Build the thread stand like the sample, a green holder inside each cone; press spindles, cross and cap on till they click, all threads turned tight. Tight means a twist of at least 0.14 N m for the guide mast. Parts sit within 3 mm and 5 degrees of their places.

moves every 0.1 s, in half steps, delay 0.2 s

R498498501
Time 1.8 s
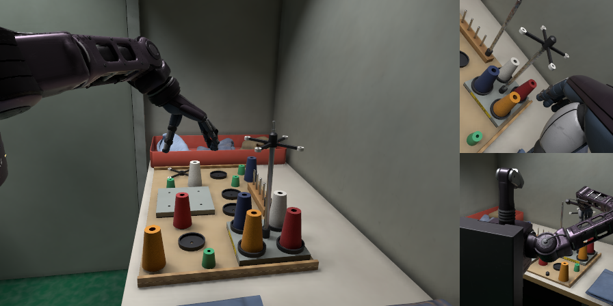C517 R481547408500600500591500542080t513490603i518589604m503590605r489590602l476588586e437507335

hold
Ri501500500r500491501l500498501
Rm501500500r500464495l502480506
Ri502500500m502500500r502447473l505455497
Rr502457456l506449473
Rl503469461
Rl502490471
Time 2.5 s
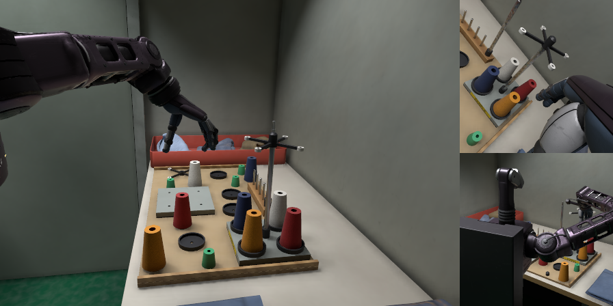C517 R481547408500600500591500542080t513490603i519589604m505590605r490542587l479553589e437507335

Rl500500487
Rr500501496l501500495
B501502499
B503507496
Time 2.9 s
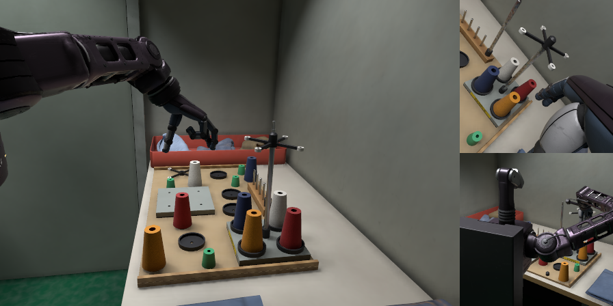C517 R481547408500600500591500542080t513489603i520589604m505590605r491533559l482532553e437507335

R497500504r500500499 B506515493
B509523489
B512530486
B515537482
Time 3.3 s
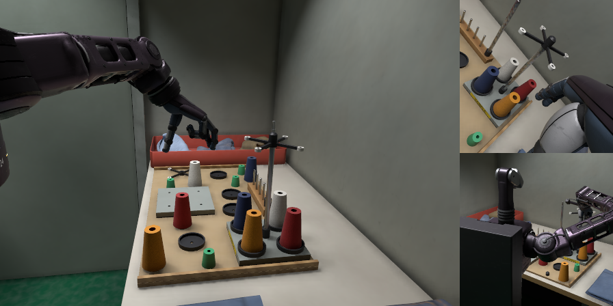C517 R481547410500600500591500541080t513489603i520589604m505590605r491534556l482533550e435507339

B519544479
B521548476
B523554474
B525559471
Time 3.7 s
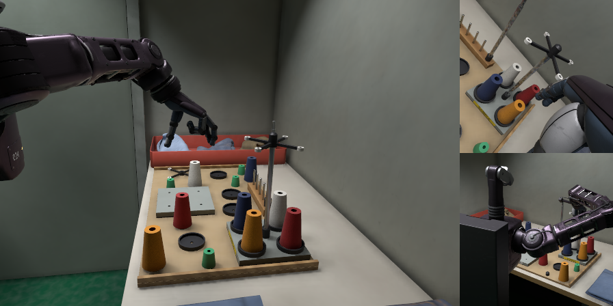C517 R481547419500600500593500536080t513489603i520589604m505590605r491533556l482533550e432507349

B527562469
B528564468
B528567468
B529568467
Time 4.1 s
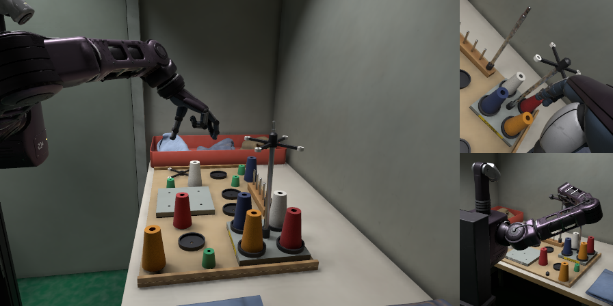C517 R481547436500600500596500527080t513489603i520589604m505590605r491533556l482533550e426507373

B529568467
B528565468
B528565468
B527562469
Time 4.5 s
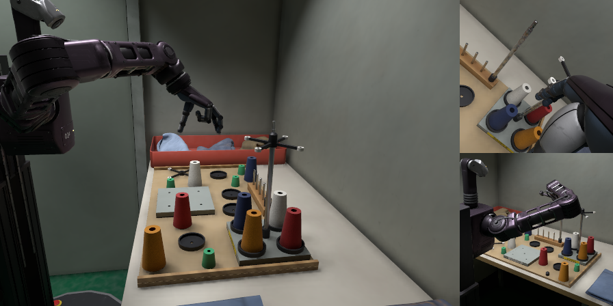C517 R483547452500600500598500519080t513489603i520589604m505590605r491533556l482533550e423507391

B526559471
B524555473
B521551475
B519545478
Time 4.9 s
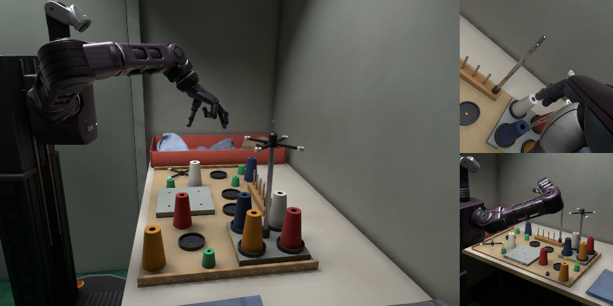C517 R487547470500600500600500509080t513489603i520589604m505590605r491533556l482533550e421507417

B516539481
B513532484
B510525488
B507517492
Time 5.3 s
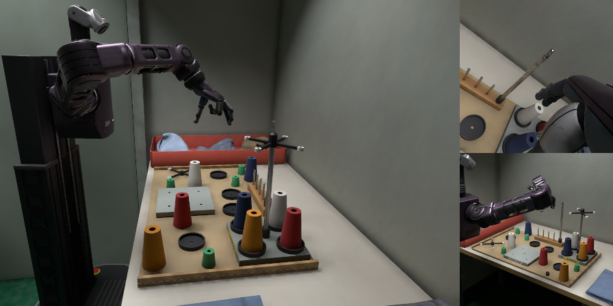C517 R491547480500600500600500503080t513489603i520589604m505590605r491533556l482533550e421507431

B504510495
hold
hold
hold
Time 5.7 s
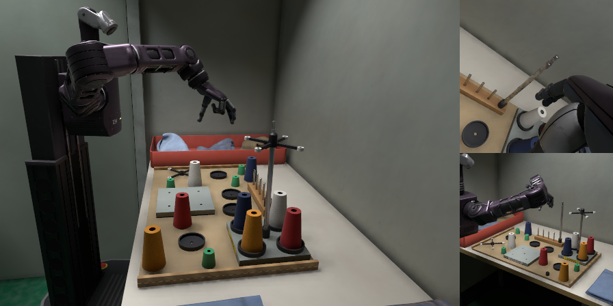C517 R492547484500600500600500501080t513489603i520589604m505590605r491533556l482533550e421507435

hold
hold
hold
hold
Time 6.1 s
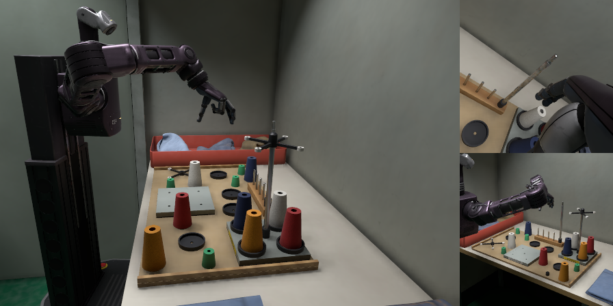C517 R492547484500600500600500501080t513489603i520589604m505590605r491533556l482533550e421507435

hold
hold
R499500510505500502500
R497500523514502504500
R495500535525506507500
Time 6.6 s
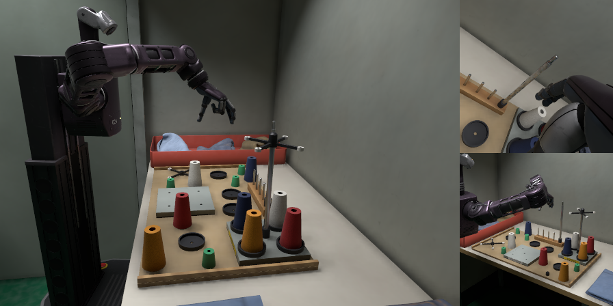C517 R492547484500600501600500501080t513489603i520589604m505590605r491533556l482533550e421507435

R493498550535508510500e506502503
R492496564545510514500e507500505
R490490577556514519500e510502506
R490480588567520525500e513504507
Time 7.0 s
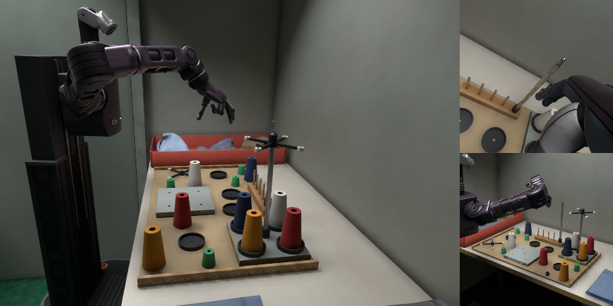C517 R491547493494598520600506497080t513489603i520589604m505590605r491533556l482533550e423507436

R491468594575524531500e516506507
R495454597583528538500e518510508
R499436597593534547500e518510508
R507422590599538557500e519510510
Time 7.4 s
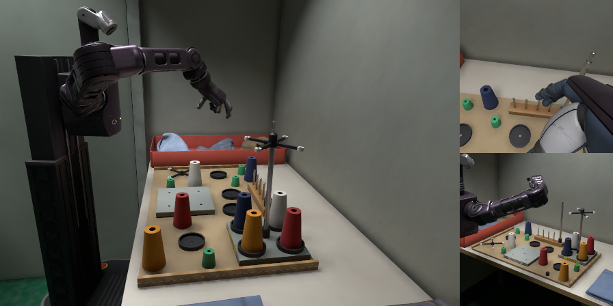C517 R489541512483575564595529491080t513489603i520589604m505590605r491533556l482533550e426508438

R519408579603542568500e522514511
R533400562608546577500e523514512
R549400542610546585500e523514512
R565406518613548595500
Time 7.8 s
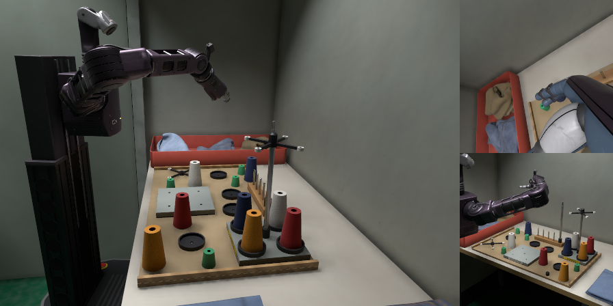C517 R491523530489508599571570502080t513489603i520589604m505590605r491533556l482533550e431510441

R580422496611546603500
R590444477614546608500
R596472462615544614500
R595504453614542617500
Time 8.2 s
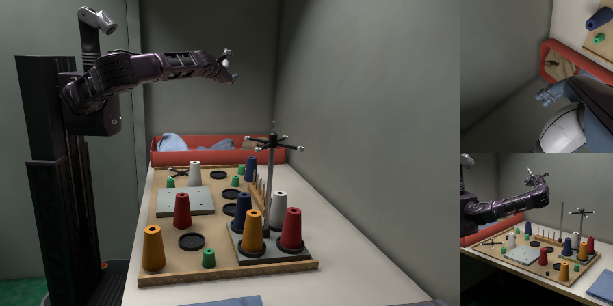C517 R507503532539446574522584550080t513489603i520589604m505590605r491533556l482533550e436514444

R589534450611542619500
R573564454608542618500e519522514
R553586463601540615500e523526517
R535602476597540615500e521522518
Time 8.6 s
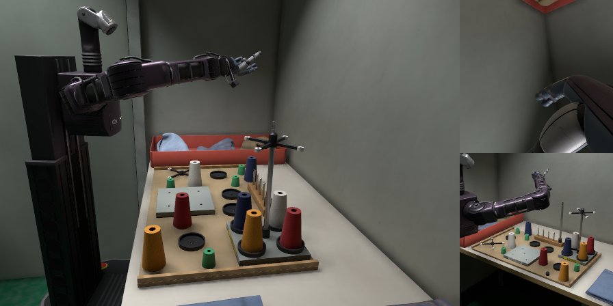C517 R528506520595471513495526596080t513489603i520589604m505590605r491533556l482533550e440517447

R517604490589544613500e520506523
R499598507580548609500e522494531
R484584516567552600500e521480537
R474566519555556590500e519468542
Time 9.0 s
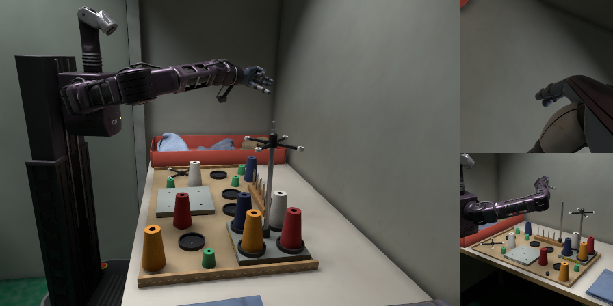C517 R535530515586551490529468590080t513489603i520589604m505590605r491533556l482533550e445519452

R469546518541556578500e515462542
R468530516532554565500e512462542
R467520511522550552500e507462537
R470512508516546541500e504468532
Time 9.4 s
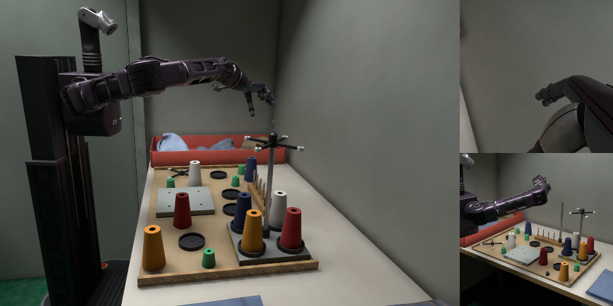C517 R528544518536593494579474556080t513489603i520589604m505590605r491533556l482533550e448513461

R472506507511540533500e501472527
R478502506509530525500e501478522
R484500504505522518500
R489500504503514510500
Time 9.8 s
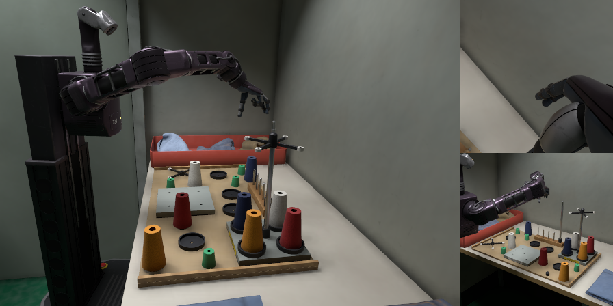C517 R522547520507600498596494527080t513489603i520589604m505590605r491533556l482533550e449507467

R493498504
hold
hold
hold
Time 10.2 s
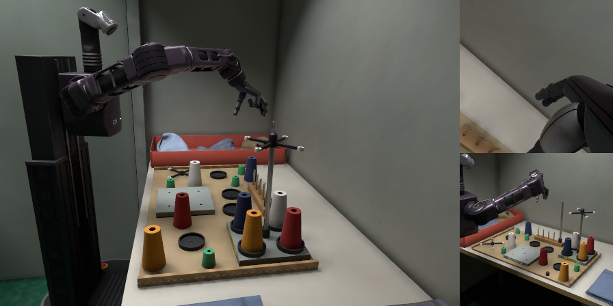C517 R520547520500600500598500518080t513489603i520589604m505590605r491533556l482533550e449506468

hold
hold
R497498504
R496498505
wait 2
R498498501
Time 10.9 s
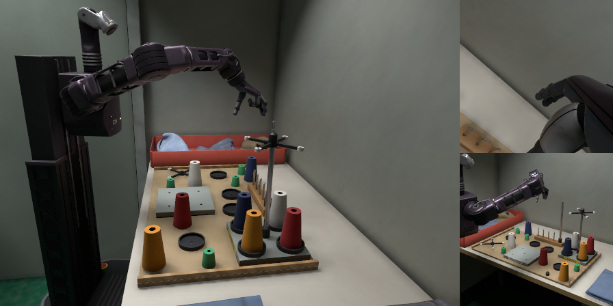C517 R520547520500600500598500519080t513489603i520589604m505590605r491533556l482533550e449506468

hold
R498506505t500510501i500487501m500489500
R502524512t500512501i500485501m500488500
R508548523t500514501i500487500m500488500
R517570534497496499500t500512500i500489500m500488500
R526586543495494498500t500512500i500488500m500488500e530538541
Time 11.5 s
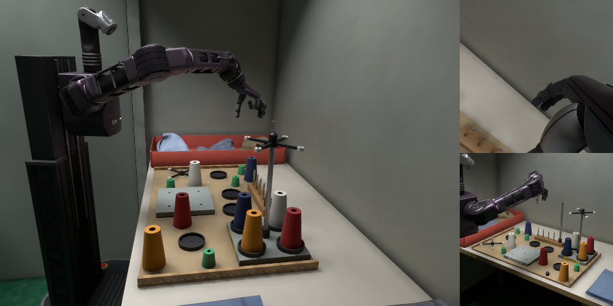C517 R521552522500600500598500519062t513501605i520574605m505578605r491533556l482533550e450508469

R533592546494490497500t500512500i500488500m500488500e530542550
R530596541493488495500t500511500i500488500m500488500
R520602528493488495500t500510500i500494500m500488500
R511606515494490494500t500509500i500495500m500495500
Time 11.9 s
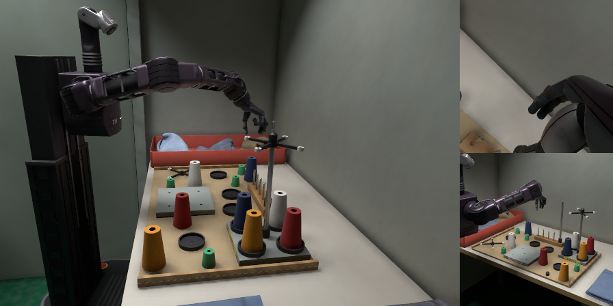C517 R527570531502600496597499525033t513515605i520560606m505563605r491533556l482533550e456517478

R504604507495492496500t500504500m500496500
R501590502498494497500t500502499m500498499e508544509
R498564501t501511496i499493498m500492497r500500498l500500499e503530505
R497538502t500504499i500497499m500498499r500500499
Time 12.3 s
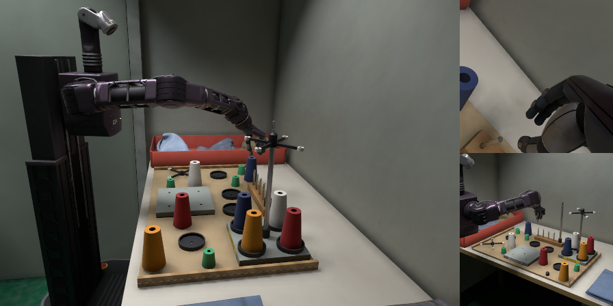C517 R529591532505600493595498531020t513523605i520555606m505556605r491533556l482533550e459529482

R497516502t501510498i499495499m500496499r500500498l500500498
Rt499495502i501503501m500503502r500500501l500500501
R499498503l500500501
Rm500503501
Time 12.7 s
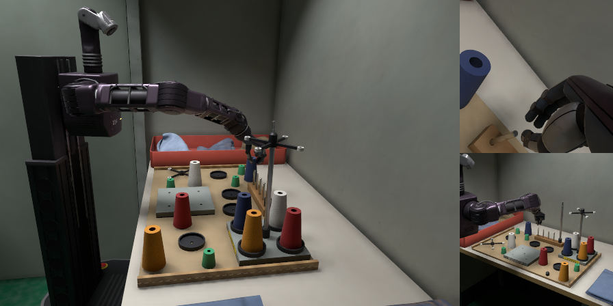C517 R529596532505600493595497531008t513531603i519551605m505552604r492533555l482533549e459531482

R499500503i500502500
R498514501
R498532501499500498500
R498548501
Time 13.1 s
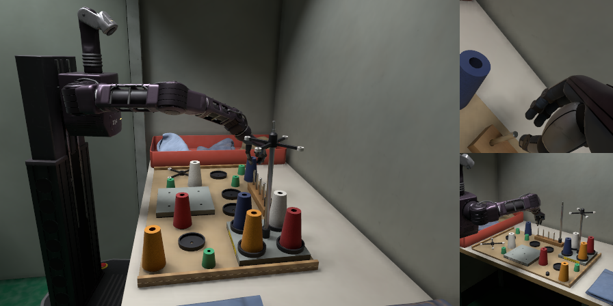C517 R529597532505600493595497531017t512524604i520554605m505555605r492533556l482533550e459532482

R499554503
R497548502
R497532502
R498516501
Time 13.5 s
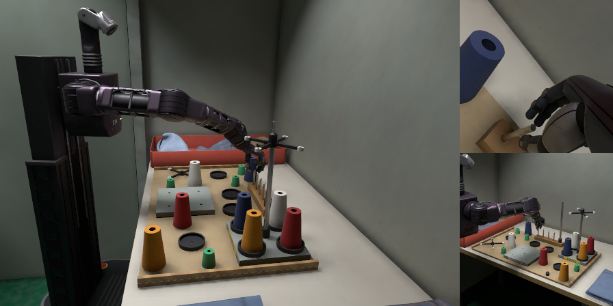C517 R529608532506600493595497531018t512524605i520555605m505555605r492533556l482533550e460539484

R498506501
hold
hold
hold
hold
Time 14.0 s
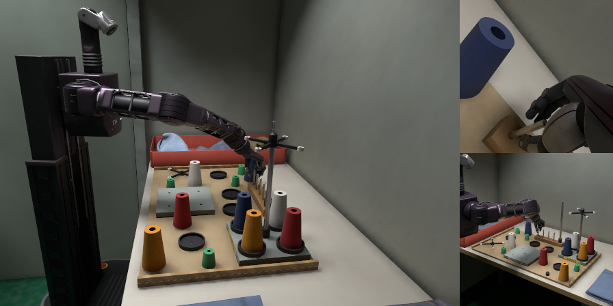C517 R529610532506600493595497531018t512524605i520555605m505555605r492533556l482533550e460540484

Rt500505500i500496500m500495500
Rt500506500
Ri500496500m500495500
Rt500505500i500496500m500495500
Rt500505500i500496500m500495500
Rt500505500i500495500m500495500
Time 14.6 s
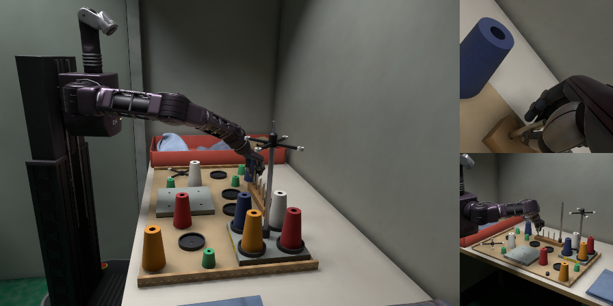C517 R529610532506600493595497531008t512530605i520551605m505549605r492533556l482533550e460540484

Rt500505500i500495500m500495500
Rt500502499i500499499m500499499
Rt501507497i499498498m500498498r500501498l500500499
Rt501509496r500500497l501500498
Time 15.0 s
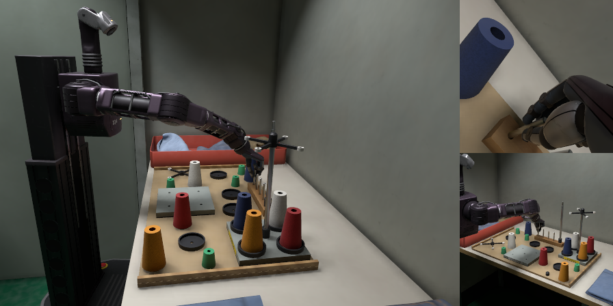C517 R529610532506600493595497531000t512532605i521547606m505544606r492533556l482533550e460540484

Rt501508497i499496499m500497499
Rt501506498i499495499r500500498l501500498
Rr500500498l500500498
Rr500500498l500500498
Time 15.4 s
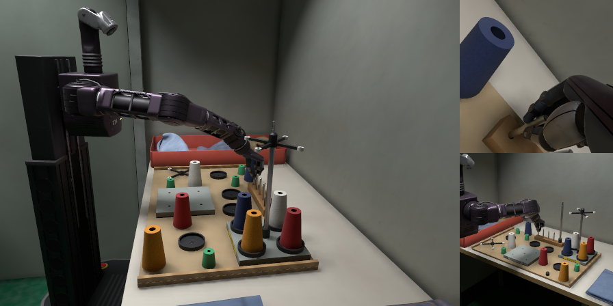C517 R529610532506600493595497531000t512535604i520548605m505544605r492533553l483533548e460540484

hold
Rm500499499r500501498l500501498
R498490501
R499474503
R497452502500498500500e499466489
R488430500500494500500r500501499e495448480
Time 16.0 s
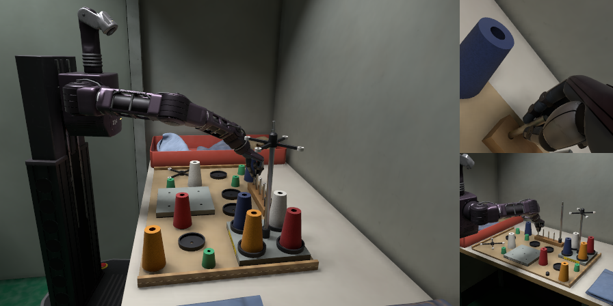C517 R529609532506600493595497531000t512534604i520548605m506544605r492534550l482534545e460539484

R471420493500490500500
R445428483500484500500
R420446476498480501500
R406464472498476501500
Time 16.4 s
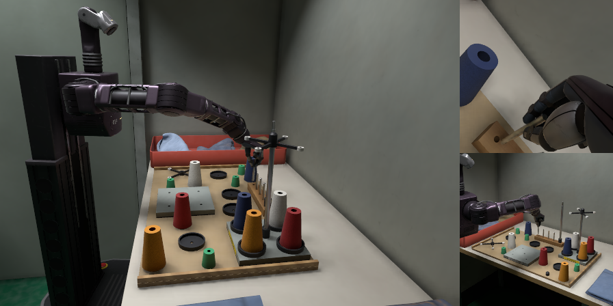C517 R525595531507600493593496536000t512534604i520548605m506544604r492535549l482534545e458528476

R399478472500476500500e460470421
R398490470501478502500
R397502471499478503500
R397510473499478503500
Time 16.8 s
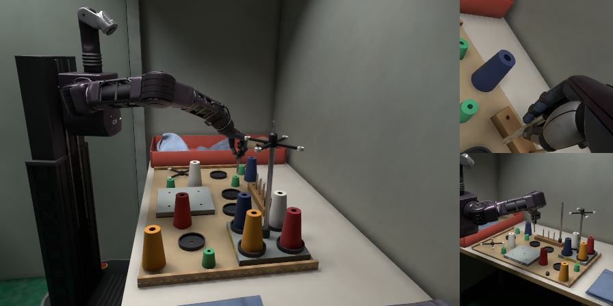C517 R507588525508599494586496551000t512534604i520548605m506544604r492535549l482534545e450522459

R397518473501476502500t502506498i498494498m500499500l500501500
R403528474501476502500
R417538478500480500500e464522456
R439544486498484501500t501505499i499495498e477526472
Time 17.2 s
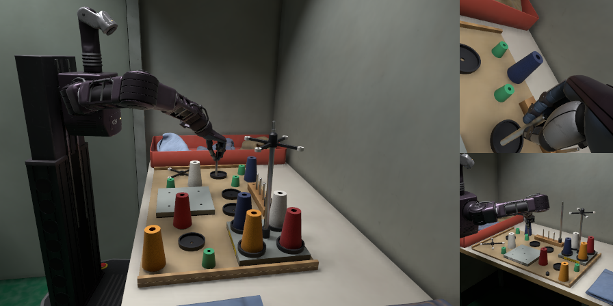C517 R487591519509600496577496563000t512534604i520548605m506544605r492535549l482534544e441525445

R465544495499490503500t501504499i499496498m500501500e490530487
R486540499r500500501l500499501e498530497
R496530500e501518497
R499516503i499495499
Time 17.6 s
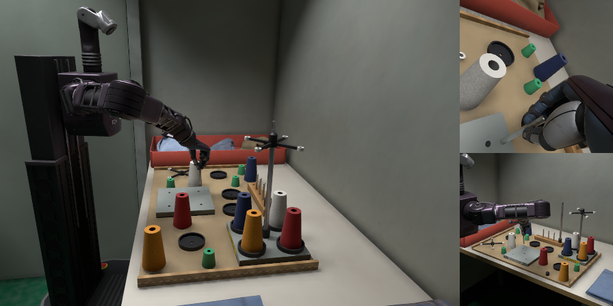C517 R476600516508600496571497571000t512534604i520548605m506544605r492535549l482535545e438530442

R499504503
hold
hold
hold
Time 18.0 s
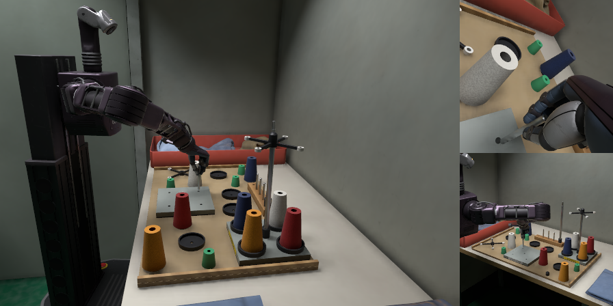C517 R476603516508600496571497571000t512534604i520548606m505544605r492535550l482534545e438532442

hold
R501498502
hold
hold
hold
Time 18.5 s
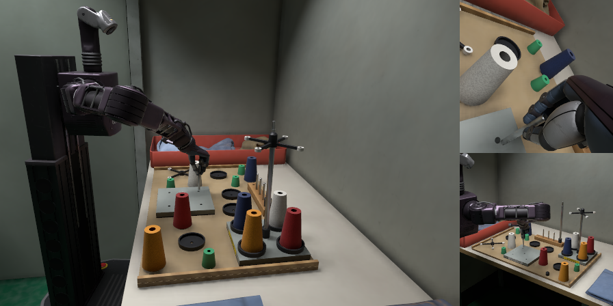C517 R476603516508600496571497571000t512534604i520548606m505544605r492535550l482534545e438531442

R497500499506500499500
R496500497511500499500
R495502496513500499500
R495502496513500499500
R496502497509500500500
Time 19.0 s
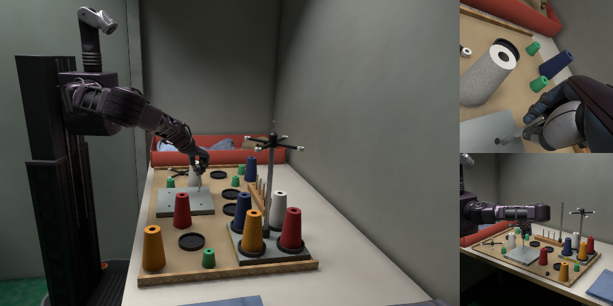C517 R476603515508600501571493571000t512534604i520548606m505544605r492535550l482534545e436533439

hold
hold
hold
hold
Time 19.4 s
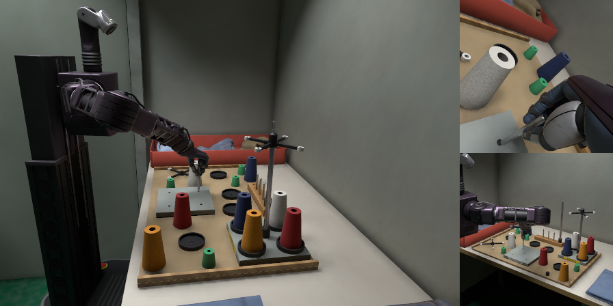C517 R475603515509599506571489570000t512534604i520548606m505544605r492535550l482534545e434535438

hold
R497502504
R498506505
R498508505
R499510503
R498510501
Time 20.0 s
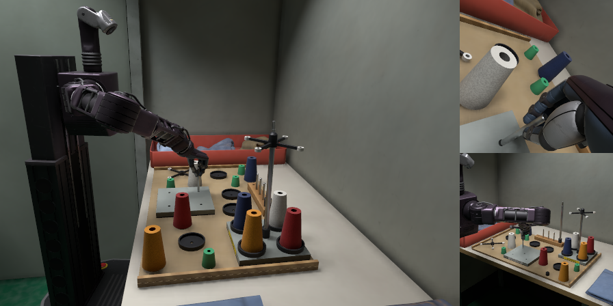C517 R475604515508599506571490570000t512534604i520548606m505544605r492535550l482534545e434536438

R498510501
R501510502
R501510502
R498510501
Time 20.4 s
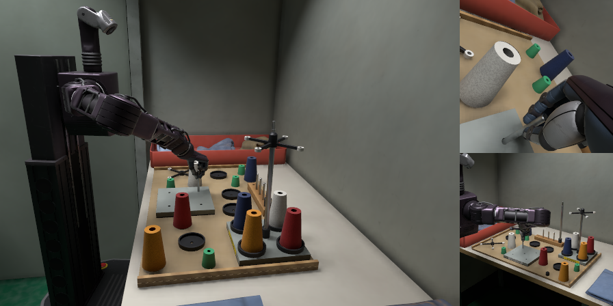C517 R475607515508599506571490570000t512534604i520548606m505544605r492535550l482534545e435537438

R498508501
hold
R499502503
hold
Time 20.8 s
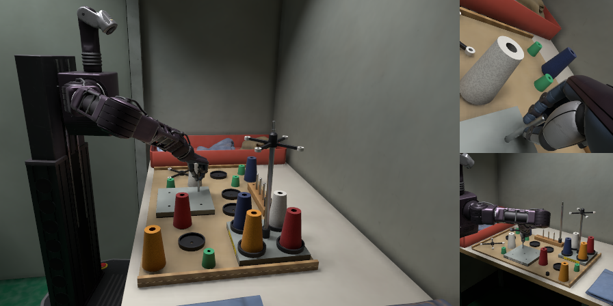C517 R475608515508599506571490570000t512534604i520548606m505544605r492535550l482534545e435538438

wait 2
Rt501502499i500498499
Rt500501500i500499500
Rt500498500i500502500m500502500
Rt500496500i500504500m500505500
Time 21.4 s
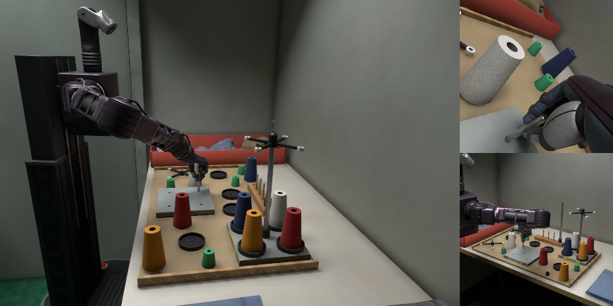C517 R475609515508599506571490570000t512534604i520548606m505544605r492535550l482534545e435539438

Rt500490500i499508499m500510500r500500501l500500501
Rt500492500i499508499m500510500r500499503
Ri500503500m500506501r500498503l500500502
Rr500499503l500500502
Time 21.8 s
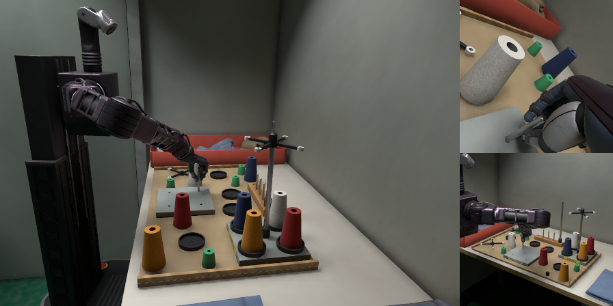C517 R475609515508599506571490570012t512527604i520554605m505551605r492535551l481534546e435539438

R499490503497500504500
R500470504495500507500i500499500m500499500r500500502l501499503
R501456506492500511500l501499502
R502452508491500512500e516434521
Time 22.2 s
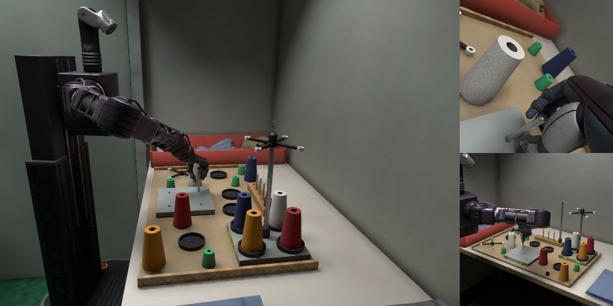C517 R475607515507600505571491570018t512524604i520555606m506555606r492534554l481534548e436536439

R503462505491500509500
R502480503
hold
hold
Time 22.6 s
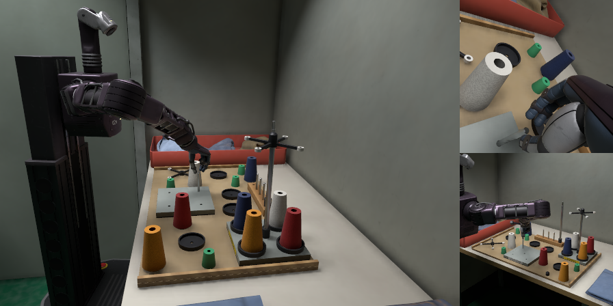C517 R476599516500600500571500570018t512524604i520555606m505555605r492533555l482533550e438526442

hold
hold
hold
hold
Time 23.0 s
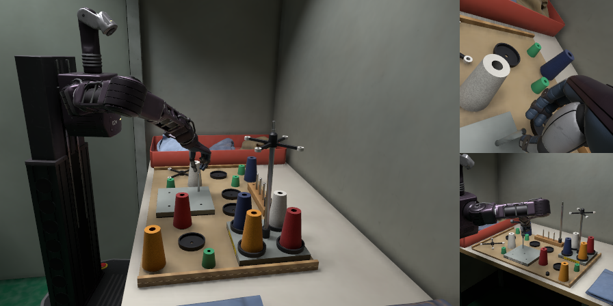C517 R476599516500600500571500570018t512524604i520555606m505555605r492533555l482533550e438526442

R499500503
hold
hold
hold
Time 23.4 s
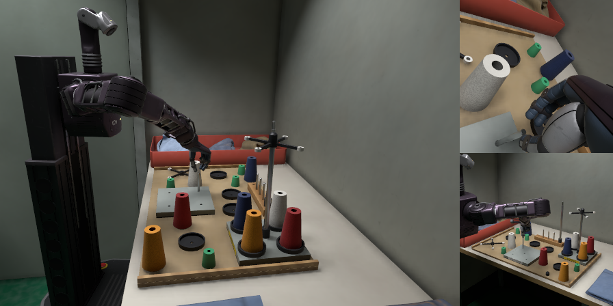C517 R476599516500600500571500570018t512524604i520555606m505555605r492533555l482533550e438526443

R499500503t500505500i500494500m500494500
R499502503
R500504504i500494500m500494500
R500504504t500504500i500494500m500494500
R500504504t500504500i500494500m500494500
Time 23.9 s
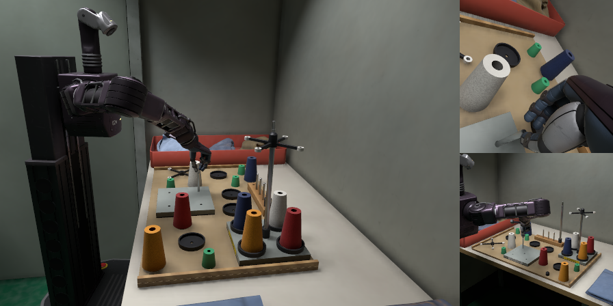C517 R476600516500600500571500570008t512529604i520549606m506549606r492533555l482533550e438526443

R499504503t500504500i500494499m500494499
R499504503t500505500
R501504502t500505500
R499508503t500503499i499498500m500498499
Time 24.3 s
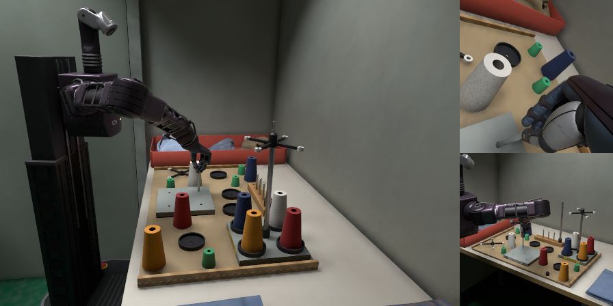C517 R476601516500600500571500570000t513533605i520543605m506542605r492533555l482533550e439527443

R497514499t501507497i499496499m499496498r500501499l500500499
R496516497t501511495i498493497m499493497r500500497l500500498
R496518497t501511496m499492497l501500498
Rm499494497l501500498
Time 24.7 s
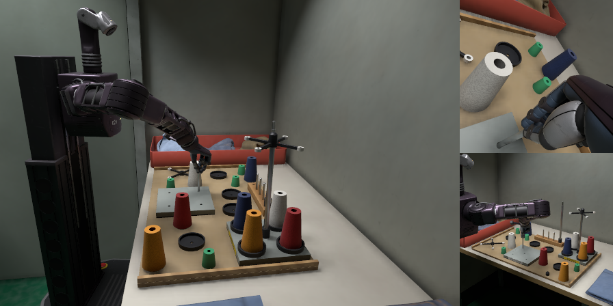C517 R476601516500600500571500570000t513536604i520542605m505543605r492534555l482533549e439528443

Rr500500498l501501498
Rr500500498l500500498
Rr500500498l500500498
Rr500500498l500500498
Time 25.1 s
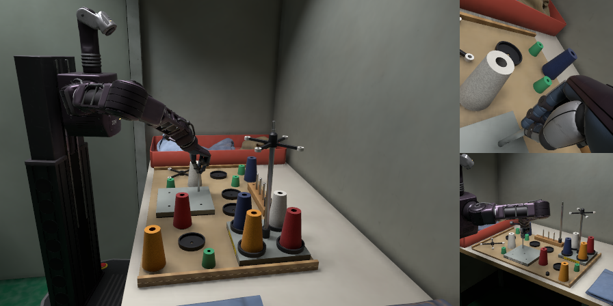C517 R476602516501600500571500570000t512537603i520541605m504541605r492534551l483533546e439528443

R503510501t501507498i498496499m500496498
R504500503t501499499i500503500m500503499r500500501l500500501
R505484504t500490501i501510501m501511500r499501504l500500503
R506468503t500487501i500511500m501513500
R518450504500502500500i500510500r500500503
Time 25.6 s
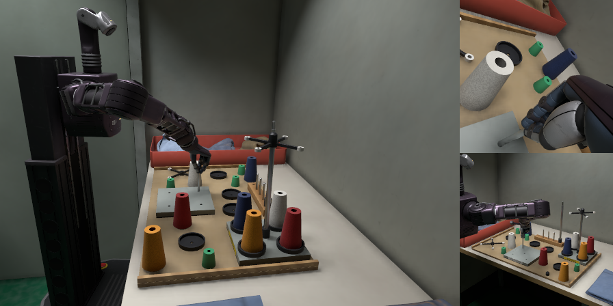C517 R476601516500600500571500570000t513535603i520545605m505545604r492534551l482533546e439527443

R543440503499510498500r500500502l500500501
R570442506498516497500t500498500r500500502l500500501e516456528
R587450508497520495500l500500501e524460539
R599460509497524495500l500500501
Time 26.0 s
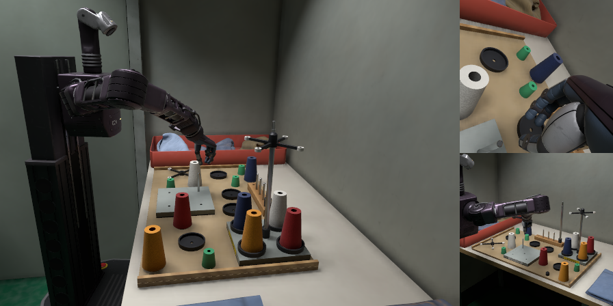C517 R485590517501600499575500566018t513524604i520555605m505555605r492534554l482533548e440520446

R602470509497524495500l500500501
R604482510497524495500
R607492511497524495500l501500501
R605508512497524495500e545518571
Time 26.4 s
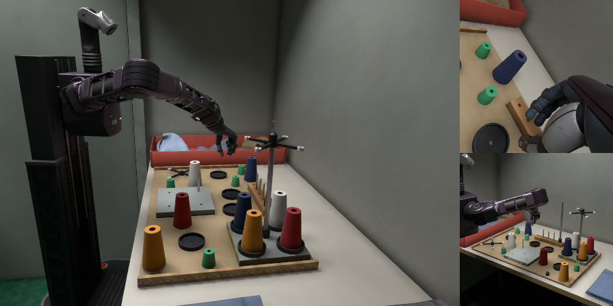C517 R506583519503600497585499553018t513524604i520555605m505555605r491534555l482533549e447516457

R599524513496524493500e543524577
R586538514496520493500e538536572
R563546510498512497500e528548553
R535548505499506498500
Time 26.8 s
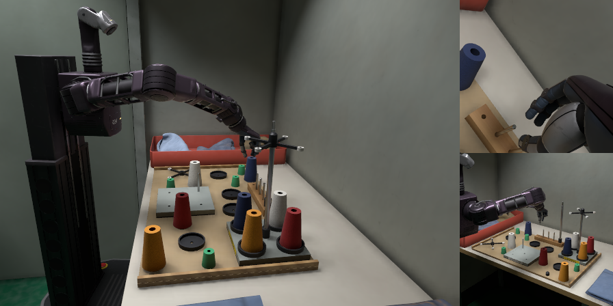C517 R526587521506600494592497539018t513524604i520555605m505555605r491534555l482533550e455521472

R514546501
R501532502
R498516501
R497504504
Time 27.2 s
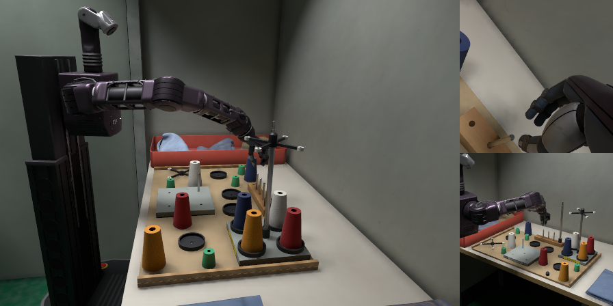C517 R531595521506600494593497536018t513524604i520555605m505555605r491534555l482533550e458528476

hold
hold
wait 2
R498498501
R497496499
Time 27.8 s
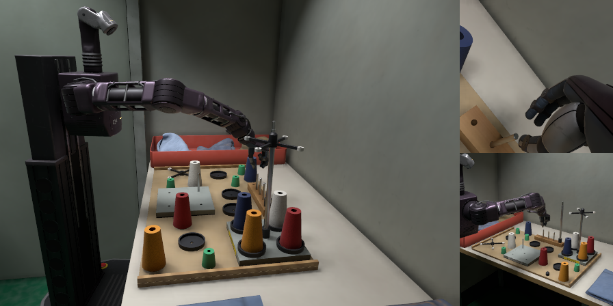C517 R531597522506600494593497536018t513524604i520555605m505555605r491534555l482533550e458529477

hold
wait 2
R498518501
R498536501
R497552502
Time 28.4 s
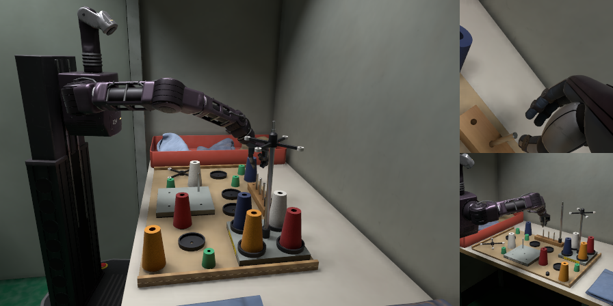C517 R531596521506600494593497536018t513524604i520555605m505555605r491534555l482533550e458529476

R497554502
R498546501499500498500
R498530501e503516510
R498514501
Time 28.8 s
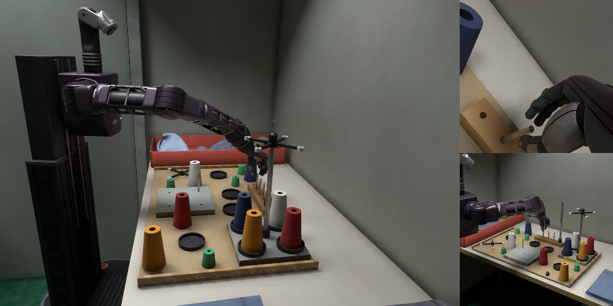C517 R531607521506600494593497536018t513524604i520555605m505555605r491534555l482533550e459536478

hold
hold
hold
Rt500505500i500495500m500496500
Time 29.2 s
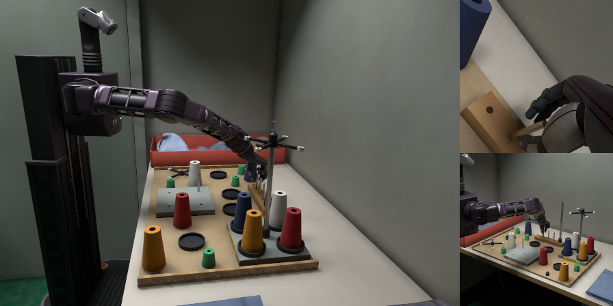C517 R531610521507600493593496536018t513524604i520555605m505555605r491534555l482533550e459537479

hold
Ri500494500m500496500
Rt500504500i500494500m500496500
Rt500504500i500494500m500496500
Rt500504500i500494500m500495500
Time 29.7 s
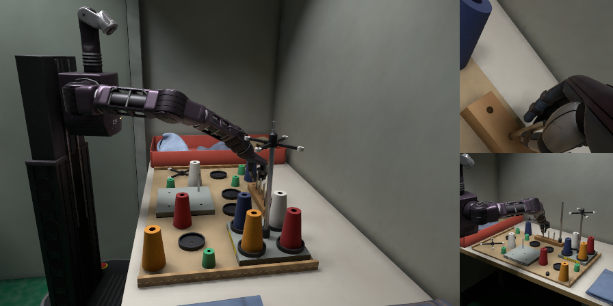C517 R531610521507600493593496536007t513529604i520548606m505550605r491534555l482533550e459537479

Rt500504500i499495499m500495500
Rt500499500m500495500
Rt500504499m500499499
Rt501509497i499497499m500499498r500500498l500500498
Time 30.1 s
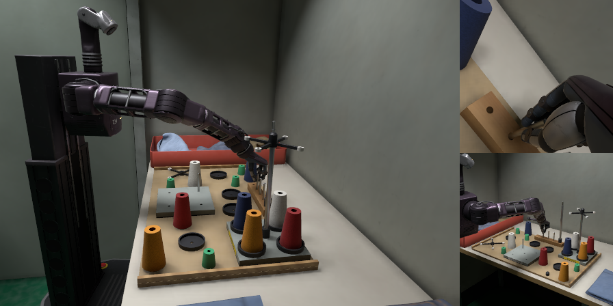C517 R531610521507600493593496536001t513531605i520543606m505545606r491534555l482533550e459537479

hold
Ri499496499m499497499r500500497l500500498
Rl500500498
Rr500500498
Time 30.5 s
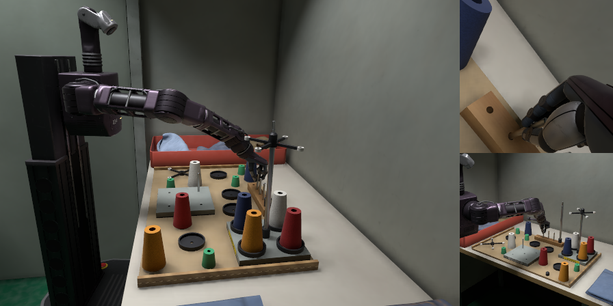C517 R531610521507600493593496536000t513533604i520543606m505547605r492534553l482533548e459537479

Ri499496498r500500498l500500498
R498496501
R498480501
R497460502r500501498l500501499
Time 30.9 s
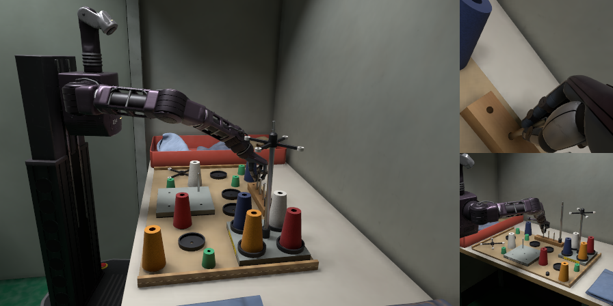C517 R531610521507600493593496536000t513533604i520541605m505546605r492534551l482533546e459537479

R489436497
R478422489500502500500
R453426474498504501500e475434447
R429440460498504501500e464434431
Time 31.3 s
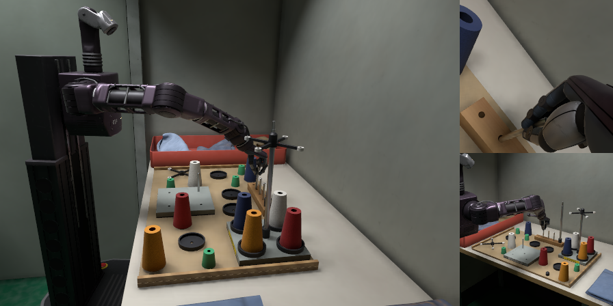C517 R529599520507600493593496536000t513534604i520541604m505546605r492535549l482534545e457529474

R413460450500504500500
R406472447501506502500e446478409
R405484445501506502500e441500407
R405492445498506501500
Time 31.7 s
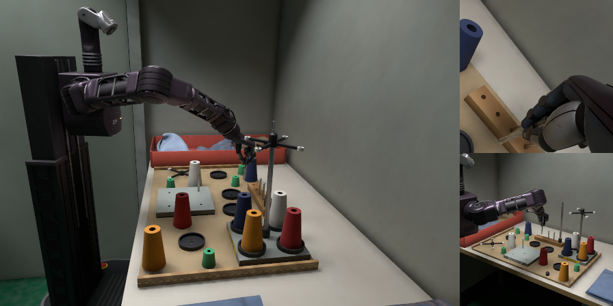C517 R513589510507600493594496533000t513534604i520541605m505546606r492535549l482534545e449520458

R405502445498506501500
R404510444499506503500
R410522445499506503500
R416534449499506503500e432542437
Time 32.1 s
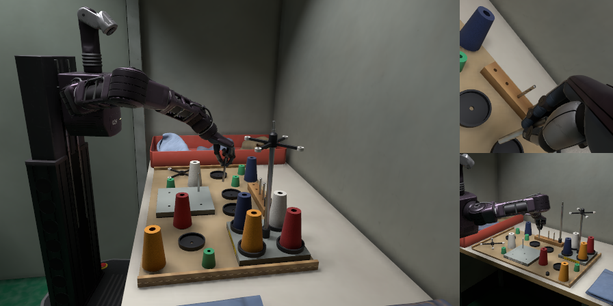C517 R494589499506600493596496529000t513534604i520541605m505546606r492535549l482534545e436522441

R437544462
R459548475500502500500t500504499i499498500
R481546490t500503499m501498499
R492540498r500500501
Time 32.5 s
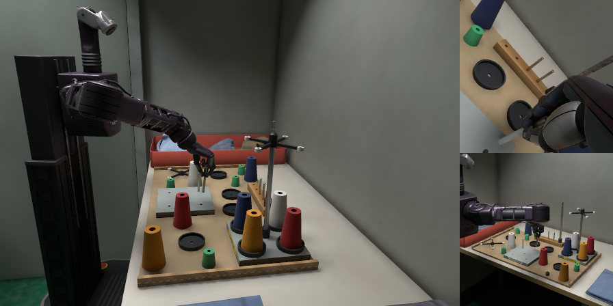C517 R481597490506600492597496526000t513534604i520541605m505546606r492535549l482534545e425530432

R498524501m500497499l501500501
hold
R499500503
hold
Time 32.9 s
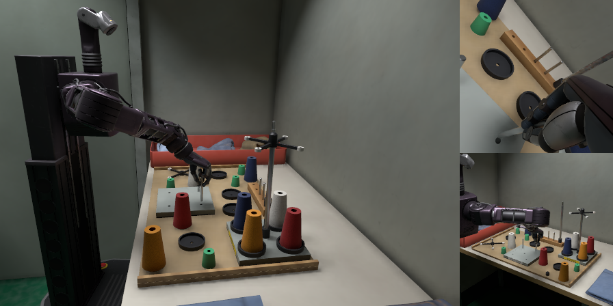C517 R480603489506600492597496526000t512533604i519540605m505546606r492535550l482534545e426533431

hold
hold
R498504501491500500500
R497508502487500501500
R497506504488500500500
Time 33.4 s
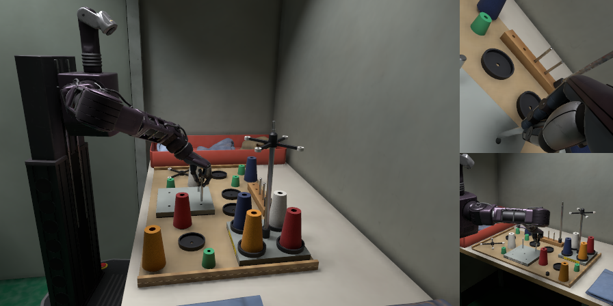C517 R480603489506599490597497526000t512533604i519540605m505546606r492535550l482534546e426533432

hold
hold
hold
R498500501
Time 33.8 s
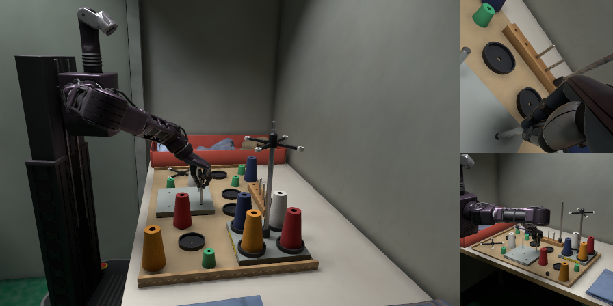C517 R480604489506599485597498526000t512533604i519540605m505546606r492535550l482534546e428533433

R498502501
R498506501
R499508503
R501510502
R501510502
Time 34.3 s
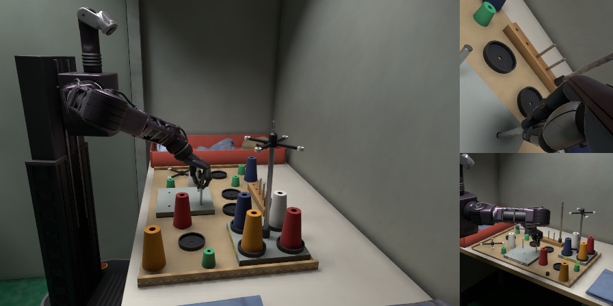C517 R480605489506599485597498526000t512533604i519540605m505546606r492535550l482534546e428534433

R498510501
R498508501
R498508501
R499508503
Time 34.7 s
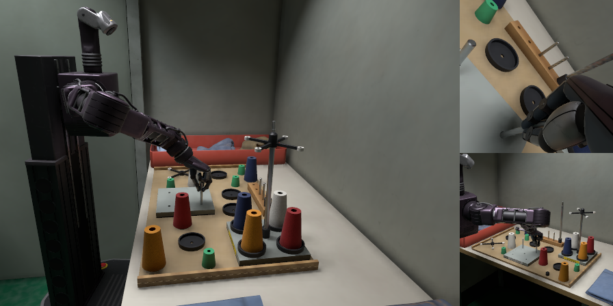C517 R480607489506599485597498526000t512533604i519540605m505546606r492535550l482534546e429535434

hold
Rt501505499
R498500501
Ri500498499
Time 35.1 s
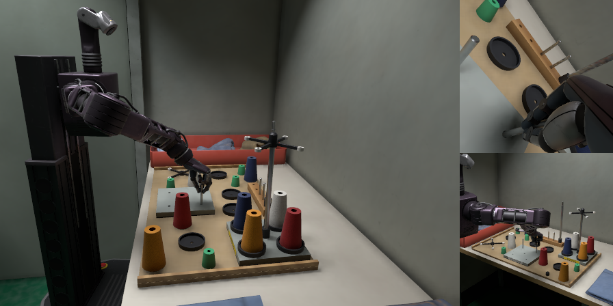C517 R480608489506599485597498526000t512533604i519540605m505546606r492535550l482534546e429535434

Rt501505498
Rt501504499i500499500r500500501
Rt500499500i500505501m500502499r500500502l500499502
Rt500493500i500511501m501507499r500498503l500499503
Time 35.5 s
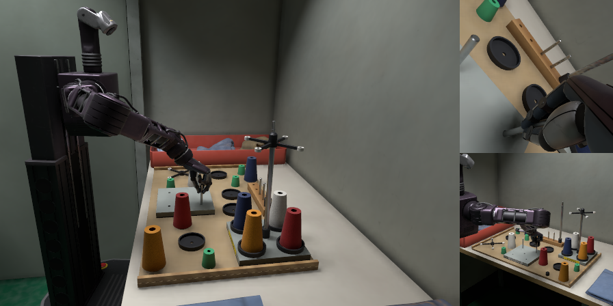C517 R480609489506599485597498526000t513534604i520540605m505546606r492535551l482534546e429536434

Rt500491500i501514501m500508499r500498503l500499503
Rt500492500i501514500
Ri500508499m500503500r500500501l500500502
Ri499502499m500501500r500501501
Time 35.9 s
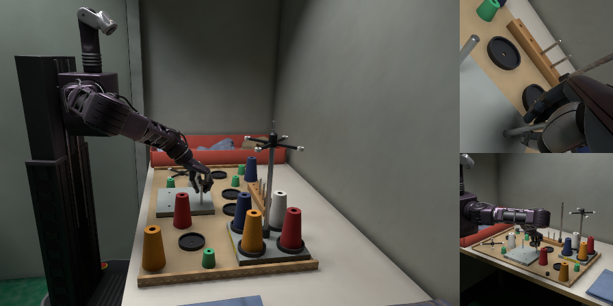C517 R480609489506599485597498526013t513527604i520552606m505554605r492533554l482533549e429536434

Ri499499500
R501490502504500503500m500499500r500501501
R501472502512500505500
R503456501518500508500e476474486
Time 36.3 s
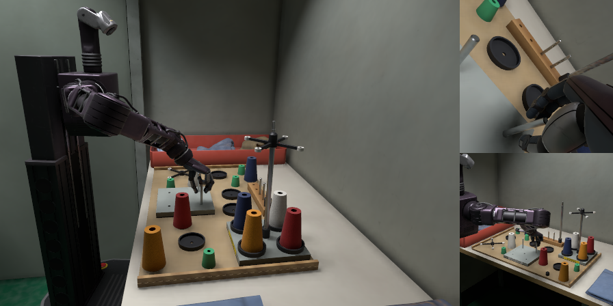C517 R480608489505599486597499526018t513524604i520555605m505555605r492534555l482533550e429535434

R502452499520500507500e473470485
R503460501517500506500e476478486
hold
hold
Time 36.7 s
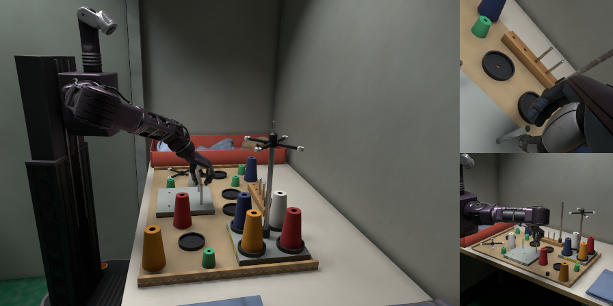C517 R481600489500600499597500526018t513524604i520555605m505554605r492534555l482533550e424530431

hold
hold
hold
hold
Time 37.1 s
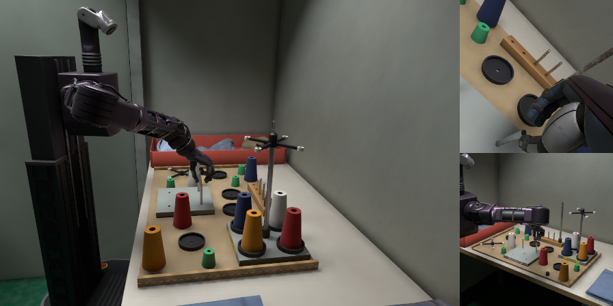C517 R481599489500600500597500526018t513524604i520555605m505554605r492534555l482533550e424530430

hold
hold
hold
hold
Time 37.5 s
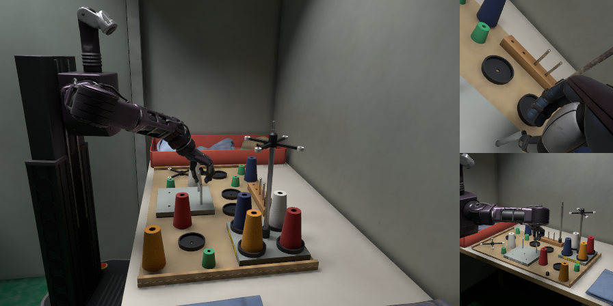C517 R481599489500600500597500526018t513524604i520555605m505554605r492534555l482533550e424530430

hold
hold
hold
hold
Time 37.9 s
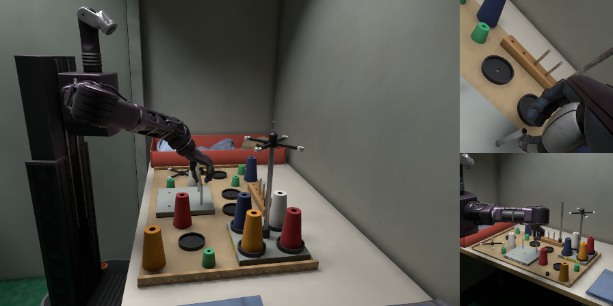C517 R481599489500600500597500526018t513524604i520555605m505554605r492534555l482533550e424530430

hold
hold
hold
hold
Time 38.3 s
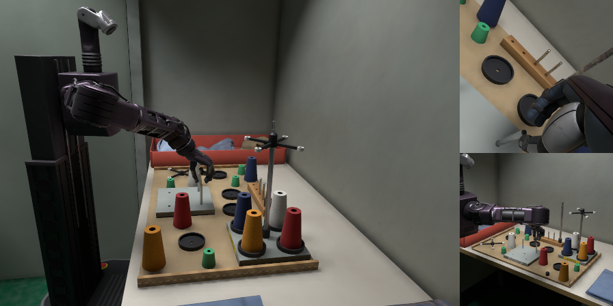C517 R481599489500600500597500526018t513524604i520555605m505554605r492534555l482533550e424530430

hold
hold
hold
hold
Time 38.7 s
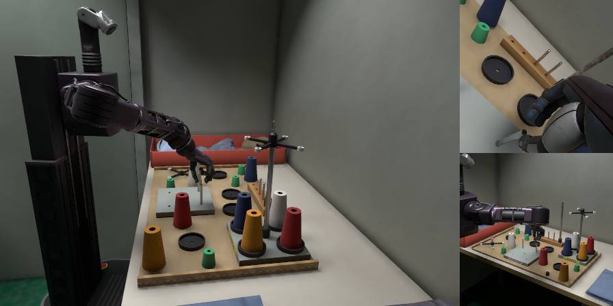C517 R481599489500600500597500526018t513524604i520555605m505554605r492534555l482533550e424530430

hold
hold
R501500502t500504500i500495500m500496500
R501502502
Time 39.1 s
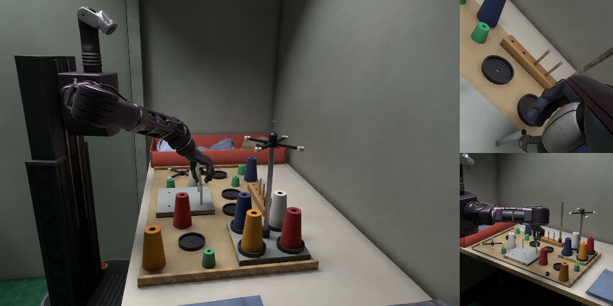C517 R481599489500600500597500526018t513524604i520555605m505554605r492534555l482533550e424530430

R501504502t500504500i500495500m500496500
R502504503t500504500i500495500m500496500
R502504503t500504500i500495500m500496500
Rt500504500i500495500m500496500
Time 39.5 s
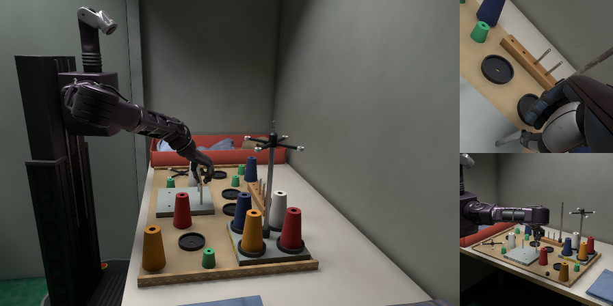C517 R481600489500600500597500526008t513529604i520549605m505550605r492534555l482533550e424530431

R499504503t500504500i500494500m500495500
R499504503t500504500m500495500
R499510503t500504500
R498514501t500503499i499497499m500499499
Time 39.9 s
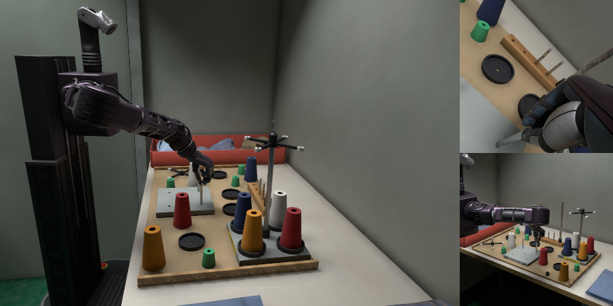C517 R482601489500600500597500526000t513533604i520543606m505544605r492534555l482533550e425531431

R496516500t501507497i499495498m500497498r500500498l500500498
R497518499t501510496i498493497m500494497l501500498
R497516499500500500500r500500497
Rl501500498
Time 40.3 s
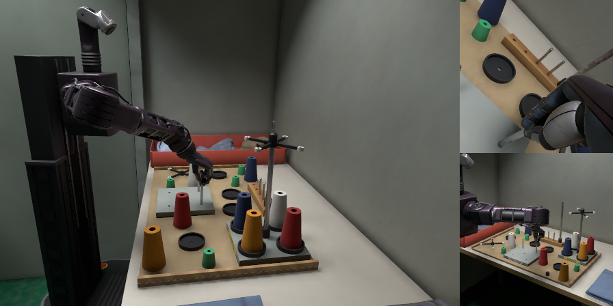C517 R481602489500600500597500526000t513537603i520541605m505544605r492534554l482533549e425532431

Rr500500498
Rr500500498l500500498
Rt501509497r500500498l500500498
R501510502t501507497i499496498m499495497l500500499
R504500503t500499500i500502500m500501499r500500501l500500501
R506484503t500490501i500510501m500508500
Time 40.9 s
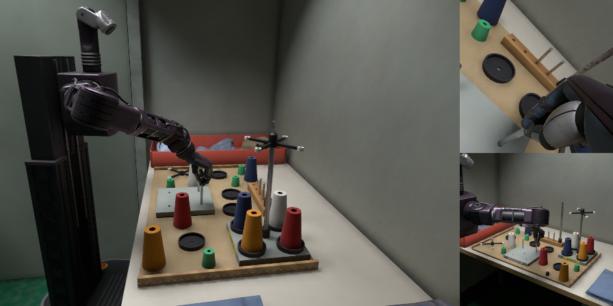C517 R481602489501600500597499526000t513537603i520542605m506544605r492534551l482533546e424532431

R506466503500498500500t500487501i501513500m500511500r499501504
R517448506499494498500i500510500l500500501
R541438511496490497500l500500501e519460517
R568440519496484497500i499501500r500500501l500500501e536454531
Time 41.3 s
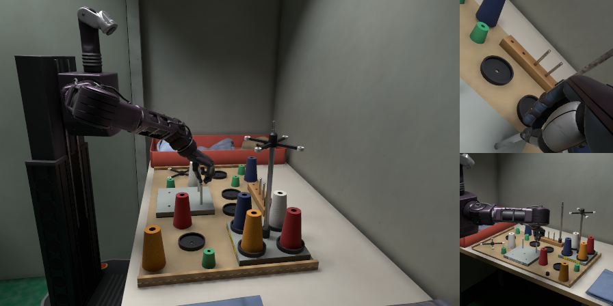C517 R482597490500600500596500527012t513528604i521552606m506552605r492534553l482533547e424529431

R587448524496482497500l500500501
R596458528496482497500r500499501l500500501
R600468531497482495500l500500501
R597482535497482495500
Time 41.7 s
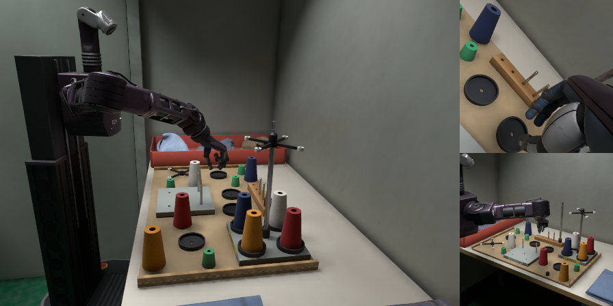C517 R497586493502600498593499537018t513524604i520555605m505555605r491534555l482533548e433521439

R600494540497482495500l501500501
R599508545497484495500e566522577
R593522551497484495500e562534582
R578538548497484495500
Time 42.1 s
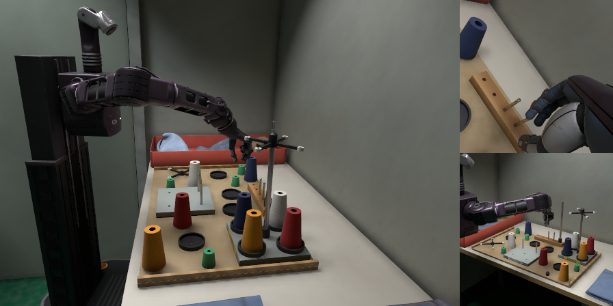C517 R518583501505600496587498549018t513524604i520555605m505555605r491533555l482533549e446522453

R555552540498486497500
R530556525498490497500
R511550512
R501532502
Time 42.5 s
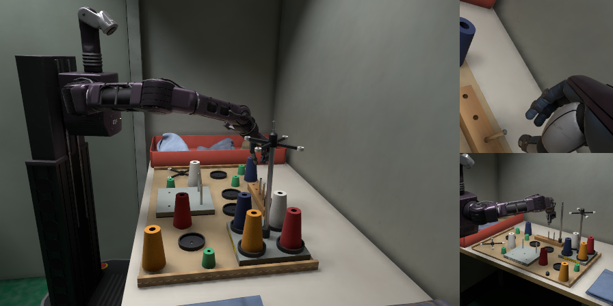C517 R532589509507600496582497557018t513524604i520555605m505555605r491533556l482533550e454530465

R498516501
hold
R497500502
hold
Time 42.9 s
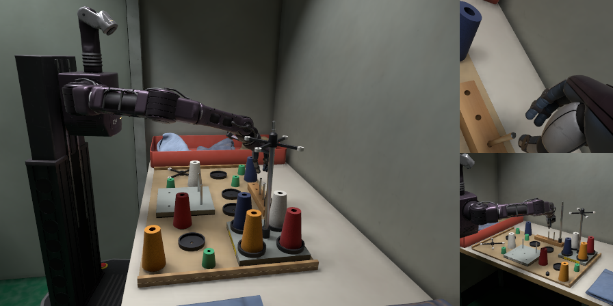C517 R534597510508600495581496559018t513524604i520555605m505555605r491533556l482533550e455535468

hold
hold
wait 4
R497516502
R497534502
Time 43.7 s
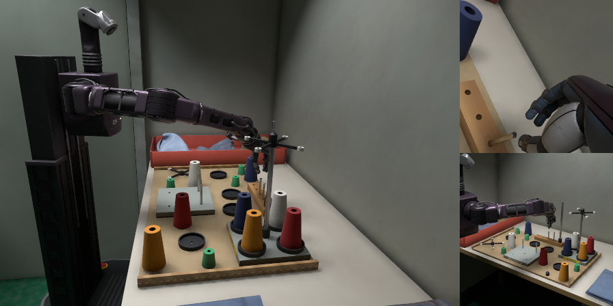C517 R533597510508600495581496559018t513524604i520555605m505555605r491533556l482533550e455535468

R497550502
R497554504
R497546502e504526511
R498530501e503514510
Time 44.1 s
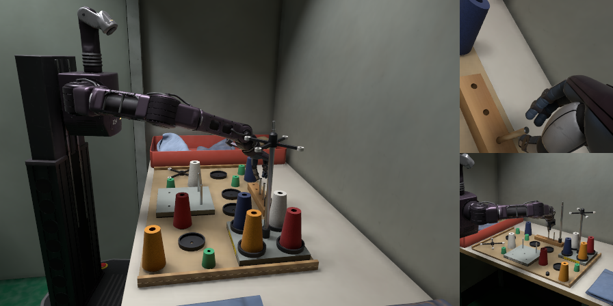C517 R533606510508600495581496559018t513524604i520555605m505555605r491533556l482533550e456541469

R498514501
hold
hold
hold
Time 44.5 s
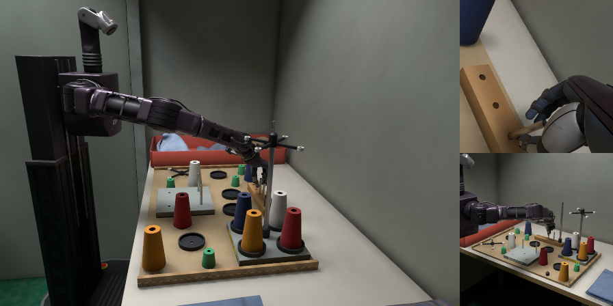C517 R533610510508600495581496559018t513524604i520555605m505555605r491533556l482533550e456543470

Rt500504500i500494500m500496500
hold
Ri500494499m500496500
Rt500504500i500494499m500496500
Ri500495500m500496500
Rt499504500m500495500
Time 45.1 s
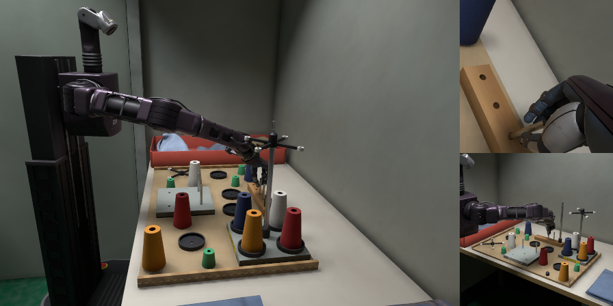C517 R533610510508600495581496559009t513528604i520548605m505550605r491533556l482533550e456543470

Rt499504500i500496500m500495500
Rt500502500m500495500
Rt500502499i499498499m500499499
Rt501507497i499498499m499498498r500501498l500500499
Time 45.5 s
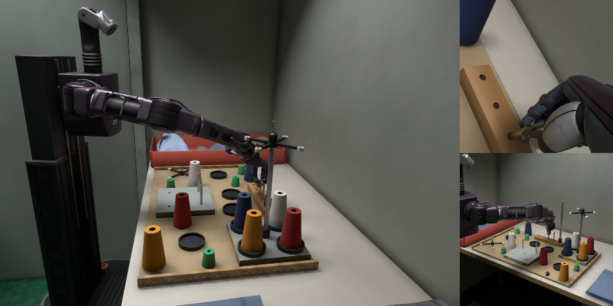C517 R533610510508600495581496559001t512531605i520544606m506546606r491533556l482533550e456543470

Rt501508497r500500497l500500498
Ri499497499m500497499
Rt500506499r500500498l500500498
Rm500496498r500500498l501500498
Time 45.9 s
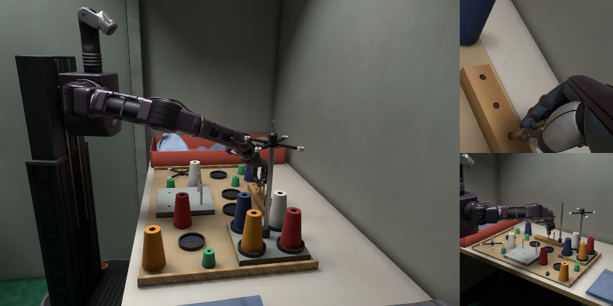C517 R533610510508600495581496559000t513532604i520543605m505546605r491534554l482533549e456543470

Rr500500498
R498496501r500500498l500501498
R498480501
R497458502
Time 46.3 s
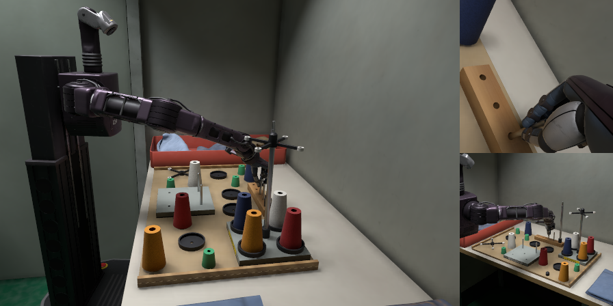C517 R533610510508600495581496559000t513532604i520543605m505546605r492533551l482533546e456543470

R489432501500494500500r500501499
R476418498500484500500
R446424494500474500500
R419438490500468500500e458456425
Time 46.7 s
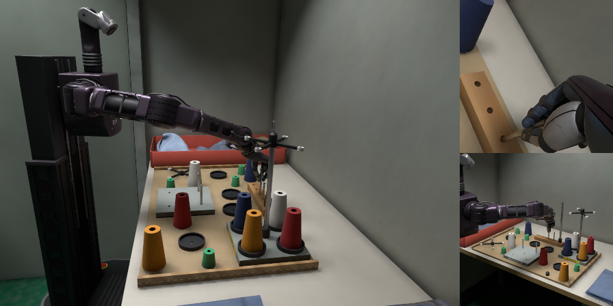C517 R532603510508600495580496560000t513532604i520543605m505546605r492534550l482534545e455538468

R400456490500466500500
R393468494498464501500
R390480495499464503500
R388484496501464502500
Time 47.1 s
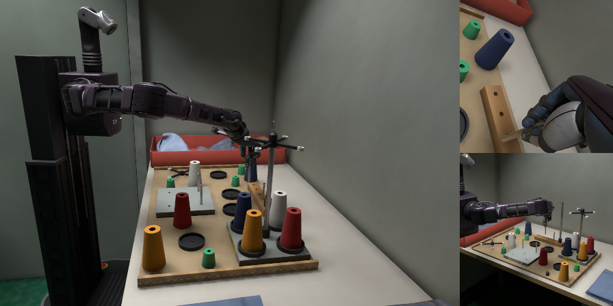C517 R516589508510599497564496577000t513532604i519543605m505545605r492534550l482534545e445529450

R387492499501464502500e446498445
R388498501499464503500e448498451
R387502504499464503500e451506458
R387506506501464502500t499506498r500501499e450512459
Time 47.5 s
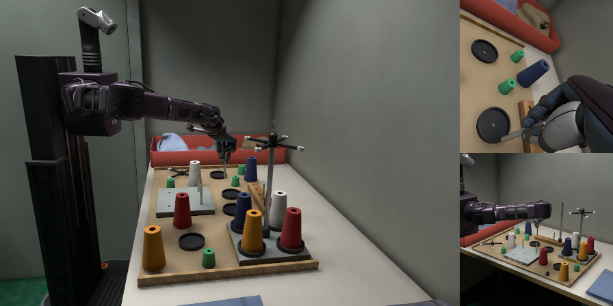C517 R493586507510599499543496590000t513532604i519543605m505545605r492534550l482534545e434528438

R387512511501462502500e456514467
R390518512499462503500e462512473
R391526515499462503500e470514480
R397534517500464500500e476516486
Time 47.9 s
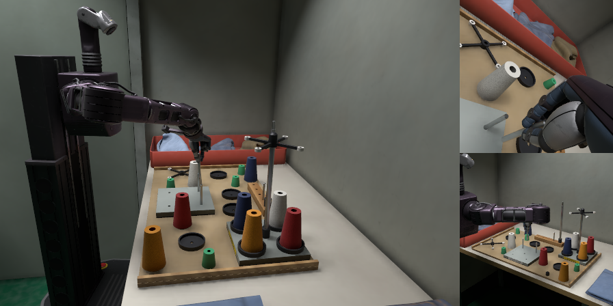C517 R471588507510600502519496598000t513532604i519543605m505546605r492535549l482534545e425531431

R416544517500468500500e489518492
R437552515501474502500e499526498
R466548510499484503500
R487542505i500498500
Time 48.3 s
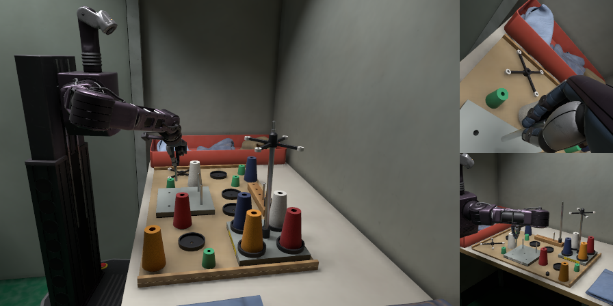C517 R452595510509600504495497600000t513532604i519543605m505546605r492535549l482534545e423534430

R497524502
R498510501
hold
hold
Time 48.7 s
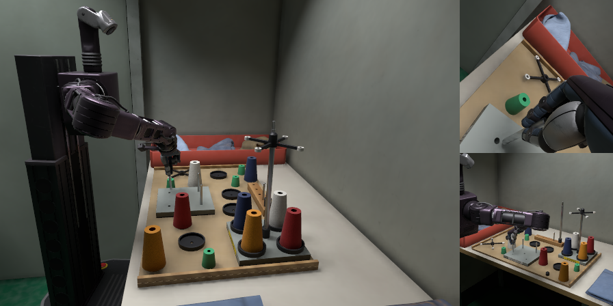C517 R449603511508600504490497599000t513532604i520543606m505546605r492535549l482534545e424537430

hold
hold
R501498502
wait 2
R499500503
hold
R499500503
hold
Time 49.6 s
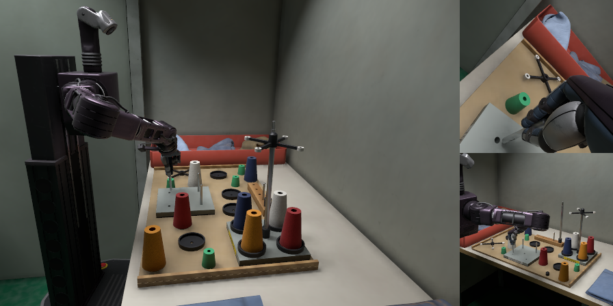C517 R449603511508600504490497599000t513532604i520543606m505546605r492535549l482534545e424537430

R498504501499500507500
R498508501500500512500
R500506500499500510500
hold
hold
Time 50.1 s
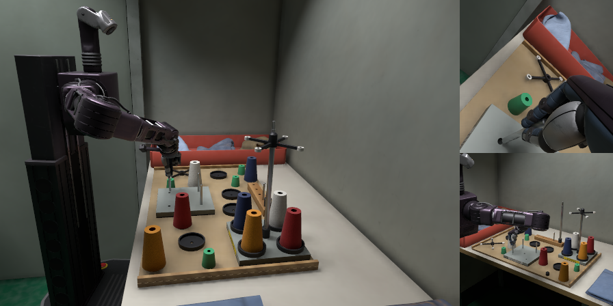C517 R449604511502600504490497599000t513532604i520543606m505546605r492535549l482534545e425538431

hold
R499500503
R499504503
R499506503
R498508501
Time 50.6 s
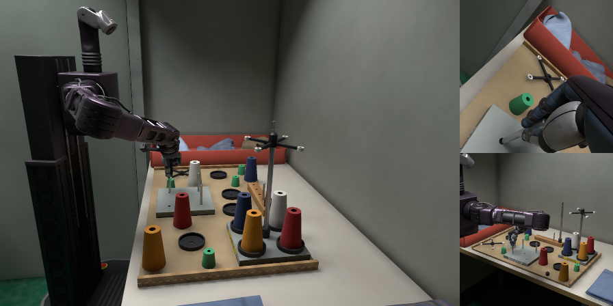C517 R449604511502600503490497599000t513532604i520543606m505546605r492535549l482534545e425538431

R498508501
R498510501
R499510503
R499510503
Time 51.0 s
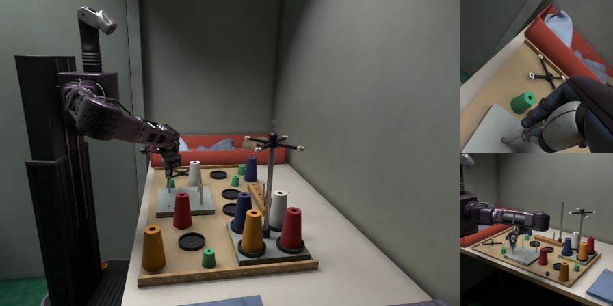C517 R449606510502600503490497599000t513532604i520543606m505546605r492535549l482534545e425538431

R499510503
R499510503
hold
R498502501
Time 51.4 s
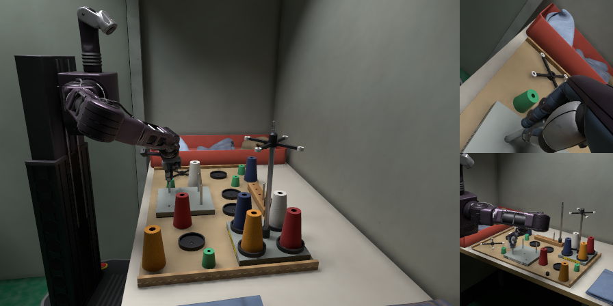C517 R449608511502600503490497599000t513532604i520543606m505546605r492535549l482534545e426540432

hold
hold
hold
R501500502t499503499i500499500m500498500
Rt500499500i500501500m500499500
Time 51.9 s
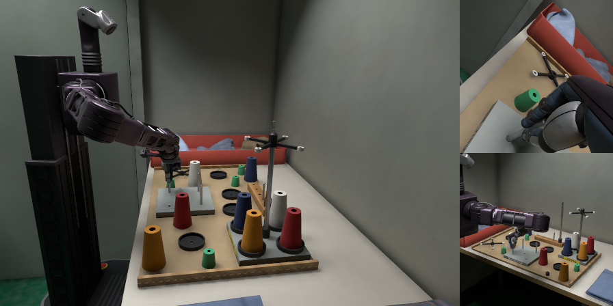C517 R449608510502600503490497599000t513532604i520543606m505546605r492535549l482534545e426540432

Rt500498500i500502501m500502500
Rt500496500i500505501m500504500
Rt500492500i500514500m500510500r500500501l500500501
Rt500494500i501513499m500510500r500498503l500499503
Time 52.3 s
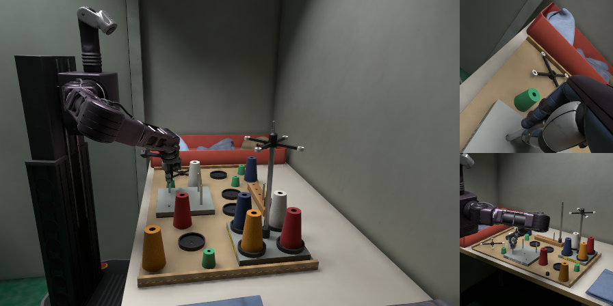C517 R449609510502600503490497599002t512530605i520543606m505547605r492535549l482534545e426540432

Ri500512498m500507499r500498503
Ri500503500m500501500r500498503l501499503
R499490503m500498500r500500502
R499472503498500501500i500497500r500500502
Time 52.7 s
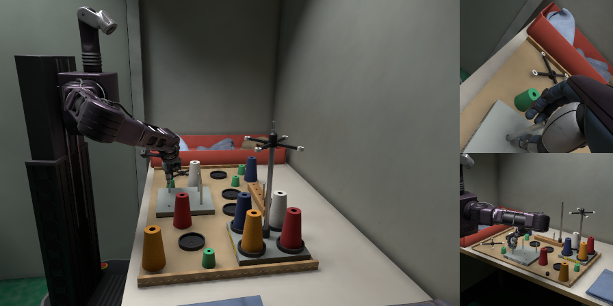C517 R449609510502600503490497599020t512524605i520557605m505557605r492533552l482533548e426540432

R499456503495500503500i500498500l500500501
R500452504495500503500r500500502l500500501
R500462504497500502500
hold
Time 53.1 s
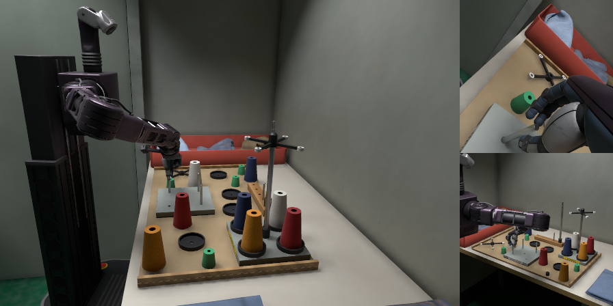C517 R449602510501600501490499600018t512524605i520555605m505555605r492533554l482533549e426536432

hold
hold
hold
hold
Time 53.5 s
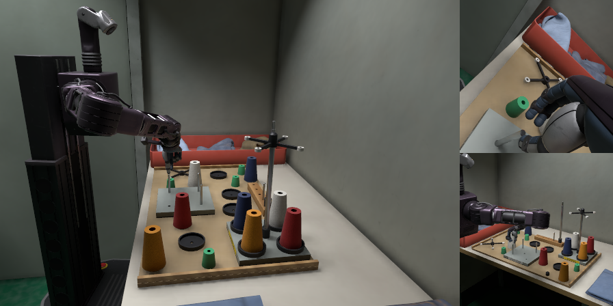C517 R449599511500600500490500600018t512524605i520555605m505555605r492533555l482533550e426536431

hold
hold
hold
hold
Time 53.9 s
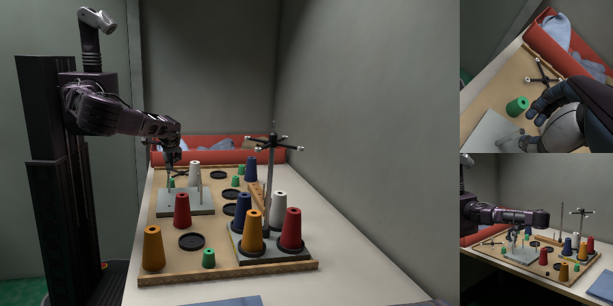C517 R449599511500600500490500600018t512524605i520555605m505555605r492533555l482533550e426536432

hold
hold
hold
hold
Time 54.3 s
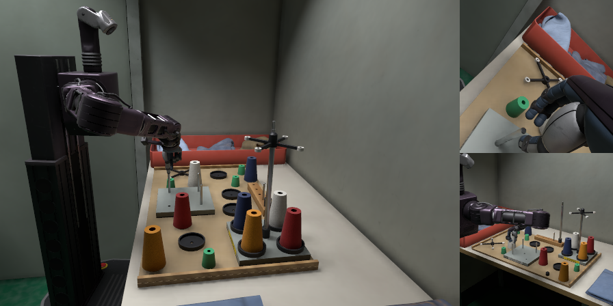C517 R449599511500600500490500600018t512524605i520555605m505555605r492533555l482533550e426536432

hold
hold
hold
hold
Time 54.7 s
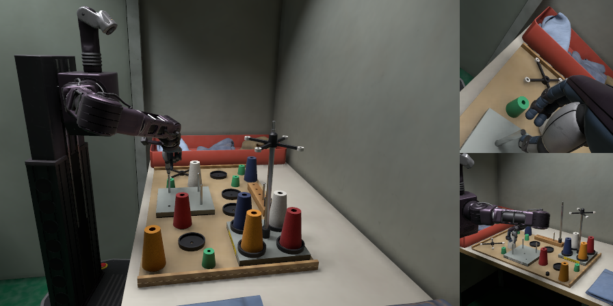C517 R449599511500600500490500600018t512524605i520555605m505555605r492533555l482533550e426536432

hold
hold
hold
hold
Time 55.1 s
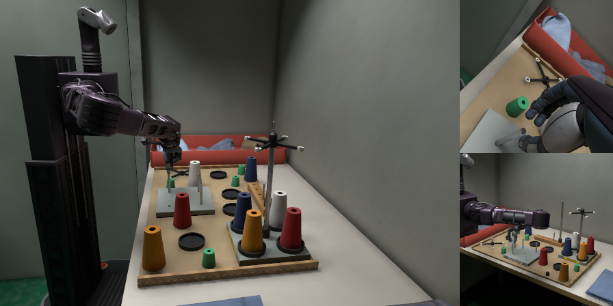C517 R449599511500600500490500600018t512524605i520555605m505555605r492533555l482533550e426536432

hold
hold
hold
hold
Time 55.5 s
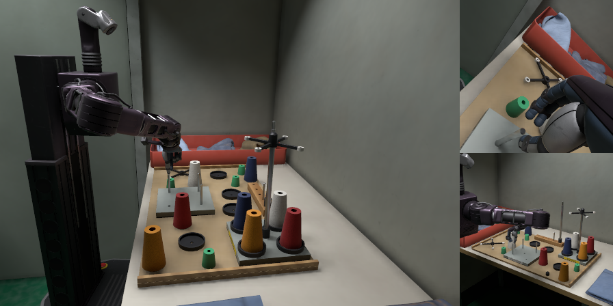C517 R449599511500600500490500600018t512524605i520555605m505555605r492533555l482533550e426536432

hold
hold
R499500503t500505500i500495500m500495500
R499502503
R497504504t500505500i500494500m500495500
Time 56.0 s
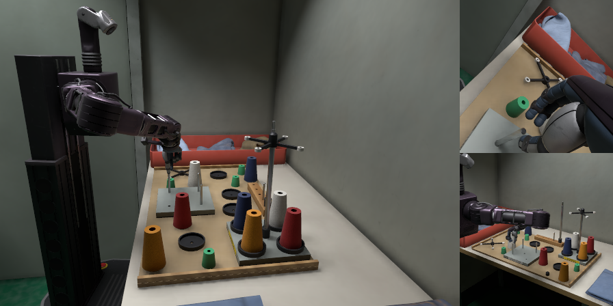C517 R449599511500600500490500600018t512524605i520554605m505555605r492533555l482533550e426536432

R497504504t500505500i500494500m500495500
R497504504t500505500i500494500m500495500
Rt500505500i500494500m500495500e505494504
R498504505t500505500m500495500
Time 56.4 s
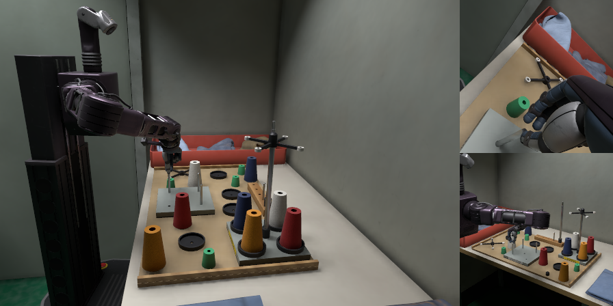C517 R449600511500600500490500600006t513529605i520548606m505549605r492533555l482533550e426536432

R498504505498500501500t500502499i499497499m500499499
R499510503t501507497i499495498m500497498r500501499l500500499
R500514500t501511496i498494498m499495498r500500498l500500498
R501514497t501508498i499496499m500496499r500500497l501500498
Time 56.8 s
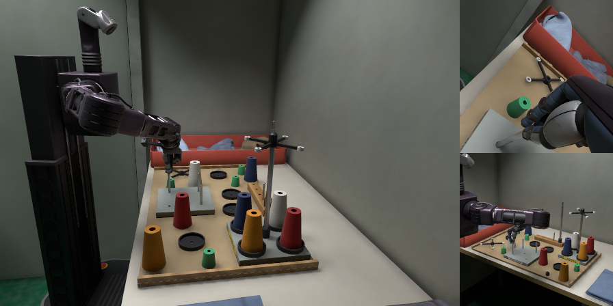C517 R449601512500600500490500600000t512534604i520542605m505544605r492533555l482533550e427536432

R501514497t501511497i498494498m500494498l501500498
R500516500r500500498l501500498
Rt501509496m499494497r500500498l500500498
Rt501508497i498494498r500500498l500500498
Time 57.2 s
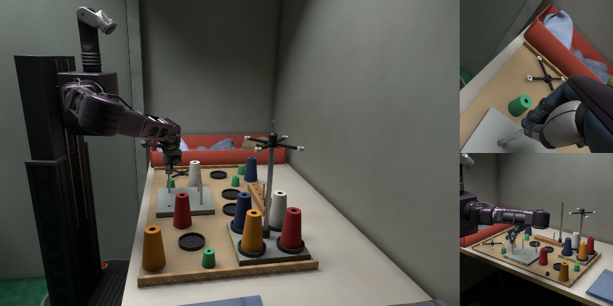C517 R449601511500600500491500600000t513538604i520542606m506543605r492533552l483533547e427536432

Rr500500498l500500498
Rt501509497r500500498
R499510503t501507497i499495498m500495497
R500500504t501498500i500503500m500502499r500500501l500500501
R501484506500502500500t500489501i501507500m501509500r500500503l500499503
R503464505502504499500t500487501i500510500m500512501r500500504l500500505
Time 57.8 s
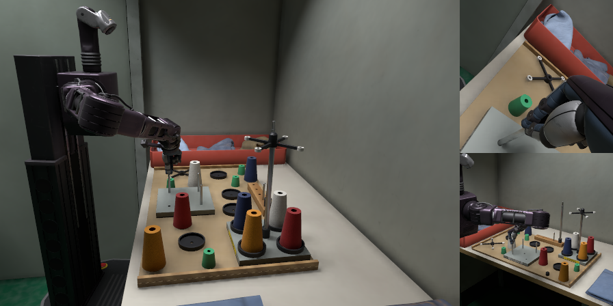C517 R449601511500600500491500600000t512538603i520541605m505543605r492533549l482533544e427536432

R523450503501510497500i500511500m500509501r500500502e493474495
R553442500501520493500i500508500r500500502e502466503
R582446500500528491500l500500501
R601456496501530490500
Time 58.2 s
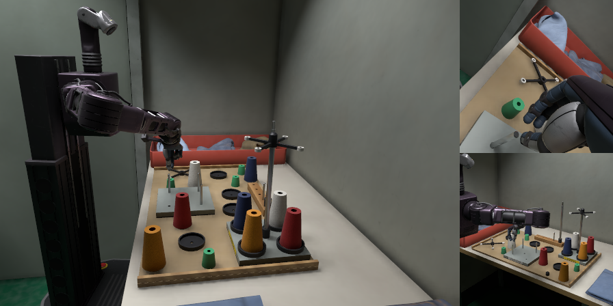C517 R452594512501600500496500600015t512525604i520552606m505554606r492533553l482533549e426532432

R609470494501532490500r500500501
R611476490499532489500
R610482488499532489500e532484528
R610486488498532488500r500501501
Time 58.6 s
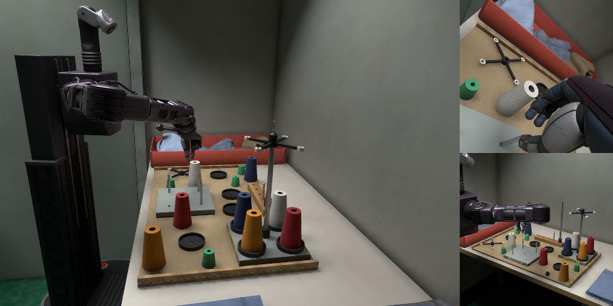C517 R473586510508600500517499598018t512524604i520554606m505555606r492533554l482533550e431529436

R611490486498532488500
R612494483496532489500
R611500481496532489500
R611504481496532489500e543498547
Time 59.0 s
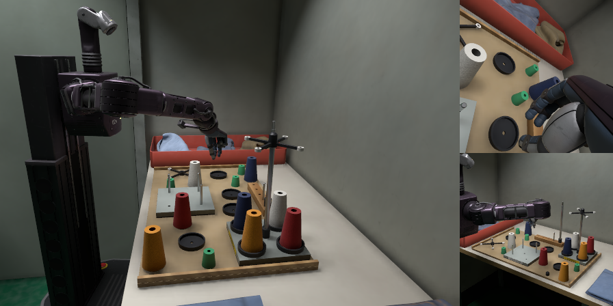C517 R497583507514599496539498592018t512524604i520554606m505555606r492534555l482533550e438527442

R610512479494532490500
R611516477494534490500
R597530477494530490500
R582544479494524490500
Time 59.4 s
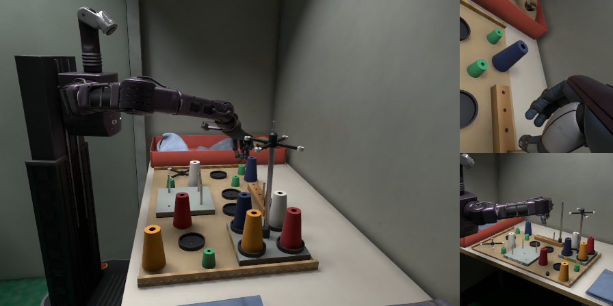C517 R520585503519598489558498581018t512524604i520554606m505555606r492534555l482533550e447528453

R554552486496518493500
R524550493
R504536500
R498516501
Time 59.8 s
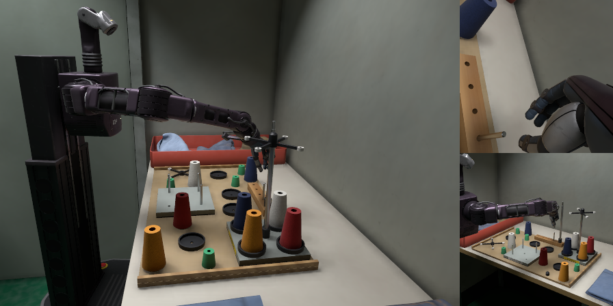C517 R535593499521596484570497571018t512524604i520554606m505555606r492534555l482533550e452535461

hold
hold
hold
hold
Re501492502
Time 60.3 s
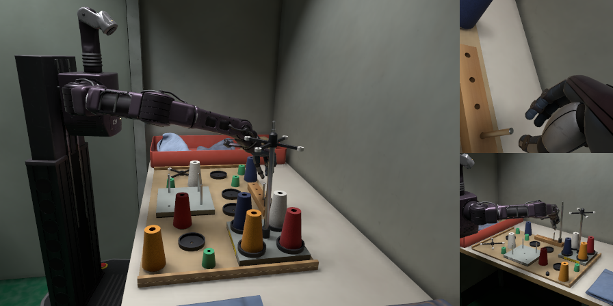C517 R535597499522596483571496571018t512524604i520554606m505555606r492534555l482533550e453536462

R497500502
hold
hold
hold
R497516502
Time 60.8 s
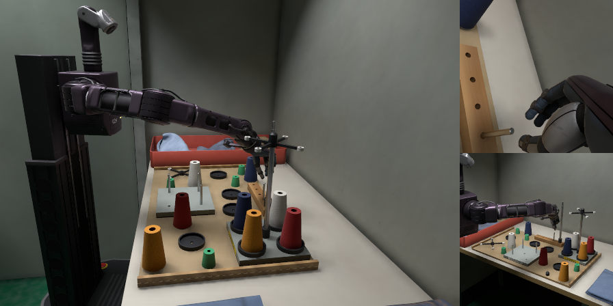C517 R535597499522596483571496571018t512524604i520554606m505555606r492534555l482533550e453535462

R497534502
R497550504
R499552503
R498544501
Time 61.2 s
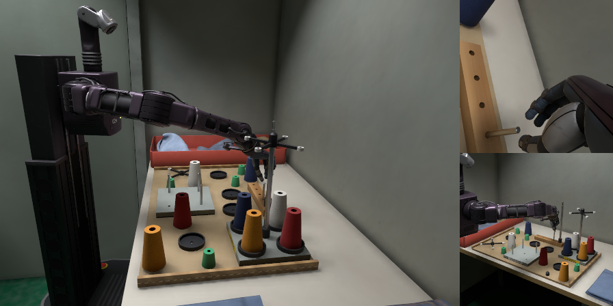C517 R535600499522596483571496571018t512524604i520554606m505555606r492534555l482533550e453538462

R498530501
hold
hold
hold
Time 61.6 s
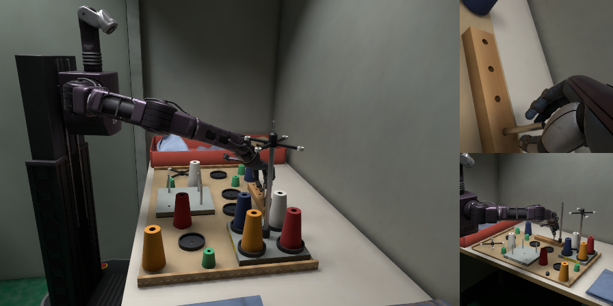C517 R535610499522596483570496571018t512524604i520554606m505555606r492534555l482533550e453544464

R497500502t500505500i500494500m500494500
hold
Rt500505500i500494500m500494500
Rt500505500i500494500m500494500
Rt500505500i500494500m500494500
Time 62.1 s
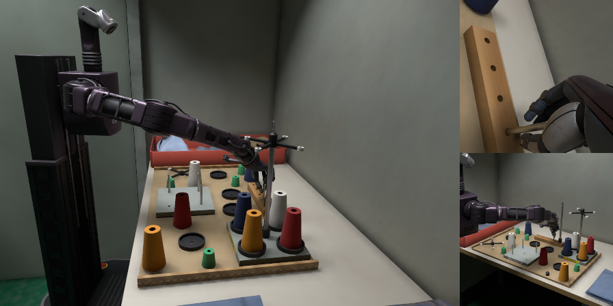C517 R535610499522596483571496571009t512528605i520549606m505550606r492534555l482533550e453544464

Rt500505500i500494499m500494499
Rt500502499i499497499m500498499
Rt501507497i498496498m500498498r500500499l500500499
Rt501508497m500498498r500500497l501500498
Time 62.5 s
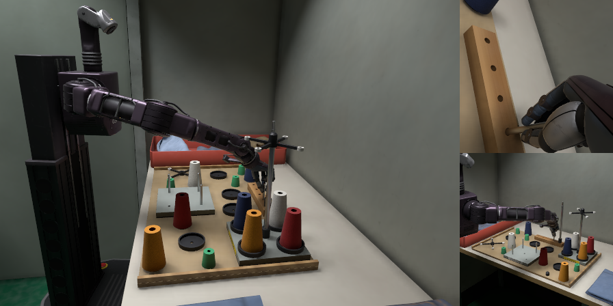C517 R535610499522596483571496571001t512531605i521544606m505544606r492534555l482533550e453544464

Rt501509497m500497498
Rt501507498i499495499l501500498
R499494503r499500498l500500498
R499478503r499500498l500500498
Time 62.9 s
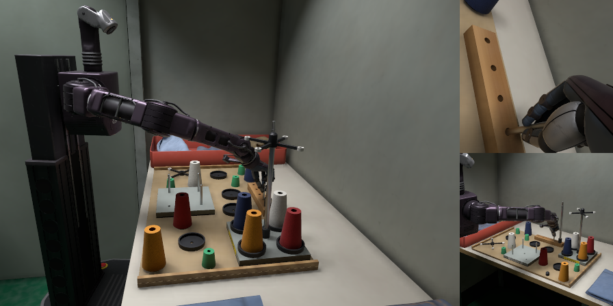C517 R535610499522596483571496571000t512532604i520545606m505544605r492534553l483533548e453544464

R497456502
R486434503497492499500r500501498l500501499
R470422508499482498500
R441424510500472500500
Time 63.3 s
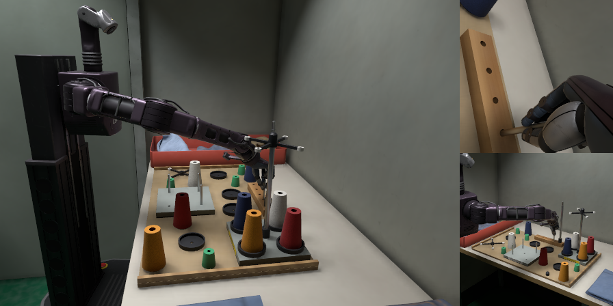C517 R535605499522596483570496571000t513532604i520544606m505544605r491534551l482533546e453539462

R415438511500466500500e457454435
R397452509500462500500e451462433
R391460506501460502500m500497499r500501499l500501499
R388468501499458503500
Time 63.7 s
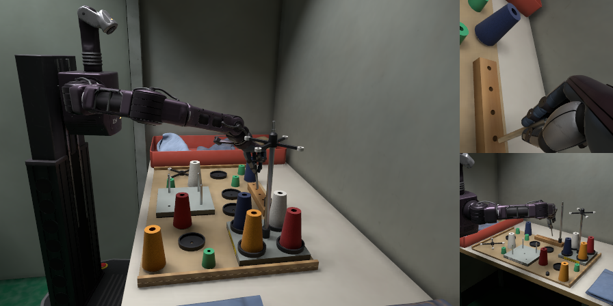C517 R522591501526596487554496584000t513532604i520544606m505544605r492535550l482534545e445531449

R385474496499458503500
R387482490501460502500
R386484486501460502500e431502447
R387490479501460502500
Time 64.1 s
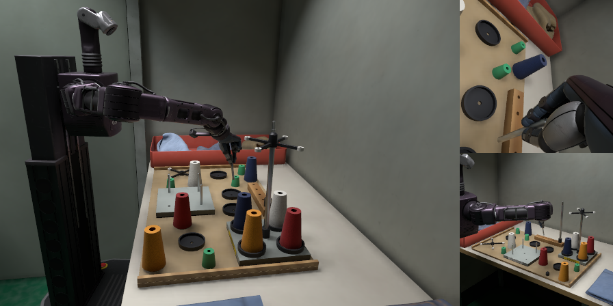C517 R502585500528596494532497595000t513532604i520544606m506544605r492535549l482535544e435530439

R390498475499460503500
R390506468499458503500
R393514464500458500500
R399528458501460502500
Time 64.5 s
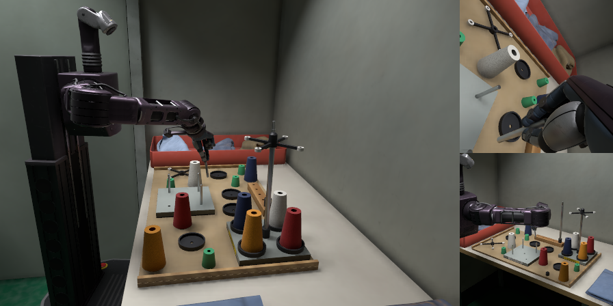C517 R477583495528596502501497600000t513532604i520544606m506544605r492535549l482535544e417532426

R407544456499460503500
R432564465499462503500
R456578474499466503500
R479570487500480500500
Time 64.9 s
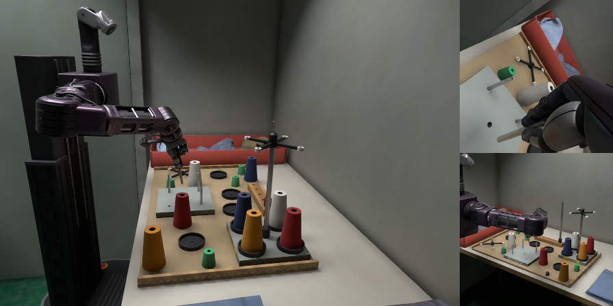C517 R458590486526596510474497596000t513532604i520544606m506544605r492535549l482535544e403537421

R494550497500492500500
R498526501
hold
hold
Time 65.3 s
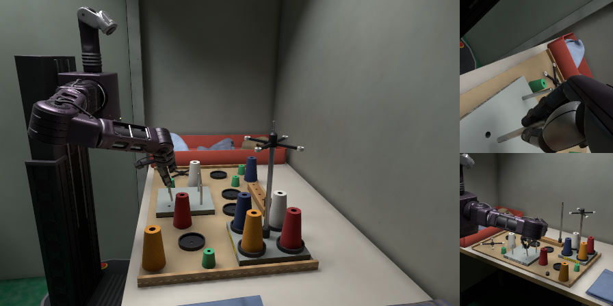C517 R454602484524596514462497592000t513532604i520544606m506544605r492535549l482535544e404539422

hold
hold
hold
R501498502
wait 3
R502502503499500510500e518494504
R504504503499500519500
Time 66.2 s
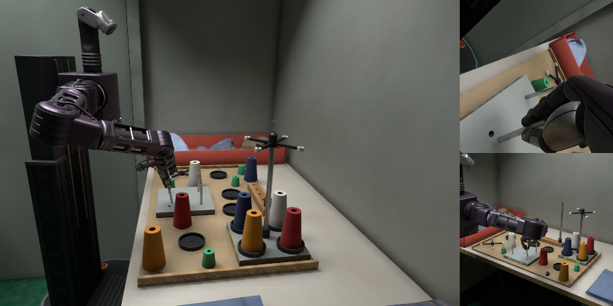C517 R454603484524596514462497592000t513532604i520544606m506544605r492535549l482535544e404539422

R505504502499500523500
R503504501499500523500
R500502500500500516500
hold
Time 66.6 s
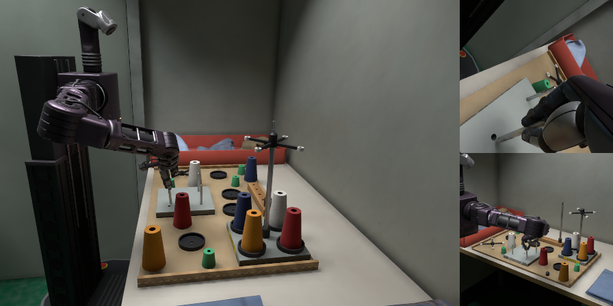C517 R454603484512598513462492592000t513532604i520544606m506544605r492535549l482535544e410539424

hold
hold
hold
R499502503
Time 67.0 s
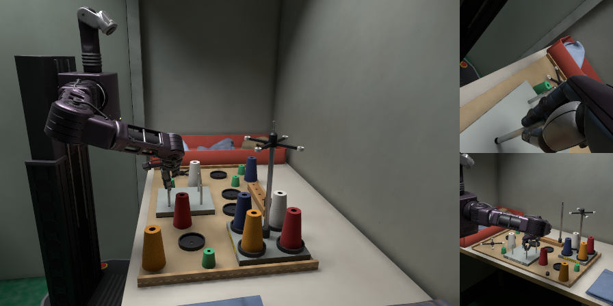C517 R454604484507599513463490592000t513532604i520544606m506544605r492535549l482535544e411539424

R499504503
R499506503
R499506503
R499508503
R499510503
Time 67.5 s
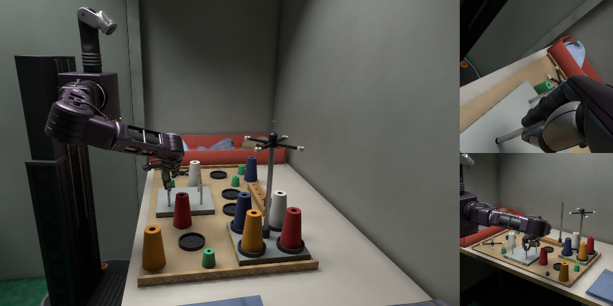C517 R454605484507599513463490592000t513532604i520544606m506544605r492535549l482535544e411539424

R500510500
R500510500
R498508501
R499510503
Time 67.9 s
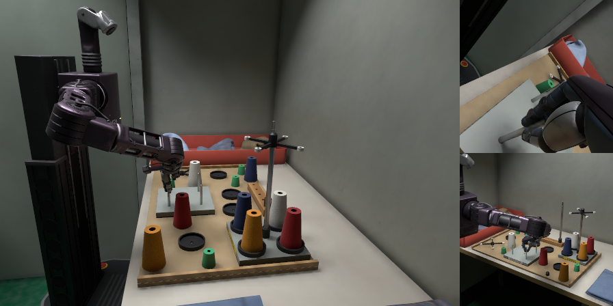C517 R454607484507599513463490592000t513532604i520544606m506544605r492535549l482535544e412540424

hold
R499504503
hold
hold
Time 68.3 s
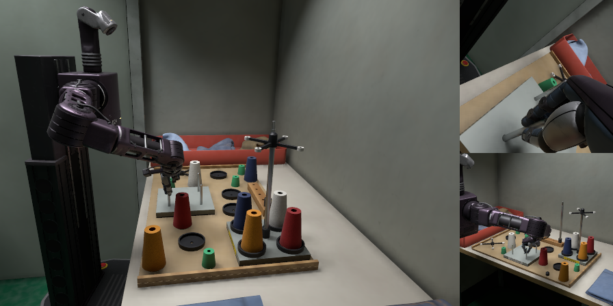C517 R454609484507599513463490592000t513532604i520544606m506544605r492535549l482535544e412541425

hold
Rt500504499i500498499m500499500
Rt500501500i500499500m500499500
Rt500498500i500502500m500502500
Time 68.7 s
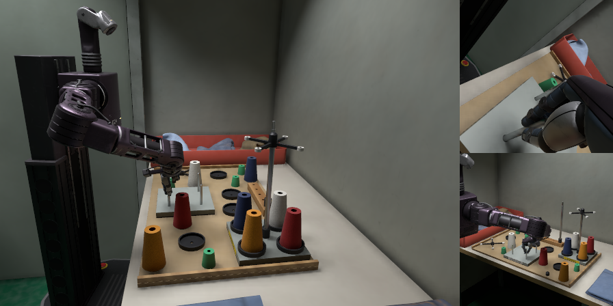C517 R454609484507599513463490592000t513532604i520544606m506544605r492535549l482535544e412541425

Rt500496500i500504500m500504500
Rt500490499i499513499m500511499r500500501l500500501
Rt500491500i499513499m500511500r500499504l500500502
Rt500497500i499507499m500506500l500498504
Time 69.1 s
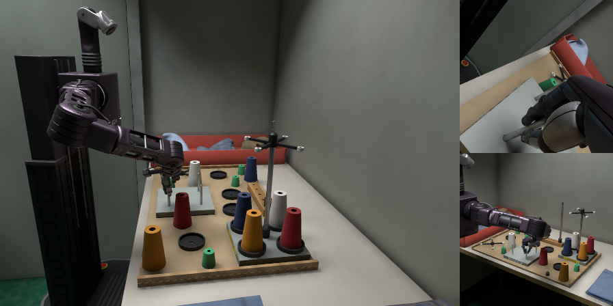C517 R454609484507599513463490592005t513529604i521547606m506547605r492535549l482535544e412541425

Ri500501500r500500503
R501488502497500502500i500498500r500500502l500500501
R499470503490500506500r500500502l501500501
R500458504484500509500l501500501
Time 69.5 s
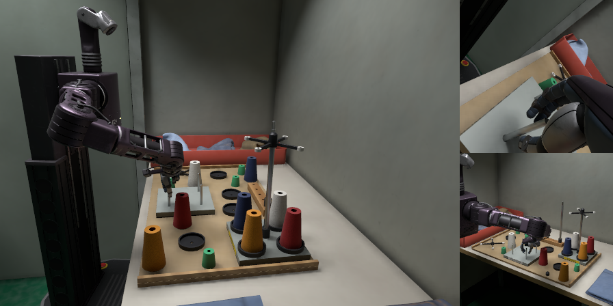C517 R454609484507599513463490592020t513523604i520556605m506555605r492535553l482533548e412541425

R501454506481500511500l501499502
R501462506484500509500r500499501l500500501
Rl500500501
R498494501
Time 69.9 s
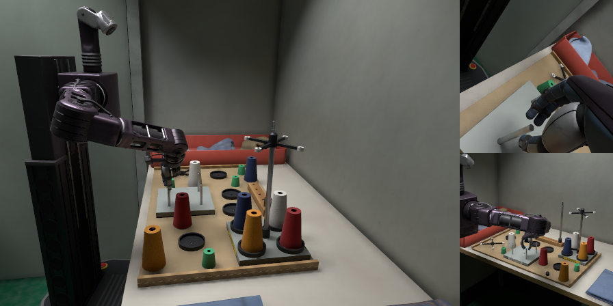C517 R454600484501600502463499593018t513524604i520555605m506555605r492534555l482533550e415537426

hold
hold
hold
hold
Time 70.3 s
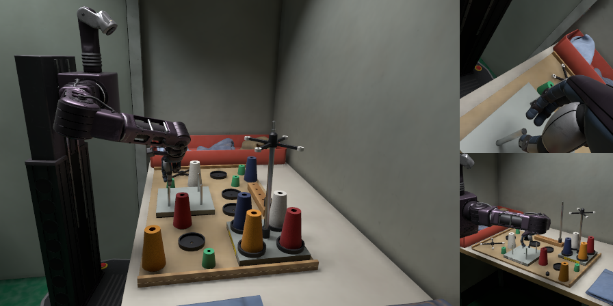C517 R454599484500600500463500593018t513524604i520555605m506555605r492534555l482533550e415537426

R499502503t500504500i500496500m500495500
R498504505
R498504505t500504500i500495500m500495500
R498504505t500504500i500495500m500495500
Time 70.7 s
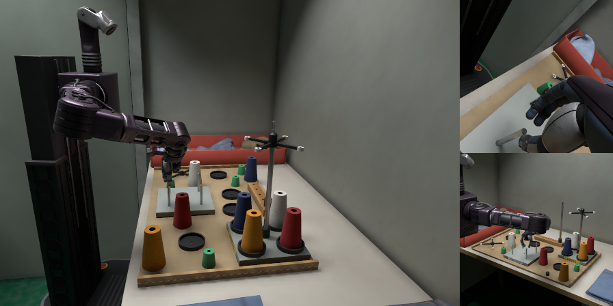C517 R454599484500600500463500593014t513526604i520553605m506553605r492534555l482533550e415537426

Rt500504500i500495500m500495500
R497504504t500504500i500495500m500494500
R497504504500498500500t500504500i500495500m500494500
R497504504t500504500i500495500
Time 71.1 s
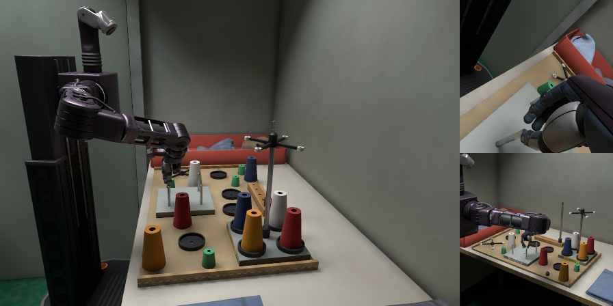C517 R454600485500600500463500593003t513531604i520547605m506546606r492534555l482533550e415537426

R501508502t500505500
R501514502t500504499i499497499m499497499
R502516499t501509497i499495498m499494497r500500498l500500498
R501518497m499495497e503500501
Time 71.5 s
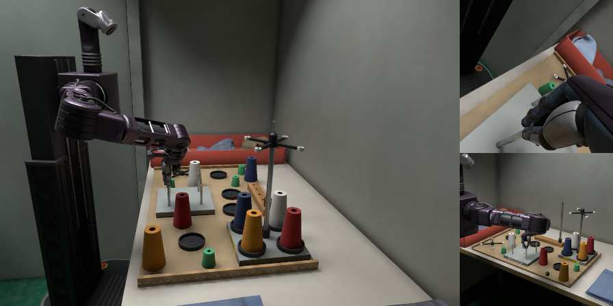C517 R454601485500600500462500593000t513535605i520543606m506543606r492534555l482533550e416538426

Rt501511496i498493497m499491496r500500497l501500498e503498501
Rm499494496l501500498
Rr500500498
Rr500500498l500500498
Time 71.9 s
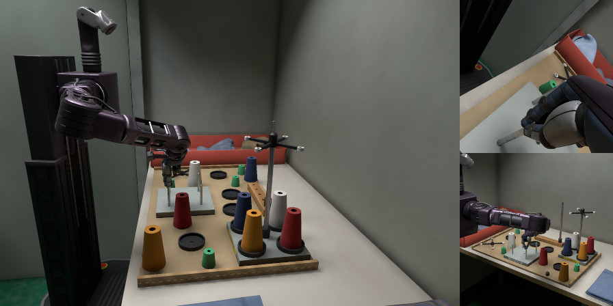C517 R454602485501600500463500593000t513537604i520542605m505542606r492534553l482533548e416537426

Rr500500498l500500498
R500508504t501504498i499498499m501499499l500500499
R498498505t500483504i502517504m501518504r500500501l500500501
R498484508t500460502i503537502m501539503r500501503l500500503
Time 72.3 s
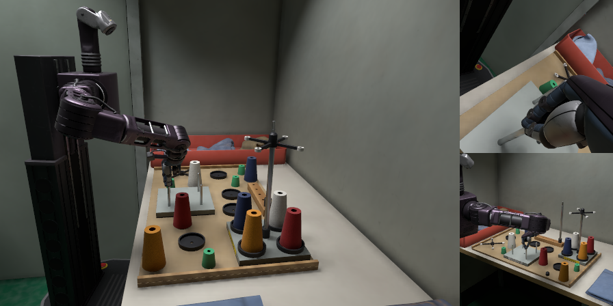C517 R454602484501600500463500593000t513538603i520543605m505542605r492533550l482533545e416537426

R499468510t500453499i500542498m500540500r500500503
R507458524500502500500t500464496i499530496m499529497
R517454550t500483496i498515496m500515496r500500502l500500501
R529458576500504500500t500495498m500507498l500500502
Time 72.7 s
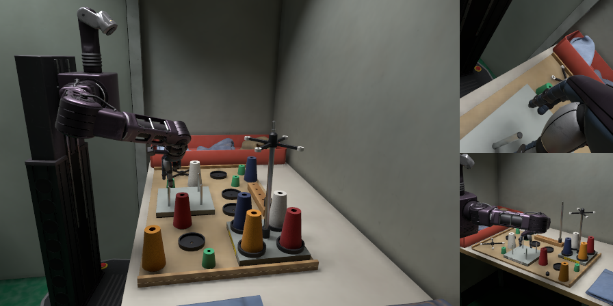C517 R454596487500600500463500593076t513494605i521583606m505583607r492533553l482533548e416536426

R538468591500504500500e569478541
R541480598500506500500
R543488602r500500501
R545494601500504500500
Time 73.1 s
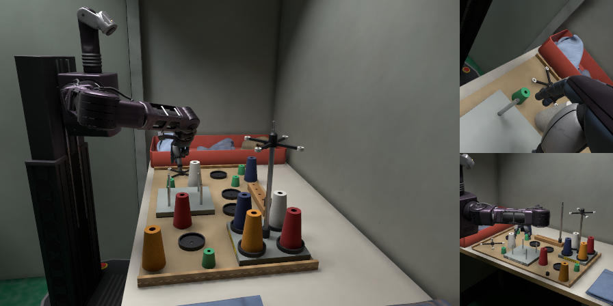C517 R461590504500600500465500594080t513489603i520589604m505590605r492534555l482533550e430532435

R547500600500504500500
R547504600502506499500e565496576
R547510600
R546514598501504497500
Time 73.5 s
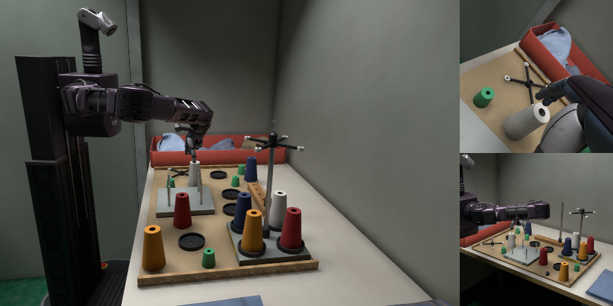C517 R471589524499600500468500595080t513489603i520589604m505590605r492534556l482533550e445531450

R548520597499504498500
R547522595e543518593
R548526597502504499500e539524598
R547532593e530526598
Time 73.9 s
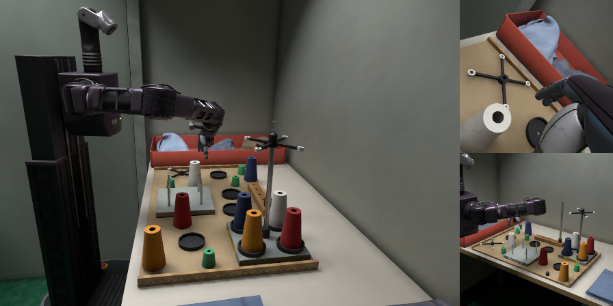C517 R481593544499600499470500596080t513489603i520589604m505590605r492534556l482533550e456534469

R546540591501504497500
R542552579
R533562562
R520564539499502498500
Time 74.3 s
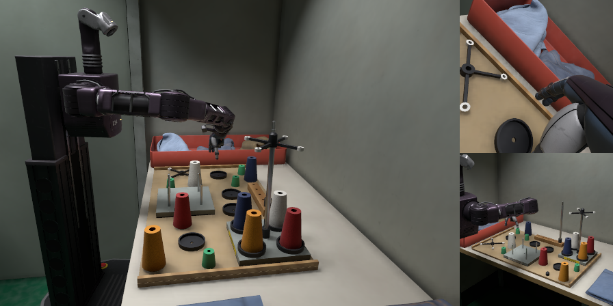C517 R490601562500600500473500596080t513489603i520589604m505590605r492534556l482533550e460541490

R510554517
R502534503
R499516498
hold
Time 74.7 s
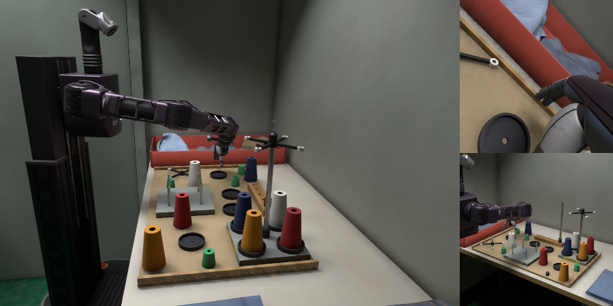C517 R493611568500600499473501596080t513489603i520589604m505590605r492534556l482533550e460549499

hold
hold
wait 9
R497516502
R497534502
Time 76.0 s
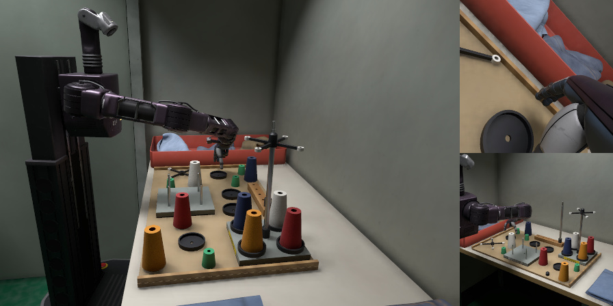C517 R493612568500600500473501596080t513489603i520589604m505590605r492534556l482533550e460549498

R497546502501500502500e494528517
R498548501
R498542501
R498530501
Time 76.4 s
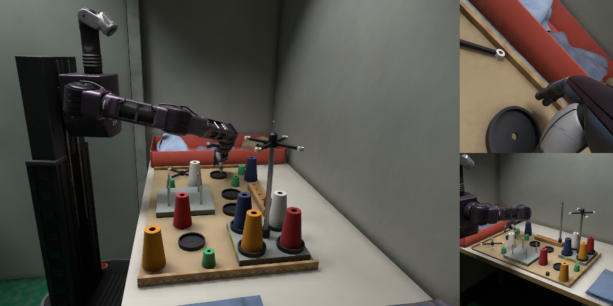C517 R492619568499600500473500596080t513489603i520589604m505590605r492534556l482533550e458555501

R498514501
hold
hold
hold
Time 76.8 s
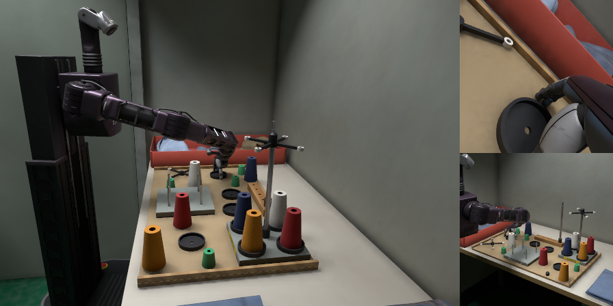C517 R492624568499600500473500596080t513489603i520589604m505590605r492534556l482533550e458558503

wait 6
Rt500512502i500491501m500494500
hold
Rm500494500
Rt500501500i500499500m500494500
Rm500494500
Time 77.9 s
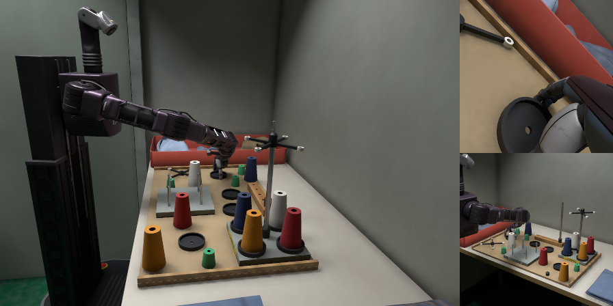C517 R492624568499600500473500596073t513498604i520582605m505585605r492534556l482533550e458557502

Rm500494500
Rt500504501i500497501m500499501
Rt500510501i500495501m500498501r500500499l500500499
Rt500515501i499493501m500496500r500500497l500500498
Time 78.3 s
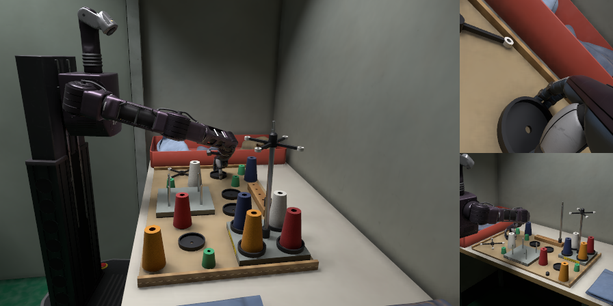C517 R492624568499600500473500596071t513497604i520581605m505580605r492534556l482533550e458557502

Rt500516501i499493501m500494500l501500498
Rt500514501r500500497l501500498
Ri500492501l501500498
Rr500500498l500500498
hold
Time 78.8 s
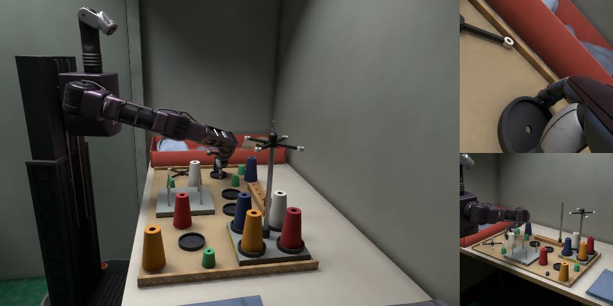C517 R492624567499600500473500596069t513499604i520581605m505580605r492534552l483533548e458557502

Rr500500498l500500498
R497496502
R498478501t501514501r499500498l500501498
R498456497
R496432477499504498500
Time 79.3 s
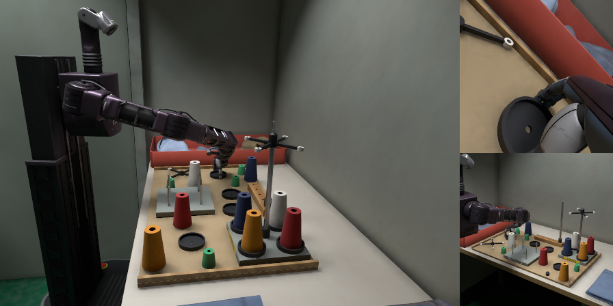C517 R492624568499600500473500596069t512499604i520581605m505580605r492533550l482533545e458557502

R493418451500510500500r500501499l500501499e511432421
R489414431502514499500
R485418417500516500500
R480428408500516500500
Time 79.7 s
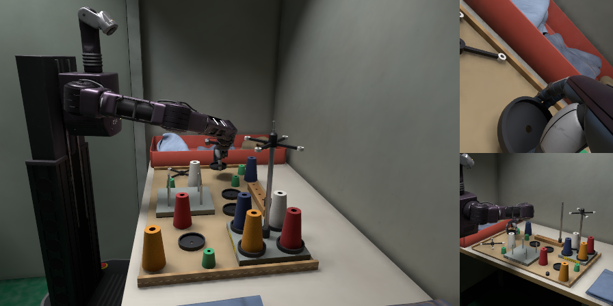C517 R492610561500600500478500597069t513499605i520581605m505580605r492534548l482534544e460548493

R477438405501516502500r500501499
R471446404501514502500e459450399
R467454401498514501500
R458468397498516501500
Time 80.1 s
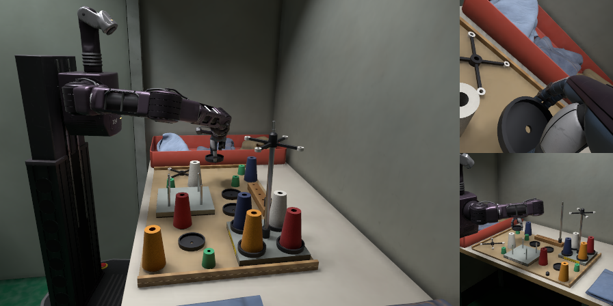C517 R487594540501600501490499600069t513499605i520581605m505580605r492535547l482535543e454533465

R451482401498516501500
R449510418499512503500
R456532442499508503500e456510447
R474544471498504501500e479512475
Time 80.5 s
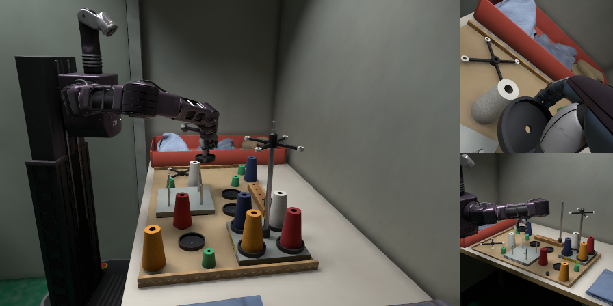C517 R478591520501600501501499600069t513499605i520581605m505580605r492535547l482535543e442529446

R491540491e497516495
R498528501e504514503
Re500502500
hold
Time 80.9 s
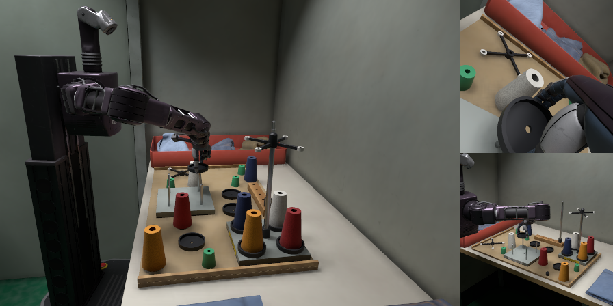C517 R475599516500600500502500600069t513499605i520581605m505580605r492535547l482535543e440532443

hold
hold
hold
hold
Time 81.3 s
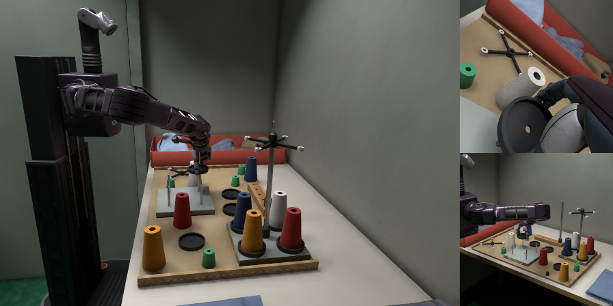C517 R475599516500600500502500600069t513499605i520581605m505580605r492535547l482535543e440532443

R499500503
Rt502514501i499492501r500501500
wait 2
R499502503
R499506503
R499510503
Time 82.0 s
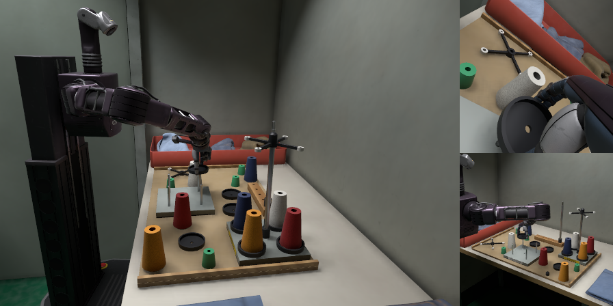C517 R475599516500600500502500600069t514499605i520581605m505580605r492536547l482535543e440532443

R498510501
R498510501
R498508501
R499510503
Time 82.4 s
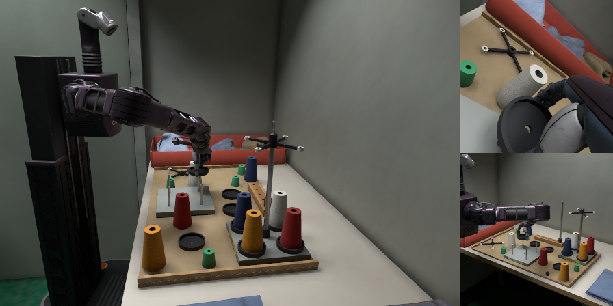C517 R476601516500600500502500600069t514499605i520581605m505580605r492536547l482535543e440533444

R499510503t500514501
R497508502
hold
hold
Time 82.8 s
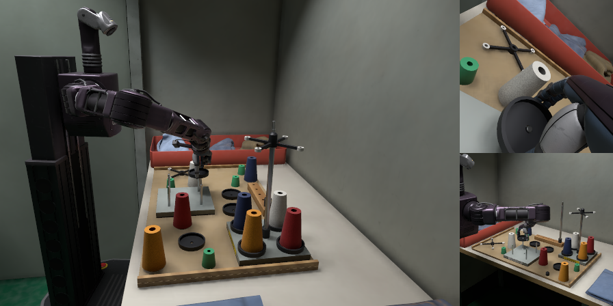C517 R476603516500600500502500600069t514499605i520581605m505580605r492536547l482535543e440534444

R499498503
hold
R499500503
R498510501
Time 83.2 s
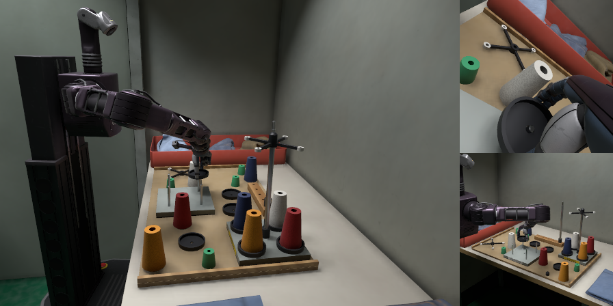C517 R476603516500600500502500600069t513499605i520581605m505580605r492536547l482535543e440534444

R498524501
R499540503
R499552503
R499552503
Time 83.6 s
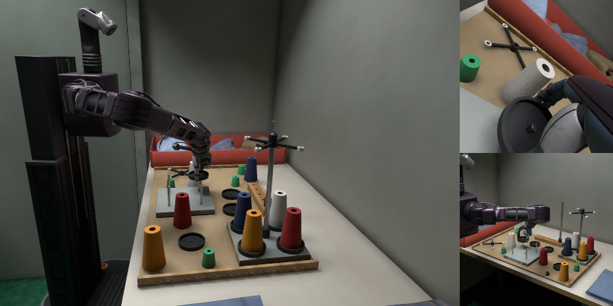C517 R476606516500600500502500600069t513499605i520581605m505580605r492536547l482535543e441536444

R499548503e504524507
R497536502e504518507
R498524501e503512505
R498512501e501506502
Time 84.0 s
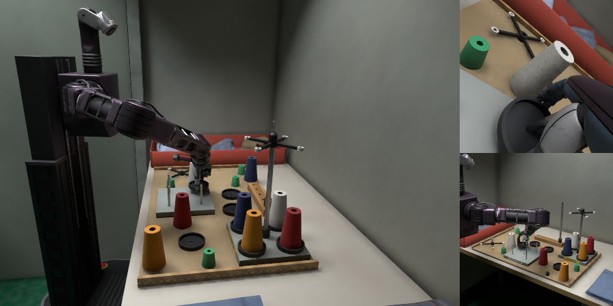C517 R476616516500600500502500600069t513499605i520580605m505580605r492536547l482535543e442542446

R499502503
hold
hold
Rt500507500i500496500m500497500
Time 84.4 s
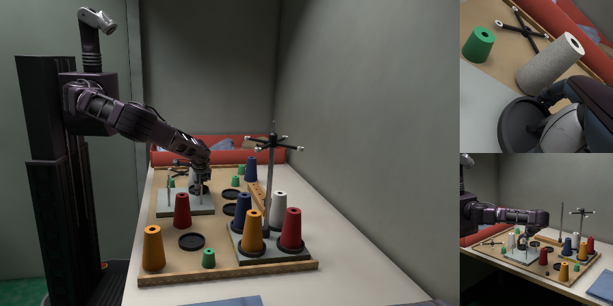C517 R476619516500600500502500600069t513499605i520580605m505580605r492536547l482535543e442543447

Rt499500500i500500501m499500500
Rt500498500i500502500m500502500
Rt500496500i500504500m500505500
Rt500493499i500507498m500510500r500500501l500500501
Ri500506499m500511500r500499504l500499503
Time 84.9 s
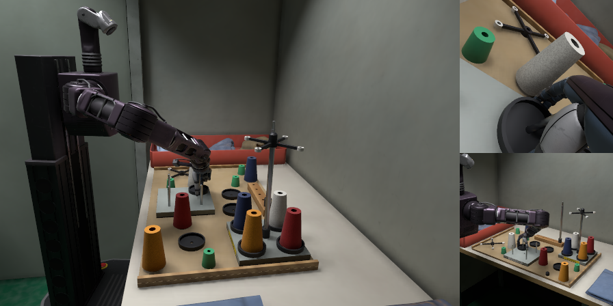C517 R476619516500600500502500600074t513495604i520583606m505582605r492536547l482535543e442543447

Rm500506500r500499503
Rm500501500r500499505l501498503
Rm500498500r500499504l501499503
Rr500499504l501499502
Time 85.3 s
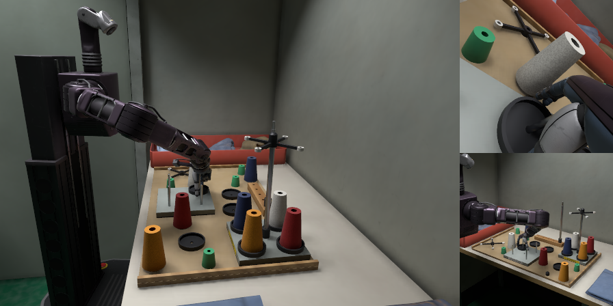C517 R476619516500600500502500600080t512489603i520589604m505591605r492535551l482533546e443543447

Rm500499500
Rl500500501
R498490501l500500501
R498470501l500500501
R512448500500502500500l500500501
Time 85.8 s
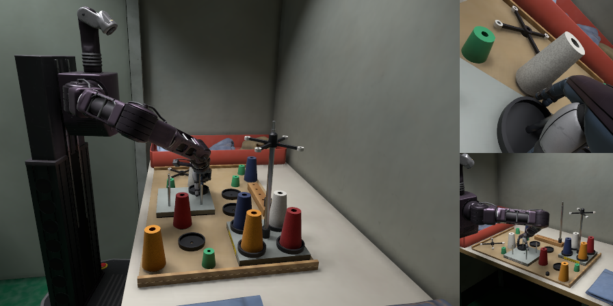C517 R476619516500600500502500600080t512489603i520589604m505590605r492534555l482533549e442543447

R533434498
R561434493500504500500
R582444495500504500500e521484525
R597466501500506500500e533498543
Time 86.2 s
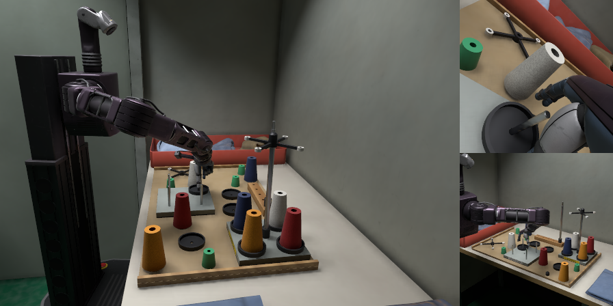C517 R479610515500600500503500600080t512489603i520589604m505590605r492534555l482533550e442539446

R603484508500508500500e543508561
R592508517500508500500
R564530524
R533546523499504498500
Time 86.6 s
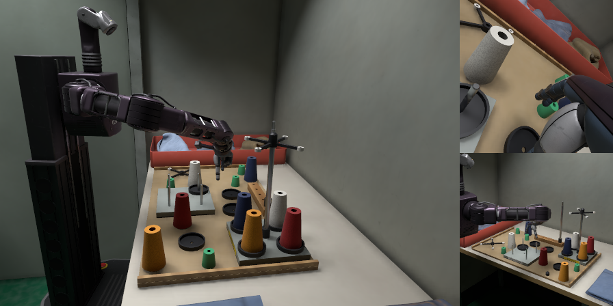C517 R500602516500600500508500600080t512489603i520589604m505590605r492534555l482533550e450540458

R513546511
R501532502
R498516501
hold
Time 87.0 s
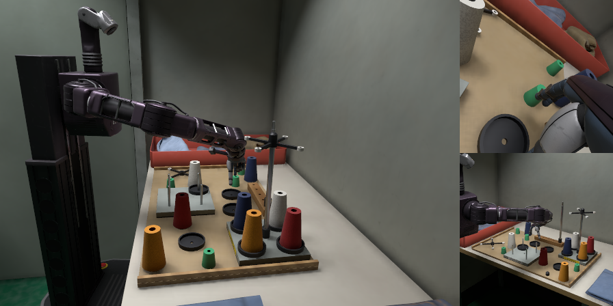C517 R507611519500600500510500599080t512489603i520589604m505590605r492534555l482533550e453546464

hold
hold
hold
hold
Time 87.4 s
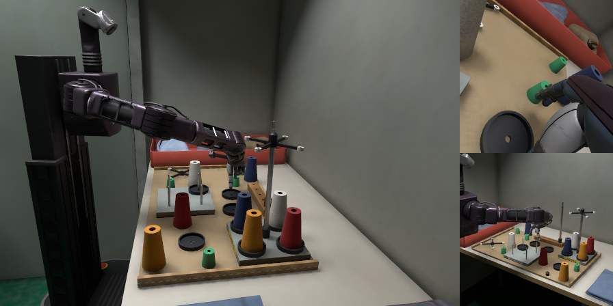C517 R507612519500600500510500599080t512489603i520589604m505590605r492534555l482533550e453547464

R497498499
hold
R497498502
hold
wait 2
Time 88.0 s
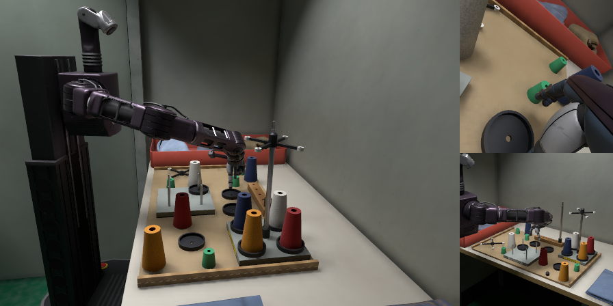C517 R507612519500600500510500599080t512489603i520589604m505590605r492534555l482533550e453546464

R499514503
R499532503
R499546503
R499550503
R499540503
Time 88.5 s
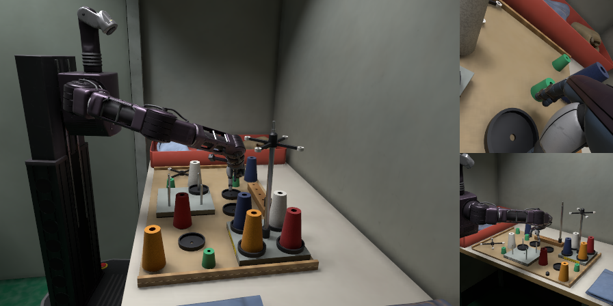C517 R507618519500600500510500599080t512489603i520589604m505590605r492534555l482533550e453550466

R498526501e500512509
R498514501
hold
hold
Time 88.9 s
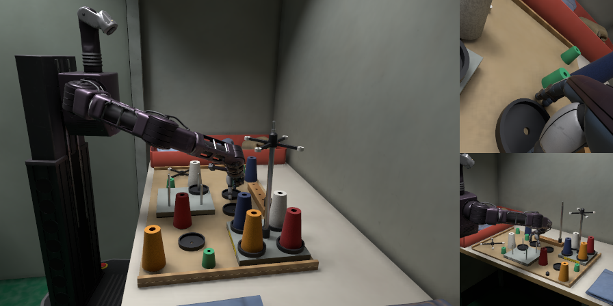C517 R507624519500600500510500599080t512489603i520589604m505590605r492534555l482533550e453554468

hold
Rt500505501i500495501m500495500
hold
Rt500505501i500494500m500495500
Rt500506500i500495500m500495500
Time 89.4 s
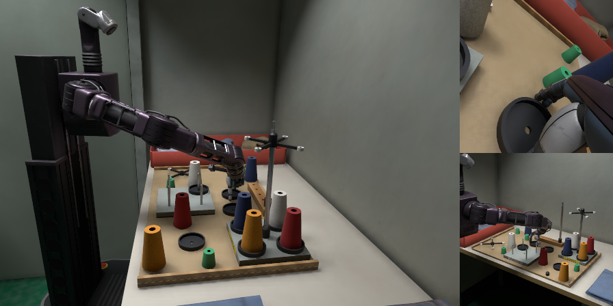C517 R507624519500600500510500599079t513493604i520584605m505586605r492534555l482533550e453554468

Rt500506500i500495500m500495500
Rt500501500i500499500m500495500
Rt500499500m500495500
Rt500503500i500499500m501500500
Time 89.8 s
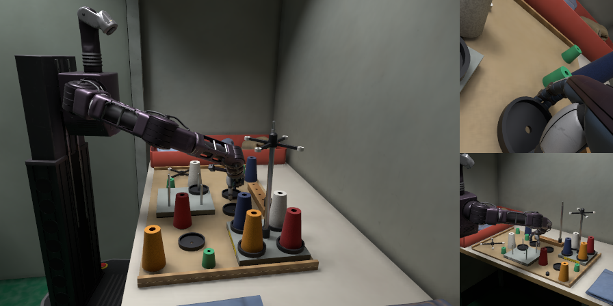C517 R507624519500600500510500599071t513497604i520581605m505581605r492534555l482533550e453554468

Rt500510501i500496501m500499500
Rt500515501i500494501m500497500r500500498l500500498
Rt500515501i499492501m500494500l501500498
Rm500493500r500500497
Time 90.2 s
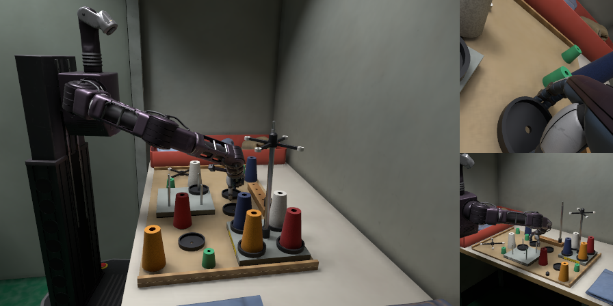C517 R507624519500600500510500599070t512498604i520581605m505580605r492534555l482533550e453554468

Rt501514501i499491501l501500498
Rr500500498
Ri500492501r500500498l500500498
hold
Rr500500498l500500498
R497494502
R497478502500498500500r500500498l500501498
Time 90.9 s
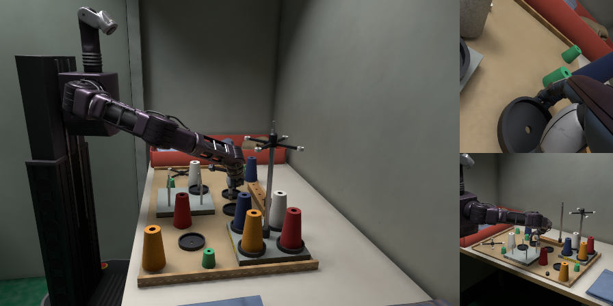C517 R507624519500600500510500599069t512499604i520580605m505580605r492534550l483533545e453554468

R496458500500494500500
R486432499500482500500
R469414497500472500500t502514501r499501499l500501499e499446473
R447410495500464500500
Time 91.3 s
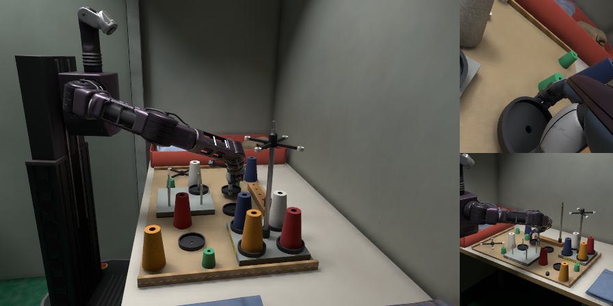C517 R506616519500600500505500600069t512499604i520580605m506580605r492533548l482534544e453550465

R429416492498462501500
R415428488498462501500
R407436486500462500500t500514501r500501499l500501500
R398446486501460502500
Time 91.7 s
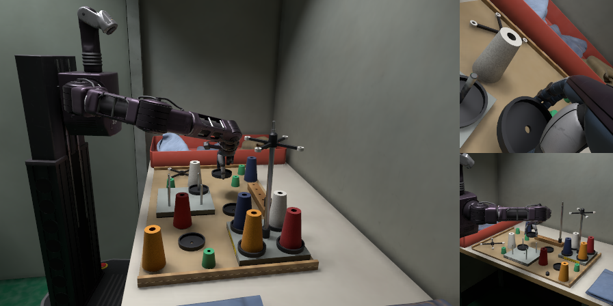C517 R493599517501600500479501598069t513499604i520580605m506580605r491534548l482534543e449539456

R395456488499460503500
R390468488499460503500e467476461
R390480488499460503500e469480465
R390494488501460502500e467490466
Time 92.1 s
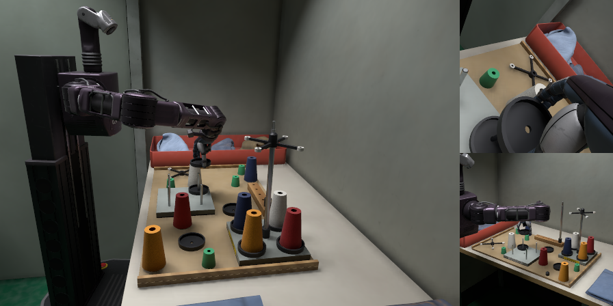C517 R472590513501600500453501588069t513499604i520580605m506580605r491535547l482535543e442534446

R396508490501462502500e474502474
R418524493499470503500
R447532500499480503500
R473542501499488503500
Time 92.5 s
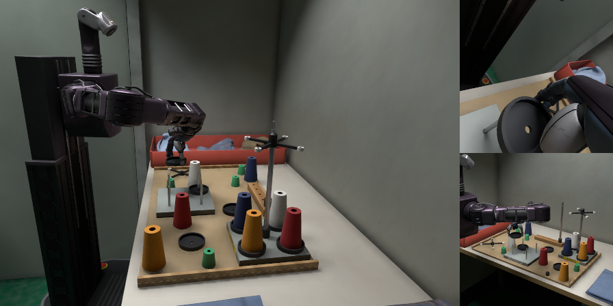C517 R452591511501600500432500574069t513499604i520580605m506580605r491535547l482535543e437533441

R489538501
R498524501
hold
hold
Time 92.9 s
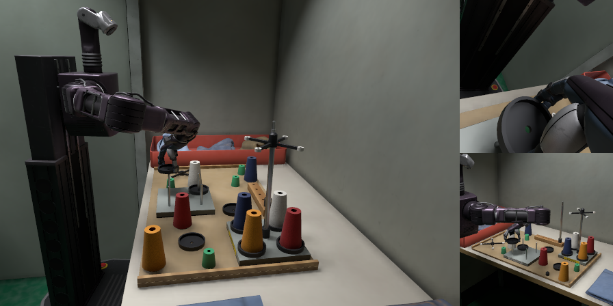C517 R449598511499600500429500570069t513499604i520580605m506580605r491535547l482535543e438537441

hold
hold
hold
R499500503
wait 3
R499500503
R499506503
R500510504
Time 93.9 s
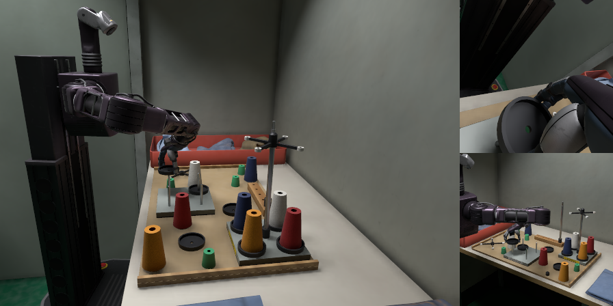C517 R449599511499600500429500570069t513499604i520580605m506580605r491535547l482535543e438537441

R499510503
R499510503
R498510501
R498510501
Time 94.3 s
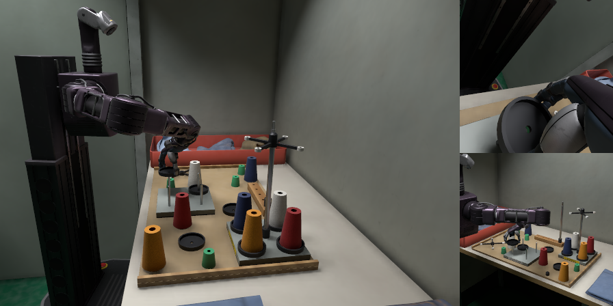C517 R449601511499600500429500570069t513499604i520580605m506580605r491535547l482535543e438538442

R498510501
R499508503
R499504503
hold
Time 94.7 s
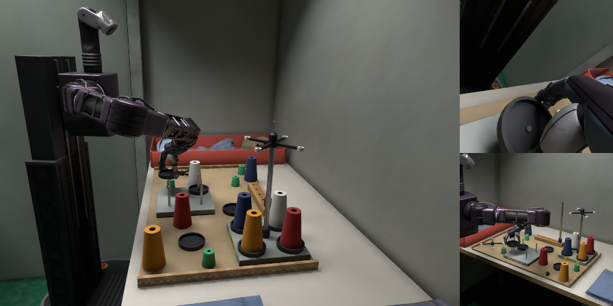C517 R449603511499600500429500570069t513499604i520580605m506580605r491535547l482535543e438539442

hold
R498512501
R498526501
R499542503e507514508
R499550503
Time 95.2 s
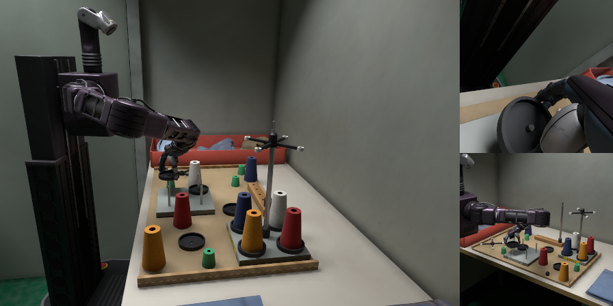C517 R449605511499600500429500570069t513499604i520580605m506580605r491535547l482535543e438540442

R499552503
R498548501
R498536501
R500524500
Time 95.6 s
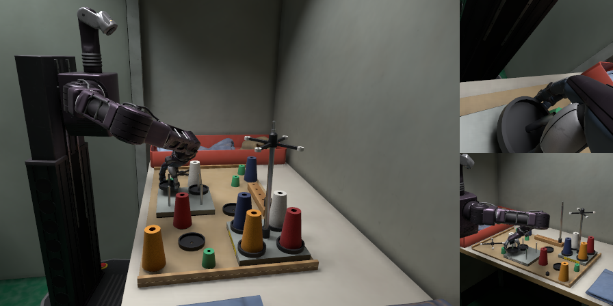C517 R449616511499600500429500570069t513499604i520580605m506580605r491535547l482535543e440545444

R499512503
hold
hold
hold
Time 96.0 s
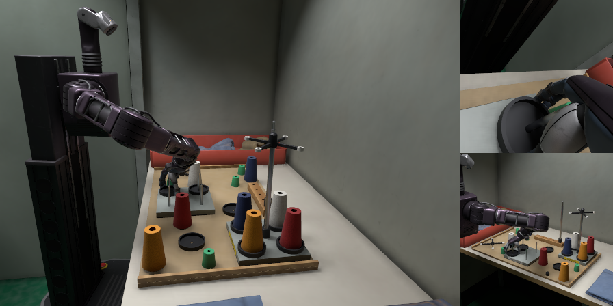C517 R449619511499600500429500570069t513498604i520580605m506579605r491535547l482535543e440547445

R498500501t500507500i500496500m499497500
R498500501499500498500t500501500i500500501m500500501
Rt500498500i500502500m500502500
Rt500496500i500504500m500505500
Rt500492499i500507499m500510500r500500501l500500501
Ri500507499m500511500r500499505l500498504
Rt500496499m500511499r500499504l500499503
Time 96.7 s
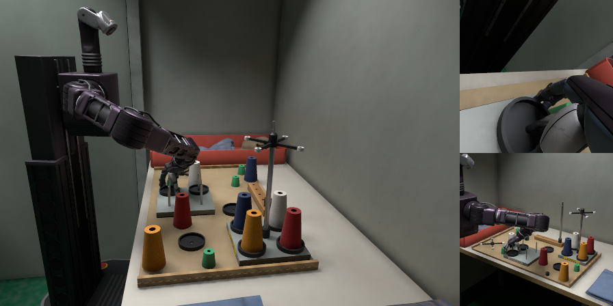C517 R449619511500600500429500570076t513494604i520584605m505582605r491535547l482535543e440547445

Rm500504499l501498504
Rm500499500r500500502l500500502
hold
Rt500501500m500498500r500500502l500500501
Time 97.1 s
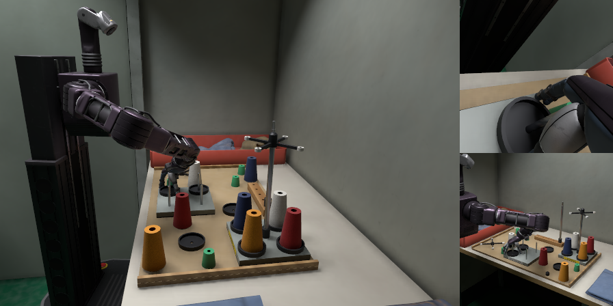C517 R449619511500600500429500570080t513489603i520588605m505591605r492534552l482533548e440547445

Rr500500502l500500501
Rm500499500
Rr500500502l501500501
hold
hold
Rl500499501
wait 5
R499488503
R499470503500502500500
R501446502500510500500
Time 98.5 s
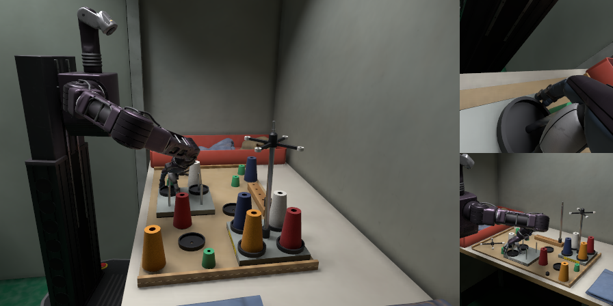C517 R449619511500600500429500570080t513490603i520588605m505590605r492534555l482532550e440547445

R504422500500522500500e482454476
R511408499500532500500
R520402495500536500500
R536404491500538500500
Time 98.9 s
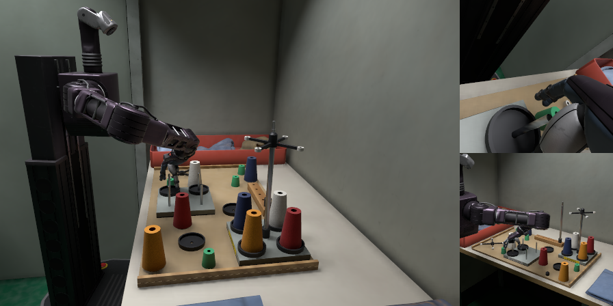C517 R450607511500600500436500577080t513490603i520588605m505590605r492534555l482532550e437539440

R550414488500538500500
R568432482500538500500e489470492
R580450476500538500500e497478499
R591472470500538500500e501486502
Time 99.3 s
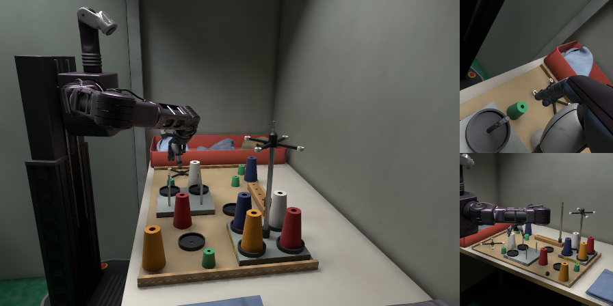C517 R459588509500600500459500591080t513490603i520588605m505590605r492534555l482532550e432532436

R593494466500538500500e509496509
R592514464500538500500
R591528462499540498500
R587540463499540498500
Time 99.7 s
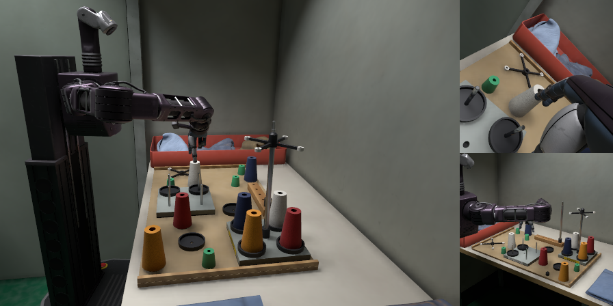C517 R477584502500600500485500599080t513490603i520588605m505590605r492534555l482532550e434530438

R583550465499538498500
R579558465499538498500
R573566466499538498500e522526522
R563568469499536498500
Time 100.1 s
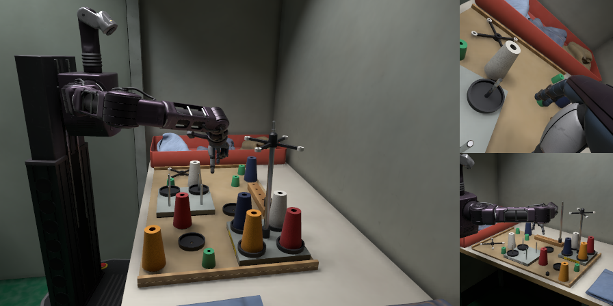C517 R495592494499600501513500599080t513490603i520588605m505590605r492534555l482532550e438536442

R550570474498532497500
R532564484498524497500
R515552494499512498500
R503534501
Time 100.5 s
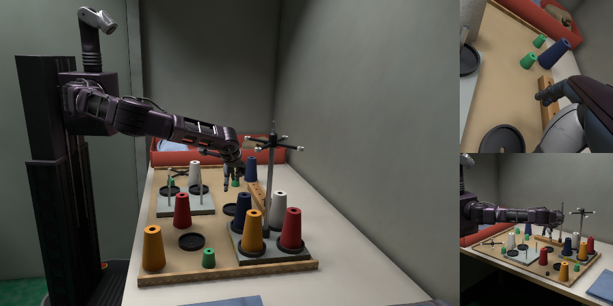C517 R508606488500600500536500593080t513490603i520588605m505590605r492534555l482532550e442542446

hold
R497504502
hold
hold
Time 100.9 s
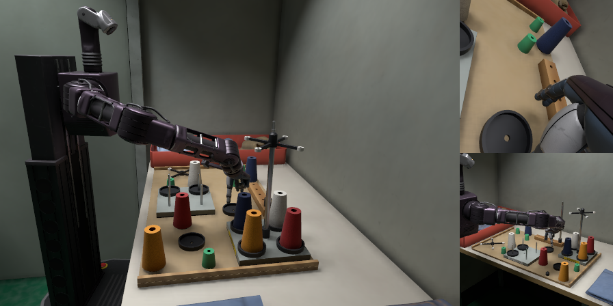C517 R509612488500600500539500592080t513490603i520588605m505590605r492534555l482532550e443545447

hold
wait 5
R497514504
R498532505
R498546505
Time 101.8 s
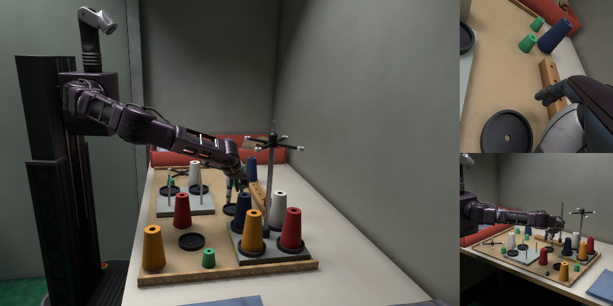C517 R509612488500600500539500592080t513490603i520588605m505590605r492534555l482532550e442545447

R499550503
R498542501
R498528501
R498512501
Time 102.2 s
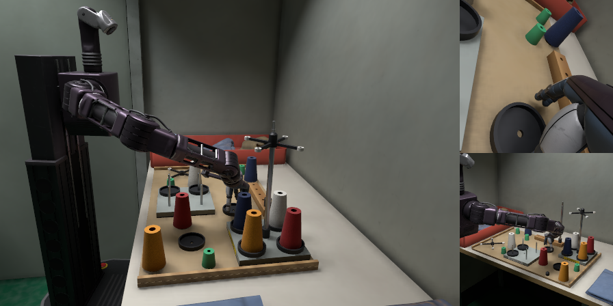C517 R509622488500600500539500592080t513490603i520588605m505590605r492534555l482532550e443552450

hold
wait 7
Rt500501501i500499500m500498500
Rt500511501i500495500m500494500
Rt500510501i500495500
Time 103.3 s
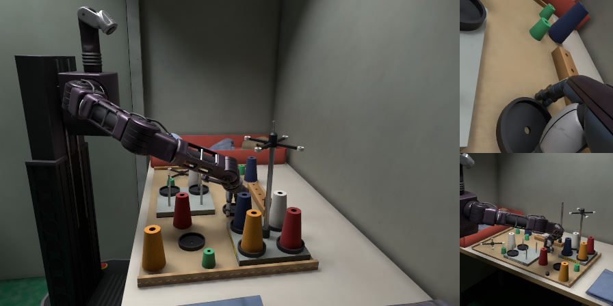C517 R509624488500600500539500592080t513490603i520588605m505590605r492534555l482532550e443553451

Ri500498499m500494500
Rt500500501i500505498m500494500
Ri500504499
Rt500503500i500501500m500499500
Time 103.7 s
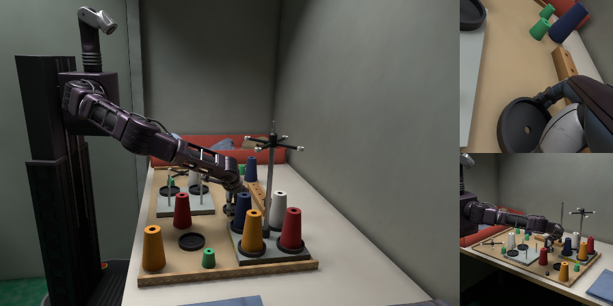C517 R509624488500600500539500592073t513497604i520583606m505582605r492534555l482532550e443553451

Rt500511500i500495501m500499500r500500499l500500499
Rt500515500i499492501m500497500r500500497l501500498
Rt500514500i499493501m500492500
Rt500512501l501501498
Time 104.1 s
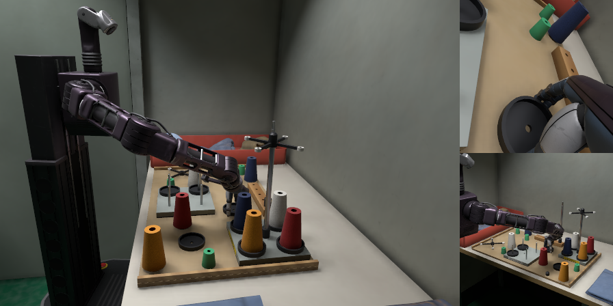C517 R509624488500600500539500592071t513499604i520584606m505582605r492534555l482532550e443553451

Rt500513500i500493501m500490500r500500498l501500498
Rt500513501r500500498
Ri500494501r500500498l500500498
hold
Rt500515500i499495501m500492500r500500498l500500498
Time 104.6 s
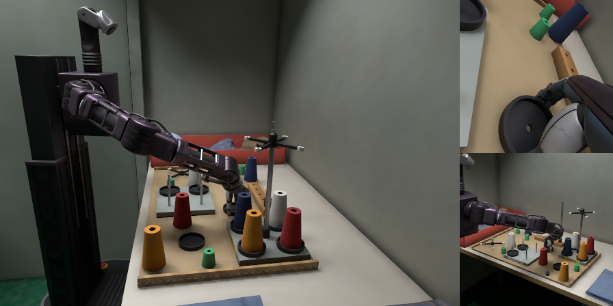C517 R509624488500600500539500592069t513499605i520582606m505581605r492534551l482533546e443553451

R499494503
R499480503e499482494
R497460502r500501498l500501499e497468486
R488436502e487454473
R476418502e477444463
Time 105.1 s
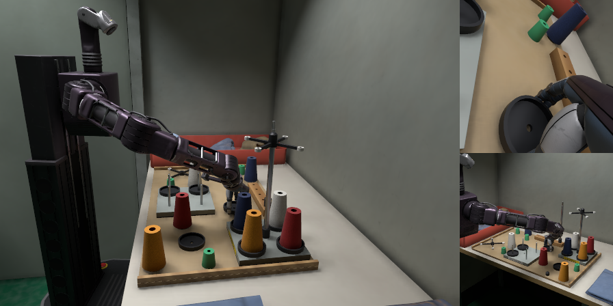C517 R509621488501600500539500592069t513500604i520582606m505581605r492534549l482533544e443550450

R460410502500504500500
R446414503500506500500
R431422504500508500500
R422432505501508502500
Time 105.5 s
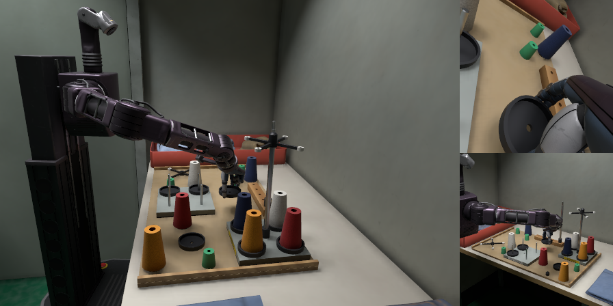C517 R502604488501600500541500591069t513500604i520582606m505581605r492535548l482534544e437538440

R416448506501508502500e439460456
R421468506499508503500
R438494507
R462516505
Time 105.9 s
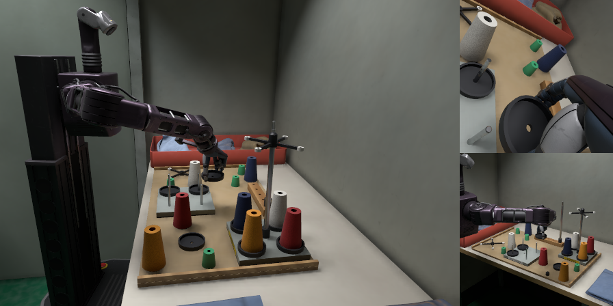C517 R486593489501600500547500588069t513500604i520582606m505581605r492535548l482534544e425530431

R483528503500500500500
R494530501
R498520501
R499506503
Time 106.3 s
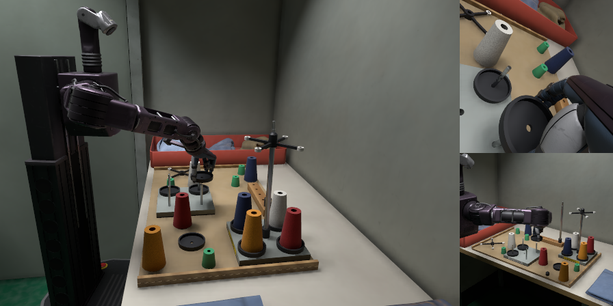C517 R481597489500600500548500588069t513500604i520582606m505581605r492535548l482534544e422532429

hold
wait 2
R498502501
R498506501
R497510499
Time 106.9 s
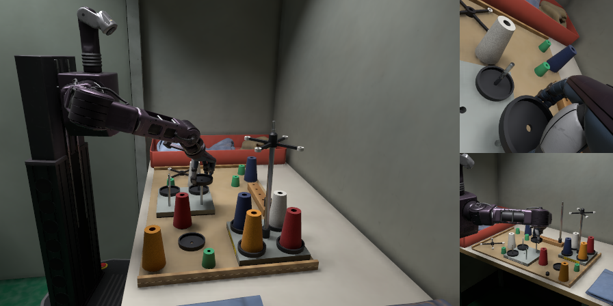C517 R481598489500600500547500588069t513500604i520582606m505581605r492535548l482534544e422532430

R498512501
R498512501
R499510503
R499510503
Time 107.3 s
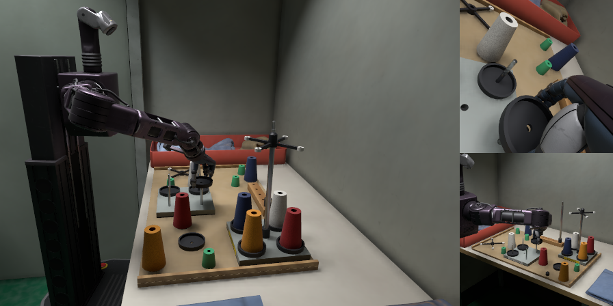C517 R480601489500600500548500588069t513500604i520582606m505581605r492535548l482534544e423533430

R499510503
R498508501
hold
hold
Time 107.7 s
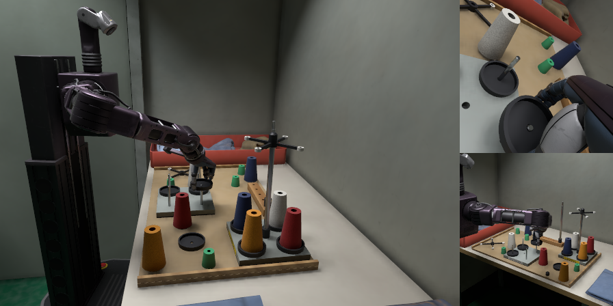C517 R481603489500600500547500588069t513500604i520582606m505581605r492535548l482534544e423534430

hold
R499510503
R499524503
R498542501
R498550501
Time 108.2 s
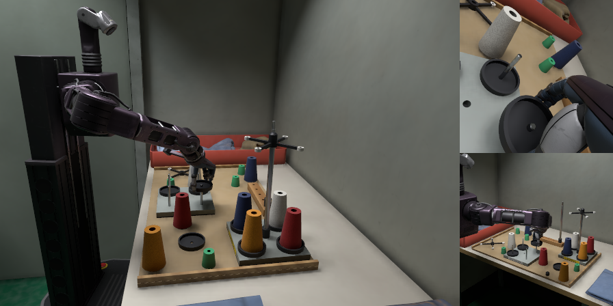C517 R480605489500600500547500588069t513500604i520582606m505581605r492535548l482534544e424535430

R499552503
R499548503e515518510
R498536501e511508508
R498524501e507506505
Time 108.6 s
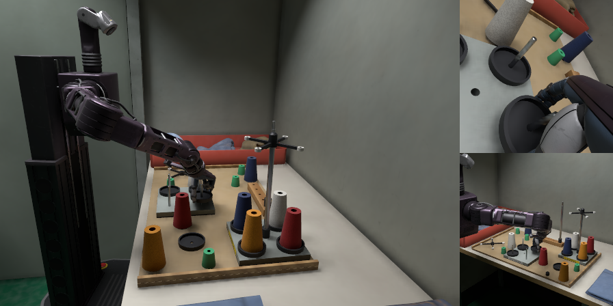C517 R481616489500600500547500588069t513500604i520582606m505581605r492535548l482534544e426539432

Re501510502
hold
R498498501500502500500
hold
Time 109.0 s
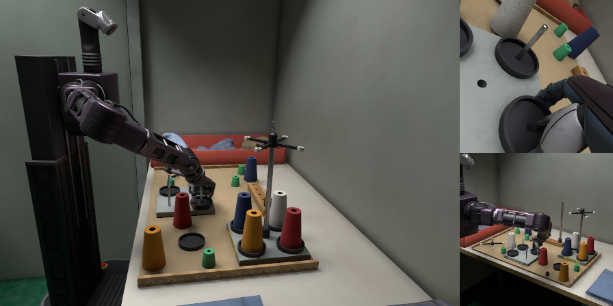C517 R480619489500600500547500588069t513500604i520582606m505581605r492535548l482534544e427540433

hold
hold
Rt500507500i500497500m500496500
Rt500499500i500499500m500499500
Rt500498500i500502500m500502500
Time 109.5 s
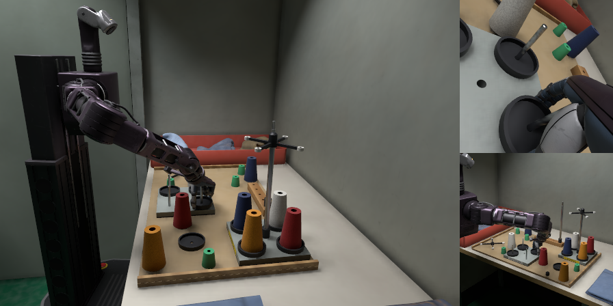C517 R480619489500600500548500588069t512500604i520582605m505582605r492535548l482534544e427540433

Rt500496500i500502500m500504500
Rt500489498i500505499m500508500r500500502l500500501
Rt500491499r500499503l500499503
Rm500503500l500499502
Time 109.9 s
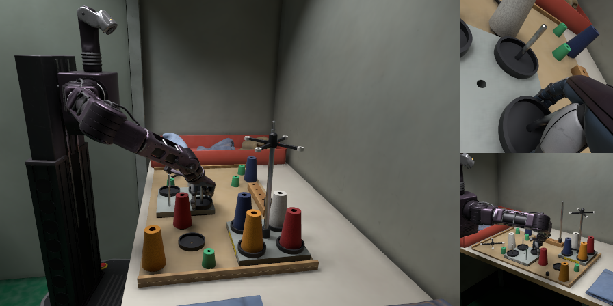C517 R480619489500600500548500588079t512494604i520586605m505586605r492535548l482534544e427540433

Rt501499500r500500505l500499504
Ri500501500r500500504
Rt500501500
Rr500500502l501500501
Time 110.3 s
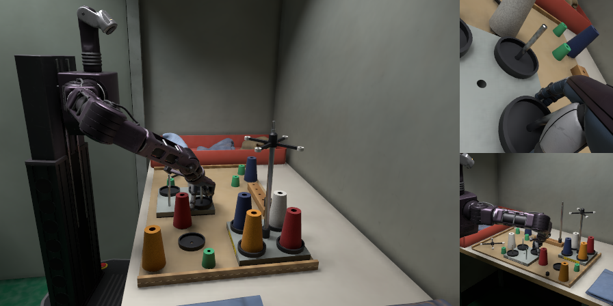C517 R480619489500600500548500588080t513489603i520589604m505590605r492534553l482532548e427540433

Rl501500501
Rl500500501
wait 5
R499488503
R499468503
R503442496
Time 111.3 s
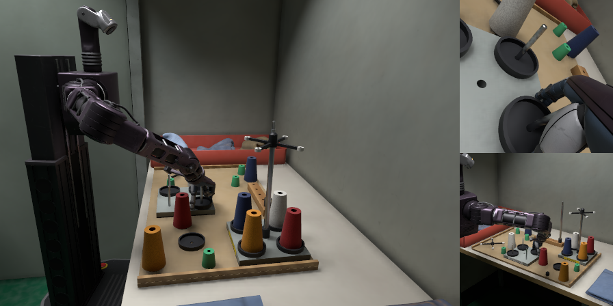C517 R480619489500600500548500588080t512489603i520589604m505590605r492534555l482532550e427540433

R506416485
R510408465
R515414441500498500500e465474483
R516432418
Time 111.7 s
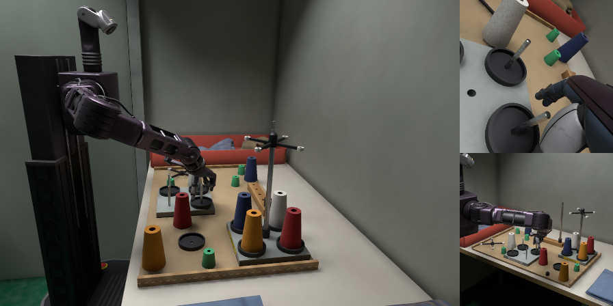C517 R482606486500600500548500588080t512489603i520589604m505590605r492534555l482532550e422535429

R511454402
R502478393
R494498391
R485518391498502501500
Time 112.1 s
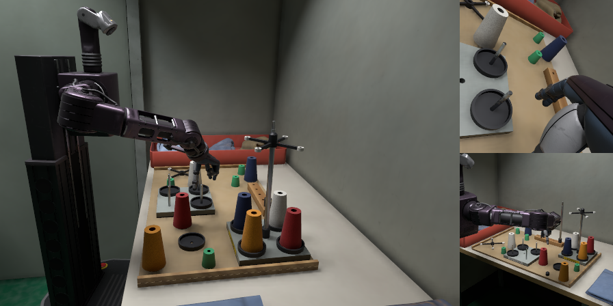C517 R484594469500600500547499588080t512489603i520589604m505590605r492534555l482532550e414534425

R480534394498504501500
R477550410498504501500
R477564430e496514497
R482568455
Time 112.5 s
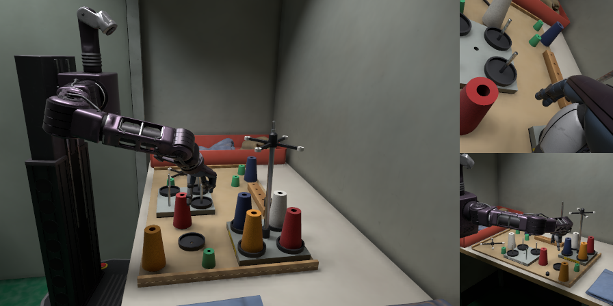C517 R482598446500600500549500587080t512489603i520589604m505590605r492534555l482532550e409537423

R492554482
R496536497
R499516503
hold
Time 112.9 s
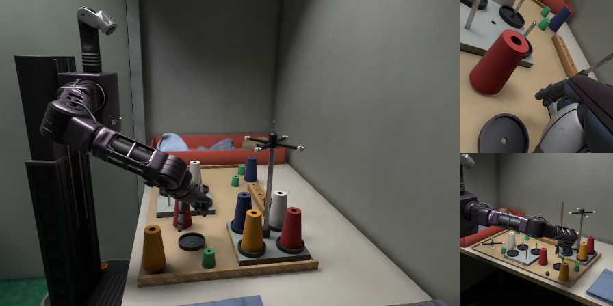C517 R479611438500600500549500587080t512489603i520589604m505590605r492534555l482532550e410540424

hold
hold
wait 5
R499502503
R499516503
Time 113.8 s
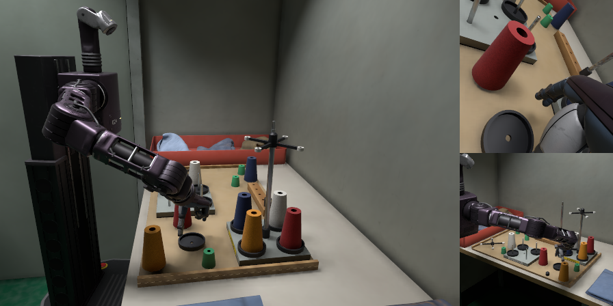C517 R479612438500600500549500587080t512489603i520589604m505590605r492534555l482532550e410540424

R500532504
R500544504
R500548504
R498540501
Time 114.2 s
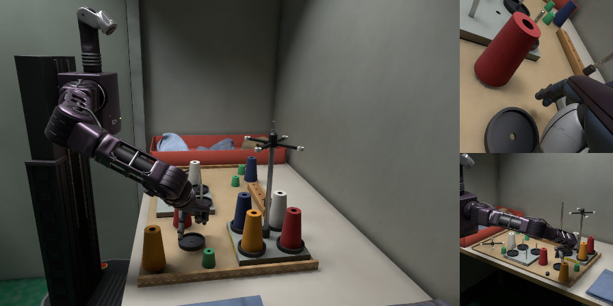C517 R479618439500600500549500587080t512489603i520589604m505590605r492534555l482532550e412543425

R498528501
R499512503
R499504503
hold
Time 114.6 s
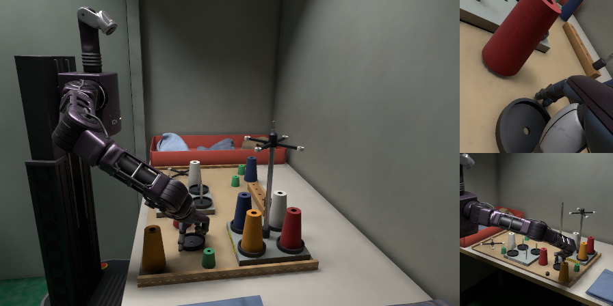C517 R479624439500600500549500587080t512489603i520589604m505590605r492534555l482532550e414545426

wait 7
Rt500511502i500495501m500495500
hold
Ri500494500m500495500
Rt500506500i500495500m500495500
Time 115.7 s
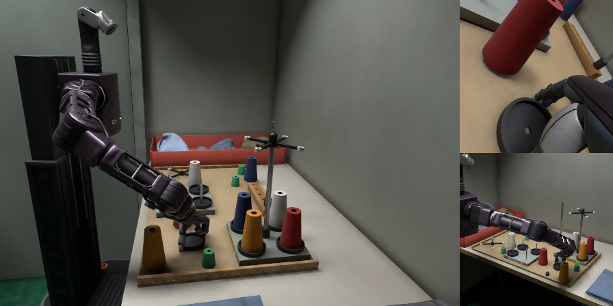C517 R479624439500600500549500587076t512497604i520585605m505586605r492534555l482532550e414546426

Rt500499500i499500500m500495500
Rt500499500i500501500m500495500
Rt500505501i500496501m500499501
Rt500512501i500493501m500498500r500500499l500501499
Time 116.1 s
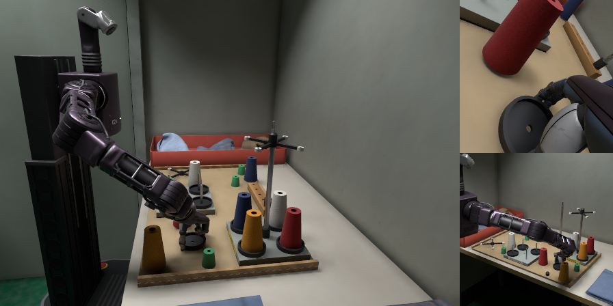C517 R479624439500600500549500587072t512498604i520584605m505582605r492534555l482532550e414546426

Rt501517501i499491501m500496500r500500497l501500498
Ri499493501m500495500l501501498
Rt501514500m500494500l501500498
Ri499492501r500500498l500500498
Rr500500498l500500498
Rr500500498l500500498
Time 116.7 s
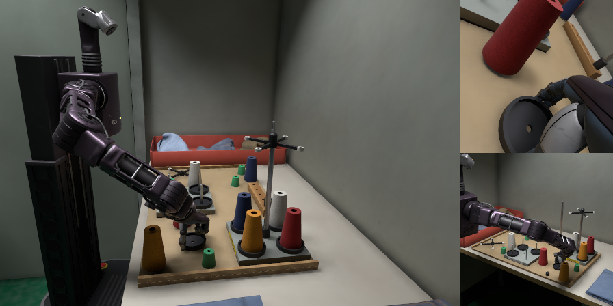C517 R479624439500600500549500587069t513500604i520582605m505582605r492534552l482533547e414546426

Rr499500498
Rt500514501r499500498l500501498
R498486501
R498466501r500501498
R501440506500498500500
R503416514500494500500e481464490
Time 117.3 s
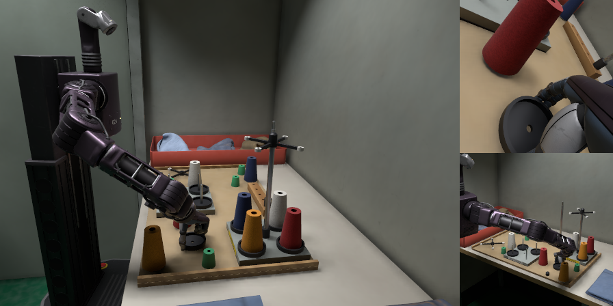C517 R479623439500600500549500587069t512500605i520582605m505581605r491534549l482534544e413544425

R504402528500492500500e481460490
R504398544500490500500e486464492
R498408558500490500500
R490416572500488500500
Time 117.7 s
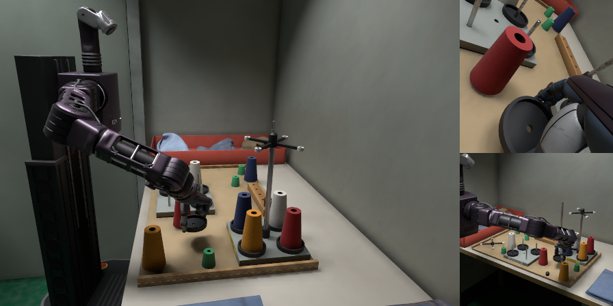C517 R480606442500600500546500589069t512500605i520582605m505581605r492535548l482534544e409537423

R478430583501488502500
R463444590501490502500
R451460592502490499500
R441476591502490499500
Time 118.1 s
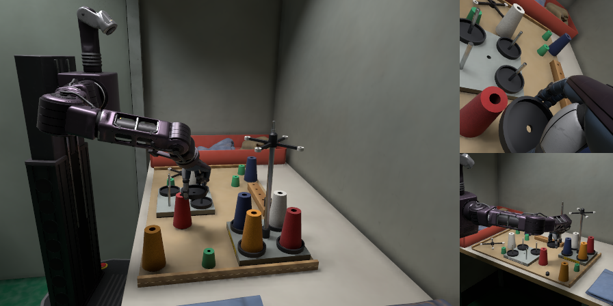C517 R477590457500600499539501592069t512500605i520582605m505581605r492535548l482534544e406534422

R434492590503488501500
R428508584501488502500
R432530570501490502500
R443552553501490502500
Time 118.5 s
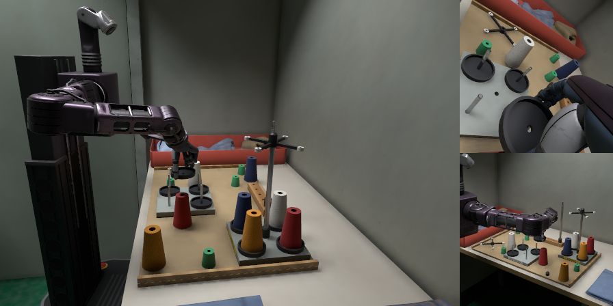C517 R464586475500600500531500595069t512500605i520582605m505581605r492535548l482534544e401534421

R465558531
R486550515
R497534506
hold
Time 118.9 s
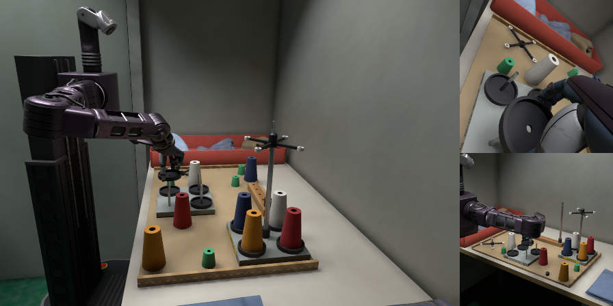C517 R454595484500600500526500596069t512500605i520582605m505581605r492535548l482534544e401537421

hold
hold
R500500500
R500504500
R500508500
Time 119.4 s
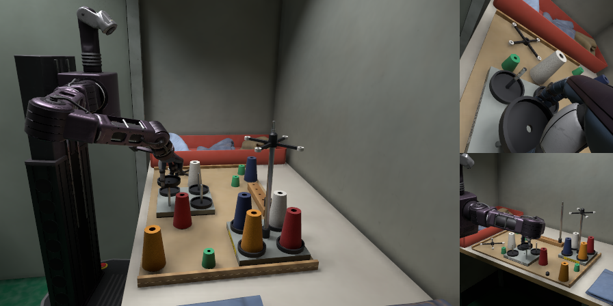C517 R454598484500600500526500596069t512500605i520582605m505581605r492535548l482534544e402537421

R500510500
R500512500
R499512503e504496500
R499510503
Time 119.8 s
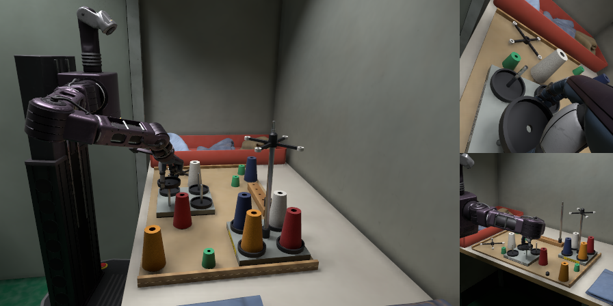C517 R454600484500600500526500596069t512500605i520582605m505581605r492535548l482534544e402537421

R499510503
R499510503
R499506503
hold
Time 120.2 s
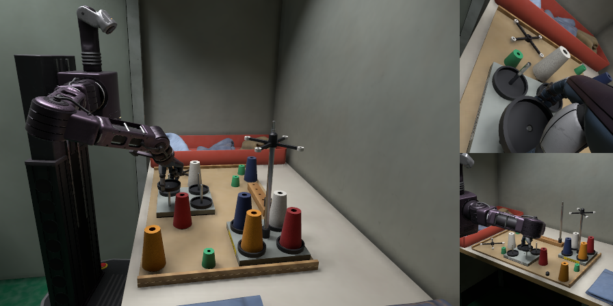C517 R454603484500600500526500596069t512500605i520582605m505581605r492535548l482534544e403537421

hold
R501500502
R501510502
R499524503
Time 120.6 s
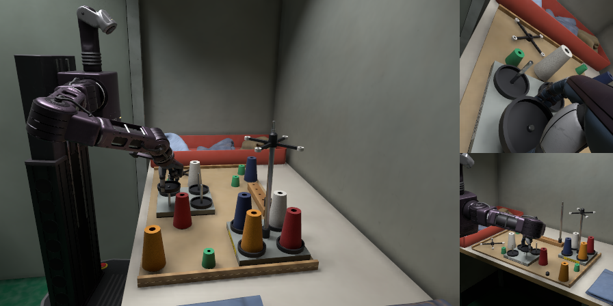C517 R454603484500600500526500596069t512500605i520582605m505581605r492535548l482534544e403537421

R499542503
R501552502
R501552502499498498500
R499548503
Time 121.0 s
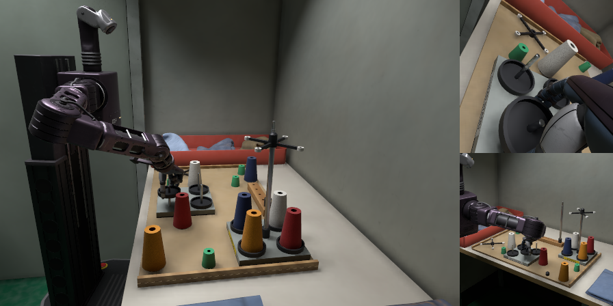C517 R454611484499600500526500596069t512500605i520582605m505581605r492535548l482534544e405539422

R499536503e516506505
R501524502e511502503
R501510502e505500502
hold
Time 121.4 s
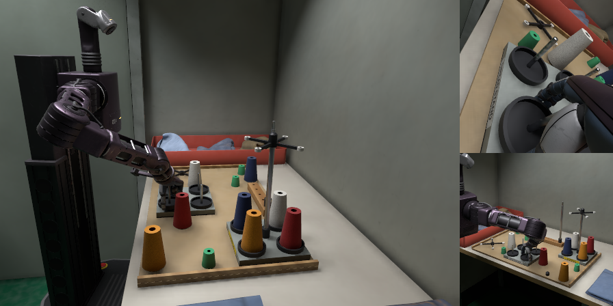C517 R454618484500600500526500597069t512500605i520582605m505581605r492535548l482534544e408541423

hold
Rt499510500i499494501m501496500r500501499l500501499
Rt500503500i500498500m500499500l500501500
Rt500499500i500501500m500501500r500499500l500500501
Rt500497500i500503500m500503500r500499501l500499501
Rt500496500m500505500
Rt500492499i500506499m500507500r500500503l500500501
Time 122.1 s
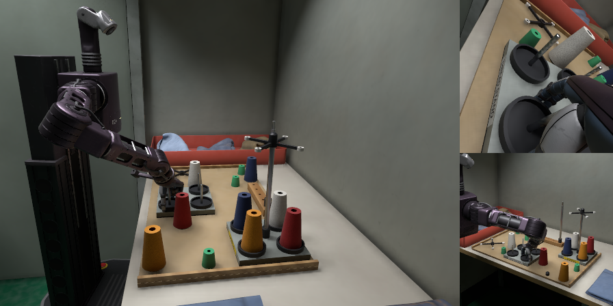C517 R454619484500600500526500597072t513498604i520583605m505582605r492535548l482535544e409540423

R498500501l500500503
Rr500501504l500499503
Rr500500504l500500502
Rr500499504l500500501
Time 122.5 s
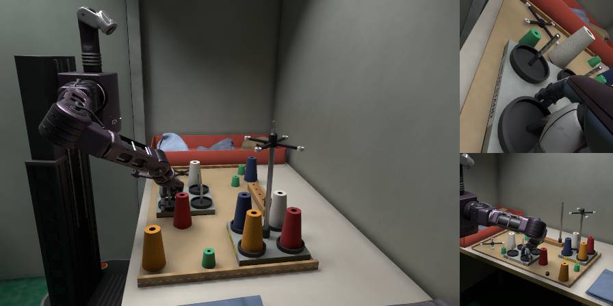C517 R454619484500600500525500597080t512491604i520589604m505589605r492534550l481534545e409541423

R499498503l501500501
R499484503l501499503
R501468502
R501456502
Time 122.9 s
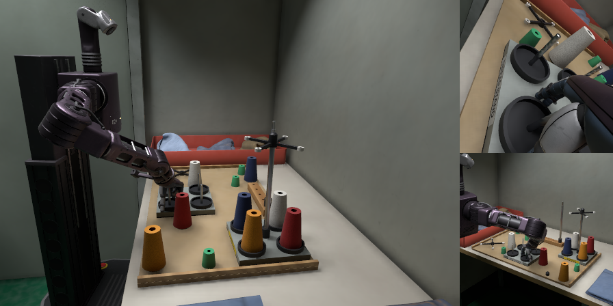C517 R454619484500600500526500597080t512489603i520589604m505589605r492533555l482533548e408540423

R499452503
R498468501
R499486503
hold
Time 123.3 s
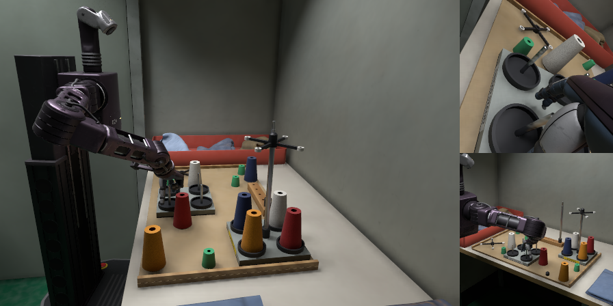C517 R454610484501600500525500597080t512489603i520589604m505589605r492533555l482533550e405538422

hold
hold
R503476501t500512501i499485501m501488500
R509450500
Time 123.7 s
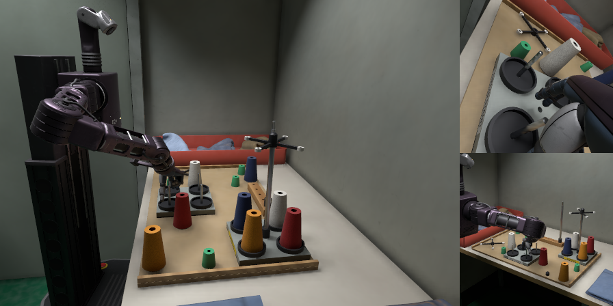C517 R454610484500600500526500597080t512489603i520589604m505589605r492533555l482533550e405538422

R526426492t500514500i500487500m500488500
R545418482500502500500t500511500i500490500m500488500
R565426464501512502500t500506500i500495500m500490500
R576446448501524502500t500506500i500495500m500495500
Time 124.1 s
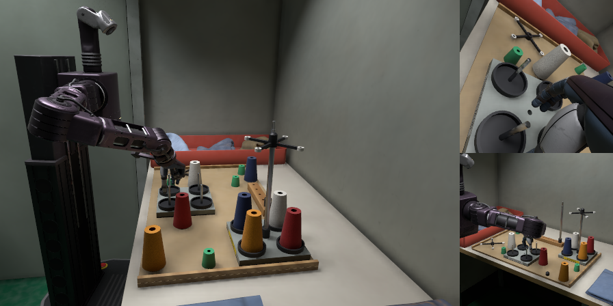C517 R458599483501600500526500597058t513504604i520573605m505576605r492533555l482533550e404536422

R580464430500532500500i500499500
R575478417499534498500t500508500i500497500m500498500r500501499l500500499e509490504
R563490407499536498500t500502500i500499500r500501500l500501500e504492503
R557498401500538500500t500506500i500496500m500495500r500500499l500500499
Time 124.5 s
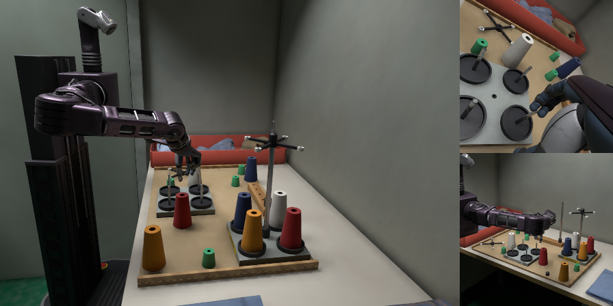C517 R473588471500600501542500591045t513511604i520568605m505569605r492533555l482533550e407534422

R550504396498538501500t500498500i500501500m500499500r500500501l500500501
R541510394497536499500i500501500m500501500
R534516394497538499500
R529520392497538499500
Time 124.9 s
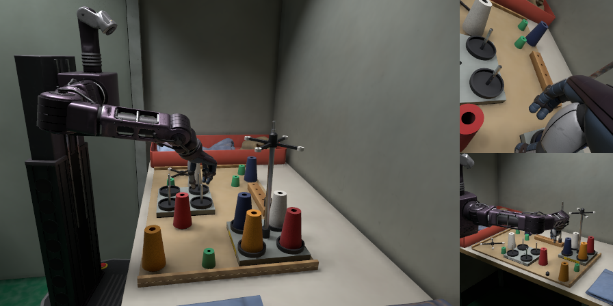C517 R485588450499600501564500577039t513514604i520566605m505566605r492534555l482533550e408534423

R523526393497538499500
R517536396499538498500e516510505
R511554414500536500500e520512507
R505566435498532501500
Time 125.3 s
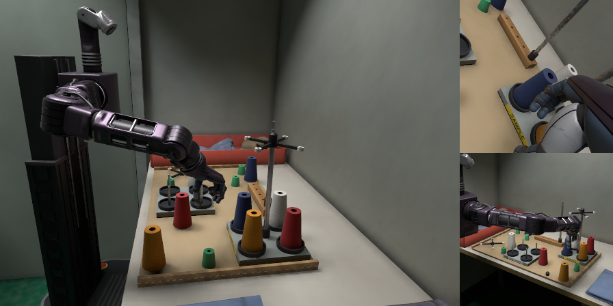C517 R491593428500600501582500557042t513512604i520567605m505567605r492534556l482533550e410536424

R501564465497520499500
R500548488497508499500
R498526501
R497508504
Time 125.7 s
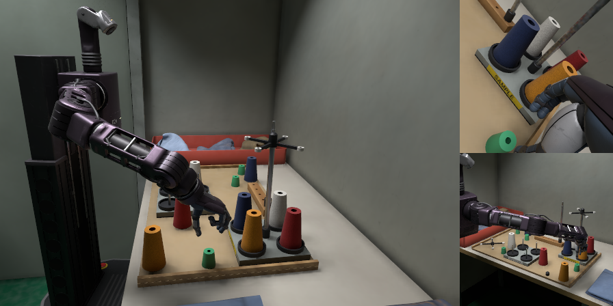C517 R493604416500600501591500542042t513512604i520567605m505567605r492534556l482533550e413539425

hold
hold
hold
R500516504
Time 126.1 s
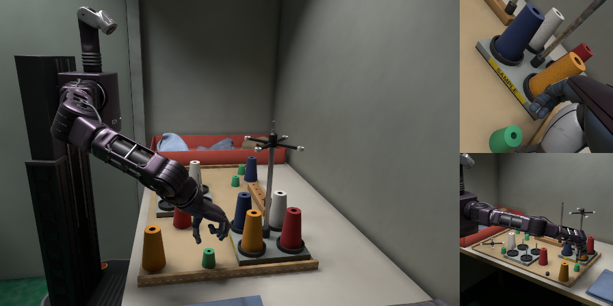C517 R492607416500600500591500541042t513512604i520567605m505567605r492534556l482533550e414540425

R501532506
R501546506
R502550503
R499542503
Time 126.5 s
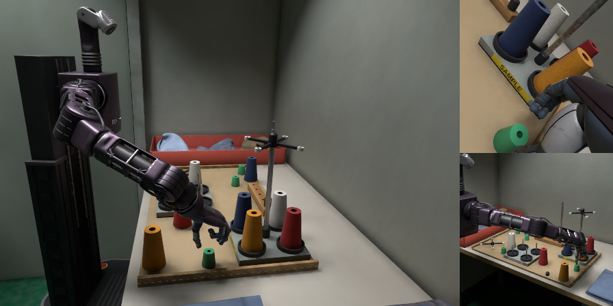C517 R493613416500600500591500541042t513512604i520567605m505567605r492534556l482533550e416543426

R499528503
R499512503
hold
hold
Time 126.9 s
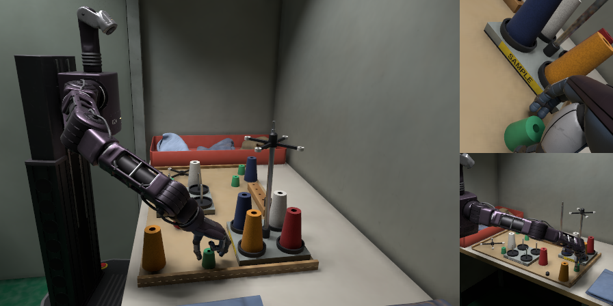C517 R493620417500600500591500541042t513512604i520567605m505567605r492534556l482533550e418547428

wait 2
Rt500505500i500495500m500495500
hold
Rt500505500i500495500m500495500
Rt500504500i500495500m500495500
Rt500504500i500495500m500495500
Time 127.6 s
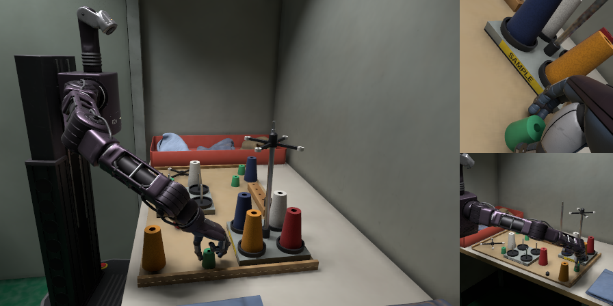C517 R493620417500600500591500541033t513516604i520562605m505562605r492534556l482533550e418547428

Rt500504500i500495500m500495500
Rt500504500i500495500m500495500
Rt500499500i500499500m500497500
Rt500505499i500498499m500498499l500500499
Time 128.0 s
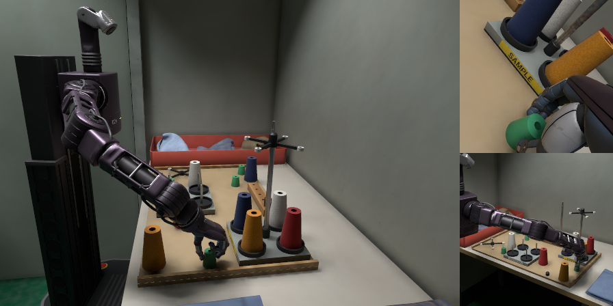C517 R493620417500600500591500541025t513519605i520557606m505557606r492534556l482533550e418547428

Rt501510498i499497499m500497498r500500498l500500498
Rt501514497i499495499m500496498l501500498
Rm500495498r500500497l501500498
Ri499493498m500493498l501500498
Rr500500498
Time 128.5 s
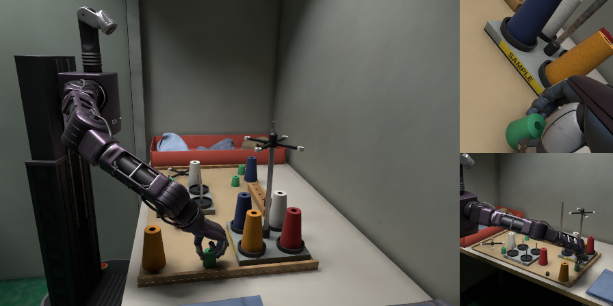C517 R493620417500600500591500541024t513521604i520557605m505557605r492534553l483533548e418547428

Rr500500498l500500498
hold
R497488504m500494498r500500498l500500498
R497470504500498500500
R497448515500492500500r500500498l500501498
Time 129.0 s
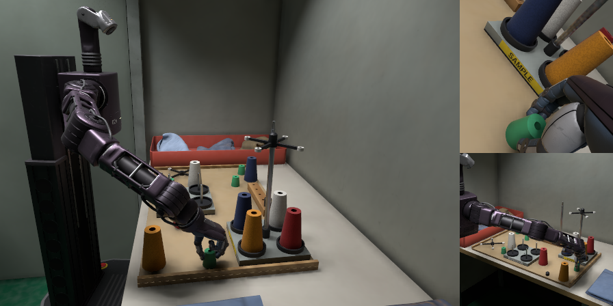C517 R493620417500600500591500541023t513520604i520556605m505556605r492534551l482533546e418547428

R494432538500484500500
R489426561500476500500
R488430580500472500500r500501499l500501499
R486440590500470500500
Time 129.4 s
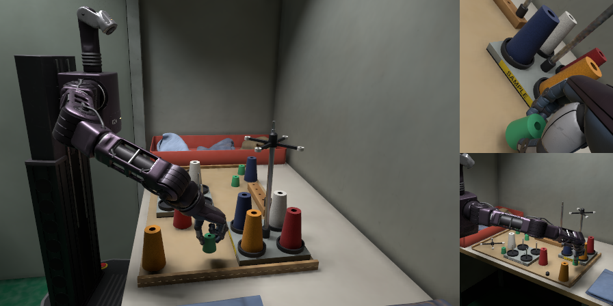C517 R492607423500600500586500550023t513520604i520556605m506556605r492534549l482534544e413540425

R485448596500470500500
R484452598500470500500
R486456602500472500500r499501499
R485460605501472502500
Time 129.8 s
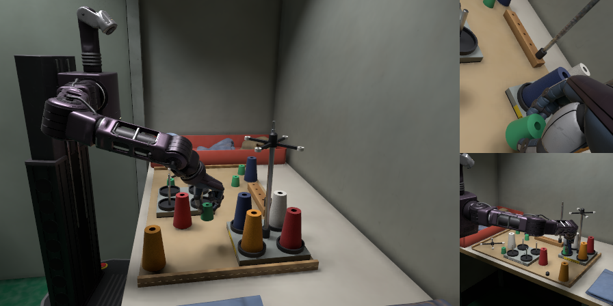C517 R489596442500600499574500567023t513520604i520556605m506556605r492535548l482535543e409536423

R484466603501474502500
R484470606500476500500
R483476608502476499500
R482484607503478501500
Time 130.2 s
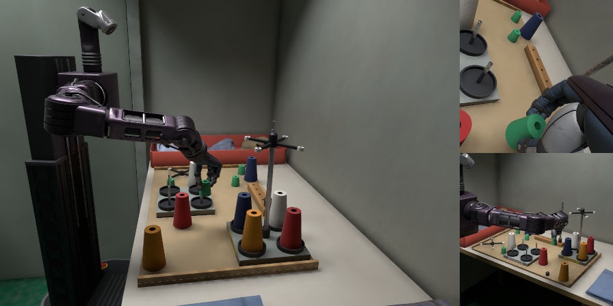C517 R486588463500600499560501580023t513520604i520556605m506556605r491535547l482535543e411534424

R481490609501476502500e539472520
R482506595500478500500e539470520
R485520571500482500500e532490516
R490534543500488500500e522512511
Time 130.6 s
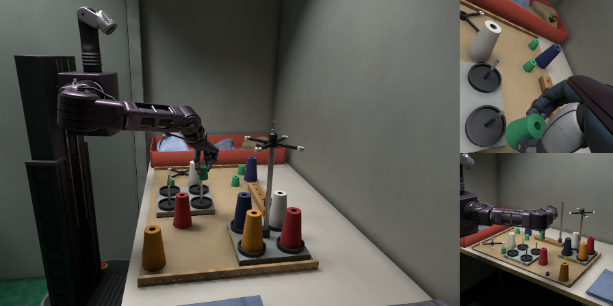C517 R482587484500600499546501589023t513520604i520556605m506556605r491535547l482535543e419530428

R496536518e513510507
R497530506
R498512501
hold
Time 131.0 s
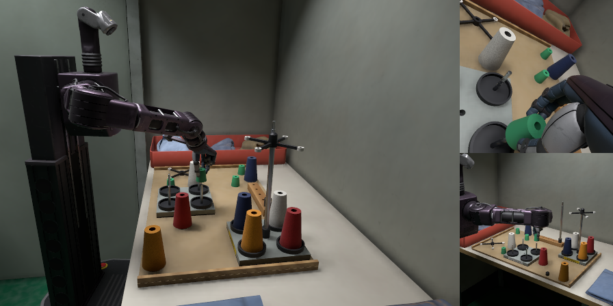C517 R481594489500600499542501591023t513520604i520556605m506556605r491535547l482535543e422532429

hold
R499500503
hold
R500504504
R502506503
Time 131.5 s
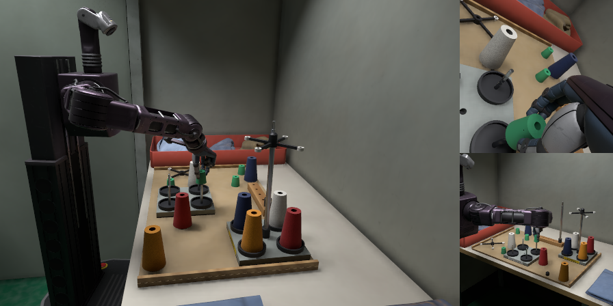C517 R481594489500600499542500591023t513520604i520556605m506556605r491535547l482535543e422532429

R502510503
R499510503
R498510501
R498510501
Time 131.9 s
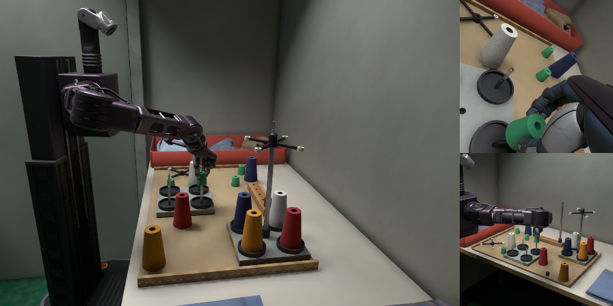C517 R481596490500600499542500591023t513520604i520556605m506556605r491535547l482535543e423533430

R498510501
R499510503
R499506503
hold
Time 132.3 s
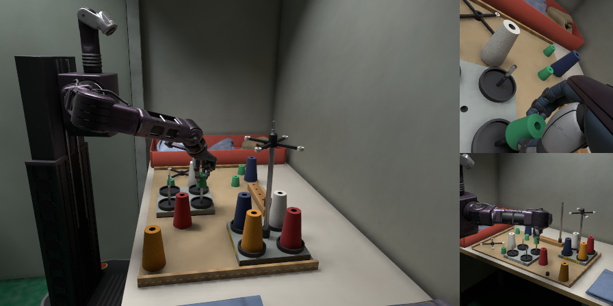C517 R481598490500600499542500591023t513520604i520556605m506556605r491535547l482535543e423534430

hold
R498510501
R498524501
R498540501
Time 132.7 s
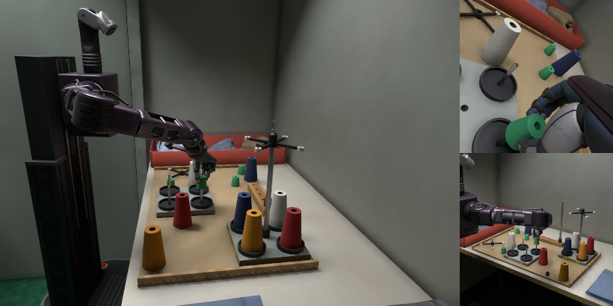C517 R481599490500600499542500591023t513520604i520556605m506556605r491535547l482535543e423534430

R499548503
R499548503
R499544503
R498534501
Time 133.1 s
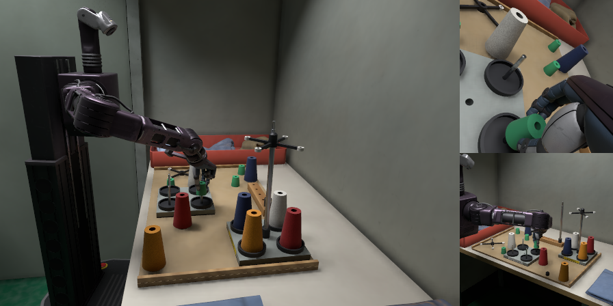C517 R481606489500600499542501591023t513520604i520556605m506556605r491535547l482535543e425537431

R498522501i500495499m499494498r500501499
R499510503
hold
hold
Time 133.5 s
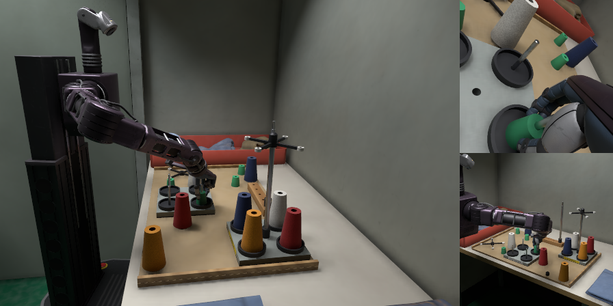C517 R481613489500600499542501591023t513520604i520556605m505556605r491536547l482535543e426540432

R498500501t500510498i499496499m500496499
Rt500503500i500499500m500499500
Rt500499500i500501500m500501500
Rt500497500i500503500m500503500
Rt500495500i500505500m500505500
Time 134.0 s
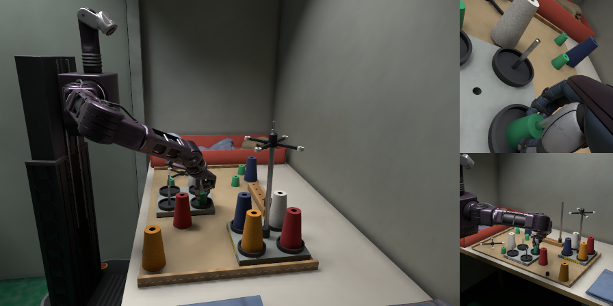C517 R481614489500600499542500591025t512519605i520557605m505557606r491536547l482535543e426541432

Rt500491500i500510500m500511500r500499503l500500502
Rt500494500i500508500m500508500l500499503
Rr500498506l501497504
Rr500500504l500499504
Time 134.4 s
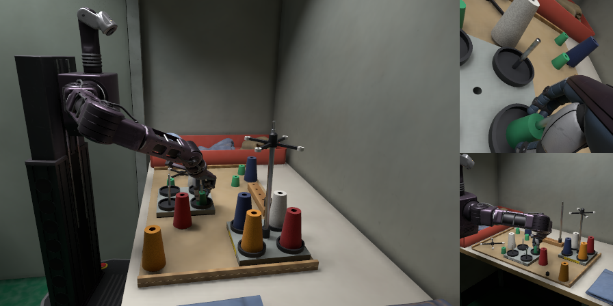C517 R481614489500600499542501591039t512513605i520564605m505565606r491535548l482535544e426541432

Rr500500503
R499496503m501500500r500500502l500500502
R499480503
R499456503500498500500r500500501e492476493
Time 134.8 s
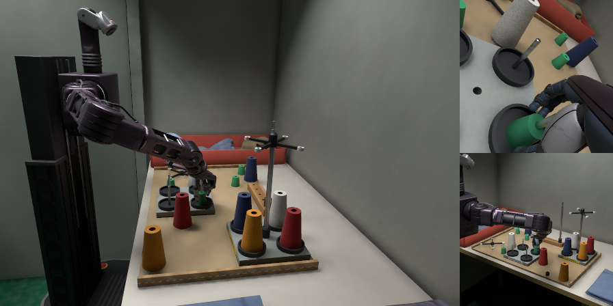C517 R481614489500600499542501591044t512511605i520567605m505567606r492535553l482533548e426541432

R497428504500486500500r500500501l501500501
R494410506500472500500t500501500
R487400514500464500500
R481400524501462502500r500499501
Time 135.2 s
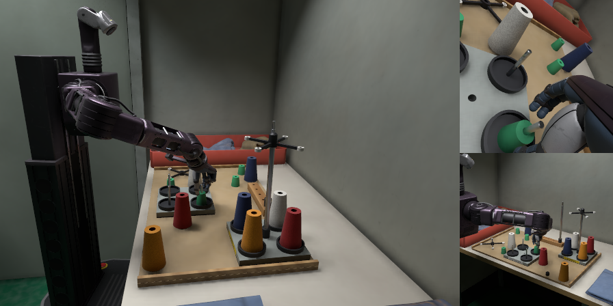C517 R481606490500600499538500592044t512511605i520567605m506567606r492534554l482533549e425537431

R471410539501462502500e508468507
R460420552500460500500e513466511
R448446566500460500500
R437468576501460502500
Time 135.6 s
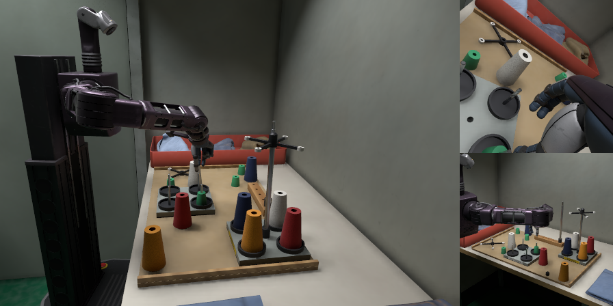C517 R476584495500600500509500600043t512512605i520567605m506567606r492534556l482533550e426529432

R434492583501462502500
R432512587500462500500
R431532585500460500500e547502538
R434544578501460502500e551506545
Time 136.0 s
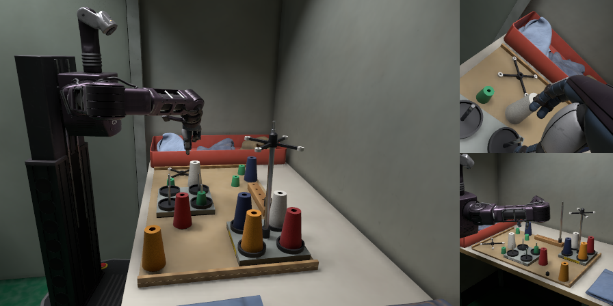C517 R464579511500600500481500598043t512512605i520567605m506567606r492533556l482533550e432528437

R440560573501460502500e554522552
R448572563500462500500e552536551
R463584544500466500500e543548547
R477588524500470500500
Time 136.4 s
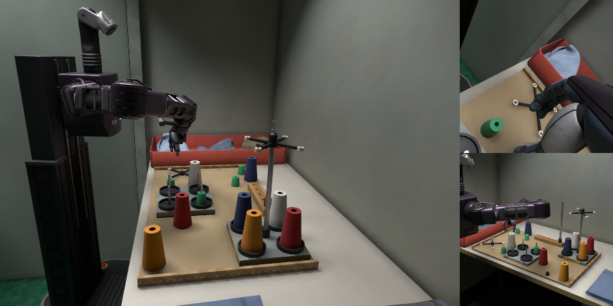C517 R452587524500600500458500591043t512512605i520567605m506567606r492533556l482533550e441529445

R490572510502480499500
R496548505502492499500
R498524501
R498510501
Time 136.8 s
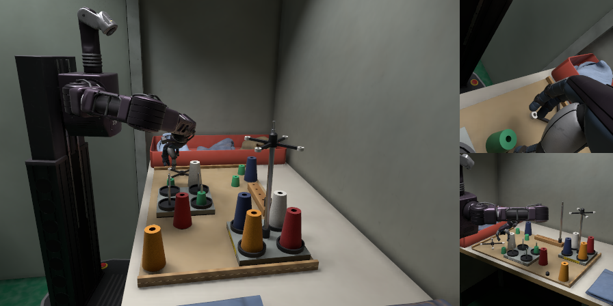C517 R447605530500600500439500579043t512512605i520567605m506567606r492533556l482533550e448541453

hold
hold
hold
R497514504
R496532505e504510507
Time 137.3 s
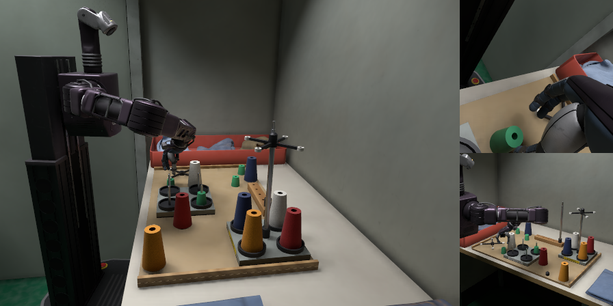C517 R447607530500600501439500579043t512512605i520567605m506567606r492533556l482533550e448542453

R496548505
R497550504
R498542501
R498528501
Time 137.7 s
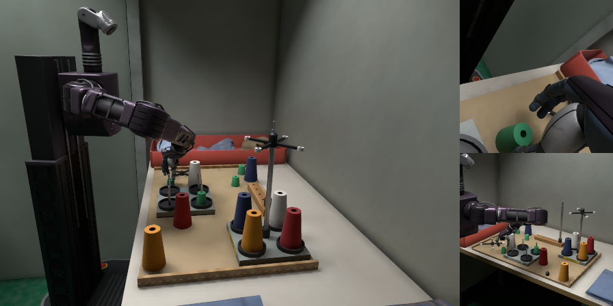C517 R446616531500600500439500579043t512512605i520567605m506567606r492533556l482533550e448546455

R498514501
hold
hold
Rt500505500i500495500m500495500
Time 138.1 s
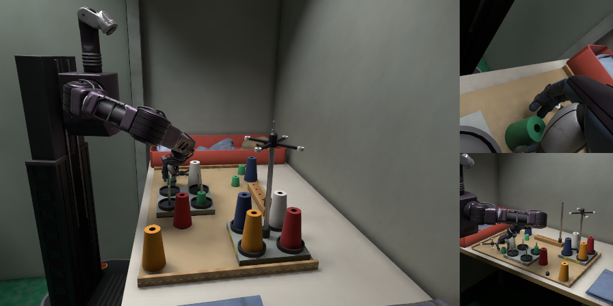C517 R446619531500600500439500579043t512512605i520567605m506567606r492533556l482533550e448548456

hold
Rt500505500i500495500m500494500
Rt500505500i500495500m500494500
Rt500505500i500495500m500494500
Rt500505500i500495500m500494500
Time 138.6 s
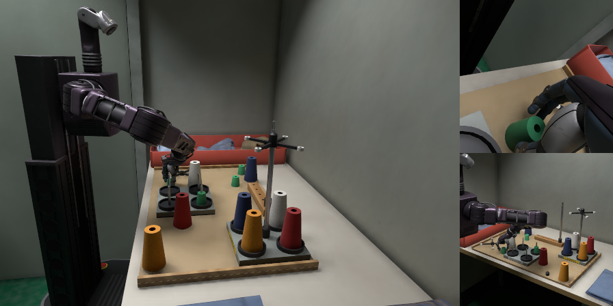C517 R446619531500600500439500579032t512516605i520562605m506561606r492533556l482533550e448548456

Rt500505500i500495500m500494500
Rt500500499i500495500m500499500
Ri500494500
Rt500505499i499499500m499496499
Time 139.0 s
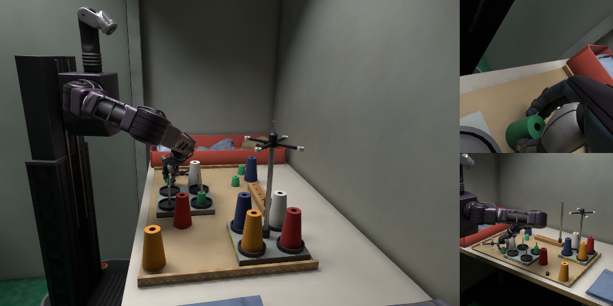C517 R446619531500600500439500579025t513519605i521555606m506557606r492533556l482533550e448548456

Rt501511498i499499499m499494498r500500499l500500499
Rt501514498i499498499m500494498r500500497l500500498
Rt501512498i499496499
Rr500500497l501500498
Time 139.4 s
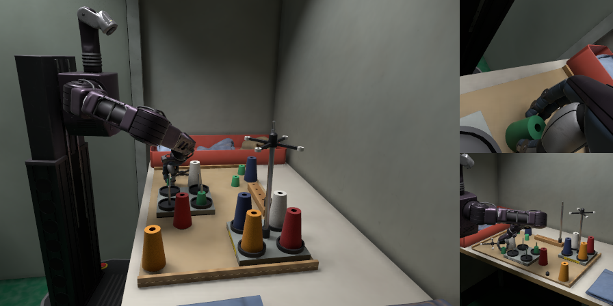C517 R446619531500600500439500579023t513520605i520555605m505556606r492533554l482533549e448548456

R499500503l501500498
Rr500500498
Rt500511498m499494498r500500498l500500498
hold
R499490503r500500498l500500498
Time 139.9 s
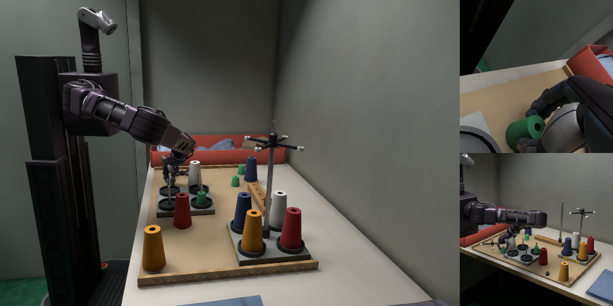C517 R446619531500600500439500579023t513520605i520555606m505556606r492533551l483533546e448548456

R499470503
R500442496498506501500
R503416485498512501500e484448468
R506402469500518500500
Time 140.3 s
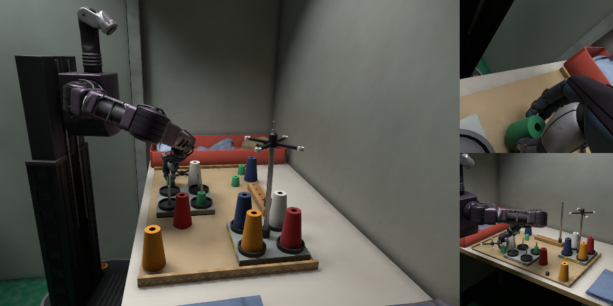C517 R446615531500600500440500580023t513520605i520555606m505556606r492533549l482533544e448547455

R508402452500520500500
R511412434500522500500t499512497i500495498m500493497r500501499l500501499
R514422419498522501500t499513497i500494498m500492497e426460429
R515438409498522501500t500514496e418470431
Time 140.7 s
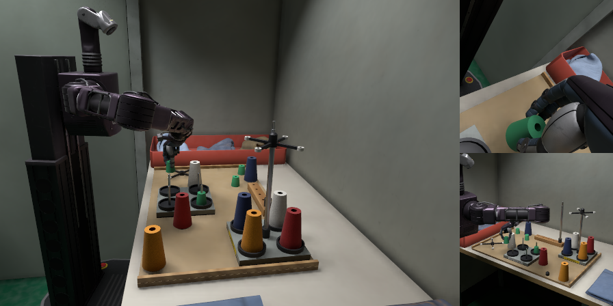C517 R448594521500600500452500588023t513520605i520555605m505556606r492533549l482533544e439534442

R516452402498522501500r500501499l500501499e415486438
R517472396500522500500e411500444
R518492389498522501500
R514512403498516501500
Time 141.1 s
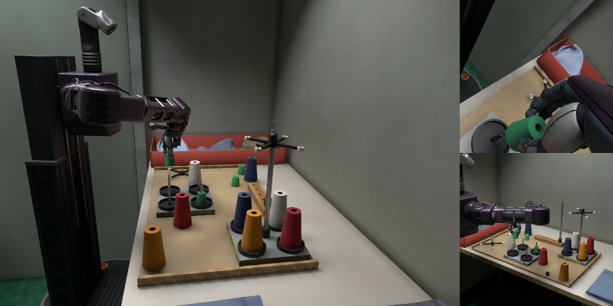C517 R452584501500600500467500594022t512520604i520554605m505556606r492535548l482534543e422530429

R510532428498508501500t501514497r499501499
R504544459
R502546483
R501534497
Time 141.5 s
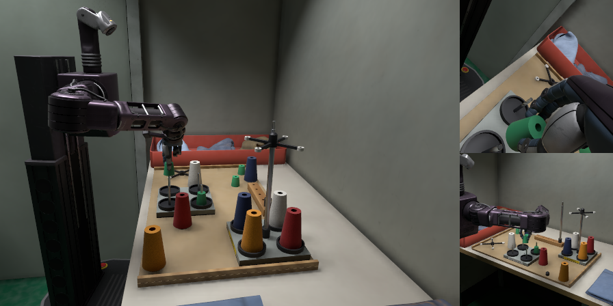C517 R454589485500600500474500597022t512520605i520554605m505556606r491535547l482535543e412534424

hold
R499504503
hold
hold
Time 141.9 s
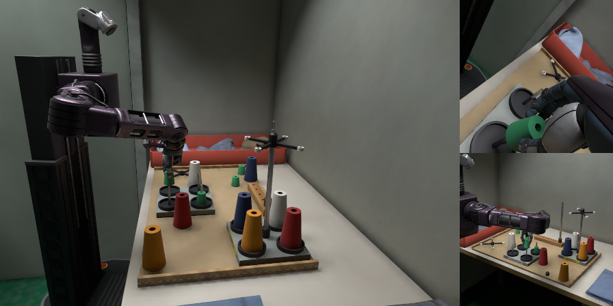C517 R454593484500600500474500596022t512520605i520554605m505556606r491536547l482535543e412535424

R499500503
R499504503
R497508504
R497510504
R497510504
R499510503
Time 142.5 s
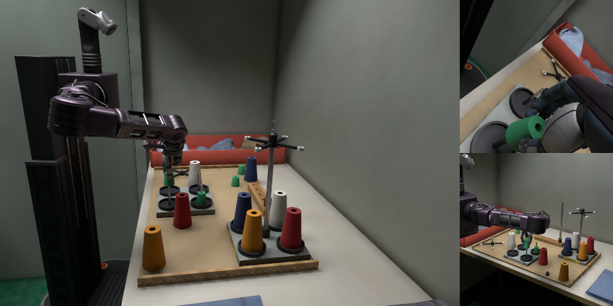C517 R454595484500600500474500596022t512520605i520554605m505556606r491536547l482535543e412536424

R501512502
R500512500
R498510501
hold
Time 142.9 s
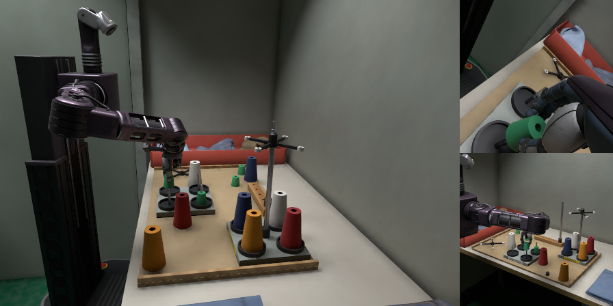C517 R454597485499600500474500596022t512520605i520554605m505556606r491536547l482535543e413536425

hold
hold
R498512501
R498524501
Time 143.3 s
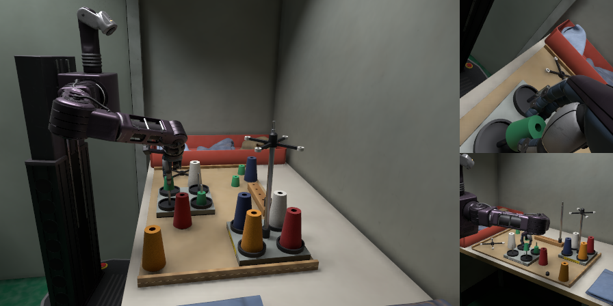C517 R454598485500600500474500596022t512520605i520554605m505556606r491536547l482535543e413537425

R499538503e505506502
R499548503e512506505
R499550503
R499546503
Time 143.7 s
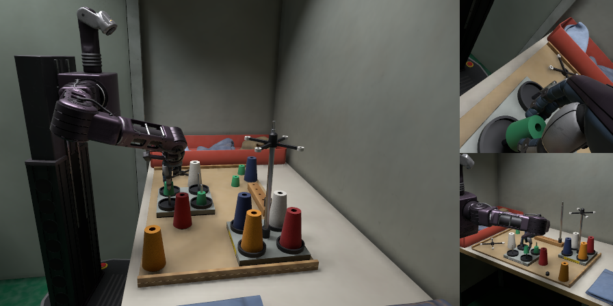C517 R454604485499600500474500596022t512520605i520554605m505556606r491536547l482535543e414538425

R498534501
R498522501t501512497r500501500
R501510502t501510498i499496499m500493497
hold
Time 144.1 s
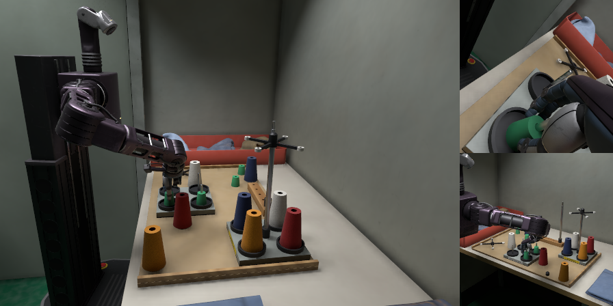C517 R454613484500600500474500596022t512520605i520554605m505556606r491536547l482535543e416541426

hold
R498500501m500494498
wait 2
Rt500508498i499497499m500495498
Rt500503500i500499500m500498500
Rt500499500i500501500m500501500
Rt500497500i500503500m500503500
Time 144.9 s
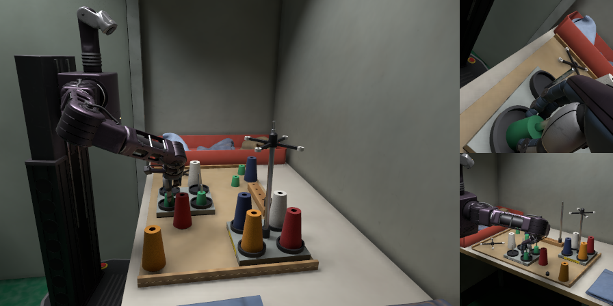C517 R454613484500600500474500596023t512519605i520554605m505556605r491536547l482535543e416541426

Rt500495500i500505500m500505500
Rt500490499i500511500m500511499r500499504l500500502
Rt500494499m500509499r500499503l500499503
Rt500498500m500505500r500498505l501498505
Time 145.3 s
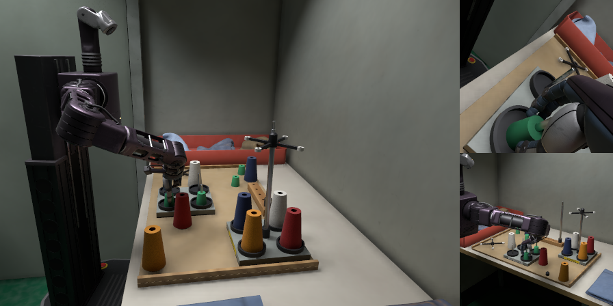C517 R454613484500600500474500596031t512515605i520559605m505560606r491536547l482535543e416541426

Rr500500503l500499503
Rr500501503l500500503
R499496503r500500502l500500502
R499480503
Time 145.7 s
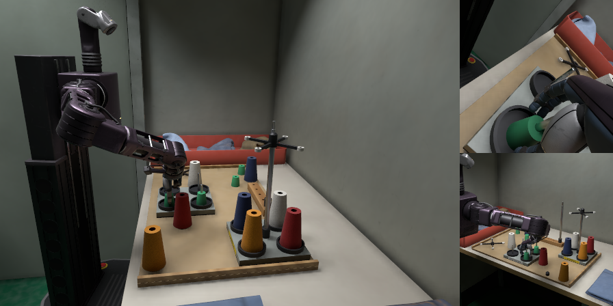C517 R454613484500600500474500596043t512511605i520567605m505567605r491535552l482533547e416541426

R501458502
R508434507500504500500r500500501l501500501
R520416516500510500500
R540418530500516500500r500499501
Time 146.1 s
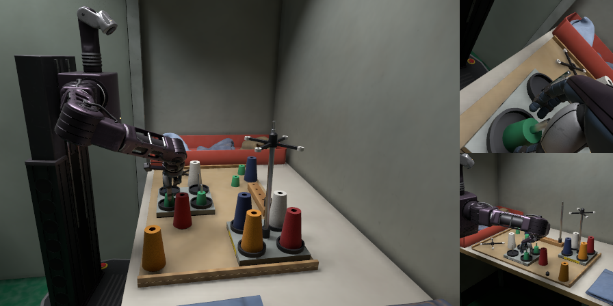C517 R454610484500600500474500596043t512511605i520567605m505567606r492535554l482533549e415540426

R559426545500520500500e539470520
R574446555500522500500e559472531
R581462562500522500500e569476541
R581478571502522499500
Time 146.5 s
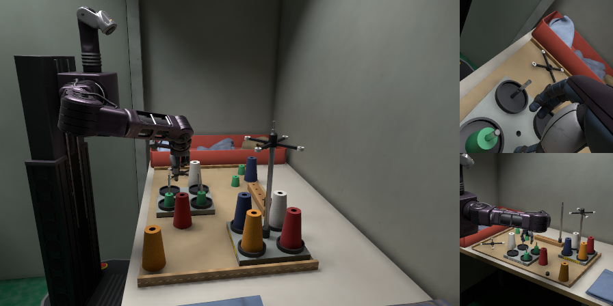C517 R461593490500600500483500599043t512511605i520567605m505567606r492534555l482533550e419535427

R581488574501522497500
R580498577501524497500
R578504578500522500500
R576510581500522500500e565500571
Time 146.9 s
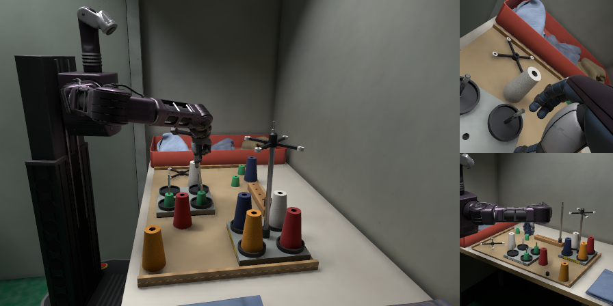C517 R480588505500600500501500600043t512511605i520567605m505567606r492534555l482533550e437531440

R574516582501520497500e561500576
R569522583501514497500
R566528585
R563534584499502498500
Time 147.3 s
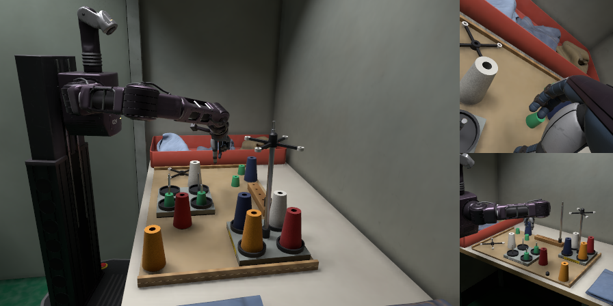C517 R496590522499600500516500599043t512511605i520567605m505567606r492534555l482533550e450531456

R558540582
R545546569
R531552551
R516550528e509532545
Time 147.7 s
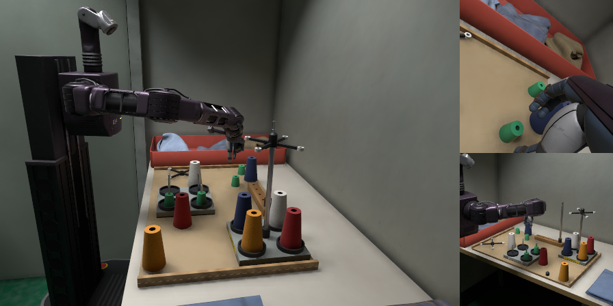C517 R507596537499600500517500598043t512511605i520567605m505567606r492534555l482533550e457537472

R503542510
R498524501
hold
hold
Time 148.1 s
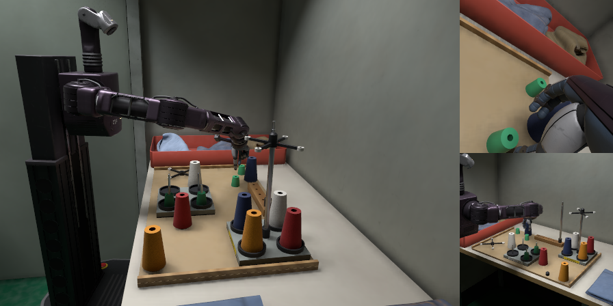C517 R511606544500600500517500599043t512511605i520567605m505567606r492534555l482533550e459544482

hold
R498500501
hold
hold
R497500502
hold
R498500501
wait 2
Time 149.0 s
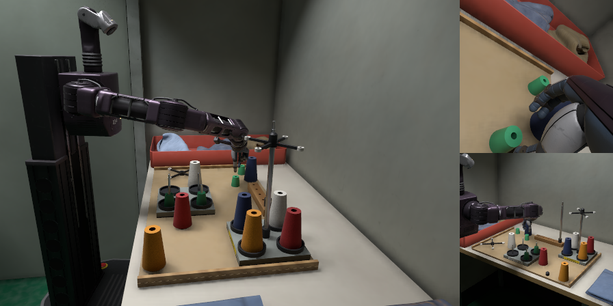C517 R511607543500600500517500599043t512511605i520567605m505567606r492534555l482533550e459545482

R497516504
R497534506
R497548506
R499548503
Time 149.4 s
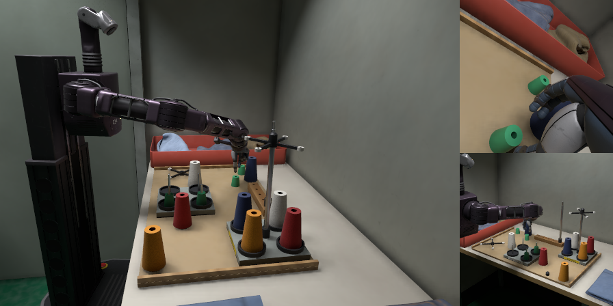C517 R511609544500600500517500599043t512511605i520567605m505567606r492534555l482533550e459547483

R498540501
R498528501
R498514501
R498504501
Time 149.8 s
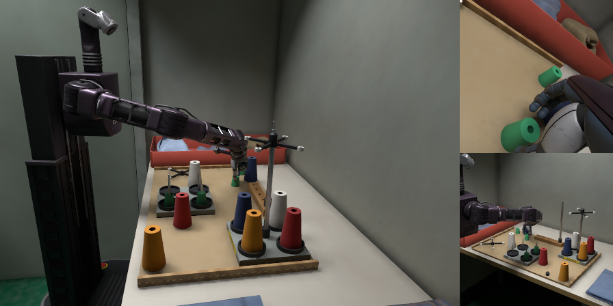C517 R511618544500600500517500599043t512511605i520567605m505567606r492534555l482533550e458553486

hold
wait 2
Rt500505500i500495500m500495500
hold
Rt500505500i500495500m500494500
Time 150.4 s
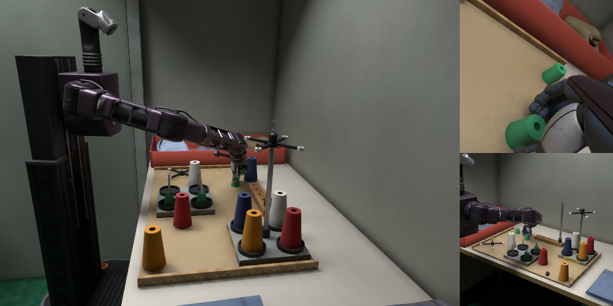C517 R511619544500600500517500599042t512512605i520567605m505567606r492534555l482533550e458554486

Rt500505500i500495500m500494500
Rt500505500i500495500m500494500
Rt500505500i500495500m500494500
Rt500506500i500495500m500494500
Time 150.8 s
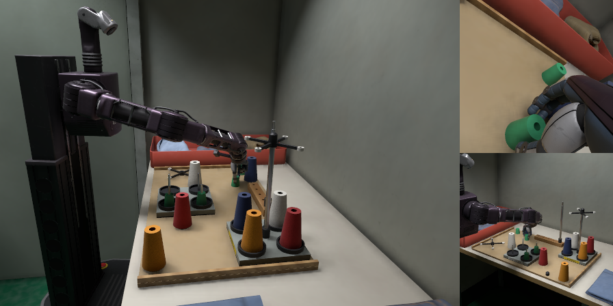C517 R511619544500600500517500599029t512518605i520560605m505559606r492534555l482533550e458554486

Rt500502499i500499500m500499499
Rt501507498i499498499m500497498
Rt501512497i499497499m500495498r500500498l500500498
Rt501514497i499495499m500494498
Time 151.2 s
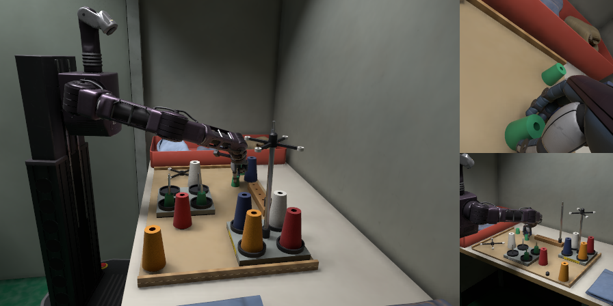C517 R511619544500600500517500599025t512519605i520557606m505557606r492534555l482533550e458554486

Ri499494499r500500497
Rm500493497l501500498
Rr500500498
Rr500500498l501500498
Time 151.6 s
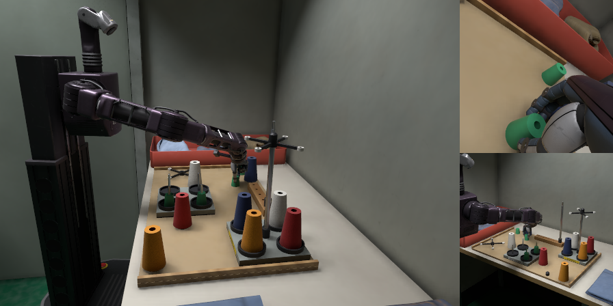C517 R511619544500600500517500599023t513521605i520557605m505557606r492534553l482533548e458554486

hold
Rr500500498l500500498
R499496503
R499480503
R496460500500498500500m499494498r500501498l500501499
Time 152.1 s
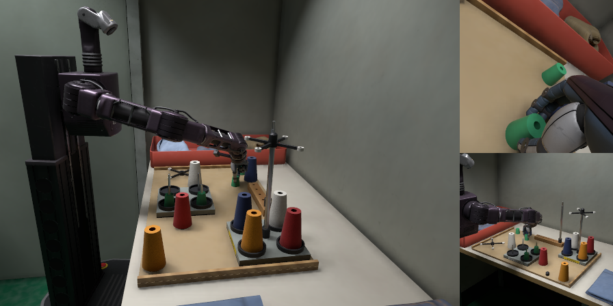C517 R511619544500600500517500599023t512521605i520557605m506556605r492533550l483533545e458554486

R486436492e504452466
R473420481500496500500e496436445
R456416467500494500500e490434430
R444422458500494500500
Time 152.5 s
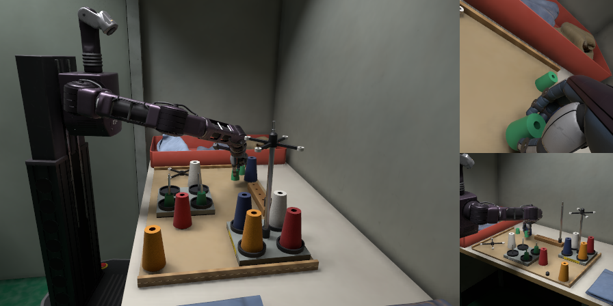C517 R509608542500600500516500599023t512521605i520557605m505556605r492534548l482534544e458545479

R435432449500494500500
R430440445500492500500i499494498r500501499l500501499e463452418
R425448444501492502500e455454420
R421456441501492502500e449464421
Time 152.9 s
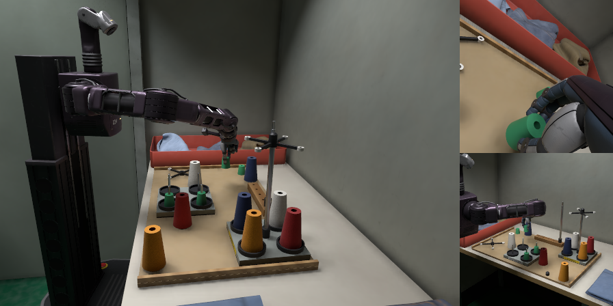C517 R497594532501600500511500599023t512521605i520557605m504556605r492535548l482534544e453533462

R418472440499494503500
R422482443498494501500
R437504457
R458522473
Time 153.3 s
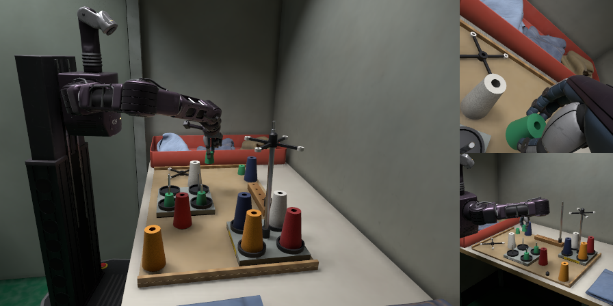C517 R481587519501600500507500600023t512521605i520557605m504556605r492535547l482535543e442528446

R480534488
R495534498t499509498i500496499m501496499r499501500
R499522503
hold
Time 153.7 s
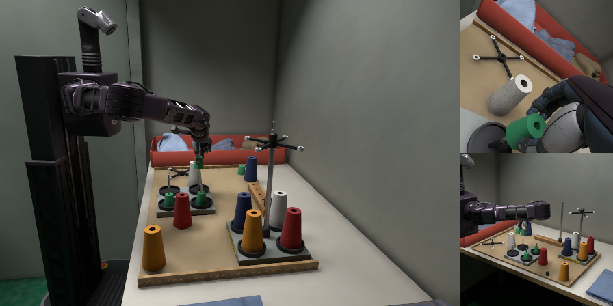C517 R476593516501600500506500600023t512521605i520557605m505556605r492535547l482535543e438530442

R498500501
hold
hold
R499502503
R499506503t502509498m500494498
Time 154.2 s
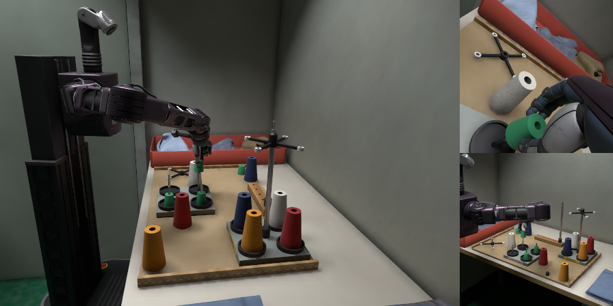C517 R476594515500600500506500600023t511521605i520557605m506557606r491536547l482535543e438531442

R499510503i499495499
R499510503t502510498
R497510504
R497510502
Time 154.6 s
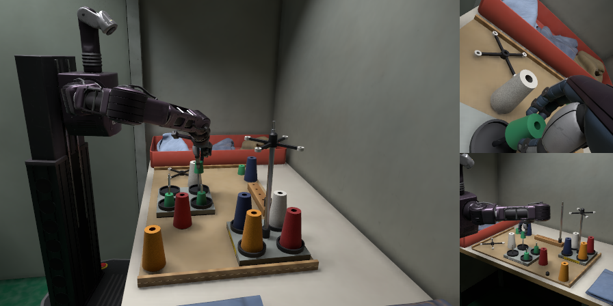C517 R476596516500600500506500600023t512520605i520557605m506557606r491536547l482535543e439532442

R498510501
R498510501
R498508501
hold
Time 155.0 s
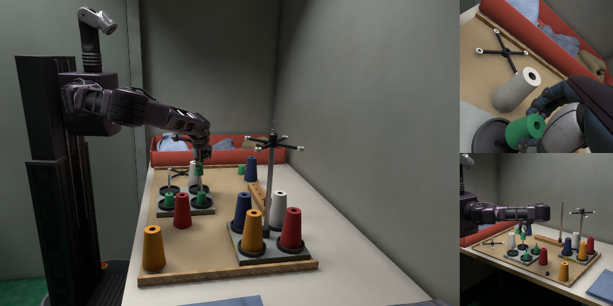C517 R476598516500600500506500600023t512520605i520557605m506557606r491536547l482535543e439533442

hold
hold
R498512501e501498502
R498524501
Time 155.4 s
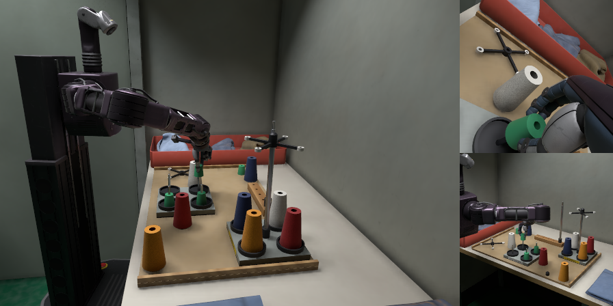C517 R476598516500600500506500600023t512521605i520557605m506557606r491536547l482535543e439533442

R499538503
R498548501
R498550501
R498544501
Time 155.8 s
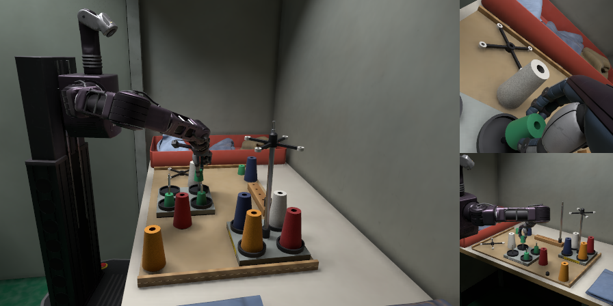C517 R476606516500600500506500600023t512521605i520557605m506557606r491536547l482535543e440536444

R498534501t501511497i499494498m499494498
R498522501
R498510501
Ri499494499
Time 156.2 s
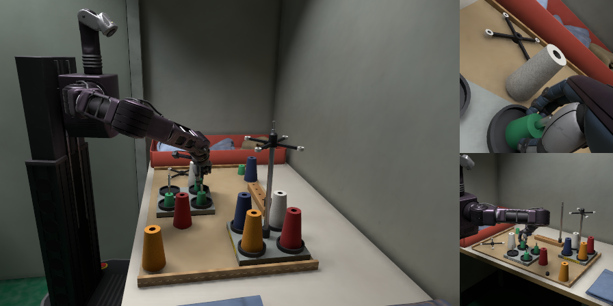C517 R476613516500600500506500600023t512521604i520557605m505557606r491536547l482535543e441540445

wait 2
Rt501506499i499497499m500497499
Rt500499500i500500499m500499500
Rt500498500i500502500m500502500
Rt500496500i500504500m500504500
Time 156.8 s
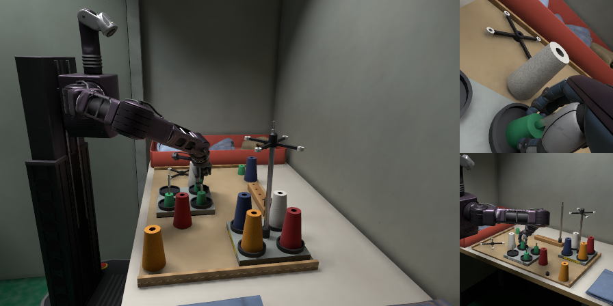C517 R476613516500600500506500600024t512521604i520557605m505557606r491536547l482535543e441541445

Rt500491500i500510501m500511500r500500501l500500501
Rt500492500i500509500r500499504l501498502
Rt500495500i500505500m500506500r500499503l500498504
Rr500499505l500499503
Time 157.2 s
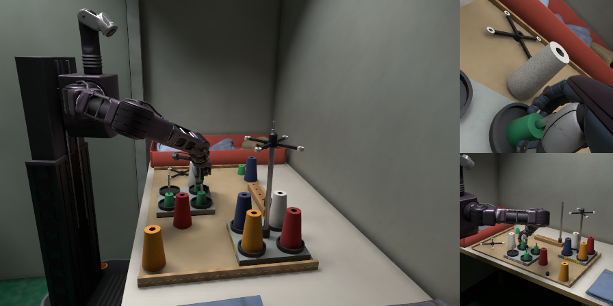C517 R476614515500600500506500600038t512514605i520565606m505564606r491536548l482535543e441541445

Rm500499499r500500503
Rr500500503l501500501
R499488503l501500501
R499468503l500500501
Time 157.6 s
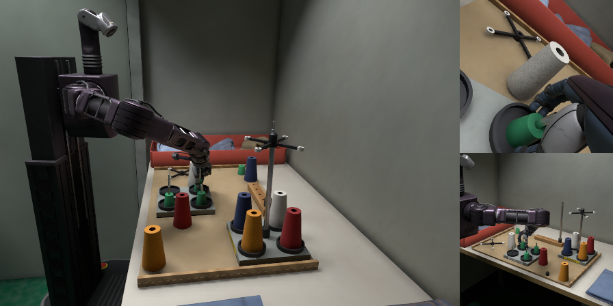C517 R476614515500600500506500600043t512511604i520567605m505567605r491535553l482533547e441541445

R501442506500506500500r500500501l500500501
R506416510500518500500l500500501
R523406524500528500500l500500501e500436504
R541410544500532500500r500499501l500500501e518432529
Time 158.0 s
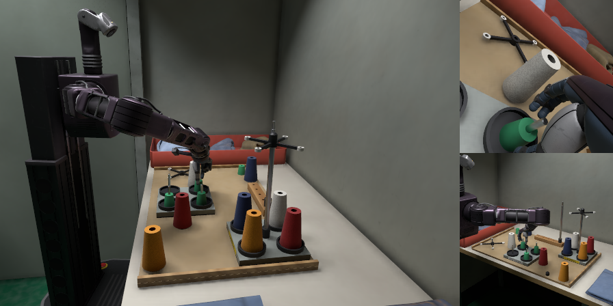C517 R476605516500600500509500600043t512511604i520567605m505567605r491535554l482533548e440535443

R557430564500532500500
R566454577500532500500l501500501
R571474586500532500500
R571488593500532500500
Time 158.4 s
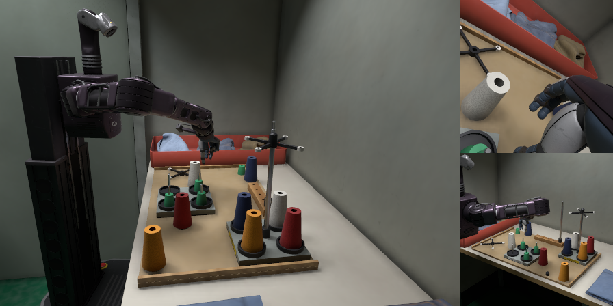C517 R485589526500600500531500595043t512511604i520567605m505567605r491534555l482533549e446524453

R567500595500532500500e547480609
R566510596500534500500
R564516597501534497500
R559524597501532497500e527524609
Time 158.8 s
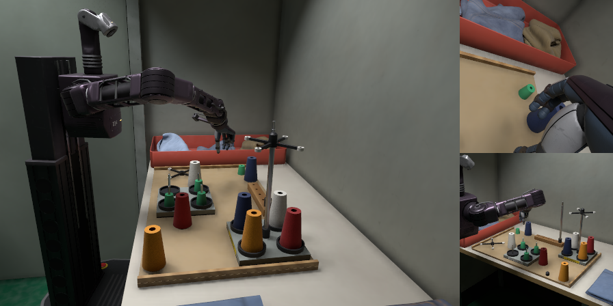C517 R498587542499600500549501587043t512511604i520567605m505567605r491534555l482533550e454521469

R555530598501532497500e524552608
R552538597499534498500e516566615
R547548588499532498500e504574610
R536558576501530497500
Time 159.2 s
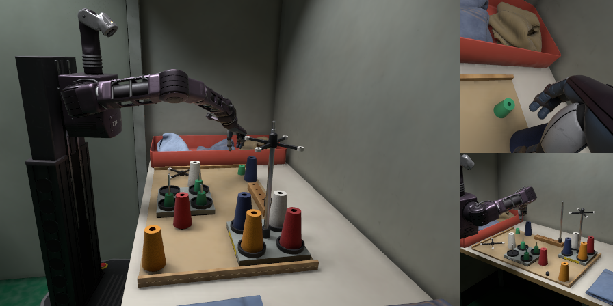C517 R512592564499600500570500572043t512511604i520567605m505567605r491534555l482533550e460528498

R521564550501522497500
R510558522e493574536
R502540503
R500520496500502500500
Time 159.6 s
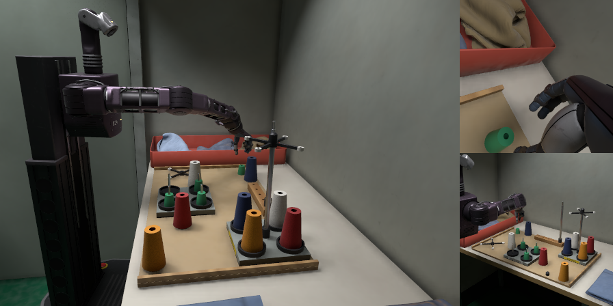C517 R518603578500600500581500558043t512511604i520567605m505567605r491534555l482533550e459542513

hold
hold
hold
R499516503
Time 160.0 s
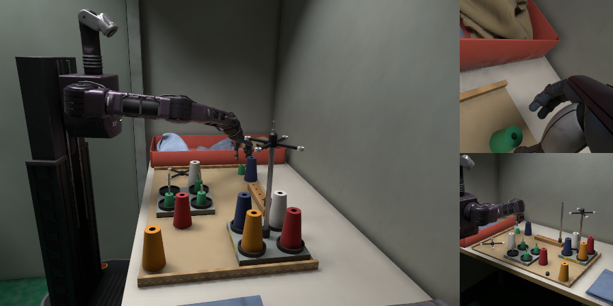C517 R518607577500600500582500557043t512511604i520567605m505567605r491534555l482533550e459546513

R502532503
R500546504e486546519
R499550503e481550520
R497546499e485542518
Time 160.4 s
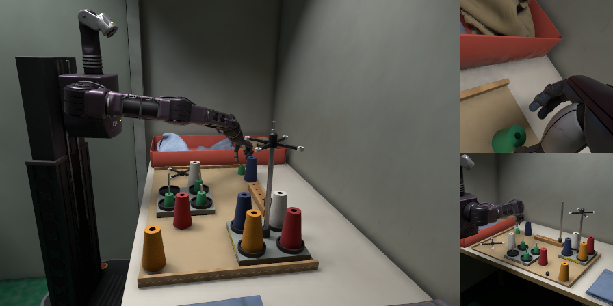C517 R519611578500600500582500557043t512511604i520567605m505567605r491534555l482533550e457551516

R498532501e487528514
R500514500
hold
hold
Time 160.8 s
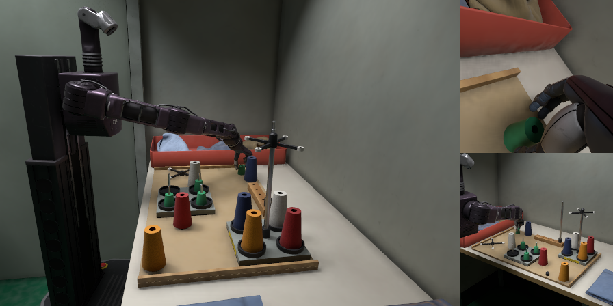C517 R519619578500600500582500557043t512511604i520567605m505567605r491534555l482533550e454557519

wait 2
Rt500505500i500495500m501496500
hold
Rt500505500i500495500m500496500
Rt500504500i499495500m500496500
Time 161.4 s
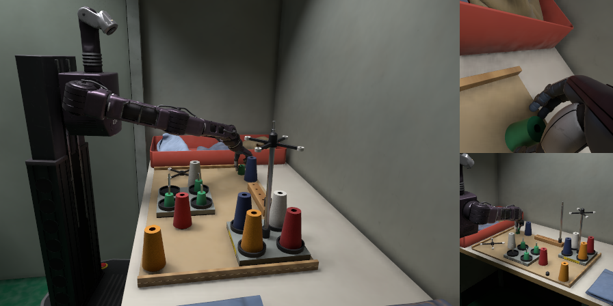C517 R519620578500600500582500557041t512512605i520566605m505566605r491534555l482533550e454557519

Rt500504500i500495500m500496500
Rt500504500i500495500m500496500
Rt500504500i500495500m500496500
Rt500505500i500495500m500496500
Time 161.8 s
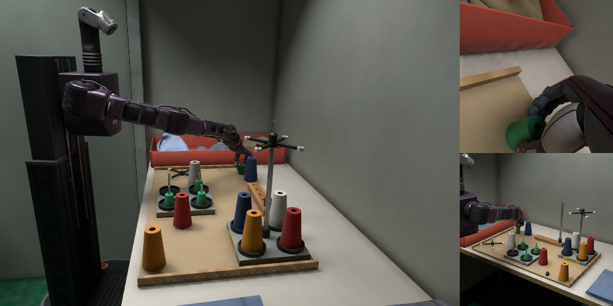C517 R519620578500600500582500557028t512518605i520559605m505560605r491534555l482533550e454557519

Rt500499500i500499500m500498501
Rt501505499i499498499m500499500
Rt501511498i499496499m500497499r500500498l500500498
Rt501515497i499494499m500496498
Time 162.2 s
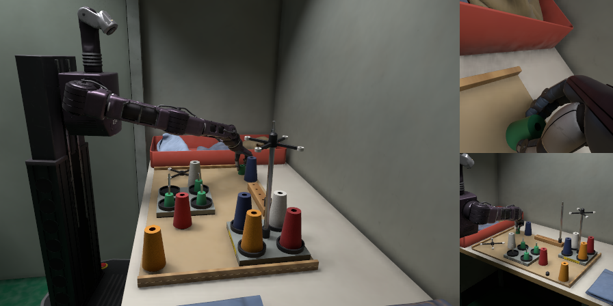C517 R519619578500600500582500557025t512519605i520556606m505557605r491534555l482533550e454557519

Rt501513497r500500497
Rt501513497i499492498m500494498l501500498
Rr500500498
Rr500500498l501501498
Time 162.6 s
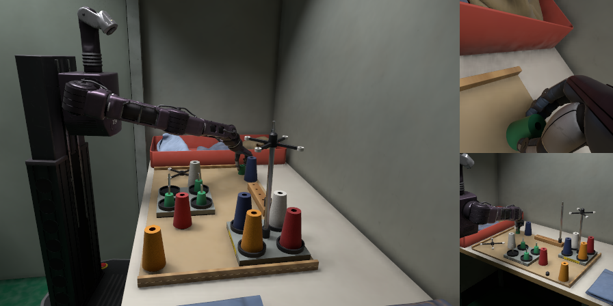C517 R519619578500600500582500557023t513521605i520556606m506558605r491534553l482533548e454557519

hold
Ri499493498r500500498l500500498
R497488499500498500500
R497470499r500500498l500500498
R490448494500490500500e516480459
R476428481500478500500
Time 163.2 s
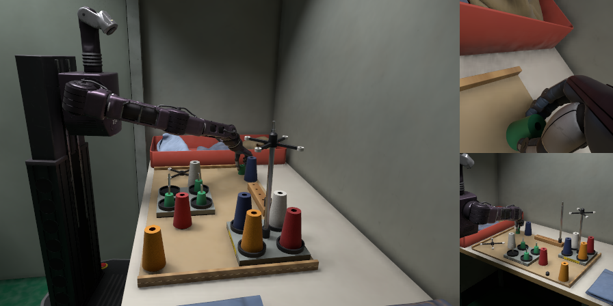C517 R519618578500600500581500558023t513521605i520555606m506557605r492533550l482534544e455555517

R459420463500470500500r500501499l500501499
R444426449500466500500
R433438439500464500500
R426446434500464500500
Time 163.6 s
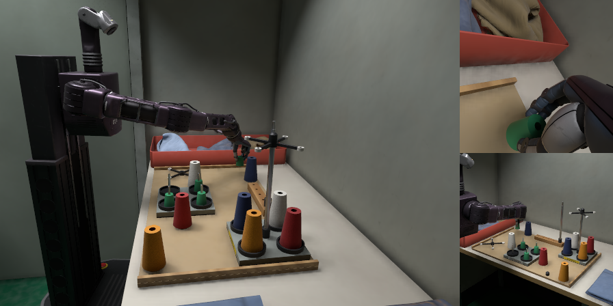C517 R513604573500600500572500570023t513521605i520555606m506557605r492534548l482534543e460549499

R423456433499464503500r500501499
R421462432499464503500e481474401
R420468430499464503500
R420472428499464503500
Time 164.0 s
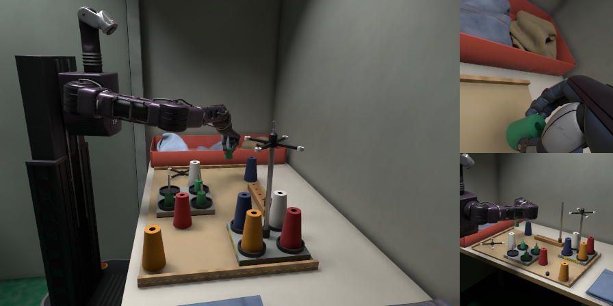C517 R499594559501600500552500585023t513521605i520555606m506557605r492535548l482535543e458544476

R420474428499464503500
R418478427498464501500
R418482427500462500500
R418486427499462503500
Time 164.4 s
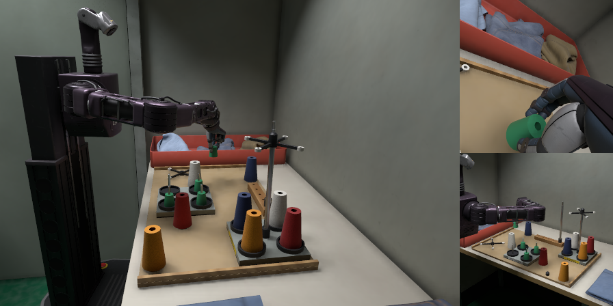C517 R483588544501600500529500596023t513521605i520555606m506557605r492535547l482535543e451541458

R418488427499462503500
R417492425499462503500e439496433
R419496426499464503500e436494435
R422502427499464503500
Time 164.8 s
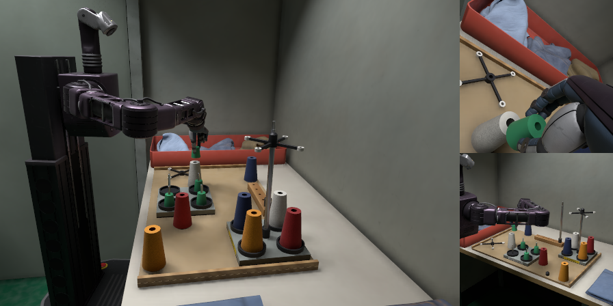C517 R469586530501600500507500600023t513521605i520555606m506557605r492535547l482535543e442541447

R431516434498466501500
R446526448500472500500
R466536468499482503500
R486540487
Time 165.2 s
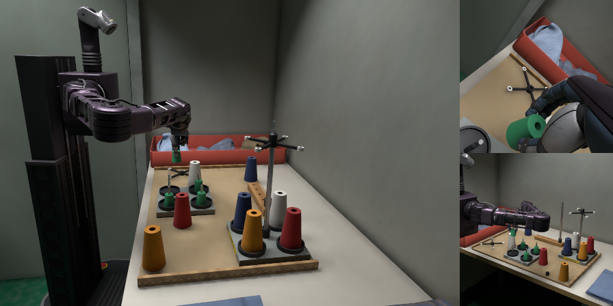C517 R452587513501600500479500598023t513521605i520555606m506557605r492535547l482535543e427542433

R496532497
hold
hold
R499500503
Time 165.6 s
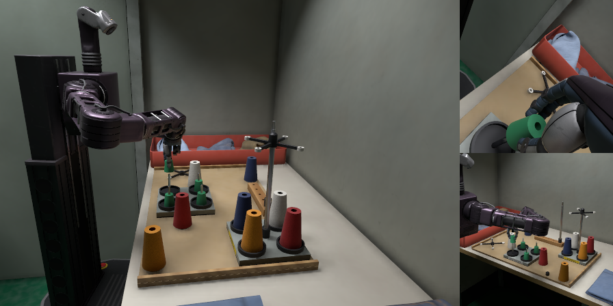C517 R449594510500600500474500597023t513521605i520555606m506557605r492535547l482535543e425544432

hold
hold
hold
R499498503
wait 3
R499502503
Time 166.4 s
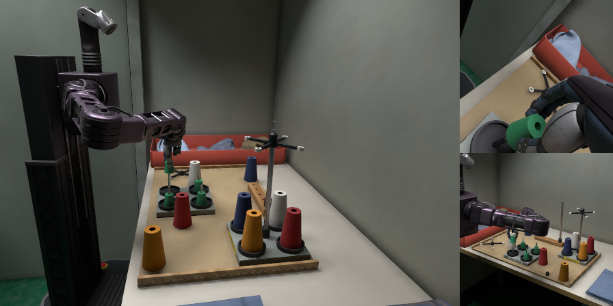C517 R449594510500600500474500597023t513521605i520555606m506557605r492535547l482535543e426544432

R497506504
R497510504
R497510504
R499510503
R499512503
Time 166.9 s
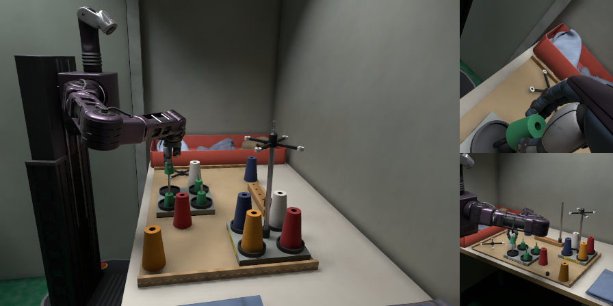C517 R449595511500600500474500597023t513521605i520555606m506557605r492535547l482535543e426545432

R499512503
R499510503
R498508501
hold
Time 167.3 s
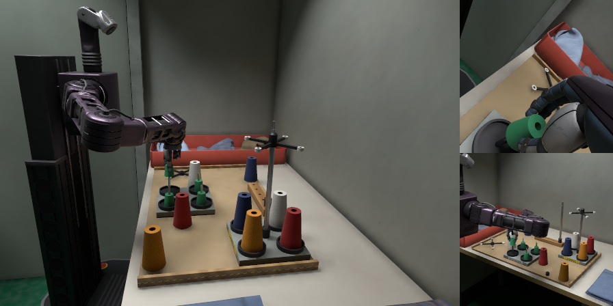C517 R449598511500600500474500597023t513521605i520555606m506557605r492535547l482535543e426546432

hold
hold
R501510502
R499524503
R499538503
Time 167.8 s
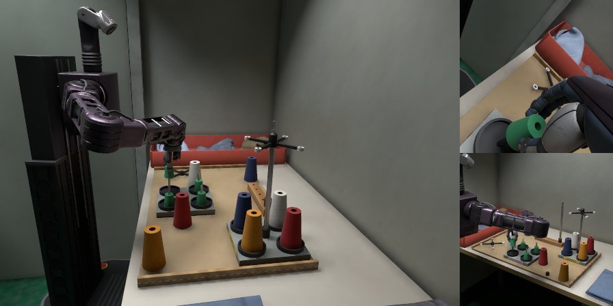C517 R449599511500600500474500597023t513521605i520555606m506557605r492535547l482535543e426547432

R499548503
R501550502e502516503
R498546501e502512503
R501534502
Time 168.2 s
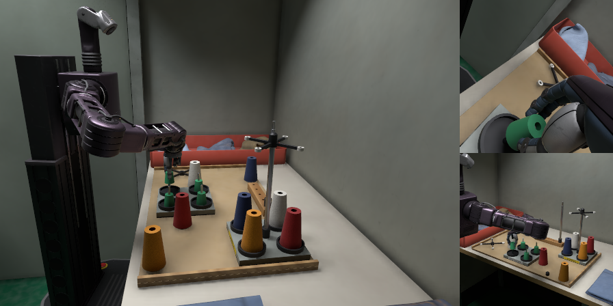C517 R449607511500600500474500597023t513521605i520555606m506557605r492535547l482535543e426551434

R499522503
hold
hold
hold
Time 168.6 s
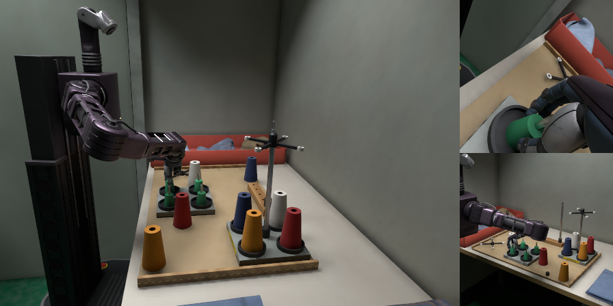C517 R449613511500600500474500597023t513521605i520555606m506557605r492535547l482535543e427552434

Rt500507499i499497499m500497499
Rt500499500i500499500m500499500
Rt500498500i500502500m500502500
Rt500496500i500504500m500504500
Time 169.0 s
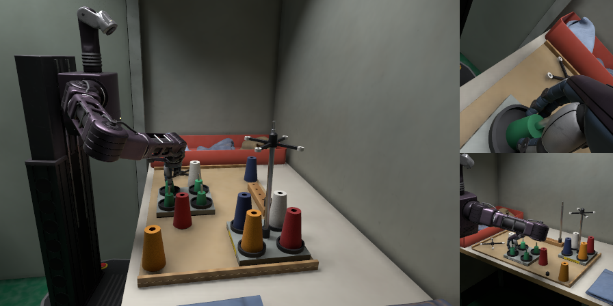C517 R449613511500600500474500597024t513519605i520556606m506557605r492535547l482535543e427552434

Rt500491500i500512500m500511500r500500501l500500501
Rt500486500i500517500m500515500l500499504
Rt500489500r500499505
Rt500494499i500507499r500499504l500499502
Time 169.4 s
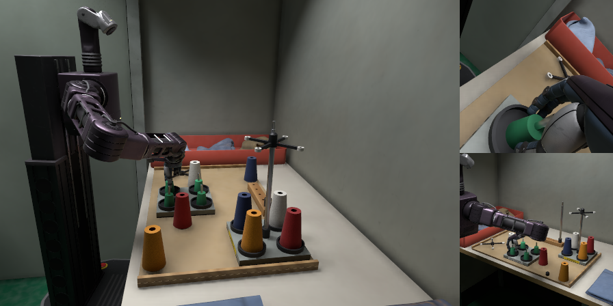C517 R449613511500600500474500597039t513513605i520564606m506565605r492535548l482535543e427552434

Rl501498503
Rr500500502l501499503
R498492501i499500500
R498474501r500500502
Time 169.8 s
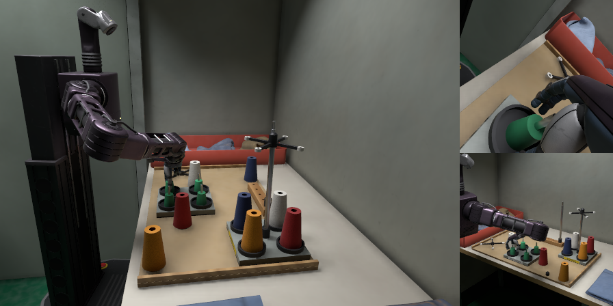C517 R449613511500600500474500597056t513505604i520574605m506574605r492534552l482532548e427552434

R505448504500502500500l500500501
R511426512500504500500r500500502
R526416522500508500500
R539416537500510500500
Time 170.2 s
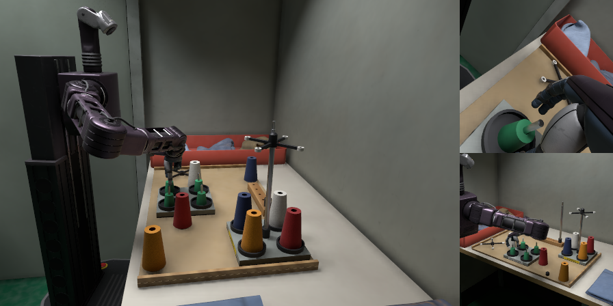C517 R450604512500600500476500597056t513505604i520574605m506574605r492534554l482532550e427549434

R549424550500510500500
R555434561500510500500e557472544
R556450572500508500500e565472558
R555468582500508500500
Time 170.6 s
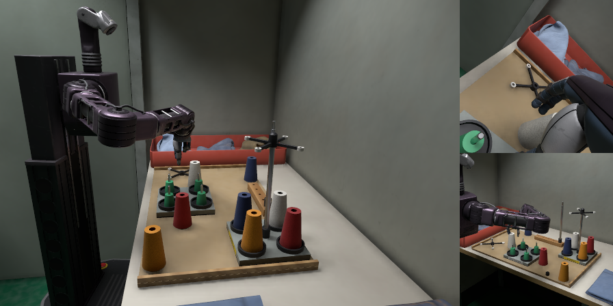C517 R460588521500600500482500598056t513505604i519574605m506574605r492534555l482532550e436543440

R543490577502508499500
R530512561501506497500
R514530538
R504536516
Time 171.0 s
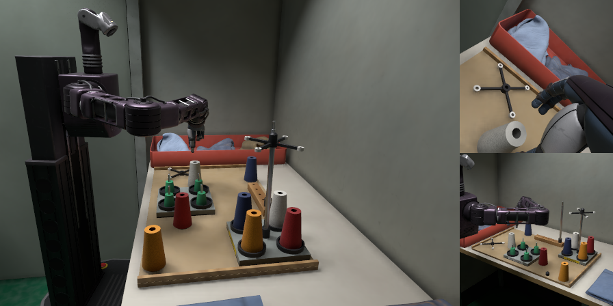C517 R469585536500600500487500599056t513505604i519574605m506574605r492534555l482532550e447541453

R498530505
hold
hold
hold
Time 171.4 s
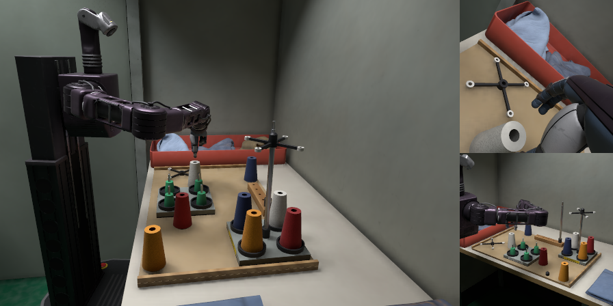C517 R470591538500600500488500599056t513505604i519574605m506574605r492534555l482532550e448544455

R497518504
R497538504
R497554504
R499556503
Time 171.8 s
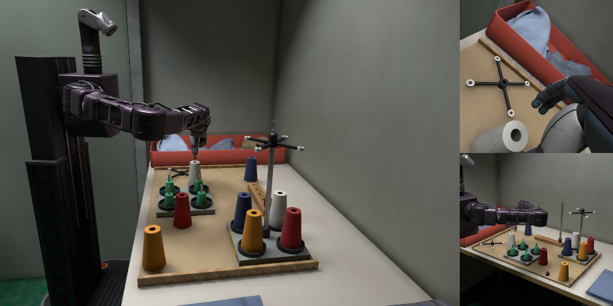C517 R470595538500600500488500599056t513505604i519574605m506574605r492534555l482532550e448546455

R497548504
R499532503500502500500
R499516503
R498506501500500500500
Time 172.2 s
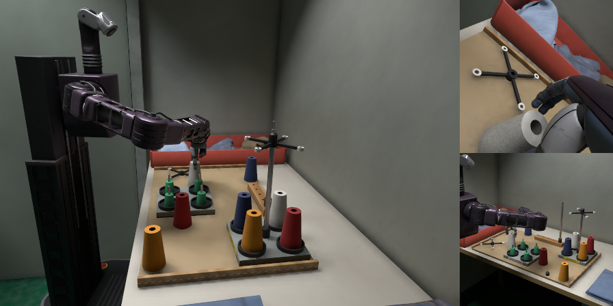C517 R470604538500600500488500599056t513505604i519574605m506574605r492534555l482532550e448552456

hold
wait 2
Rt500506500i500494500m500495500
hold
Rt500506500i500494500m500495500
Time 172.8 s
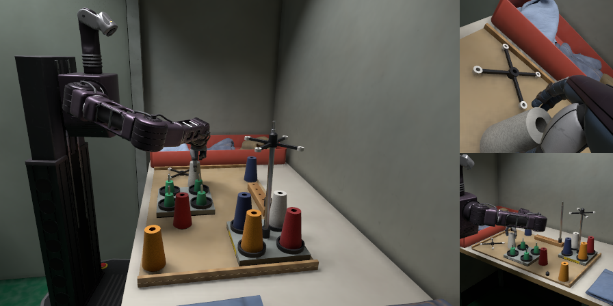C517 R470605538500600500488500599056t513505604i519574605m506574605r492534555l482532550e448552456

Rt500505500i500495500m500495500
Rt500504500i500495500m500495500
Rt500504500i500495500m500495500
Rt500504500i500495500m500495500
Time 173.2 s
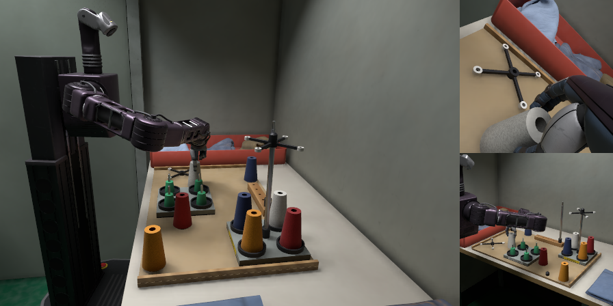C517 R470605538500600500488500599043t513511604i519567605m506568605r492534555l482532550e448552456

Rt500499500i500501500m500495500
Rt500501500i501500500m500499500
Rt500507499i500497499m500498499r500500499
Rt501513498i500494499m499496498r500500497l500500498
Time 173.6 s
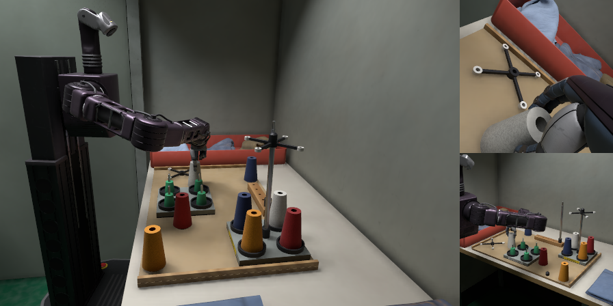C517 R470605538500600500488500599039t513512604i520564605m506563606r492534555l482532550e448552456

Rt500508499i499497500m499497499l501500498
Rt501508499i499497500m500496499l501500498
Rt500509499i499496500r500500498l501500498
Rt500510499i500494499m500495499r500500498
Rr500500498l500500498
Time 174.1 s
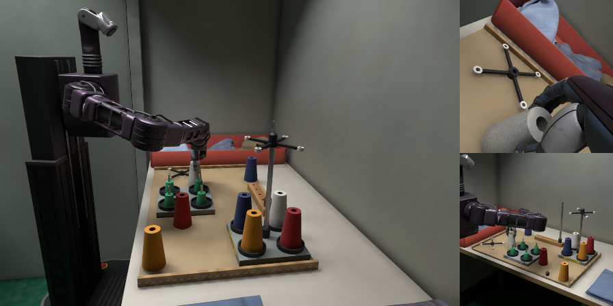C517 R470605538500600500488500599036t513514604i520563605m505563605r492534552l483532548e448552456

Rt501511499m500494499r499500498l500500498
R498496501r499500498
R498478501t501512498r500500498l500501498
R500456500r500501498
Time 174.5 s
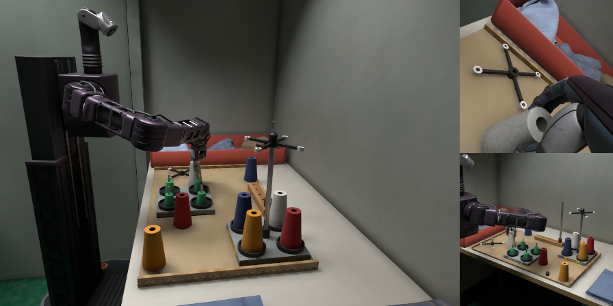C517 R470605538500600500488500599036t512514604i520562605m505562605r492534550l483533545e448552456

R501428490e499456487
R503410477t501513498i499494499m500493498l500501499
R507402459500502500500t501514498i499493499r500501499
R513406445500504500500
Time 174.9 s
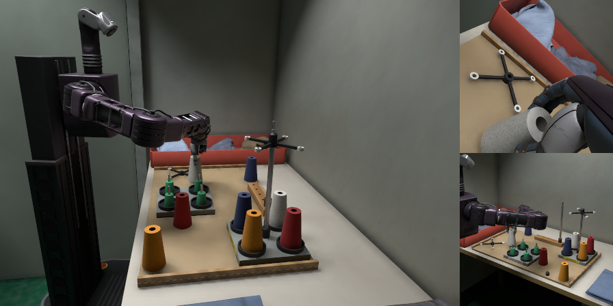C517 R470594537500600500488500599035t512514604i520562605m506563606r492535548l482533544e447545453

R516418431500506500500r500501499l500501500
R520434425498506501500
R515470437498504501500
R511502455
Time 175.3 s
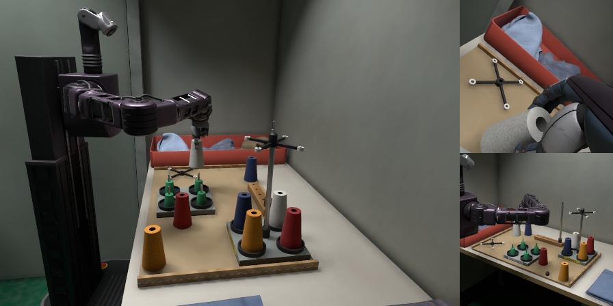C517 R473576524501600500491500600035t512514605i520562605m506562605r492536547l482535543e441538445

R506524478500502500500
R503532494
R499522503e500502500
hold
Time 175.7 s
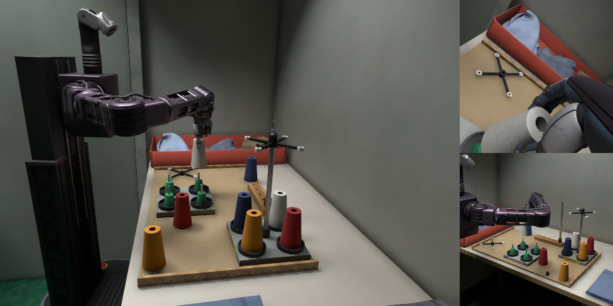C517 R476576516500600500493500600035t512514605i520562605m506562605r492536547l482535543e439539442

hold
hold
hold
R497514502
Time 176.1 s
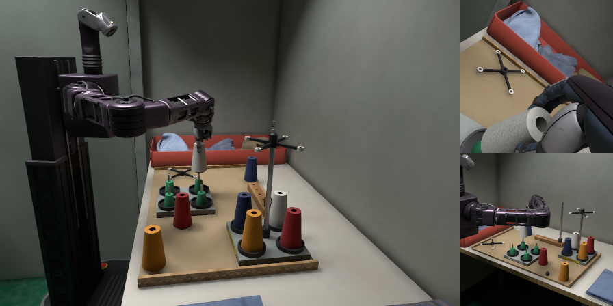C517 R476579516500600500493500600035t512514605i520562605m506562605r492536547l482535543e438539442

R497530502
R498550501
R499562503
R499564503
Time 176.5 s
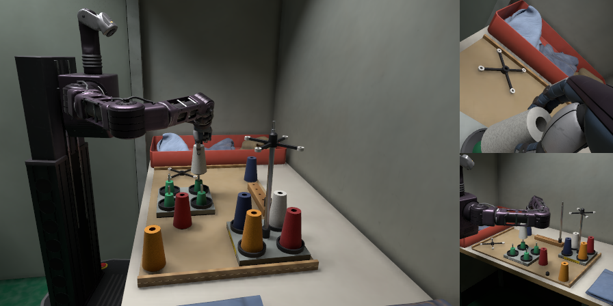C517 R476583516500600500493500600035t512514605i520562605m506562605r492536547l482535543e438542442

R497560504
R498546501
R498528501
R498514501
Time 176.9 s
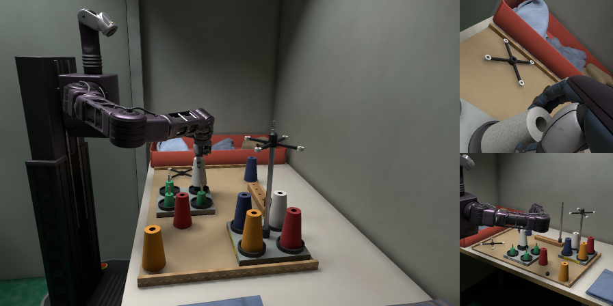C517 R476596516500600500493500600035t512514605i520562605m506562605r492536547l482535543e438548442

hold
hold
Rt501511498i499495499m500495498
Rt500504500i500498500m500498500
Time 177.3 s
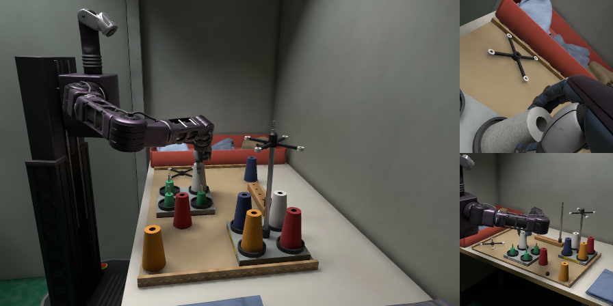C517 R476599516500600500493500600036t512514605i520562605m506563605r492536547l482535543e438549443

Rt500499500i500501500m500501500
Rt500497500i500503500m500503500
Rt500495500i500505500m500505500
Rt501490500i500511500m500511500r500500503l501498502
Rt500493500i500508500m500508500r500499503l501498503
Rr500498506l500499505
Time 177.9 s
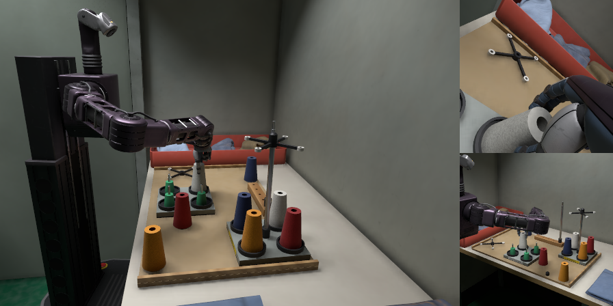C517 R476599516500600500493500600048t512508605i520569605m506569606r492536548l482535543e438549442

R499496503r500499503l500500503
R499478503r500500503l500500502
R498456501t500501500r500500502l500500501
R497430486500506500500l500500501e488464484
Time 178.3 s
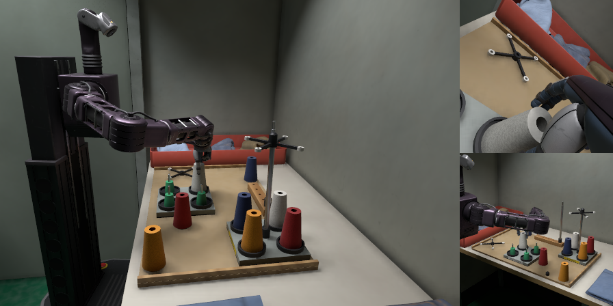C517 R476599516500600500493500600056t512504605i520573605m506574605r492534552l482533548e438549442

R493416467498514501500r500500502l500500501e474454471
R488424438500518500500l500500501e451458454
R483446413500518500500r500500501
R482472395500516500500
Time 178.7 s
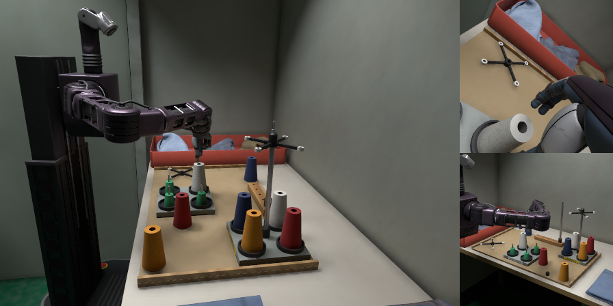C517 R475583509500600500501500600056t512505605i520573605m506574605r492534555l482533549e433540437

R481488389498516501500l501500501
R482502391499516503500
R482510391498514501500
R483520392500514500500
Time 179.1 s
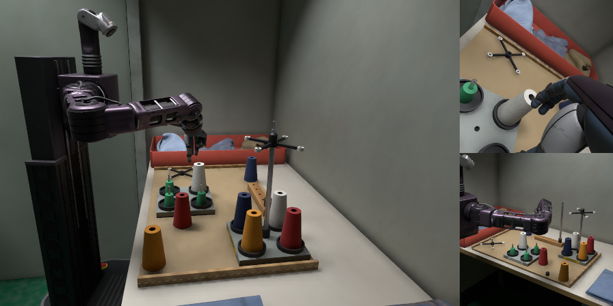C517 R472579486500600500513500599056t512505605i520573605m506574605r492534555l482533550e417539426

R484526399498512501500
R489530419
R493532447
R497536474
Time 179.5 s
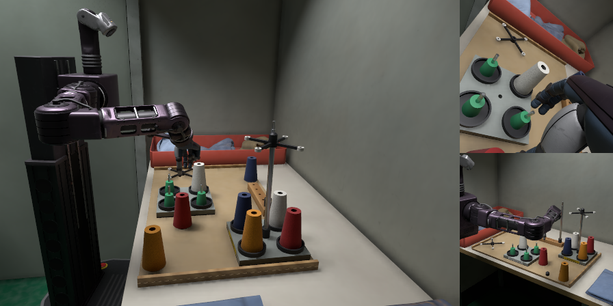C517 R469584466500600500521500598056t512505605i520573605m506574605r492534555l482533550e404540422

R499536494
R501524502
hold
hold
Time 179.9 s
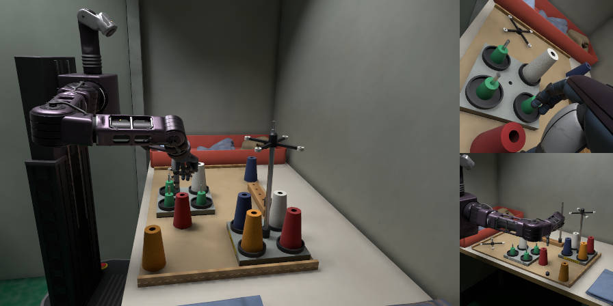C517 R468591462499600500521500598056t512505605i520573605m506574605r492534555l482533550e403541422

hold
hold
R500516504
R501536506
R501554506502500499500e505506502
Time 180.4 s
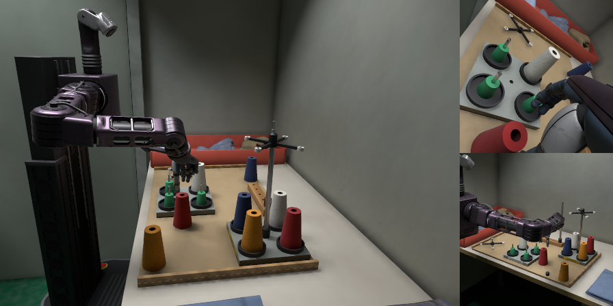C517 R469592462500600500521500598056t512505605i520573605m506574605r492534555l482533550e404541422

R500558504
R499546503
R497532502
R498516501
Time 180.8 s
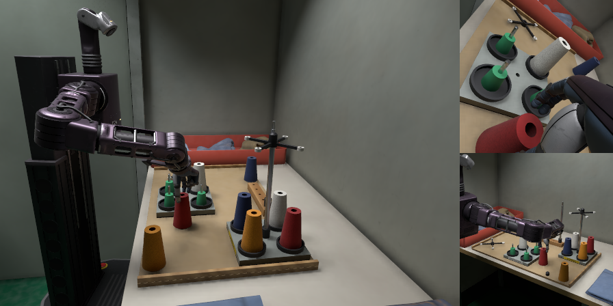C517 R469602463500600500521500598056t512505605i520573605m506574605r492534555l482533550e405542422

hold
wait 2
Rt500504500i500495500m500495500
hold
Rt500504500i500495500m500495500
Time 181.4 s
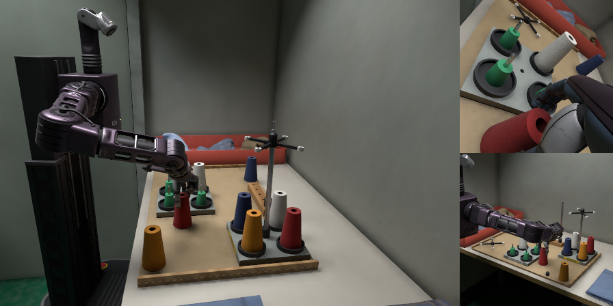C517 R469605463500600500521500598055t512505605i520573605m506574605r492534555l482533550e405544422

Rt500504500i500495500m500495500
Rt500504500i500495500m500495500
Rt500504500i500495500m500494500
Rt500504500i500495500m500494500
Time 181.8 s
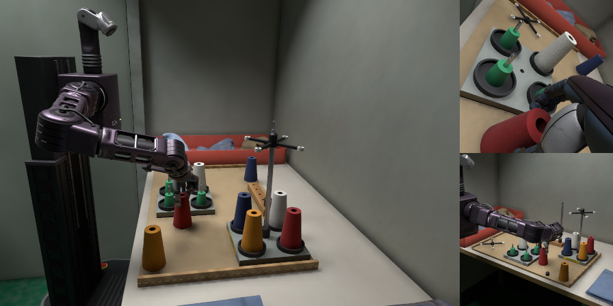C517 R469605463500600500521500598043t512510605i520566605m506567606r492534555l482533550e405544422

R499500503t500504500i500495500m500494500
Rt500499500i500497500m500500499
Rt500506499m499498498
Rt501512498i499497499m499495498r500500498l500500498
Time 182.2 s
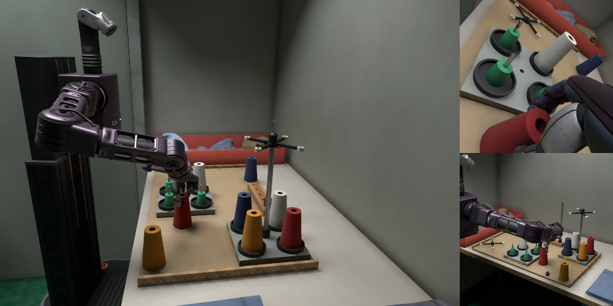C517 R469605463500600500521500598038t512511605i520561606m506562606r492534555l482533550e405544422

Rt501516498i499495499m500493499
Ri499494499m500493499r500500497l500500498
Ri499492499m500492499l500500498
Rm500492498r500500498
Rr500500498l501500498
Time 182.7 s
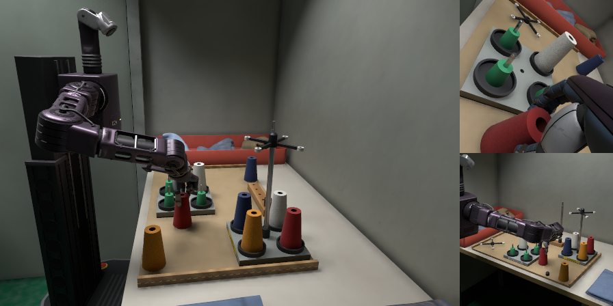C517 R469605463500600500521500598035t512513605i520561606m505561606r492534552l482533547e405544422

hold
R499496503t501515497m500493498r500500498l500500498
R499482503
R501462502500502500500r500500498l500500498
R504434507500508500500
R506412515500512500500
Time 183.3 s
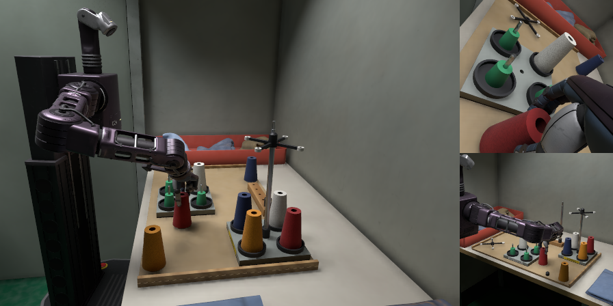C517 R469603463500600500521500598035t512513604i520561606m505561605r492534550l482533545e405543422

R512404530498516501500i499493498r499501499l500501499
R519410542498518501500
R529420560500518500500
R537434573500518500500
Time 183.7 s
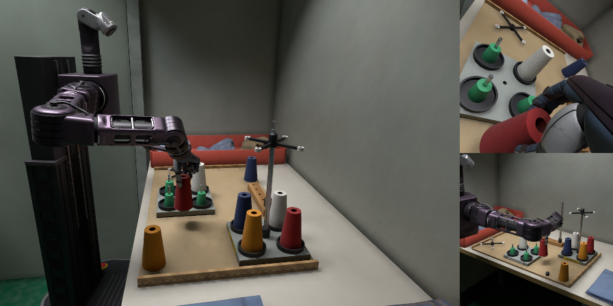C517 R470586467500600500530500596035t512513604i520561605m505561605r492534548l482534543e405539422

R539454581500518500500r500501499l500501500e556486519
R538472584500516500500e558488522
R527496568500512500500e545496518
R515516547500508500500e527504512
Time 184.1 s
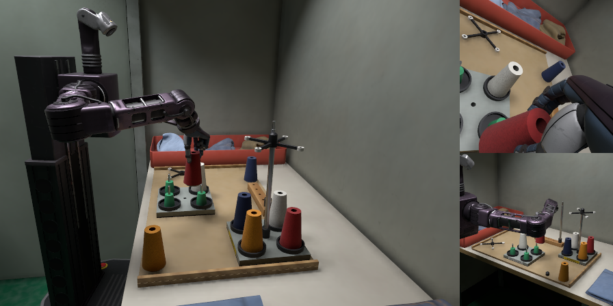C517 R478574481500600499542501591035t512513604i520561605m505561605r491535547l482535543e416537426

R507528524502506499500e509506504
R500530509
R497520502
hold
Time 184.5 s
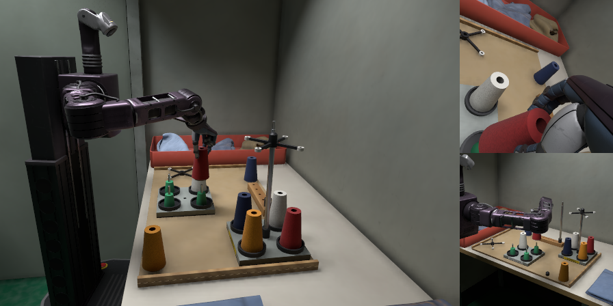C517 R481578489499600500547500588035t512513604i520561605m505561605r491536547l482535543e420538428

R498500501499500498500
hold
R499498503
R500504504499500498500
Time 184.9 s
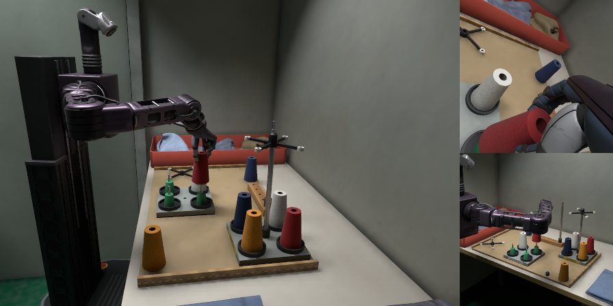C517 R481579489500600500547500588035t512513604i520561605m505561605r491536547l482535543e419538428

R501518506500500496500
R500538504500500496500
R499556503
R498564501
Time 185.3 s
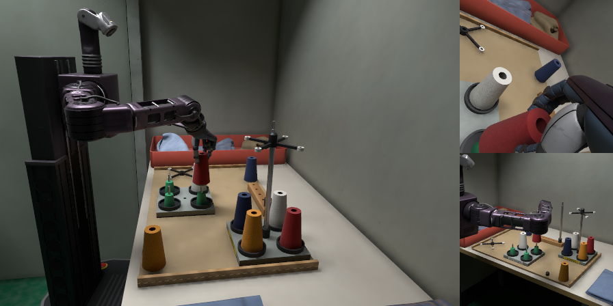C517 R481581490501600500547500588035t512513604i520561605m505561605r491536547l482535543e419539428

R498564501
R498552501
R499536503
R499522503
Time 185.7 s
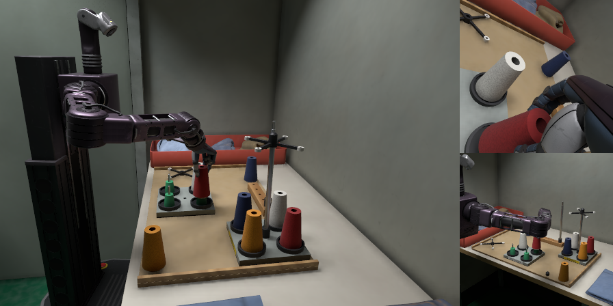C517 R481594490502600500547499588035t512513604i520561605m505561605r491536547l482535543e419543428

hold
hold
Rt500515498
hold
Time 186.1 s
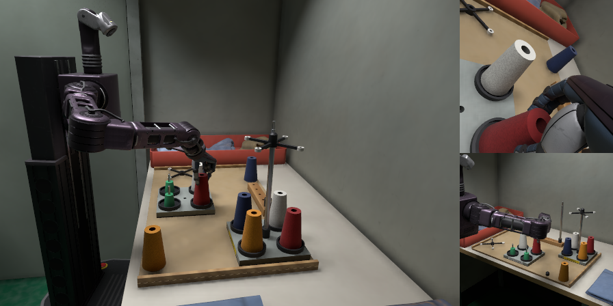C517 R481599490503600500547499588035t512513604i520561605m505561605r491536547l482535543e420545428

Rt500511498i499495499m500495498
Rt500504500i500498500m500498500
Rt501499500i500501500m500501500
Rt501497500i500503500m500503500
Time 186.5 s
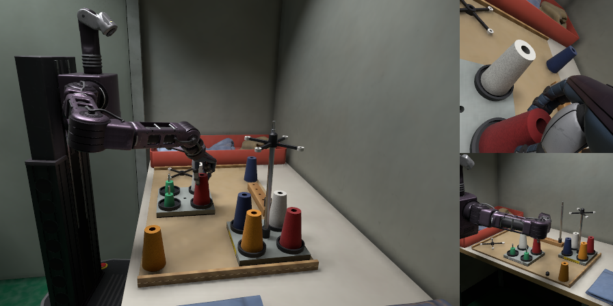C517 R481599490503600500547499588036t512513604i520561605m505561605r491536547l482535543e420545428

Rt501495500i500505500m500505500
Rt500490500i500512500m500512500r500500503l500498502
Rt500495500i500510500m500510500r500499503l500499502
Ri500506500r500499506l500498505
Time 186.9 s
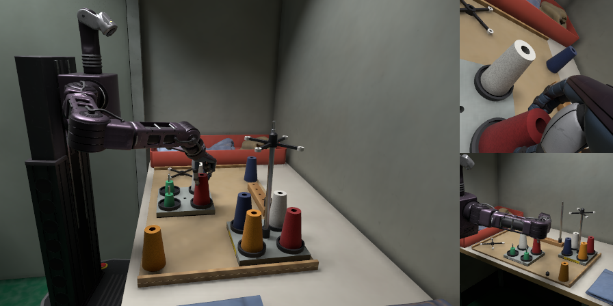C517 R481599490503600500547499588044t513508605i520565605m505566606r491536547l482535543e420545428

R499496503m500501500r500499504
R499482503r500500503l500500502
R500460504r500500502l501500501
R506434510500502500500l501500501
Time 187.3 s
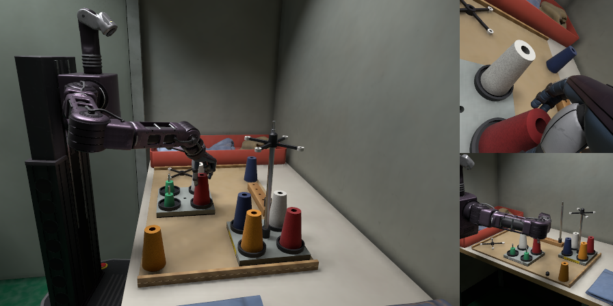C517 R481598490502600500547499588056t512504605i520574605m505574606r492534553l481533548e420545428

R514418522500504500500
R529422543498502501500r500499501l500500502e542470522
R544432562498498501500l500500501
R555452577500494500500
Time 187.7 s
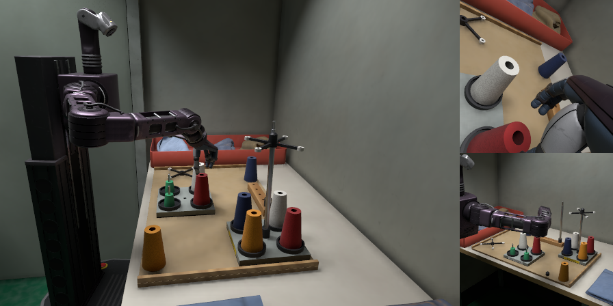C517 R483585492503600500548499588056t512504605i520574605m505573606r492534555l482533549e424540430

R559468584500494500500
R561480588500496500500
R562488589500500500500
R561496588500506500500
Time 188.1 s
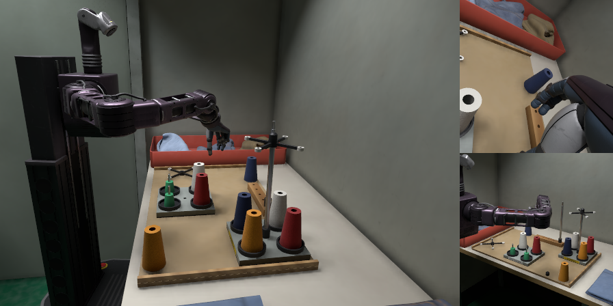C517 R493576506502600499545500589056t512504605i520574605m505573606r492533555l482533550e436537439

R562500589500514500500
R562506589502522499500
R560510590501530497500e545488587
R560514590499534498500e538486591
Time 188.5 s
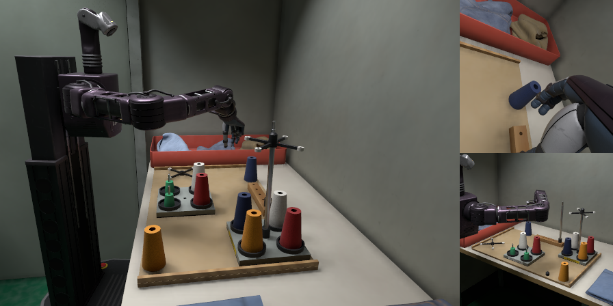C517 R507575526500600499550501586056t512504605i520574605m505573606r492533555l482533550e452537461

R557518589499536498500e536494601
R556526588502536499500e529506605
R552532585502532499500e521512607
R541542569501526497500e512522594
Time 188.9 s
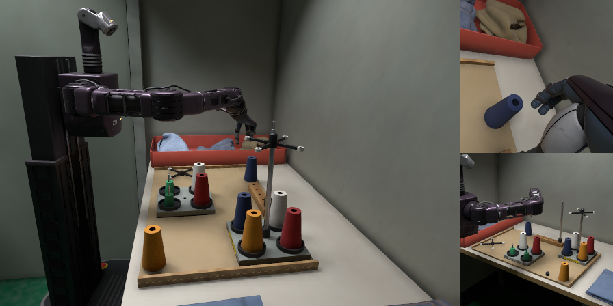C517 R519579545500600499569501572056t512504605i520574605m505573606r492533555l482533550e459535482

R528548551499518498500e503526574
R515546526e498524542
R505540509
R500524500
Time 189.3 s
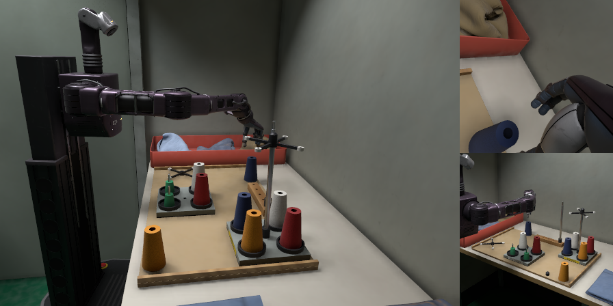C517 R527587558499600499580501560056t512504605i520574605m505573606r492533555l482533550e461540498

hold
hold
hold
hold
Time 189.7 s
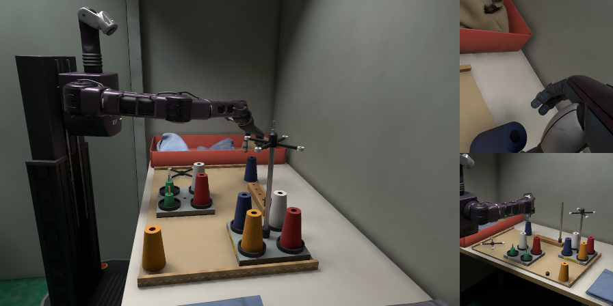C517 R528591558500600499580500560056t512504605i520574605m505573606r492533555l482533550e461541498

hold
R497498499
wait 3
R499518503
R500536504
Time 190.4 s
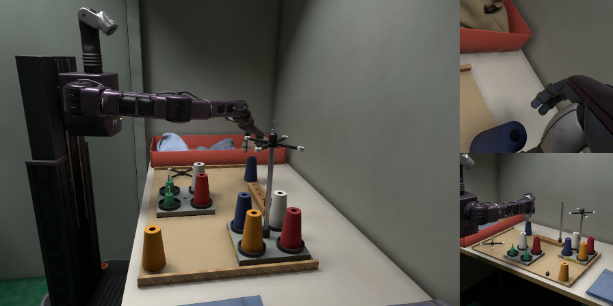C517 R528591558500600499580500560056t512504605i520574605m505573606r492533555l482533550e461541498

R500554504502500499500
R499556503
R498546501
R498532501
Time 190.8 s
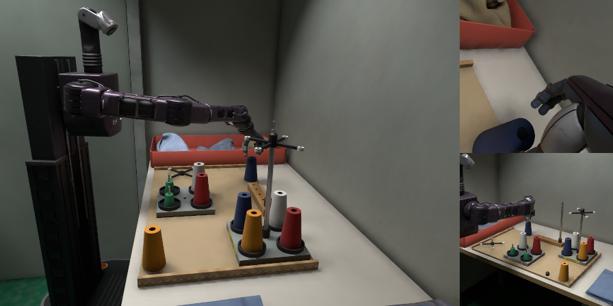C517 R528599558500600500580500560056t512504605i520574605m505573606r492533555l482533550e460547500

R498516501
hold
R498500501
hold
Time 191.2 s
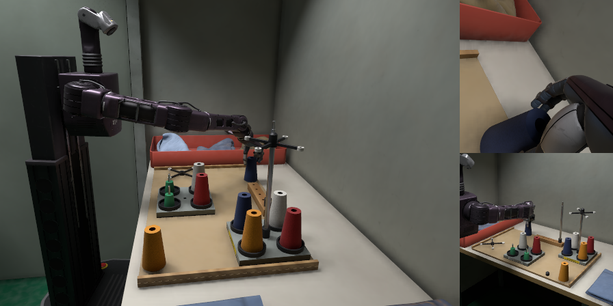C517 R528605558500600500580500560056t512504605i520574605m505573606r492533555l482533550e459550501

hold
Rt500505500i500496500m500495500
hold
Rt500505500i500496500m500495500
Rt500504500i500495500m500494500
Rt500504500i500495500m500494500
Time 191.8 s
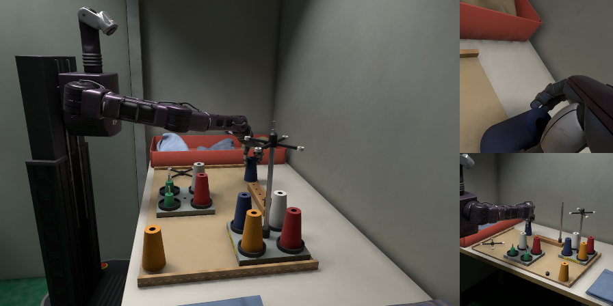C517 R528605558500600500580500560049t513508605i520570605m505569606r492533555l482533550e459550501

Rt500504500i500495500m500494500
Rt500504500i500495500m500494500
Rt500499500i500495500m500497500
Ri500494500m500499499
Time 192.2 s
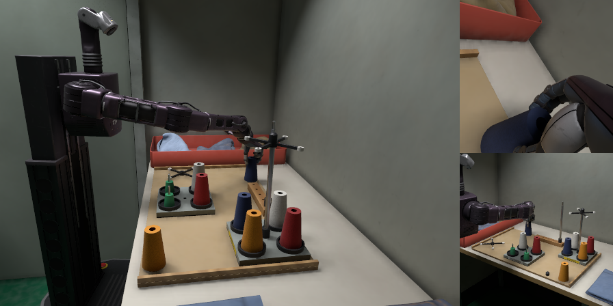C517 R528605558500600500580500560040t513512605i520565606m505563606r492533555l482533550e459550501

Rt500501500i500499500m500498499
Rt500508499i500499499m500496499
Rt501514498i499497499m500494498r500500498l500500498
Rt501512498l501500498
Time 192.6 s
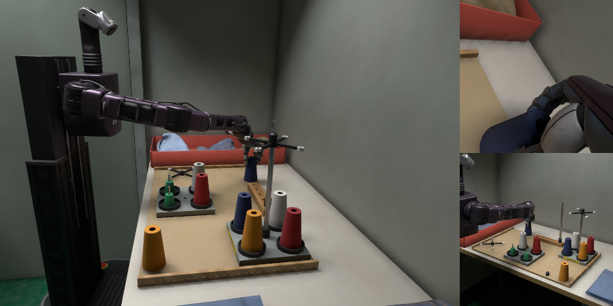C517 R528605558500600500580500560038t513510605i520561606m505561605r492533555l482533550e459550501

Rt501511499i499495499m500494498r500500497
Rm500493498l501501498
Rt500511499r500500498
Rr500500498l500500498
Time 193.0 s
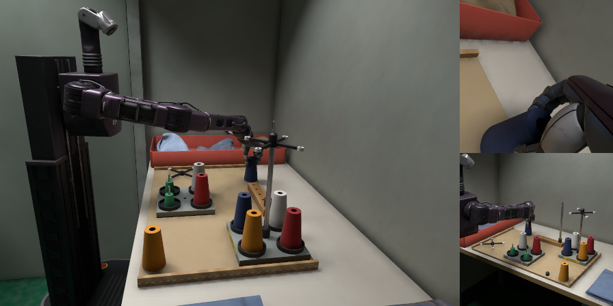C517 R528605558500600500580500560036t513512604i520561605m505561605r492533552l483533547e459550501

Rt500512498r500500498l500500498
R498492501i500495499r500500498
R497480502r500500498l500500498e503478501
R498466501t500513498m500493498r500501498l500501498e501464502
R498456501m500492498e501454502
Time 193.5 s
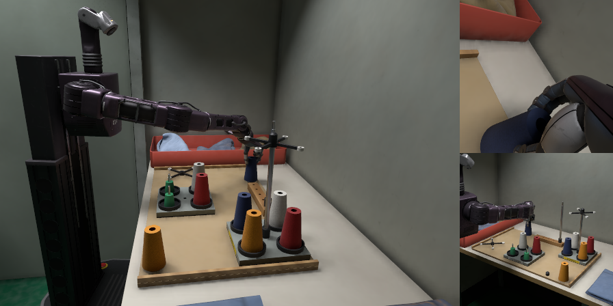C517 R528604558500600500580500560035t513513604i520561605m505561605r492533550l482533545e460548501

R497448502t500514498i499494499r500501499e500452500
R497438502r500501499l500501499e502446499
R498442501t501514498e500448500
R498448501e501450502
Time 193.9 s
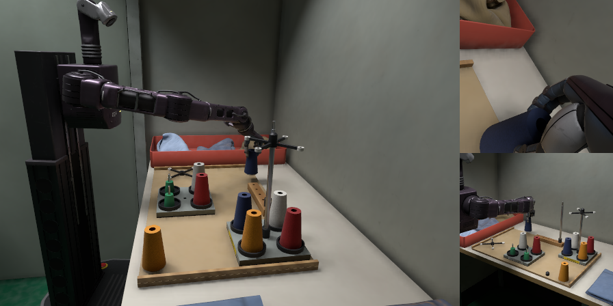C517 R528593558500600500580500560035t512513604i520561605m506561605r492535548l482535543e460538500

R497454502e501454502
R497454502r499501499e501454502
R498450501e501454502
R498452501e501456502
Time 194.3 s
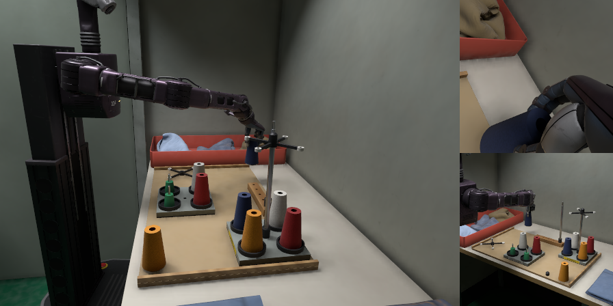C517 R528583558500600500580500560035t513513604i520561605m506561605r492535547l482535543e460528500

R498454501e501458502
R497456502e501458502
R497456502e499458503
R497454502e501454502
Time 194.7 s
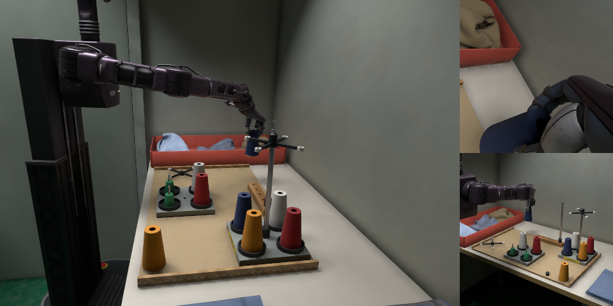C517 R528575558500600500580500560035t513513604i520561605m506561605r491536547l482535542e460521500

R498454501e501454502
R498458501e501460502
R498466501e499466503
R497480502e498476505
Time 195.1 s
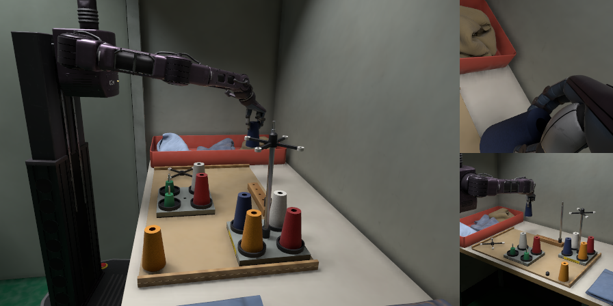C517 R528565558500600500580500560035t513513604i520561605m506561605r491536547l482535542e460510500

R497492502
hold
hold
hold
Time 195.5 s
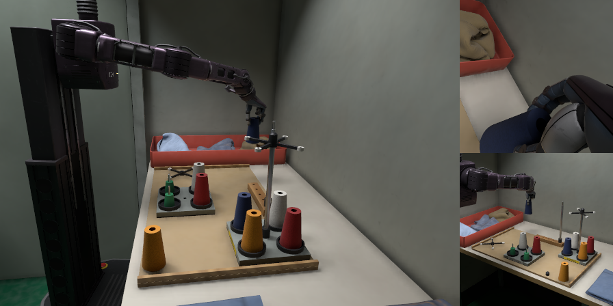C517 R528563558500600500580500560035t513513604i520561605m506561605r491536547l482535542e459507501

hold
R478496489500498500500
R456496474500492500500
R432498456500486500500
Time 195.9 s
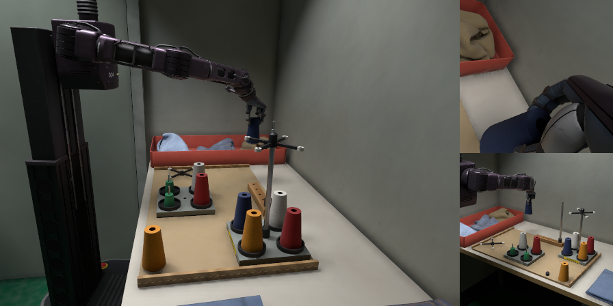C517 R527563558500600500580500560035t513513604i520561605m506561605r491536547l482535542e460507498

R414500445500484500500
R403502442498482501500e478488388
R400502444499480503500e471490395
R401502446499478503500e465494405
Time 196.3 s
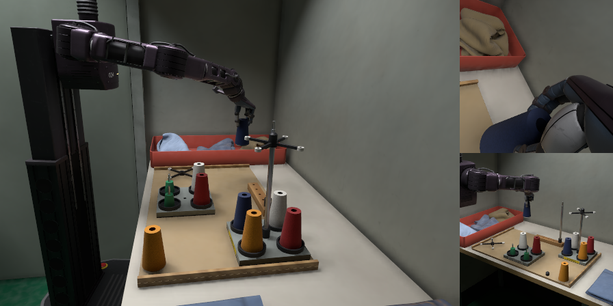C517 R511563547501600500573499568035t513513604i520561605m506561605r491536547l482535542e457505476

R400504444499478503500e460494408
R400504444500480500500e456492414
R397506443500482500500
R398506445499482503500
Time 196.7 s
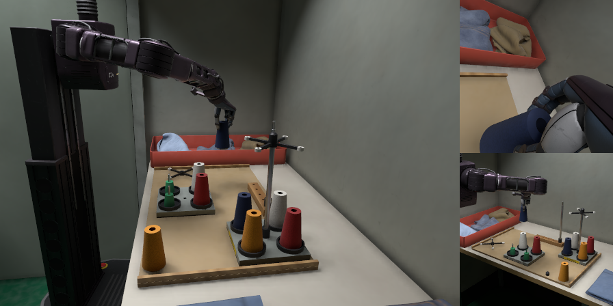C517 R492564535501600500562499578035t513513604i520561605m506561605r491536547l482535542e450504458

R399508447499482503500
R402508447499482503500
R399512447498482501500
R400516448498482501500t502515498m499491497
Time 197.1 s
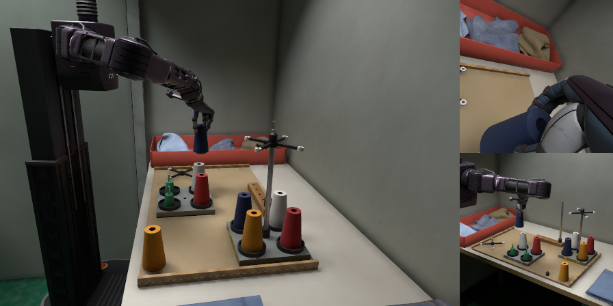C517 R474565525500600500554499584035t513513604i520561605m506561605r491536547l482535542e441504446

R402524452498482501500
R418536461499484503500
R439548473501488502500
R467550486
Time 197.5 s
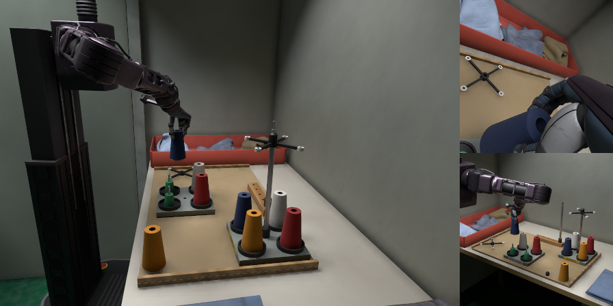C517 R453570513500600500542500591035t514513605i520561605m505560605r491536547l482535542e424506432

R488542495t499514497e496512500
R498526501498500501500
hold
hold
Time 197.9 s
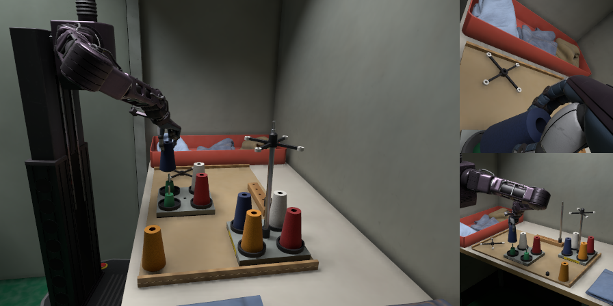C517 R449579511500600500540500592035t513513604i520561605m505560605r491536547l482535542e422509431

hold
hold
hold
R502498503
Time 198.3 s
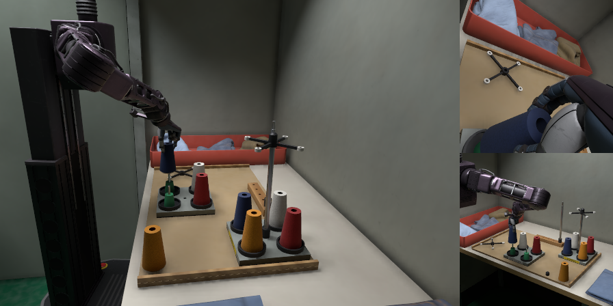C517 R449579511500600500540500592035t513513604i520560605m505560605r491536547l482535542e422509431

hold
hold
hold
R501514506
R502530508
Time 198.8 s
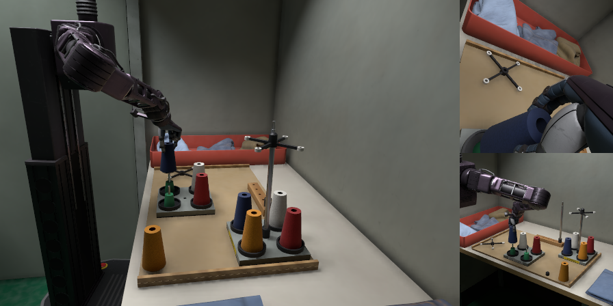C517 R449579511500600500540500592035t513513604i520560605m505560605r491536547l482535542e423509431

R501550506
R500562504
R499566503
R498560501
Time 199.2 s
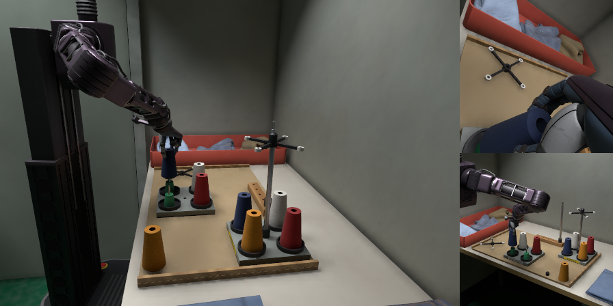C517 R450588512499600500540500592035t513513604i520560605m505560605r491536547l482535542e424514433

R498546501
R498530501
R499514503
hold
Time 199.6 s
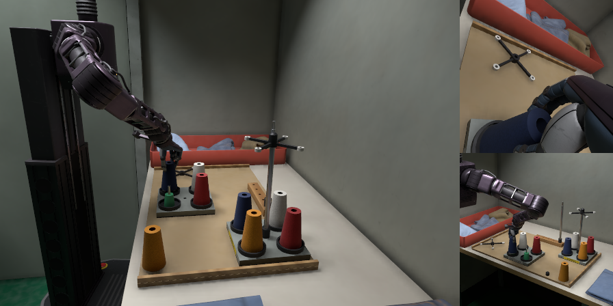C517 R450598512500600500540500592035t513513604i520560605m505560605r491536547l482535542e424520436

hold
hold
Rt499507500i500497500m500496499
Rt501500500i500499500m500499500
Rt500498500i500502500m500502500
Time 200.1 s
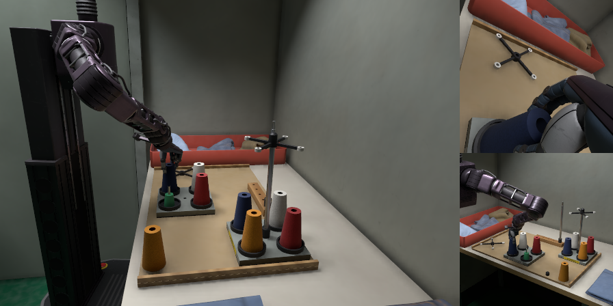C517 R450599512500600500540500592035t513512604i520561605m505560605r491536547l482535542e424520436

Rt500497500i500505500m500504500
Rt500491500i500513500m500513500r500500501l500500501
Rt500492500i500511500r500498505l500498504
Rt500497500r500499504l500499503
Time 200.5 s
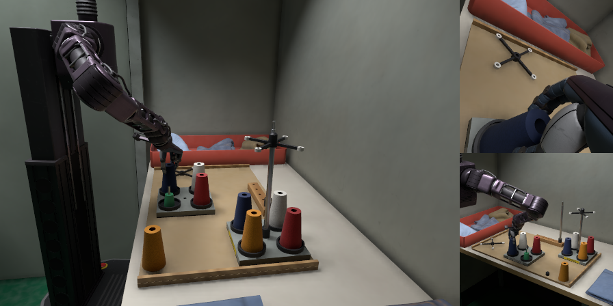C517 R450599512500600500540500592046t513508605i520567606m505566606r491536547l482535543e424520436

Rr501498504l501498505
R498490501r500500504
R498470501r500500504l501499503
R505446497500502500500
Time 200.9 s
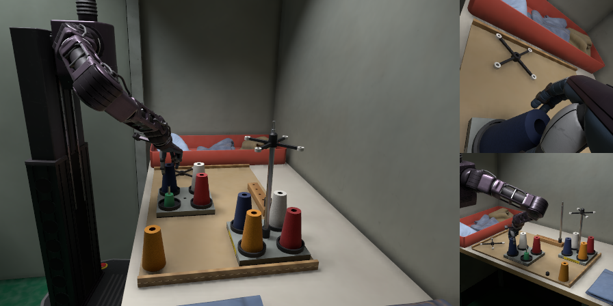C517 R449598512500600500540500592057t513504604i520573605m505574605r492533553l482533548e424520436

R515424489500506500500l500500501
R528416473500510500500
R543424455500514500500
R555442435500514500500
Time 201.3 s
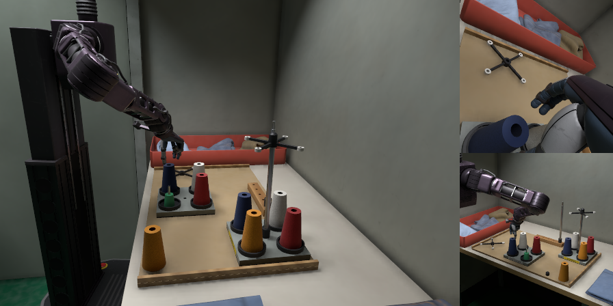C517 R452587510500600500542500591056t513504604i520573605m505574605r492534555l482533550e423514433

R559460421500514500500e471450477
R557472413500516500500e468462479
R553480406500516500500e463470479
R543490400500516500500
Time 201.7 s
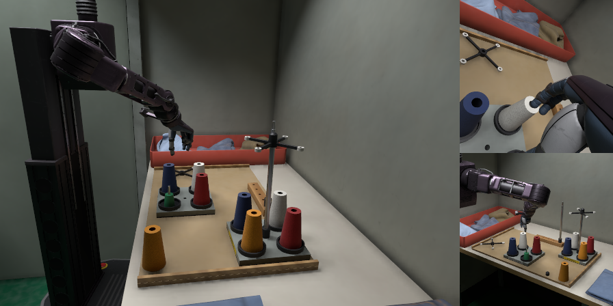C517 R464575493500600500552500585056t513504604i520573605m505574605r492534555l482533550e417501427

R536496397500514500500
R526500396499514498500
R518502393497512499500
R508506392498510501500
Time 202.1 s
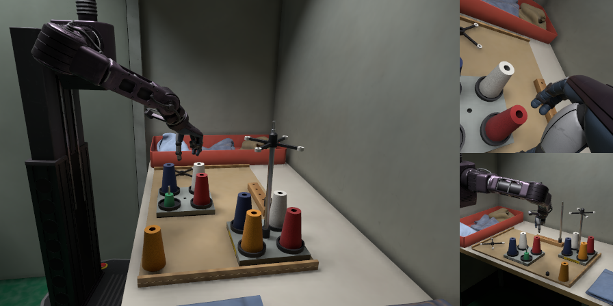C517 R472574472500600501561499579056t513504604i520574605m505574605r492534555l482533550e409499423

R500508390500510500500
R490510393500508500500
R481512393499508498500
R474514397497508499500
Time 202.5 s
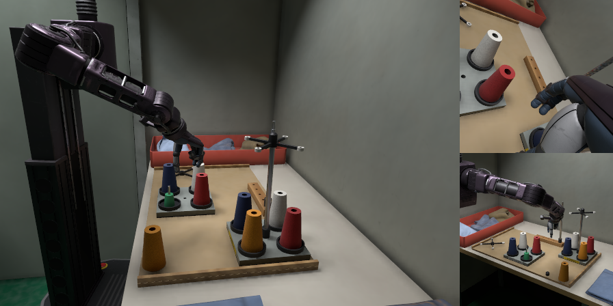C517 R473575449500600501567500575056t513504604i520574605m505574605r492534555l482533550e402500421

R466516400497508499500
R457520403
R450522407
R452530419
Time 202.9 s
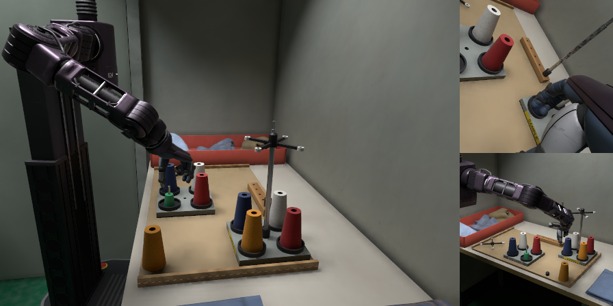C517 R467579428500600500570500571056t513504604i520574605m505574605r492534555l482533550e397500420

R459542438
R471548461
R487544485
R497532499
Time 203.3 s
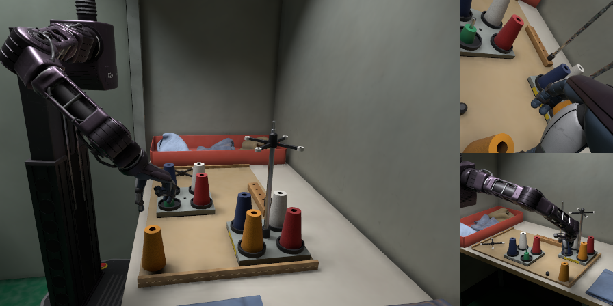C517 R459586414501600500570499571056t513504604i520573605m505574605r492534555l482533550e397502420

R499516503
hold
hold
R500516504
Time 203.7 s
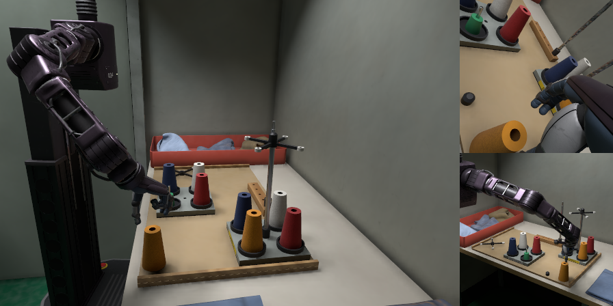C517 R458591413501600500570500571056t513504604i520574605m505574605r492534555l482533550e400506421

R502536508
R504552507501498502500
R503556505
R500546504500500500500
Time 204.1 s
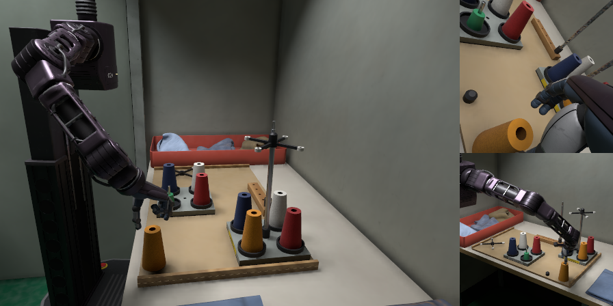C517 R458598414500600500570500572056t513504604i520574605m505574605r492534555l482533550e403510423

R497532504
R498514501
R499504503
hold
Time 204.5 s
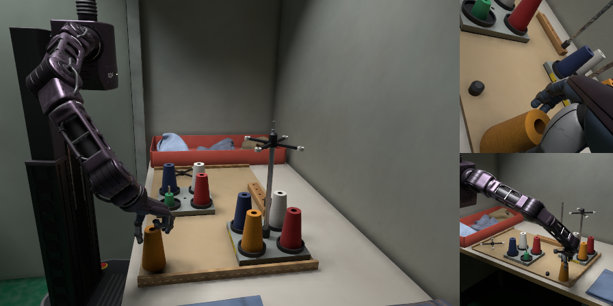C517 R458605414500600501570500572056t513504604i520574605m505574605r492534555l482533550e405517426

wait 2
Rt500505500i500495500m500495500
hold
Rt500505500i500495500m500495500
Rt500505500i500495500m500495500
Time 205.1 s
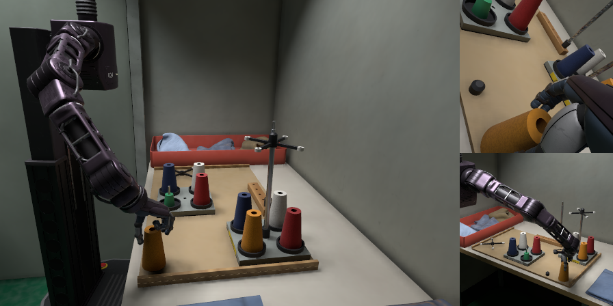C517 R458605414500600500570500572052t513507605i520571605m505572605r492534555l482533550e405517426

Rt500504500i500495500m501495500
Rt500504500i500495500m501495500
Rt500504500i500495500m500494500
Rt500504500i500495500m500494500
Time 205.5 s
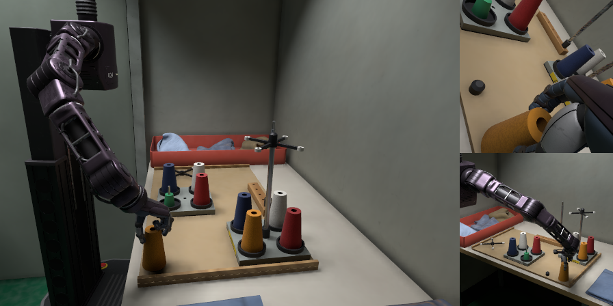C517 R458605414500600500570500572041t513512605i520565605m505565606r492534555l482533550e405517426

Rt500499500i500497500m500499500
Rt500505500m500498499
Rt500512498i499497499m500496498r500500498l500501498
Rt501516497i499495499m500494498l501500498
Rr500500498l501500498
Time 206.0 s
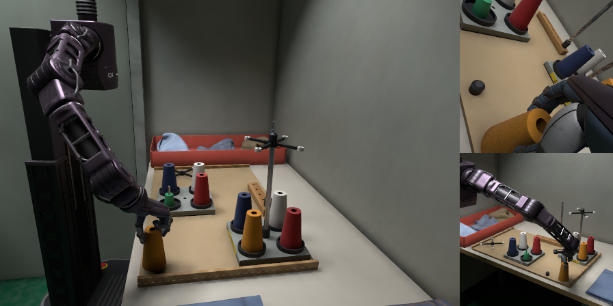C517 R458605414500600500570500572036t513513605i520561605m505562605r492534555l482533549e405517426

Rt501514498i499492499m500491498r500500498l501501498
Rr500500498l501500498
Rr500500498l500500498
hold
R499496503t501516497m499493498r500500498l500500498
R499480503
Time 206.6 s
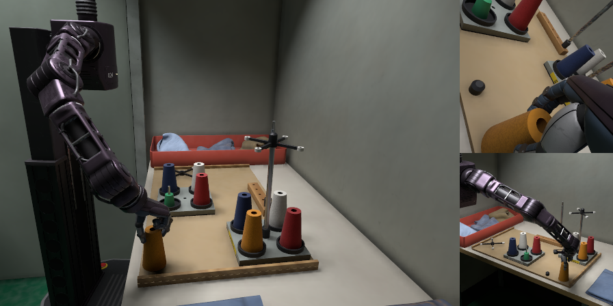C517 R458605414500600500570500572035t513513605i520560606m506561605r492534551l482533546e405517426

R500458504500496500500e479476487
R500432516500486500500r500501498l500501499e469462481
R501414534500474500500
R504412555500468500500
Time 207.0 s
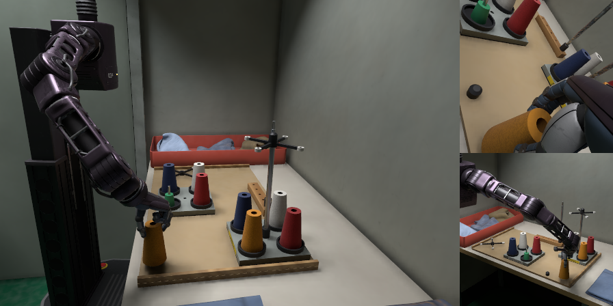C517 R458598415500600500567500574035t513514605i520561606m505561605r492534549l482533544e401512423

R505420575500464500500
R506432588500462500500
R506442596500462500500
R504454601501466502500
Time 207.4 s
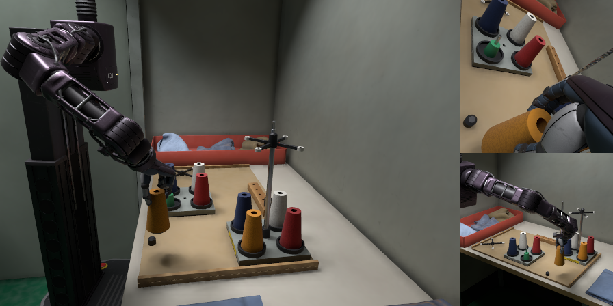C517 R459581429500600499546500589035t513514605i520561606m505561605r492535548l482534543e396503420

R502462606501468502500
R500468610502472499500
R498474611502474499500
R495482610501478502500
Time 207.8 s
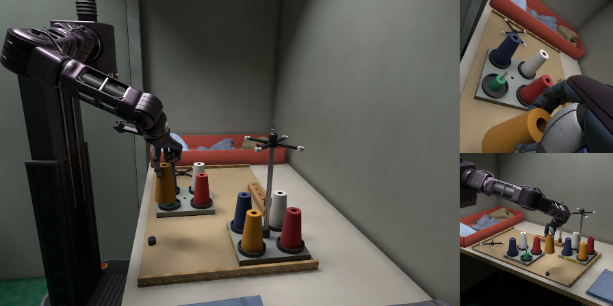C517 R460574447500600499527501596035t513514605i520561606m505561605r492535548l482534543e396502420

R494488611501480502500
R488496610502482499500
R483506604502486499500
R478520583e525512509
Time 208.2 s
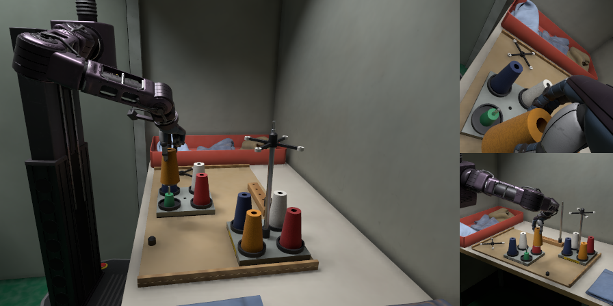C517 R458571472500600499510501599035t513514605i520561606m505561605r492535548l482534543e402505422

R479530556e518512508
R488536527t500515497r500501499l500501499
R494536510
R499522503
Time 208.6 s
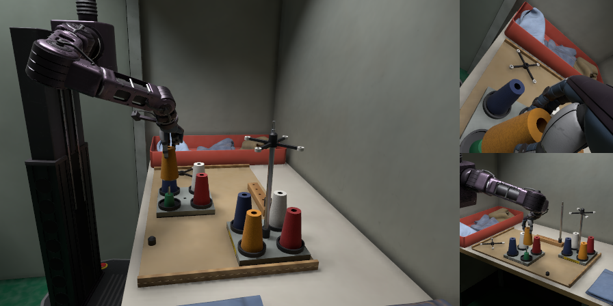C517 R454576484500600500507500600035t513514605i520561606m505561605r492535548l482534543e407508424

hold
hold
hold
R496512505
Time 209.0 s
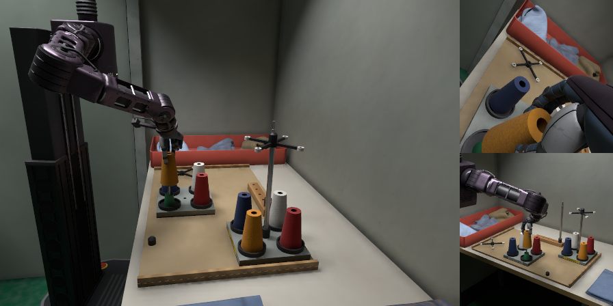C517 R454579484500600500507500600035t512514604i520561606m505562605r492536547l482535543e407510424

R495528507
R497548506
R497562504
R498566501
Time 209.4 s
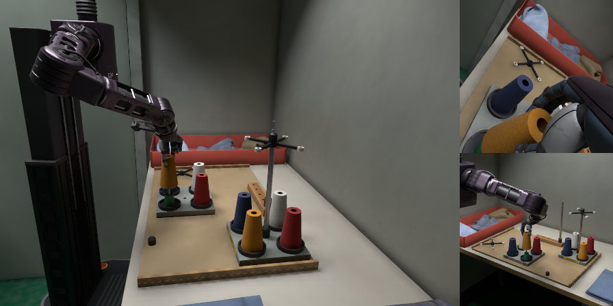C517 R454585485500600500507500600035t512514604i520561606m505562605r492536547l482535543e408512425

R498562501
R499546503
R499530503
hold
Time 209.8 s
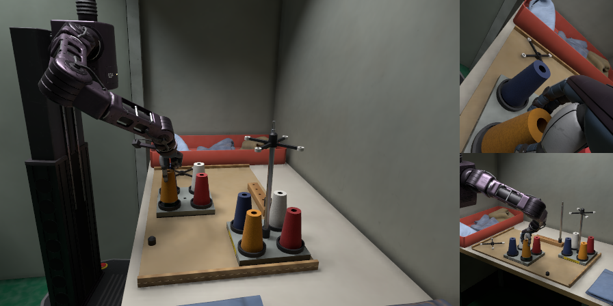C517 R454597485500600500507500600035t512514604i520561606m505562605r492536547l482535543e410518428

R498504501
hold
hold
Rt501511499i499495499m500495499
Rt500504500i500498500m500498500
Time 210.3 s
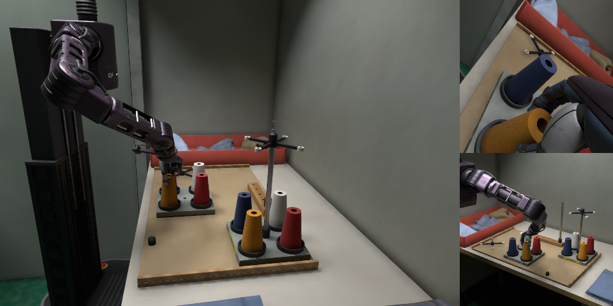C517 R453599485500600500507500600035t512514604i520561606m505562605r492536547l482535543e411519428

Rt500499500i500501500m500501500
Rt500497500i500503500m500503500
Rt500495500i500505500m500505500
Rt500490500i500513500m500512500r500500503l500499503
Rt500494500i500511500m500509500r500499503
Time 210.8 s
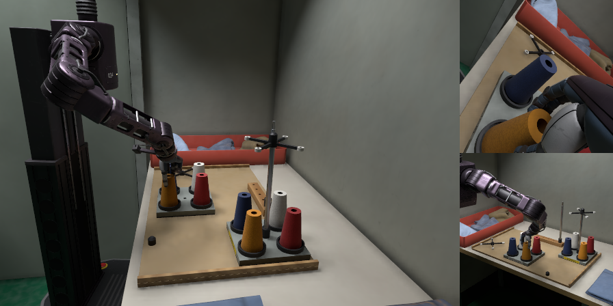C517 R453599485500600500507500600040t512511605i520563606m505564606r492536547l482535543e411519428

Ri500506499r500500504l501498505
R501496502t501501500r500500503l500500503
R501482502r500500503l500500502
R499464503l500500501
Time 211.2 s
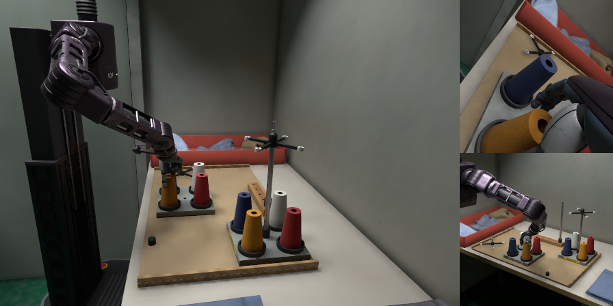C517 R453599485500600500507500600057t512504605i520574606m505573606r492535550l482534546e411519428

R499452503r500500502l500500501
R499448503l500500501
R499464503l500500501
Rr500499502l501499502
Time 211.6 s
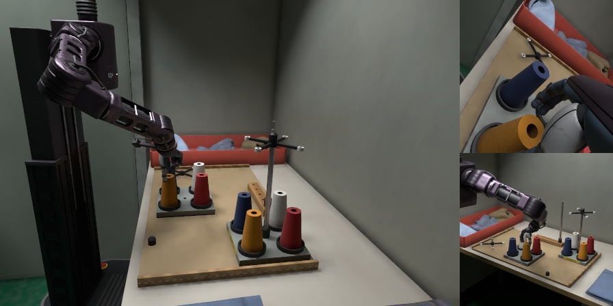C517 R454592485500600500507500600056t513505605i520573605m505574606r492535554l482534548e409515426

Rl501499501
Rr500499501
hold
R503488501500504500500t500511500i500487501m500488500
R512466500500512500500
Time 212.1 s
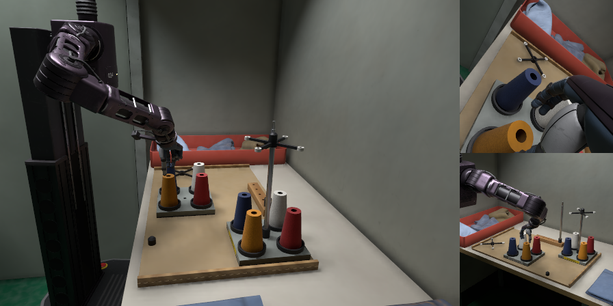C517 R454589485500600500507500600056t513505605i520573605m505574606r492534556l482533550e409514426

R530442499500520500500t500510500i500489500m500489499
R549428498500528500500t500503499
R567420497500534500500t500503500e512470498
R577420498500538500500t500501500i500498500
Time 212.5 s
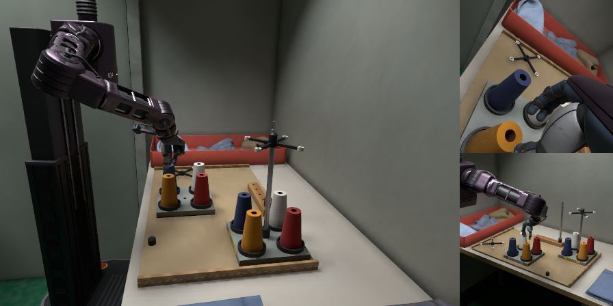C517 R458581485500600500517500598032t513516605i520560606m505561605r492534556l482533550e408510425

R583424497500538500500t500505499i500496499m500497499r500500499l500500499
R586428498500536500500t500502500i500499500m500499500r499500500l500501500
R589430498500536500500i500502500l500500501
R590434500499536498500l500500501
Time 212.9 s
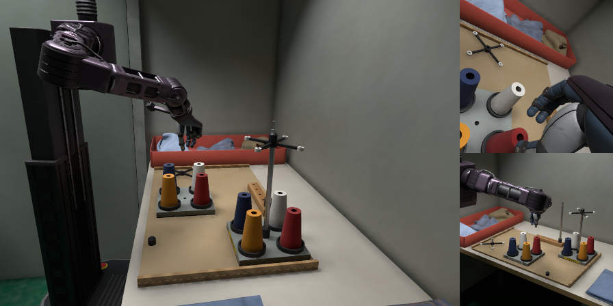C517 R474565484500600500542500591026t513519604i520557605m505559605r492534555l482533549e414506426

R592436501499536498500
R592438501500536500500
R593440503500536500500
R599442504499536498500e562478541
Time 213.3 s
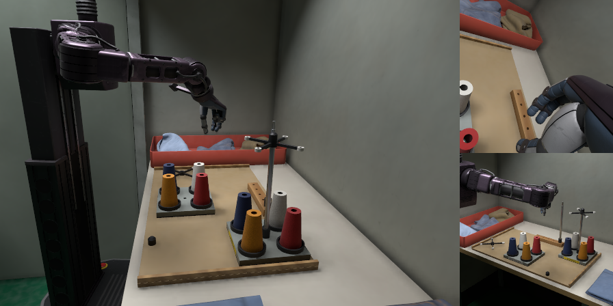C517 R493551483500600500564500577028t513519605i520560605m505559605r491534556l482533550e424504431

R600446506497536499500e567476550
R600450506497536499500r501500500e565472555
R602456509499536498500
R603462511499536498500
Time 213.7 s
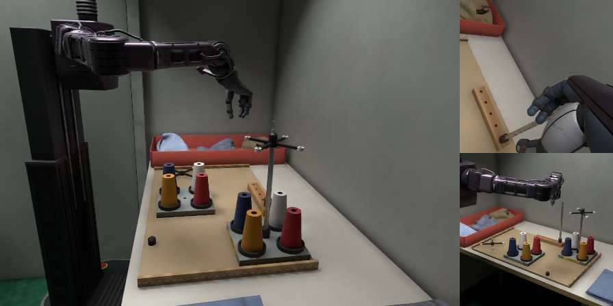C517 R513540484499600500581501558028t513519605i520560605m505559605r491534556l482533550e438500442

R593480514499532498500
R574502513499526498500
R547524510499518498500
R519534505
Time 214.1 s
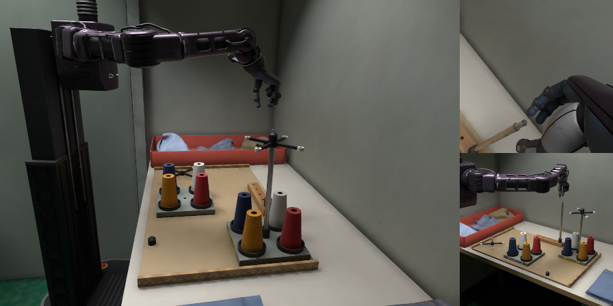C517 R533534486499600501593501537028t513519605i520560605m505559605r492534556l482533550e450497458

R503532501
hold
R497504502
hold
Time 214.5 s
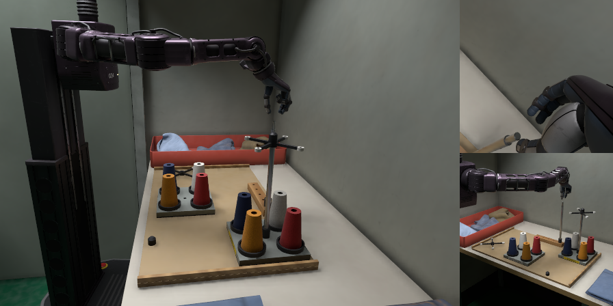C517 R538539487499600501595501532028t513519605i520560605m505559605r492534556l482533550e452499461

hold
hold
hold
R496498500
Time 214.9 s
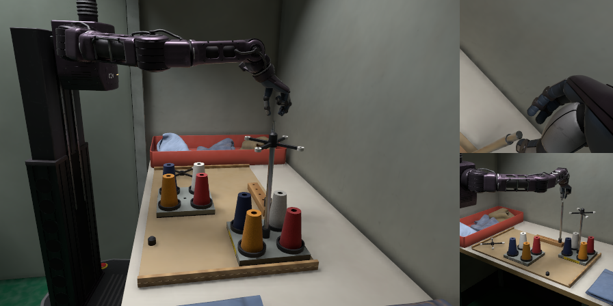C517 R538540487500600500595500532028t513519605i520560605m505559605r492534556l482533550e452499461

hold
hold
hold
R497518504
R497540504
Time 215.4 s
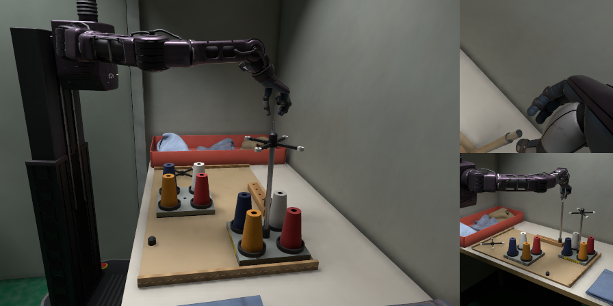C517 R537540487500600500595500532028t513519605i520560605m505559605r492534556l482533550e452499460

R497566504497500499500
R499578503
R497580504
R497570504e500530512
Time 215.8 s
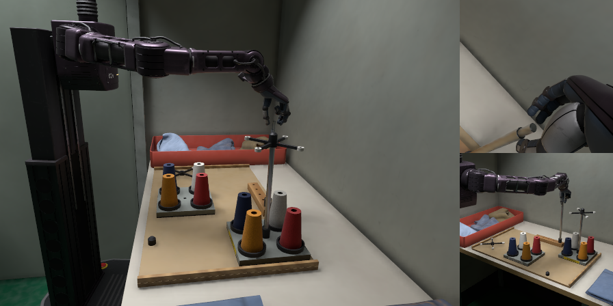C517 R537552487500600499595500532028t513519605i520560605m505559605r492534556l482533550e451505461

R497552504
R498536501
R498518501
hold
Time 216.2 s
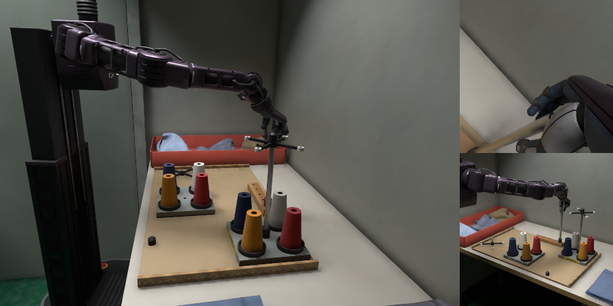C517 R537564487500600499595500532028t513519605i520560605m505559605r492534556l482533550e452510463

hold
Rt500505500i500495500m501496500
hold
Rt500505500i500495500m500496500
Rt500505500i500495500m500495500
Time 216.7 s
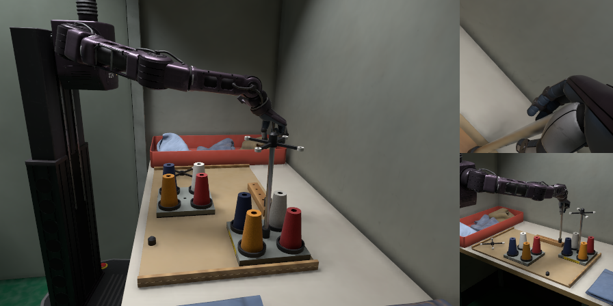C517 R537564487500600499595500532023t513521605i520558605m505557605r492534556l482533550e452511464

Ri500495500
Rt499505500i500495500m500495500
Rt499500500i500495500m500495500
Ri500495500m500495500
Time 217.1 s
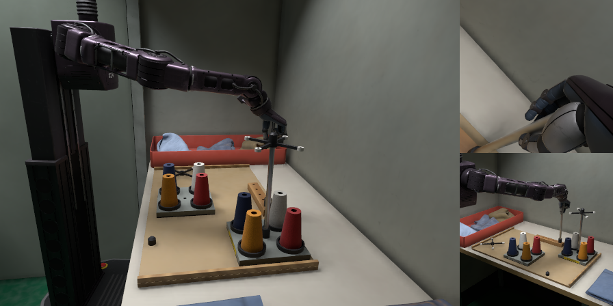C517 R537564487500600499595500532013t513526605i520551605m506552605r492534556l482533550e452511464

Ri500494500m500495500
Ri500494500m499500500
Rt501507498i499499499m500499499
Rt501512497i499498498m500497498r500500498l500500498
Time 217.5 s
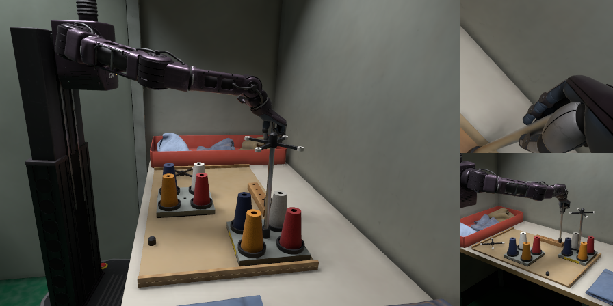C517 R538564487500600499595500532009t512525605i520545606m506547606r492534556l482533550e452511464

hold
Rr500500497l501500498
Ri499497499l501500498
Rm499496498r500500498
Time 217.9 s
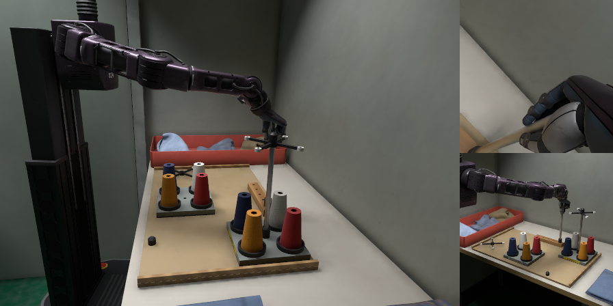C517 R537564487500600499595501532007t513527605i520545605m506548605r492534554l482533549e452511464

Rr499500498l500500498
hold
Rr500500498l500500498
R497496502
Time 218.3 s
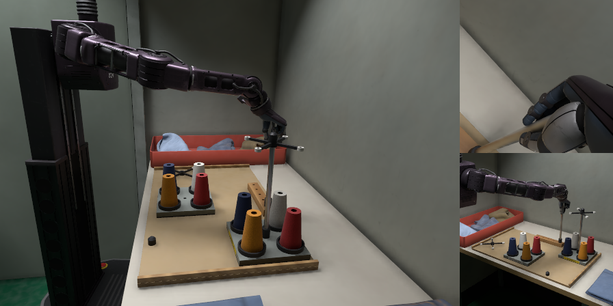C517 R537564487500600499595501532007t513527605i520545605m505547605r492534551l482533546e452511464

R497480502r500501498l500501498
R497458502502498499500
R491430505502490499500
R479412507500480500500t499509497r500501499l500501499
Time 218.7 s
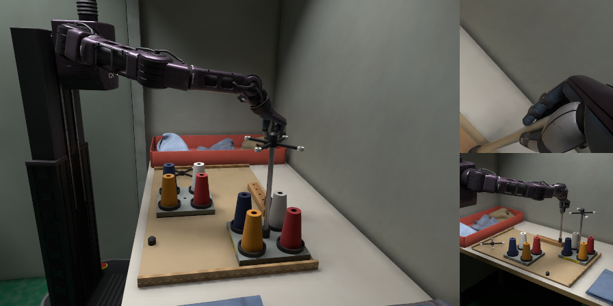C517 R537561487500600500595500533006t513527605i520545605m505547605r492534549l482534544e451509462

R458406515499470498500t499510497i499496498m500495498
R437412519500464500500t499511496i499495498r500501499e470466446
R420426522500462500500t500512496m500494497r500501499e465466442
R413434524500462500500
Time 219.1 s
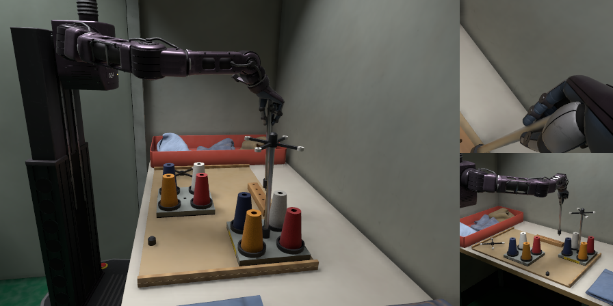C517 R530544489500600500587500549006t513528604i520545605m505548605r492535548l482535543e448502454

R406444525501462502500
R401450528501460502500
R398460527501462502500
R395468525501462502500
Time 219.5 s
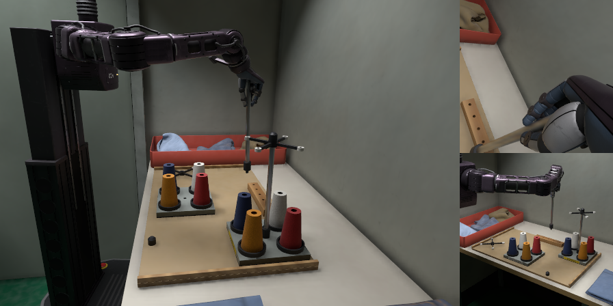C517 R512532493501600500571500571006t513528604i520545605m505548605r492536547l482535543e440498443

R394478523501460502500
R393490521499460503500
R394504520499462503500e456502467
R396520519501462502500e455502468
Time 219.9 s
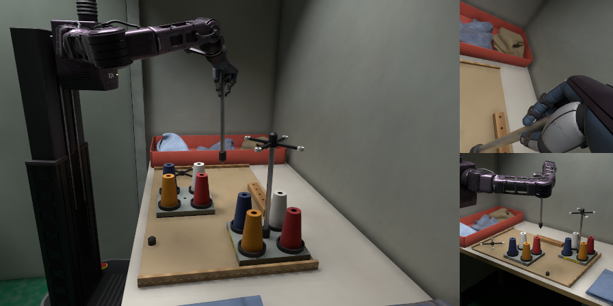C517 R491527497501600500549500587006t513528604i520545605m505548605r492536547l482535543e431498435

R405542514501462502500
R415562511501460502500
R435580507501460502500
R455592505501462502500
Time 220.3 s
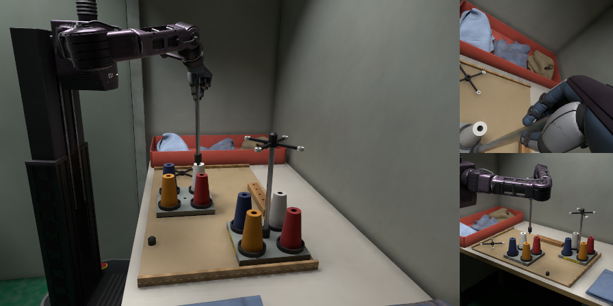C517 R471535500501600500524500597006t513528604i520545605m505548605r492536547l482535543e423500430

R474596503500466500500t499511496i499496498
R487590501498472501500
R494570501498482501500
R497546502
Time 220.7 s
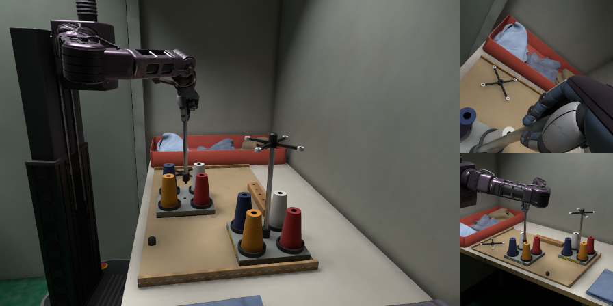C517 R465554500500600500500500600006t512528604i520545605m505548605r492536547l482535543e421507430

R499522503
hold
hold
hold
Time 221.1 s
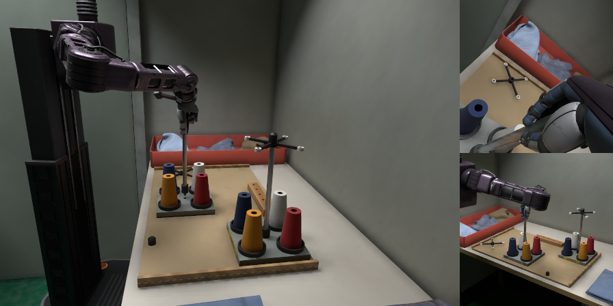C517 R465561500500600500496500600006t512528604i520545604m505548605r492536547l482535543e422510431

hold
hold
R499498503i499497499m500493497
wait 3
R499502498
R498504497
R497506495
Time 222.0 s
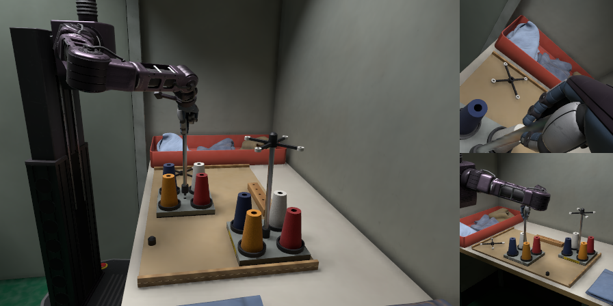C517 R465561500500600500496500600006t512528604i520545605m505548605r492536547l482535543e422510431

R498506497
R497506499
R498504501
R499502503
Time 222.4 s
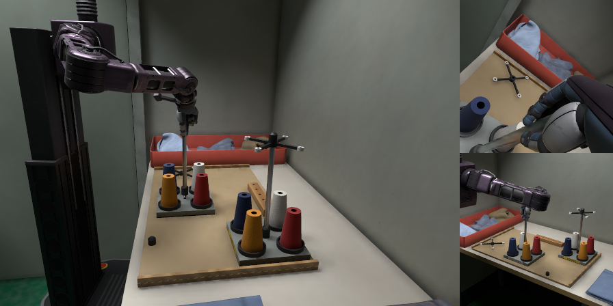C517 R465562499500600500497500600006t512528604i520545605m505548605r492536547l482535543e421511431

R499502503
R499502503
R497502504
R498502508
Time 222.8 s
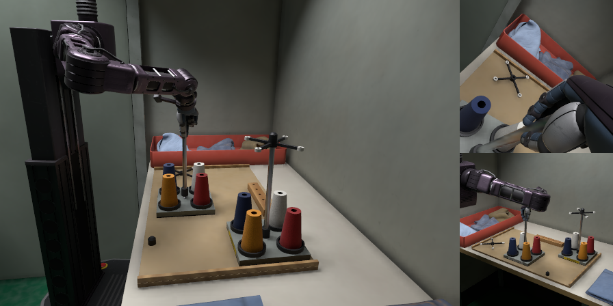C517 R465563499500600500497500600006t512528604i520545605m505548605r492536547l482535543e421511431

R498502513
R497504511
R498504508
R497502504502500499500
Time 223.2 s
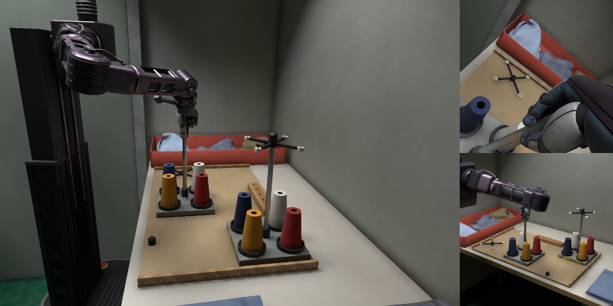C517 R465564500500600499496501600006t512527604i520545605m505547605r492536547l482535543e422512431

R498498501500500500500
R498498501500500500500
hold
hold
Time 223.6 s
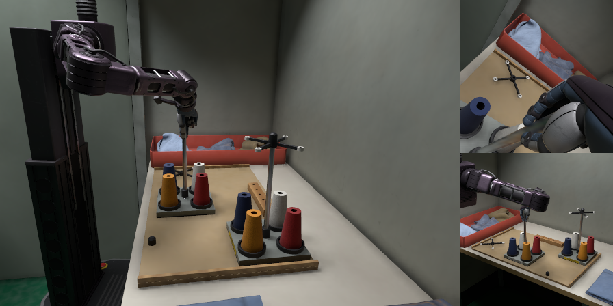C517 R465564500500600499496501600006t512528604i520545605m505548605r492536547l482535543e422512431

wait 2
R500498500502506499500
R500498500502514499500
R500498500502532499500
R500500500500550500500
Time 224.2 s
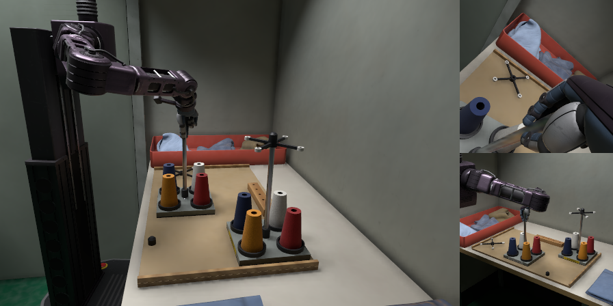C517 R465564500500600500499500600006t512528604i520545605m505548605r492536547l482535543e421511431

R500500500500574500500
R500500500500590500500i499498500m500492496
R500500500502598499500
R500500500502600499500
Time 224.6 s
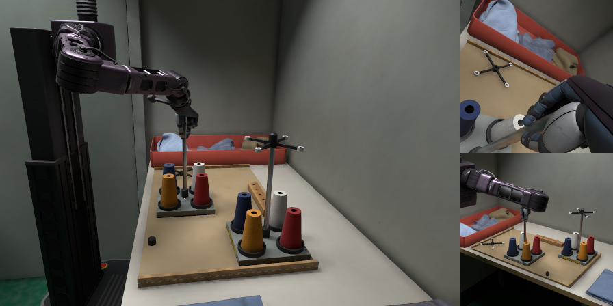C517 R465564500500600499539501592006t512528604i520545605m505548605r492536547l482535543e415510428

R500500500502600499500
R501500502502598499500t500510497i499496498
R500498500502574499500
R500498500502550499500
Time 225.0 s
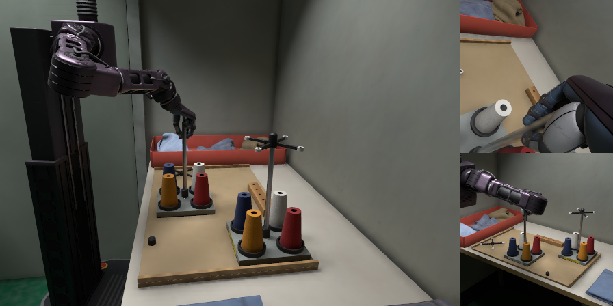C517 R465564500499600500589500546006t511528604i520546606m506549605r492536547l482535543e416516429

R500500500499534498500t502511497i500498499m498490495e521508513
R498500501500530500500e530486513
R499500503500530500500e548450512
R497500504500530500500e565416518
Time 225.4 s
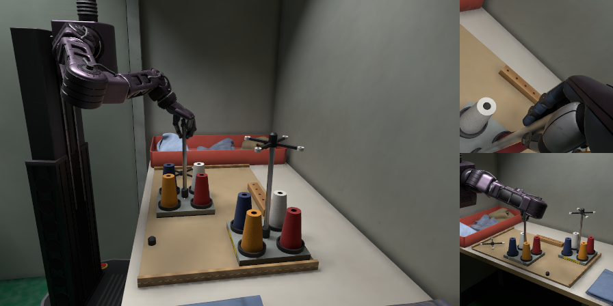C517 R465564500500600501599500513006t511528604i520545605m505548605r492536547l482535543e421518433

R497500504500532500500e579386531
R499500503499536503500e587374552
R498500501499542503500e582378573
R497500499498542501500e569400583
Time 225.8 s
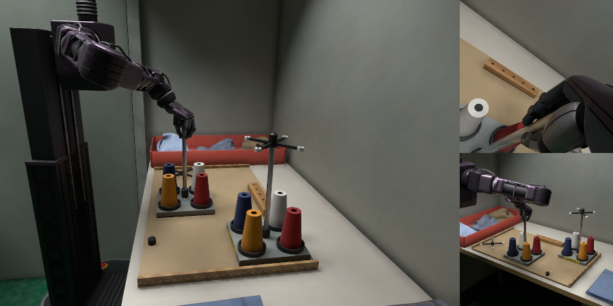C517 R465564501500600501600500491006t511528604i520545605m504548605r492536547l482535543e436498439

R497500499498544501500e558420587
R497500499498558501500e555428602
R497500499500578500500e551436616
R498498501500568500500e534456589
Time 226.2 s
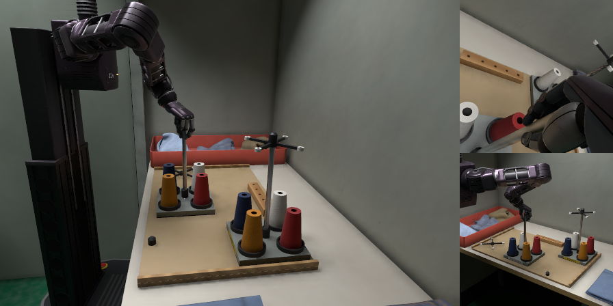C517 R465564500500600501592501461006t512528604i520545605m504548605r492536547l482535543e448479457

R498498501500536500500
hold
hold
hold
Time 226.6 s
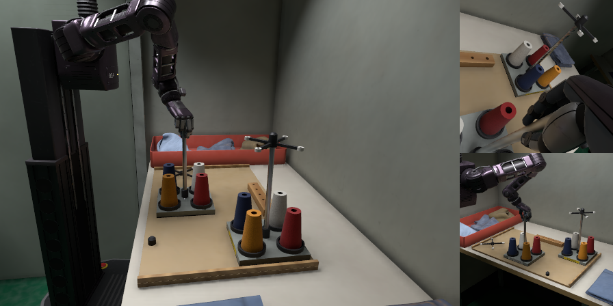C517 R465564500500600501572501430006t512528604i520545605m504548605r492536547l482535543e453474468

R498498501500500500500
hold
hold
hold
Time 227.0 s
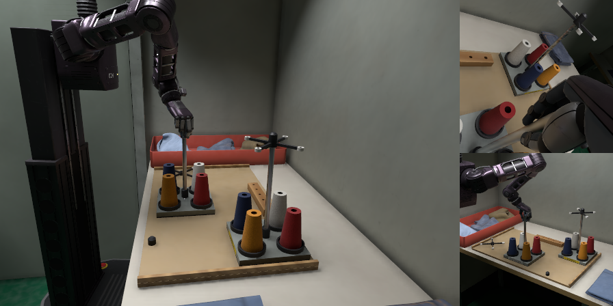C517 R466564500499600501571501430006t512528604i520545605m504547605r492536547l482535543e453474468

R497500504499496498500t501509498m500494497
R497500504497494499500t500503499i500499500m500498499
R497498504497490499500t500499500i500501500m500501500
R497496504500486500500t500497500i500503500m500503500
R497490504500476500500t500495500i500506500m500505500
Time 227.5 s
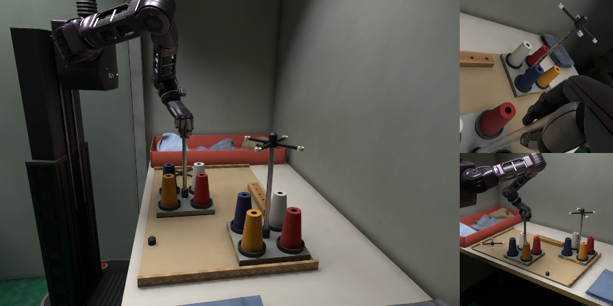C517 R465564500500600500574500433007t512527605i520545605m504548605r492536547l482535543e453474469

R497486502500462500500i501509500m500506500r500500501l500500501
R497490502500432500500t500499500i500507500m501504500r500498505l500498504
R497496502500406500500r500499504l500499504e448514403
R497498502500394500500l500499502e424540373
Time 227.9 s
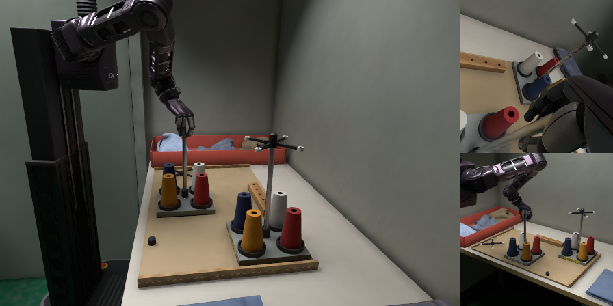C517 R465562500500600500590500457019t512522605i521554605m504554605r492535549l482534544e449471463

R497498499502392499500r500500502l500500501e407542371
R497498499502388499500l500500501e405536395
R497500502500392500500l500500502
R498498505502412499500r500499503l501500503
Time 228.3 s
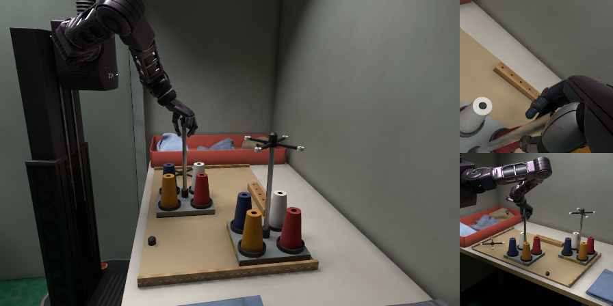C517 R465562500499600500598501522019t512523605i520555605m505555605r492535552l482533547e438477444

R500498504502432499500
R501498502502442499500
R500500500500446500500
R501500502500448500500
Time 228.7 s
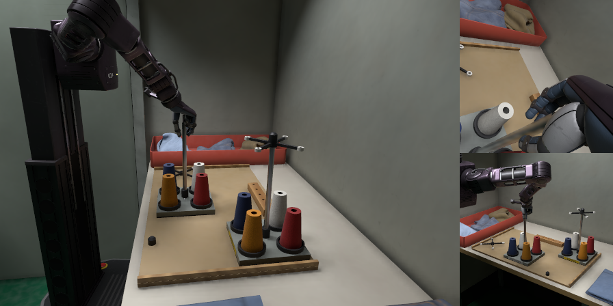C517 R464562500499600500565501576019t512523605i520555605m505555605r492534555l482533550e426479434

R501500502499450498500e502508499
R502500503499450498500e498530492
R497500504500452500500
R497498502500440500500e496558489
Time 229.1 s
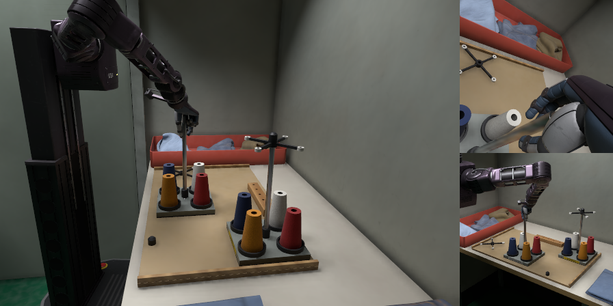C517 R465562500500600499535501594019t512523605i520555605m505555605r492534556l482533550e427482433

R496498500500416500500
R498500501501398502500
R500500504501392502500
R500500504500390500500e566508557
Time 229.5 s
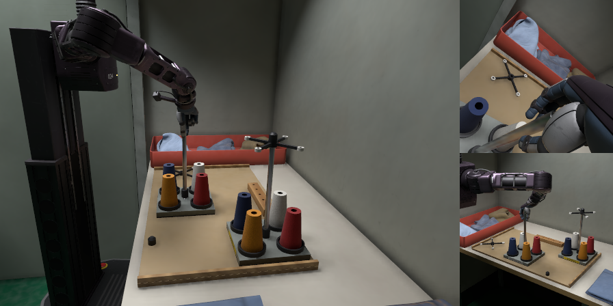C517 R465562500500600499481501598019t512523605i520555605m505555605r492534556l482533550e430492435

R499498503499390498500
R498498501500388500500e567482575
R497500502500388500500e567462586
R498498501497410499500e551460575
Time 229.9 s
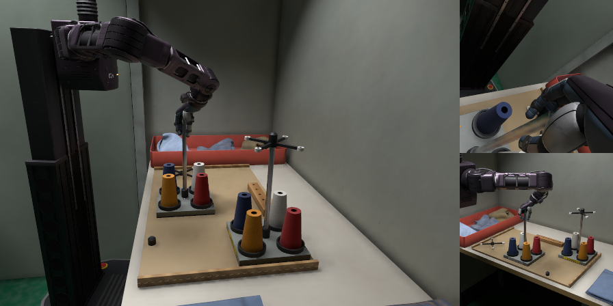C517 R465562500500600500417500556019t512523605i520555605m505555605r492534556l482533550e443492447

R498498501497450499500
hold
hold
hold
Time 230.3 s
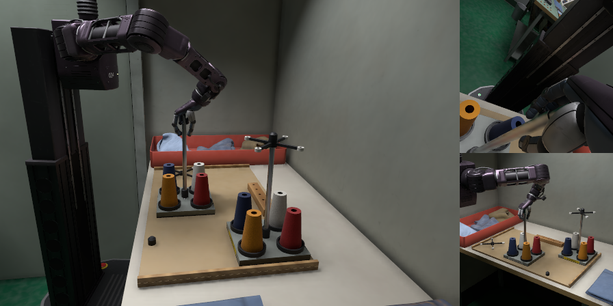C517 R465562500500600500401500517019t512523605i520555605m505555605r492534556l482533550e450487457

R499500503
hold
Rt501506500i500497500m500496500
R497498502500504500500
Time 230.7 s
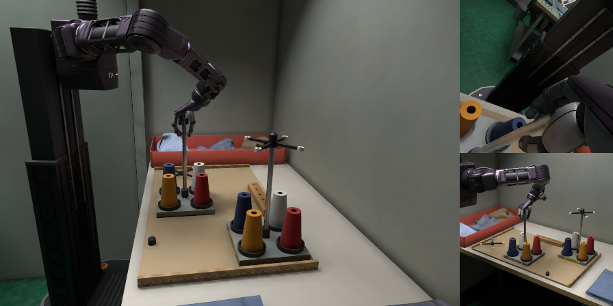C517 R465562500500600500402500517019t512523605i520555605m505555605r492534556l482533550e450487457

R497498502500506500500t500506500i500496500m500495500
R498500501500508500500i500496500m500495500
R499500503499510498500t500500499m500495500
R497500504499516498500i499496501m500501500
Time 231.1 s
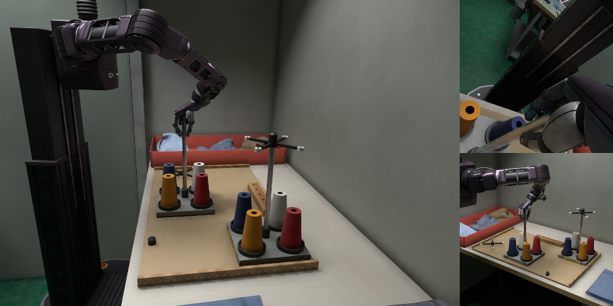C517 R465562500500600500402500521009t512528605i520551605m505550605r492534556l482533550e449487456

R497498502500528500500i499496500m500501499e488496484
R498500501500546500500t500502500i499500500m500498499
R498500501500568500500t501507499i500499499m500495499r500500499l500500499
R497498504502588499500t501509498i500498499r500500497l500500498e449516434
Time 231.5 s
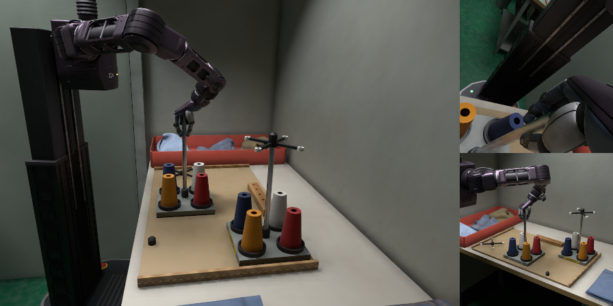C517 R465562500500600499408500540009t512527604i520548606m505550605r492534556l482533550e447487453

R497498504502600499500t501509497i499496498m500495498e438526427
R497500502500604500500t502509497l500500498
R497500502500606500500t503510497i499496498m499495497r500500498l501500498
R497498504500604500500t504511497m499494498r500500498e433498446
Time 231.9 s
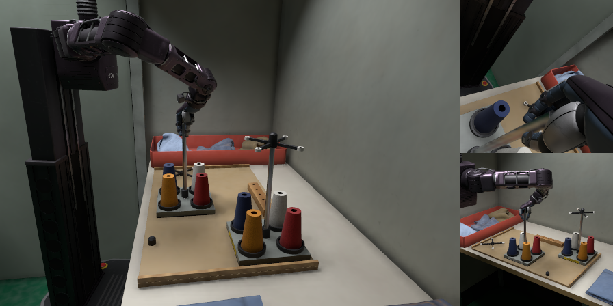C517 R465562500500600499453500588006t511529604i520548605m506548605r492533553l482533548e436490440

R497498504499600498500i499495499r500500498l500500498e438504455
R497498504500588500500m500495498r500500498l500500498
R496498505502578499500i499495498r500500498e465498478
R496500505502574499500e472508483
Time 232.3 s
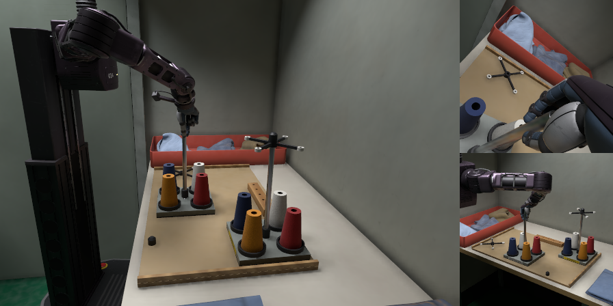C517 R465563500500600499520501598006t511529604i520548605m505547605r492533550l482533546e425490431

R496500505500572500500r500501498l500501498
R496500505500572500500
R498500505500582500500
R498500505500594500500t506511496m500494497r499501499l500501499
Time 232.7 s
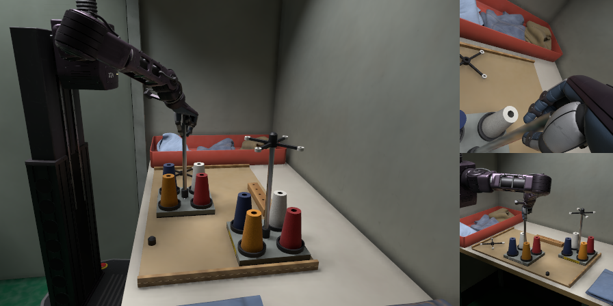C517 R465563500500600500566500575006t510529604i520548605m505548605r492534548l482534544e420493428

R498498505500604500500
R501498506499606498500e562530541
R500500509500592500500e579496554
R499500510500572500500
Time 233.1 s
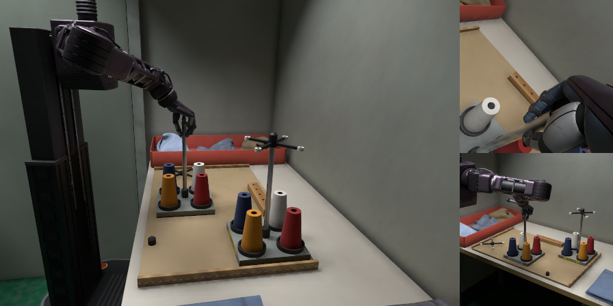C517 R465563500500600500599500516006t511529604i520548605m505548605r491535547l482535543e427501432

R499498507498554501500r500501499
R499498507497550499500e585380602
R501498506496558500500e579378621
R502498503497578502500e564406634
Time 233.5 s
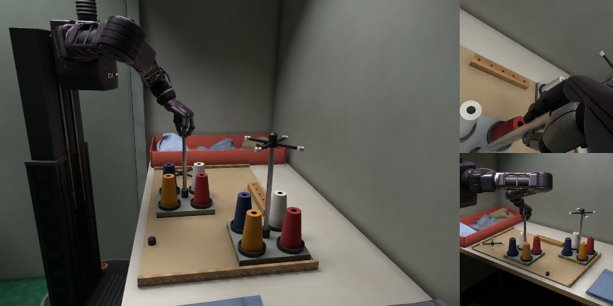C517 R465563500500600501596500472006t511530604i520548605m505548605r491536547l482535543e443486448

R502498503498582501500e545436617
R502498503497552499500
Rt507510497m500492497
hold
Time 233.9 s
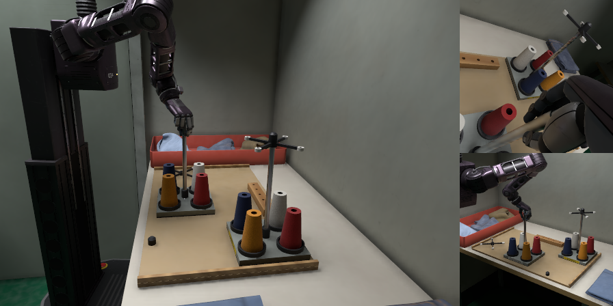C517 R465563500500600501574501433006t511530604i520548605m505549605r492536547l482535543e452473466

hold
R500500504500500500500
hold
hold
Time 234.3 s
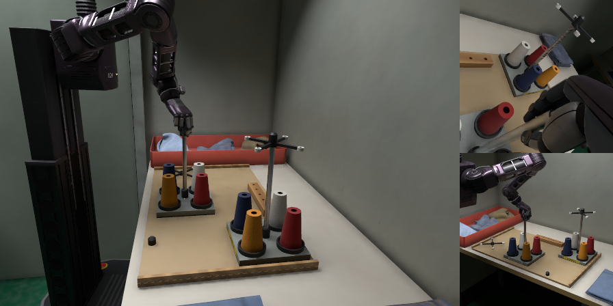C517 R465563500500600501572501431006t513529604i520548605m506548605r492536547l482535543e452472469

hold
Rt504510497
R503498505497498499500t502505499i499497500m500497499
R503498505496496500500t500499500i500501500m500501500
R503498505496492500500t500498500i500502500m500502500
R503498505497484499500t500496500i500504500m500505500
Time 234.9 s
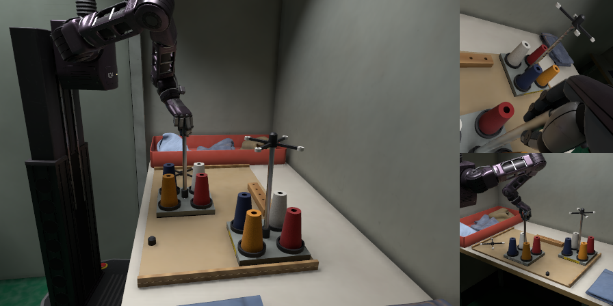C517 R465563500500600501573501431007t513529604i520549605m506548605r492536547l482535543e452472469

R502498503497468499500t500496500i500504500
R501498502497448499500t500498500i500502500
R500498500500424500500e465504430
R497500499501404502500i500501500m500503500r500499503l500499501e441526386
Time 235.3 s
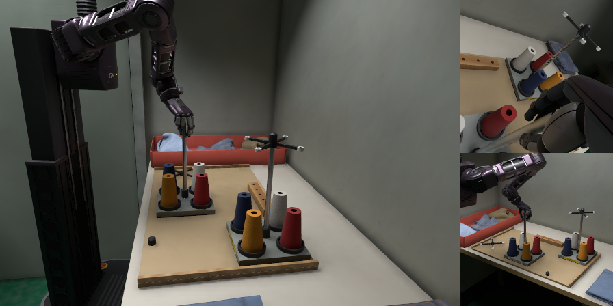C517 R465563501500600499583500444015t513525604i521553605m506553606r492536547l482535543e451471466

R495500498500394500500t500499500m500502500l500498505e419540369
R496500497499390498500r500499506l500499504e407540380
R498498501499390498500r500499504e409532404
R499498503498396501500i499501500r500500502l500500501e429520434
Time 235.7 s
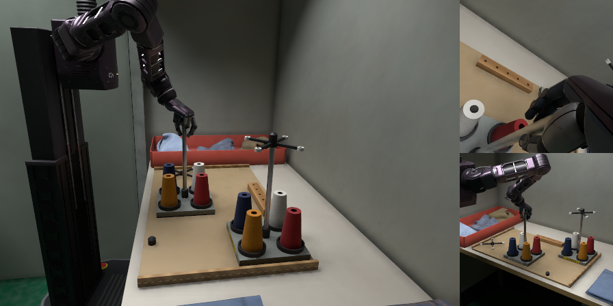C517 R465563501499600500600501498017t513525604i521554605m506555606r492535549l482534544e442475449

R499498503500414500500r500500502l500500501e451514461
R501498502502432499500l500500501
R501500502500444500500l500500501
R501498502500448500500r500500502l501500501
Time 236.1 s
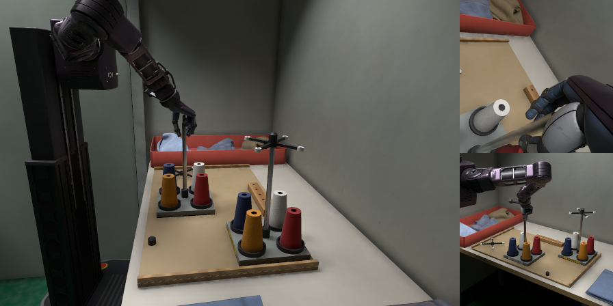C517 R464563500500600499573501568018t513524604i520555605m506555606r492534553l481534547e427480434

R501500502500450500500
R501500502500452500500l500500501e505510502
R501500502500452500500l500500501e497534490
R497500502500452500500
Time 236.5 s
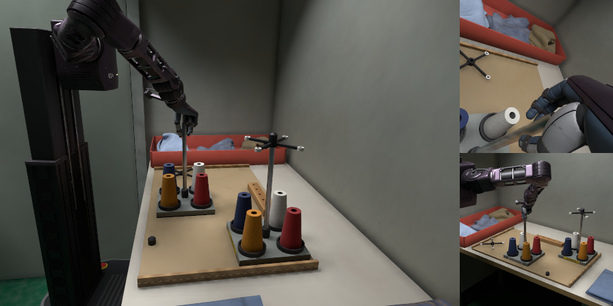C517 R465562500500600499544501590018t513524604i520555605m506555606r492534555l482534549e427479434

R497500502500438500500e500560491
R497498502500416500500l500499501
R498500501500400500500
R500500504500392500500
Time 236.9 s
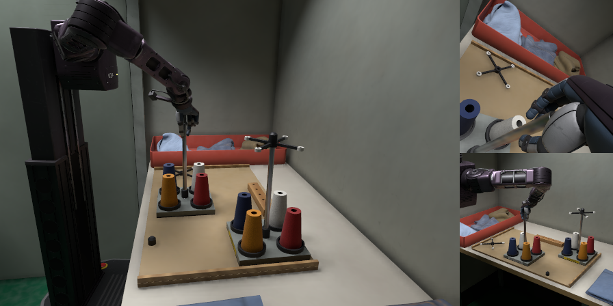C517 R465563500500600499506501600018t513524604i520555605m506555606r492534555l482534549e428490433

R500500504500392500500l501500500e563508554
R499498503498392501500
R498498501498390501500
R498500501498390501500
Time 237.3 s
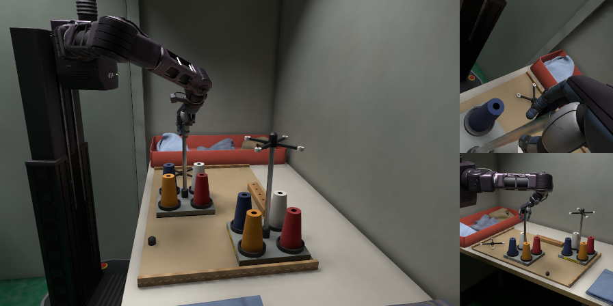C517 R465563500501600500437500577018t513524604i520555605m506555606r492534555l482533550e440493444

R498500501498410501500e553450578
R500498500497450499500
R500498500499486498500
hold
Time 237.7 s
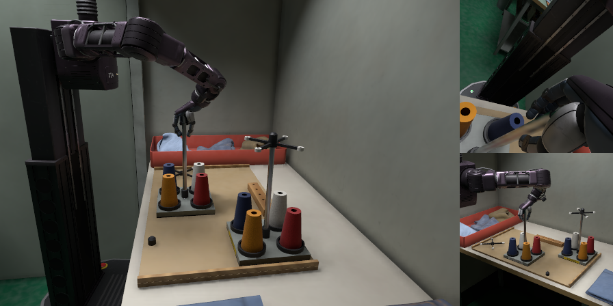C517 R465562500500600499402500520018t513524604i520555605m506555606r492534556l482533550e450487457

hold
hold
hold
hold
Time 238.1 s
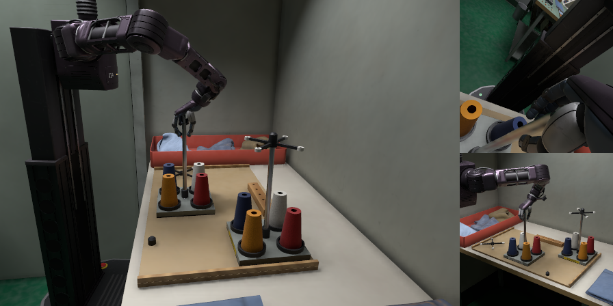C517 R465562499500600500402500518018t513524604i520555605m506555606r492534555l482533550e450487457

R496500505
hold
hold
hold
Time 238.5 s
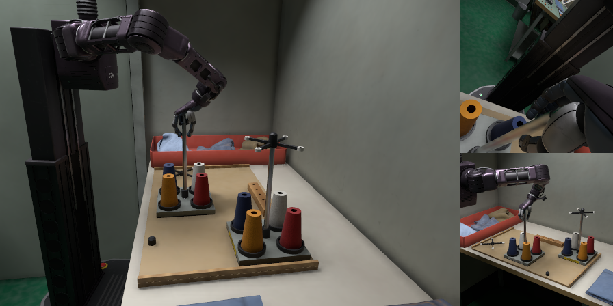C517 R465563500500600500402500518018t513524604i520555605m506555606r492534556l482533550e450487457

Rt500504500i500496500m500494499
R498498501500504500500
R498498501500508500500i500495500m500495500
R498498501500510500500t500503500i500495500m500496500
R497498502500512500500t500504500i500495500m500501500
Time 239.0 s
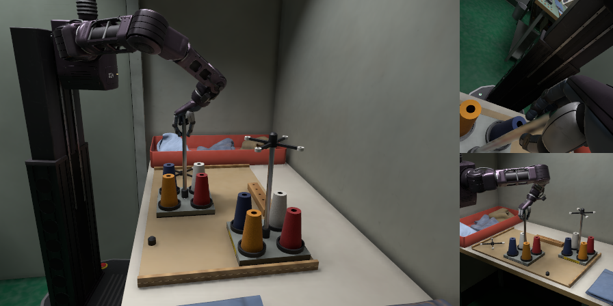C517 R465563500500600500402500520011t513527604i520552605m506550605r492534555l482533550e449487457

R497500502500520500500t500499500i500495500
R498500501500538500500t501503499i500499499m499497499e486498478
R498500501500560500500t501508497i499497498m499494498r500500498l500500499
R497500504499582498500t501508498i499499499m500495499l500500498
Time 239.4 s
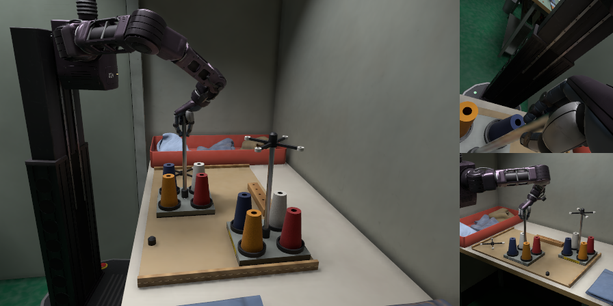C517 R465562500500600500405500532010t512527605i520548606m506550605r492534556l482533550e448487454

R497498504499596498500t501508498i499498499r500500497e441524428
R497498504502604499500t502508498i499497499l501500498
R497500502502606499500r500500498l501500498
R497500502500604500500t503509498m499495498r500500498
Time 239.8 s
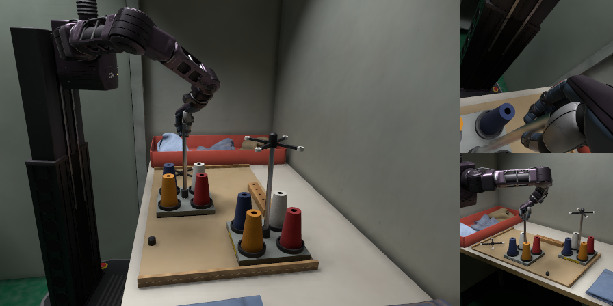C517 R465563500500600499439501579007t511528604i520548605m506549605r492534553l482533548e437490441

R497498504500602500500t504510497i500496499r500500498l500500498e441502455
R497500504500592500500t504511496i499495498m499494497r500500498l500500498
R497500504502582499500r500500498e460500474
R496500505500572500500r500500498l500501498e468510479
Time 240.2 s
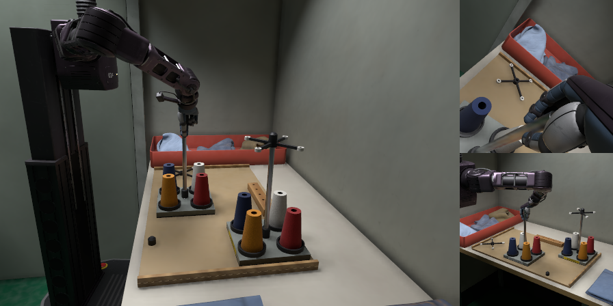C517 R465563500500600499508501600006t511529604i520548605m505548605r492534551l483533546e426490432

R496498505500572500500t505511497r500501498
R496498505499572498500
R497500504499576498500
R498500505497588499500
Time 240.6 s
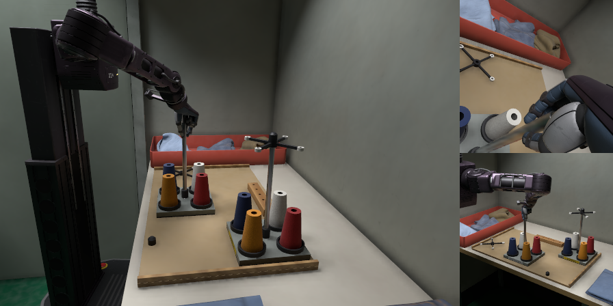C517 R465563500499600500557501582006t511529604i519548605m505548605r492534548l482534544e421493428

R498500505499600498500r499501499l500501499
R500498504499606498500
R501498506499600498500e573510548
R499500510500580500500e590456566
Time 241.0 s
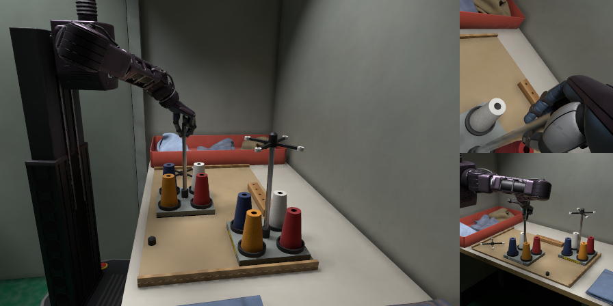C517 R465563500500600500595500532006t511529604i519548605m505548605r492535548l482535543e425501431

R499500510499562498500
R500498504497552499500e585384594
R500498504496554500500e577390613
R502498503496572500500e568402629
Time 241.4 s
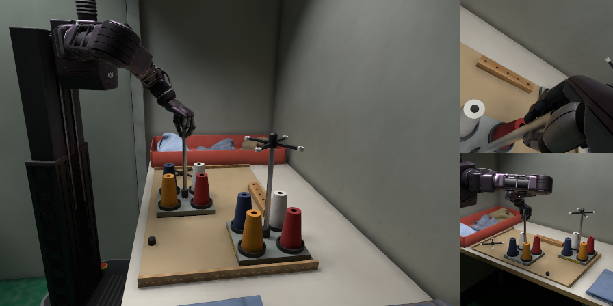C517 R465563500500600501598500479006t510530604i519548605m505549605r491535547l482535543e442487446

R502498503497584499500t507510497m500493497r500501500e553428626
R501498502497562499500e529458585
hold
hold
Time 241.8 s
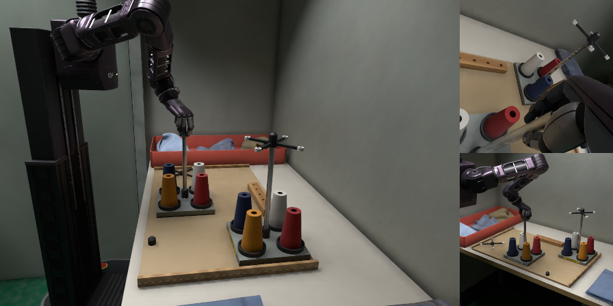C517 R465563500500600501576500435006t511530604i519548605m505549605r491536547l482535543e452473469

hold
hold
R503498505497498499500t502505498i500497499m500497498
R502498503497496499500t499500500i500499500m500501500
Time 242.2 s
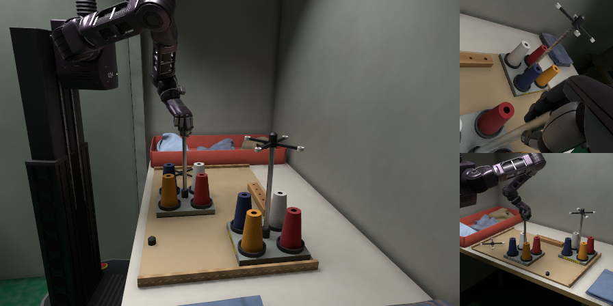C517 R465563500500600500572500431006t513530604i520549605m505548605r491536547l482535543e453472470

R502498503497490499500t500498500i500502500m500502500
R502498503497484499500t500496500i500504500m500504500
R500498504498468501500t501496500i500505500m500504500
R499498503500448500500i500503500
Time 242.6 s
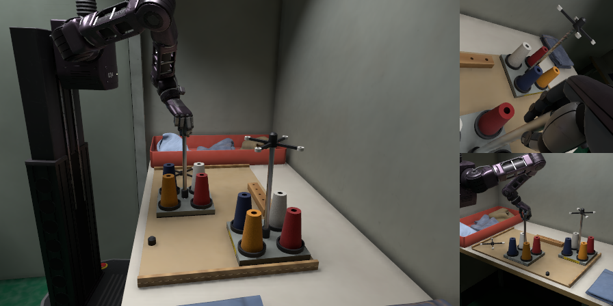C517 R465563500500600500575500434010t512528604i520550605m504550605r491536547l482535543e452472469

R497498499500424500500t500499500e465508426
R497500499500404500500m500502500r500499502l500500501e442530388
R497500499500394500500t500499500i500501500r500498503l500499503e419540369
R497500499500394500500m501501500r500498506l501498504e410536381
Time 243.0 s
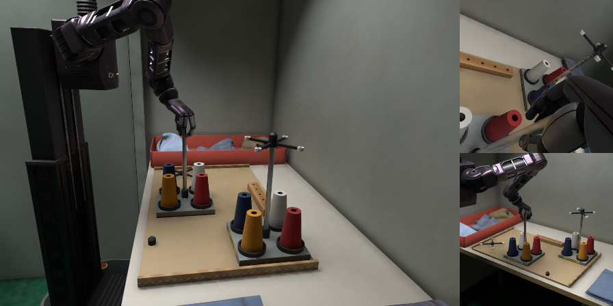C517 R465563501500600499596500471016t512525604i520554605m504554605r491536547l482535543e446473456

R497498502500392500500l501499504e410528401
R497498502500394500500l500500503e425522432
R499498503500412500500r500500502l500500502e449514458
R501498502502434499500r500500502
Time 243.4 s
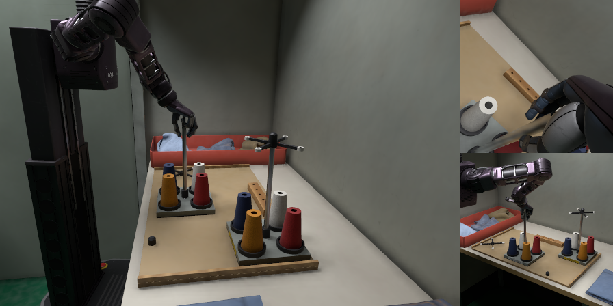C517 R465563500499600499589501545018t512524604i520555605m505555605r491534553l482533547e430479436

R501500502500444500500l500500501
R501500502500446500500l500500501
R501498502500448500500
R501498502500450500500e505508502
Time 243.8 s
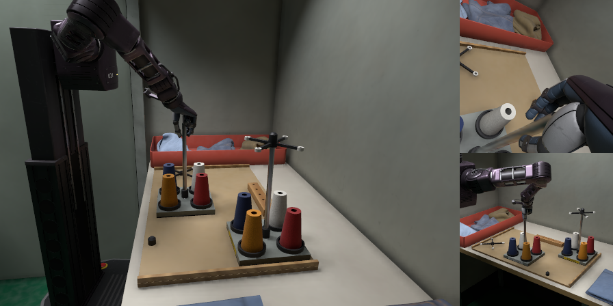C517 R465563500500600499559501581018t512524604i520555605m505555605r491534555l482533549e427479434

R499500503500452500500e497534490
R497500504500452500500e491552484
R497500502500442500500e496560489
R498500501500418500500
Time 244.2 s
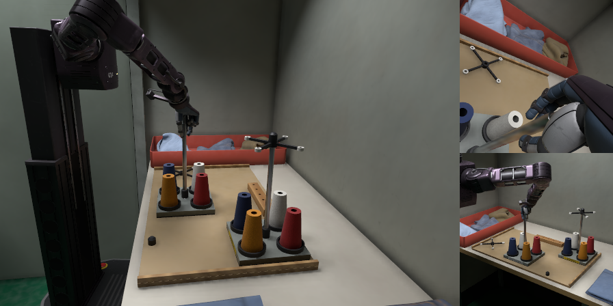C517 R465563500500600499528501596018t512524604i520555605m505555605r491534555l482533549e427485433

R498500501501398502500
R500498504501392502500
R500498504500392500500e564508556
R499500503500392500500
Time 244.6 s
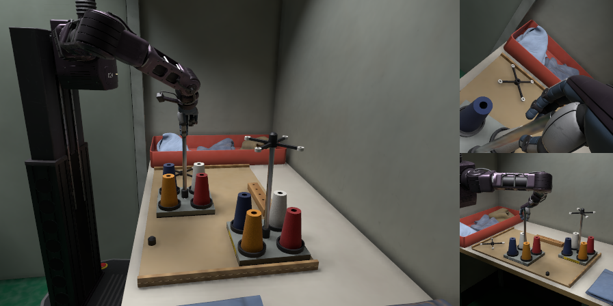C517 R465563500500600499469500595018t512524604i520555605m505555605r491534555l482533549e434493438

R498500501498392501500
R497500502498392501500
R498500501497410499500e553448578
R500498500499452498500
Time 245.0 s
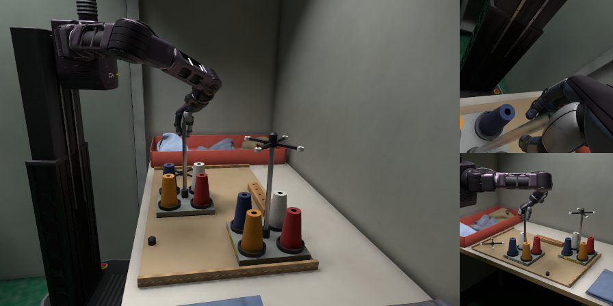C517 R465563500500600500412500547018t512524604i520555605m505555605r491534555l482533549e446493451

hold
hold
hold
hold
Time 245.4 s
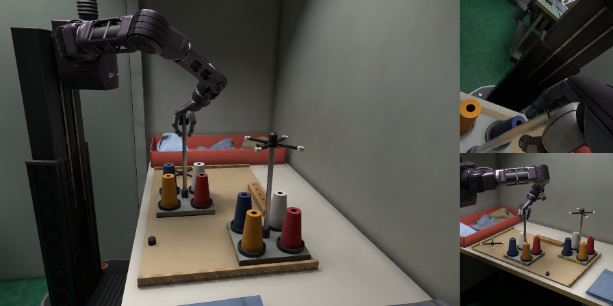C517 R465563500500600500402500518018t512524604i520555605m505555605r491534555l482533549e450487457

hold
Rt500504500i500496500m500495500
R497500502500504500500
R497500502500508500500i500496500m500495500
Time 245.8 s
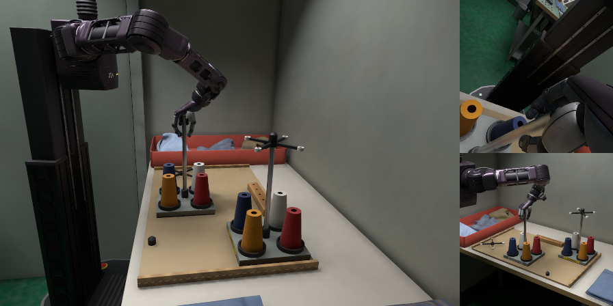C517 R465563500500600500402500518018t512524604i520555605m505555605r491534555l482533549e450487457

R497498502500510500500t500503500i500496500m500495500
R497498502500512500500t500503500i500496500m500495500
R499498503500520500500t500499500i500495500m500500499e496496493
R499500503500540500500m500501499
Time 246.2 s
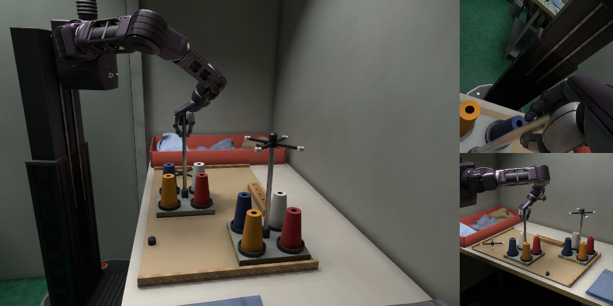C517 R465563500500600500402500522010t512527604i520550605m506550606r491534555l482533549e449488456

R498500501499560498500t501505498i499499499m499496498
R497500502499580498500t501510497i499497498m499493498r500500498l501500498
R497500504500596500500t501508498e442524429
R497498504500604500500t501508498i499497499r500500497
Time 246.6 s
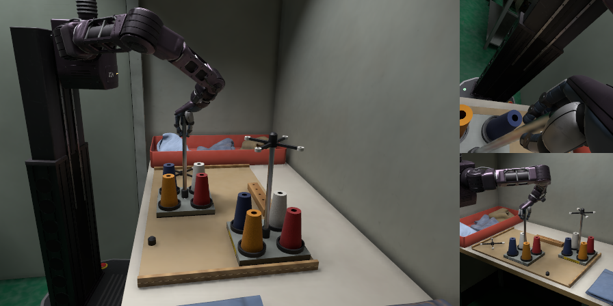C517 R465563500500600499415501553008t512527604i520547605m505549605r491534555l482533549e444487449

R499498503502606499500l500500498
R499498503501604497500t502509498i499497499r500500498
R497500504500604500500t502510497i499496498m500494497r500500498l500500498e435502449
R499500503500594500500t501509498i499496499r500500498
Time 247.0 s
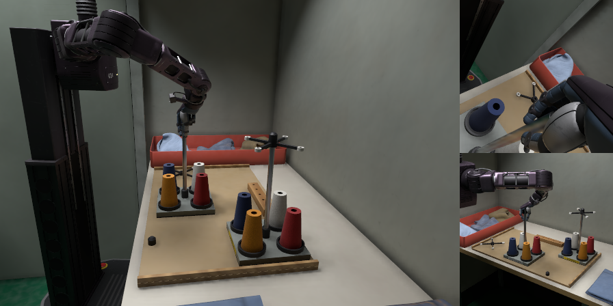C517 R465563500500600499472501596006t512528604i520547605m505548606r492534552l482533547e431490436

R499500503500580500500t502510497r500500498l500501498e464500477
R498500505500574500500t502511497i499496499m500493497r500500498e467514477
R498500505500574500500t502509497r500501498l500501498
R499500503500574500500t502508498i500498499m500494498
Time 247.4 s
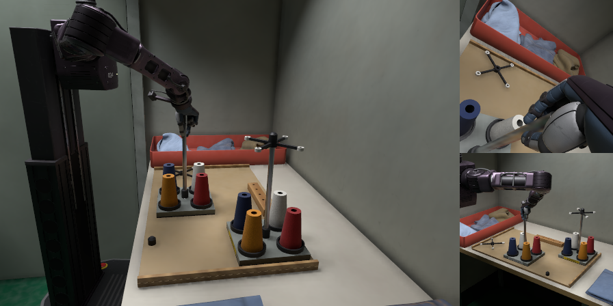C517 R465563500500600498533501594006t512529604i520547605m505548605r492534550l482534545e423491430

R499500503500578500500t502510497i499497499m500493497r500501499l500501499
R499500503499590498500t503511496m499492496r500501499
R500500504499600498500
R502500503501608497500t503511497r500501499e550534532
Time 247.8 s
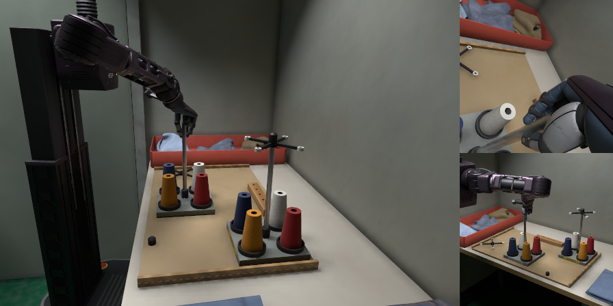C517 R465563500499600499572501570006t511528604i520547605m506548606r492535548l482535543e421495428

R500500504499602498500e572512547
R499500507500580500500e587458566
R499500507498562501500
R499500503497552499500e585384594
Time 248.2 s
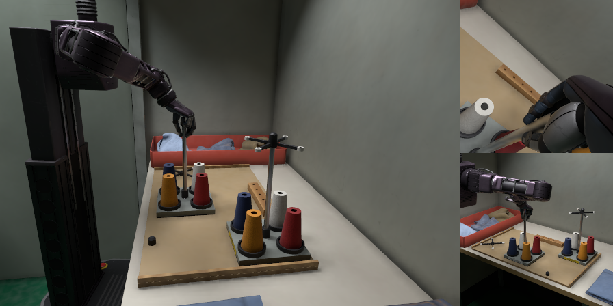C517 R465563500500600500600500507006t511529604i519547605m504548605r492536547l482535543e429501434

R499500503496556500500e579388612
R500500500497574502500e567402632
R500500500497586502500e553428626
R500498500496562500500e529460585
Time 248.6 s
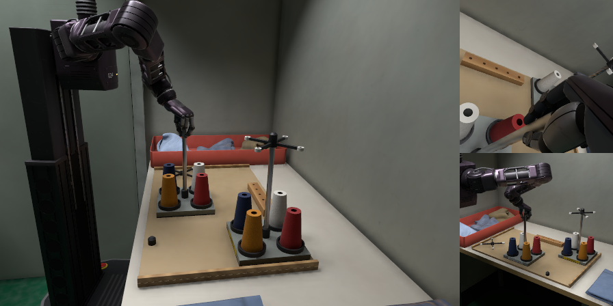C517 R465563501500600501592500460006t510530604i519547605m504549606r492536547l482535543e449477459

R500498500497528499500m500490495
hold
hold
Rt503506498i500498499m501493497
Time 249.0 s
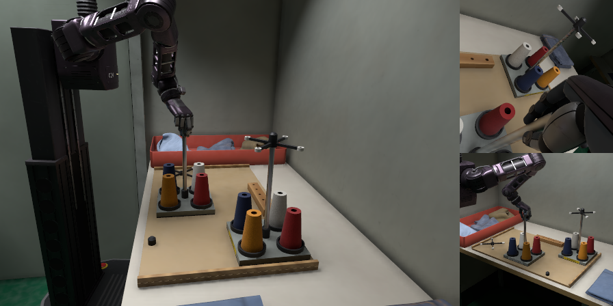C517 R465563500500600501572500431006t511529604i519547605m504549605r492536547l482535543e453472469

hold
Rt502507498
R501498502t501509497m499492496
R501498502t501507498m499493497
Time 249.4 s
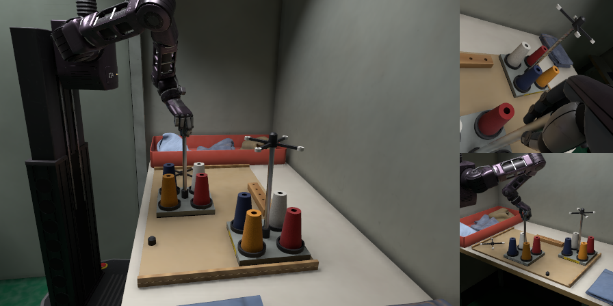C517 R465563500500600500572500431007t512528604i520547605m506548605r492536547l482535543e453472470

hold
Rt502508498
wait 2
Rt501504499i500499500m500497499
R498498501498496501500t500501500i500501500m500501500
R498500501498492501500t500498500i500502500m500502500
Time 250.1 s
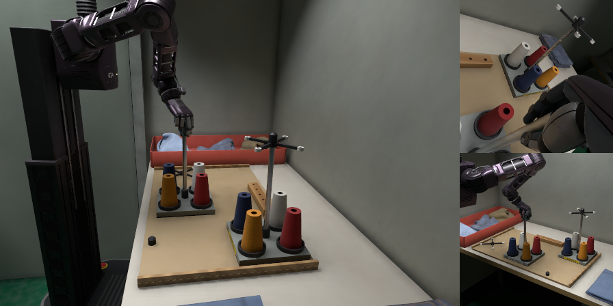C517 R465563500500600500572500431007t512528604i520547605m505548605r492536547l482535543e453472469

R499500503500486500500t500496500i500504500m500504500
R499500503500468500500t500495500i500505500m500505500
R498498501500448500500
R497498502500424500500t500499500i500504500m500503500r500500503l501498502e466508427
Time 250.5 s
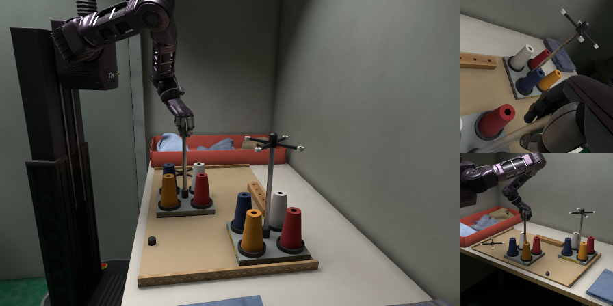C517 R466563500500600499580500440015t512524605i520551605m505552606r492536547l482535543e452472468

R497500502500406500500r500499503l500499502e442530384
R496500500500394500500t501501500r500499506l500498505e418540367
R497500499500390500500r500499504l500499503e406536378
R497498502500390500500r500500503e410528406
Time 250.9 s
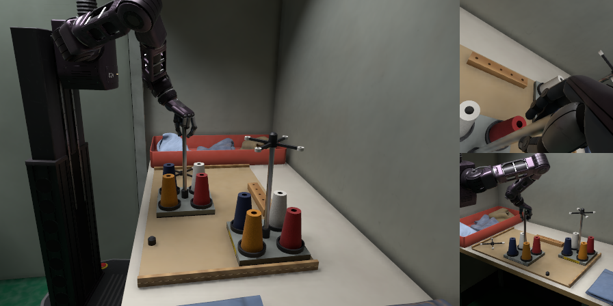C517 R465563500499600499600501498019t512523605i520555605m505555606r492535551l482534546e441476448

R497500504501394502500r500500502l500500501e426522434
R499498503503414501500l500500501
R502498503502434499500l500500501
R499498503502446499500r500499501l501500501
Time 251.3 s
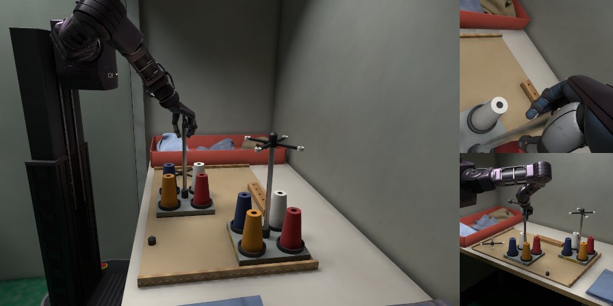C517 R465563500499600499577501564019t513523605i520555605m505555606r492534554l482533548e428480434

R499498503500448500500l501500502
R501498502500450500500
R501500502500452500500l500500501e505510502
R501500502500452500500e497536490
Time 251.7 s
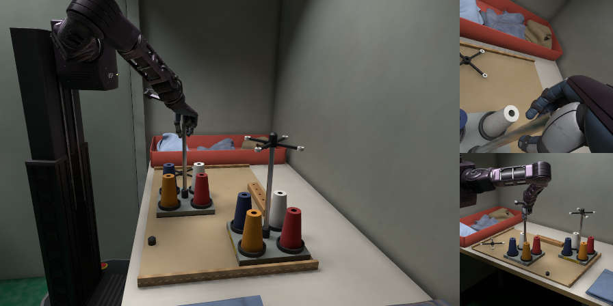C517 R465563500500600499552501586019t513523605i520555605m505555606r492534555l482533550e427479434

R497500502500450500500e491552484
R497500502500442500500e497558490
R497500502500422500500
R499498503500402500500
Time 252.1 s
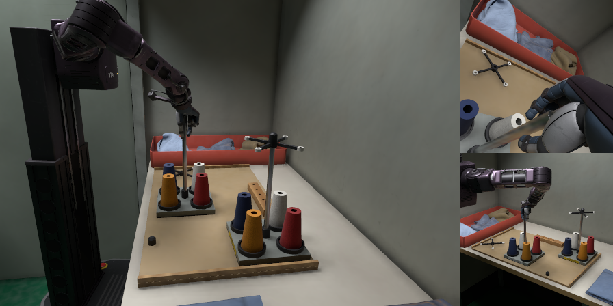C517 R465563500500600499514501599019t513523605i520555605m505555606r492534555l482533550e427488433

R500498504501392502500
R499500503501390502500e562510553
R499500503500392500500e565498562
R499500503500392500500e566484573
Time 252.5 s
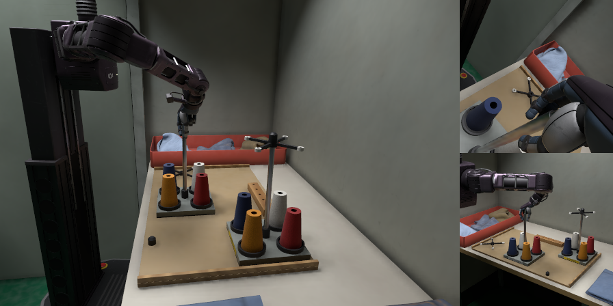C517 R465563500500600500445500583019t513523605i520555605m505555606r492534555l482533550e437493440

R498500501498392501500e561464580
R498498501498408501500e547460572
R498498501497446499500
hold
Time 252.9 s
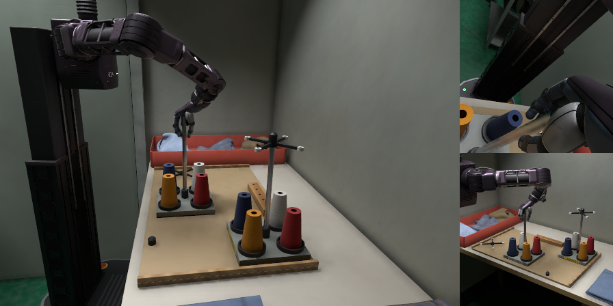C517 R465563500500600500405500532019t513523605i520555605m505555606r492534555l482533550e447490452

hold
hold
hold
hold
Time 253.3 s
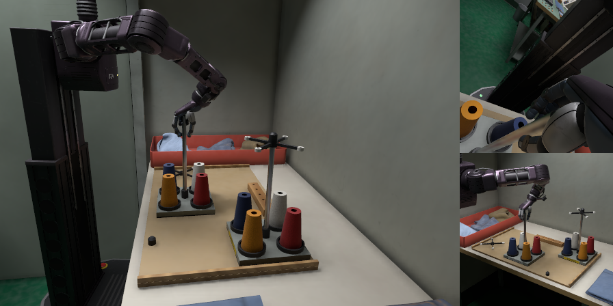C517 R465563499500600499402500518019t513523605i520555605m505555606r492534555l482533550e450487457

hold
R497500504
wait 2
R497498502502502499500t500504500i500497501m500496500
R497498502502504499500t500506500i500496501m500494500
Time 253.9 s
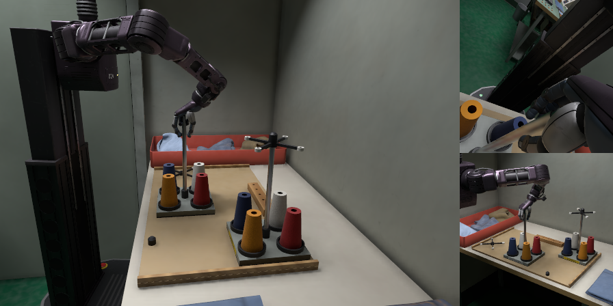C517 R465563500500600499402500518019t513523605i520555605m505555606r492534555l482533550e450487458

R497498502502506499500i500495500
R499498503500510500500t500505500i500493500m500494500
R499500503500514500500t500500499i500493500m500494500
R497500502500520500500i500493499m500499499
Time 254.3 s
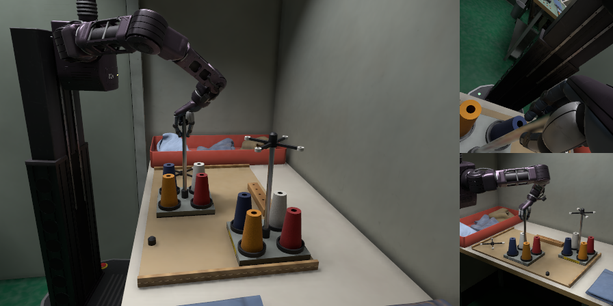C517 R465563500500600500402500521010t513528605i520550606m505550606r492534555l482533550e449487456

R497500502500538500500t500506498i499497498m500497497
R498500501500560500500t501512497i499497498m500496497r500501498l500500498e475498464
R499500503500582500500t502513497r500500497
R497498504500596500500t503511497m500495498l501500498e442522429
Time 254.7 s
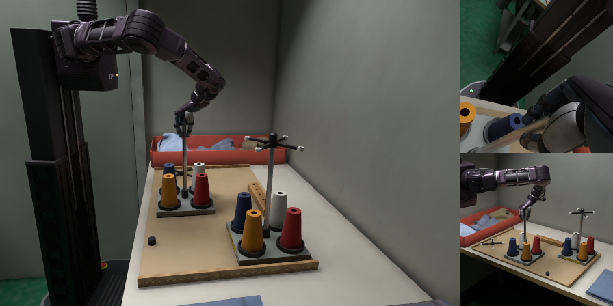C517 R465563500500600500409500541007t512527604i521547606m505548605r492534555l482533550e446488451

R497498502500604500500t503509498r500500498l501500498
R497498502500606500500t503511497i498495498m500494498r500500498
R496500505500604500500r500500498l500500498
R497500504500602500500t504512496i498494498m500493497r500500498l500500498e436506451
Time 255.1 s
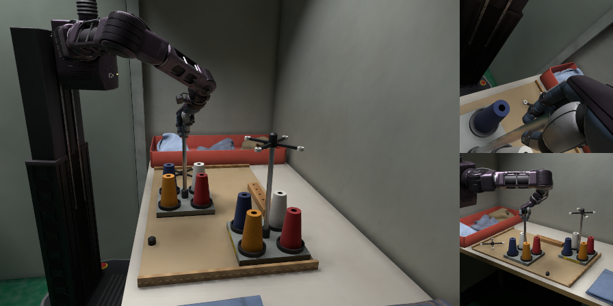C517 R465563500500600500455500589006t512529604i521547606m505549606r492534552l483533547e434490438

R497500504500594500500t504513496r500500498
R497500504500580500500r500500498l500501498e464500477
R496500505500574500500r500501498e469512481
R496500505500572500500
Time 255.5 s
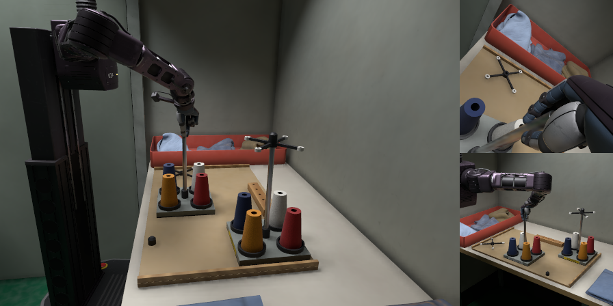C517 R465563500500600499522501598006t512529604i520547606m506548606r492534550l482533545e424490431

R497500504500572500500
R497500504500576500500
R498500505499588498500t505513496r499501499l500501499
R500500504499600498500
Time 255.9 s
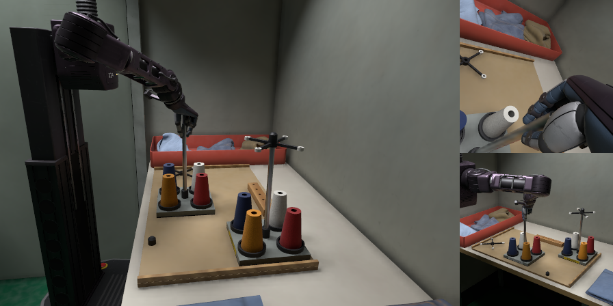C517 R465563500499600500562500579006t511529605i520547606m506549606r492534548l482534544e420494428

R500500504499606498500e552536535
R500500504500602500500e572514551
R500500509500580500500t506513496r500501499e587460561
R499500507498558501500
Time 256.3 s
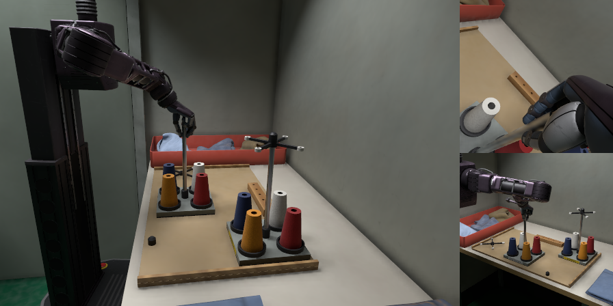C517 R465563500500600501599500514006t511529604i520547606m506549606r491535547l482535543e429501434

R500500504496550500500e588388591
R501500502496550500500e578388606
R501498502496568500500e571396626
R501498502497588502500e557422631
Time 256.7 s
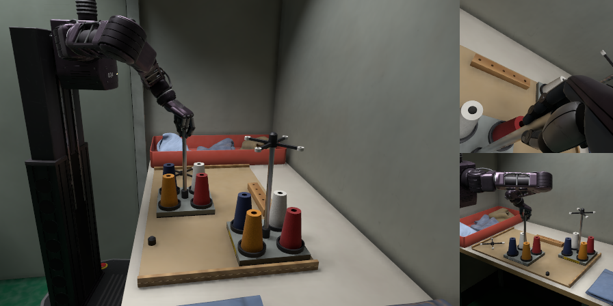C517 R465563501500600502596500472005t512530604i520546605m506550606r491536547l482535543e445483451

R501498502496568500500e536452597
R500498500497534499500
R500498500
Rt505512496m499490496
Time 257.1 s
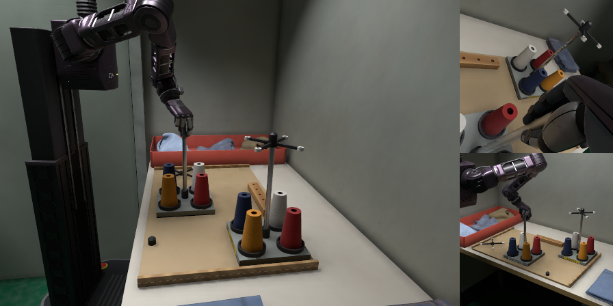C517 R465563501500600501573501432005t513530604i520546605m506550606r491536547l482535543e452473469

Rt504508497i499497498m499492496
Rt503509497
Rt502509497m499493497
R501498502
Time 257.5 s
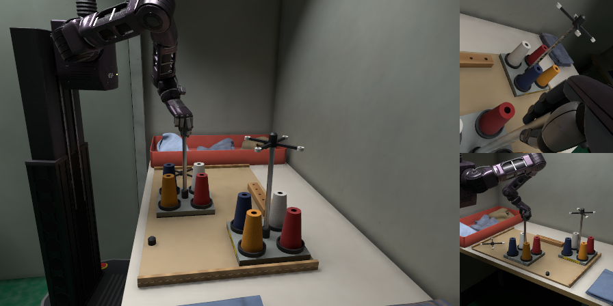C517 R465563500500600501572500431006t514530605i520547605m505549606r491536547l482535543e453473469

hold
R500498500
hold
hold
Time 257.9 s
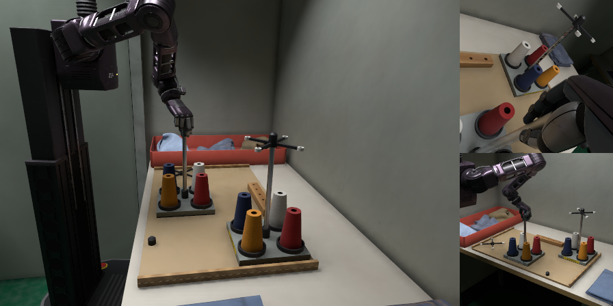C517 R465563500500600500572500431005t514529605i520547605m504548605r491536547l482535543e452473469

R501498502497498499500t501508497i499497499m500496498
R501498502497496499500t500504499i500499500m500498499
R501498502500492500500t500499500i500501500m500501500
R498498501500484500500t500498500i500503500m500503500
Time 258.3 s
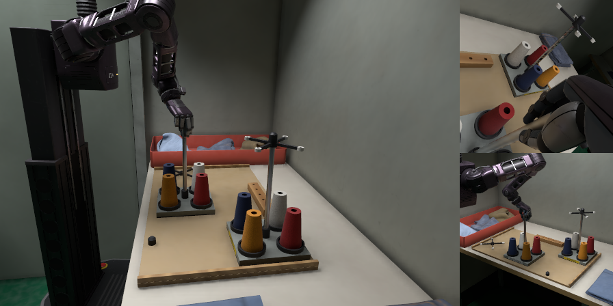C517 R465563500500600500572500431006t514529605i520547605m504548605r491536547l482535543e453473469

R498498501500468500500t500496500i500505500m500505500e490490487
R498498501500450500500t500496499i500506500m500506500r500499503l500500502
R497498504500424500500t499496499i500505500m501505500l500499503e465508426
R495500503500404500500t499499500r500499506l500498505e442534384
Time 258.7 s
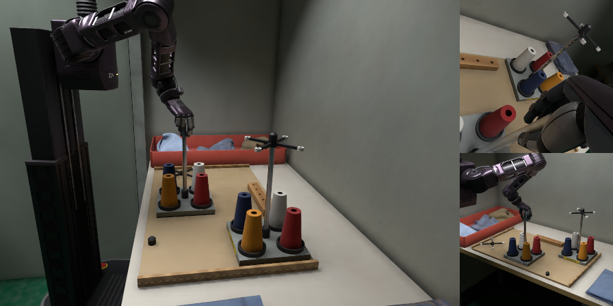C517 R466563500500600500580500441012t514525605i520549605m504551605r491536547l482535543e452472468

R496500500500394500500m501501500r500499504e418540367
R497500499500392500500r500500503l500500502e407538380
R498500501500392500500t499501500i500501501r500500502l501500501e410530406
R497498504500394500500l501500501
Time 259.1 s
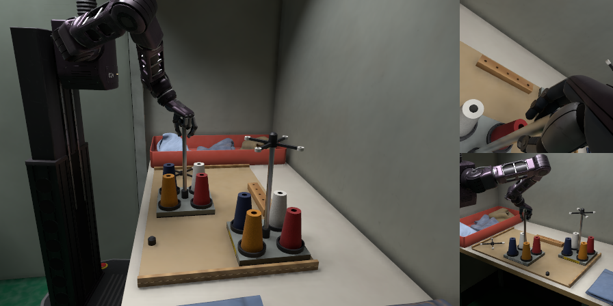C517 R465563500500600500600500499019t513523604i520554605m505555605r492534552l482533548e441476448

R497498504502412499500r500500502
R501498502502434499500l500500501
R501500502500446500500l500500501
R501498502500448500500r500499501
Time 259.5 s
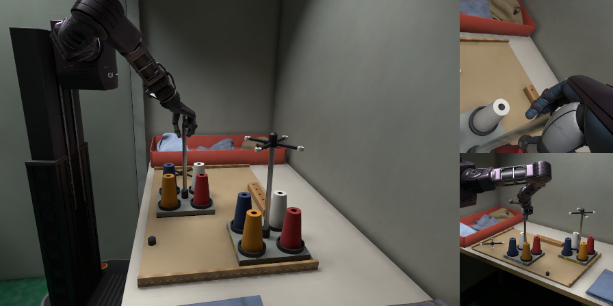C517 R465563500500600499573500568019t513523605i520555606m505555605r492534555l482533549e427480434

R499498503500450500500e500502500
R501500502500452500500e501512497
R499500503500452500500
R497500504500450500500e496546489
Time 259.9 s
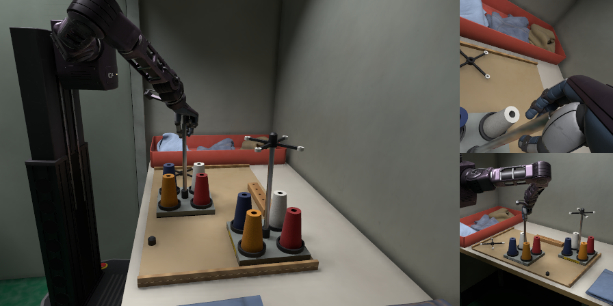C517 R465563500500600499545501589019t513523605i520555606m505555605r492534556l482533550e427480434

R497500502500442500500e496558489
R497500499500420500500
R498498501500400500500
R500498504500392500500
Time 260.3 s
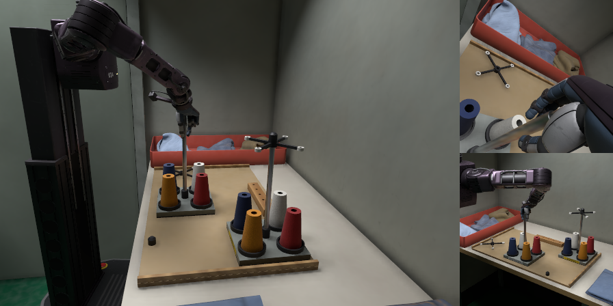C517 R465563500500600499508501600019t513523605i520555606m505555605r492533556l482533550e428490433

R500500504500390500500e562514553
R497500504500390500500e566496564
R497500502498390501500e566482573
R498500501498390501500e565466583
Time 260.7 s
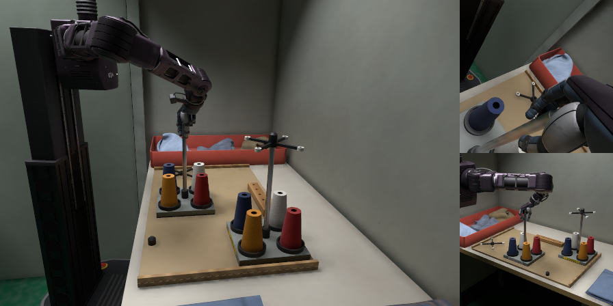C517 R465563500500600500438500578019t513523605i520555606m505555605r492533556l482533550e440493444

R500498500498406501500e550468573
R500498500499448498500
R497500499499484498500
hold
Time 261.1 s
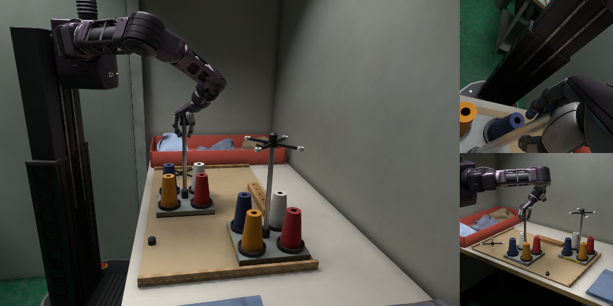C517 R465563500500600500402500520019t513523605i520555606m505555605r492533556l482533550e450488457

hold
hold
hold
hold
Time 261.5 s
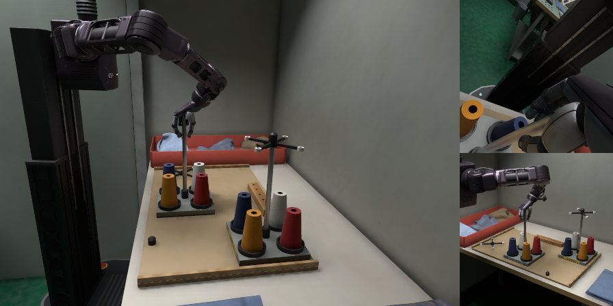C517 R465563499500600500402500518019t513523605i520555606m505555605r492533556l482533550e450488457

R496500505
hold
hold
hold
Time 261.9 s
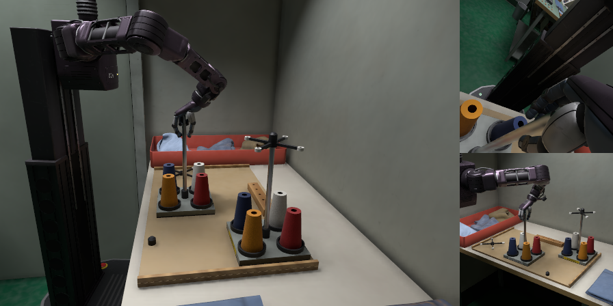C517 R465563500500600500402500518019t513523605i520555606m505555605r492533556l482533550e450488457

Rt500505500i500493500m500495500e502494503
R498498501500502500500
R498498501500506500500t500505500i500493499m500495500
R498500501500510500500t500505500i500493499m500494500e499498498
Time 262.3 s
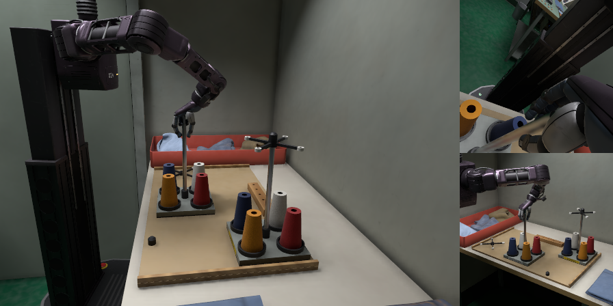C517 R465563500500600500402500519012t513527605i520550606m505552605r492533556l482533550e450487457

R498500501500514500500t500500499i500494500m500494500e498496497
R499498503500520500500t501503499i499499499m500498499
R499500503500538500500t501509497i498498498m500497497r500500498l500500499
R499500503500560500500t502514496i498496497m499496496l500500498
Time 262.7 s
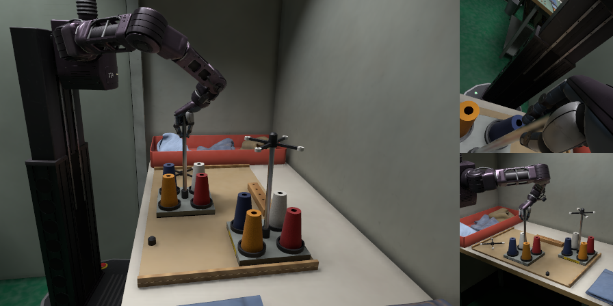C517 R465563500500600500404500528008t512527605i521546606m506549606r492533556l482533550e449486456

R497500502500582500500t501511496r500500497l501500498e458516441
R496498505500596500500t502508498i499496499m499496498l501500498e440526426
R496498505499604498500t502507498r500500498l501500498
R497498504499606498500m500496499r500500498l500500498
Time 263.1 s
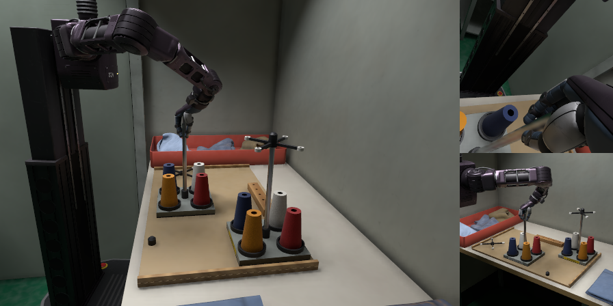C517 R465563500500600500431500573006t512529604i520547605m505549605r492533553l482533548e441489445

R497498504500604500500r500500498l500500498e435500445
R499498503502604499500e432510449
R499500503502594499500r500500498l500501498
R500498504500582500500e464500477
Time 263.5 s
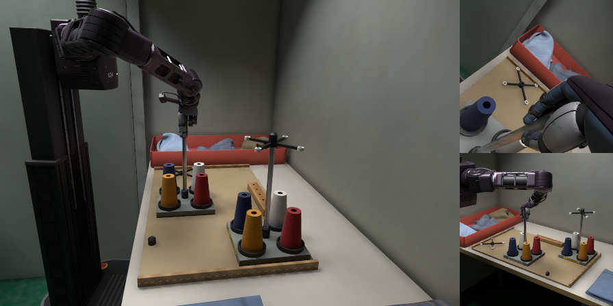C517 R465563500500600499499501600006t512529604i520547605m505550605r492533551l482533545e428491433

R500500504501576502500t503510497i499495498m500495498r500501498e471510482
R500500504500574500500t503508498i499496498m500496498l500501499
R499500503500574500500
R499500503500580500500m500496498r500501499
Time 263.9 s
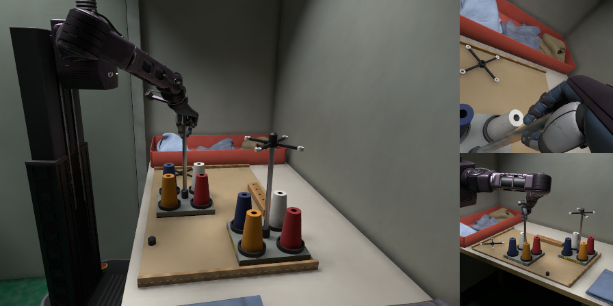C517 R465563500499600499552501586006t512529604i520547605m505549605r492534549l482534544e422492429

R499500503499592498500t503510497m500495498
R502498503499602498500t503510497i499495499m500494498
R502498503499606498500t503510497i499494498m500493497r499501499e554532534
R502500503499598498500t503511497e571514549
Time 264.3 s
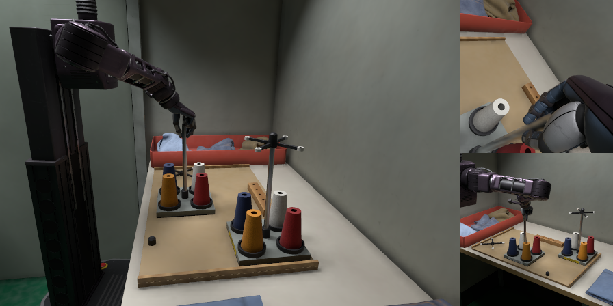C517 R465563500499600500592501539006t512530604i520547605m505550605r492535548l482535543e422500430

R501500506500576500500i499494498e583462561
R500500504500556500500
R501498502498550501500e583388591
R501498502497550502500t505512496m499493497e576388602
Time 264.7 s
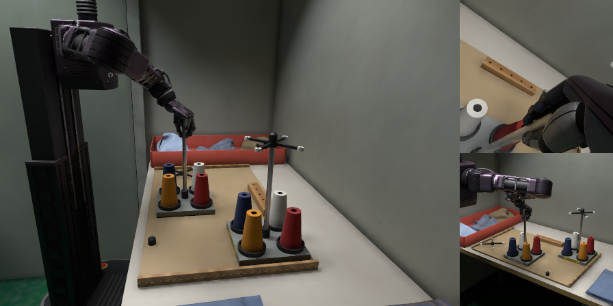C517 R465563501500600502599500484005t511529604i520546605m505550605r491536547l482535543e437495441

R502498499496566500500e569396622
R502498499496586500500e557422631
R502498499496570500500e536452597
R500498500
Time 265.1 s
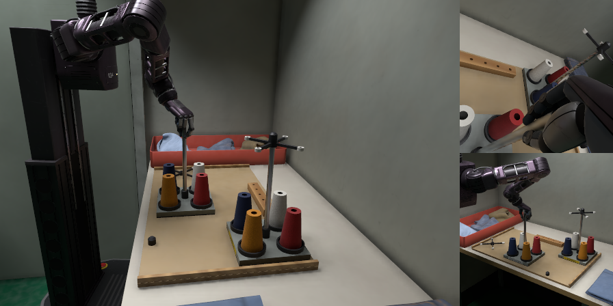C517 R465563501500600501582501443005t511530604i520546605m505550605r491536547l482535543e451475464

hold
R499498498498502501500
hold
Rt504508498i499496499m501495498
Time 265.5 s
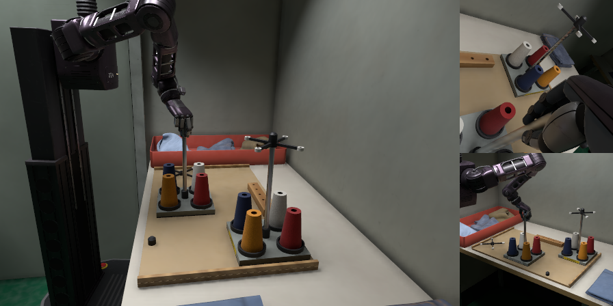C517 R465563500500600501573501431005t512530604i520546605m504550605r491536547l482535543e453473469

hold
hold
R499498498t503508497
R501498497
hold
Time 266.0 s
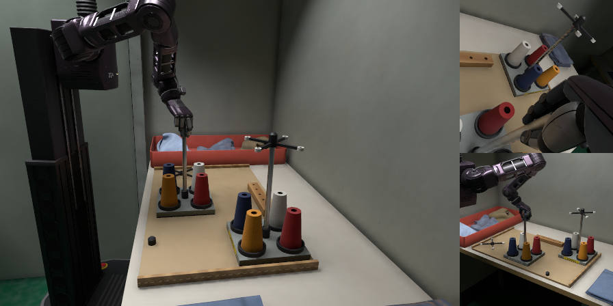C517 R465563500500600500572500431006t513529605i520546606m506549605r491536547l482535543e453473469

Rt502511497i499496498m499495498
Rt502513496
Rt502514496i498496498
Rt502509498i499497499m500497499
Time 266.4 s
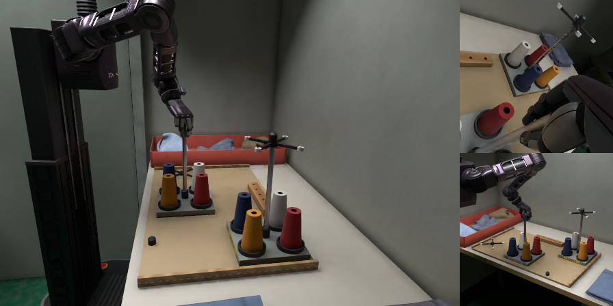C517 R465563500500600500572500431006t513528605i520545605m505548605r491536547l482535543e452473469

R498498501499498498500t500502500i500499500m500499500
R498498501499496498500t500498500i500501500m500502500
R498498501500492500500t500496500i500503500m500504500
R498498501500482500500t500494500i501508500m500506500r500500501l500500501
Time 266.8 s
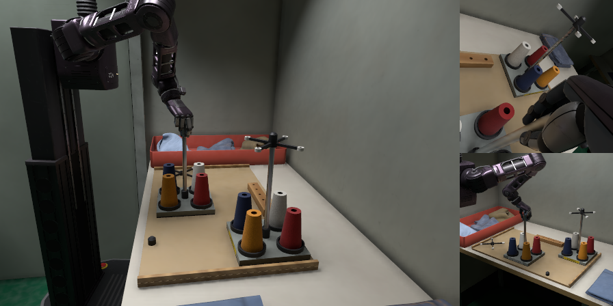C517 R465563500500600500573500432008t513527605i520546605m505549606r491536547l482535543e452473469

R498500501500464500500t500495499i500510500
R497500502498444501500t500499500i500506500r500499505l500498504
R497498502500420500500t500501500i499502500r500499503l500499503e459512420
R497498504500402500500e435530380
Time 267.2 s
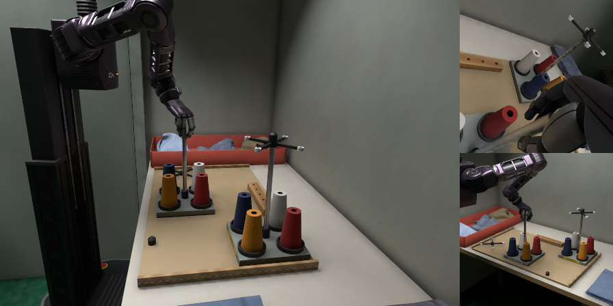C517 R465563500500600500587500451020t513522605i521555605m505555606r491535549l482534545e450472464

R496500500500392500500r500500502l500500501e413544370
R497500499500390500500l501500501e406536385
R498498501500392500500e412530412
R499498503502398499500r500500502l500500501
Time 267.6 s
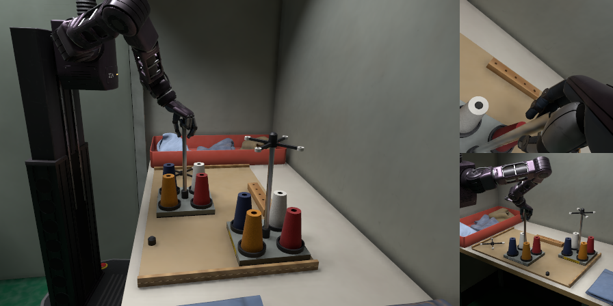C517 R465563500499600499599501512019t513523605i520555605m505555606r491534552l481534547e440477447

R499498503502418499500l500500501
R499498503502436499500l500500501
R499500503500448500500r500500501
R501500502500448500500l501500501
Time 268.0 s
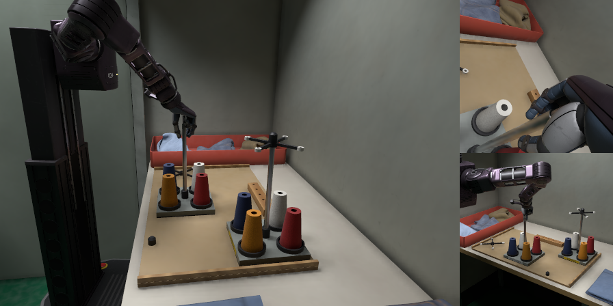C517 R465563500500600499569501573019t513523605i520555605m505555606r491534554l482534548e426480434

R501498502500450500500e504500503
R501498502500452500500e501514497
R499500503500452500500r500499501l500499501
R497500504500450500500e492552486
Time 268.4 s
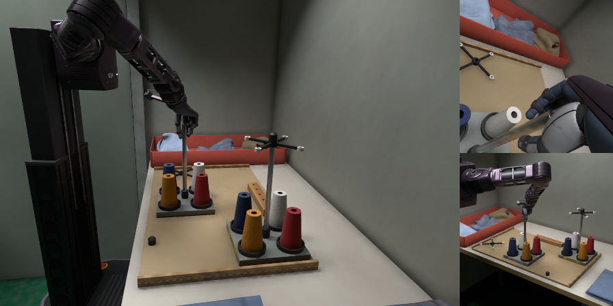C517 R465563499500600499539501592019t513523605i520555605m505555606r491534555l482534549e427481434

R497500502500436500500
R497500499500416500500
R499498503501400502500
R500498504501392502500
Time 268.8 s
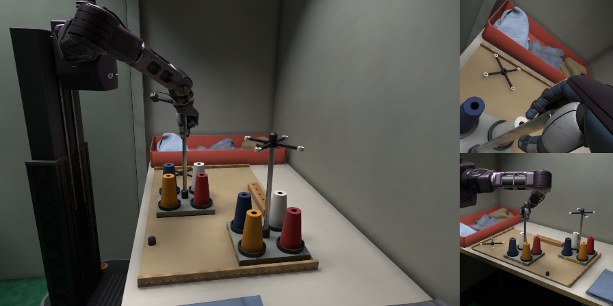C517 R465563499500600499496501600019t513523605i520555605m505555606r491533556l482533550e428490433

R500500504500390500500e563510554
R499500503500392500500e562496561
R498500501500390500500e563478572
R498500501500390500500e562464582
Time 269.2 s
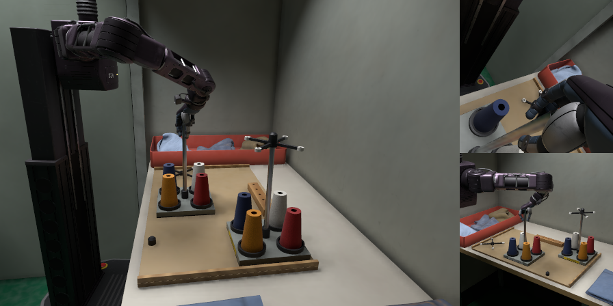C517 R465563499500600500428500569019t513523605i520555605m505555606r491533556l482533550e441493444

R498498501497414499500
R498498501497454499500
Re506494510
hold
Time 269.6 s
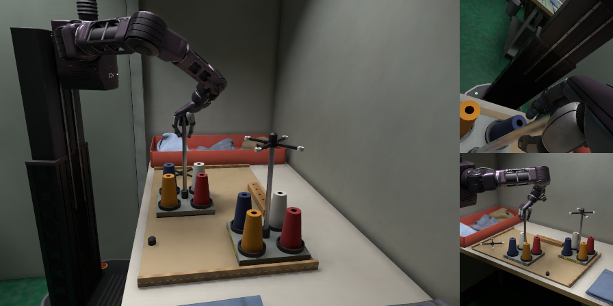C517 R465563500500600500402500518019t513523605i520555605m505555606r491533556l482533550e449488456

hold
R497498504500502500500t500506500i500495500m500494500
R498498505500506500500e501494502
R497500504500508500500t500506500i500495500m500494500e497488499
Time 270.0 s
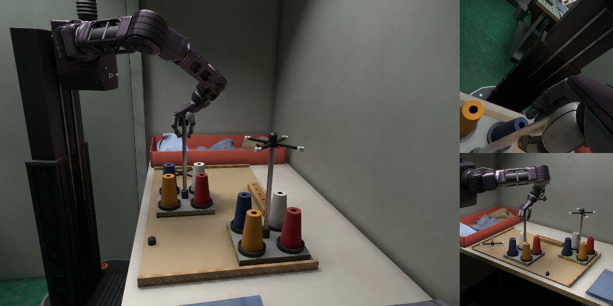C517 R465563499500600500402500518017t513524605i520554605m505554606r491533556l482533550e450488457

R498500501499510498500t500506500i500495500m500499500e499496498
R498498501500514500500t500501499i500495500m500500499
R498498501500520500500i500494500
R497500502500538500500t500505499i500498500m500496499
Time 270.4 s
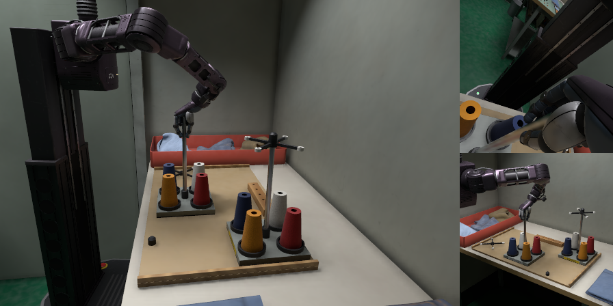C517 R465563499500600500403500525008t513529605i520548606m505551606r491533556l482533550e449487456

R497500502499560498500t501510497i499498498m500494498r500500499l500500499e475498464
R497500502500582500500t501513497i499497498m500493498r500500497l501500498e455510440
R497500504502596499500e440530426
R497498504502604499500t502511497r500500497l501501498
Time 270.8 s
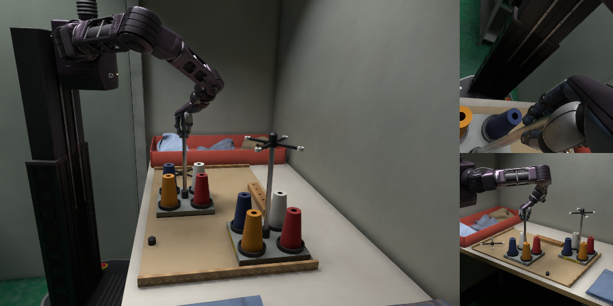C517 R465563499500600499420501560006t512530605i520546605m505551606r491533555l482533549e444487449

R497498504500604500500t502512496i499497499m499493497l501500498
R498500505500604500500t502510497r500500498e436502447
R500500504500604500500r500500498l500500498e436506451
R501500502500594500500m500493497r500500498l500500498
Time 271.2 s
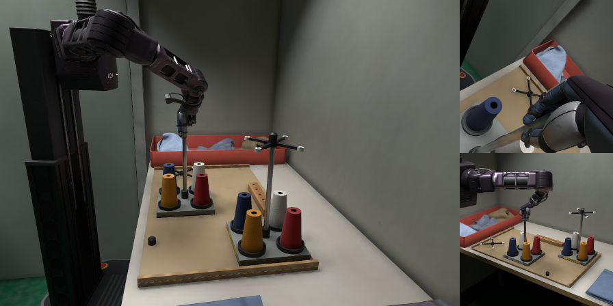C517 R465563499500600499481501598005t512531605i520546605m505551606r492533552l483533547e431490435

R502500503502582499500t502511497m500492497r500500498e460502474
R502500503500576500500r500501498l500501498e464518477
R502500503500574500500t501510497m500493497
R501500502500574500500
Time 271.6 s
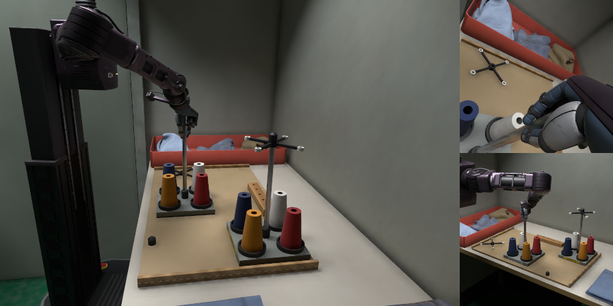C517 R464563500500600499541501591005t513531605i520546605m505551606r492533550l482533545e422491429

R501500502500578500500r500501499l500501499
R504500503499592498500
R504500503501602497500
R505500502501606497500e551534533
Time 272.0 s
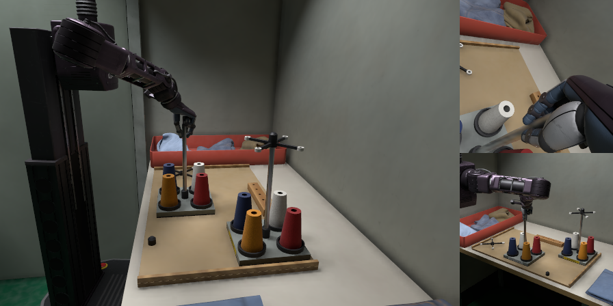C517 R464563500499600499583501556005t512531605i520546605m506552606r492535548l482535543e420498428

R504500500502598499500t502511496i499496498m499491496r500501499e569510549
R504500503500576500500t502513495e584454560
R502500503500558500500t502514495i499496498m499491496
R502500499498550501500e583388591
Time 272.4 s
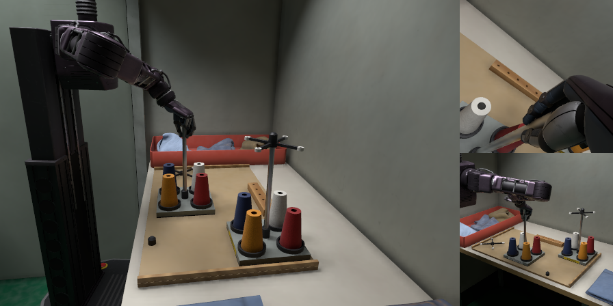C517 R465563501500600501600500493005t513531605i520546605m505551606r492536547l482535543e433499437

R501500497498550501500e574390603
R503498496498566501500e565402620
R501498497498586501500e554424625
R501498497498570501500e534452593
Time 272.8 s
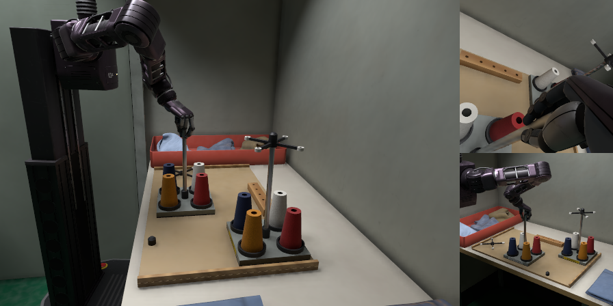C517 R465563501500600501590500456005t513531605i520545604m505550606r492536547l482535543e448479457

R501498497498536501500
hold
hold
hold
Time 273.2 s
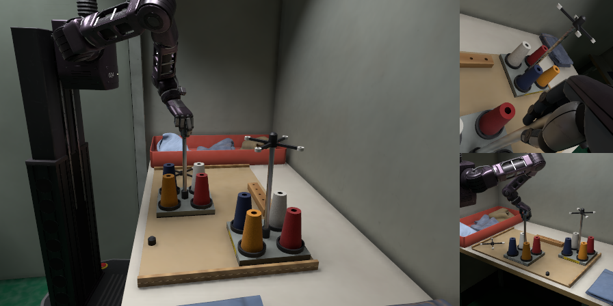C517 R465563500500600500572500430005t513530605i520545604m505550606r492536547l482535543e453473469

R498500501500500500500
hold
hold
hold
hold
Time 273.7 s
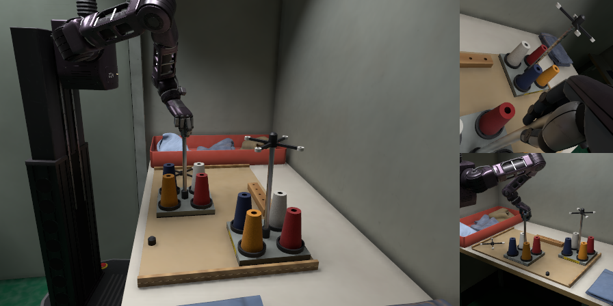C517 R465563501500600500572500430005t513530605i520545604m505550606r492536547l482535543e453473469

R498500501
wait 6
R498498501500498500500t500513495i499498499m500493497
R499498498498494501500t500506499i499499500m500497499
R499498498497490499500t500499500i500501500m500501500
R497498499497484499500t500498500i500502500m500503500
R497500499500468500500t500496500i501504500m500505500
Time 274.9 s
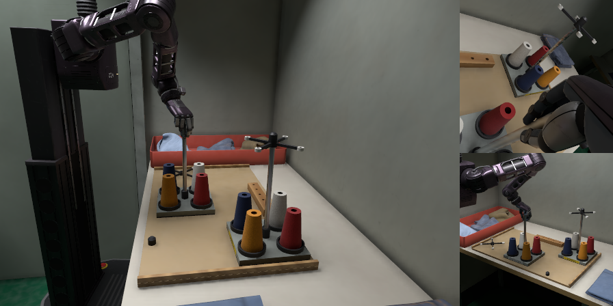C517 R465563500500600500574500433007t513529605i520546605m505550606r492536547l482535543e453473469

R497500499500450500500t500494499i500508500m500505500r500499502l500499502
R498500501500424500500t499495499m500503500r500499503l500499504e466508427
R497498504500404500500t499498499e441526386
R497500502500394500500r500499505e419540371
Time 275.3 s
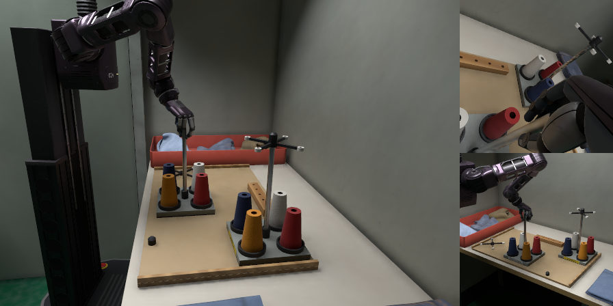C517 R465563500500600499589500455017t513524605i520552605m505555606r492535548l482534544e451472465

R496498500500392500500m500499499l500500501e407538383
R497498502500392500500r500499504l500500501
R499498503500394500500l500500501
R499498503503414501500l501499503
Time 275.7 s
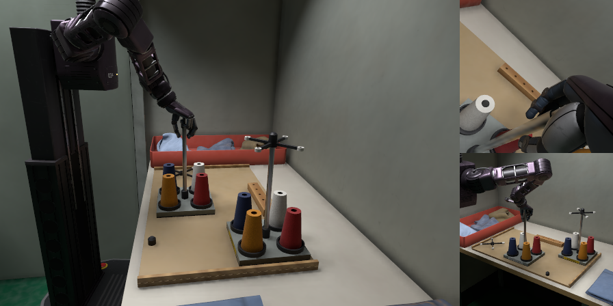C517 R465563500500600499593501536019t513523604i520555605m505555605r492534554l481534547e433479439

R501498502503434501500
R499498503502446499500
R499500503500448500500
R501500502500450500500
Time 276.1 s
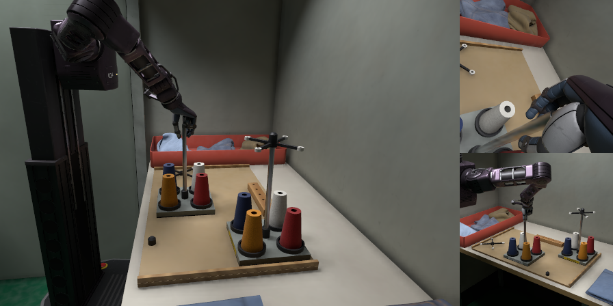C517 R464563500500600499563501578019t513523604i520555605m505555605r492533555l482533550e426480434

R502498503499450498500e506506503
R502498503499452498500e498530492
R497500502500452500500
R496500500501444502500e497556490
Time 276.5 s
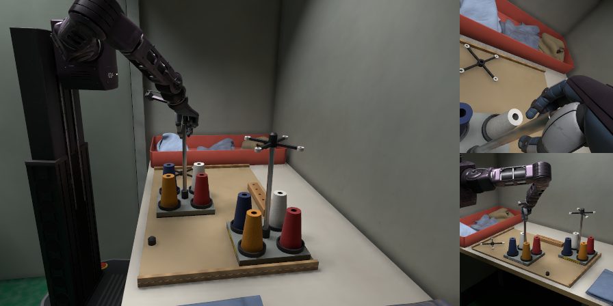C517 R465563500500600499533501594019t513523604i520555605m505555605r492533555l482533550e427482434

R497500502500424500500e514560504
R499500503500402500500
R499500503500392500500
R500498504500390500500e563512552
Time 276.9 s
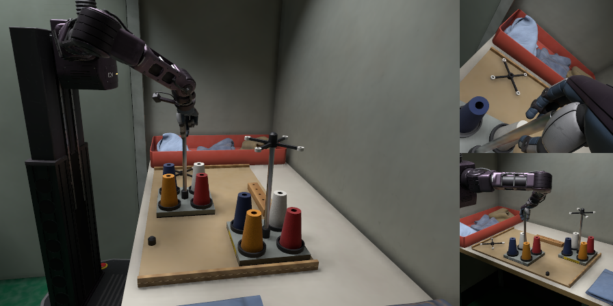C517 R465563499500600499492501600019t513523604i520555605m505555605r492533555l482533550e428490433

R499498503500390500500e565498562
R498498501500392500500e565486571
R498500501498390501500e564462581
R498500501497406499500e552456576
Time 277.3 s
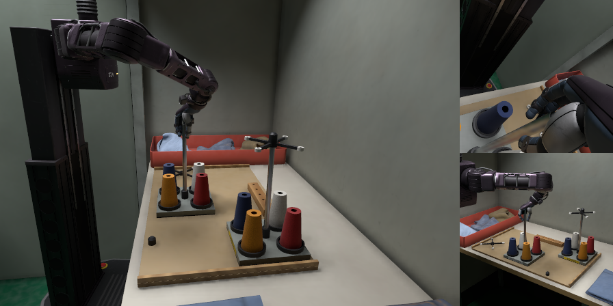C517 R465563500500600500419500558019t513523604i520555605m505555605r492533555l482533550e443493447

R501498502497444499500
hold
R497498499500496500500
hold
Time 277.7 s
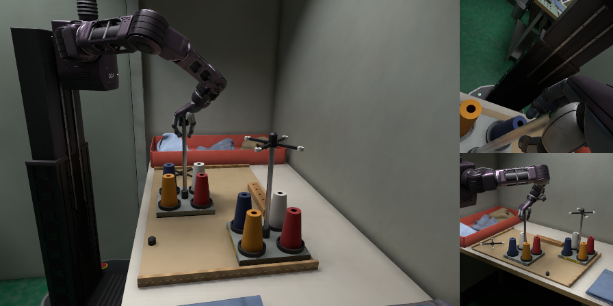C517 R465563500500600499402500518019t513523604i520555605m505555605r492533555l482533550e450487457

R498500501
Rt500502500m500499500
R499500503499502498500t500504500i500497500m500496500
R497498504499504498500
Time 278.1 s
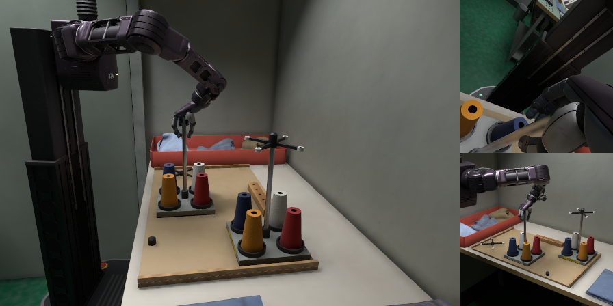C517 R465563500500600500401500517019t513523604i520555605m505555605r492533555l482533550e450488457

R497498502500508500500t500504500i500497500m500496500
R497498502500510500500t500504500i500497500m500496500
R498500501500512500500i500497500m501496500
R499500503500516500500t500499500i500497500m500501500
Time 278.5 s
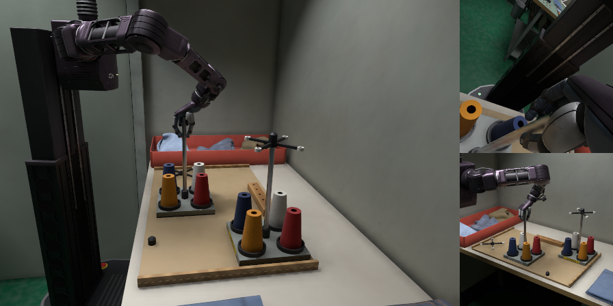C517 R465563500500600500402500522011t512527604i520551605m505550605r492533555l482533550e449488456

R497500504500534500500i500496501m500501500
R497500502500554500500e476496465
R497500502500574500500t500499500i500495500
R497500502500592500500t501505499i499498499m500498499e446518432
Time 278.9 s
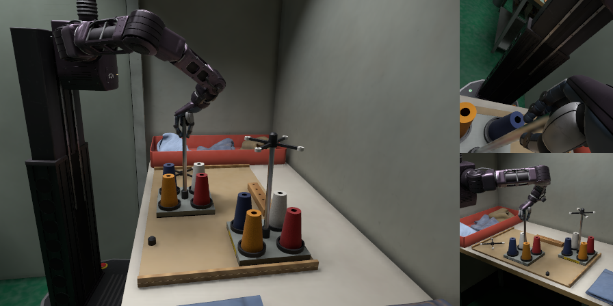C517 R465563500500600499410500544010t512526604i520548606m505551605r492533555l482533550e447488452

R497500502499602498500t501508498i499498498m500496498r500501498l500500498
R498498501501606497500t501507499m500497499r500500497
R500498504502606499500t500506499i499498499m500496499e433502441
R500498504502604499500t501506498i499497499m500494498r500500498l501500498e435512449
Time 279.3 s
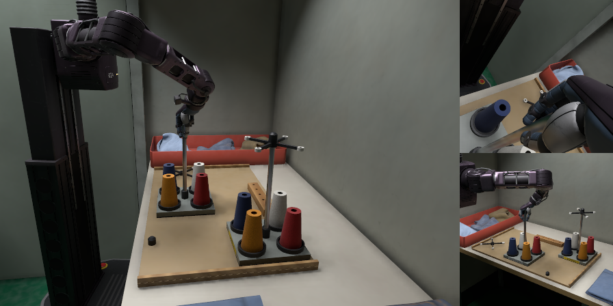C517 R465564500500600499459501591007t512529604i520546605m505551605r492534553l482533549e435490439

R500498504500596500500t501507498r500500498
R500498504500584500500r500500498l501500498e459496472
R500498504500574500500t502508498i499496499m499493497r500500498l500500498e468506479
R499500503500574500500t502507498i499497499r500500498
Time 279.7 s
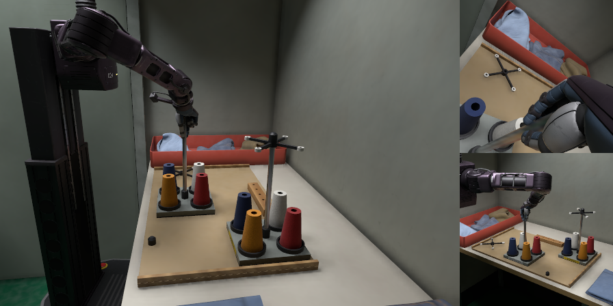C517 R464564500500600499524501597006t512529604i520546605m506551605r492533551l483533547e425490431

R501500502500574500500m500494498l500501498
R501498502500576500500r499501498
R501500502499586498500
R503500501501596497500
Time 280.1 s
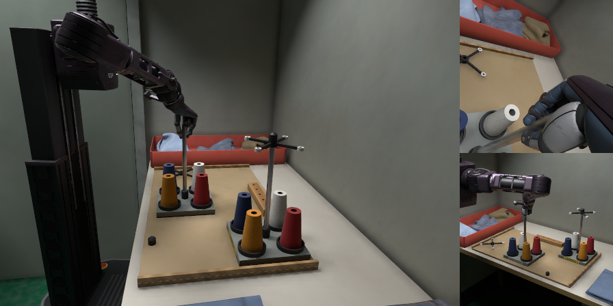C517 R464564500499600499569502572006t512529604i520546605m506550606r492534549l482533544e421495428

R503498501501604497500t502507498m499493497r500501499l500501499
R503498501501604497500t502509497m499492496e565522546
R500500504502586499500t502510497i499495499r500501499e581478558
R500500504500564500500t501509498i499496499r500501499
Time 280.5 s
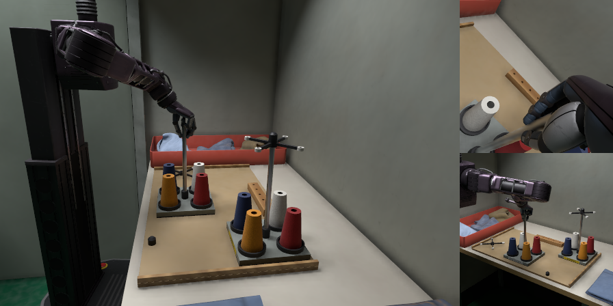C517 R465564500500600500599500511006t512529604i520546605m505550606r492535547l482535543e428502433

R501498502498552501500t501508498i500497499m500494497
R500498500498550501500t502509497m500493497r500501500e580382602
R499498498498562501500t503511496m499492496e572386620
R499498498498584501500e560412631
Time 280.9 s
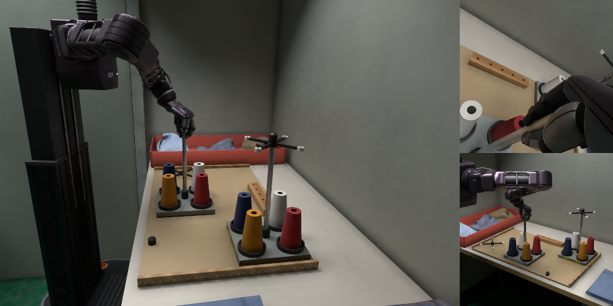C517 R465564501500600500596500471006t511529604i520545605m506550605r492536547l482535543e444485450

R499498498498578501500e540444608
R499498498497544499500t502509497m500493497
Rt502508498i499499500
Rt502507498i499500500m500493497
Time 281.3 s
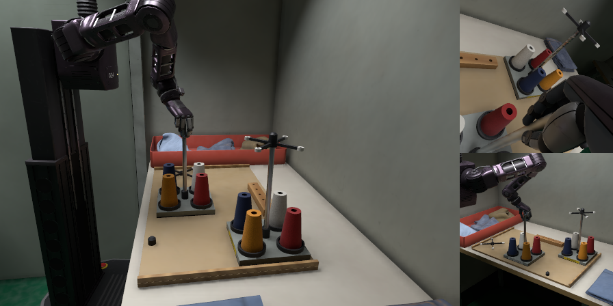C517 R465564501500600500572499431005t512530604i520545605m505550605r492536547l482535543e453473470

Rt502509497
R498500501500500500500t502511497i499498499
hold
Rm500493497
Ri500499500
Rt502509497m500494497
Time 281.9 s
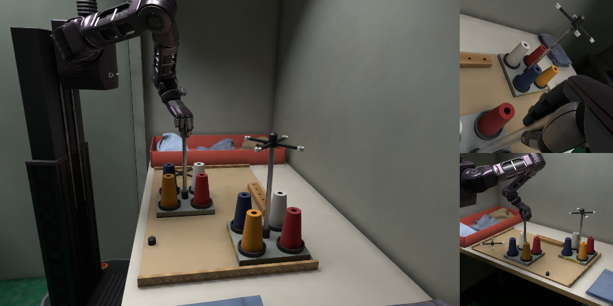C517 R465564500501600499571499430005t512529604i520545605m505550605r492536547l482535543e453473470

R497498499500498500500t501504499m500497499
R497498499501494502500t500499500i500501500m500501500
R498496501501490502500t500497500i500503500m499503500
R498492501500486500500t500496500i500505500m499505500
R497486502500478500500t500492500i501511500m500507500r500500501l500500502
R497482502500466500500t500494500i500510500m500505500r500498505l500499503
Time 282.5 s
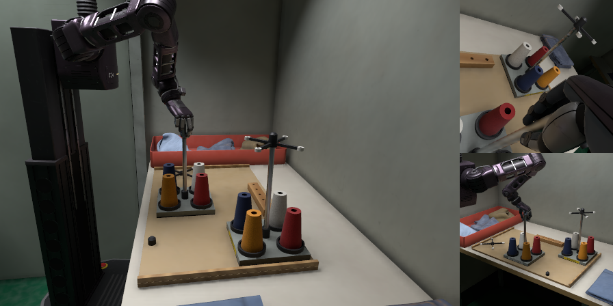C517 R466563500500600500574500433010t512526605i520547605m505552605r492536547l482535543e452472469

R497486504500438500500t500497500r500499504l501498503
R497494504501410502500l500499504e451510408
R497498502501396502500r500500502e428536375
R496500497500390500500l500500503e409544367
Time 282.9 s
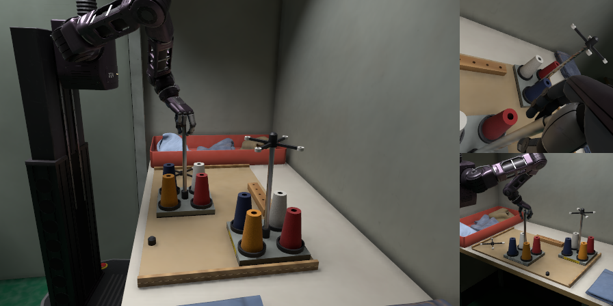C517 R465561501500600500592500462024t512520605i520557605m505558605r492535551l482533546e447470459

R496500500499390498500r500500502e406540385
R497498502500392500500r500500502e417528418
R500498504502408499500e438520447
R502498503502428499500
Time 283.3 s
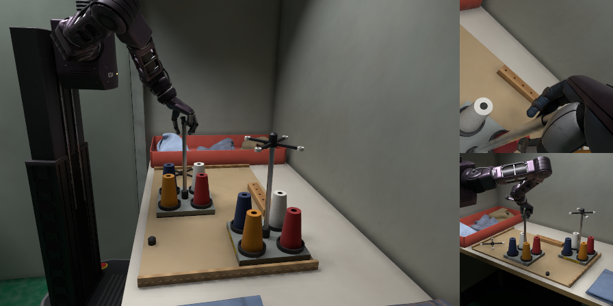C517 R465561500499600499593501536024t512521605i520558605m505558605r492535553l482533549e430478437

R499500503503440501500r500499501
R499498503501444502500
R503500501507460508500
R504500500513482518500e501510497
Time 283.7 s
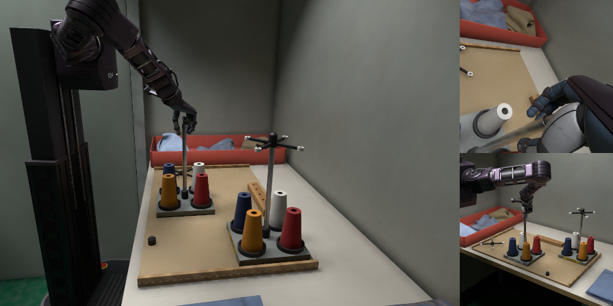C517 R464561500499600500564501577024t512521605i520558605m505558605r492534555l482533550e426478433

R506504499517496527500
R504506500521500529500
R503508501522500531500e492566486
R500508500521500534500e498564492
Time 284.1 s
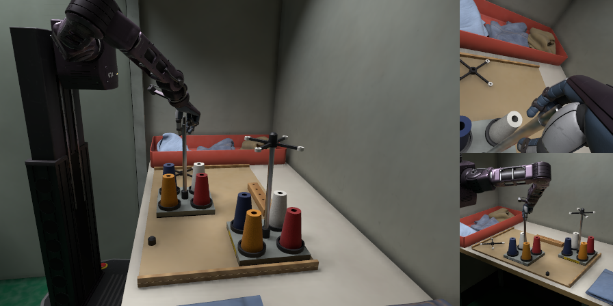C517 R465561500488599506553501585024t512521605i520558605m505558605r492534555l482533550e426481433

R502512499521500534500e503554498
R503514501522500531500
R503518501522500531500
R503518501520500532500e514550513
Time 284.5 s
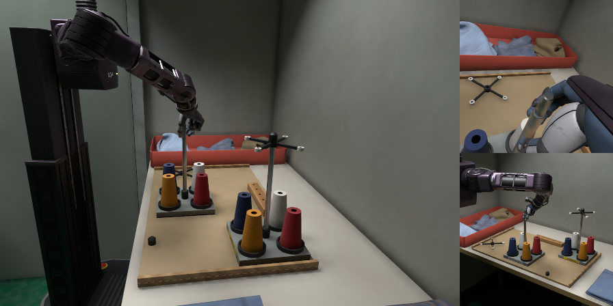C517 R465563500466592521553501585024t512521605i520558605m505558605r492534555l482533550e426492432

R504522500521500534500e513556515
R504524500520500532500e516558521
R503528501520500532500e519560526
R503530501520500532500e517560530
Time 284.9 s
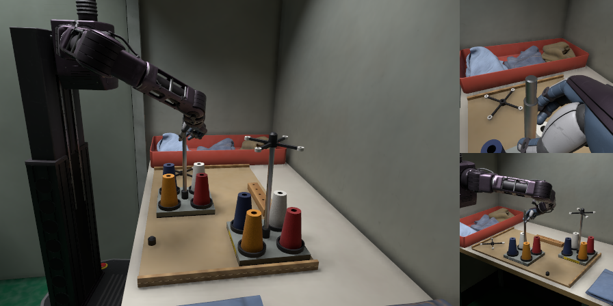C517 R466567500444575535553500585024t512521605i520558605m505558605r492534555l482533550e430505436

R500528500518500529500e514554529
R500524500514500522500e512544525
R499516503508500514500e508532518
R499508503505500509500e501522511
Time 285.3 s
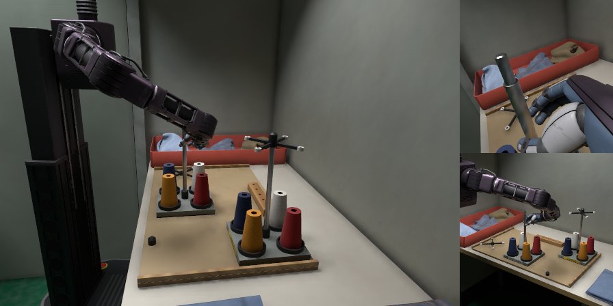C517 R466572500429555544553500585024t512521605i520558605m505558605r492534555l482533550e433516441

R498502501
hold
hold
hold
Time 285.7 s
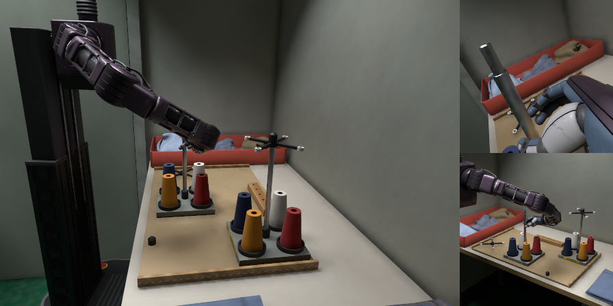C517 R466573500426550546553500585024t512521605i520558605m505558605r492534555l482533550e433519443

hold
hold
R497500504
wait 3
Rt500506500i500496500m500495500
hold
Rt500506500i500496500m500495500
Rt500505500i500496500m500495500
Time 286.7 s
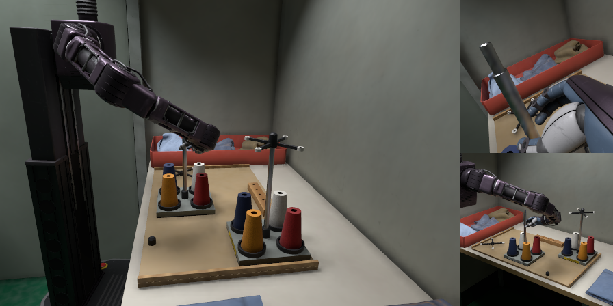C517 R466574500426550546553500585020t512523605i520556605m505555605r492534555l482533550e433519443

Rt500501500i500496500m500495500
Ri500496500m500495500
Ri500495500m500500499
Ri500495500
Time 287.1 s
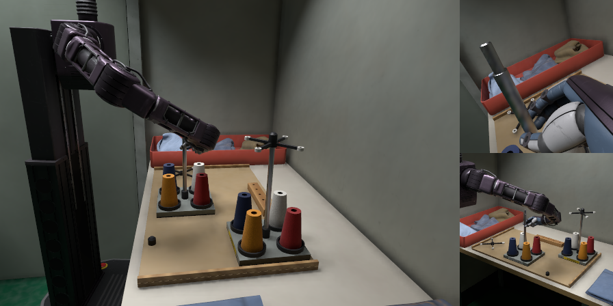C517 R466574500427550546553500585011t512526605i520550605m505550606r492534555l482533550e433519443

Rt500503499i500498500m500499499
Rt502521493i498492497m500490497r500500499l500500499
Rt505535482i496485492m499483492r500500498l500500498
Rt506540476i496481490m499480489r500500497l501500498
R498500501500508500500i497480489m497480488l501501498
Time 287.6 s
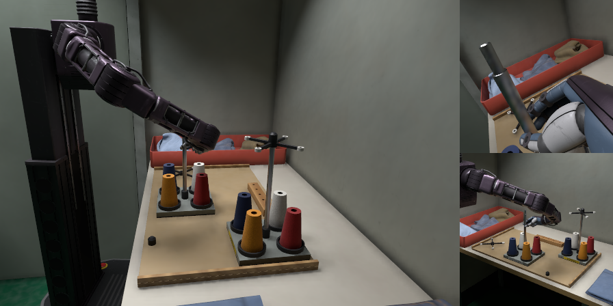C517 R466574500426550546553500585008t512528605i520548606m505549605r492534555l482533549e433519443

R499498498500522500500t507540475i498479489m496479487r500500498l501501498e468506476
R496498497500532500500t508542471i496478488m498477486r500500498l500500498
R496498497500534500500r500500498l500500498e448508465
R497500499500534500500t508542471r500500498l500500498
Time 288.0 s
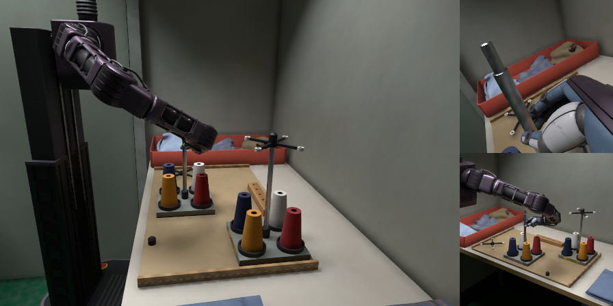C517 R466574500431550552561500580006t512529604i519548605m506548605r492534552l483534547e428520439

R497500499500532500500m498477485r500500498e450508473
R497500499501526502500
R500500500501518502500r500501498l500501499
R501500502500512500500
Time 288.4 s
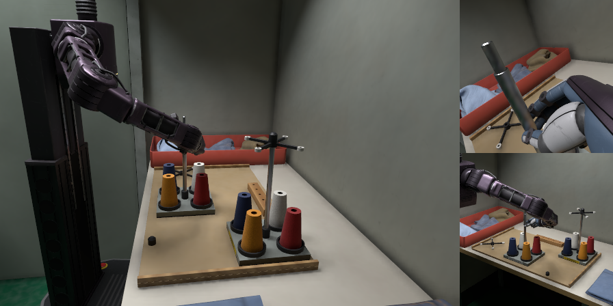C517 R466574499445551566577500564006t511530604i521548605m505549605r492534549l482534544e419521433

R501498502500510500500e483508494
R501498502500508500500
R501500502500508500500t509541472i494477487m498475484r499501499l500501499
R501500502500508500500
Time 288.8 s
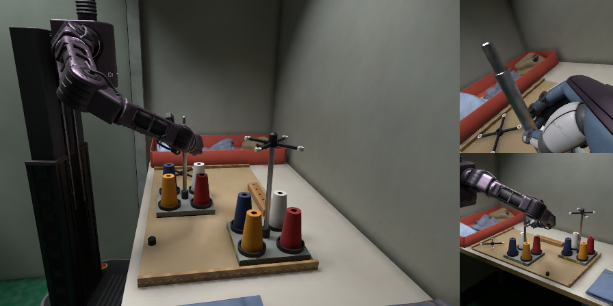C517 R466574499450550571582500557006t511530604i521548605m506549605r492534548l482535544e415522431

R501500502501508502500
R501500502501508502500
R501500502502508499500
R501500502502508499500
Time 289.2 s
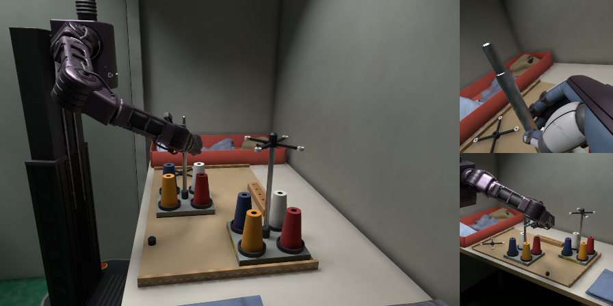C517 R465574499454550573585501553006t511530604i521548605m505549606r491535547l482536543e414521431

R501500502500508500500
R501500502500508500500
R501500502500506500500t511540472i495476486m499475482r500501500e486506496
R501500502500506500500
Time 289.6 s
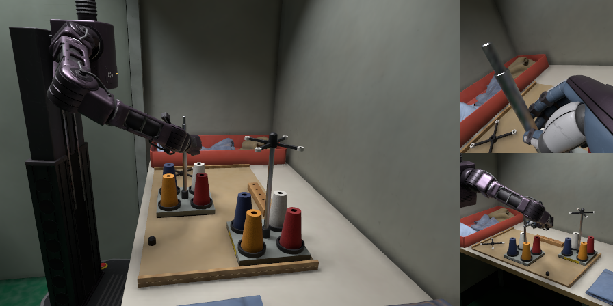C517 R465573499458550575587500549006t510531604i520548605m505550606r491535547l482536543e412521430

R501500502500508500500
R501500502500508500500
R501500502500508500500
R501500502500510500500
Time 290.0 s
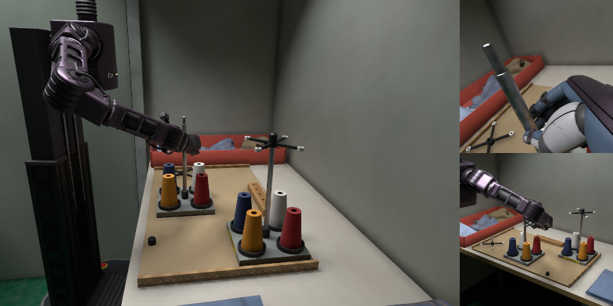C517 R465573499461550577589500545006t510531603i519549605m505550606r491536547l482536543e410521429

R500500500500512500500
R500500500500512500500
R501500502500510500500t512540474m499474482e485506497
R501500502500508500500
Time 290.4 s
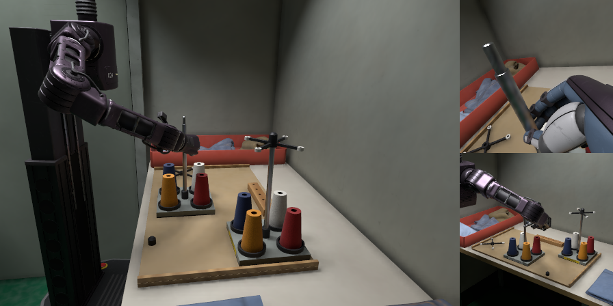C517 R465573499466551579592501539006t510531603i519549605m505550606r491536547l482536543e408521428

R501502502502506499500
R501500502502506499500
R501500502500506500500i495475486m499473481
R501500502500506500500
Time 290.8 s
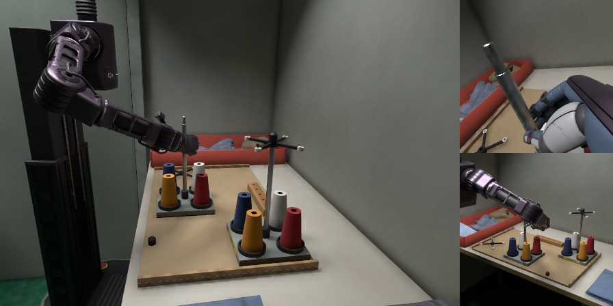C517 R465573499470550581594500535006t510531603i519549605m505550606r491536547l482536543e406522427

R501500502500506500500
R501500502500506500500
R501500502500506500500
R501500502500500500500
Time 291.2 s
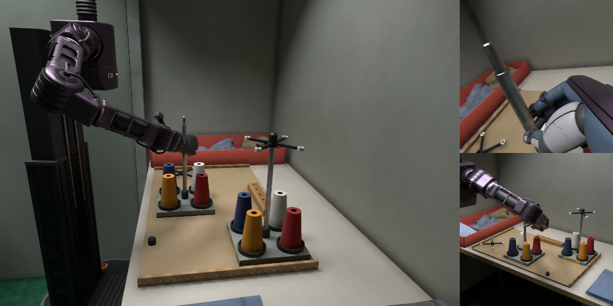C517 R465573499473550582595500532006t510531603i521549606m505550606r491536547l482536543e405521427

Rt513539473i494475485m499473480
R501500502500498500500
hold
hold
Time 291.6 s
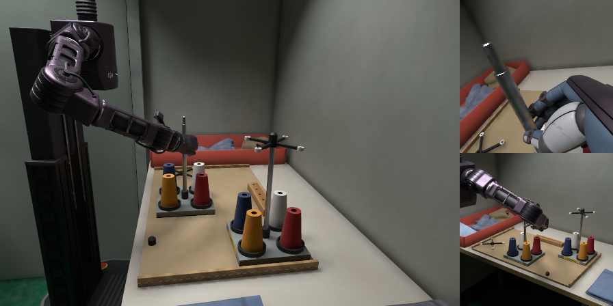C517 R465574499472550582595500532006t511531603i521549606m505550606r491536547l482536543e405521427

Rt509530485i496481491m499479488
Rt503509497i499494498m500493497
Rt500499500i500501500m500501500
Rt500497500i500503500m499503500
Rt500495499i500505499m499505499
Rt501492500i500508499m500508499r500500501l500500502
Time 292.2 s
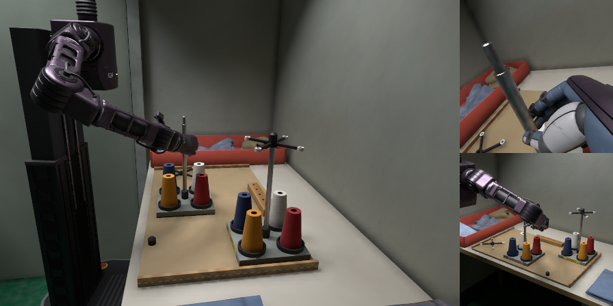C517 R465574499472551582595500532010t511529604i521551606m505551606r491536547l482536543e405521427

Rt502493501i500506500m501505500r500498505l500499503
Rt502496501i500503500m501502500r500499504l501498505
Rt501499501m500499500r500498504l500499503
Rt500501500i500499500r500498503l500500502
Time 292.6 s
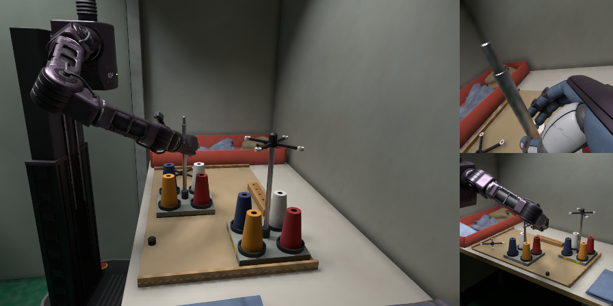C517 R465574499472551582595500532024t512521604i520558605m505558606r491535550l482535545e405521427

Rt500501500r500499503l500500501
Rl500500501
hold
Rt500499500i500501500m500501500r500501501l500500501
R502498499t500491500i500509500m500509500
R504498491
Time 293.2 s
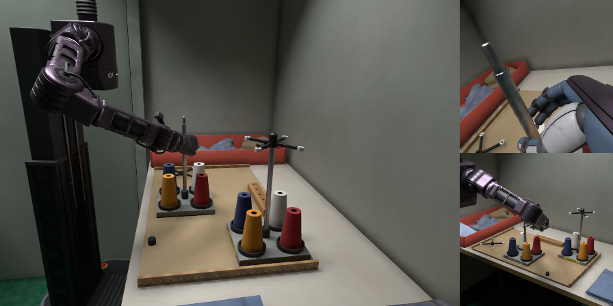C517 R465574499472550582595500532023t512521604i520557605m505557606r492533555l481534549e405521427

R507498480l500499500
R509496472e490504499
R508482477l501499500e486502496
R503466489l501500501e484492493
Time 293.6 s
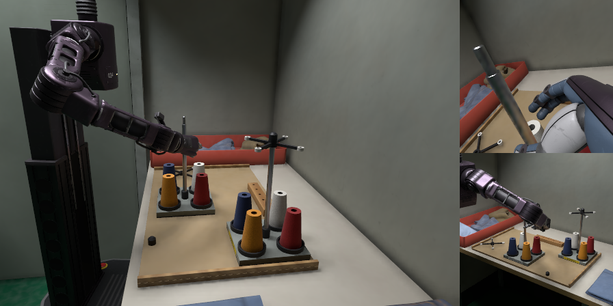C517 R467573495472550582595500532040t512513604i520566605m505566606r492534555l481533549e404521427

R503440505e490478490
R503414514500498500500l500500501
R507400524500494500500
R510394531500492500500
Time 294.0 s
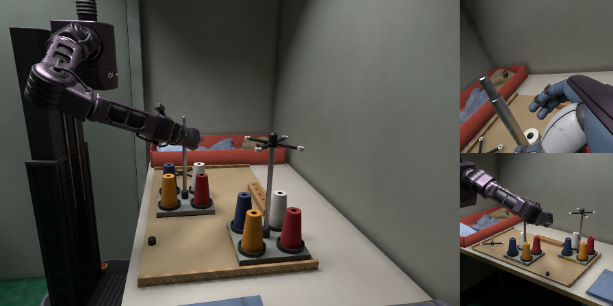C517 R468562494472551582595500532041t512512604i520566605m505566606r492534555l482533550e402517425

R514396541500492500500
R516396548500490500500
R515400556500488500500
R515404563501486502500
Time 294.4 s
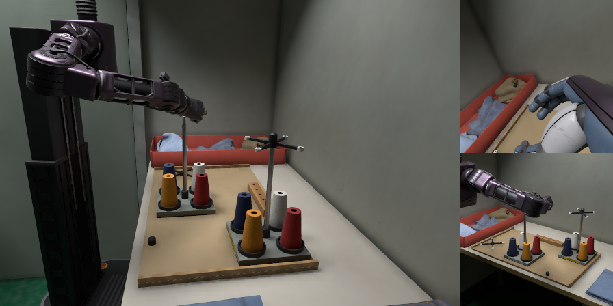C517 R470540502467551580593500538041t512512604i520566605m505566606r492534555l482533550e406511424

R515412572503488501500
R515418579502488499500
R511430588496490497500e576482538
R506442597490490494500e579474543
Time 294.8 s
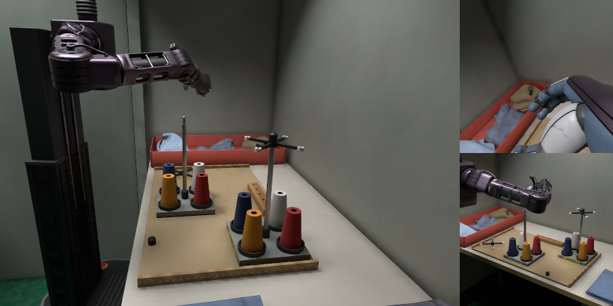C517 R473522515460551576589500546041t512512604i520566605m505566606r492534555l482533550e419510429

R501464607483494491500
R494488611476498486500
R486518606470502483500
R479544597469504481500
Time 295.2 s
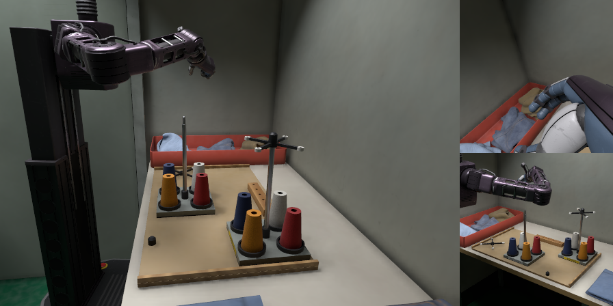C517 R474514533459559569586501551041t512512604i520566605m505566606r492534555l482533550e431506437

R473568586469506481500
R469582572468508484500
R470590561468510484500
R469596552467512482500
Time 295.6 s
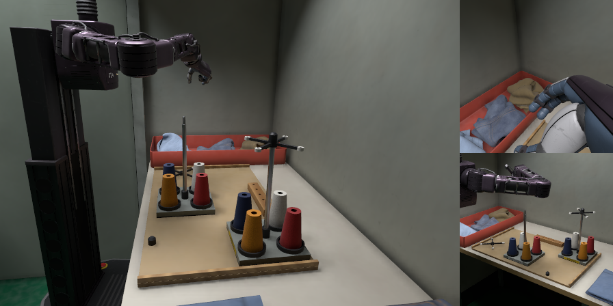C517 R469528553470579553588501548041t512512604i520566605m505566606r492534555l482533550e447503453

R470596544468514484500e534530577
R467600539468516484500e533524587
R469600536466516485500e533510592
R471600530467518486500e532496601
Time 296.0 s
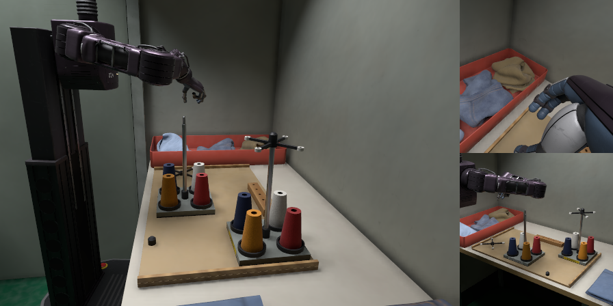C517 R464546561482591538591501541041t512512604i520566605m505566606r492534555l482533550e452509465

R474602526466518489500e528484615
R474604524465518490500e520484626
R475606521467516491500e508494629
R475608516473514492500e496506619
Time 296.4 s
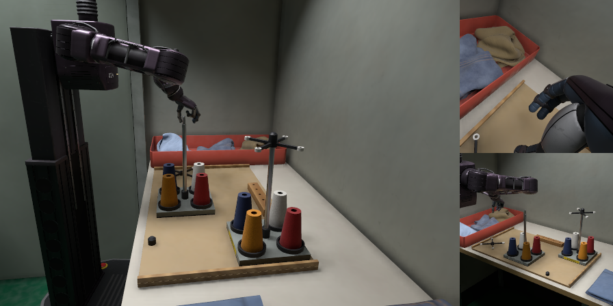C517 R458570566495599514596501528041t512512604i520566605m505566606r492534555l482533550e459508492

R479608512482512496500e484536587
R482608508492510498500e474576544
R485606506497506499500e464606506
R489604504500504500500e455616486
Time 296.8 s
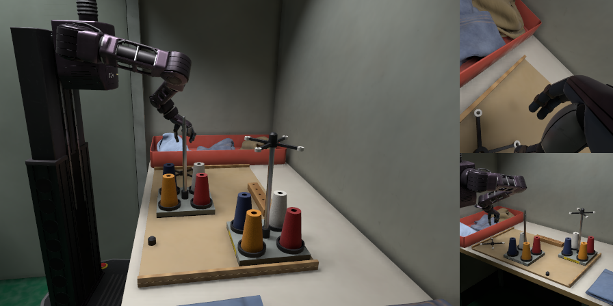C517 R454592569500600500598500519041t512512604i520566605m505566606r492534555l482533550e457515510

R494584501e456596479
R497560499e463570479
R499534498e478542485
R497516499
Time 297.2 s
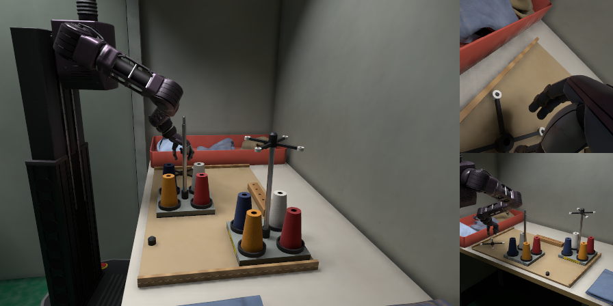C517 R453609569500600500599500517041t512512604i520566605m505566606r492534555l482533550e450532508

hold
hold
R501498502
hold
hold
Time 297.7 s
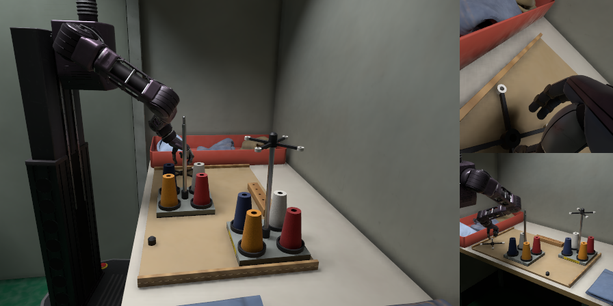C517 R452612569500600500599500517041t512512604i520566605m505566606r492534555l482533550e447538506

R500498500
hold
R500500500
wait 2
R501502502
R499516503e487516498
R498532501e475534493
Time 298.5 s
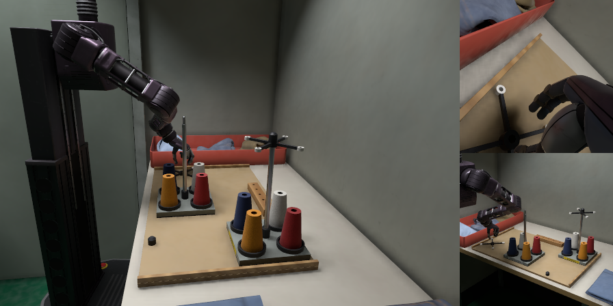C517 R453612569500600500599500517041t512512604i520566605m505566606r492534555l482533550e447537506

R497546499e466546492
R497550499e465544495
R498542501e472532500
R498528501
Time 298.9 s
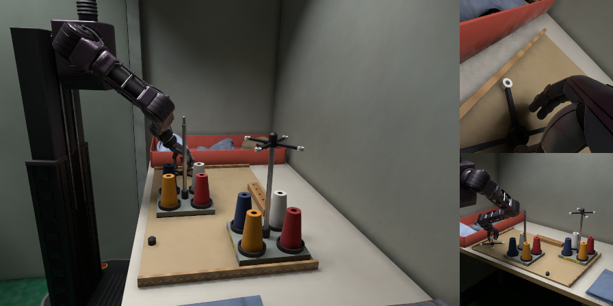C517 R453620569500600500599500517041t512512604i520566605m505566606r492534555l482533550e441545505

R498514501
hold
hold
hold
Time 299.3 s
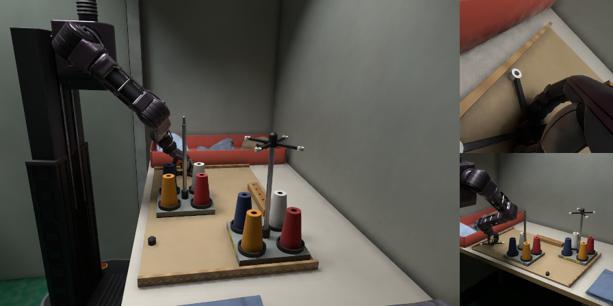C517 R452624569500600500598500517041t512512604i520566605m505566606r492534555l482533550e439548505

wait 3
R498502501
hold
R498500501
hold
hold
Rt500505500i499495500m500495500
hold
Rt500505500i500495500m500494500
Rt500504500i500495500m500494500
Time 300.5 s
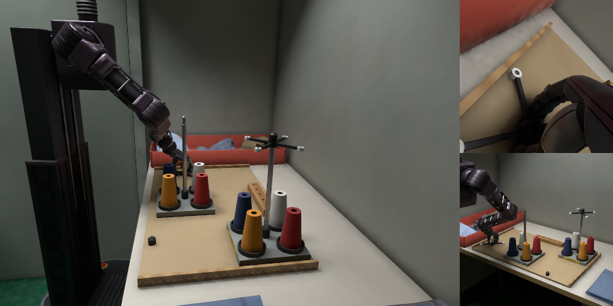C517 R452624569500600500599500517037t512514604i520564605m505564606r492534555l482533550e439548505

Rt500504500i500495500m500494500
Rt500504500i500495500m500494500
Rt500504500i500495500m500494500
Rt500499500i500495500m500494499
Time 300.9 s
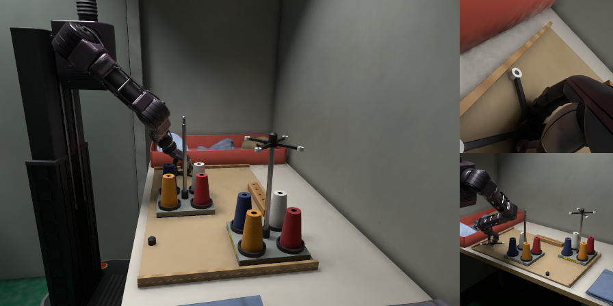C517 R452624569500600500599500517026t513519604i520558605m505558606r492534555l482533550e439548505

Rt500504499i500498499m500497498
Rt501510498i500497499m500497498r500500498l500500498
Rt502517496i499496498m500496498
Rt501511498i499497499m500497499r500500498l501500498
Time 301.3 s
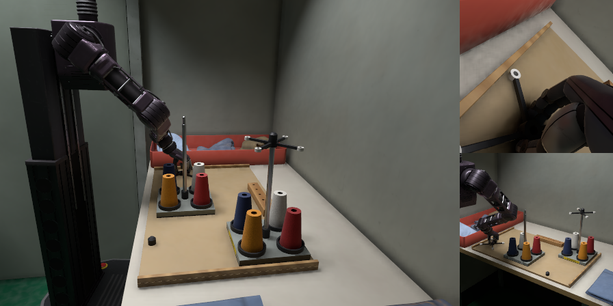C517 R452624569500600500599500517023t512519605i520554605m505554605r492534555l482533550e439548505

Rt500509498m500496499r500500498l501501498
Rt500508498i500496499r500500498
Rr500500498l500500498
hold
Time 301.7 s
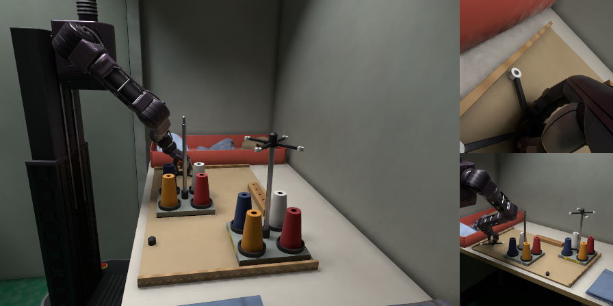C517 R452624569500600500599500517021t513522604i519555605m506555605r492534552l482534547e439548505

Rt501508498r500500498l500500498
R500496500
R500480500
R500456500500496500500m499495498r500501498l500501498
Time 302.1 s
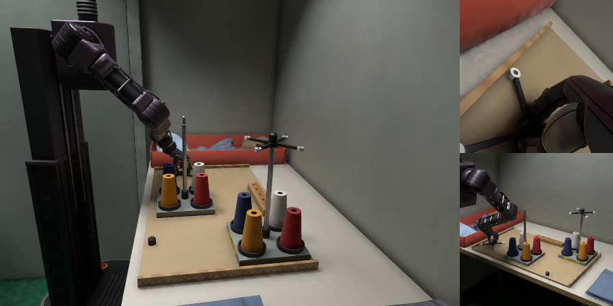C517 R452624569500600500598500517021t513521604i520555605m506555606r492534550l482534545e439548505

R498426501500484500500e537460479
R500404500499472498500e551440472
R502394499498464501500t501510498r500501499e553428468
R503390496498460501500t501511498i499495499m500495498e551420464
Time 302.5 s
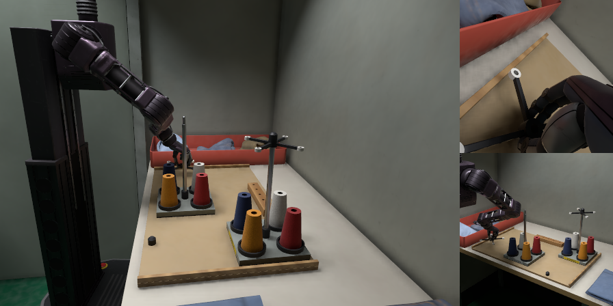C517 R452610569500600500596500527021t513521604i520555605m505555605r492535548l482535543e445540501

R503392496500460500500t501513497i499494499m500494498e545416466
R504394495500460500500t501512497e539412464
R504396495500460500500t501513496i500493498m500492497e534408463
R507398492500458500500e527404462
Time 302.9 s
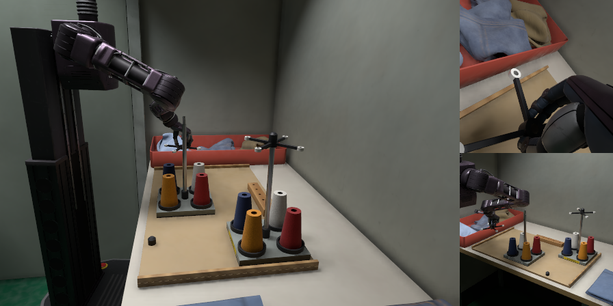C517 R453591568500600500587500550020t513522604i519555605m505555605r492535548l482535543e453528495

R508398489498460501500e520400459
R509396483498460501500e512392456
R510394481501460502500
R513394474501460502500
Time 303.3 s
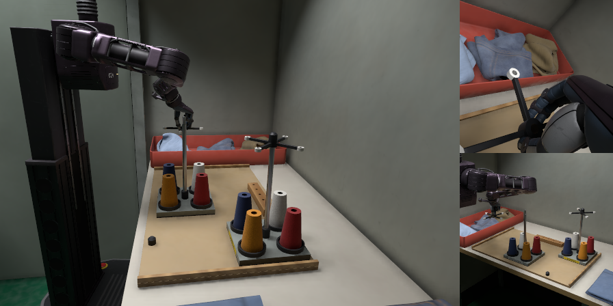C517 R455570565500600500569500573020t513522604i520554605m506554605r492536547l482535543e459508488

R516392468498462501500
R519396460498464501500
R522400449500466500500
R525410438500468500500
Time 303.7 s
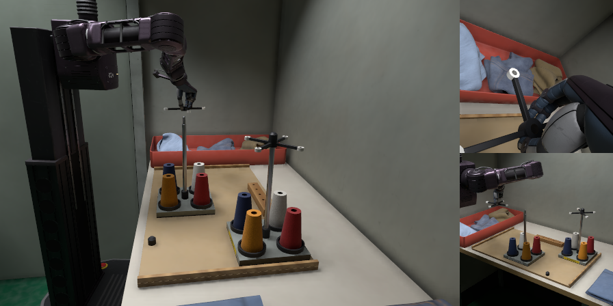C517 R458548559500600499546501589020t513522604i520554605m506554605r492536547l482535543e458486477

R528422423500470500500
R525436410500472500500
R521456399498474501500
R517474392499474503500
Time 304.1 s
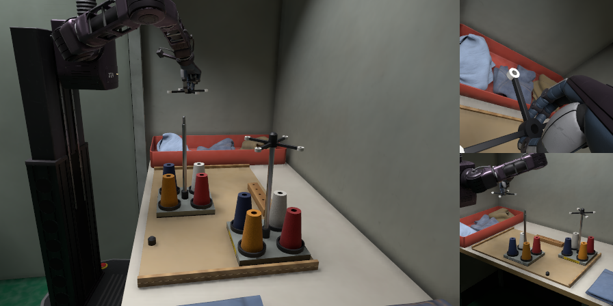C517 R464529543501600500523500597020t513522604i520554605m506554605r492536547l482535543e445470456

R512492387499474503500
R505508387498474501500e444542433
R498524386496472500500e443540440
R490538393497470502500e446540448
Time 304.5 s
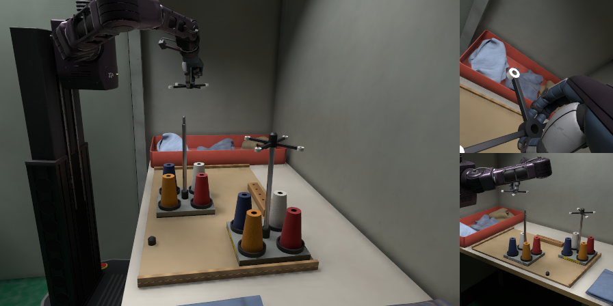C517 R467525520501600501505499600020t513522604i520554605m506554605r492536547l482535543e434478440

R488558413497470502500
R489574435498474501500
R493568467498484501500
R497550490t502512497i499495499m499494498r500501499
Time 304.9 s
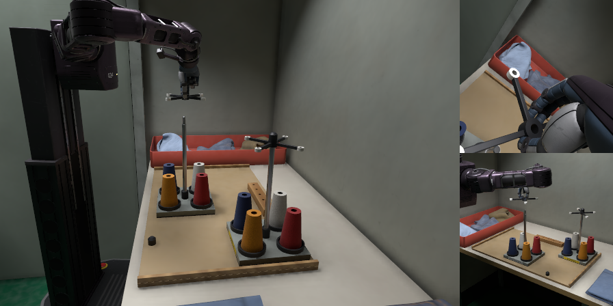C517 R465536501501600501485499599020t513522604i520554605m506554605r492536547l482535543e426487432

R498526501t502510498i499496499m499495499
R499510503
Rt501510498
hold
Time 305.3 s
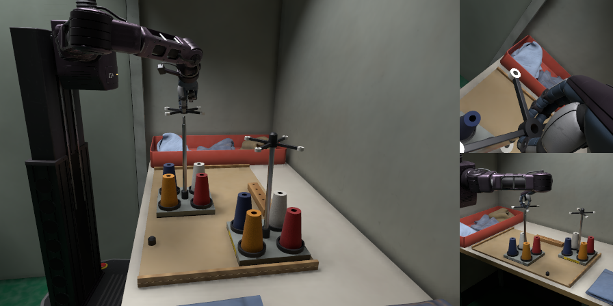C517 R465543500500600500482500598020t514521604i520555605m506554606r492536547l482535543e426490432

hold
R497500504
R497506504
R496510505
R497510504
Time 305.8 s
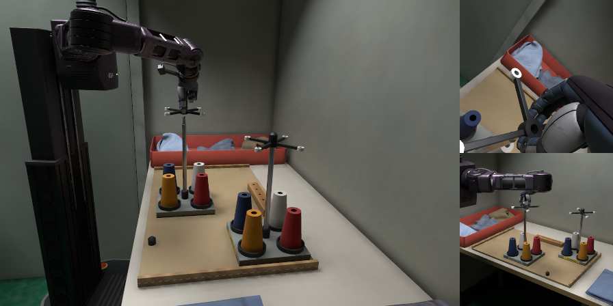C517 R465543500500600500482500598020t514521604i520555605m506554606r492536547l482535543e426490432

R497508504
R499510503
R499510503
R499510503
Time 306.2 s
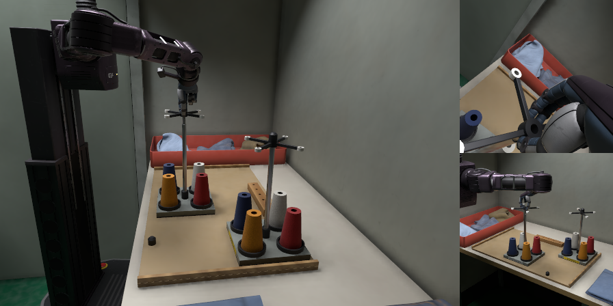C517 R465545500500600500482500598020t514521604i520555605m506554606r492536547l482535543e426491432

R498510501
R498510501t500510498i500495499m499495498
R498510501
R499510503
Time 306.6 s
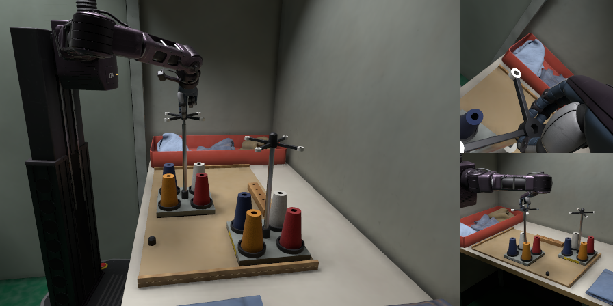C517 R465547500500600500482500598020t513522604i520555605m506554606r492536547l482535543e426491432

R499510503
R498510501
R498508501
R499510503
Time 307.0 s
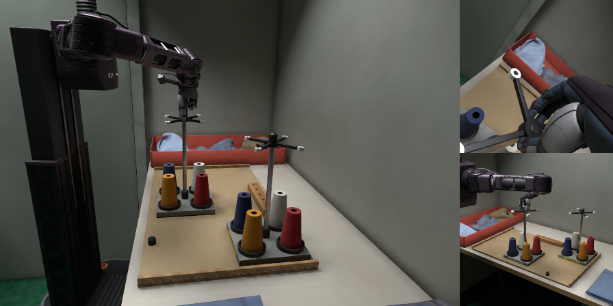C517 R465550500500600500482500598020t513521604i520555606m505555606r492536547l482535543e427493432

R499508503
R498504501
R498502501
hold
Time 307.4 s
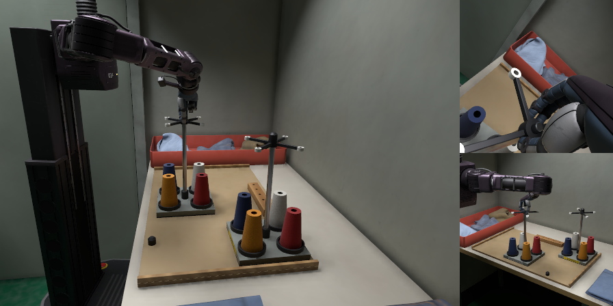C517 R465551500500600500482500598020t513521604i520555606m505555606r492536547l482535543e427493432

R499500503t500512497m500494498
Ri500494498
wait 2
Rt501513497
hold
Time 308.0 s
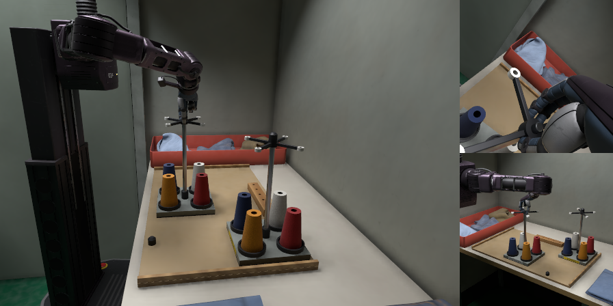C517 R465551500500600500482500598020t512521604i520554605m505554606r492536547l482535543e427493432

hold
R498500501500504500500
R498500501500510500500
R499500503500510500500t501512497i499495499
Rt502510498i499496499
hold
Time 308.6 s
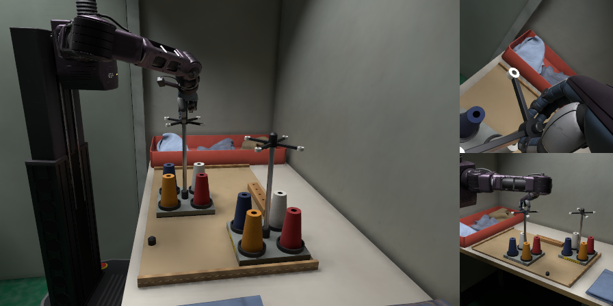C517 R465551500500600500486500599020t512522604i520554605m506555606r492536547l482535543e426493432

Ri500496499
hold
R498500501t501507499i500497500m499496499
Rt500502500i500499500m500499500
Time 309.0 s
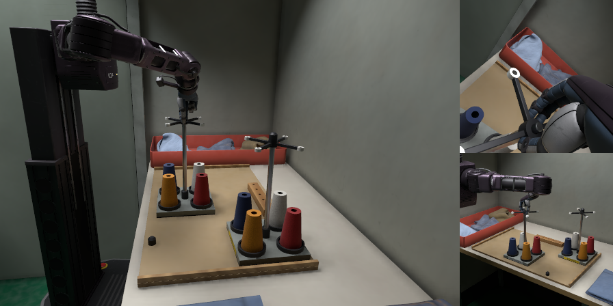C517 R465551500500600500487500599022t512521605i520555606m506555606r492536547l482535543e426493432

Rt500499500i500501500m500502500
Rt500497500i500504500m500504500
Rt500496500i500504500m500504500
Rm500503500
Rt500499500i500502500m500503500r500499501l500500501
Rt500501500l501498502
R499496503m500501500r500498505l500498505
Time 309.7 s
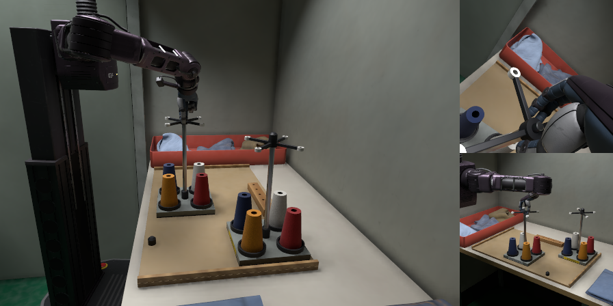C517 R465551500500600500487500599030t512517605i520559606m506559606r492536547l482535543e426493431

R498488501m500500499r500499503l500499503
R500482500m500499499r500499506l500500502
R500478500l501500501
R500480500
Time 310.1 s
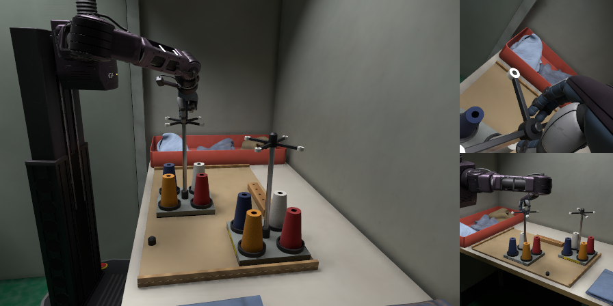C517 R465550500500600500487500599030t512518605i520560606m506561606r492534551l482533547e425493431

Rr500500502l500500501
Rl500500501
Rl500500501
Rl500500501
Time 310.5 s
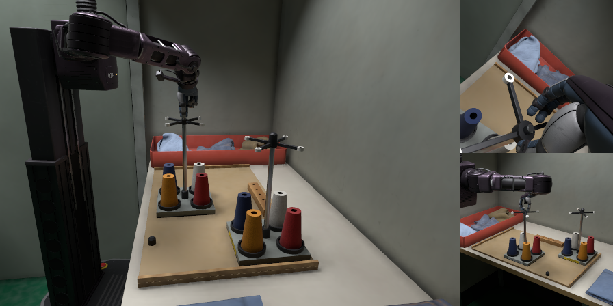C517 R465547500500600500487500599029t512518605i520560606m506560605r492534555l482533548e425492431

Rl500500502
hold
hold
R497498504
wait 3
Rt500506500i500493500m500495500
hold
Rt500506500i500493500m500495500
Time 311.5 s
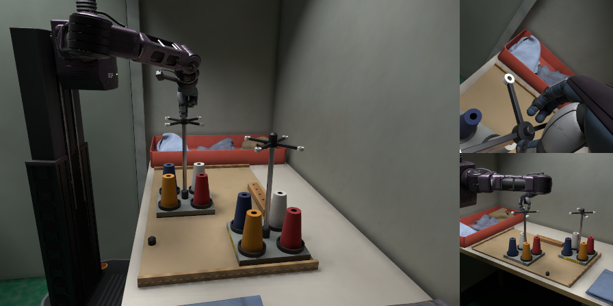C517 R465547500500600500487500599027t512519605i520559606m506559605r492534556l482533550e425492431

Rt500505500i500493500m500495500
Rt500505500i500493500m500495500
Rt500506500i500493500m500495500
Rt500506500i500493499m500495500
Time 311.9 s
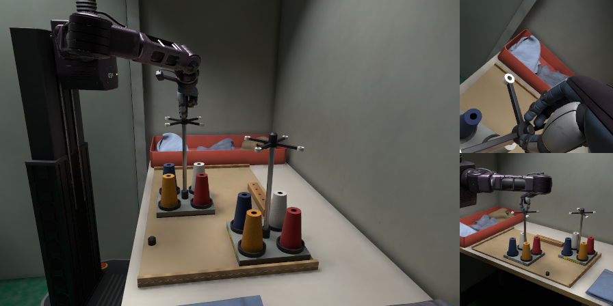C517 R465547500500600500487500599013t512526605i520550606m506553605r492534556l482533550e425492431

Rt500506500m500495500
Rt500501499m500495500
Rt500505498i499498499m500499499
Rt501509497i498497499m499497498r500500499l500500499
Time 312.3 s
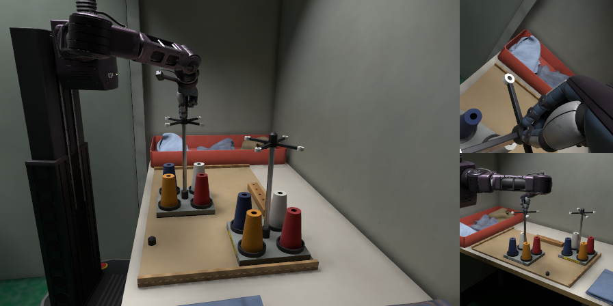C517 R465547500500600500487500599003t512530605i521543605m506548606r492534556l482533550e425492431

Rt501514495i498495498m499495497r500500497l501500498
R499502503
R499512503t501509497i499496499m500496498l501500498
R499520503m500495498r500500498l500500498
R500526500t501510497i499497499m500495498r500500498l500500498
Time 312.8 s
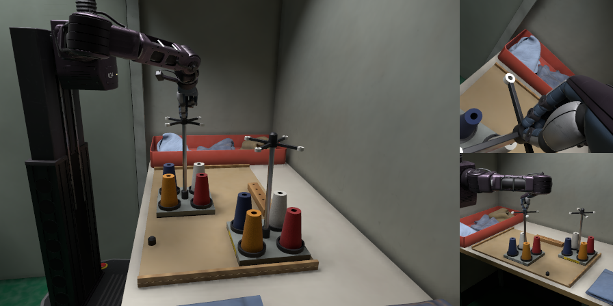C517 R465547500500600500487500599000t512532604i520542605m505548605r492534553l483533548e425492431

R500530500498500501500t502512496i499496498r500500498l500500498
Rt502513496i499496498r500500498l500500498
Rr499500498
R503528501r499500498l500501498
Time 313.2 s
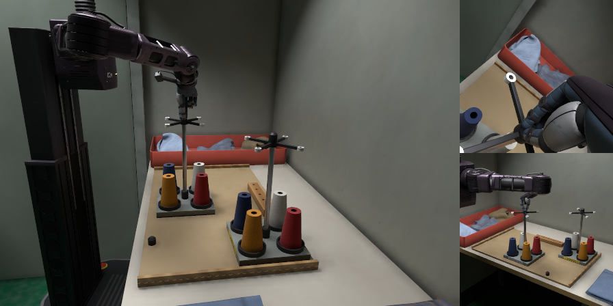C517 R464548500501600500487500599000t512532604i519541605m505548605r492534551l482533546e425492431

Rr500501498
Rt502511497
R502516503t501505498i500499499m500497499r500501500
R500500504t500499500i500501500m500501500r500499501l500499501
R500482504t500497500i500503500m500503500
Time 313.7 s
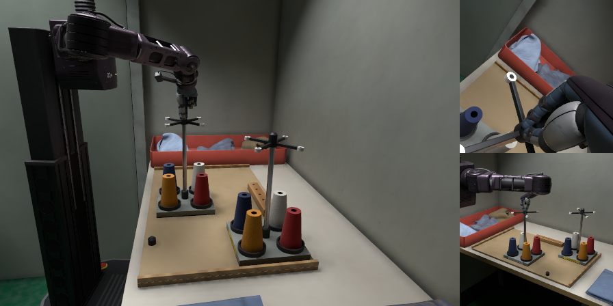C517 R465548500501600500487501599000t512533604i519540604m505549605r492534548l482534544e425492431

R500462504t500496500i501505500m500505500
R494442494500502500500t500487500i500519501m500513500r500500502l500500501
R486432476500506500500t500485500i501521501r500500503l500500501e468474484
R477452446500506500500l500501503e445486471
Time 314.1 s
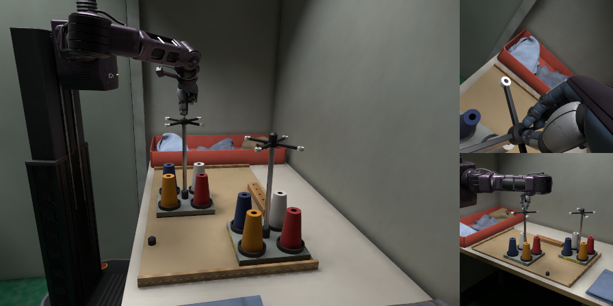C517 R465541499500600499488501599012t512527604i520548605m505555605r492533550l482533545e424490431

R471488420500506500500i500507500m500503500l500500503e428506465
R469524405500504500500r500500502e421518466
R471544404500504500500
R474556409500504500500r500500502l500500501
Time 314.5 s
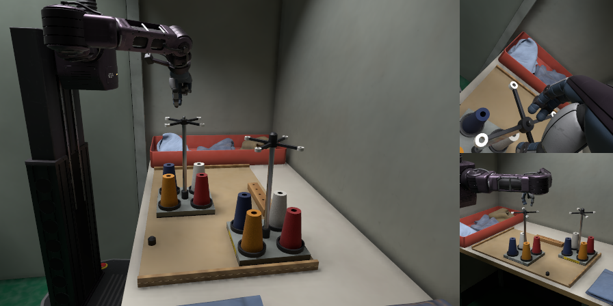C517 R460537484500600500492500600035t512515604i520564605m505563605r492533553l482533548e411490424

R479564413498504501500r500501502l501500502
R481570417498506501500
R483574420498508501500
R486578425498510501500
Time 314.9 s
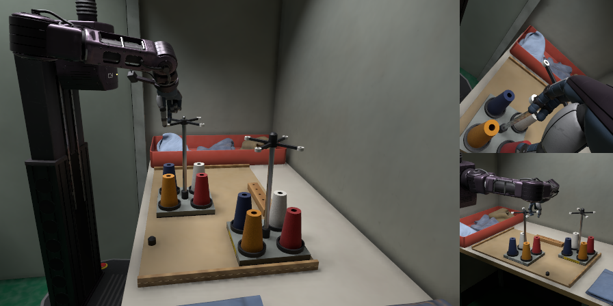C517 R455550466500600500495500600036t512515604i520564605m505563605r492534555l482533550e399495420

R488580429497512499500
R489586435499514498500
R489590440499516498500
R490596446498516501500
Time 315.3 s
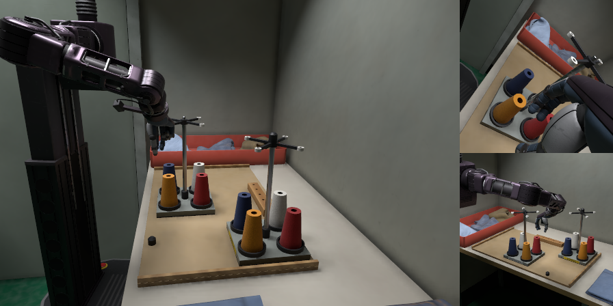C517 R453567450500600500504500600036t512515604i520564605m505563605r492534555l482533550e395497420

R494598453498518501500
R496602464499518498500
R497606470499516498500
R497606479497512499500
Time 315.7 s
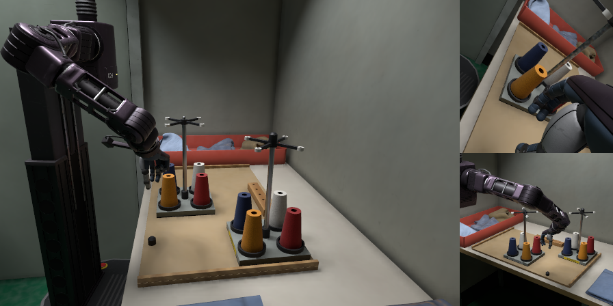C517 R451587440500600500516500599036t512515604i520564605m505563605r492534555l482533550e400502421

R499598489497508499500e535564522
R499580498e522564522
R498556501500502500500e513552518
R497530504
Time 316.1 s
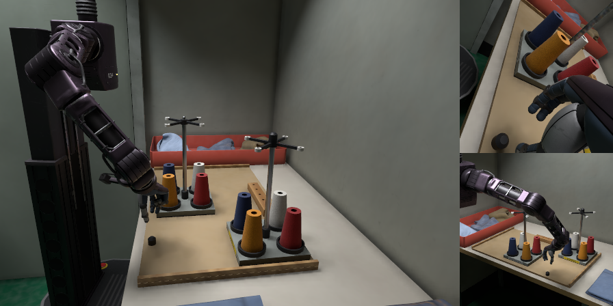C517 R451608437500600500522500598036t512515604i520564605m505563605r492534555l482533550e407514425

R497512504
hold
hold
hold
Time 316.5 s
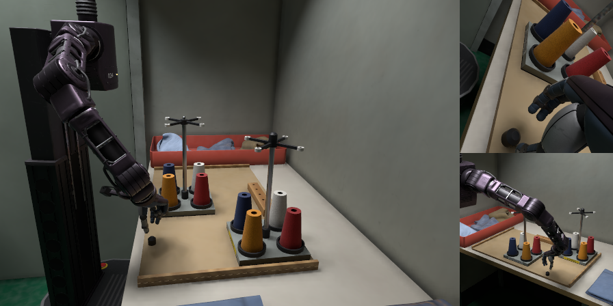C517 R451612437500600500522500597036t512515604i520564605m505563605r492534555l482533550e408518427

hold
R501498502
hold
R501498502
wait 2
R500514504
R499530507e503532514
R498544505e503546521
R497548504e508550526
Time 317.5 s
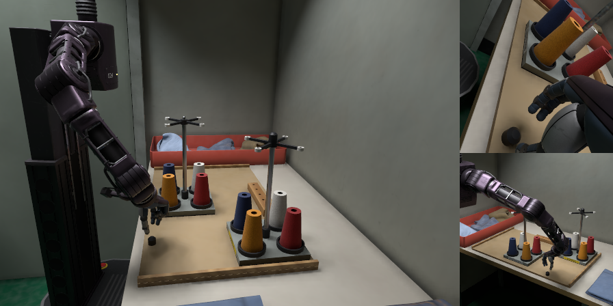C517 R451615437500600500522500597036t512515604i520564605m505563605r492534555l482533550e409520428

R499540503e508542523
R499526503e505530518
R499512503
hold
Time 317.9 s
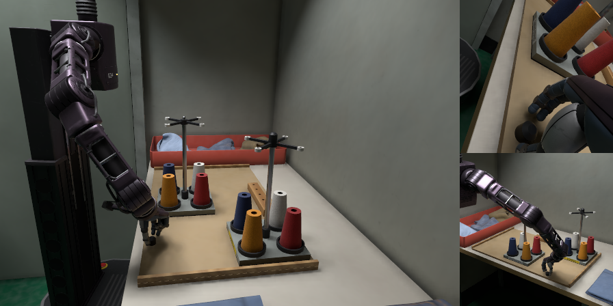C517 R451623437500600500522500597036t512515604i520564605m505563605r492534555l482533550e410529432

hold
Rt501505500i500495500m500495500
hold
Ri500495500m500495500
Rt500503500i500495500m500495500
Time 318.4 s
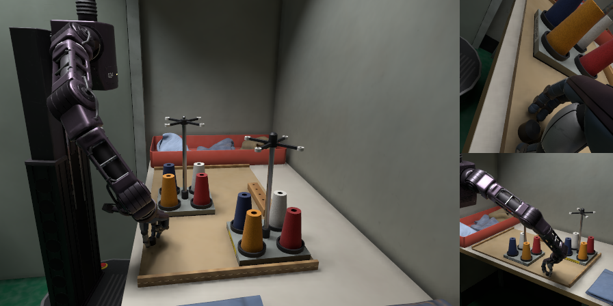C517 R451623437500600500522500597031t512517604i520561605m505561605r492534555l482533550e410529433

Rt500503500i500495500m500495500
Ri500495500m500495500
Rt500503500i500495500m500495500
Rt500503500i500495500m500495500
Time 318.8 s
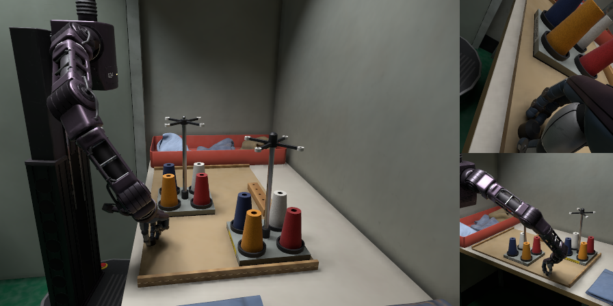C517 R451623437500600500522500597021t513521604i520555605m505555605r492534555l482533550e410529433

Rt500499500i500495500m501500500
Ri499494500m500501500
Rt500505499i499498499m500497499
Rt501512498i499498498m499494498r500500498l500500498
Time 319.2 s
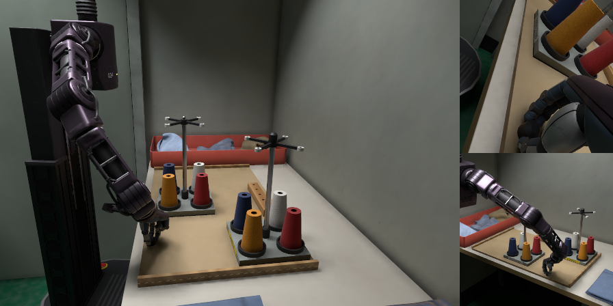C517 R451623437500600500522500597018t513520604i521550606m506552606r492534555l482533550e410529433

Rt501511498m500495498
R499500503t501508499m500497499r500500497l500500498
Rt500508498i499497499m500496498l500500498
Rt500509498i499496499m500495498r499500498
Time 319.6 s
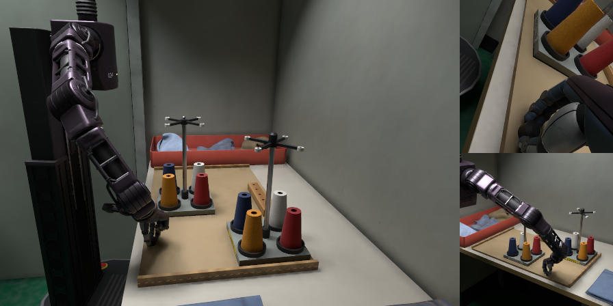C517 R451623437500600500522500597015t513522604i520550605m505551605r492534554l482533549e410529433

Rt500510498r499500498l500500498
Rr500500498
R499488503t500510497m499494498r500500498l501501498
R499468503r500501498
R502440503t500511497r500501498l500501498
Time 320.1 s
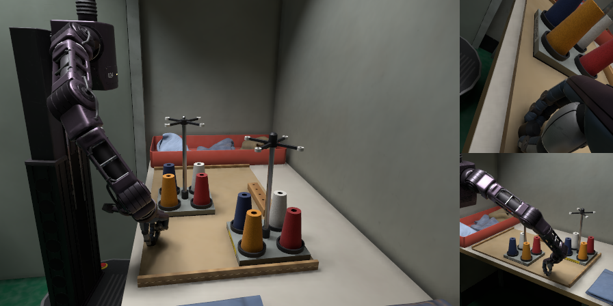C517 R451623437500600500522500597015t513523605i520550605m506551605r492534551l482533546e410529433

R503412505500498500500r500501498
R504394511500494500500t500511497i499495498m500493497l500500498
R507388521500492500500t500513497r500501499l500501499
R511388533500492500500
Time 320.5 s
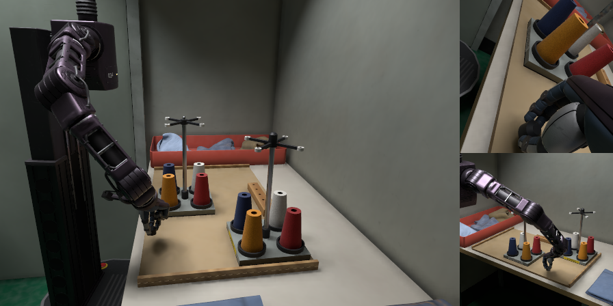C517 R451610438500600499521501598015t513523604i520550605m505551606r492535548l482534544e404516425

R515392540500492500500
R517396546503490501500m500492497
R520398553503490501500
R522404559501492502500
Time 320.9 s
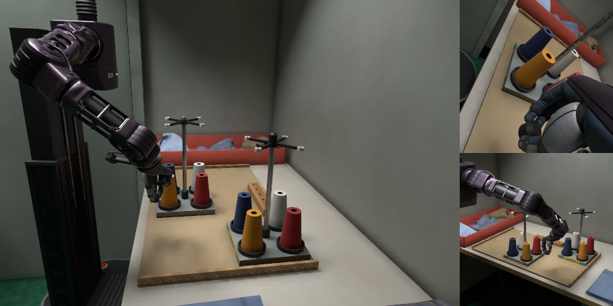C517 R453590443500600499516501599014t512523604i520549605m505551605r492536547l482535543e399506422

R523406565500492500500
R523410570500494500500
R525412573500494500500
R523416579503494501500
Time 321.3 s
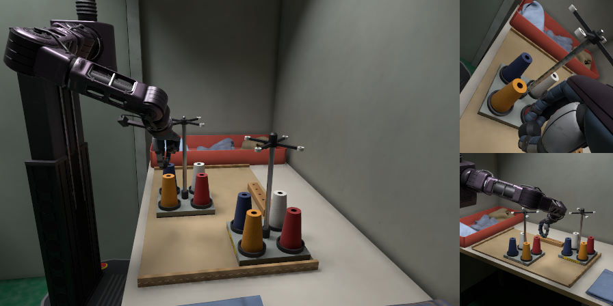C517 R458567456501600499509501600015t512523604i520549605m505551606r492536547l482535543e398501421

R524422583503496501500
R521426587500496500500e545494511
R519430590500496500500e555492517
R516434594500494500500e556492519
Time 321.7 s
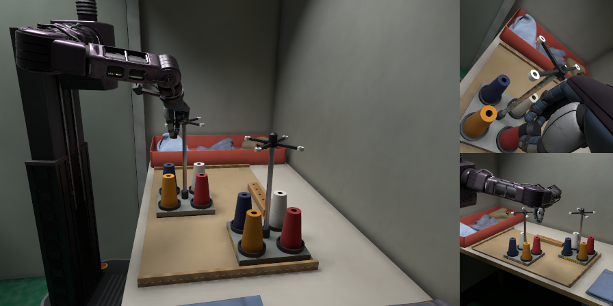C517 R463550472500600500506500600015t512523604i520549605m505551606r492536547l482535543e406500422

R512442599
R506460593502496499500
R497488577503496501500
R493514550
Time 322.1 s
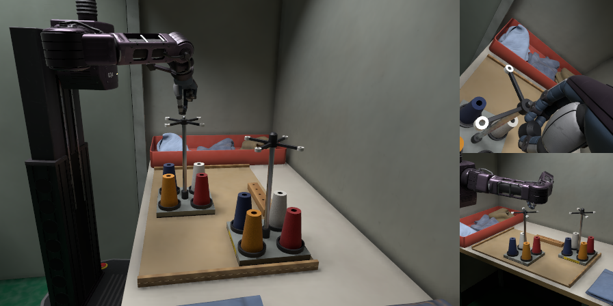C517 R466538491500600499503501600015t512523604i520549605m505551606r492536547l482535543e419499428

R494532522500498500500
R497530506
R498518501t500513496i500496499m500492496
hold
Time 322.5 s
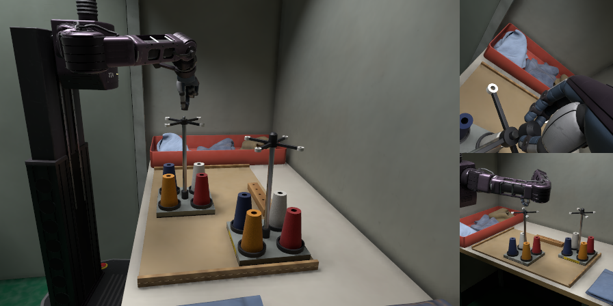C517 R465541500500600500501500600015t512523604i520549605m505551606r492536547l482535543e422501430

R499500503
hold
hold
hold
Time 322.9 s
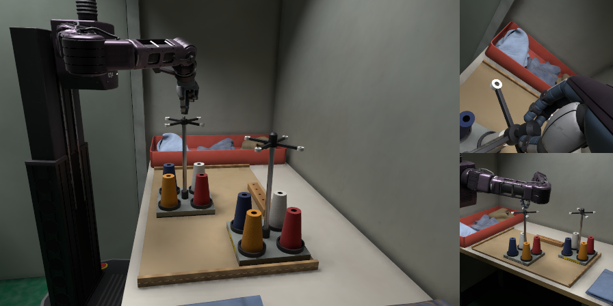C517 R465542500500600500500500600014t512523604i520549605m506552605r492536547l482535543e422502430

R497502504501500497500
R496504505502500495500
R494508506501500493500
R495510503
R497512502
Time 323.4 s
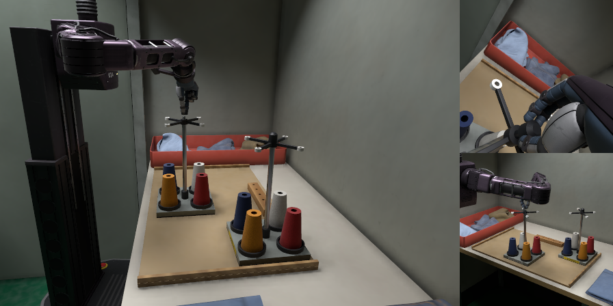C517 R465543500503600500500500600014t512523604i520549605m506552605r492536547l482535543e421502429

R499510503
R499510503
R499512503
R498510501
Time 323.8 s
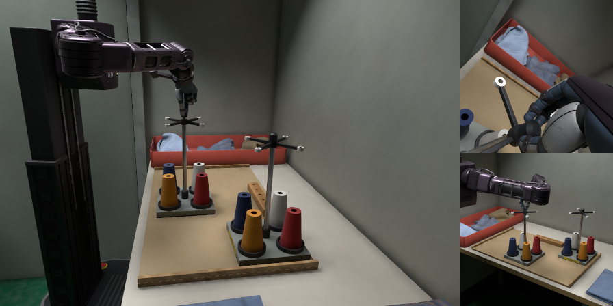C517 R465545500504600500500500600014t512523604i520549605m506552605r492536547l482535543e421503429

hold
hold
R499500503t501511497i499497499m499492497
Rt500504499i500499500m500497499
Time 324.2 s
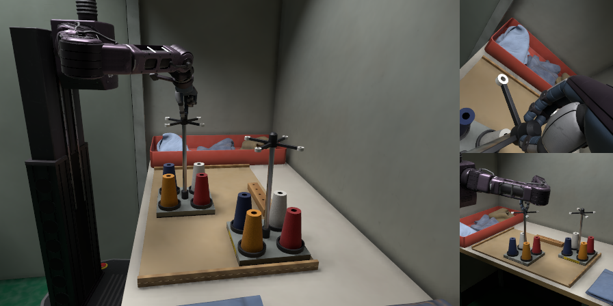C517 R464547500504600500500500600014t512524604i520550605m506552605r492536547l482535543e420503429

Rt500499500i500501500m500501500
Rt500497500i500503500m500503500
Rt500496500i500505500m500505500
Rt500493500i500510500m500509500r500500501l500498502
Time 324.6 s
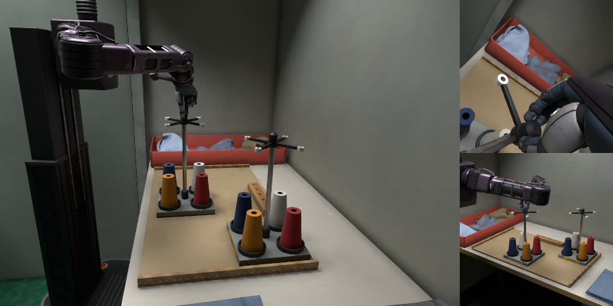C517 R465547500504600500500500600018t512522604i520551605m506554606r492536547l482535543e420503429

Rt500497500i500508500m500506500r500498505l500499502
Rl500498504
Rr500499503l500500503
R501490502501500502500r500500502l500500502
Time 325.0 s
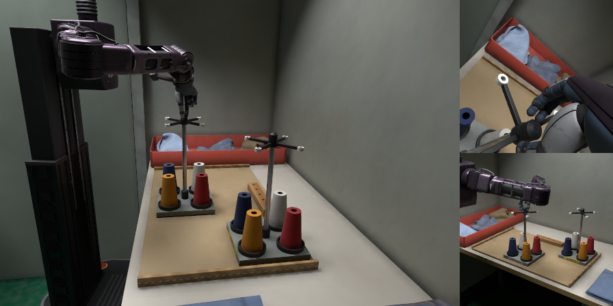C517 R465547500504600500500500600031t512517604i520560605m506561606r492534551l482534545e420503429

R501478502500500504500r500500502l500500501
R503470501t500501500l500500501
R502470499498500505500r500500502l501499503
R500478500r500500502
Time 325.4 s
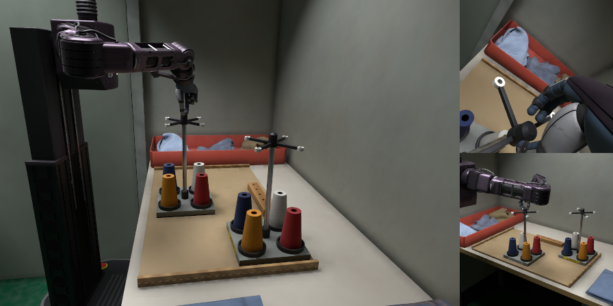C517 R465543500502600500500500600030t512518604i520561605m506561605r492534554l481534548e421502429

Rl500500501
hold
R499500503
Rl501500500
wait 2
R499502503
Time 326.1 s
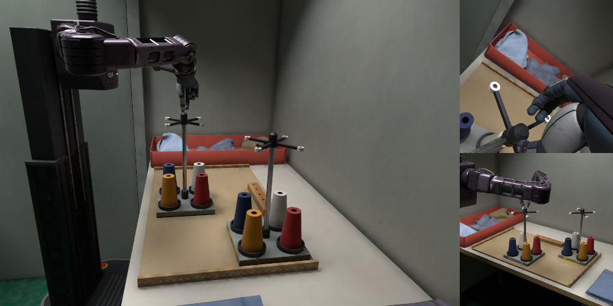C517 R465541500500600500500500600030t512518604i520561605m506561605r492534556l482533550e422501430

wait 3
Rt500504500i499495500m500494500
R497500504
Rt500504500i500495500m500494500
Rt500504500i500495500m500494500
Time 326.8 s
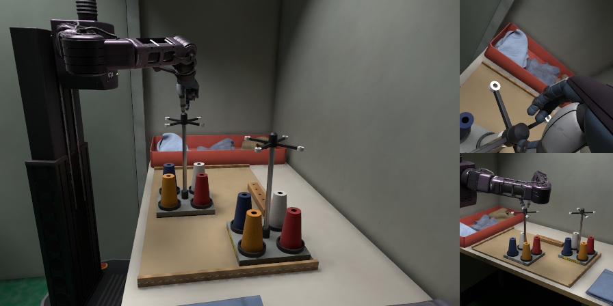C517 R465541500500600500500500600025t512520604i520558605m506558606r492534556l483533550e422502430

Ri500495500m500494500
Rt500503500i500495500m500494499
Rt500504500i500495500m500494499
Rt500504500i500495500m500495500
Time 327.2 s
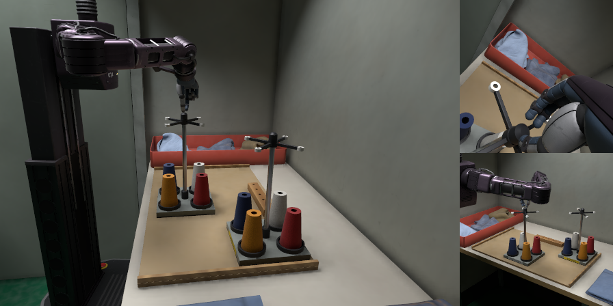C517 R465541500500600500500500600014t513524604i520552605m506550606r492534556l483533550e422502430

Rt500504500i500495500m500495500
Rt500504500i500495500m500496500
Rt500504500i500495500
Rt500504500
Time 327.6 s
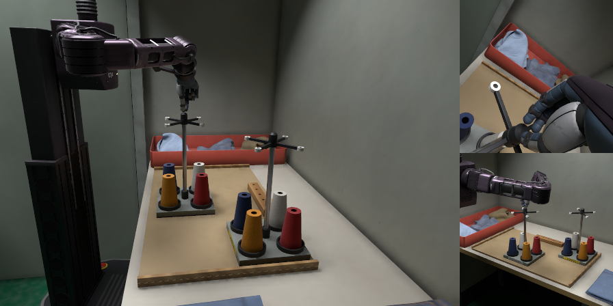C517 R465541500500600500500500600004t513529604i520546606m506544605r492534556l483533550e422502430

R499500503t500504500
Rt500504500
Ri500499500
R499502503t500505498i499497499m499497499r500500499
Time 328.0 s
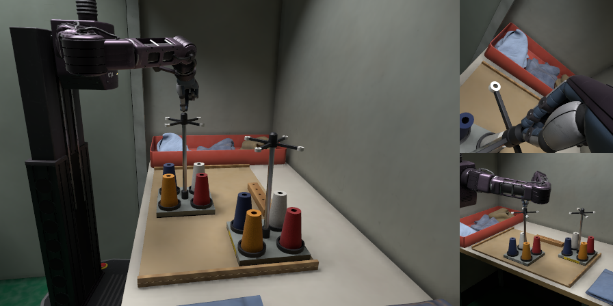C517 R465541500500600500500500600000t513533605i520542606m506542605r492534556l483533550e422502430

Rt501510497i498494498m499495498r500500497l500500498
R498502505t501510496m499494497
Rt501503499i500498499m500498499l500500498
Rr500500498l500500498
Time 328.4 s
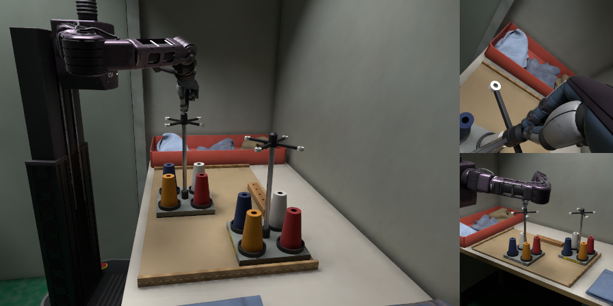C517 R465541500500600500500500600000t513535604i520541605m505541605r492534554l483533549e422502430

R499500503
R499502503r500501498l500501499
R499506503
R499512503
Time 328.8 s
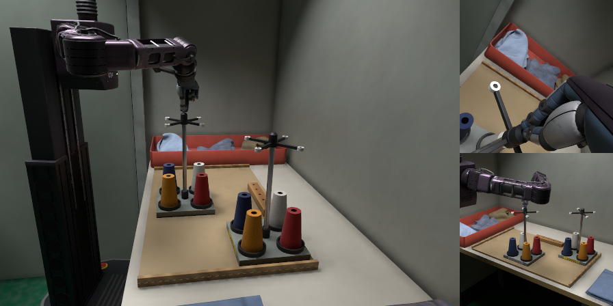C517 R465542500500600500500500600000t512534604i520539605m505541605r492534551l482533546e422502430

R499518503i500499500m500498500
R499522503t501508497i499497499m500497499e500500500
R499524503
hold
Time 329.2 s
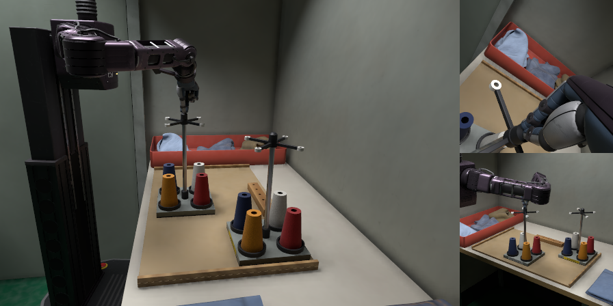C517 R465543500501600500501500600000t512532605i520539604m505539604r492535551l482534546e422502430

hold
R501508502t501507498i499499500m500500501
R501492502t501497500i502509502m501511502r499500501l500499501
R501478502t501483501i503522503m501524503r499500503l500499502
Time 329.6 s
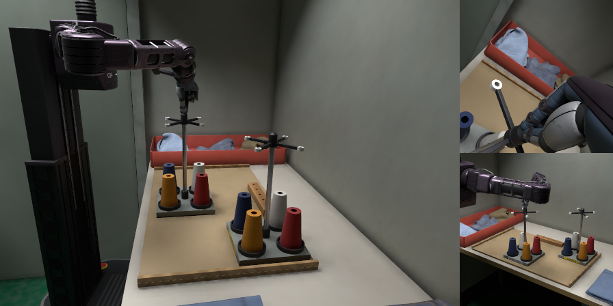C517 R465543501501600500501500600000t512532604i520539604m505539603r492535551l482534546e422501430

R495464503500498500500t500476500i501528501m501528501l500499503
R475458500500494500500t500480500i501524499m499521500r500500503
R451454495500490500500i498516498m499511499
R432458490500488500500i499507498l500500501
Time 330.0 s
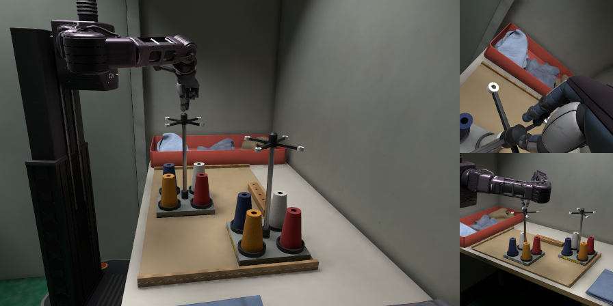C517 R465538501500600500499500600034t513515605i521560608m507564606r491534553l482533549e422500429

R420460488500486500500t500498500r500500501
R420466488500484500500
R428470490500484500500
R446480494499488503500
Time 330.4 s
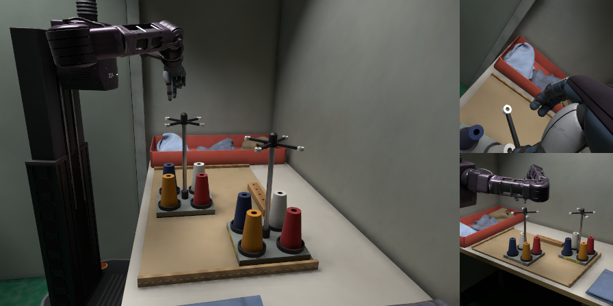C517 R451530498501600500491500600049t513508605i520570605m506571605r491534555l482533550e413496425

R466488496499492503500
R483494498
R494498501
hold
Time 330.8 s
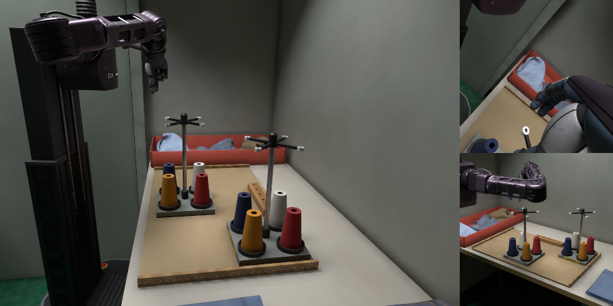C517 R441526496500600500483500599050t512508605i520570605m506571605r491534555l482533550e408495423

hold
hold
hold
hold
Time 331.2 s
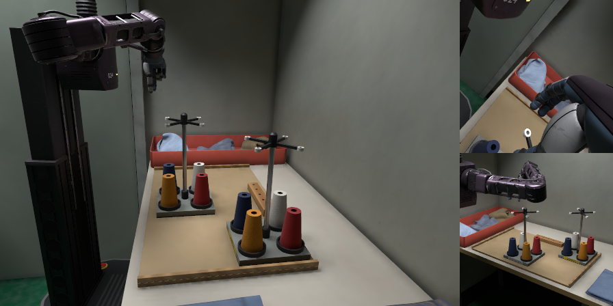C517 R440526496500600500483500599050t512508605i520570605m506571605r491534555l482533550e408495423

hold
hold
hold
hold
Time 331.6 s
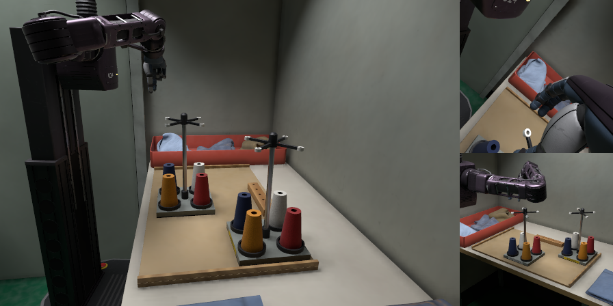C517 R440526496500600500483500599050t512508605i520570605m506571605r491534555l482533550e408495423

done
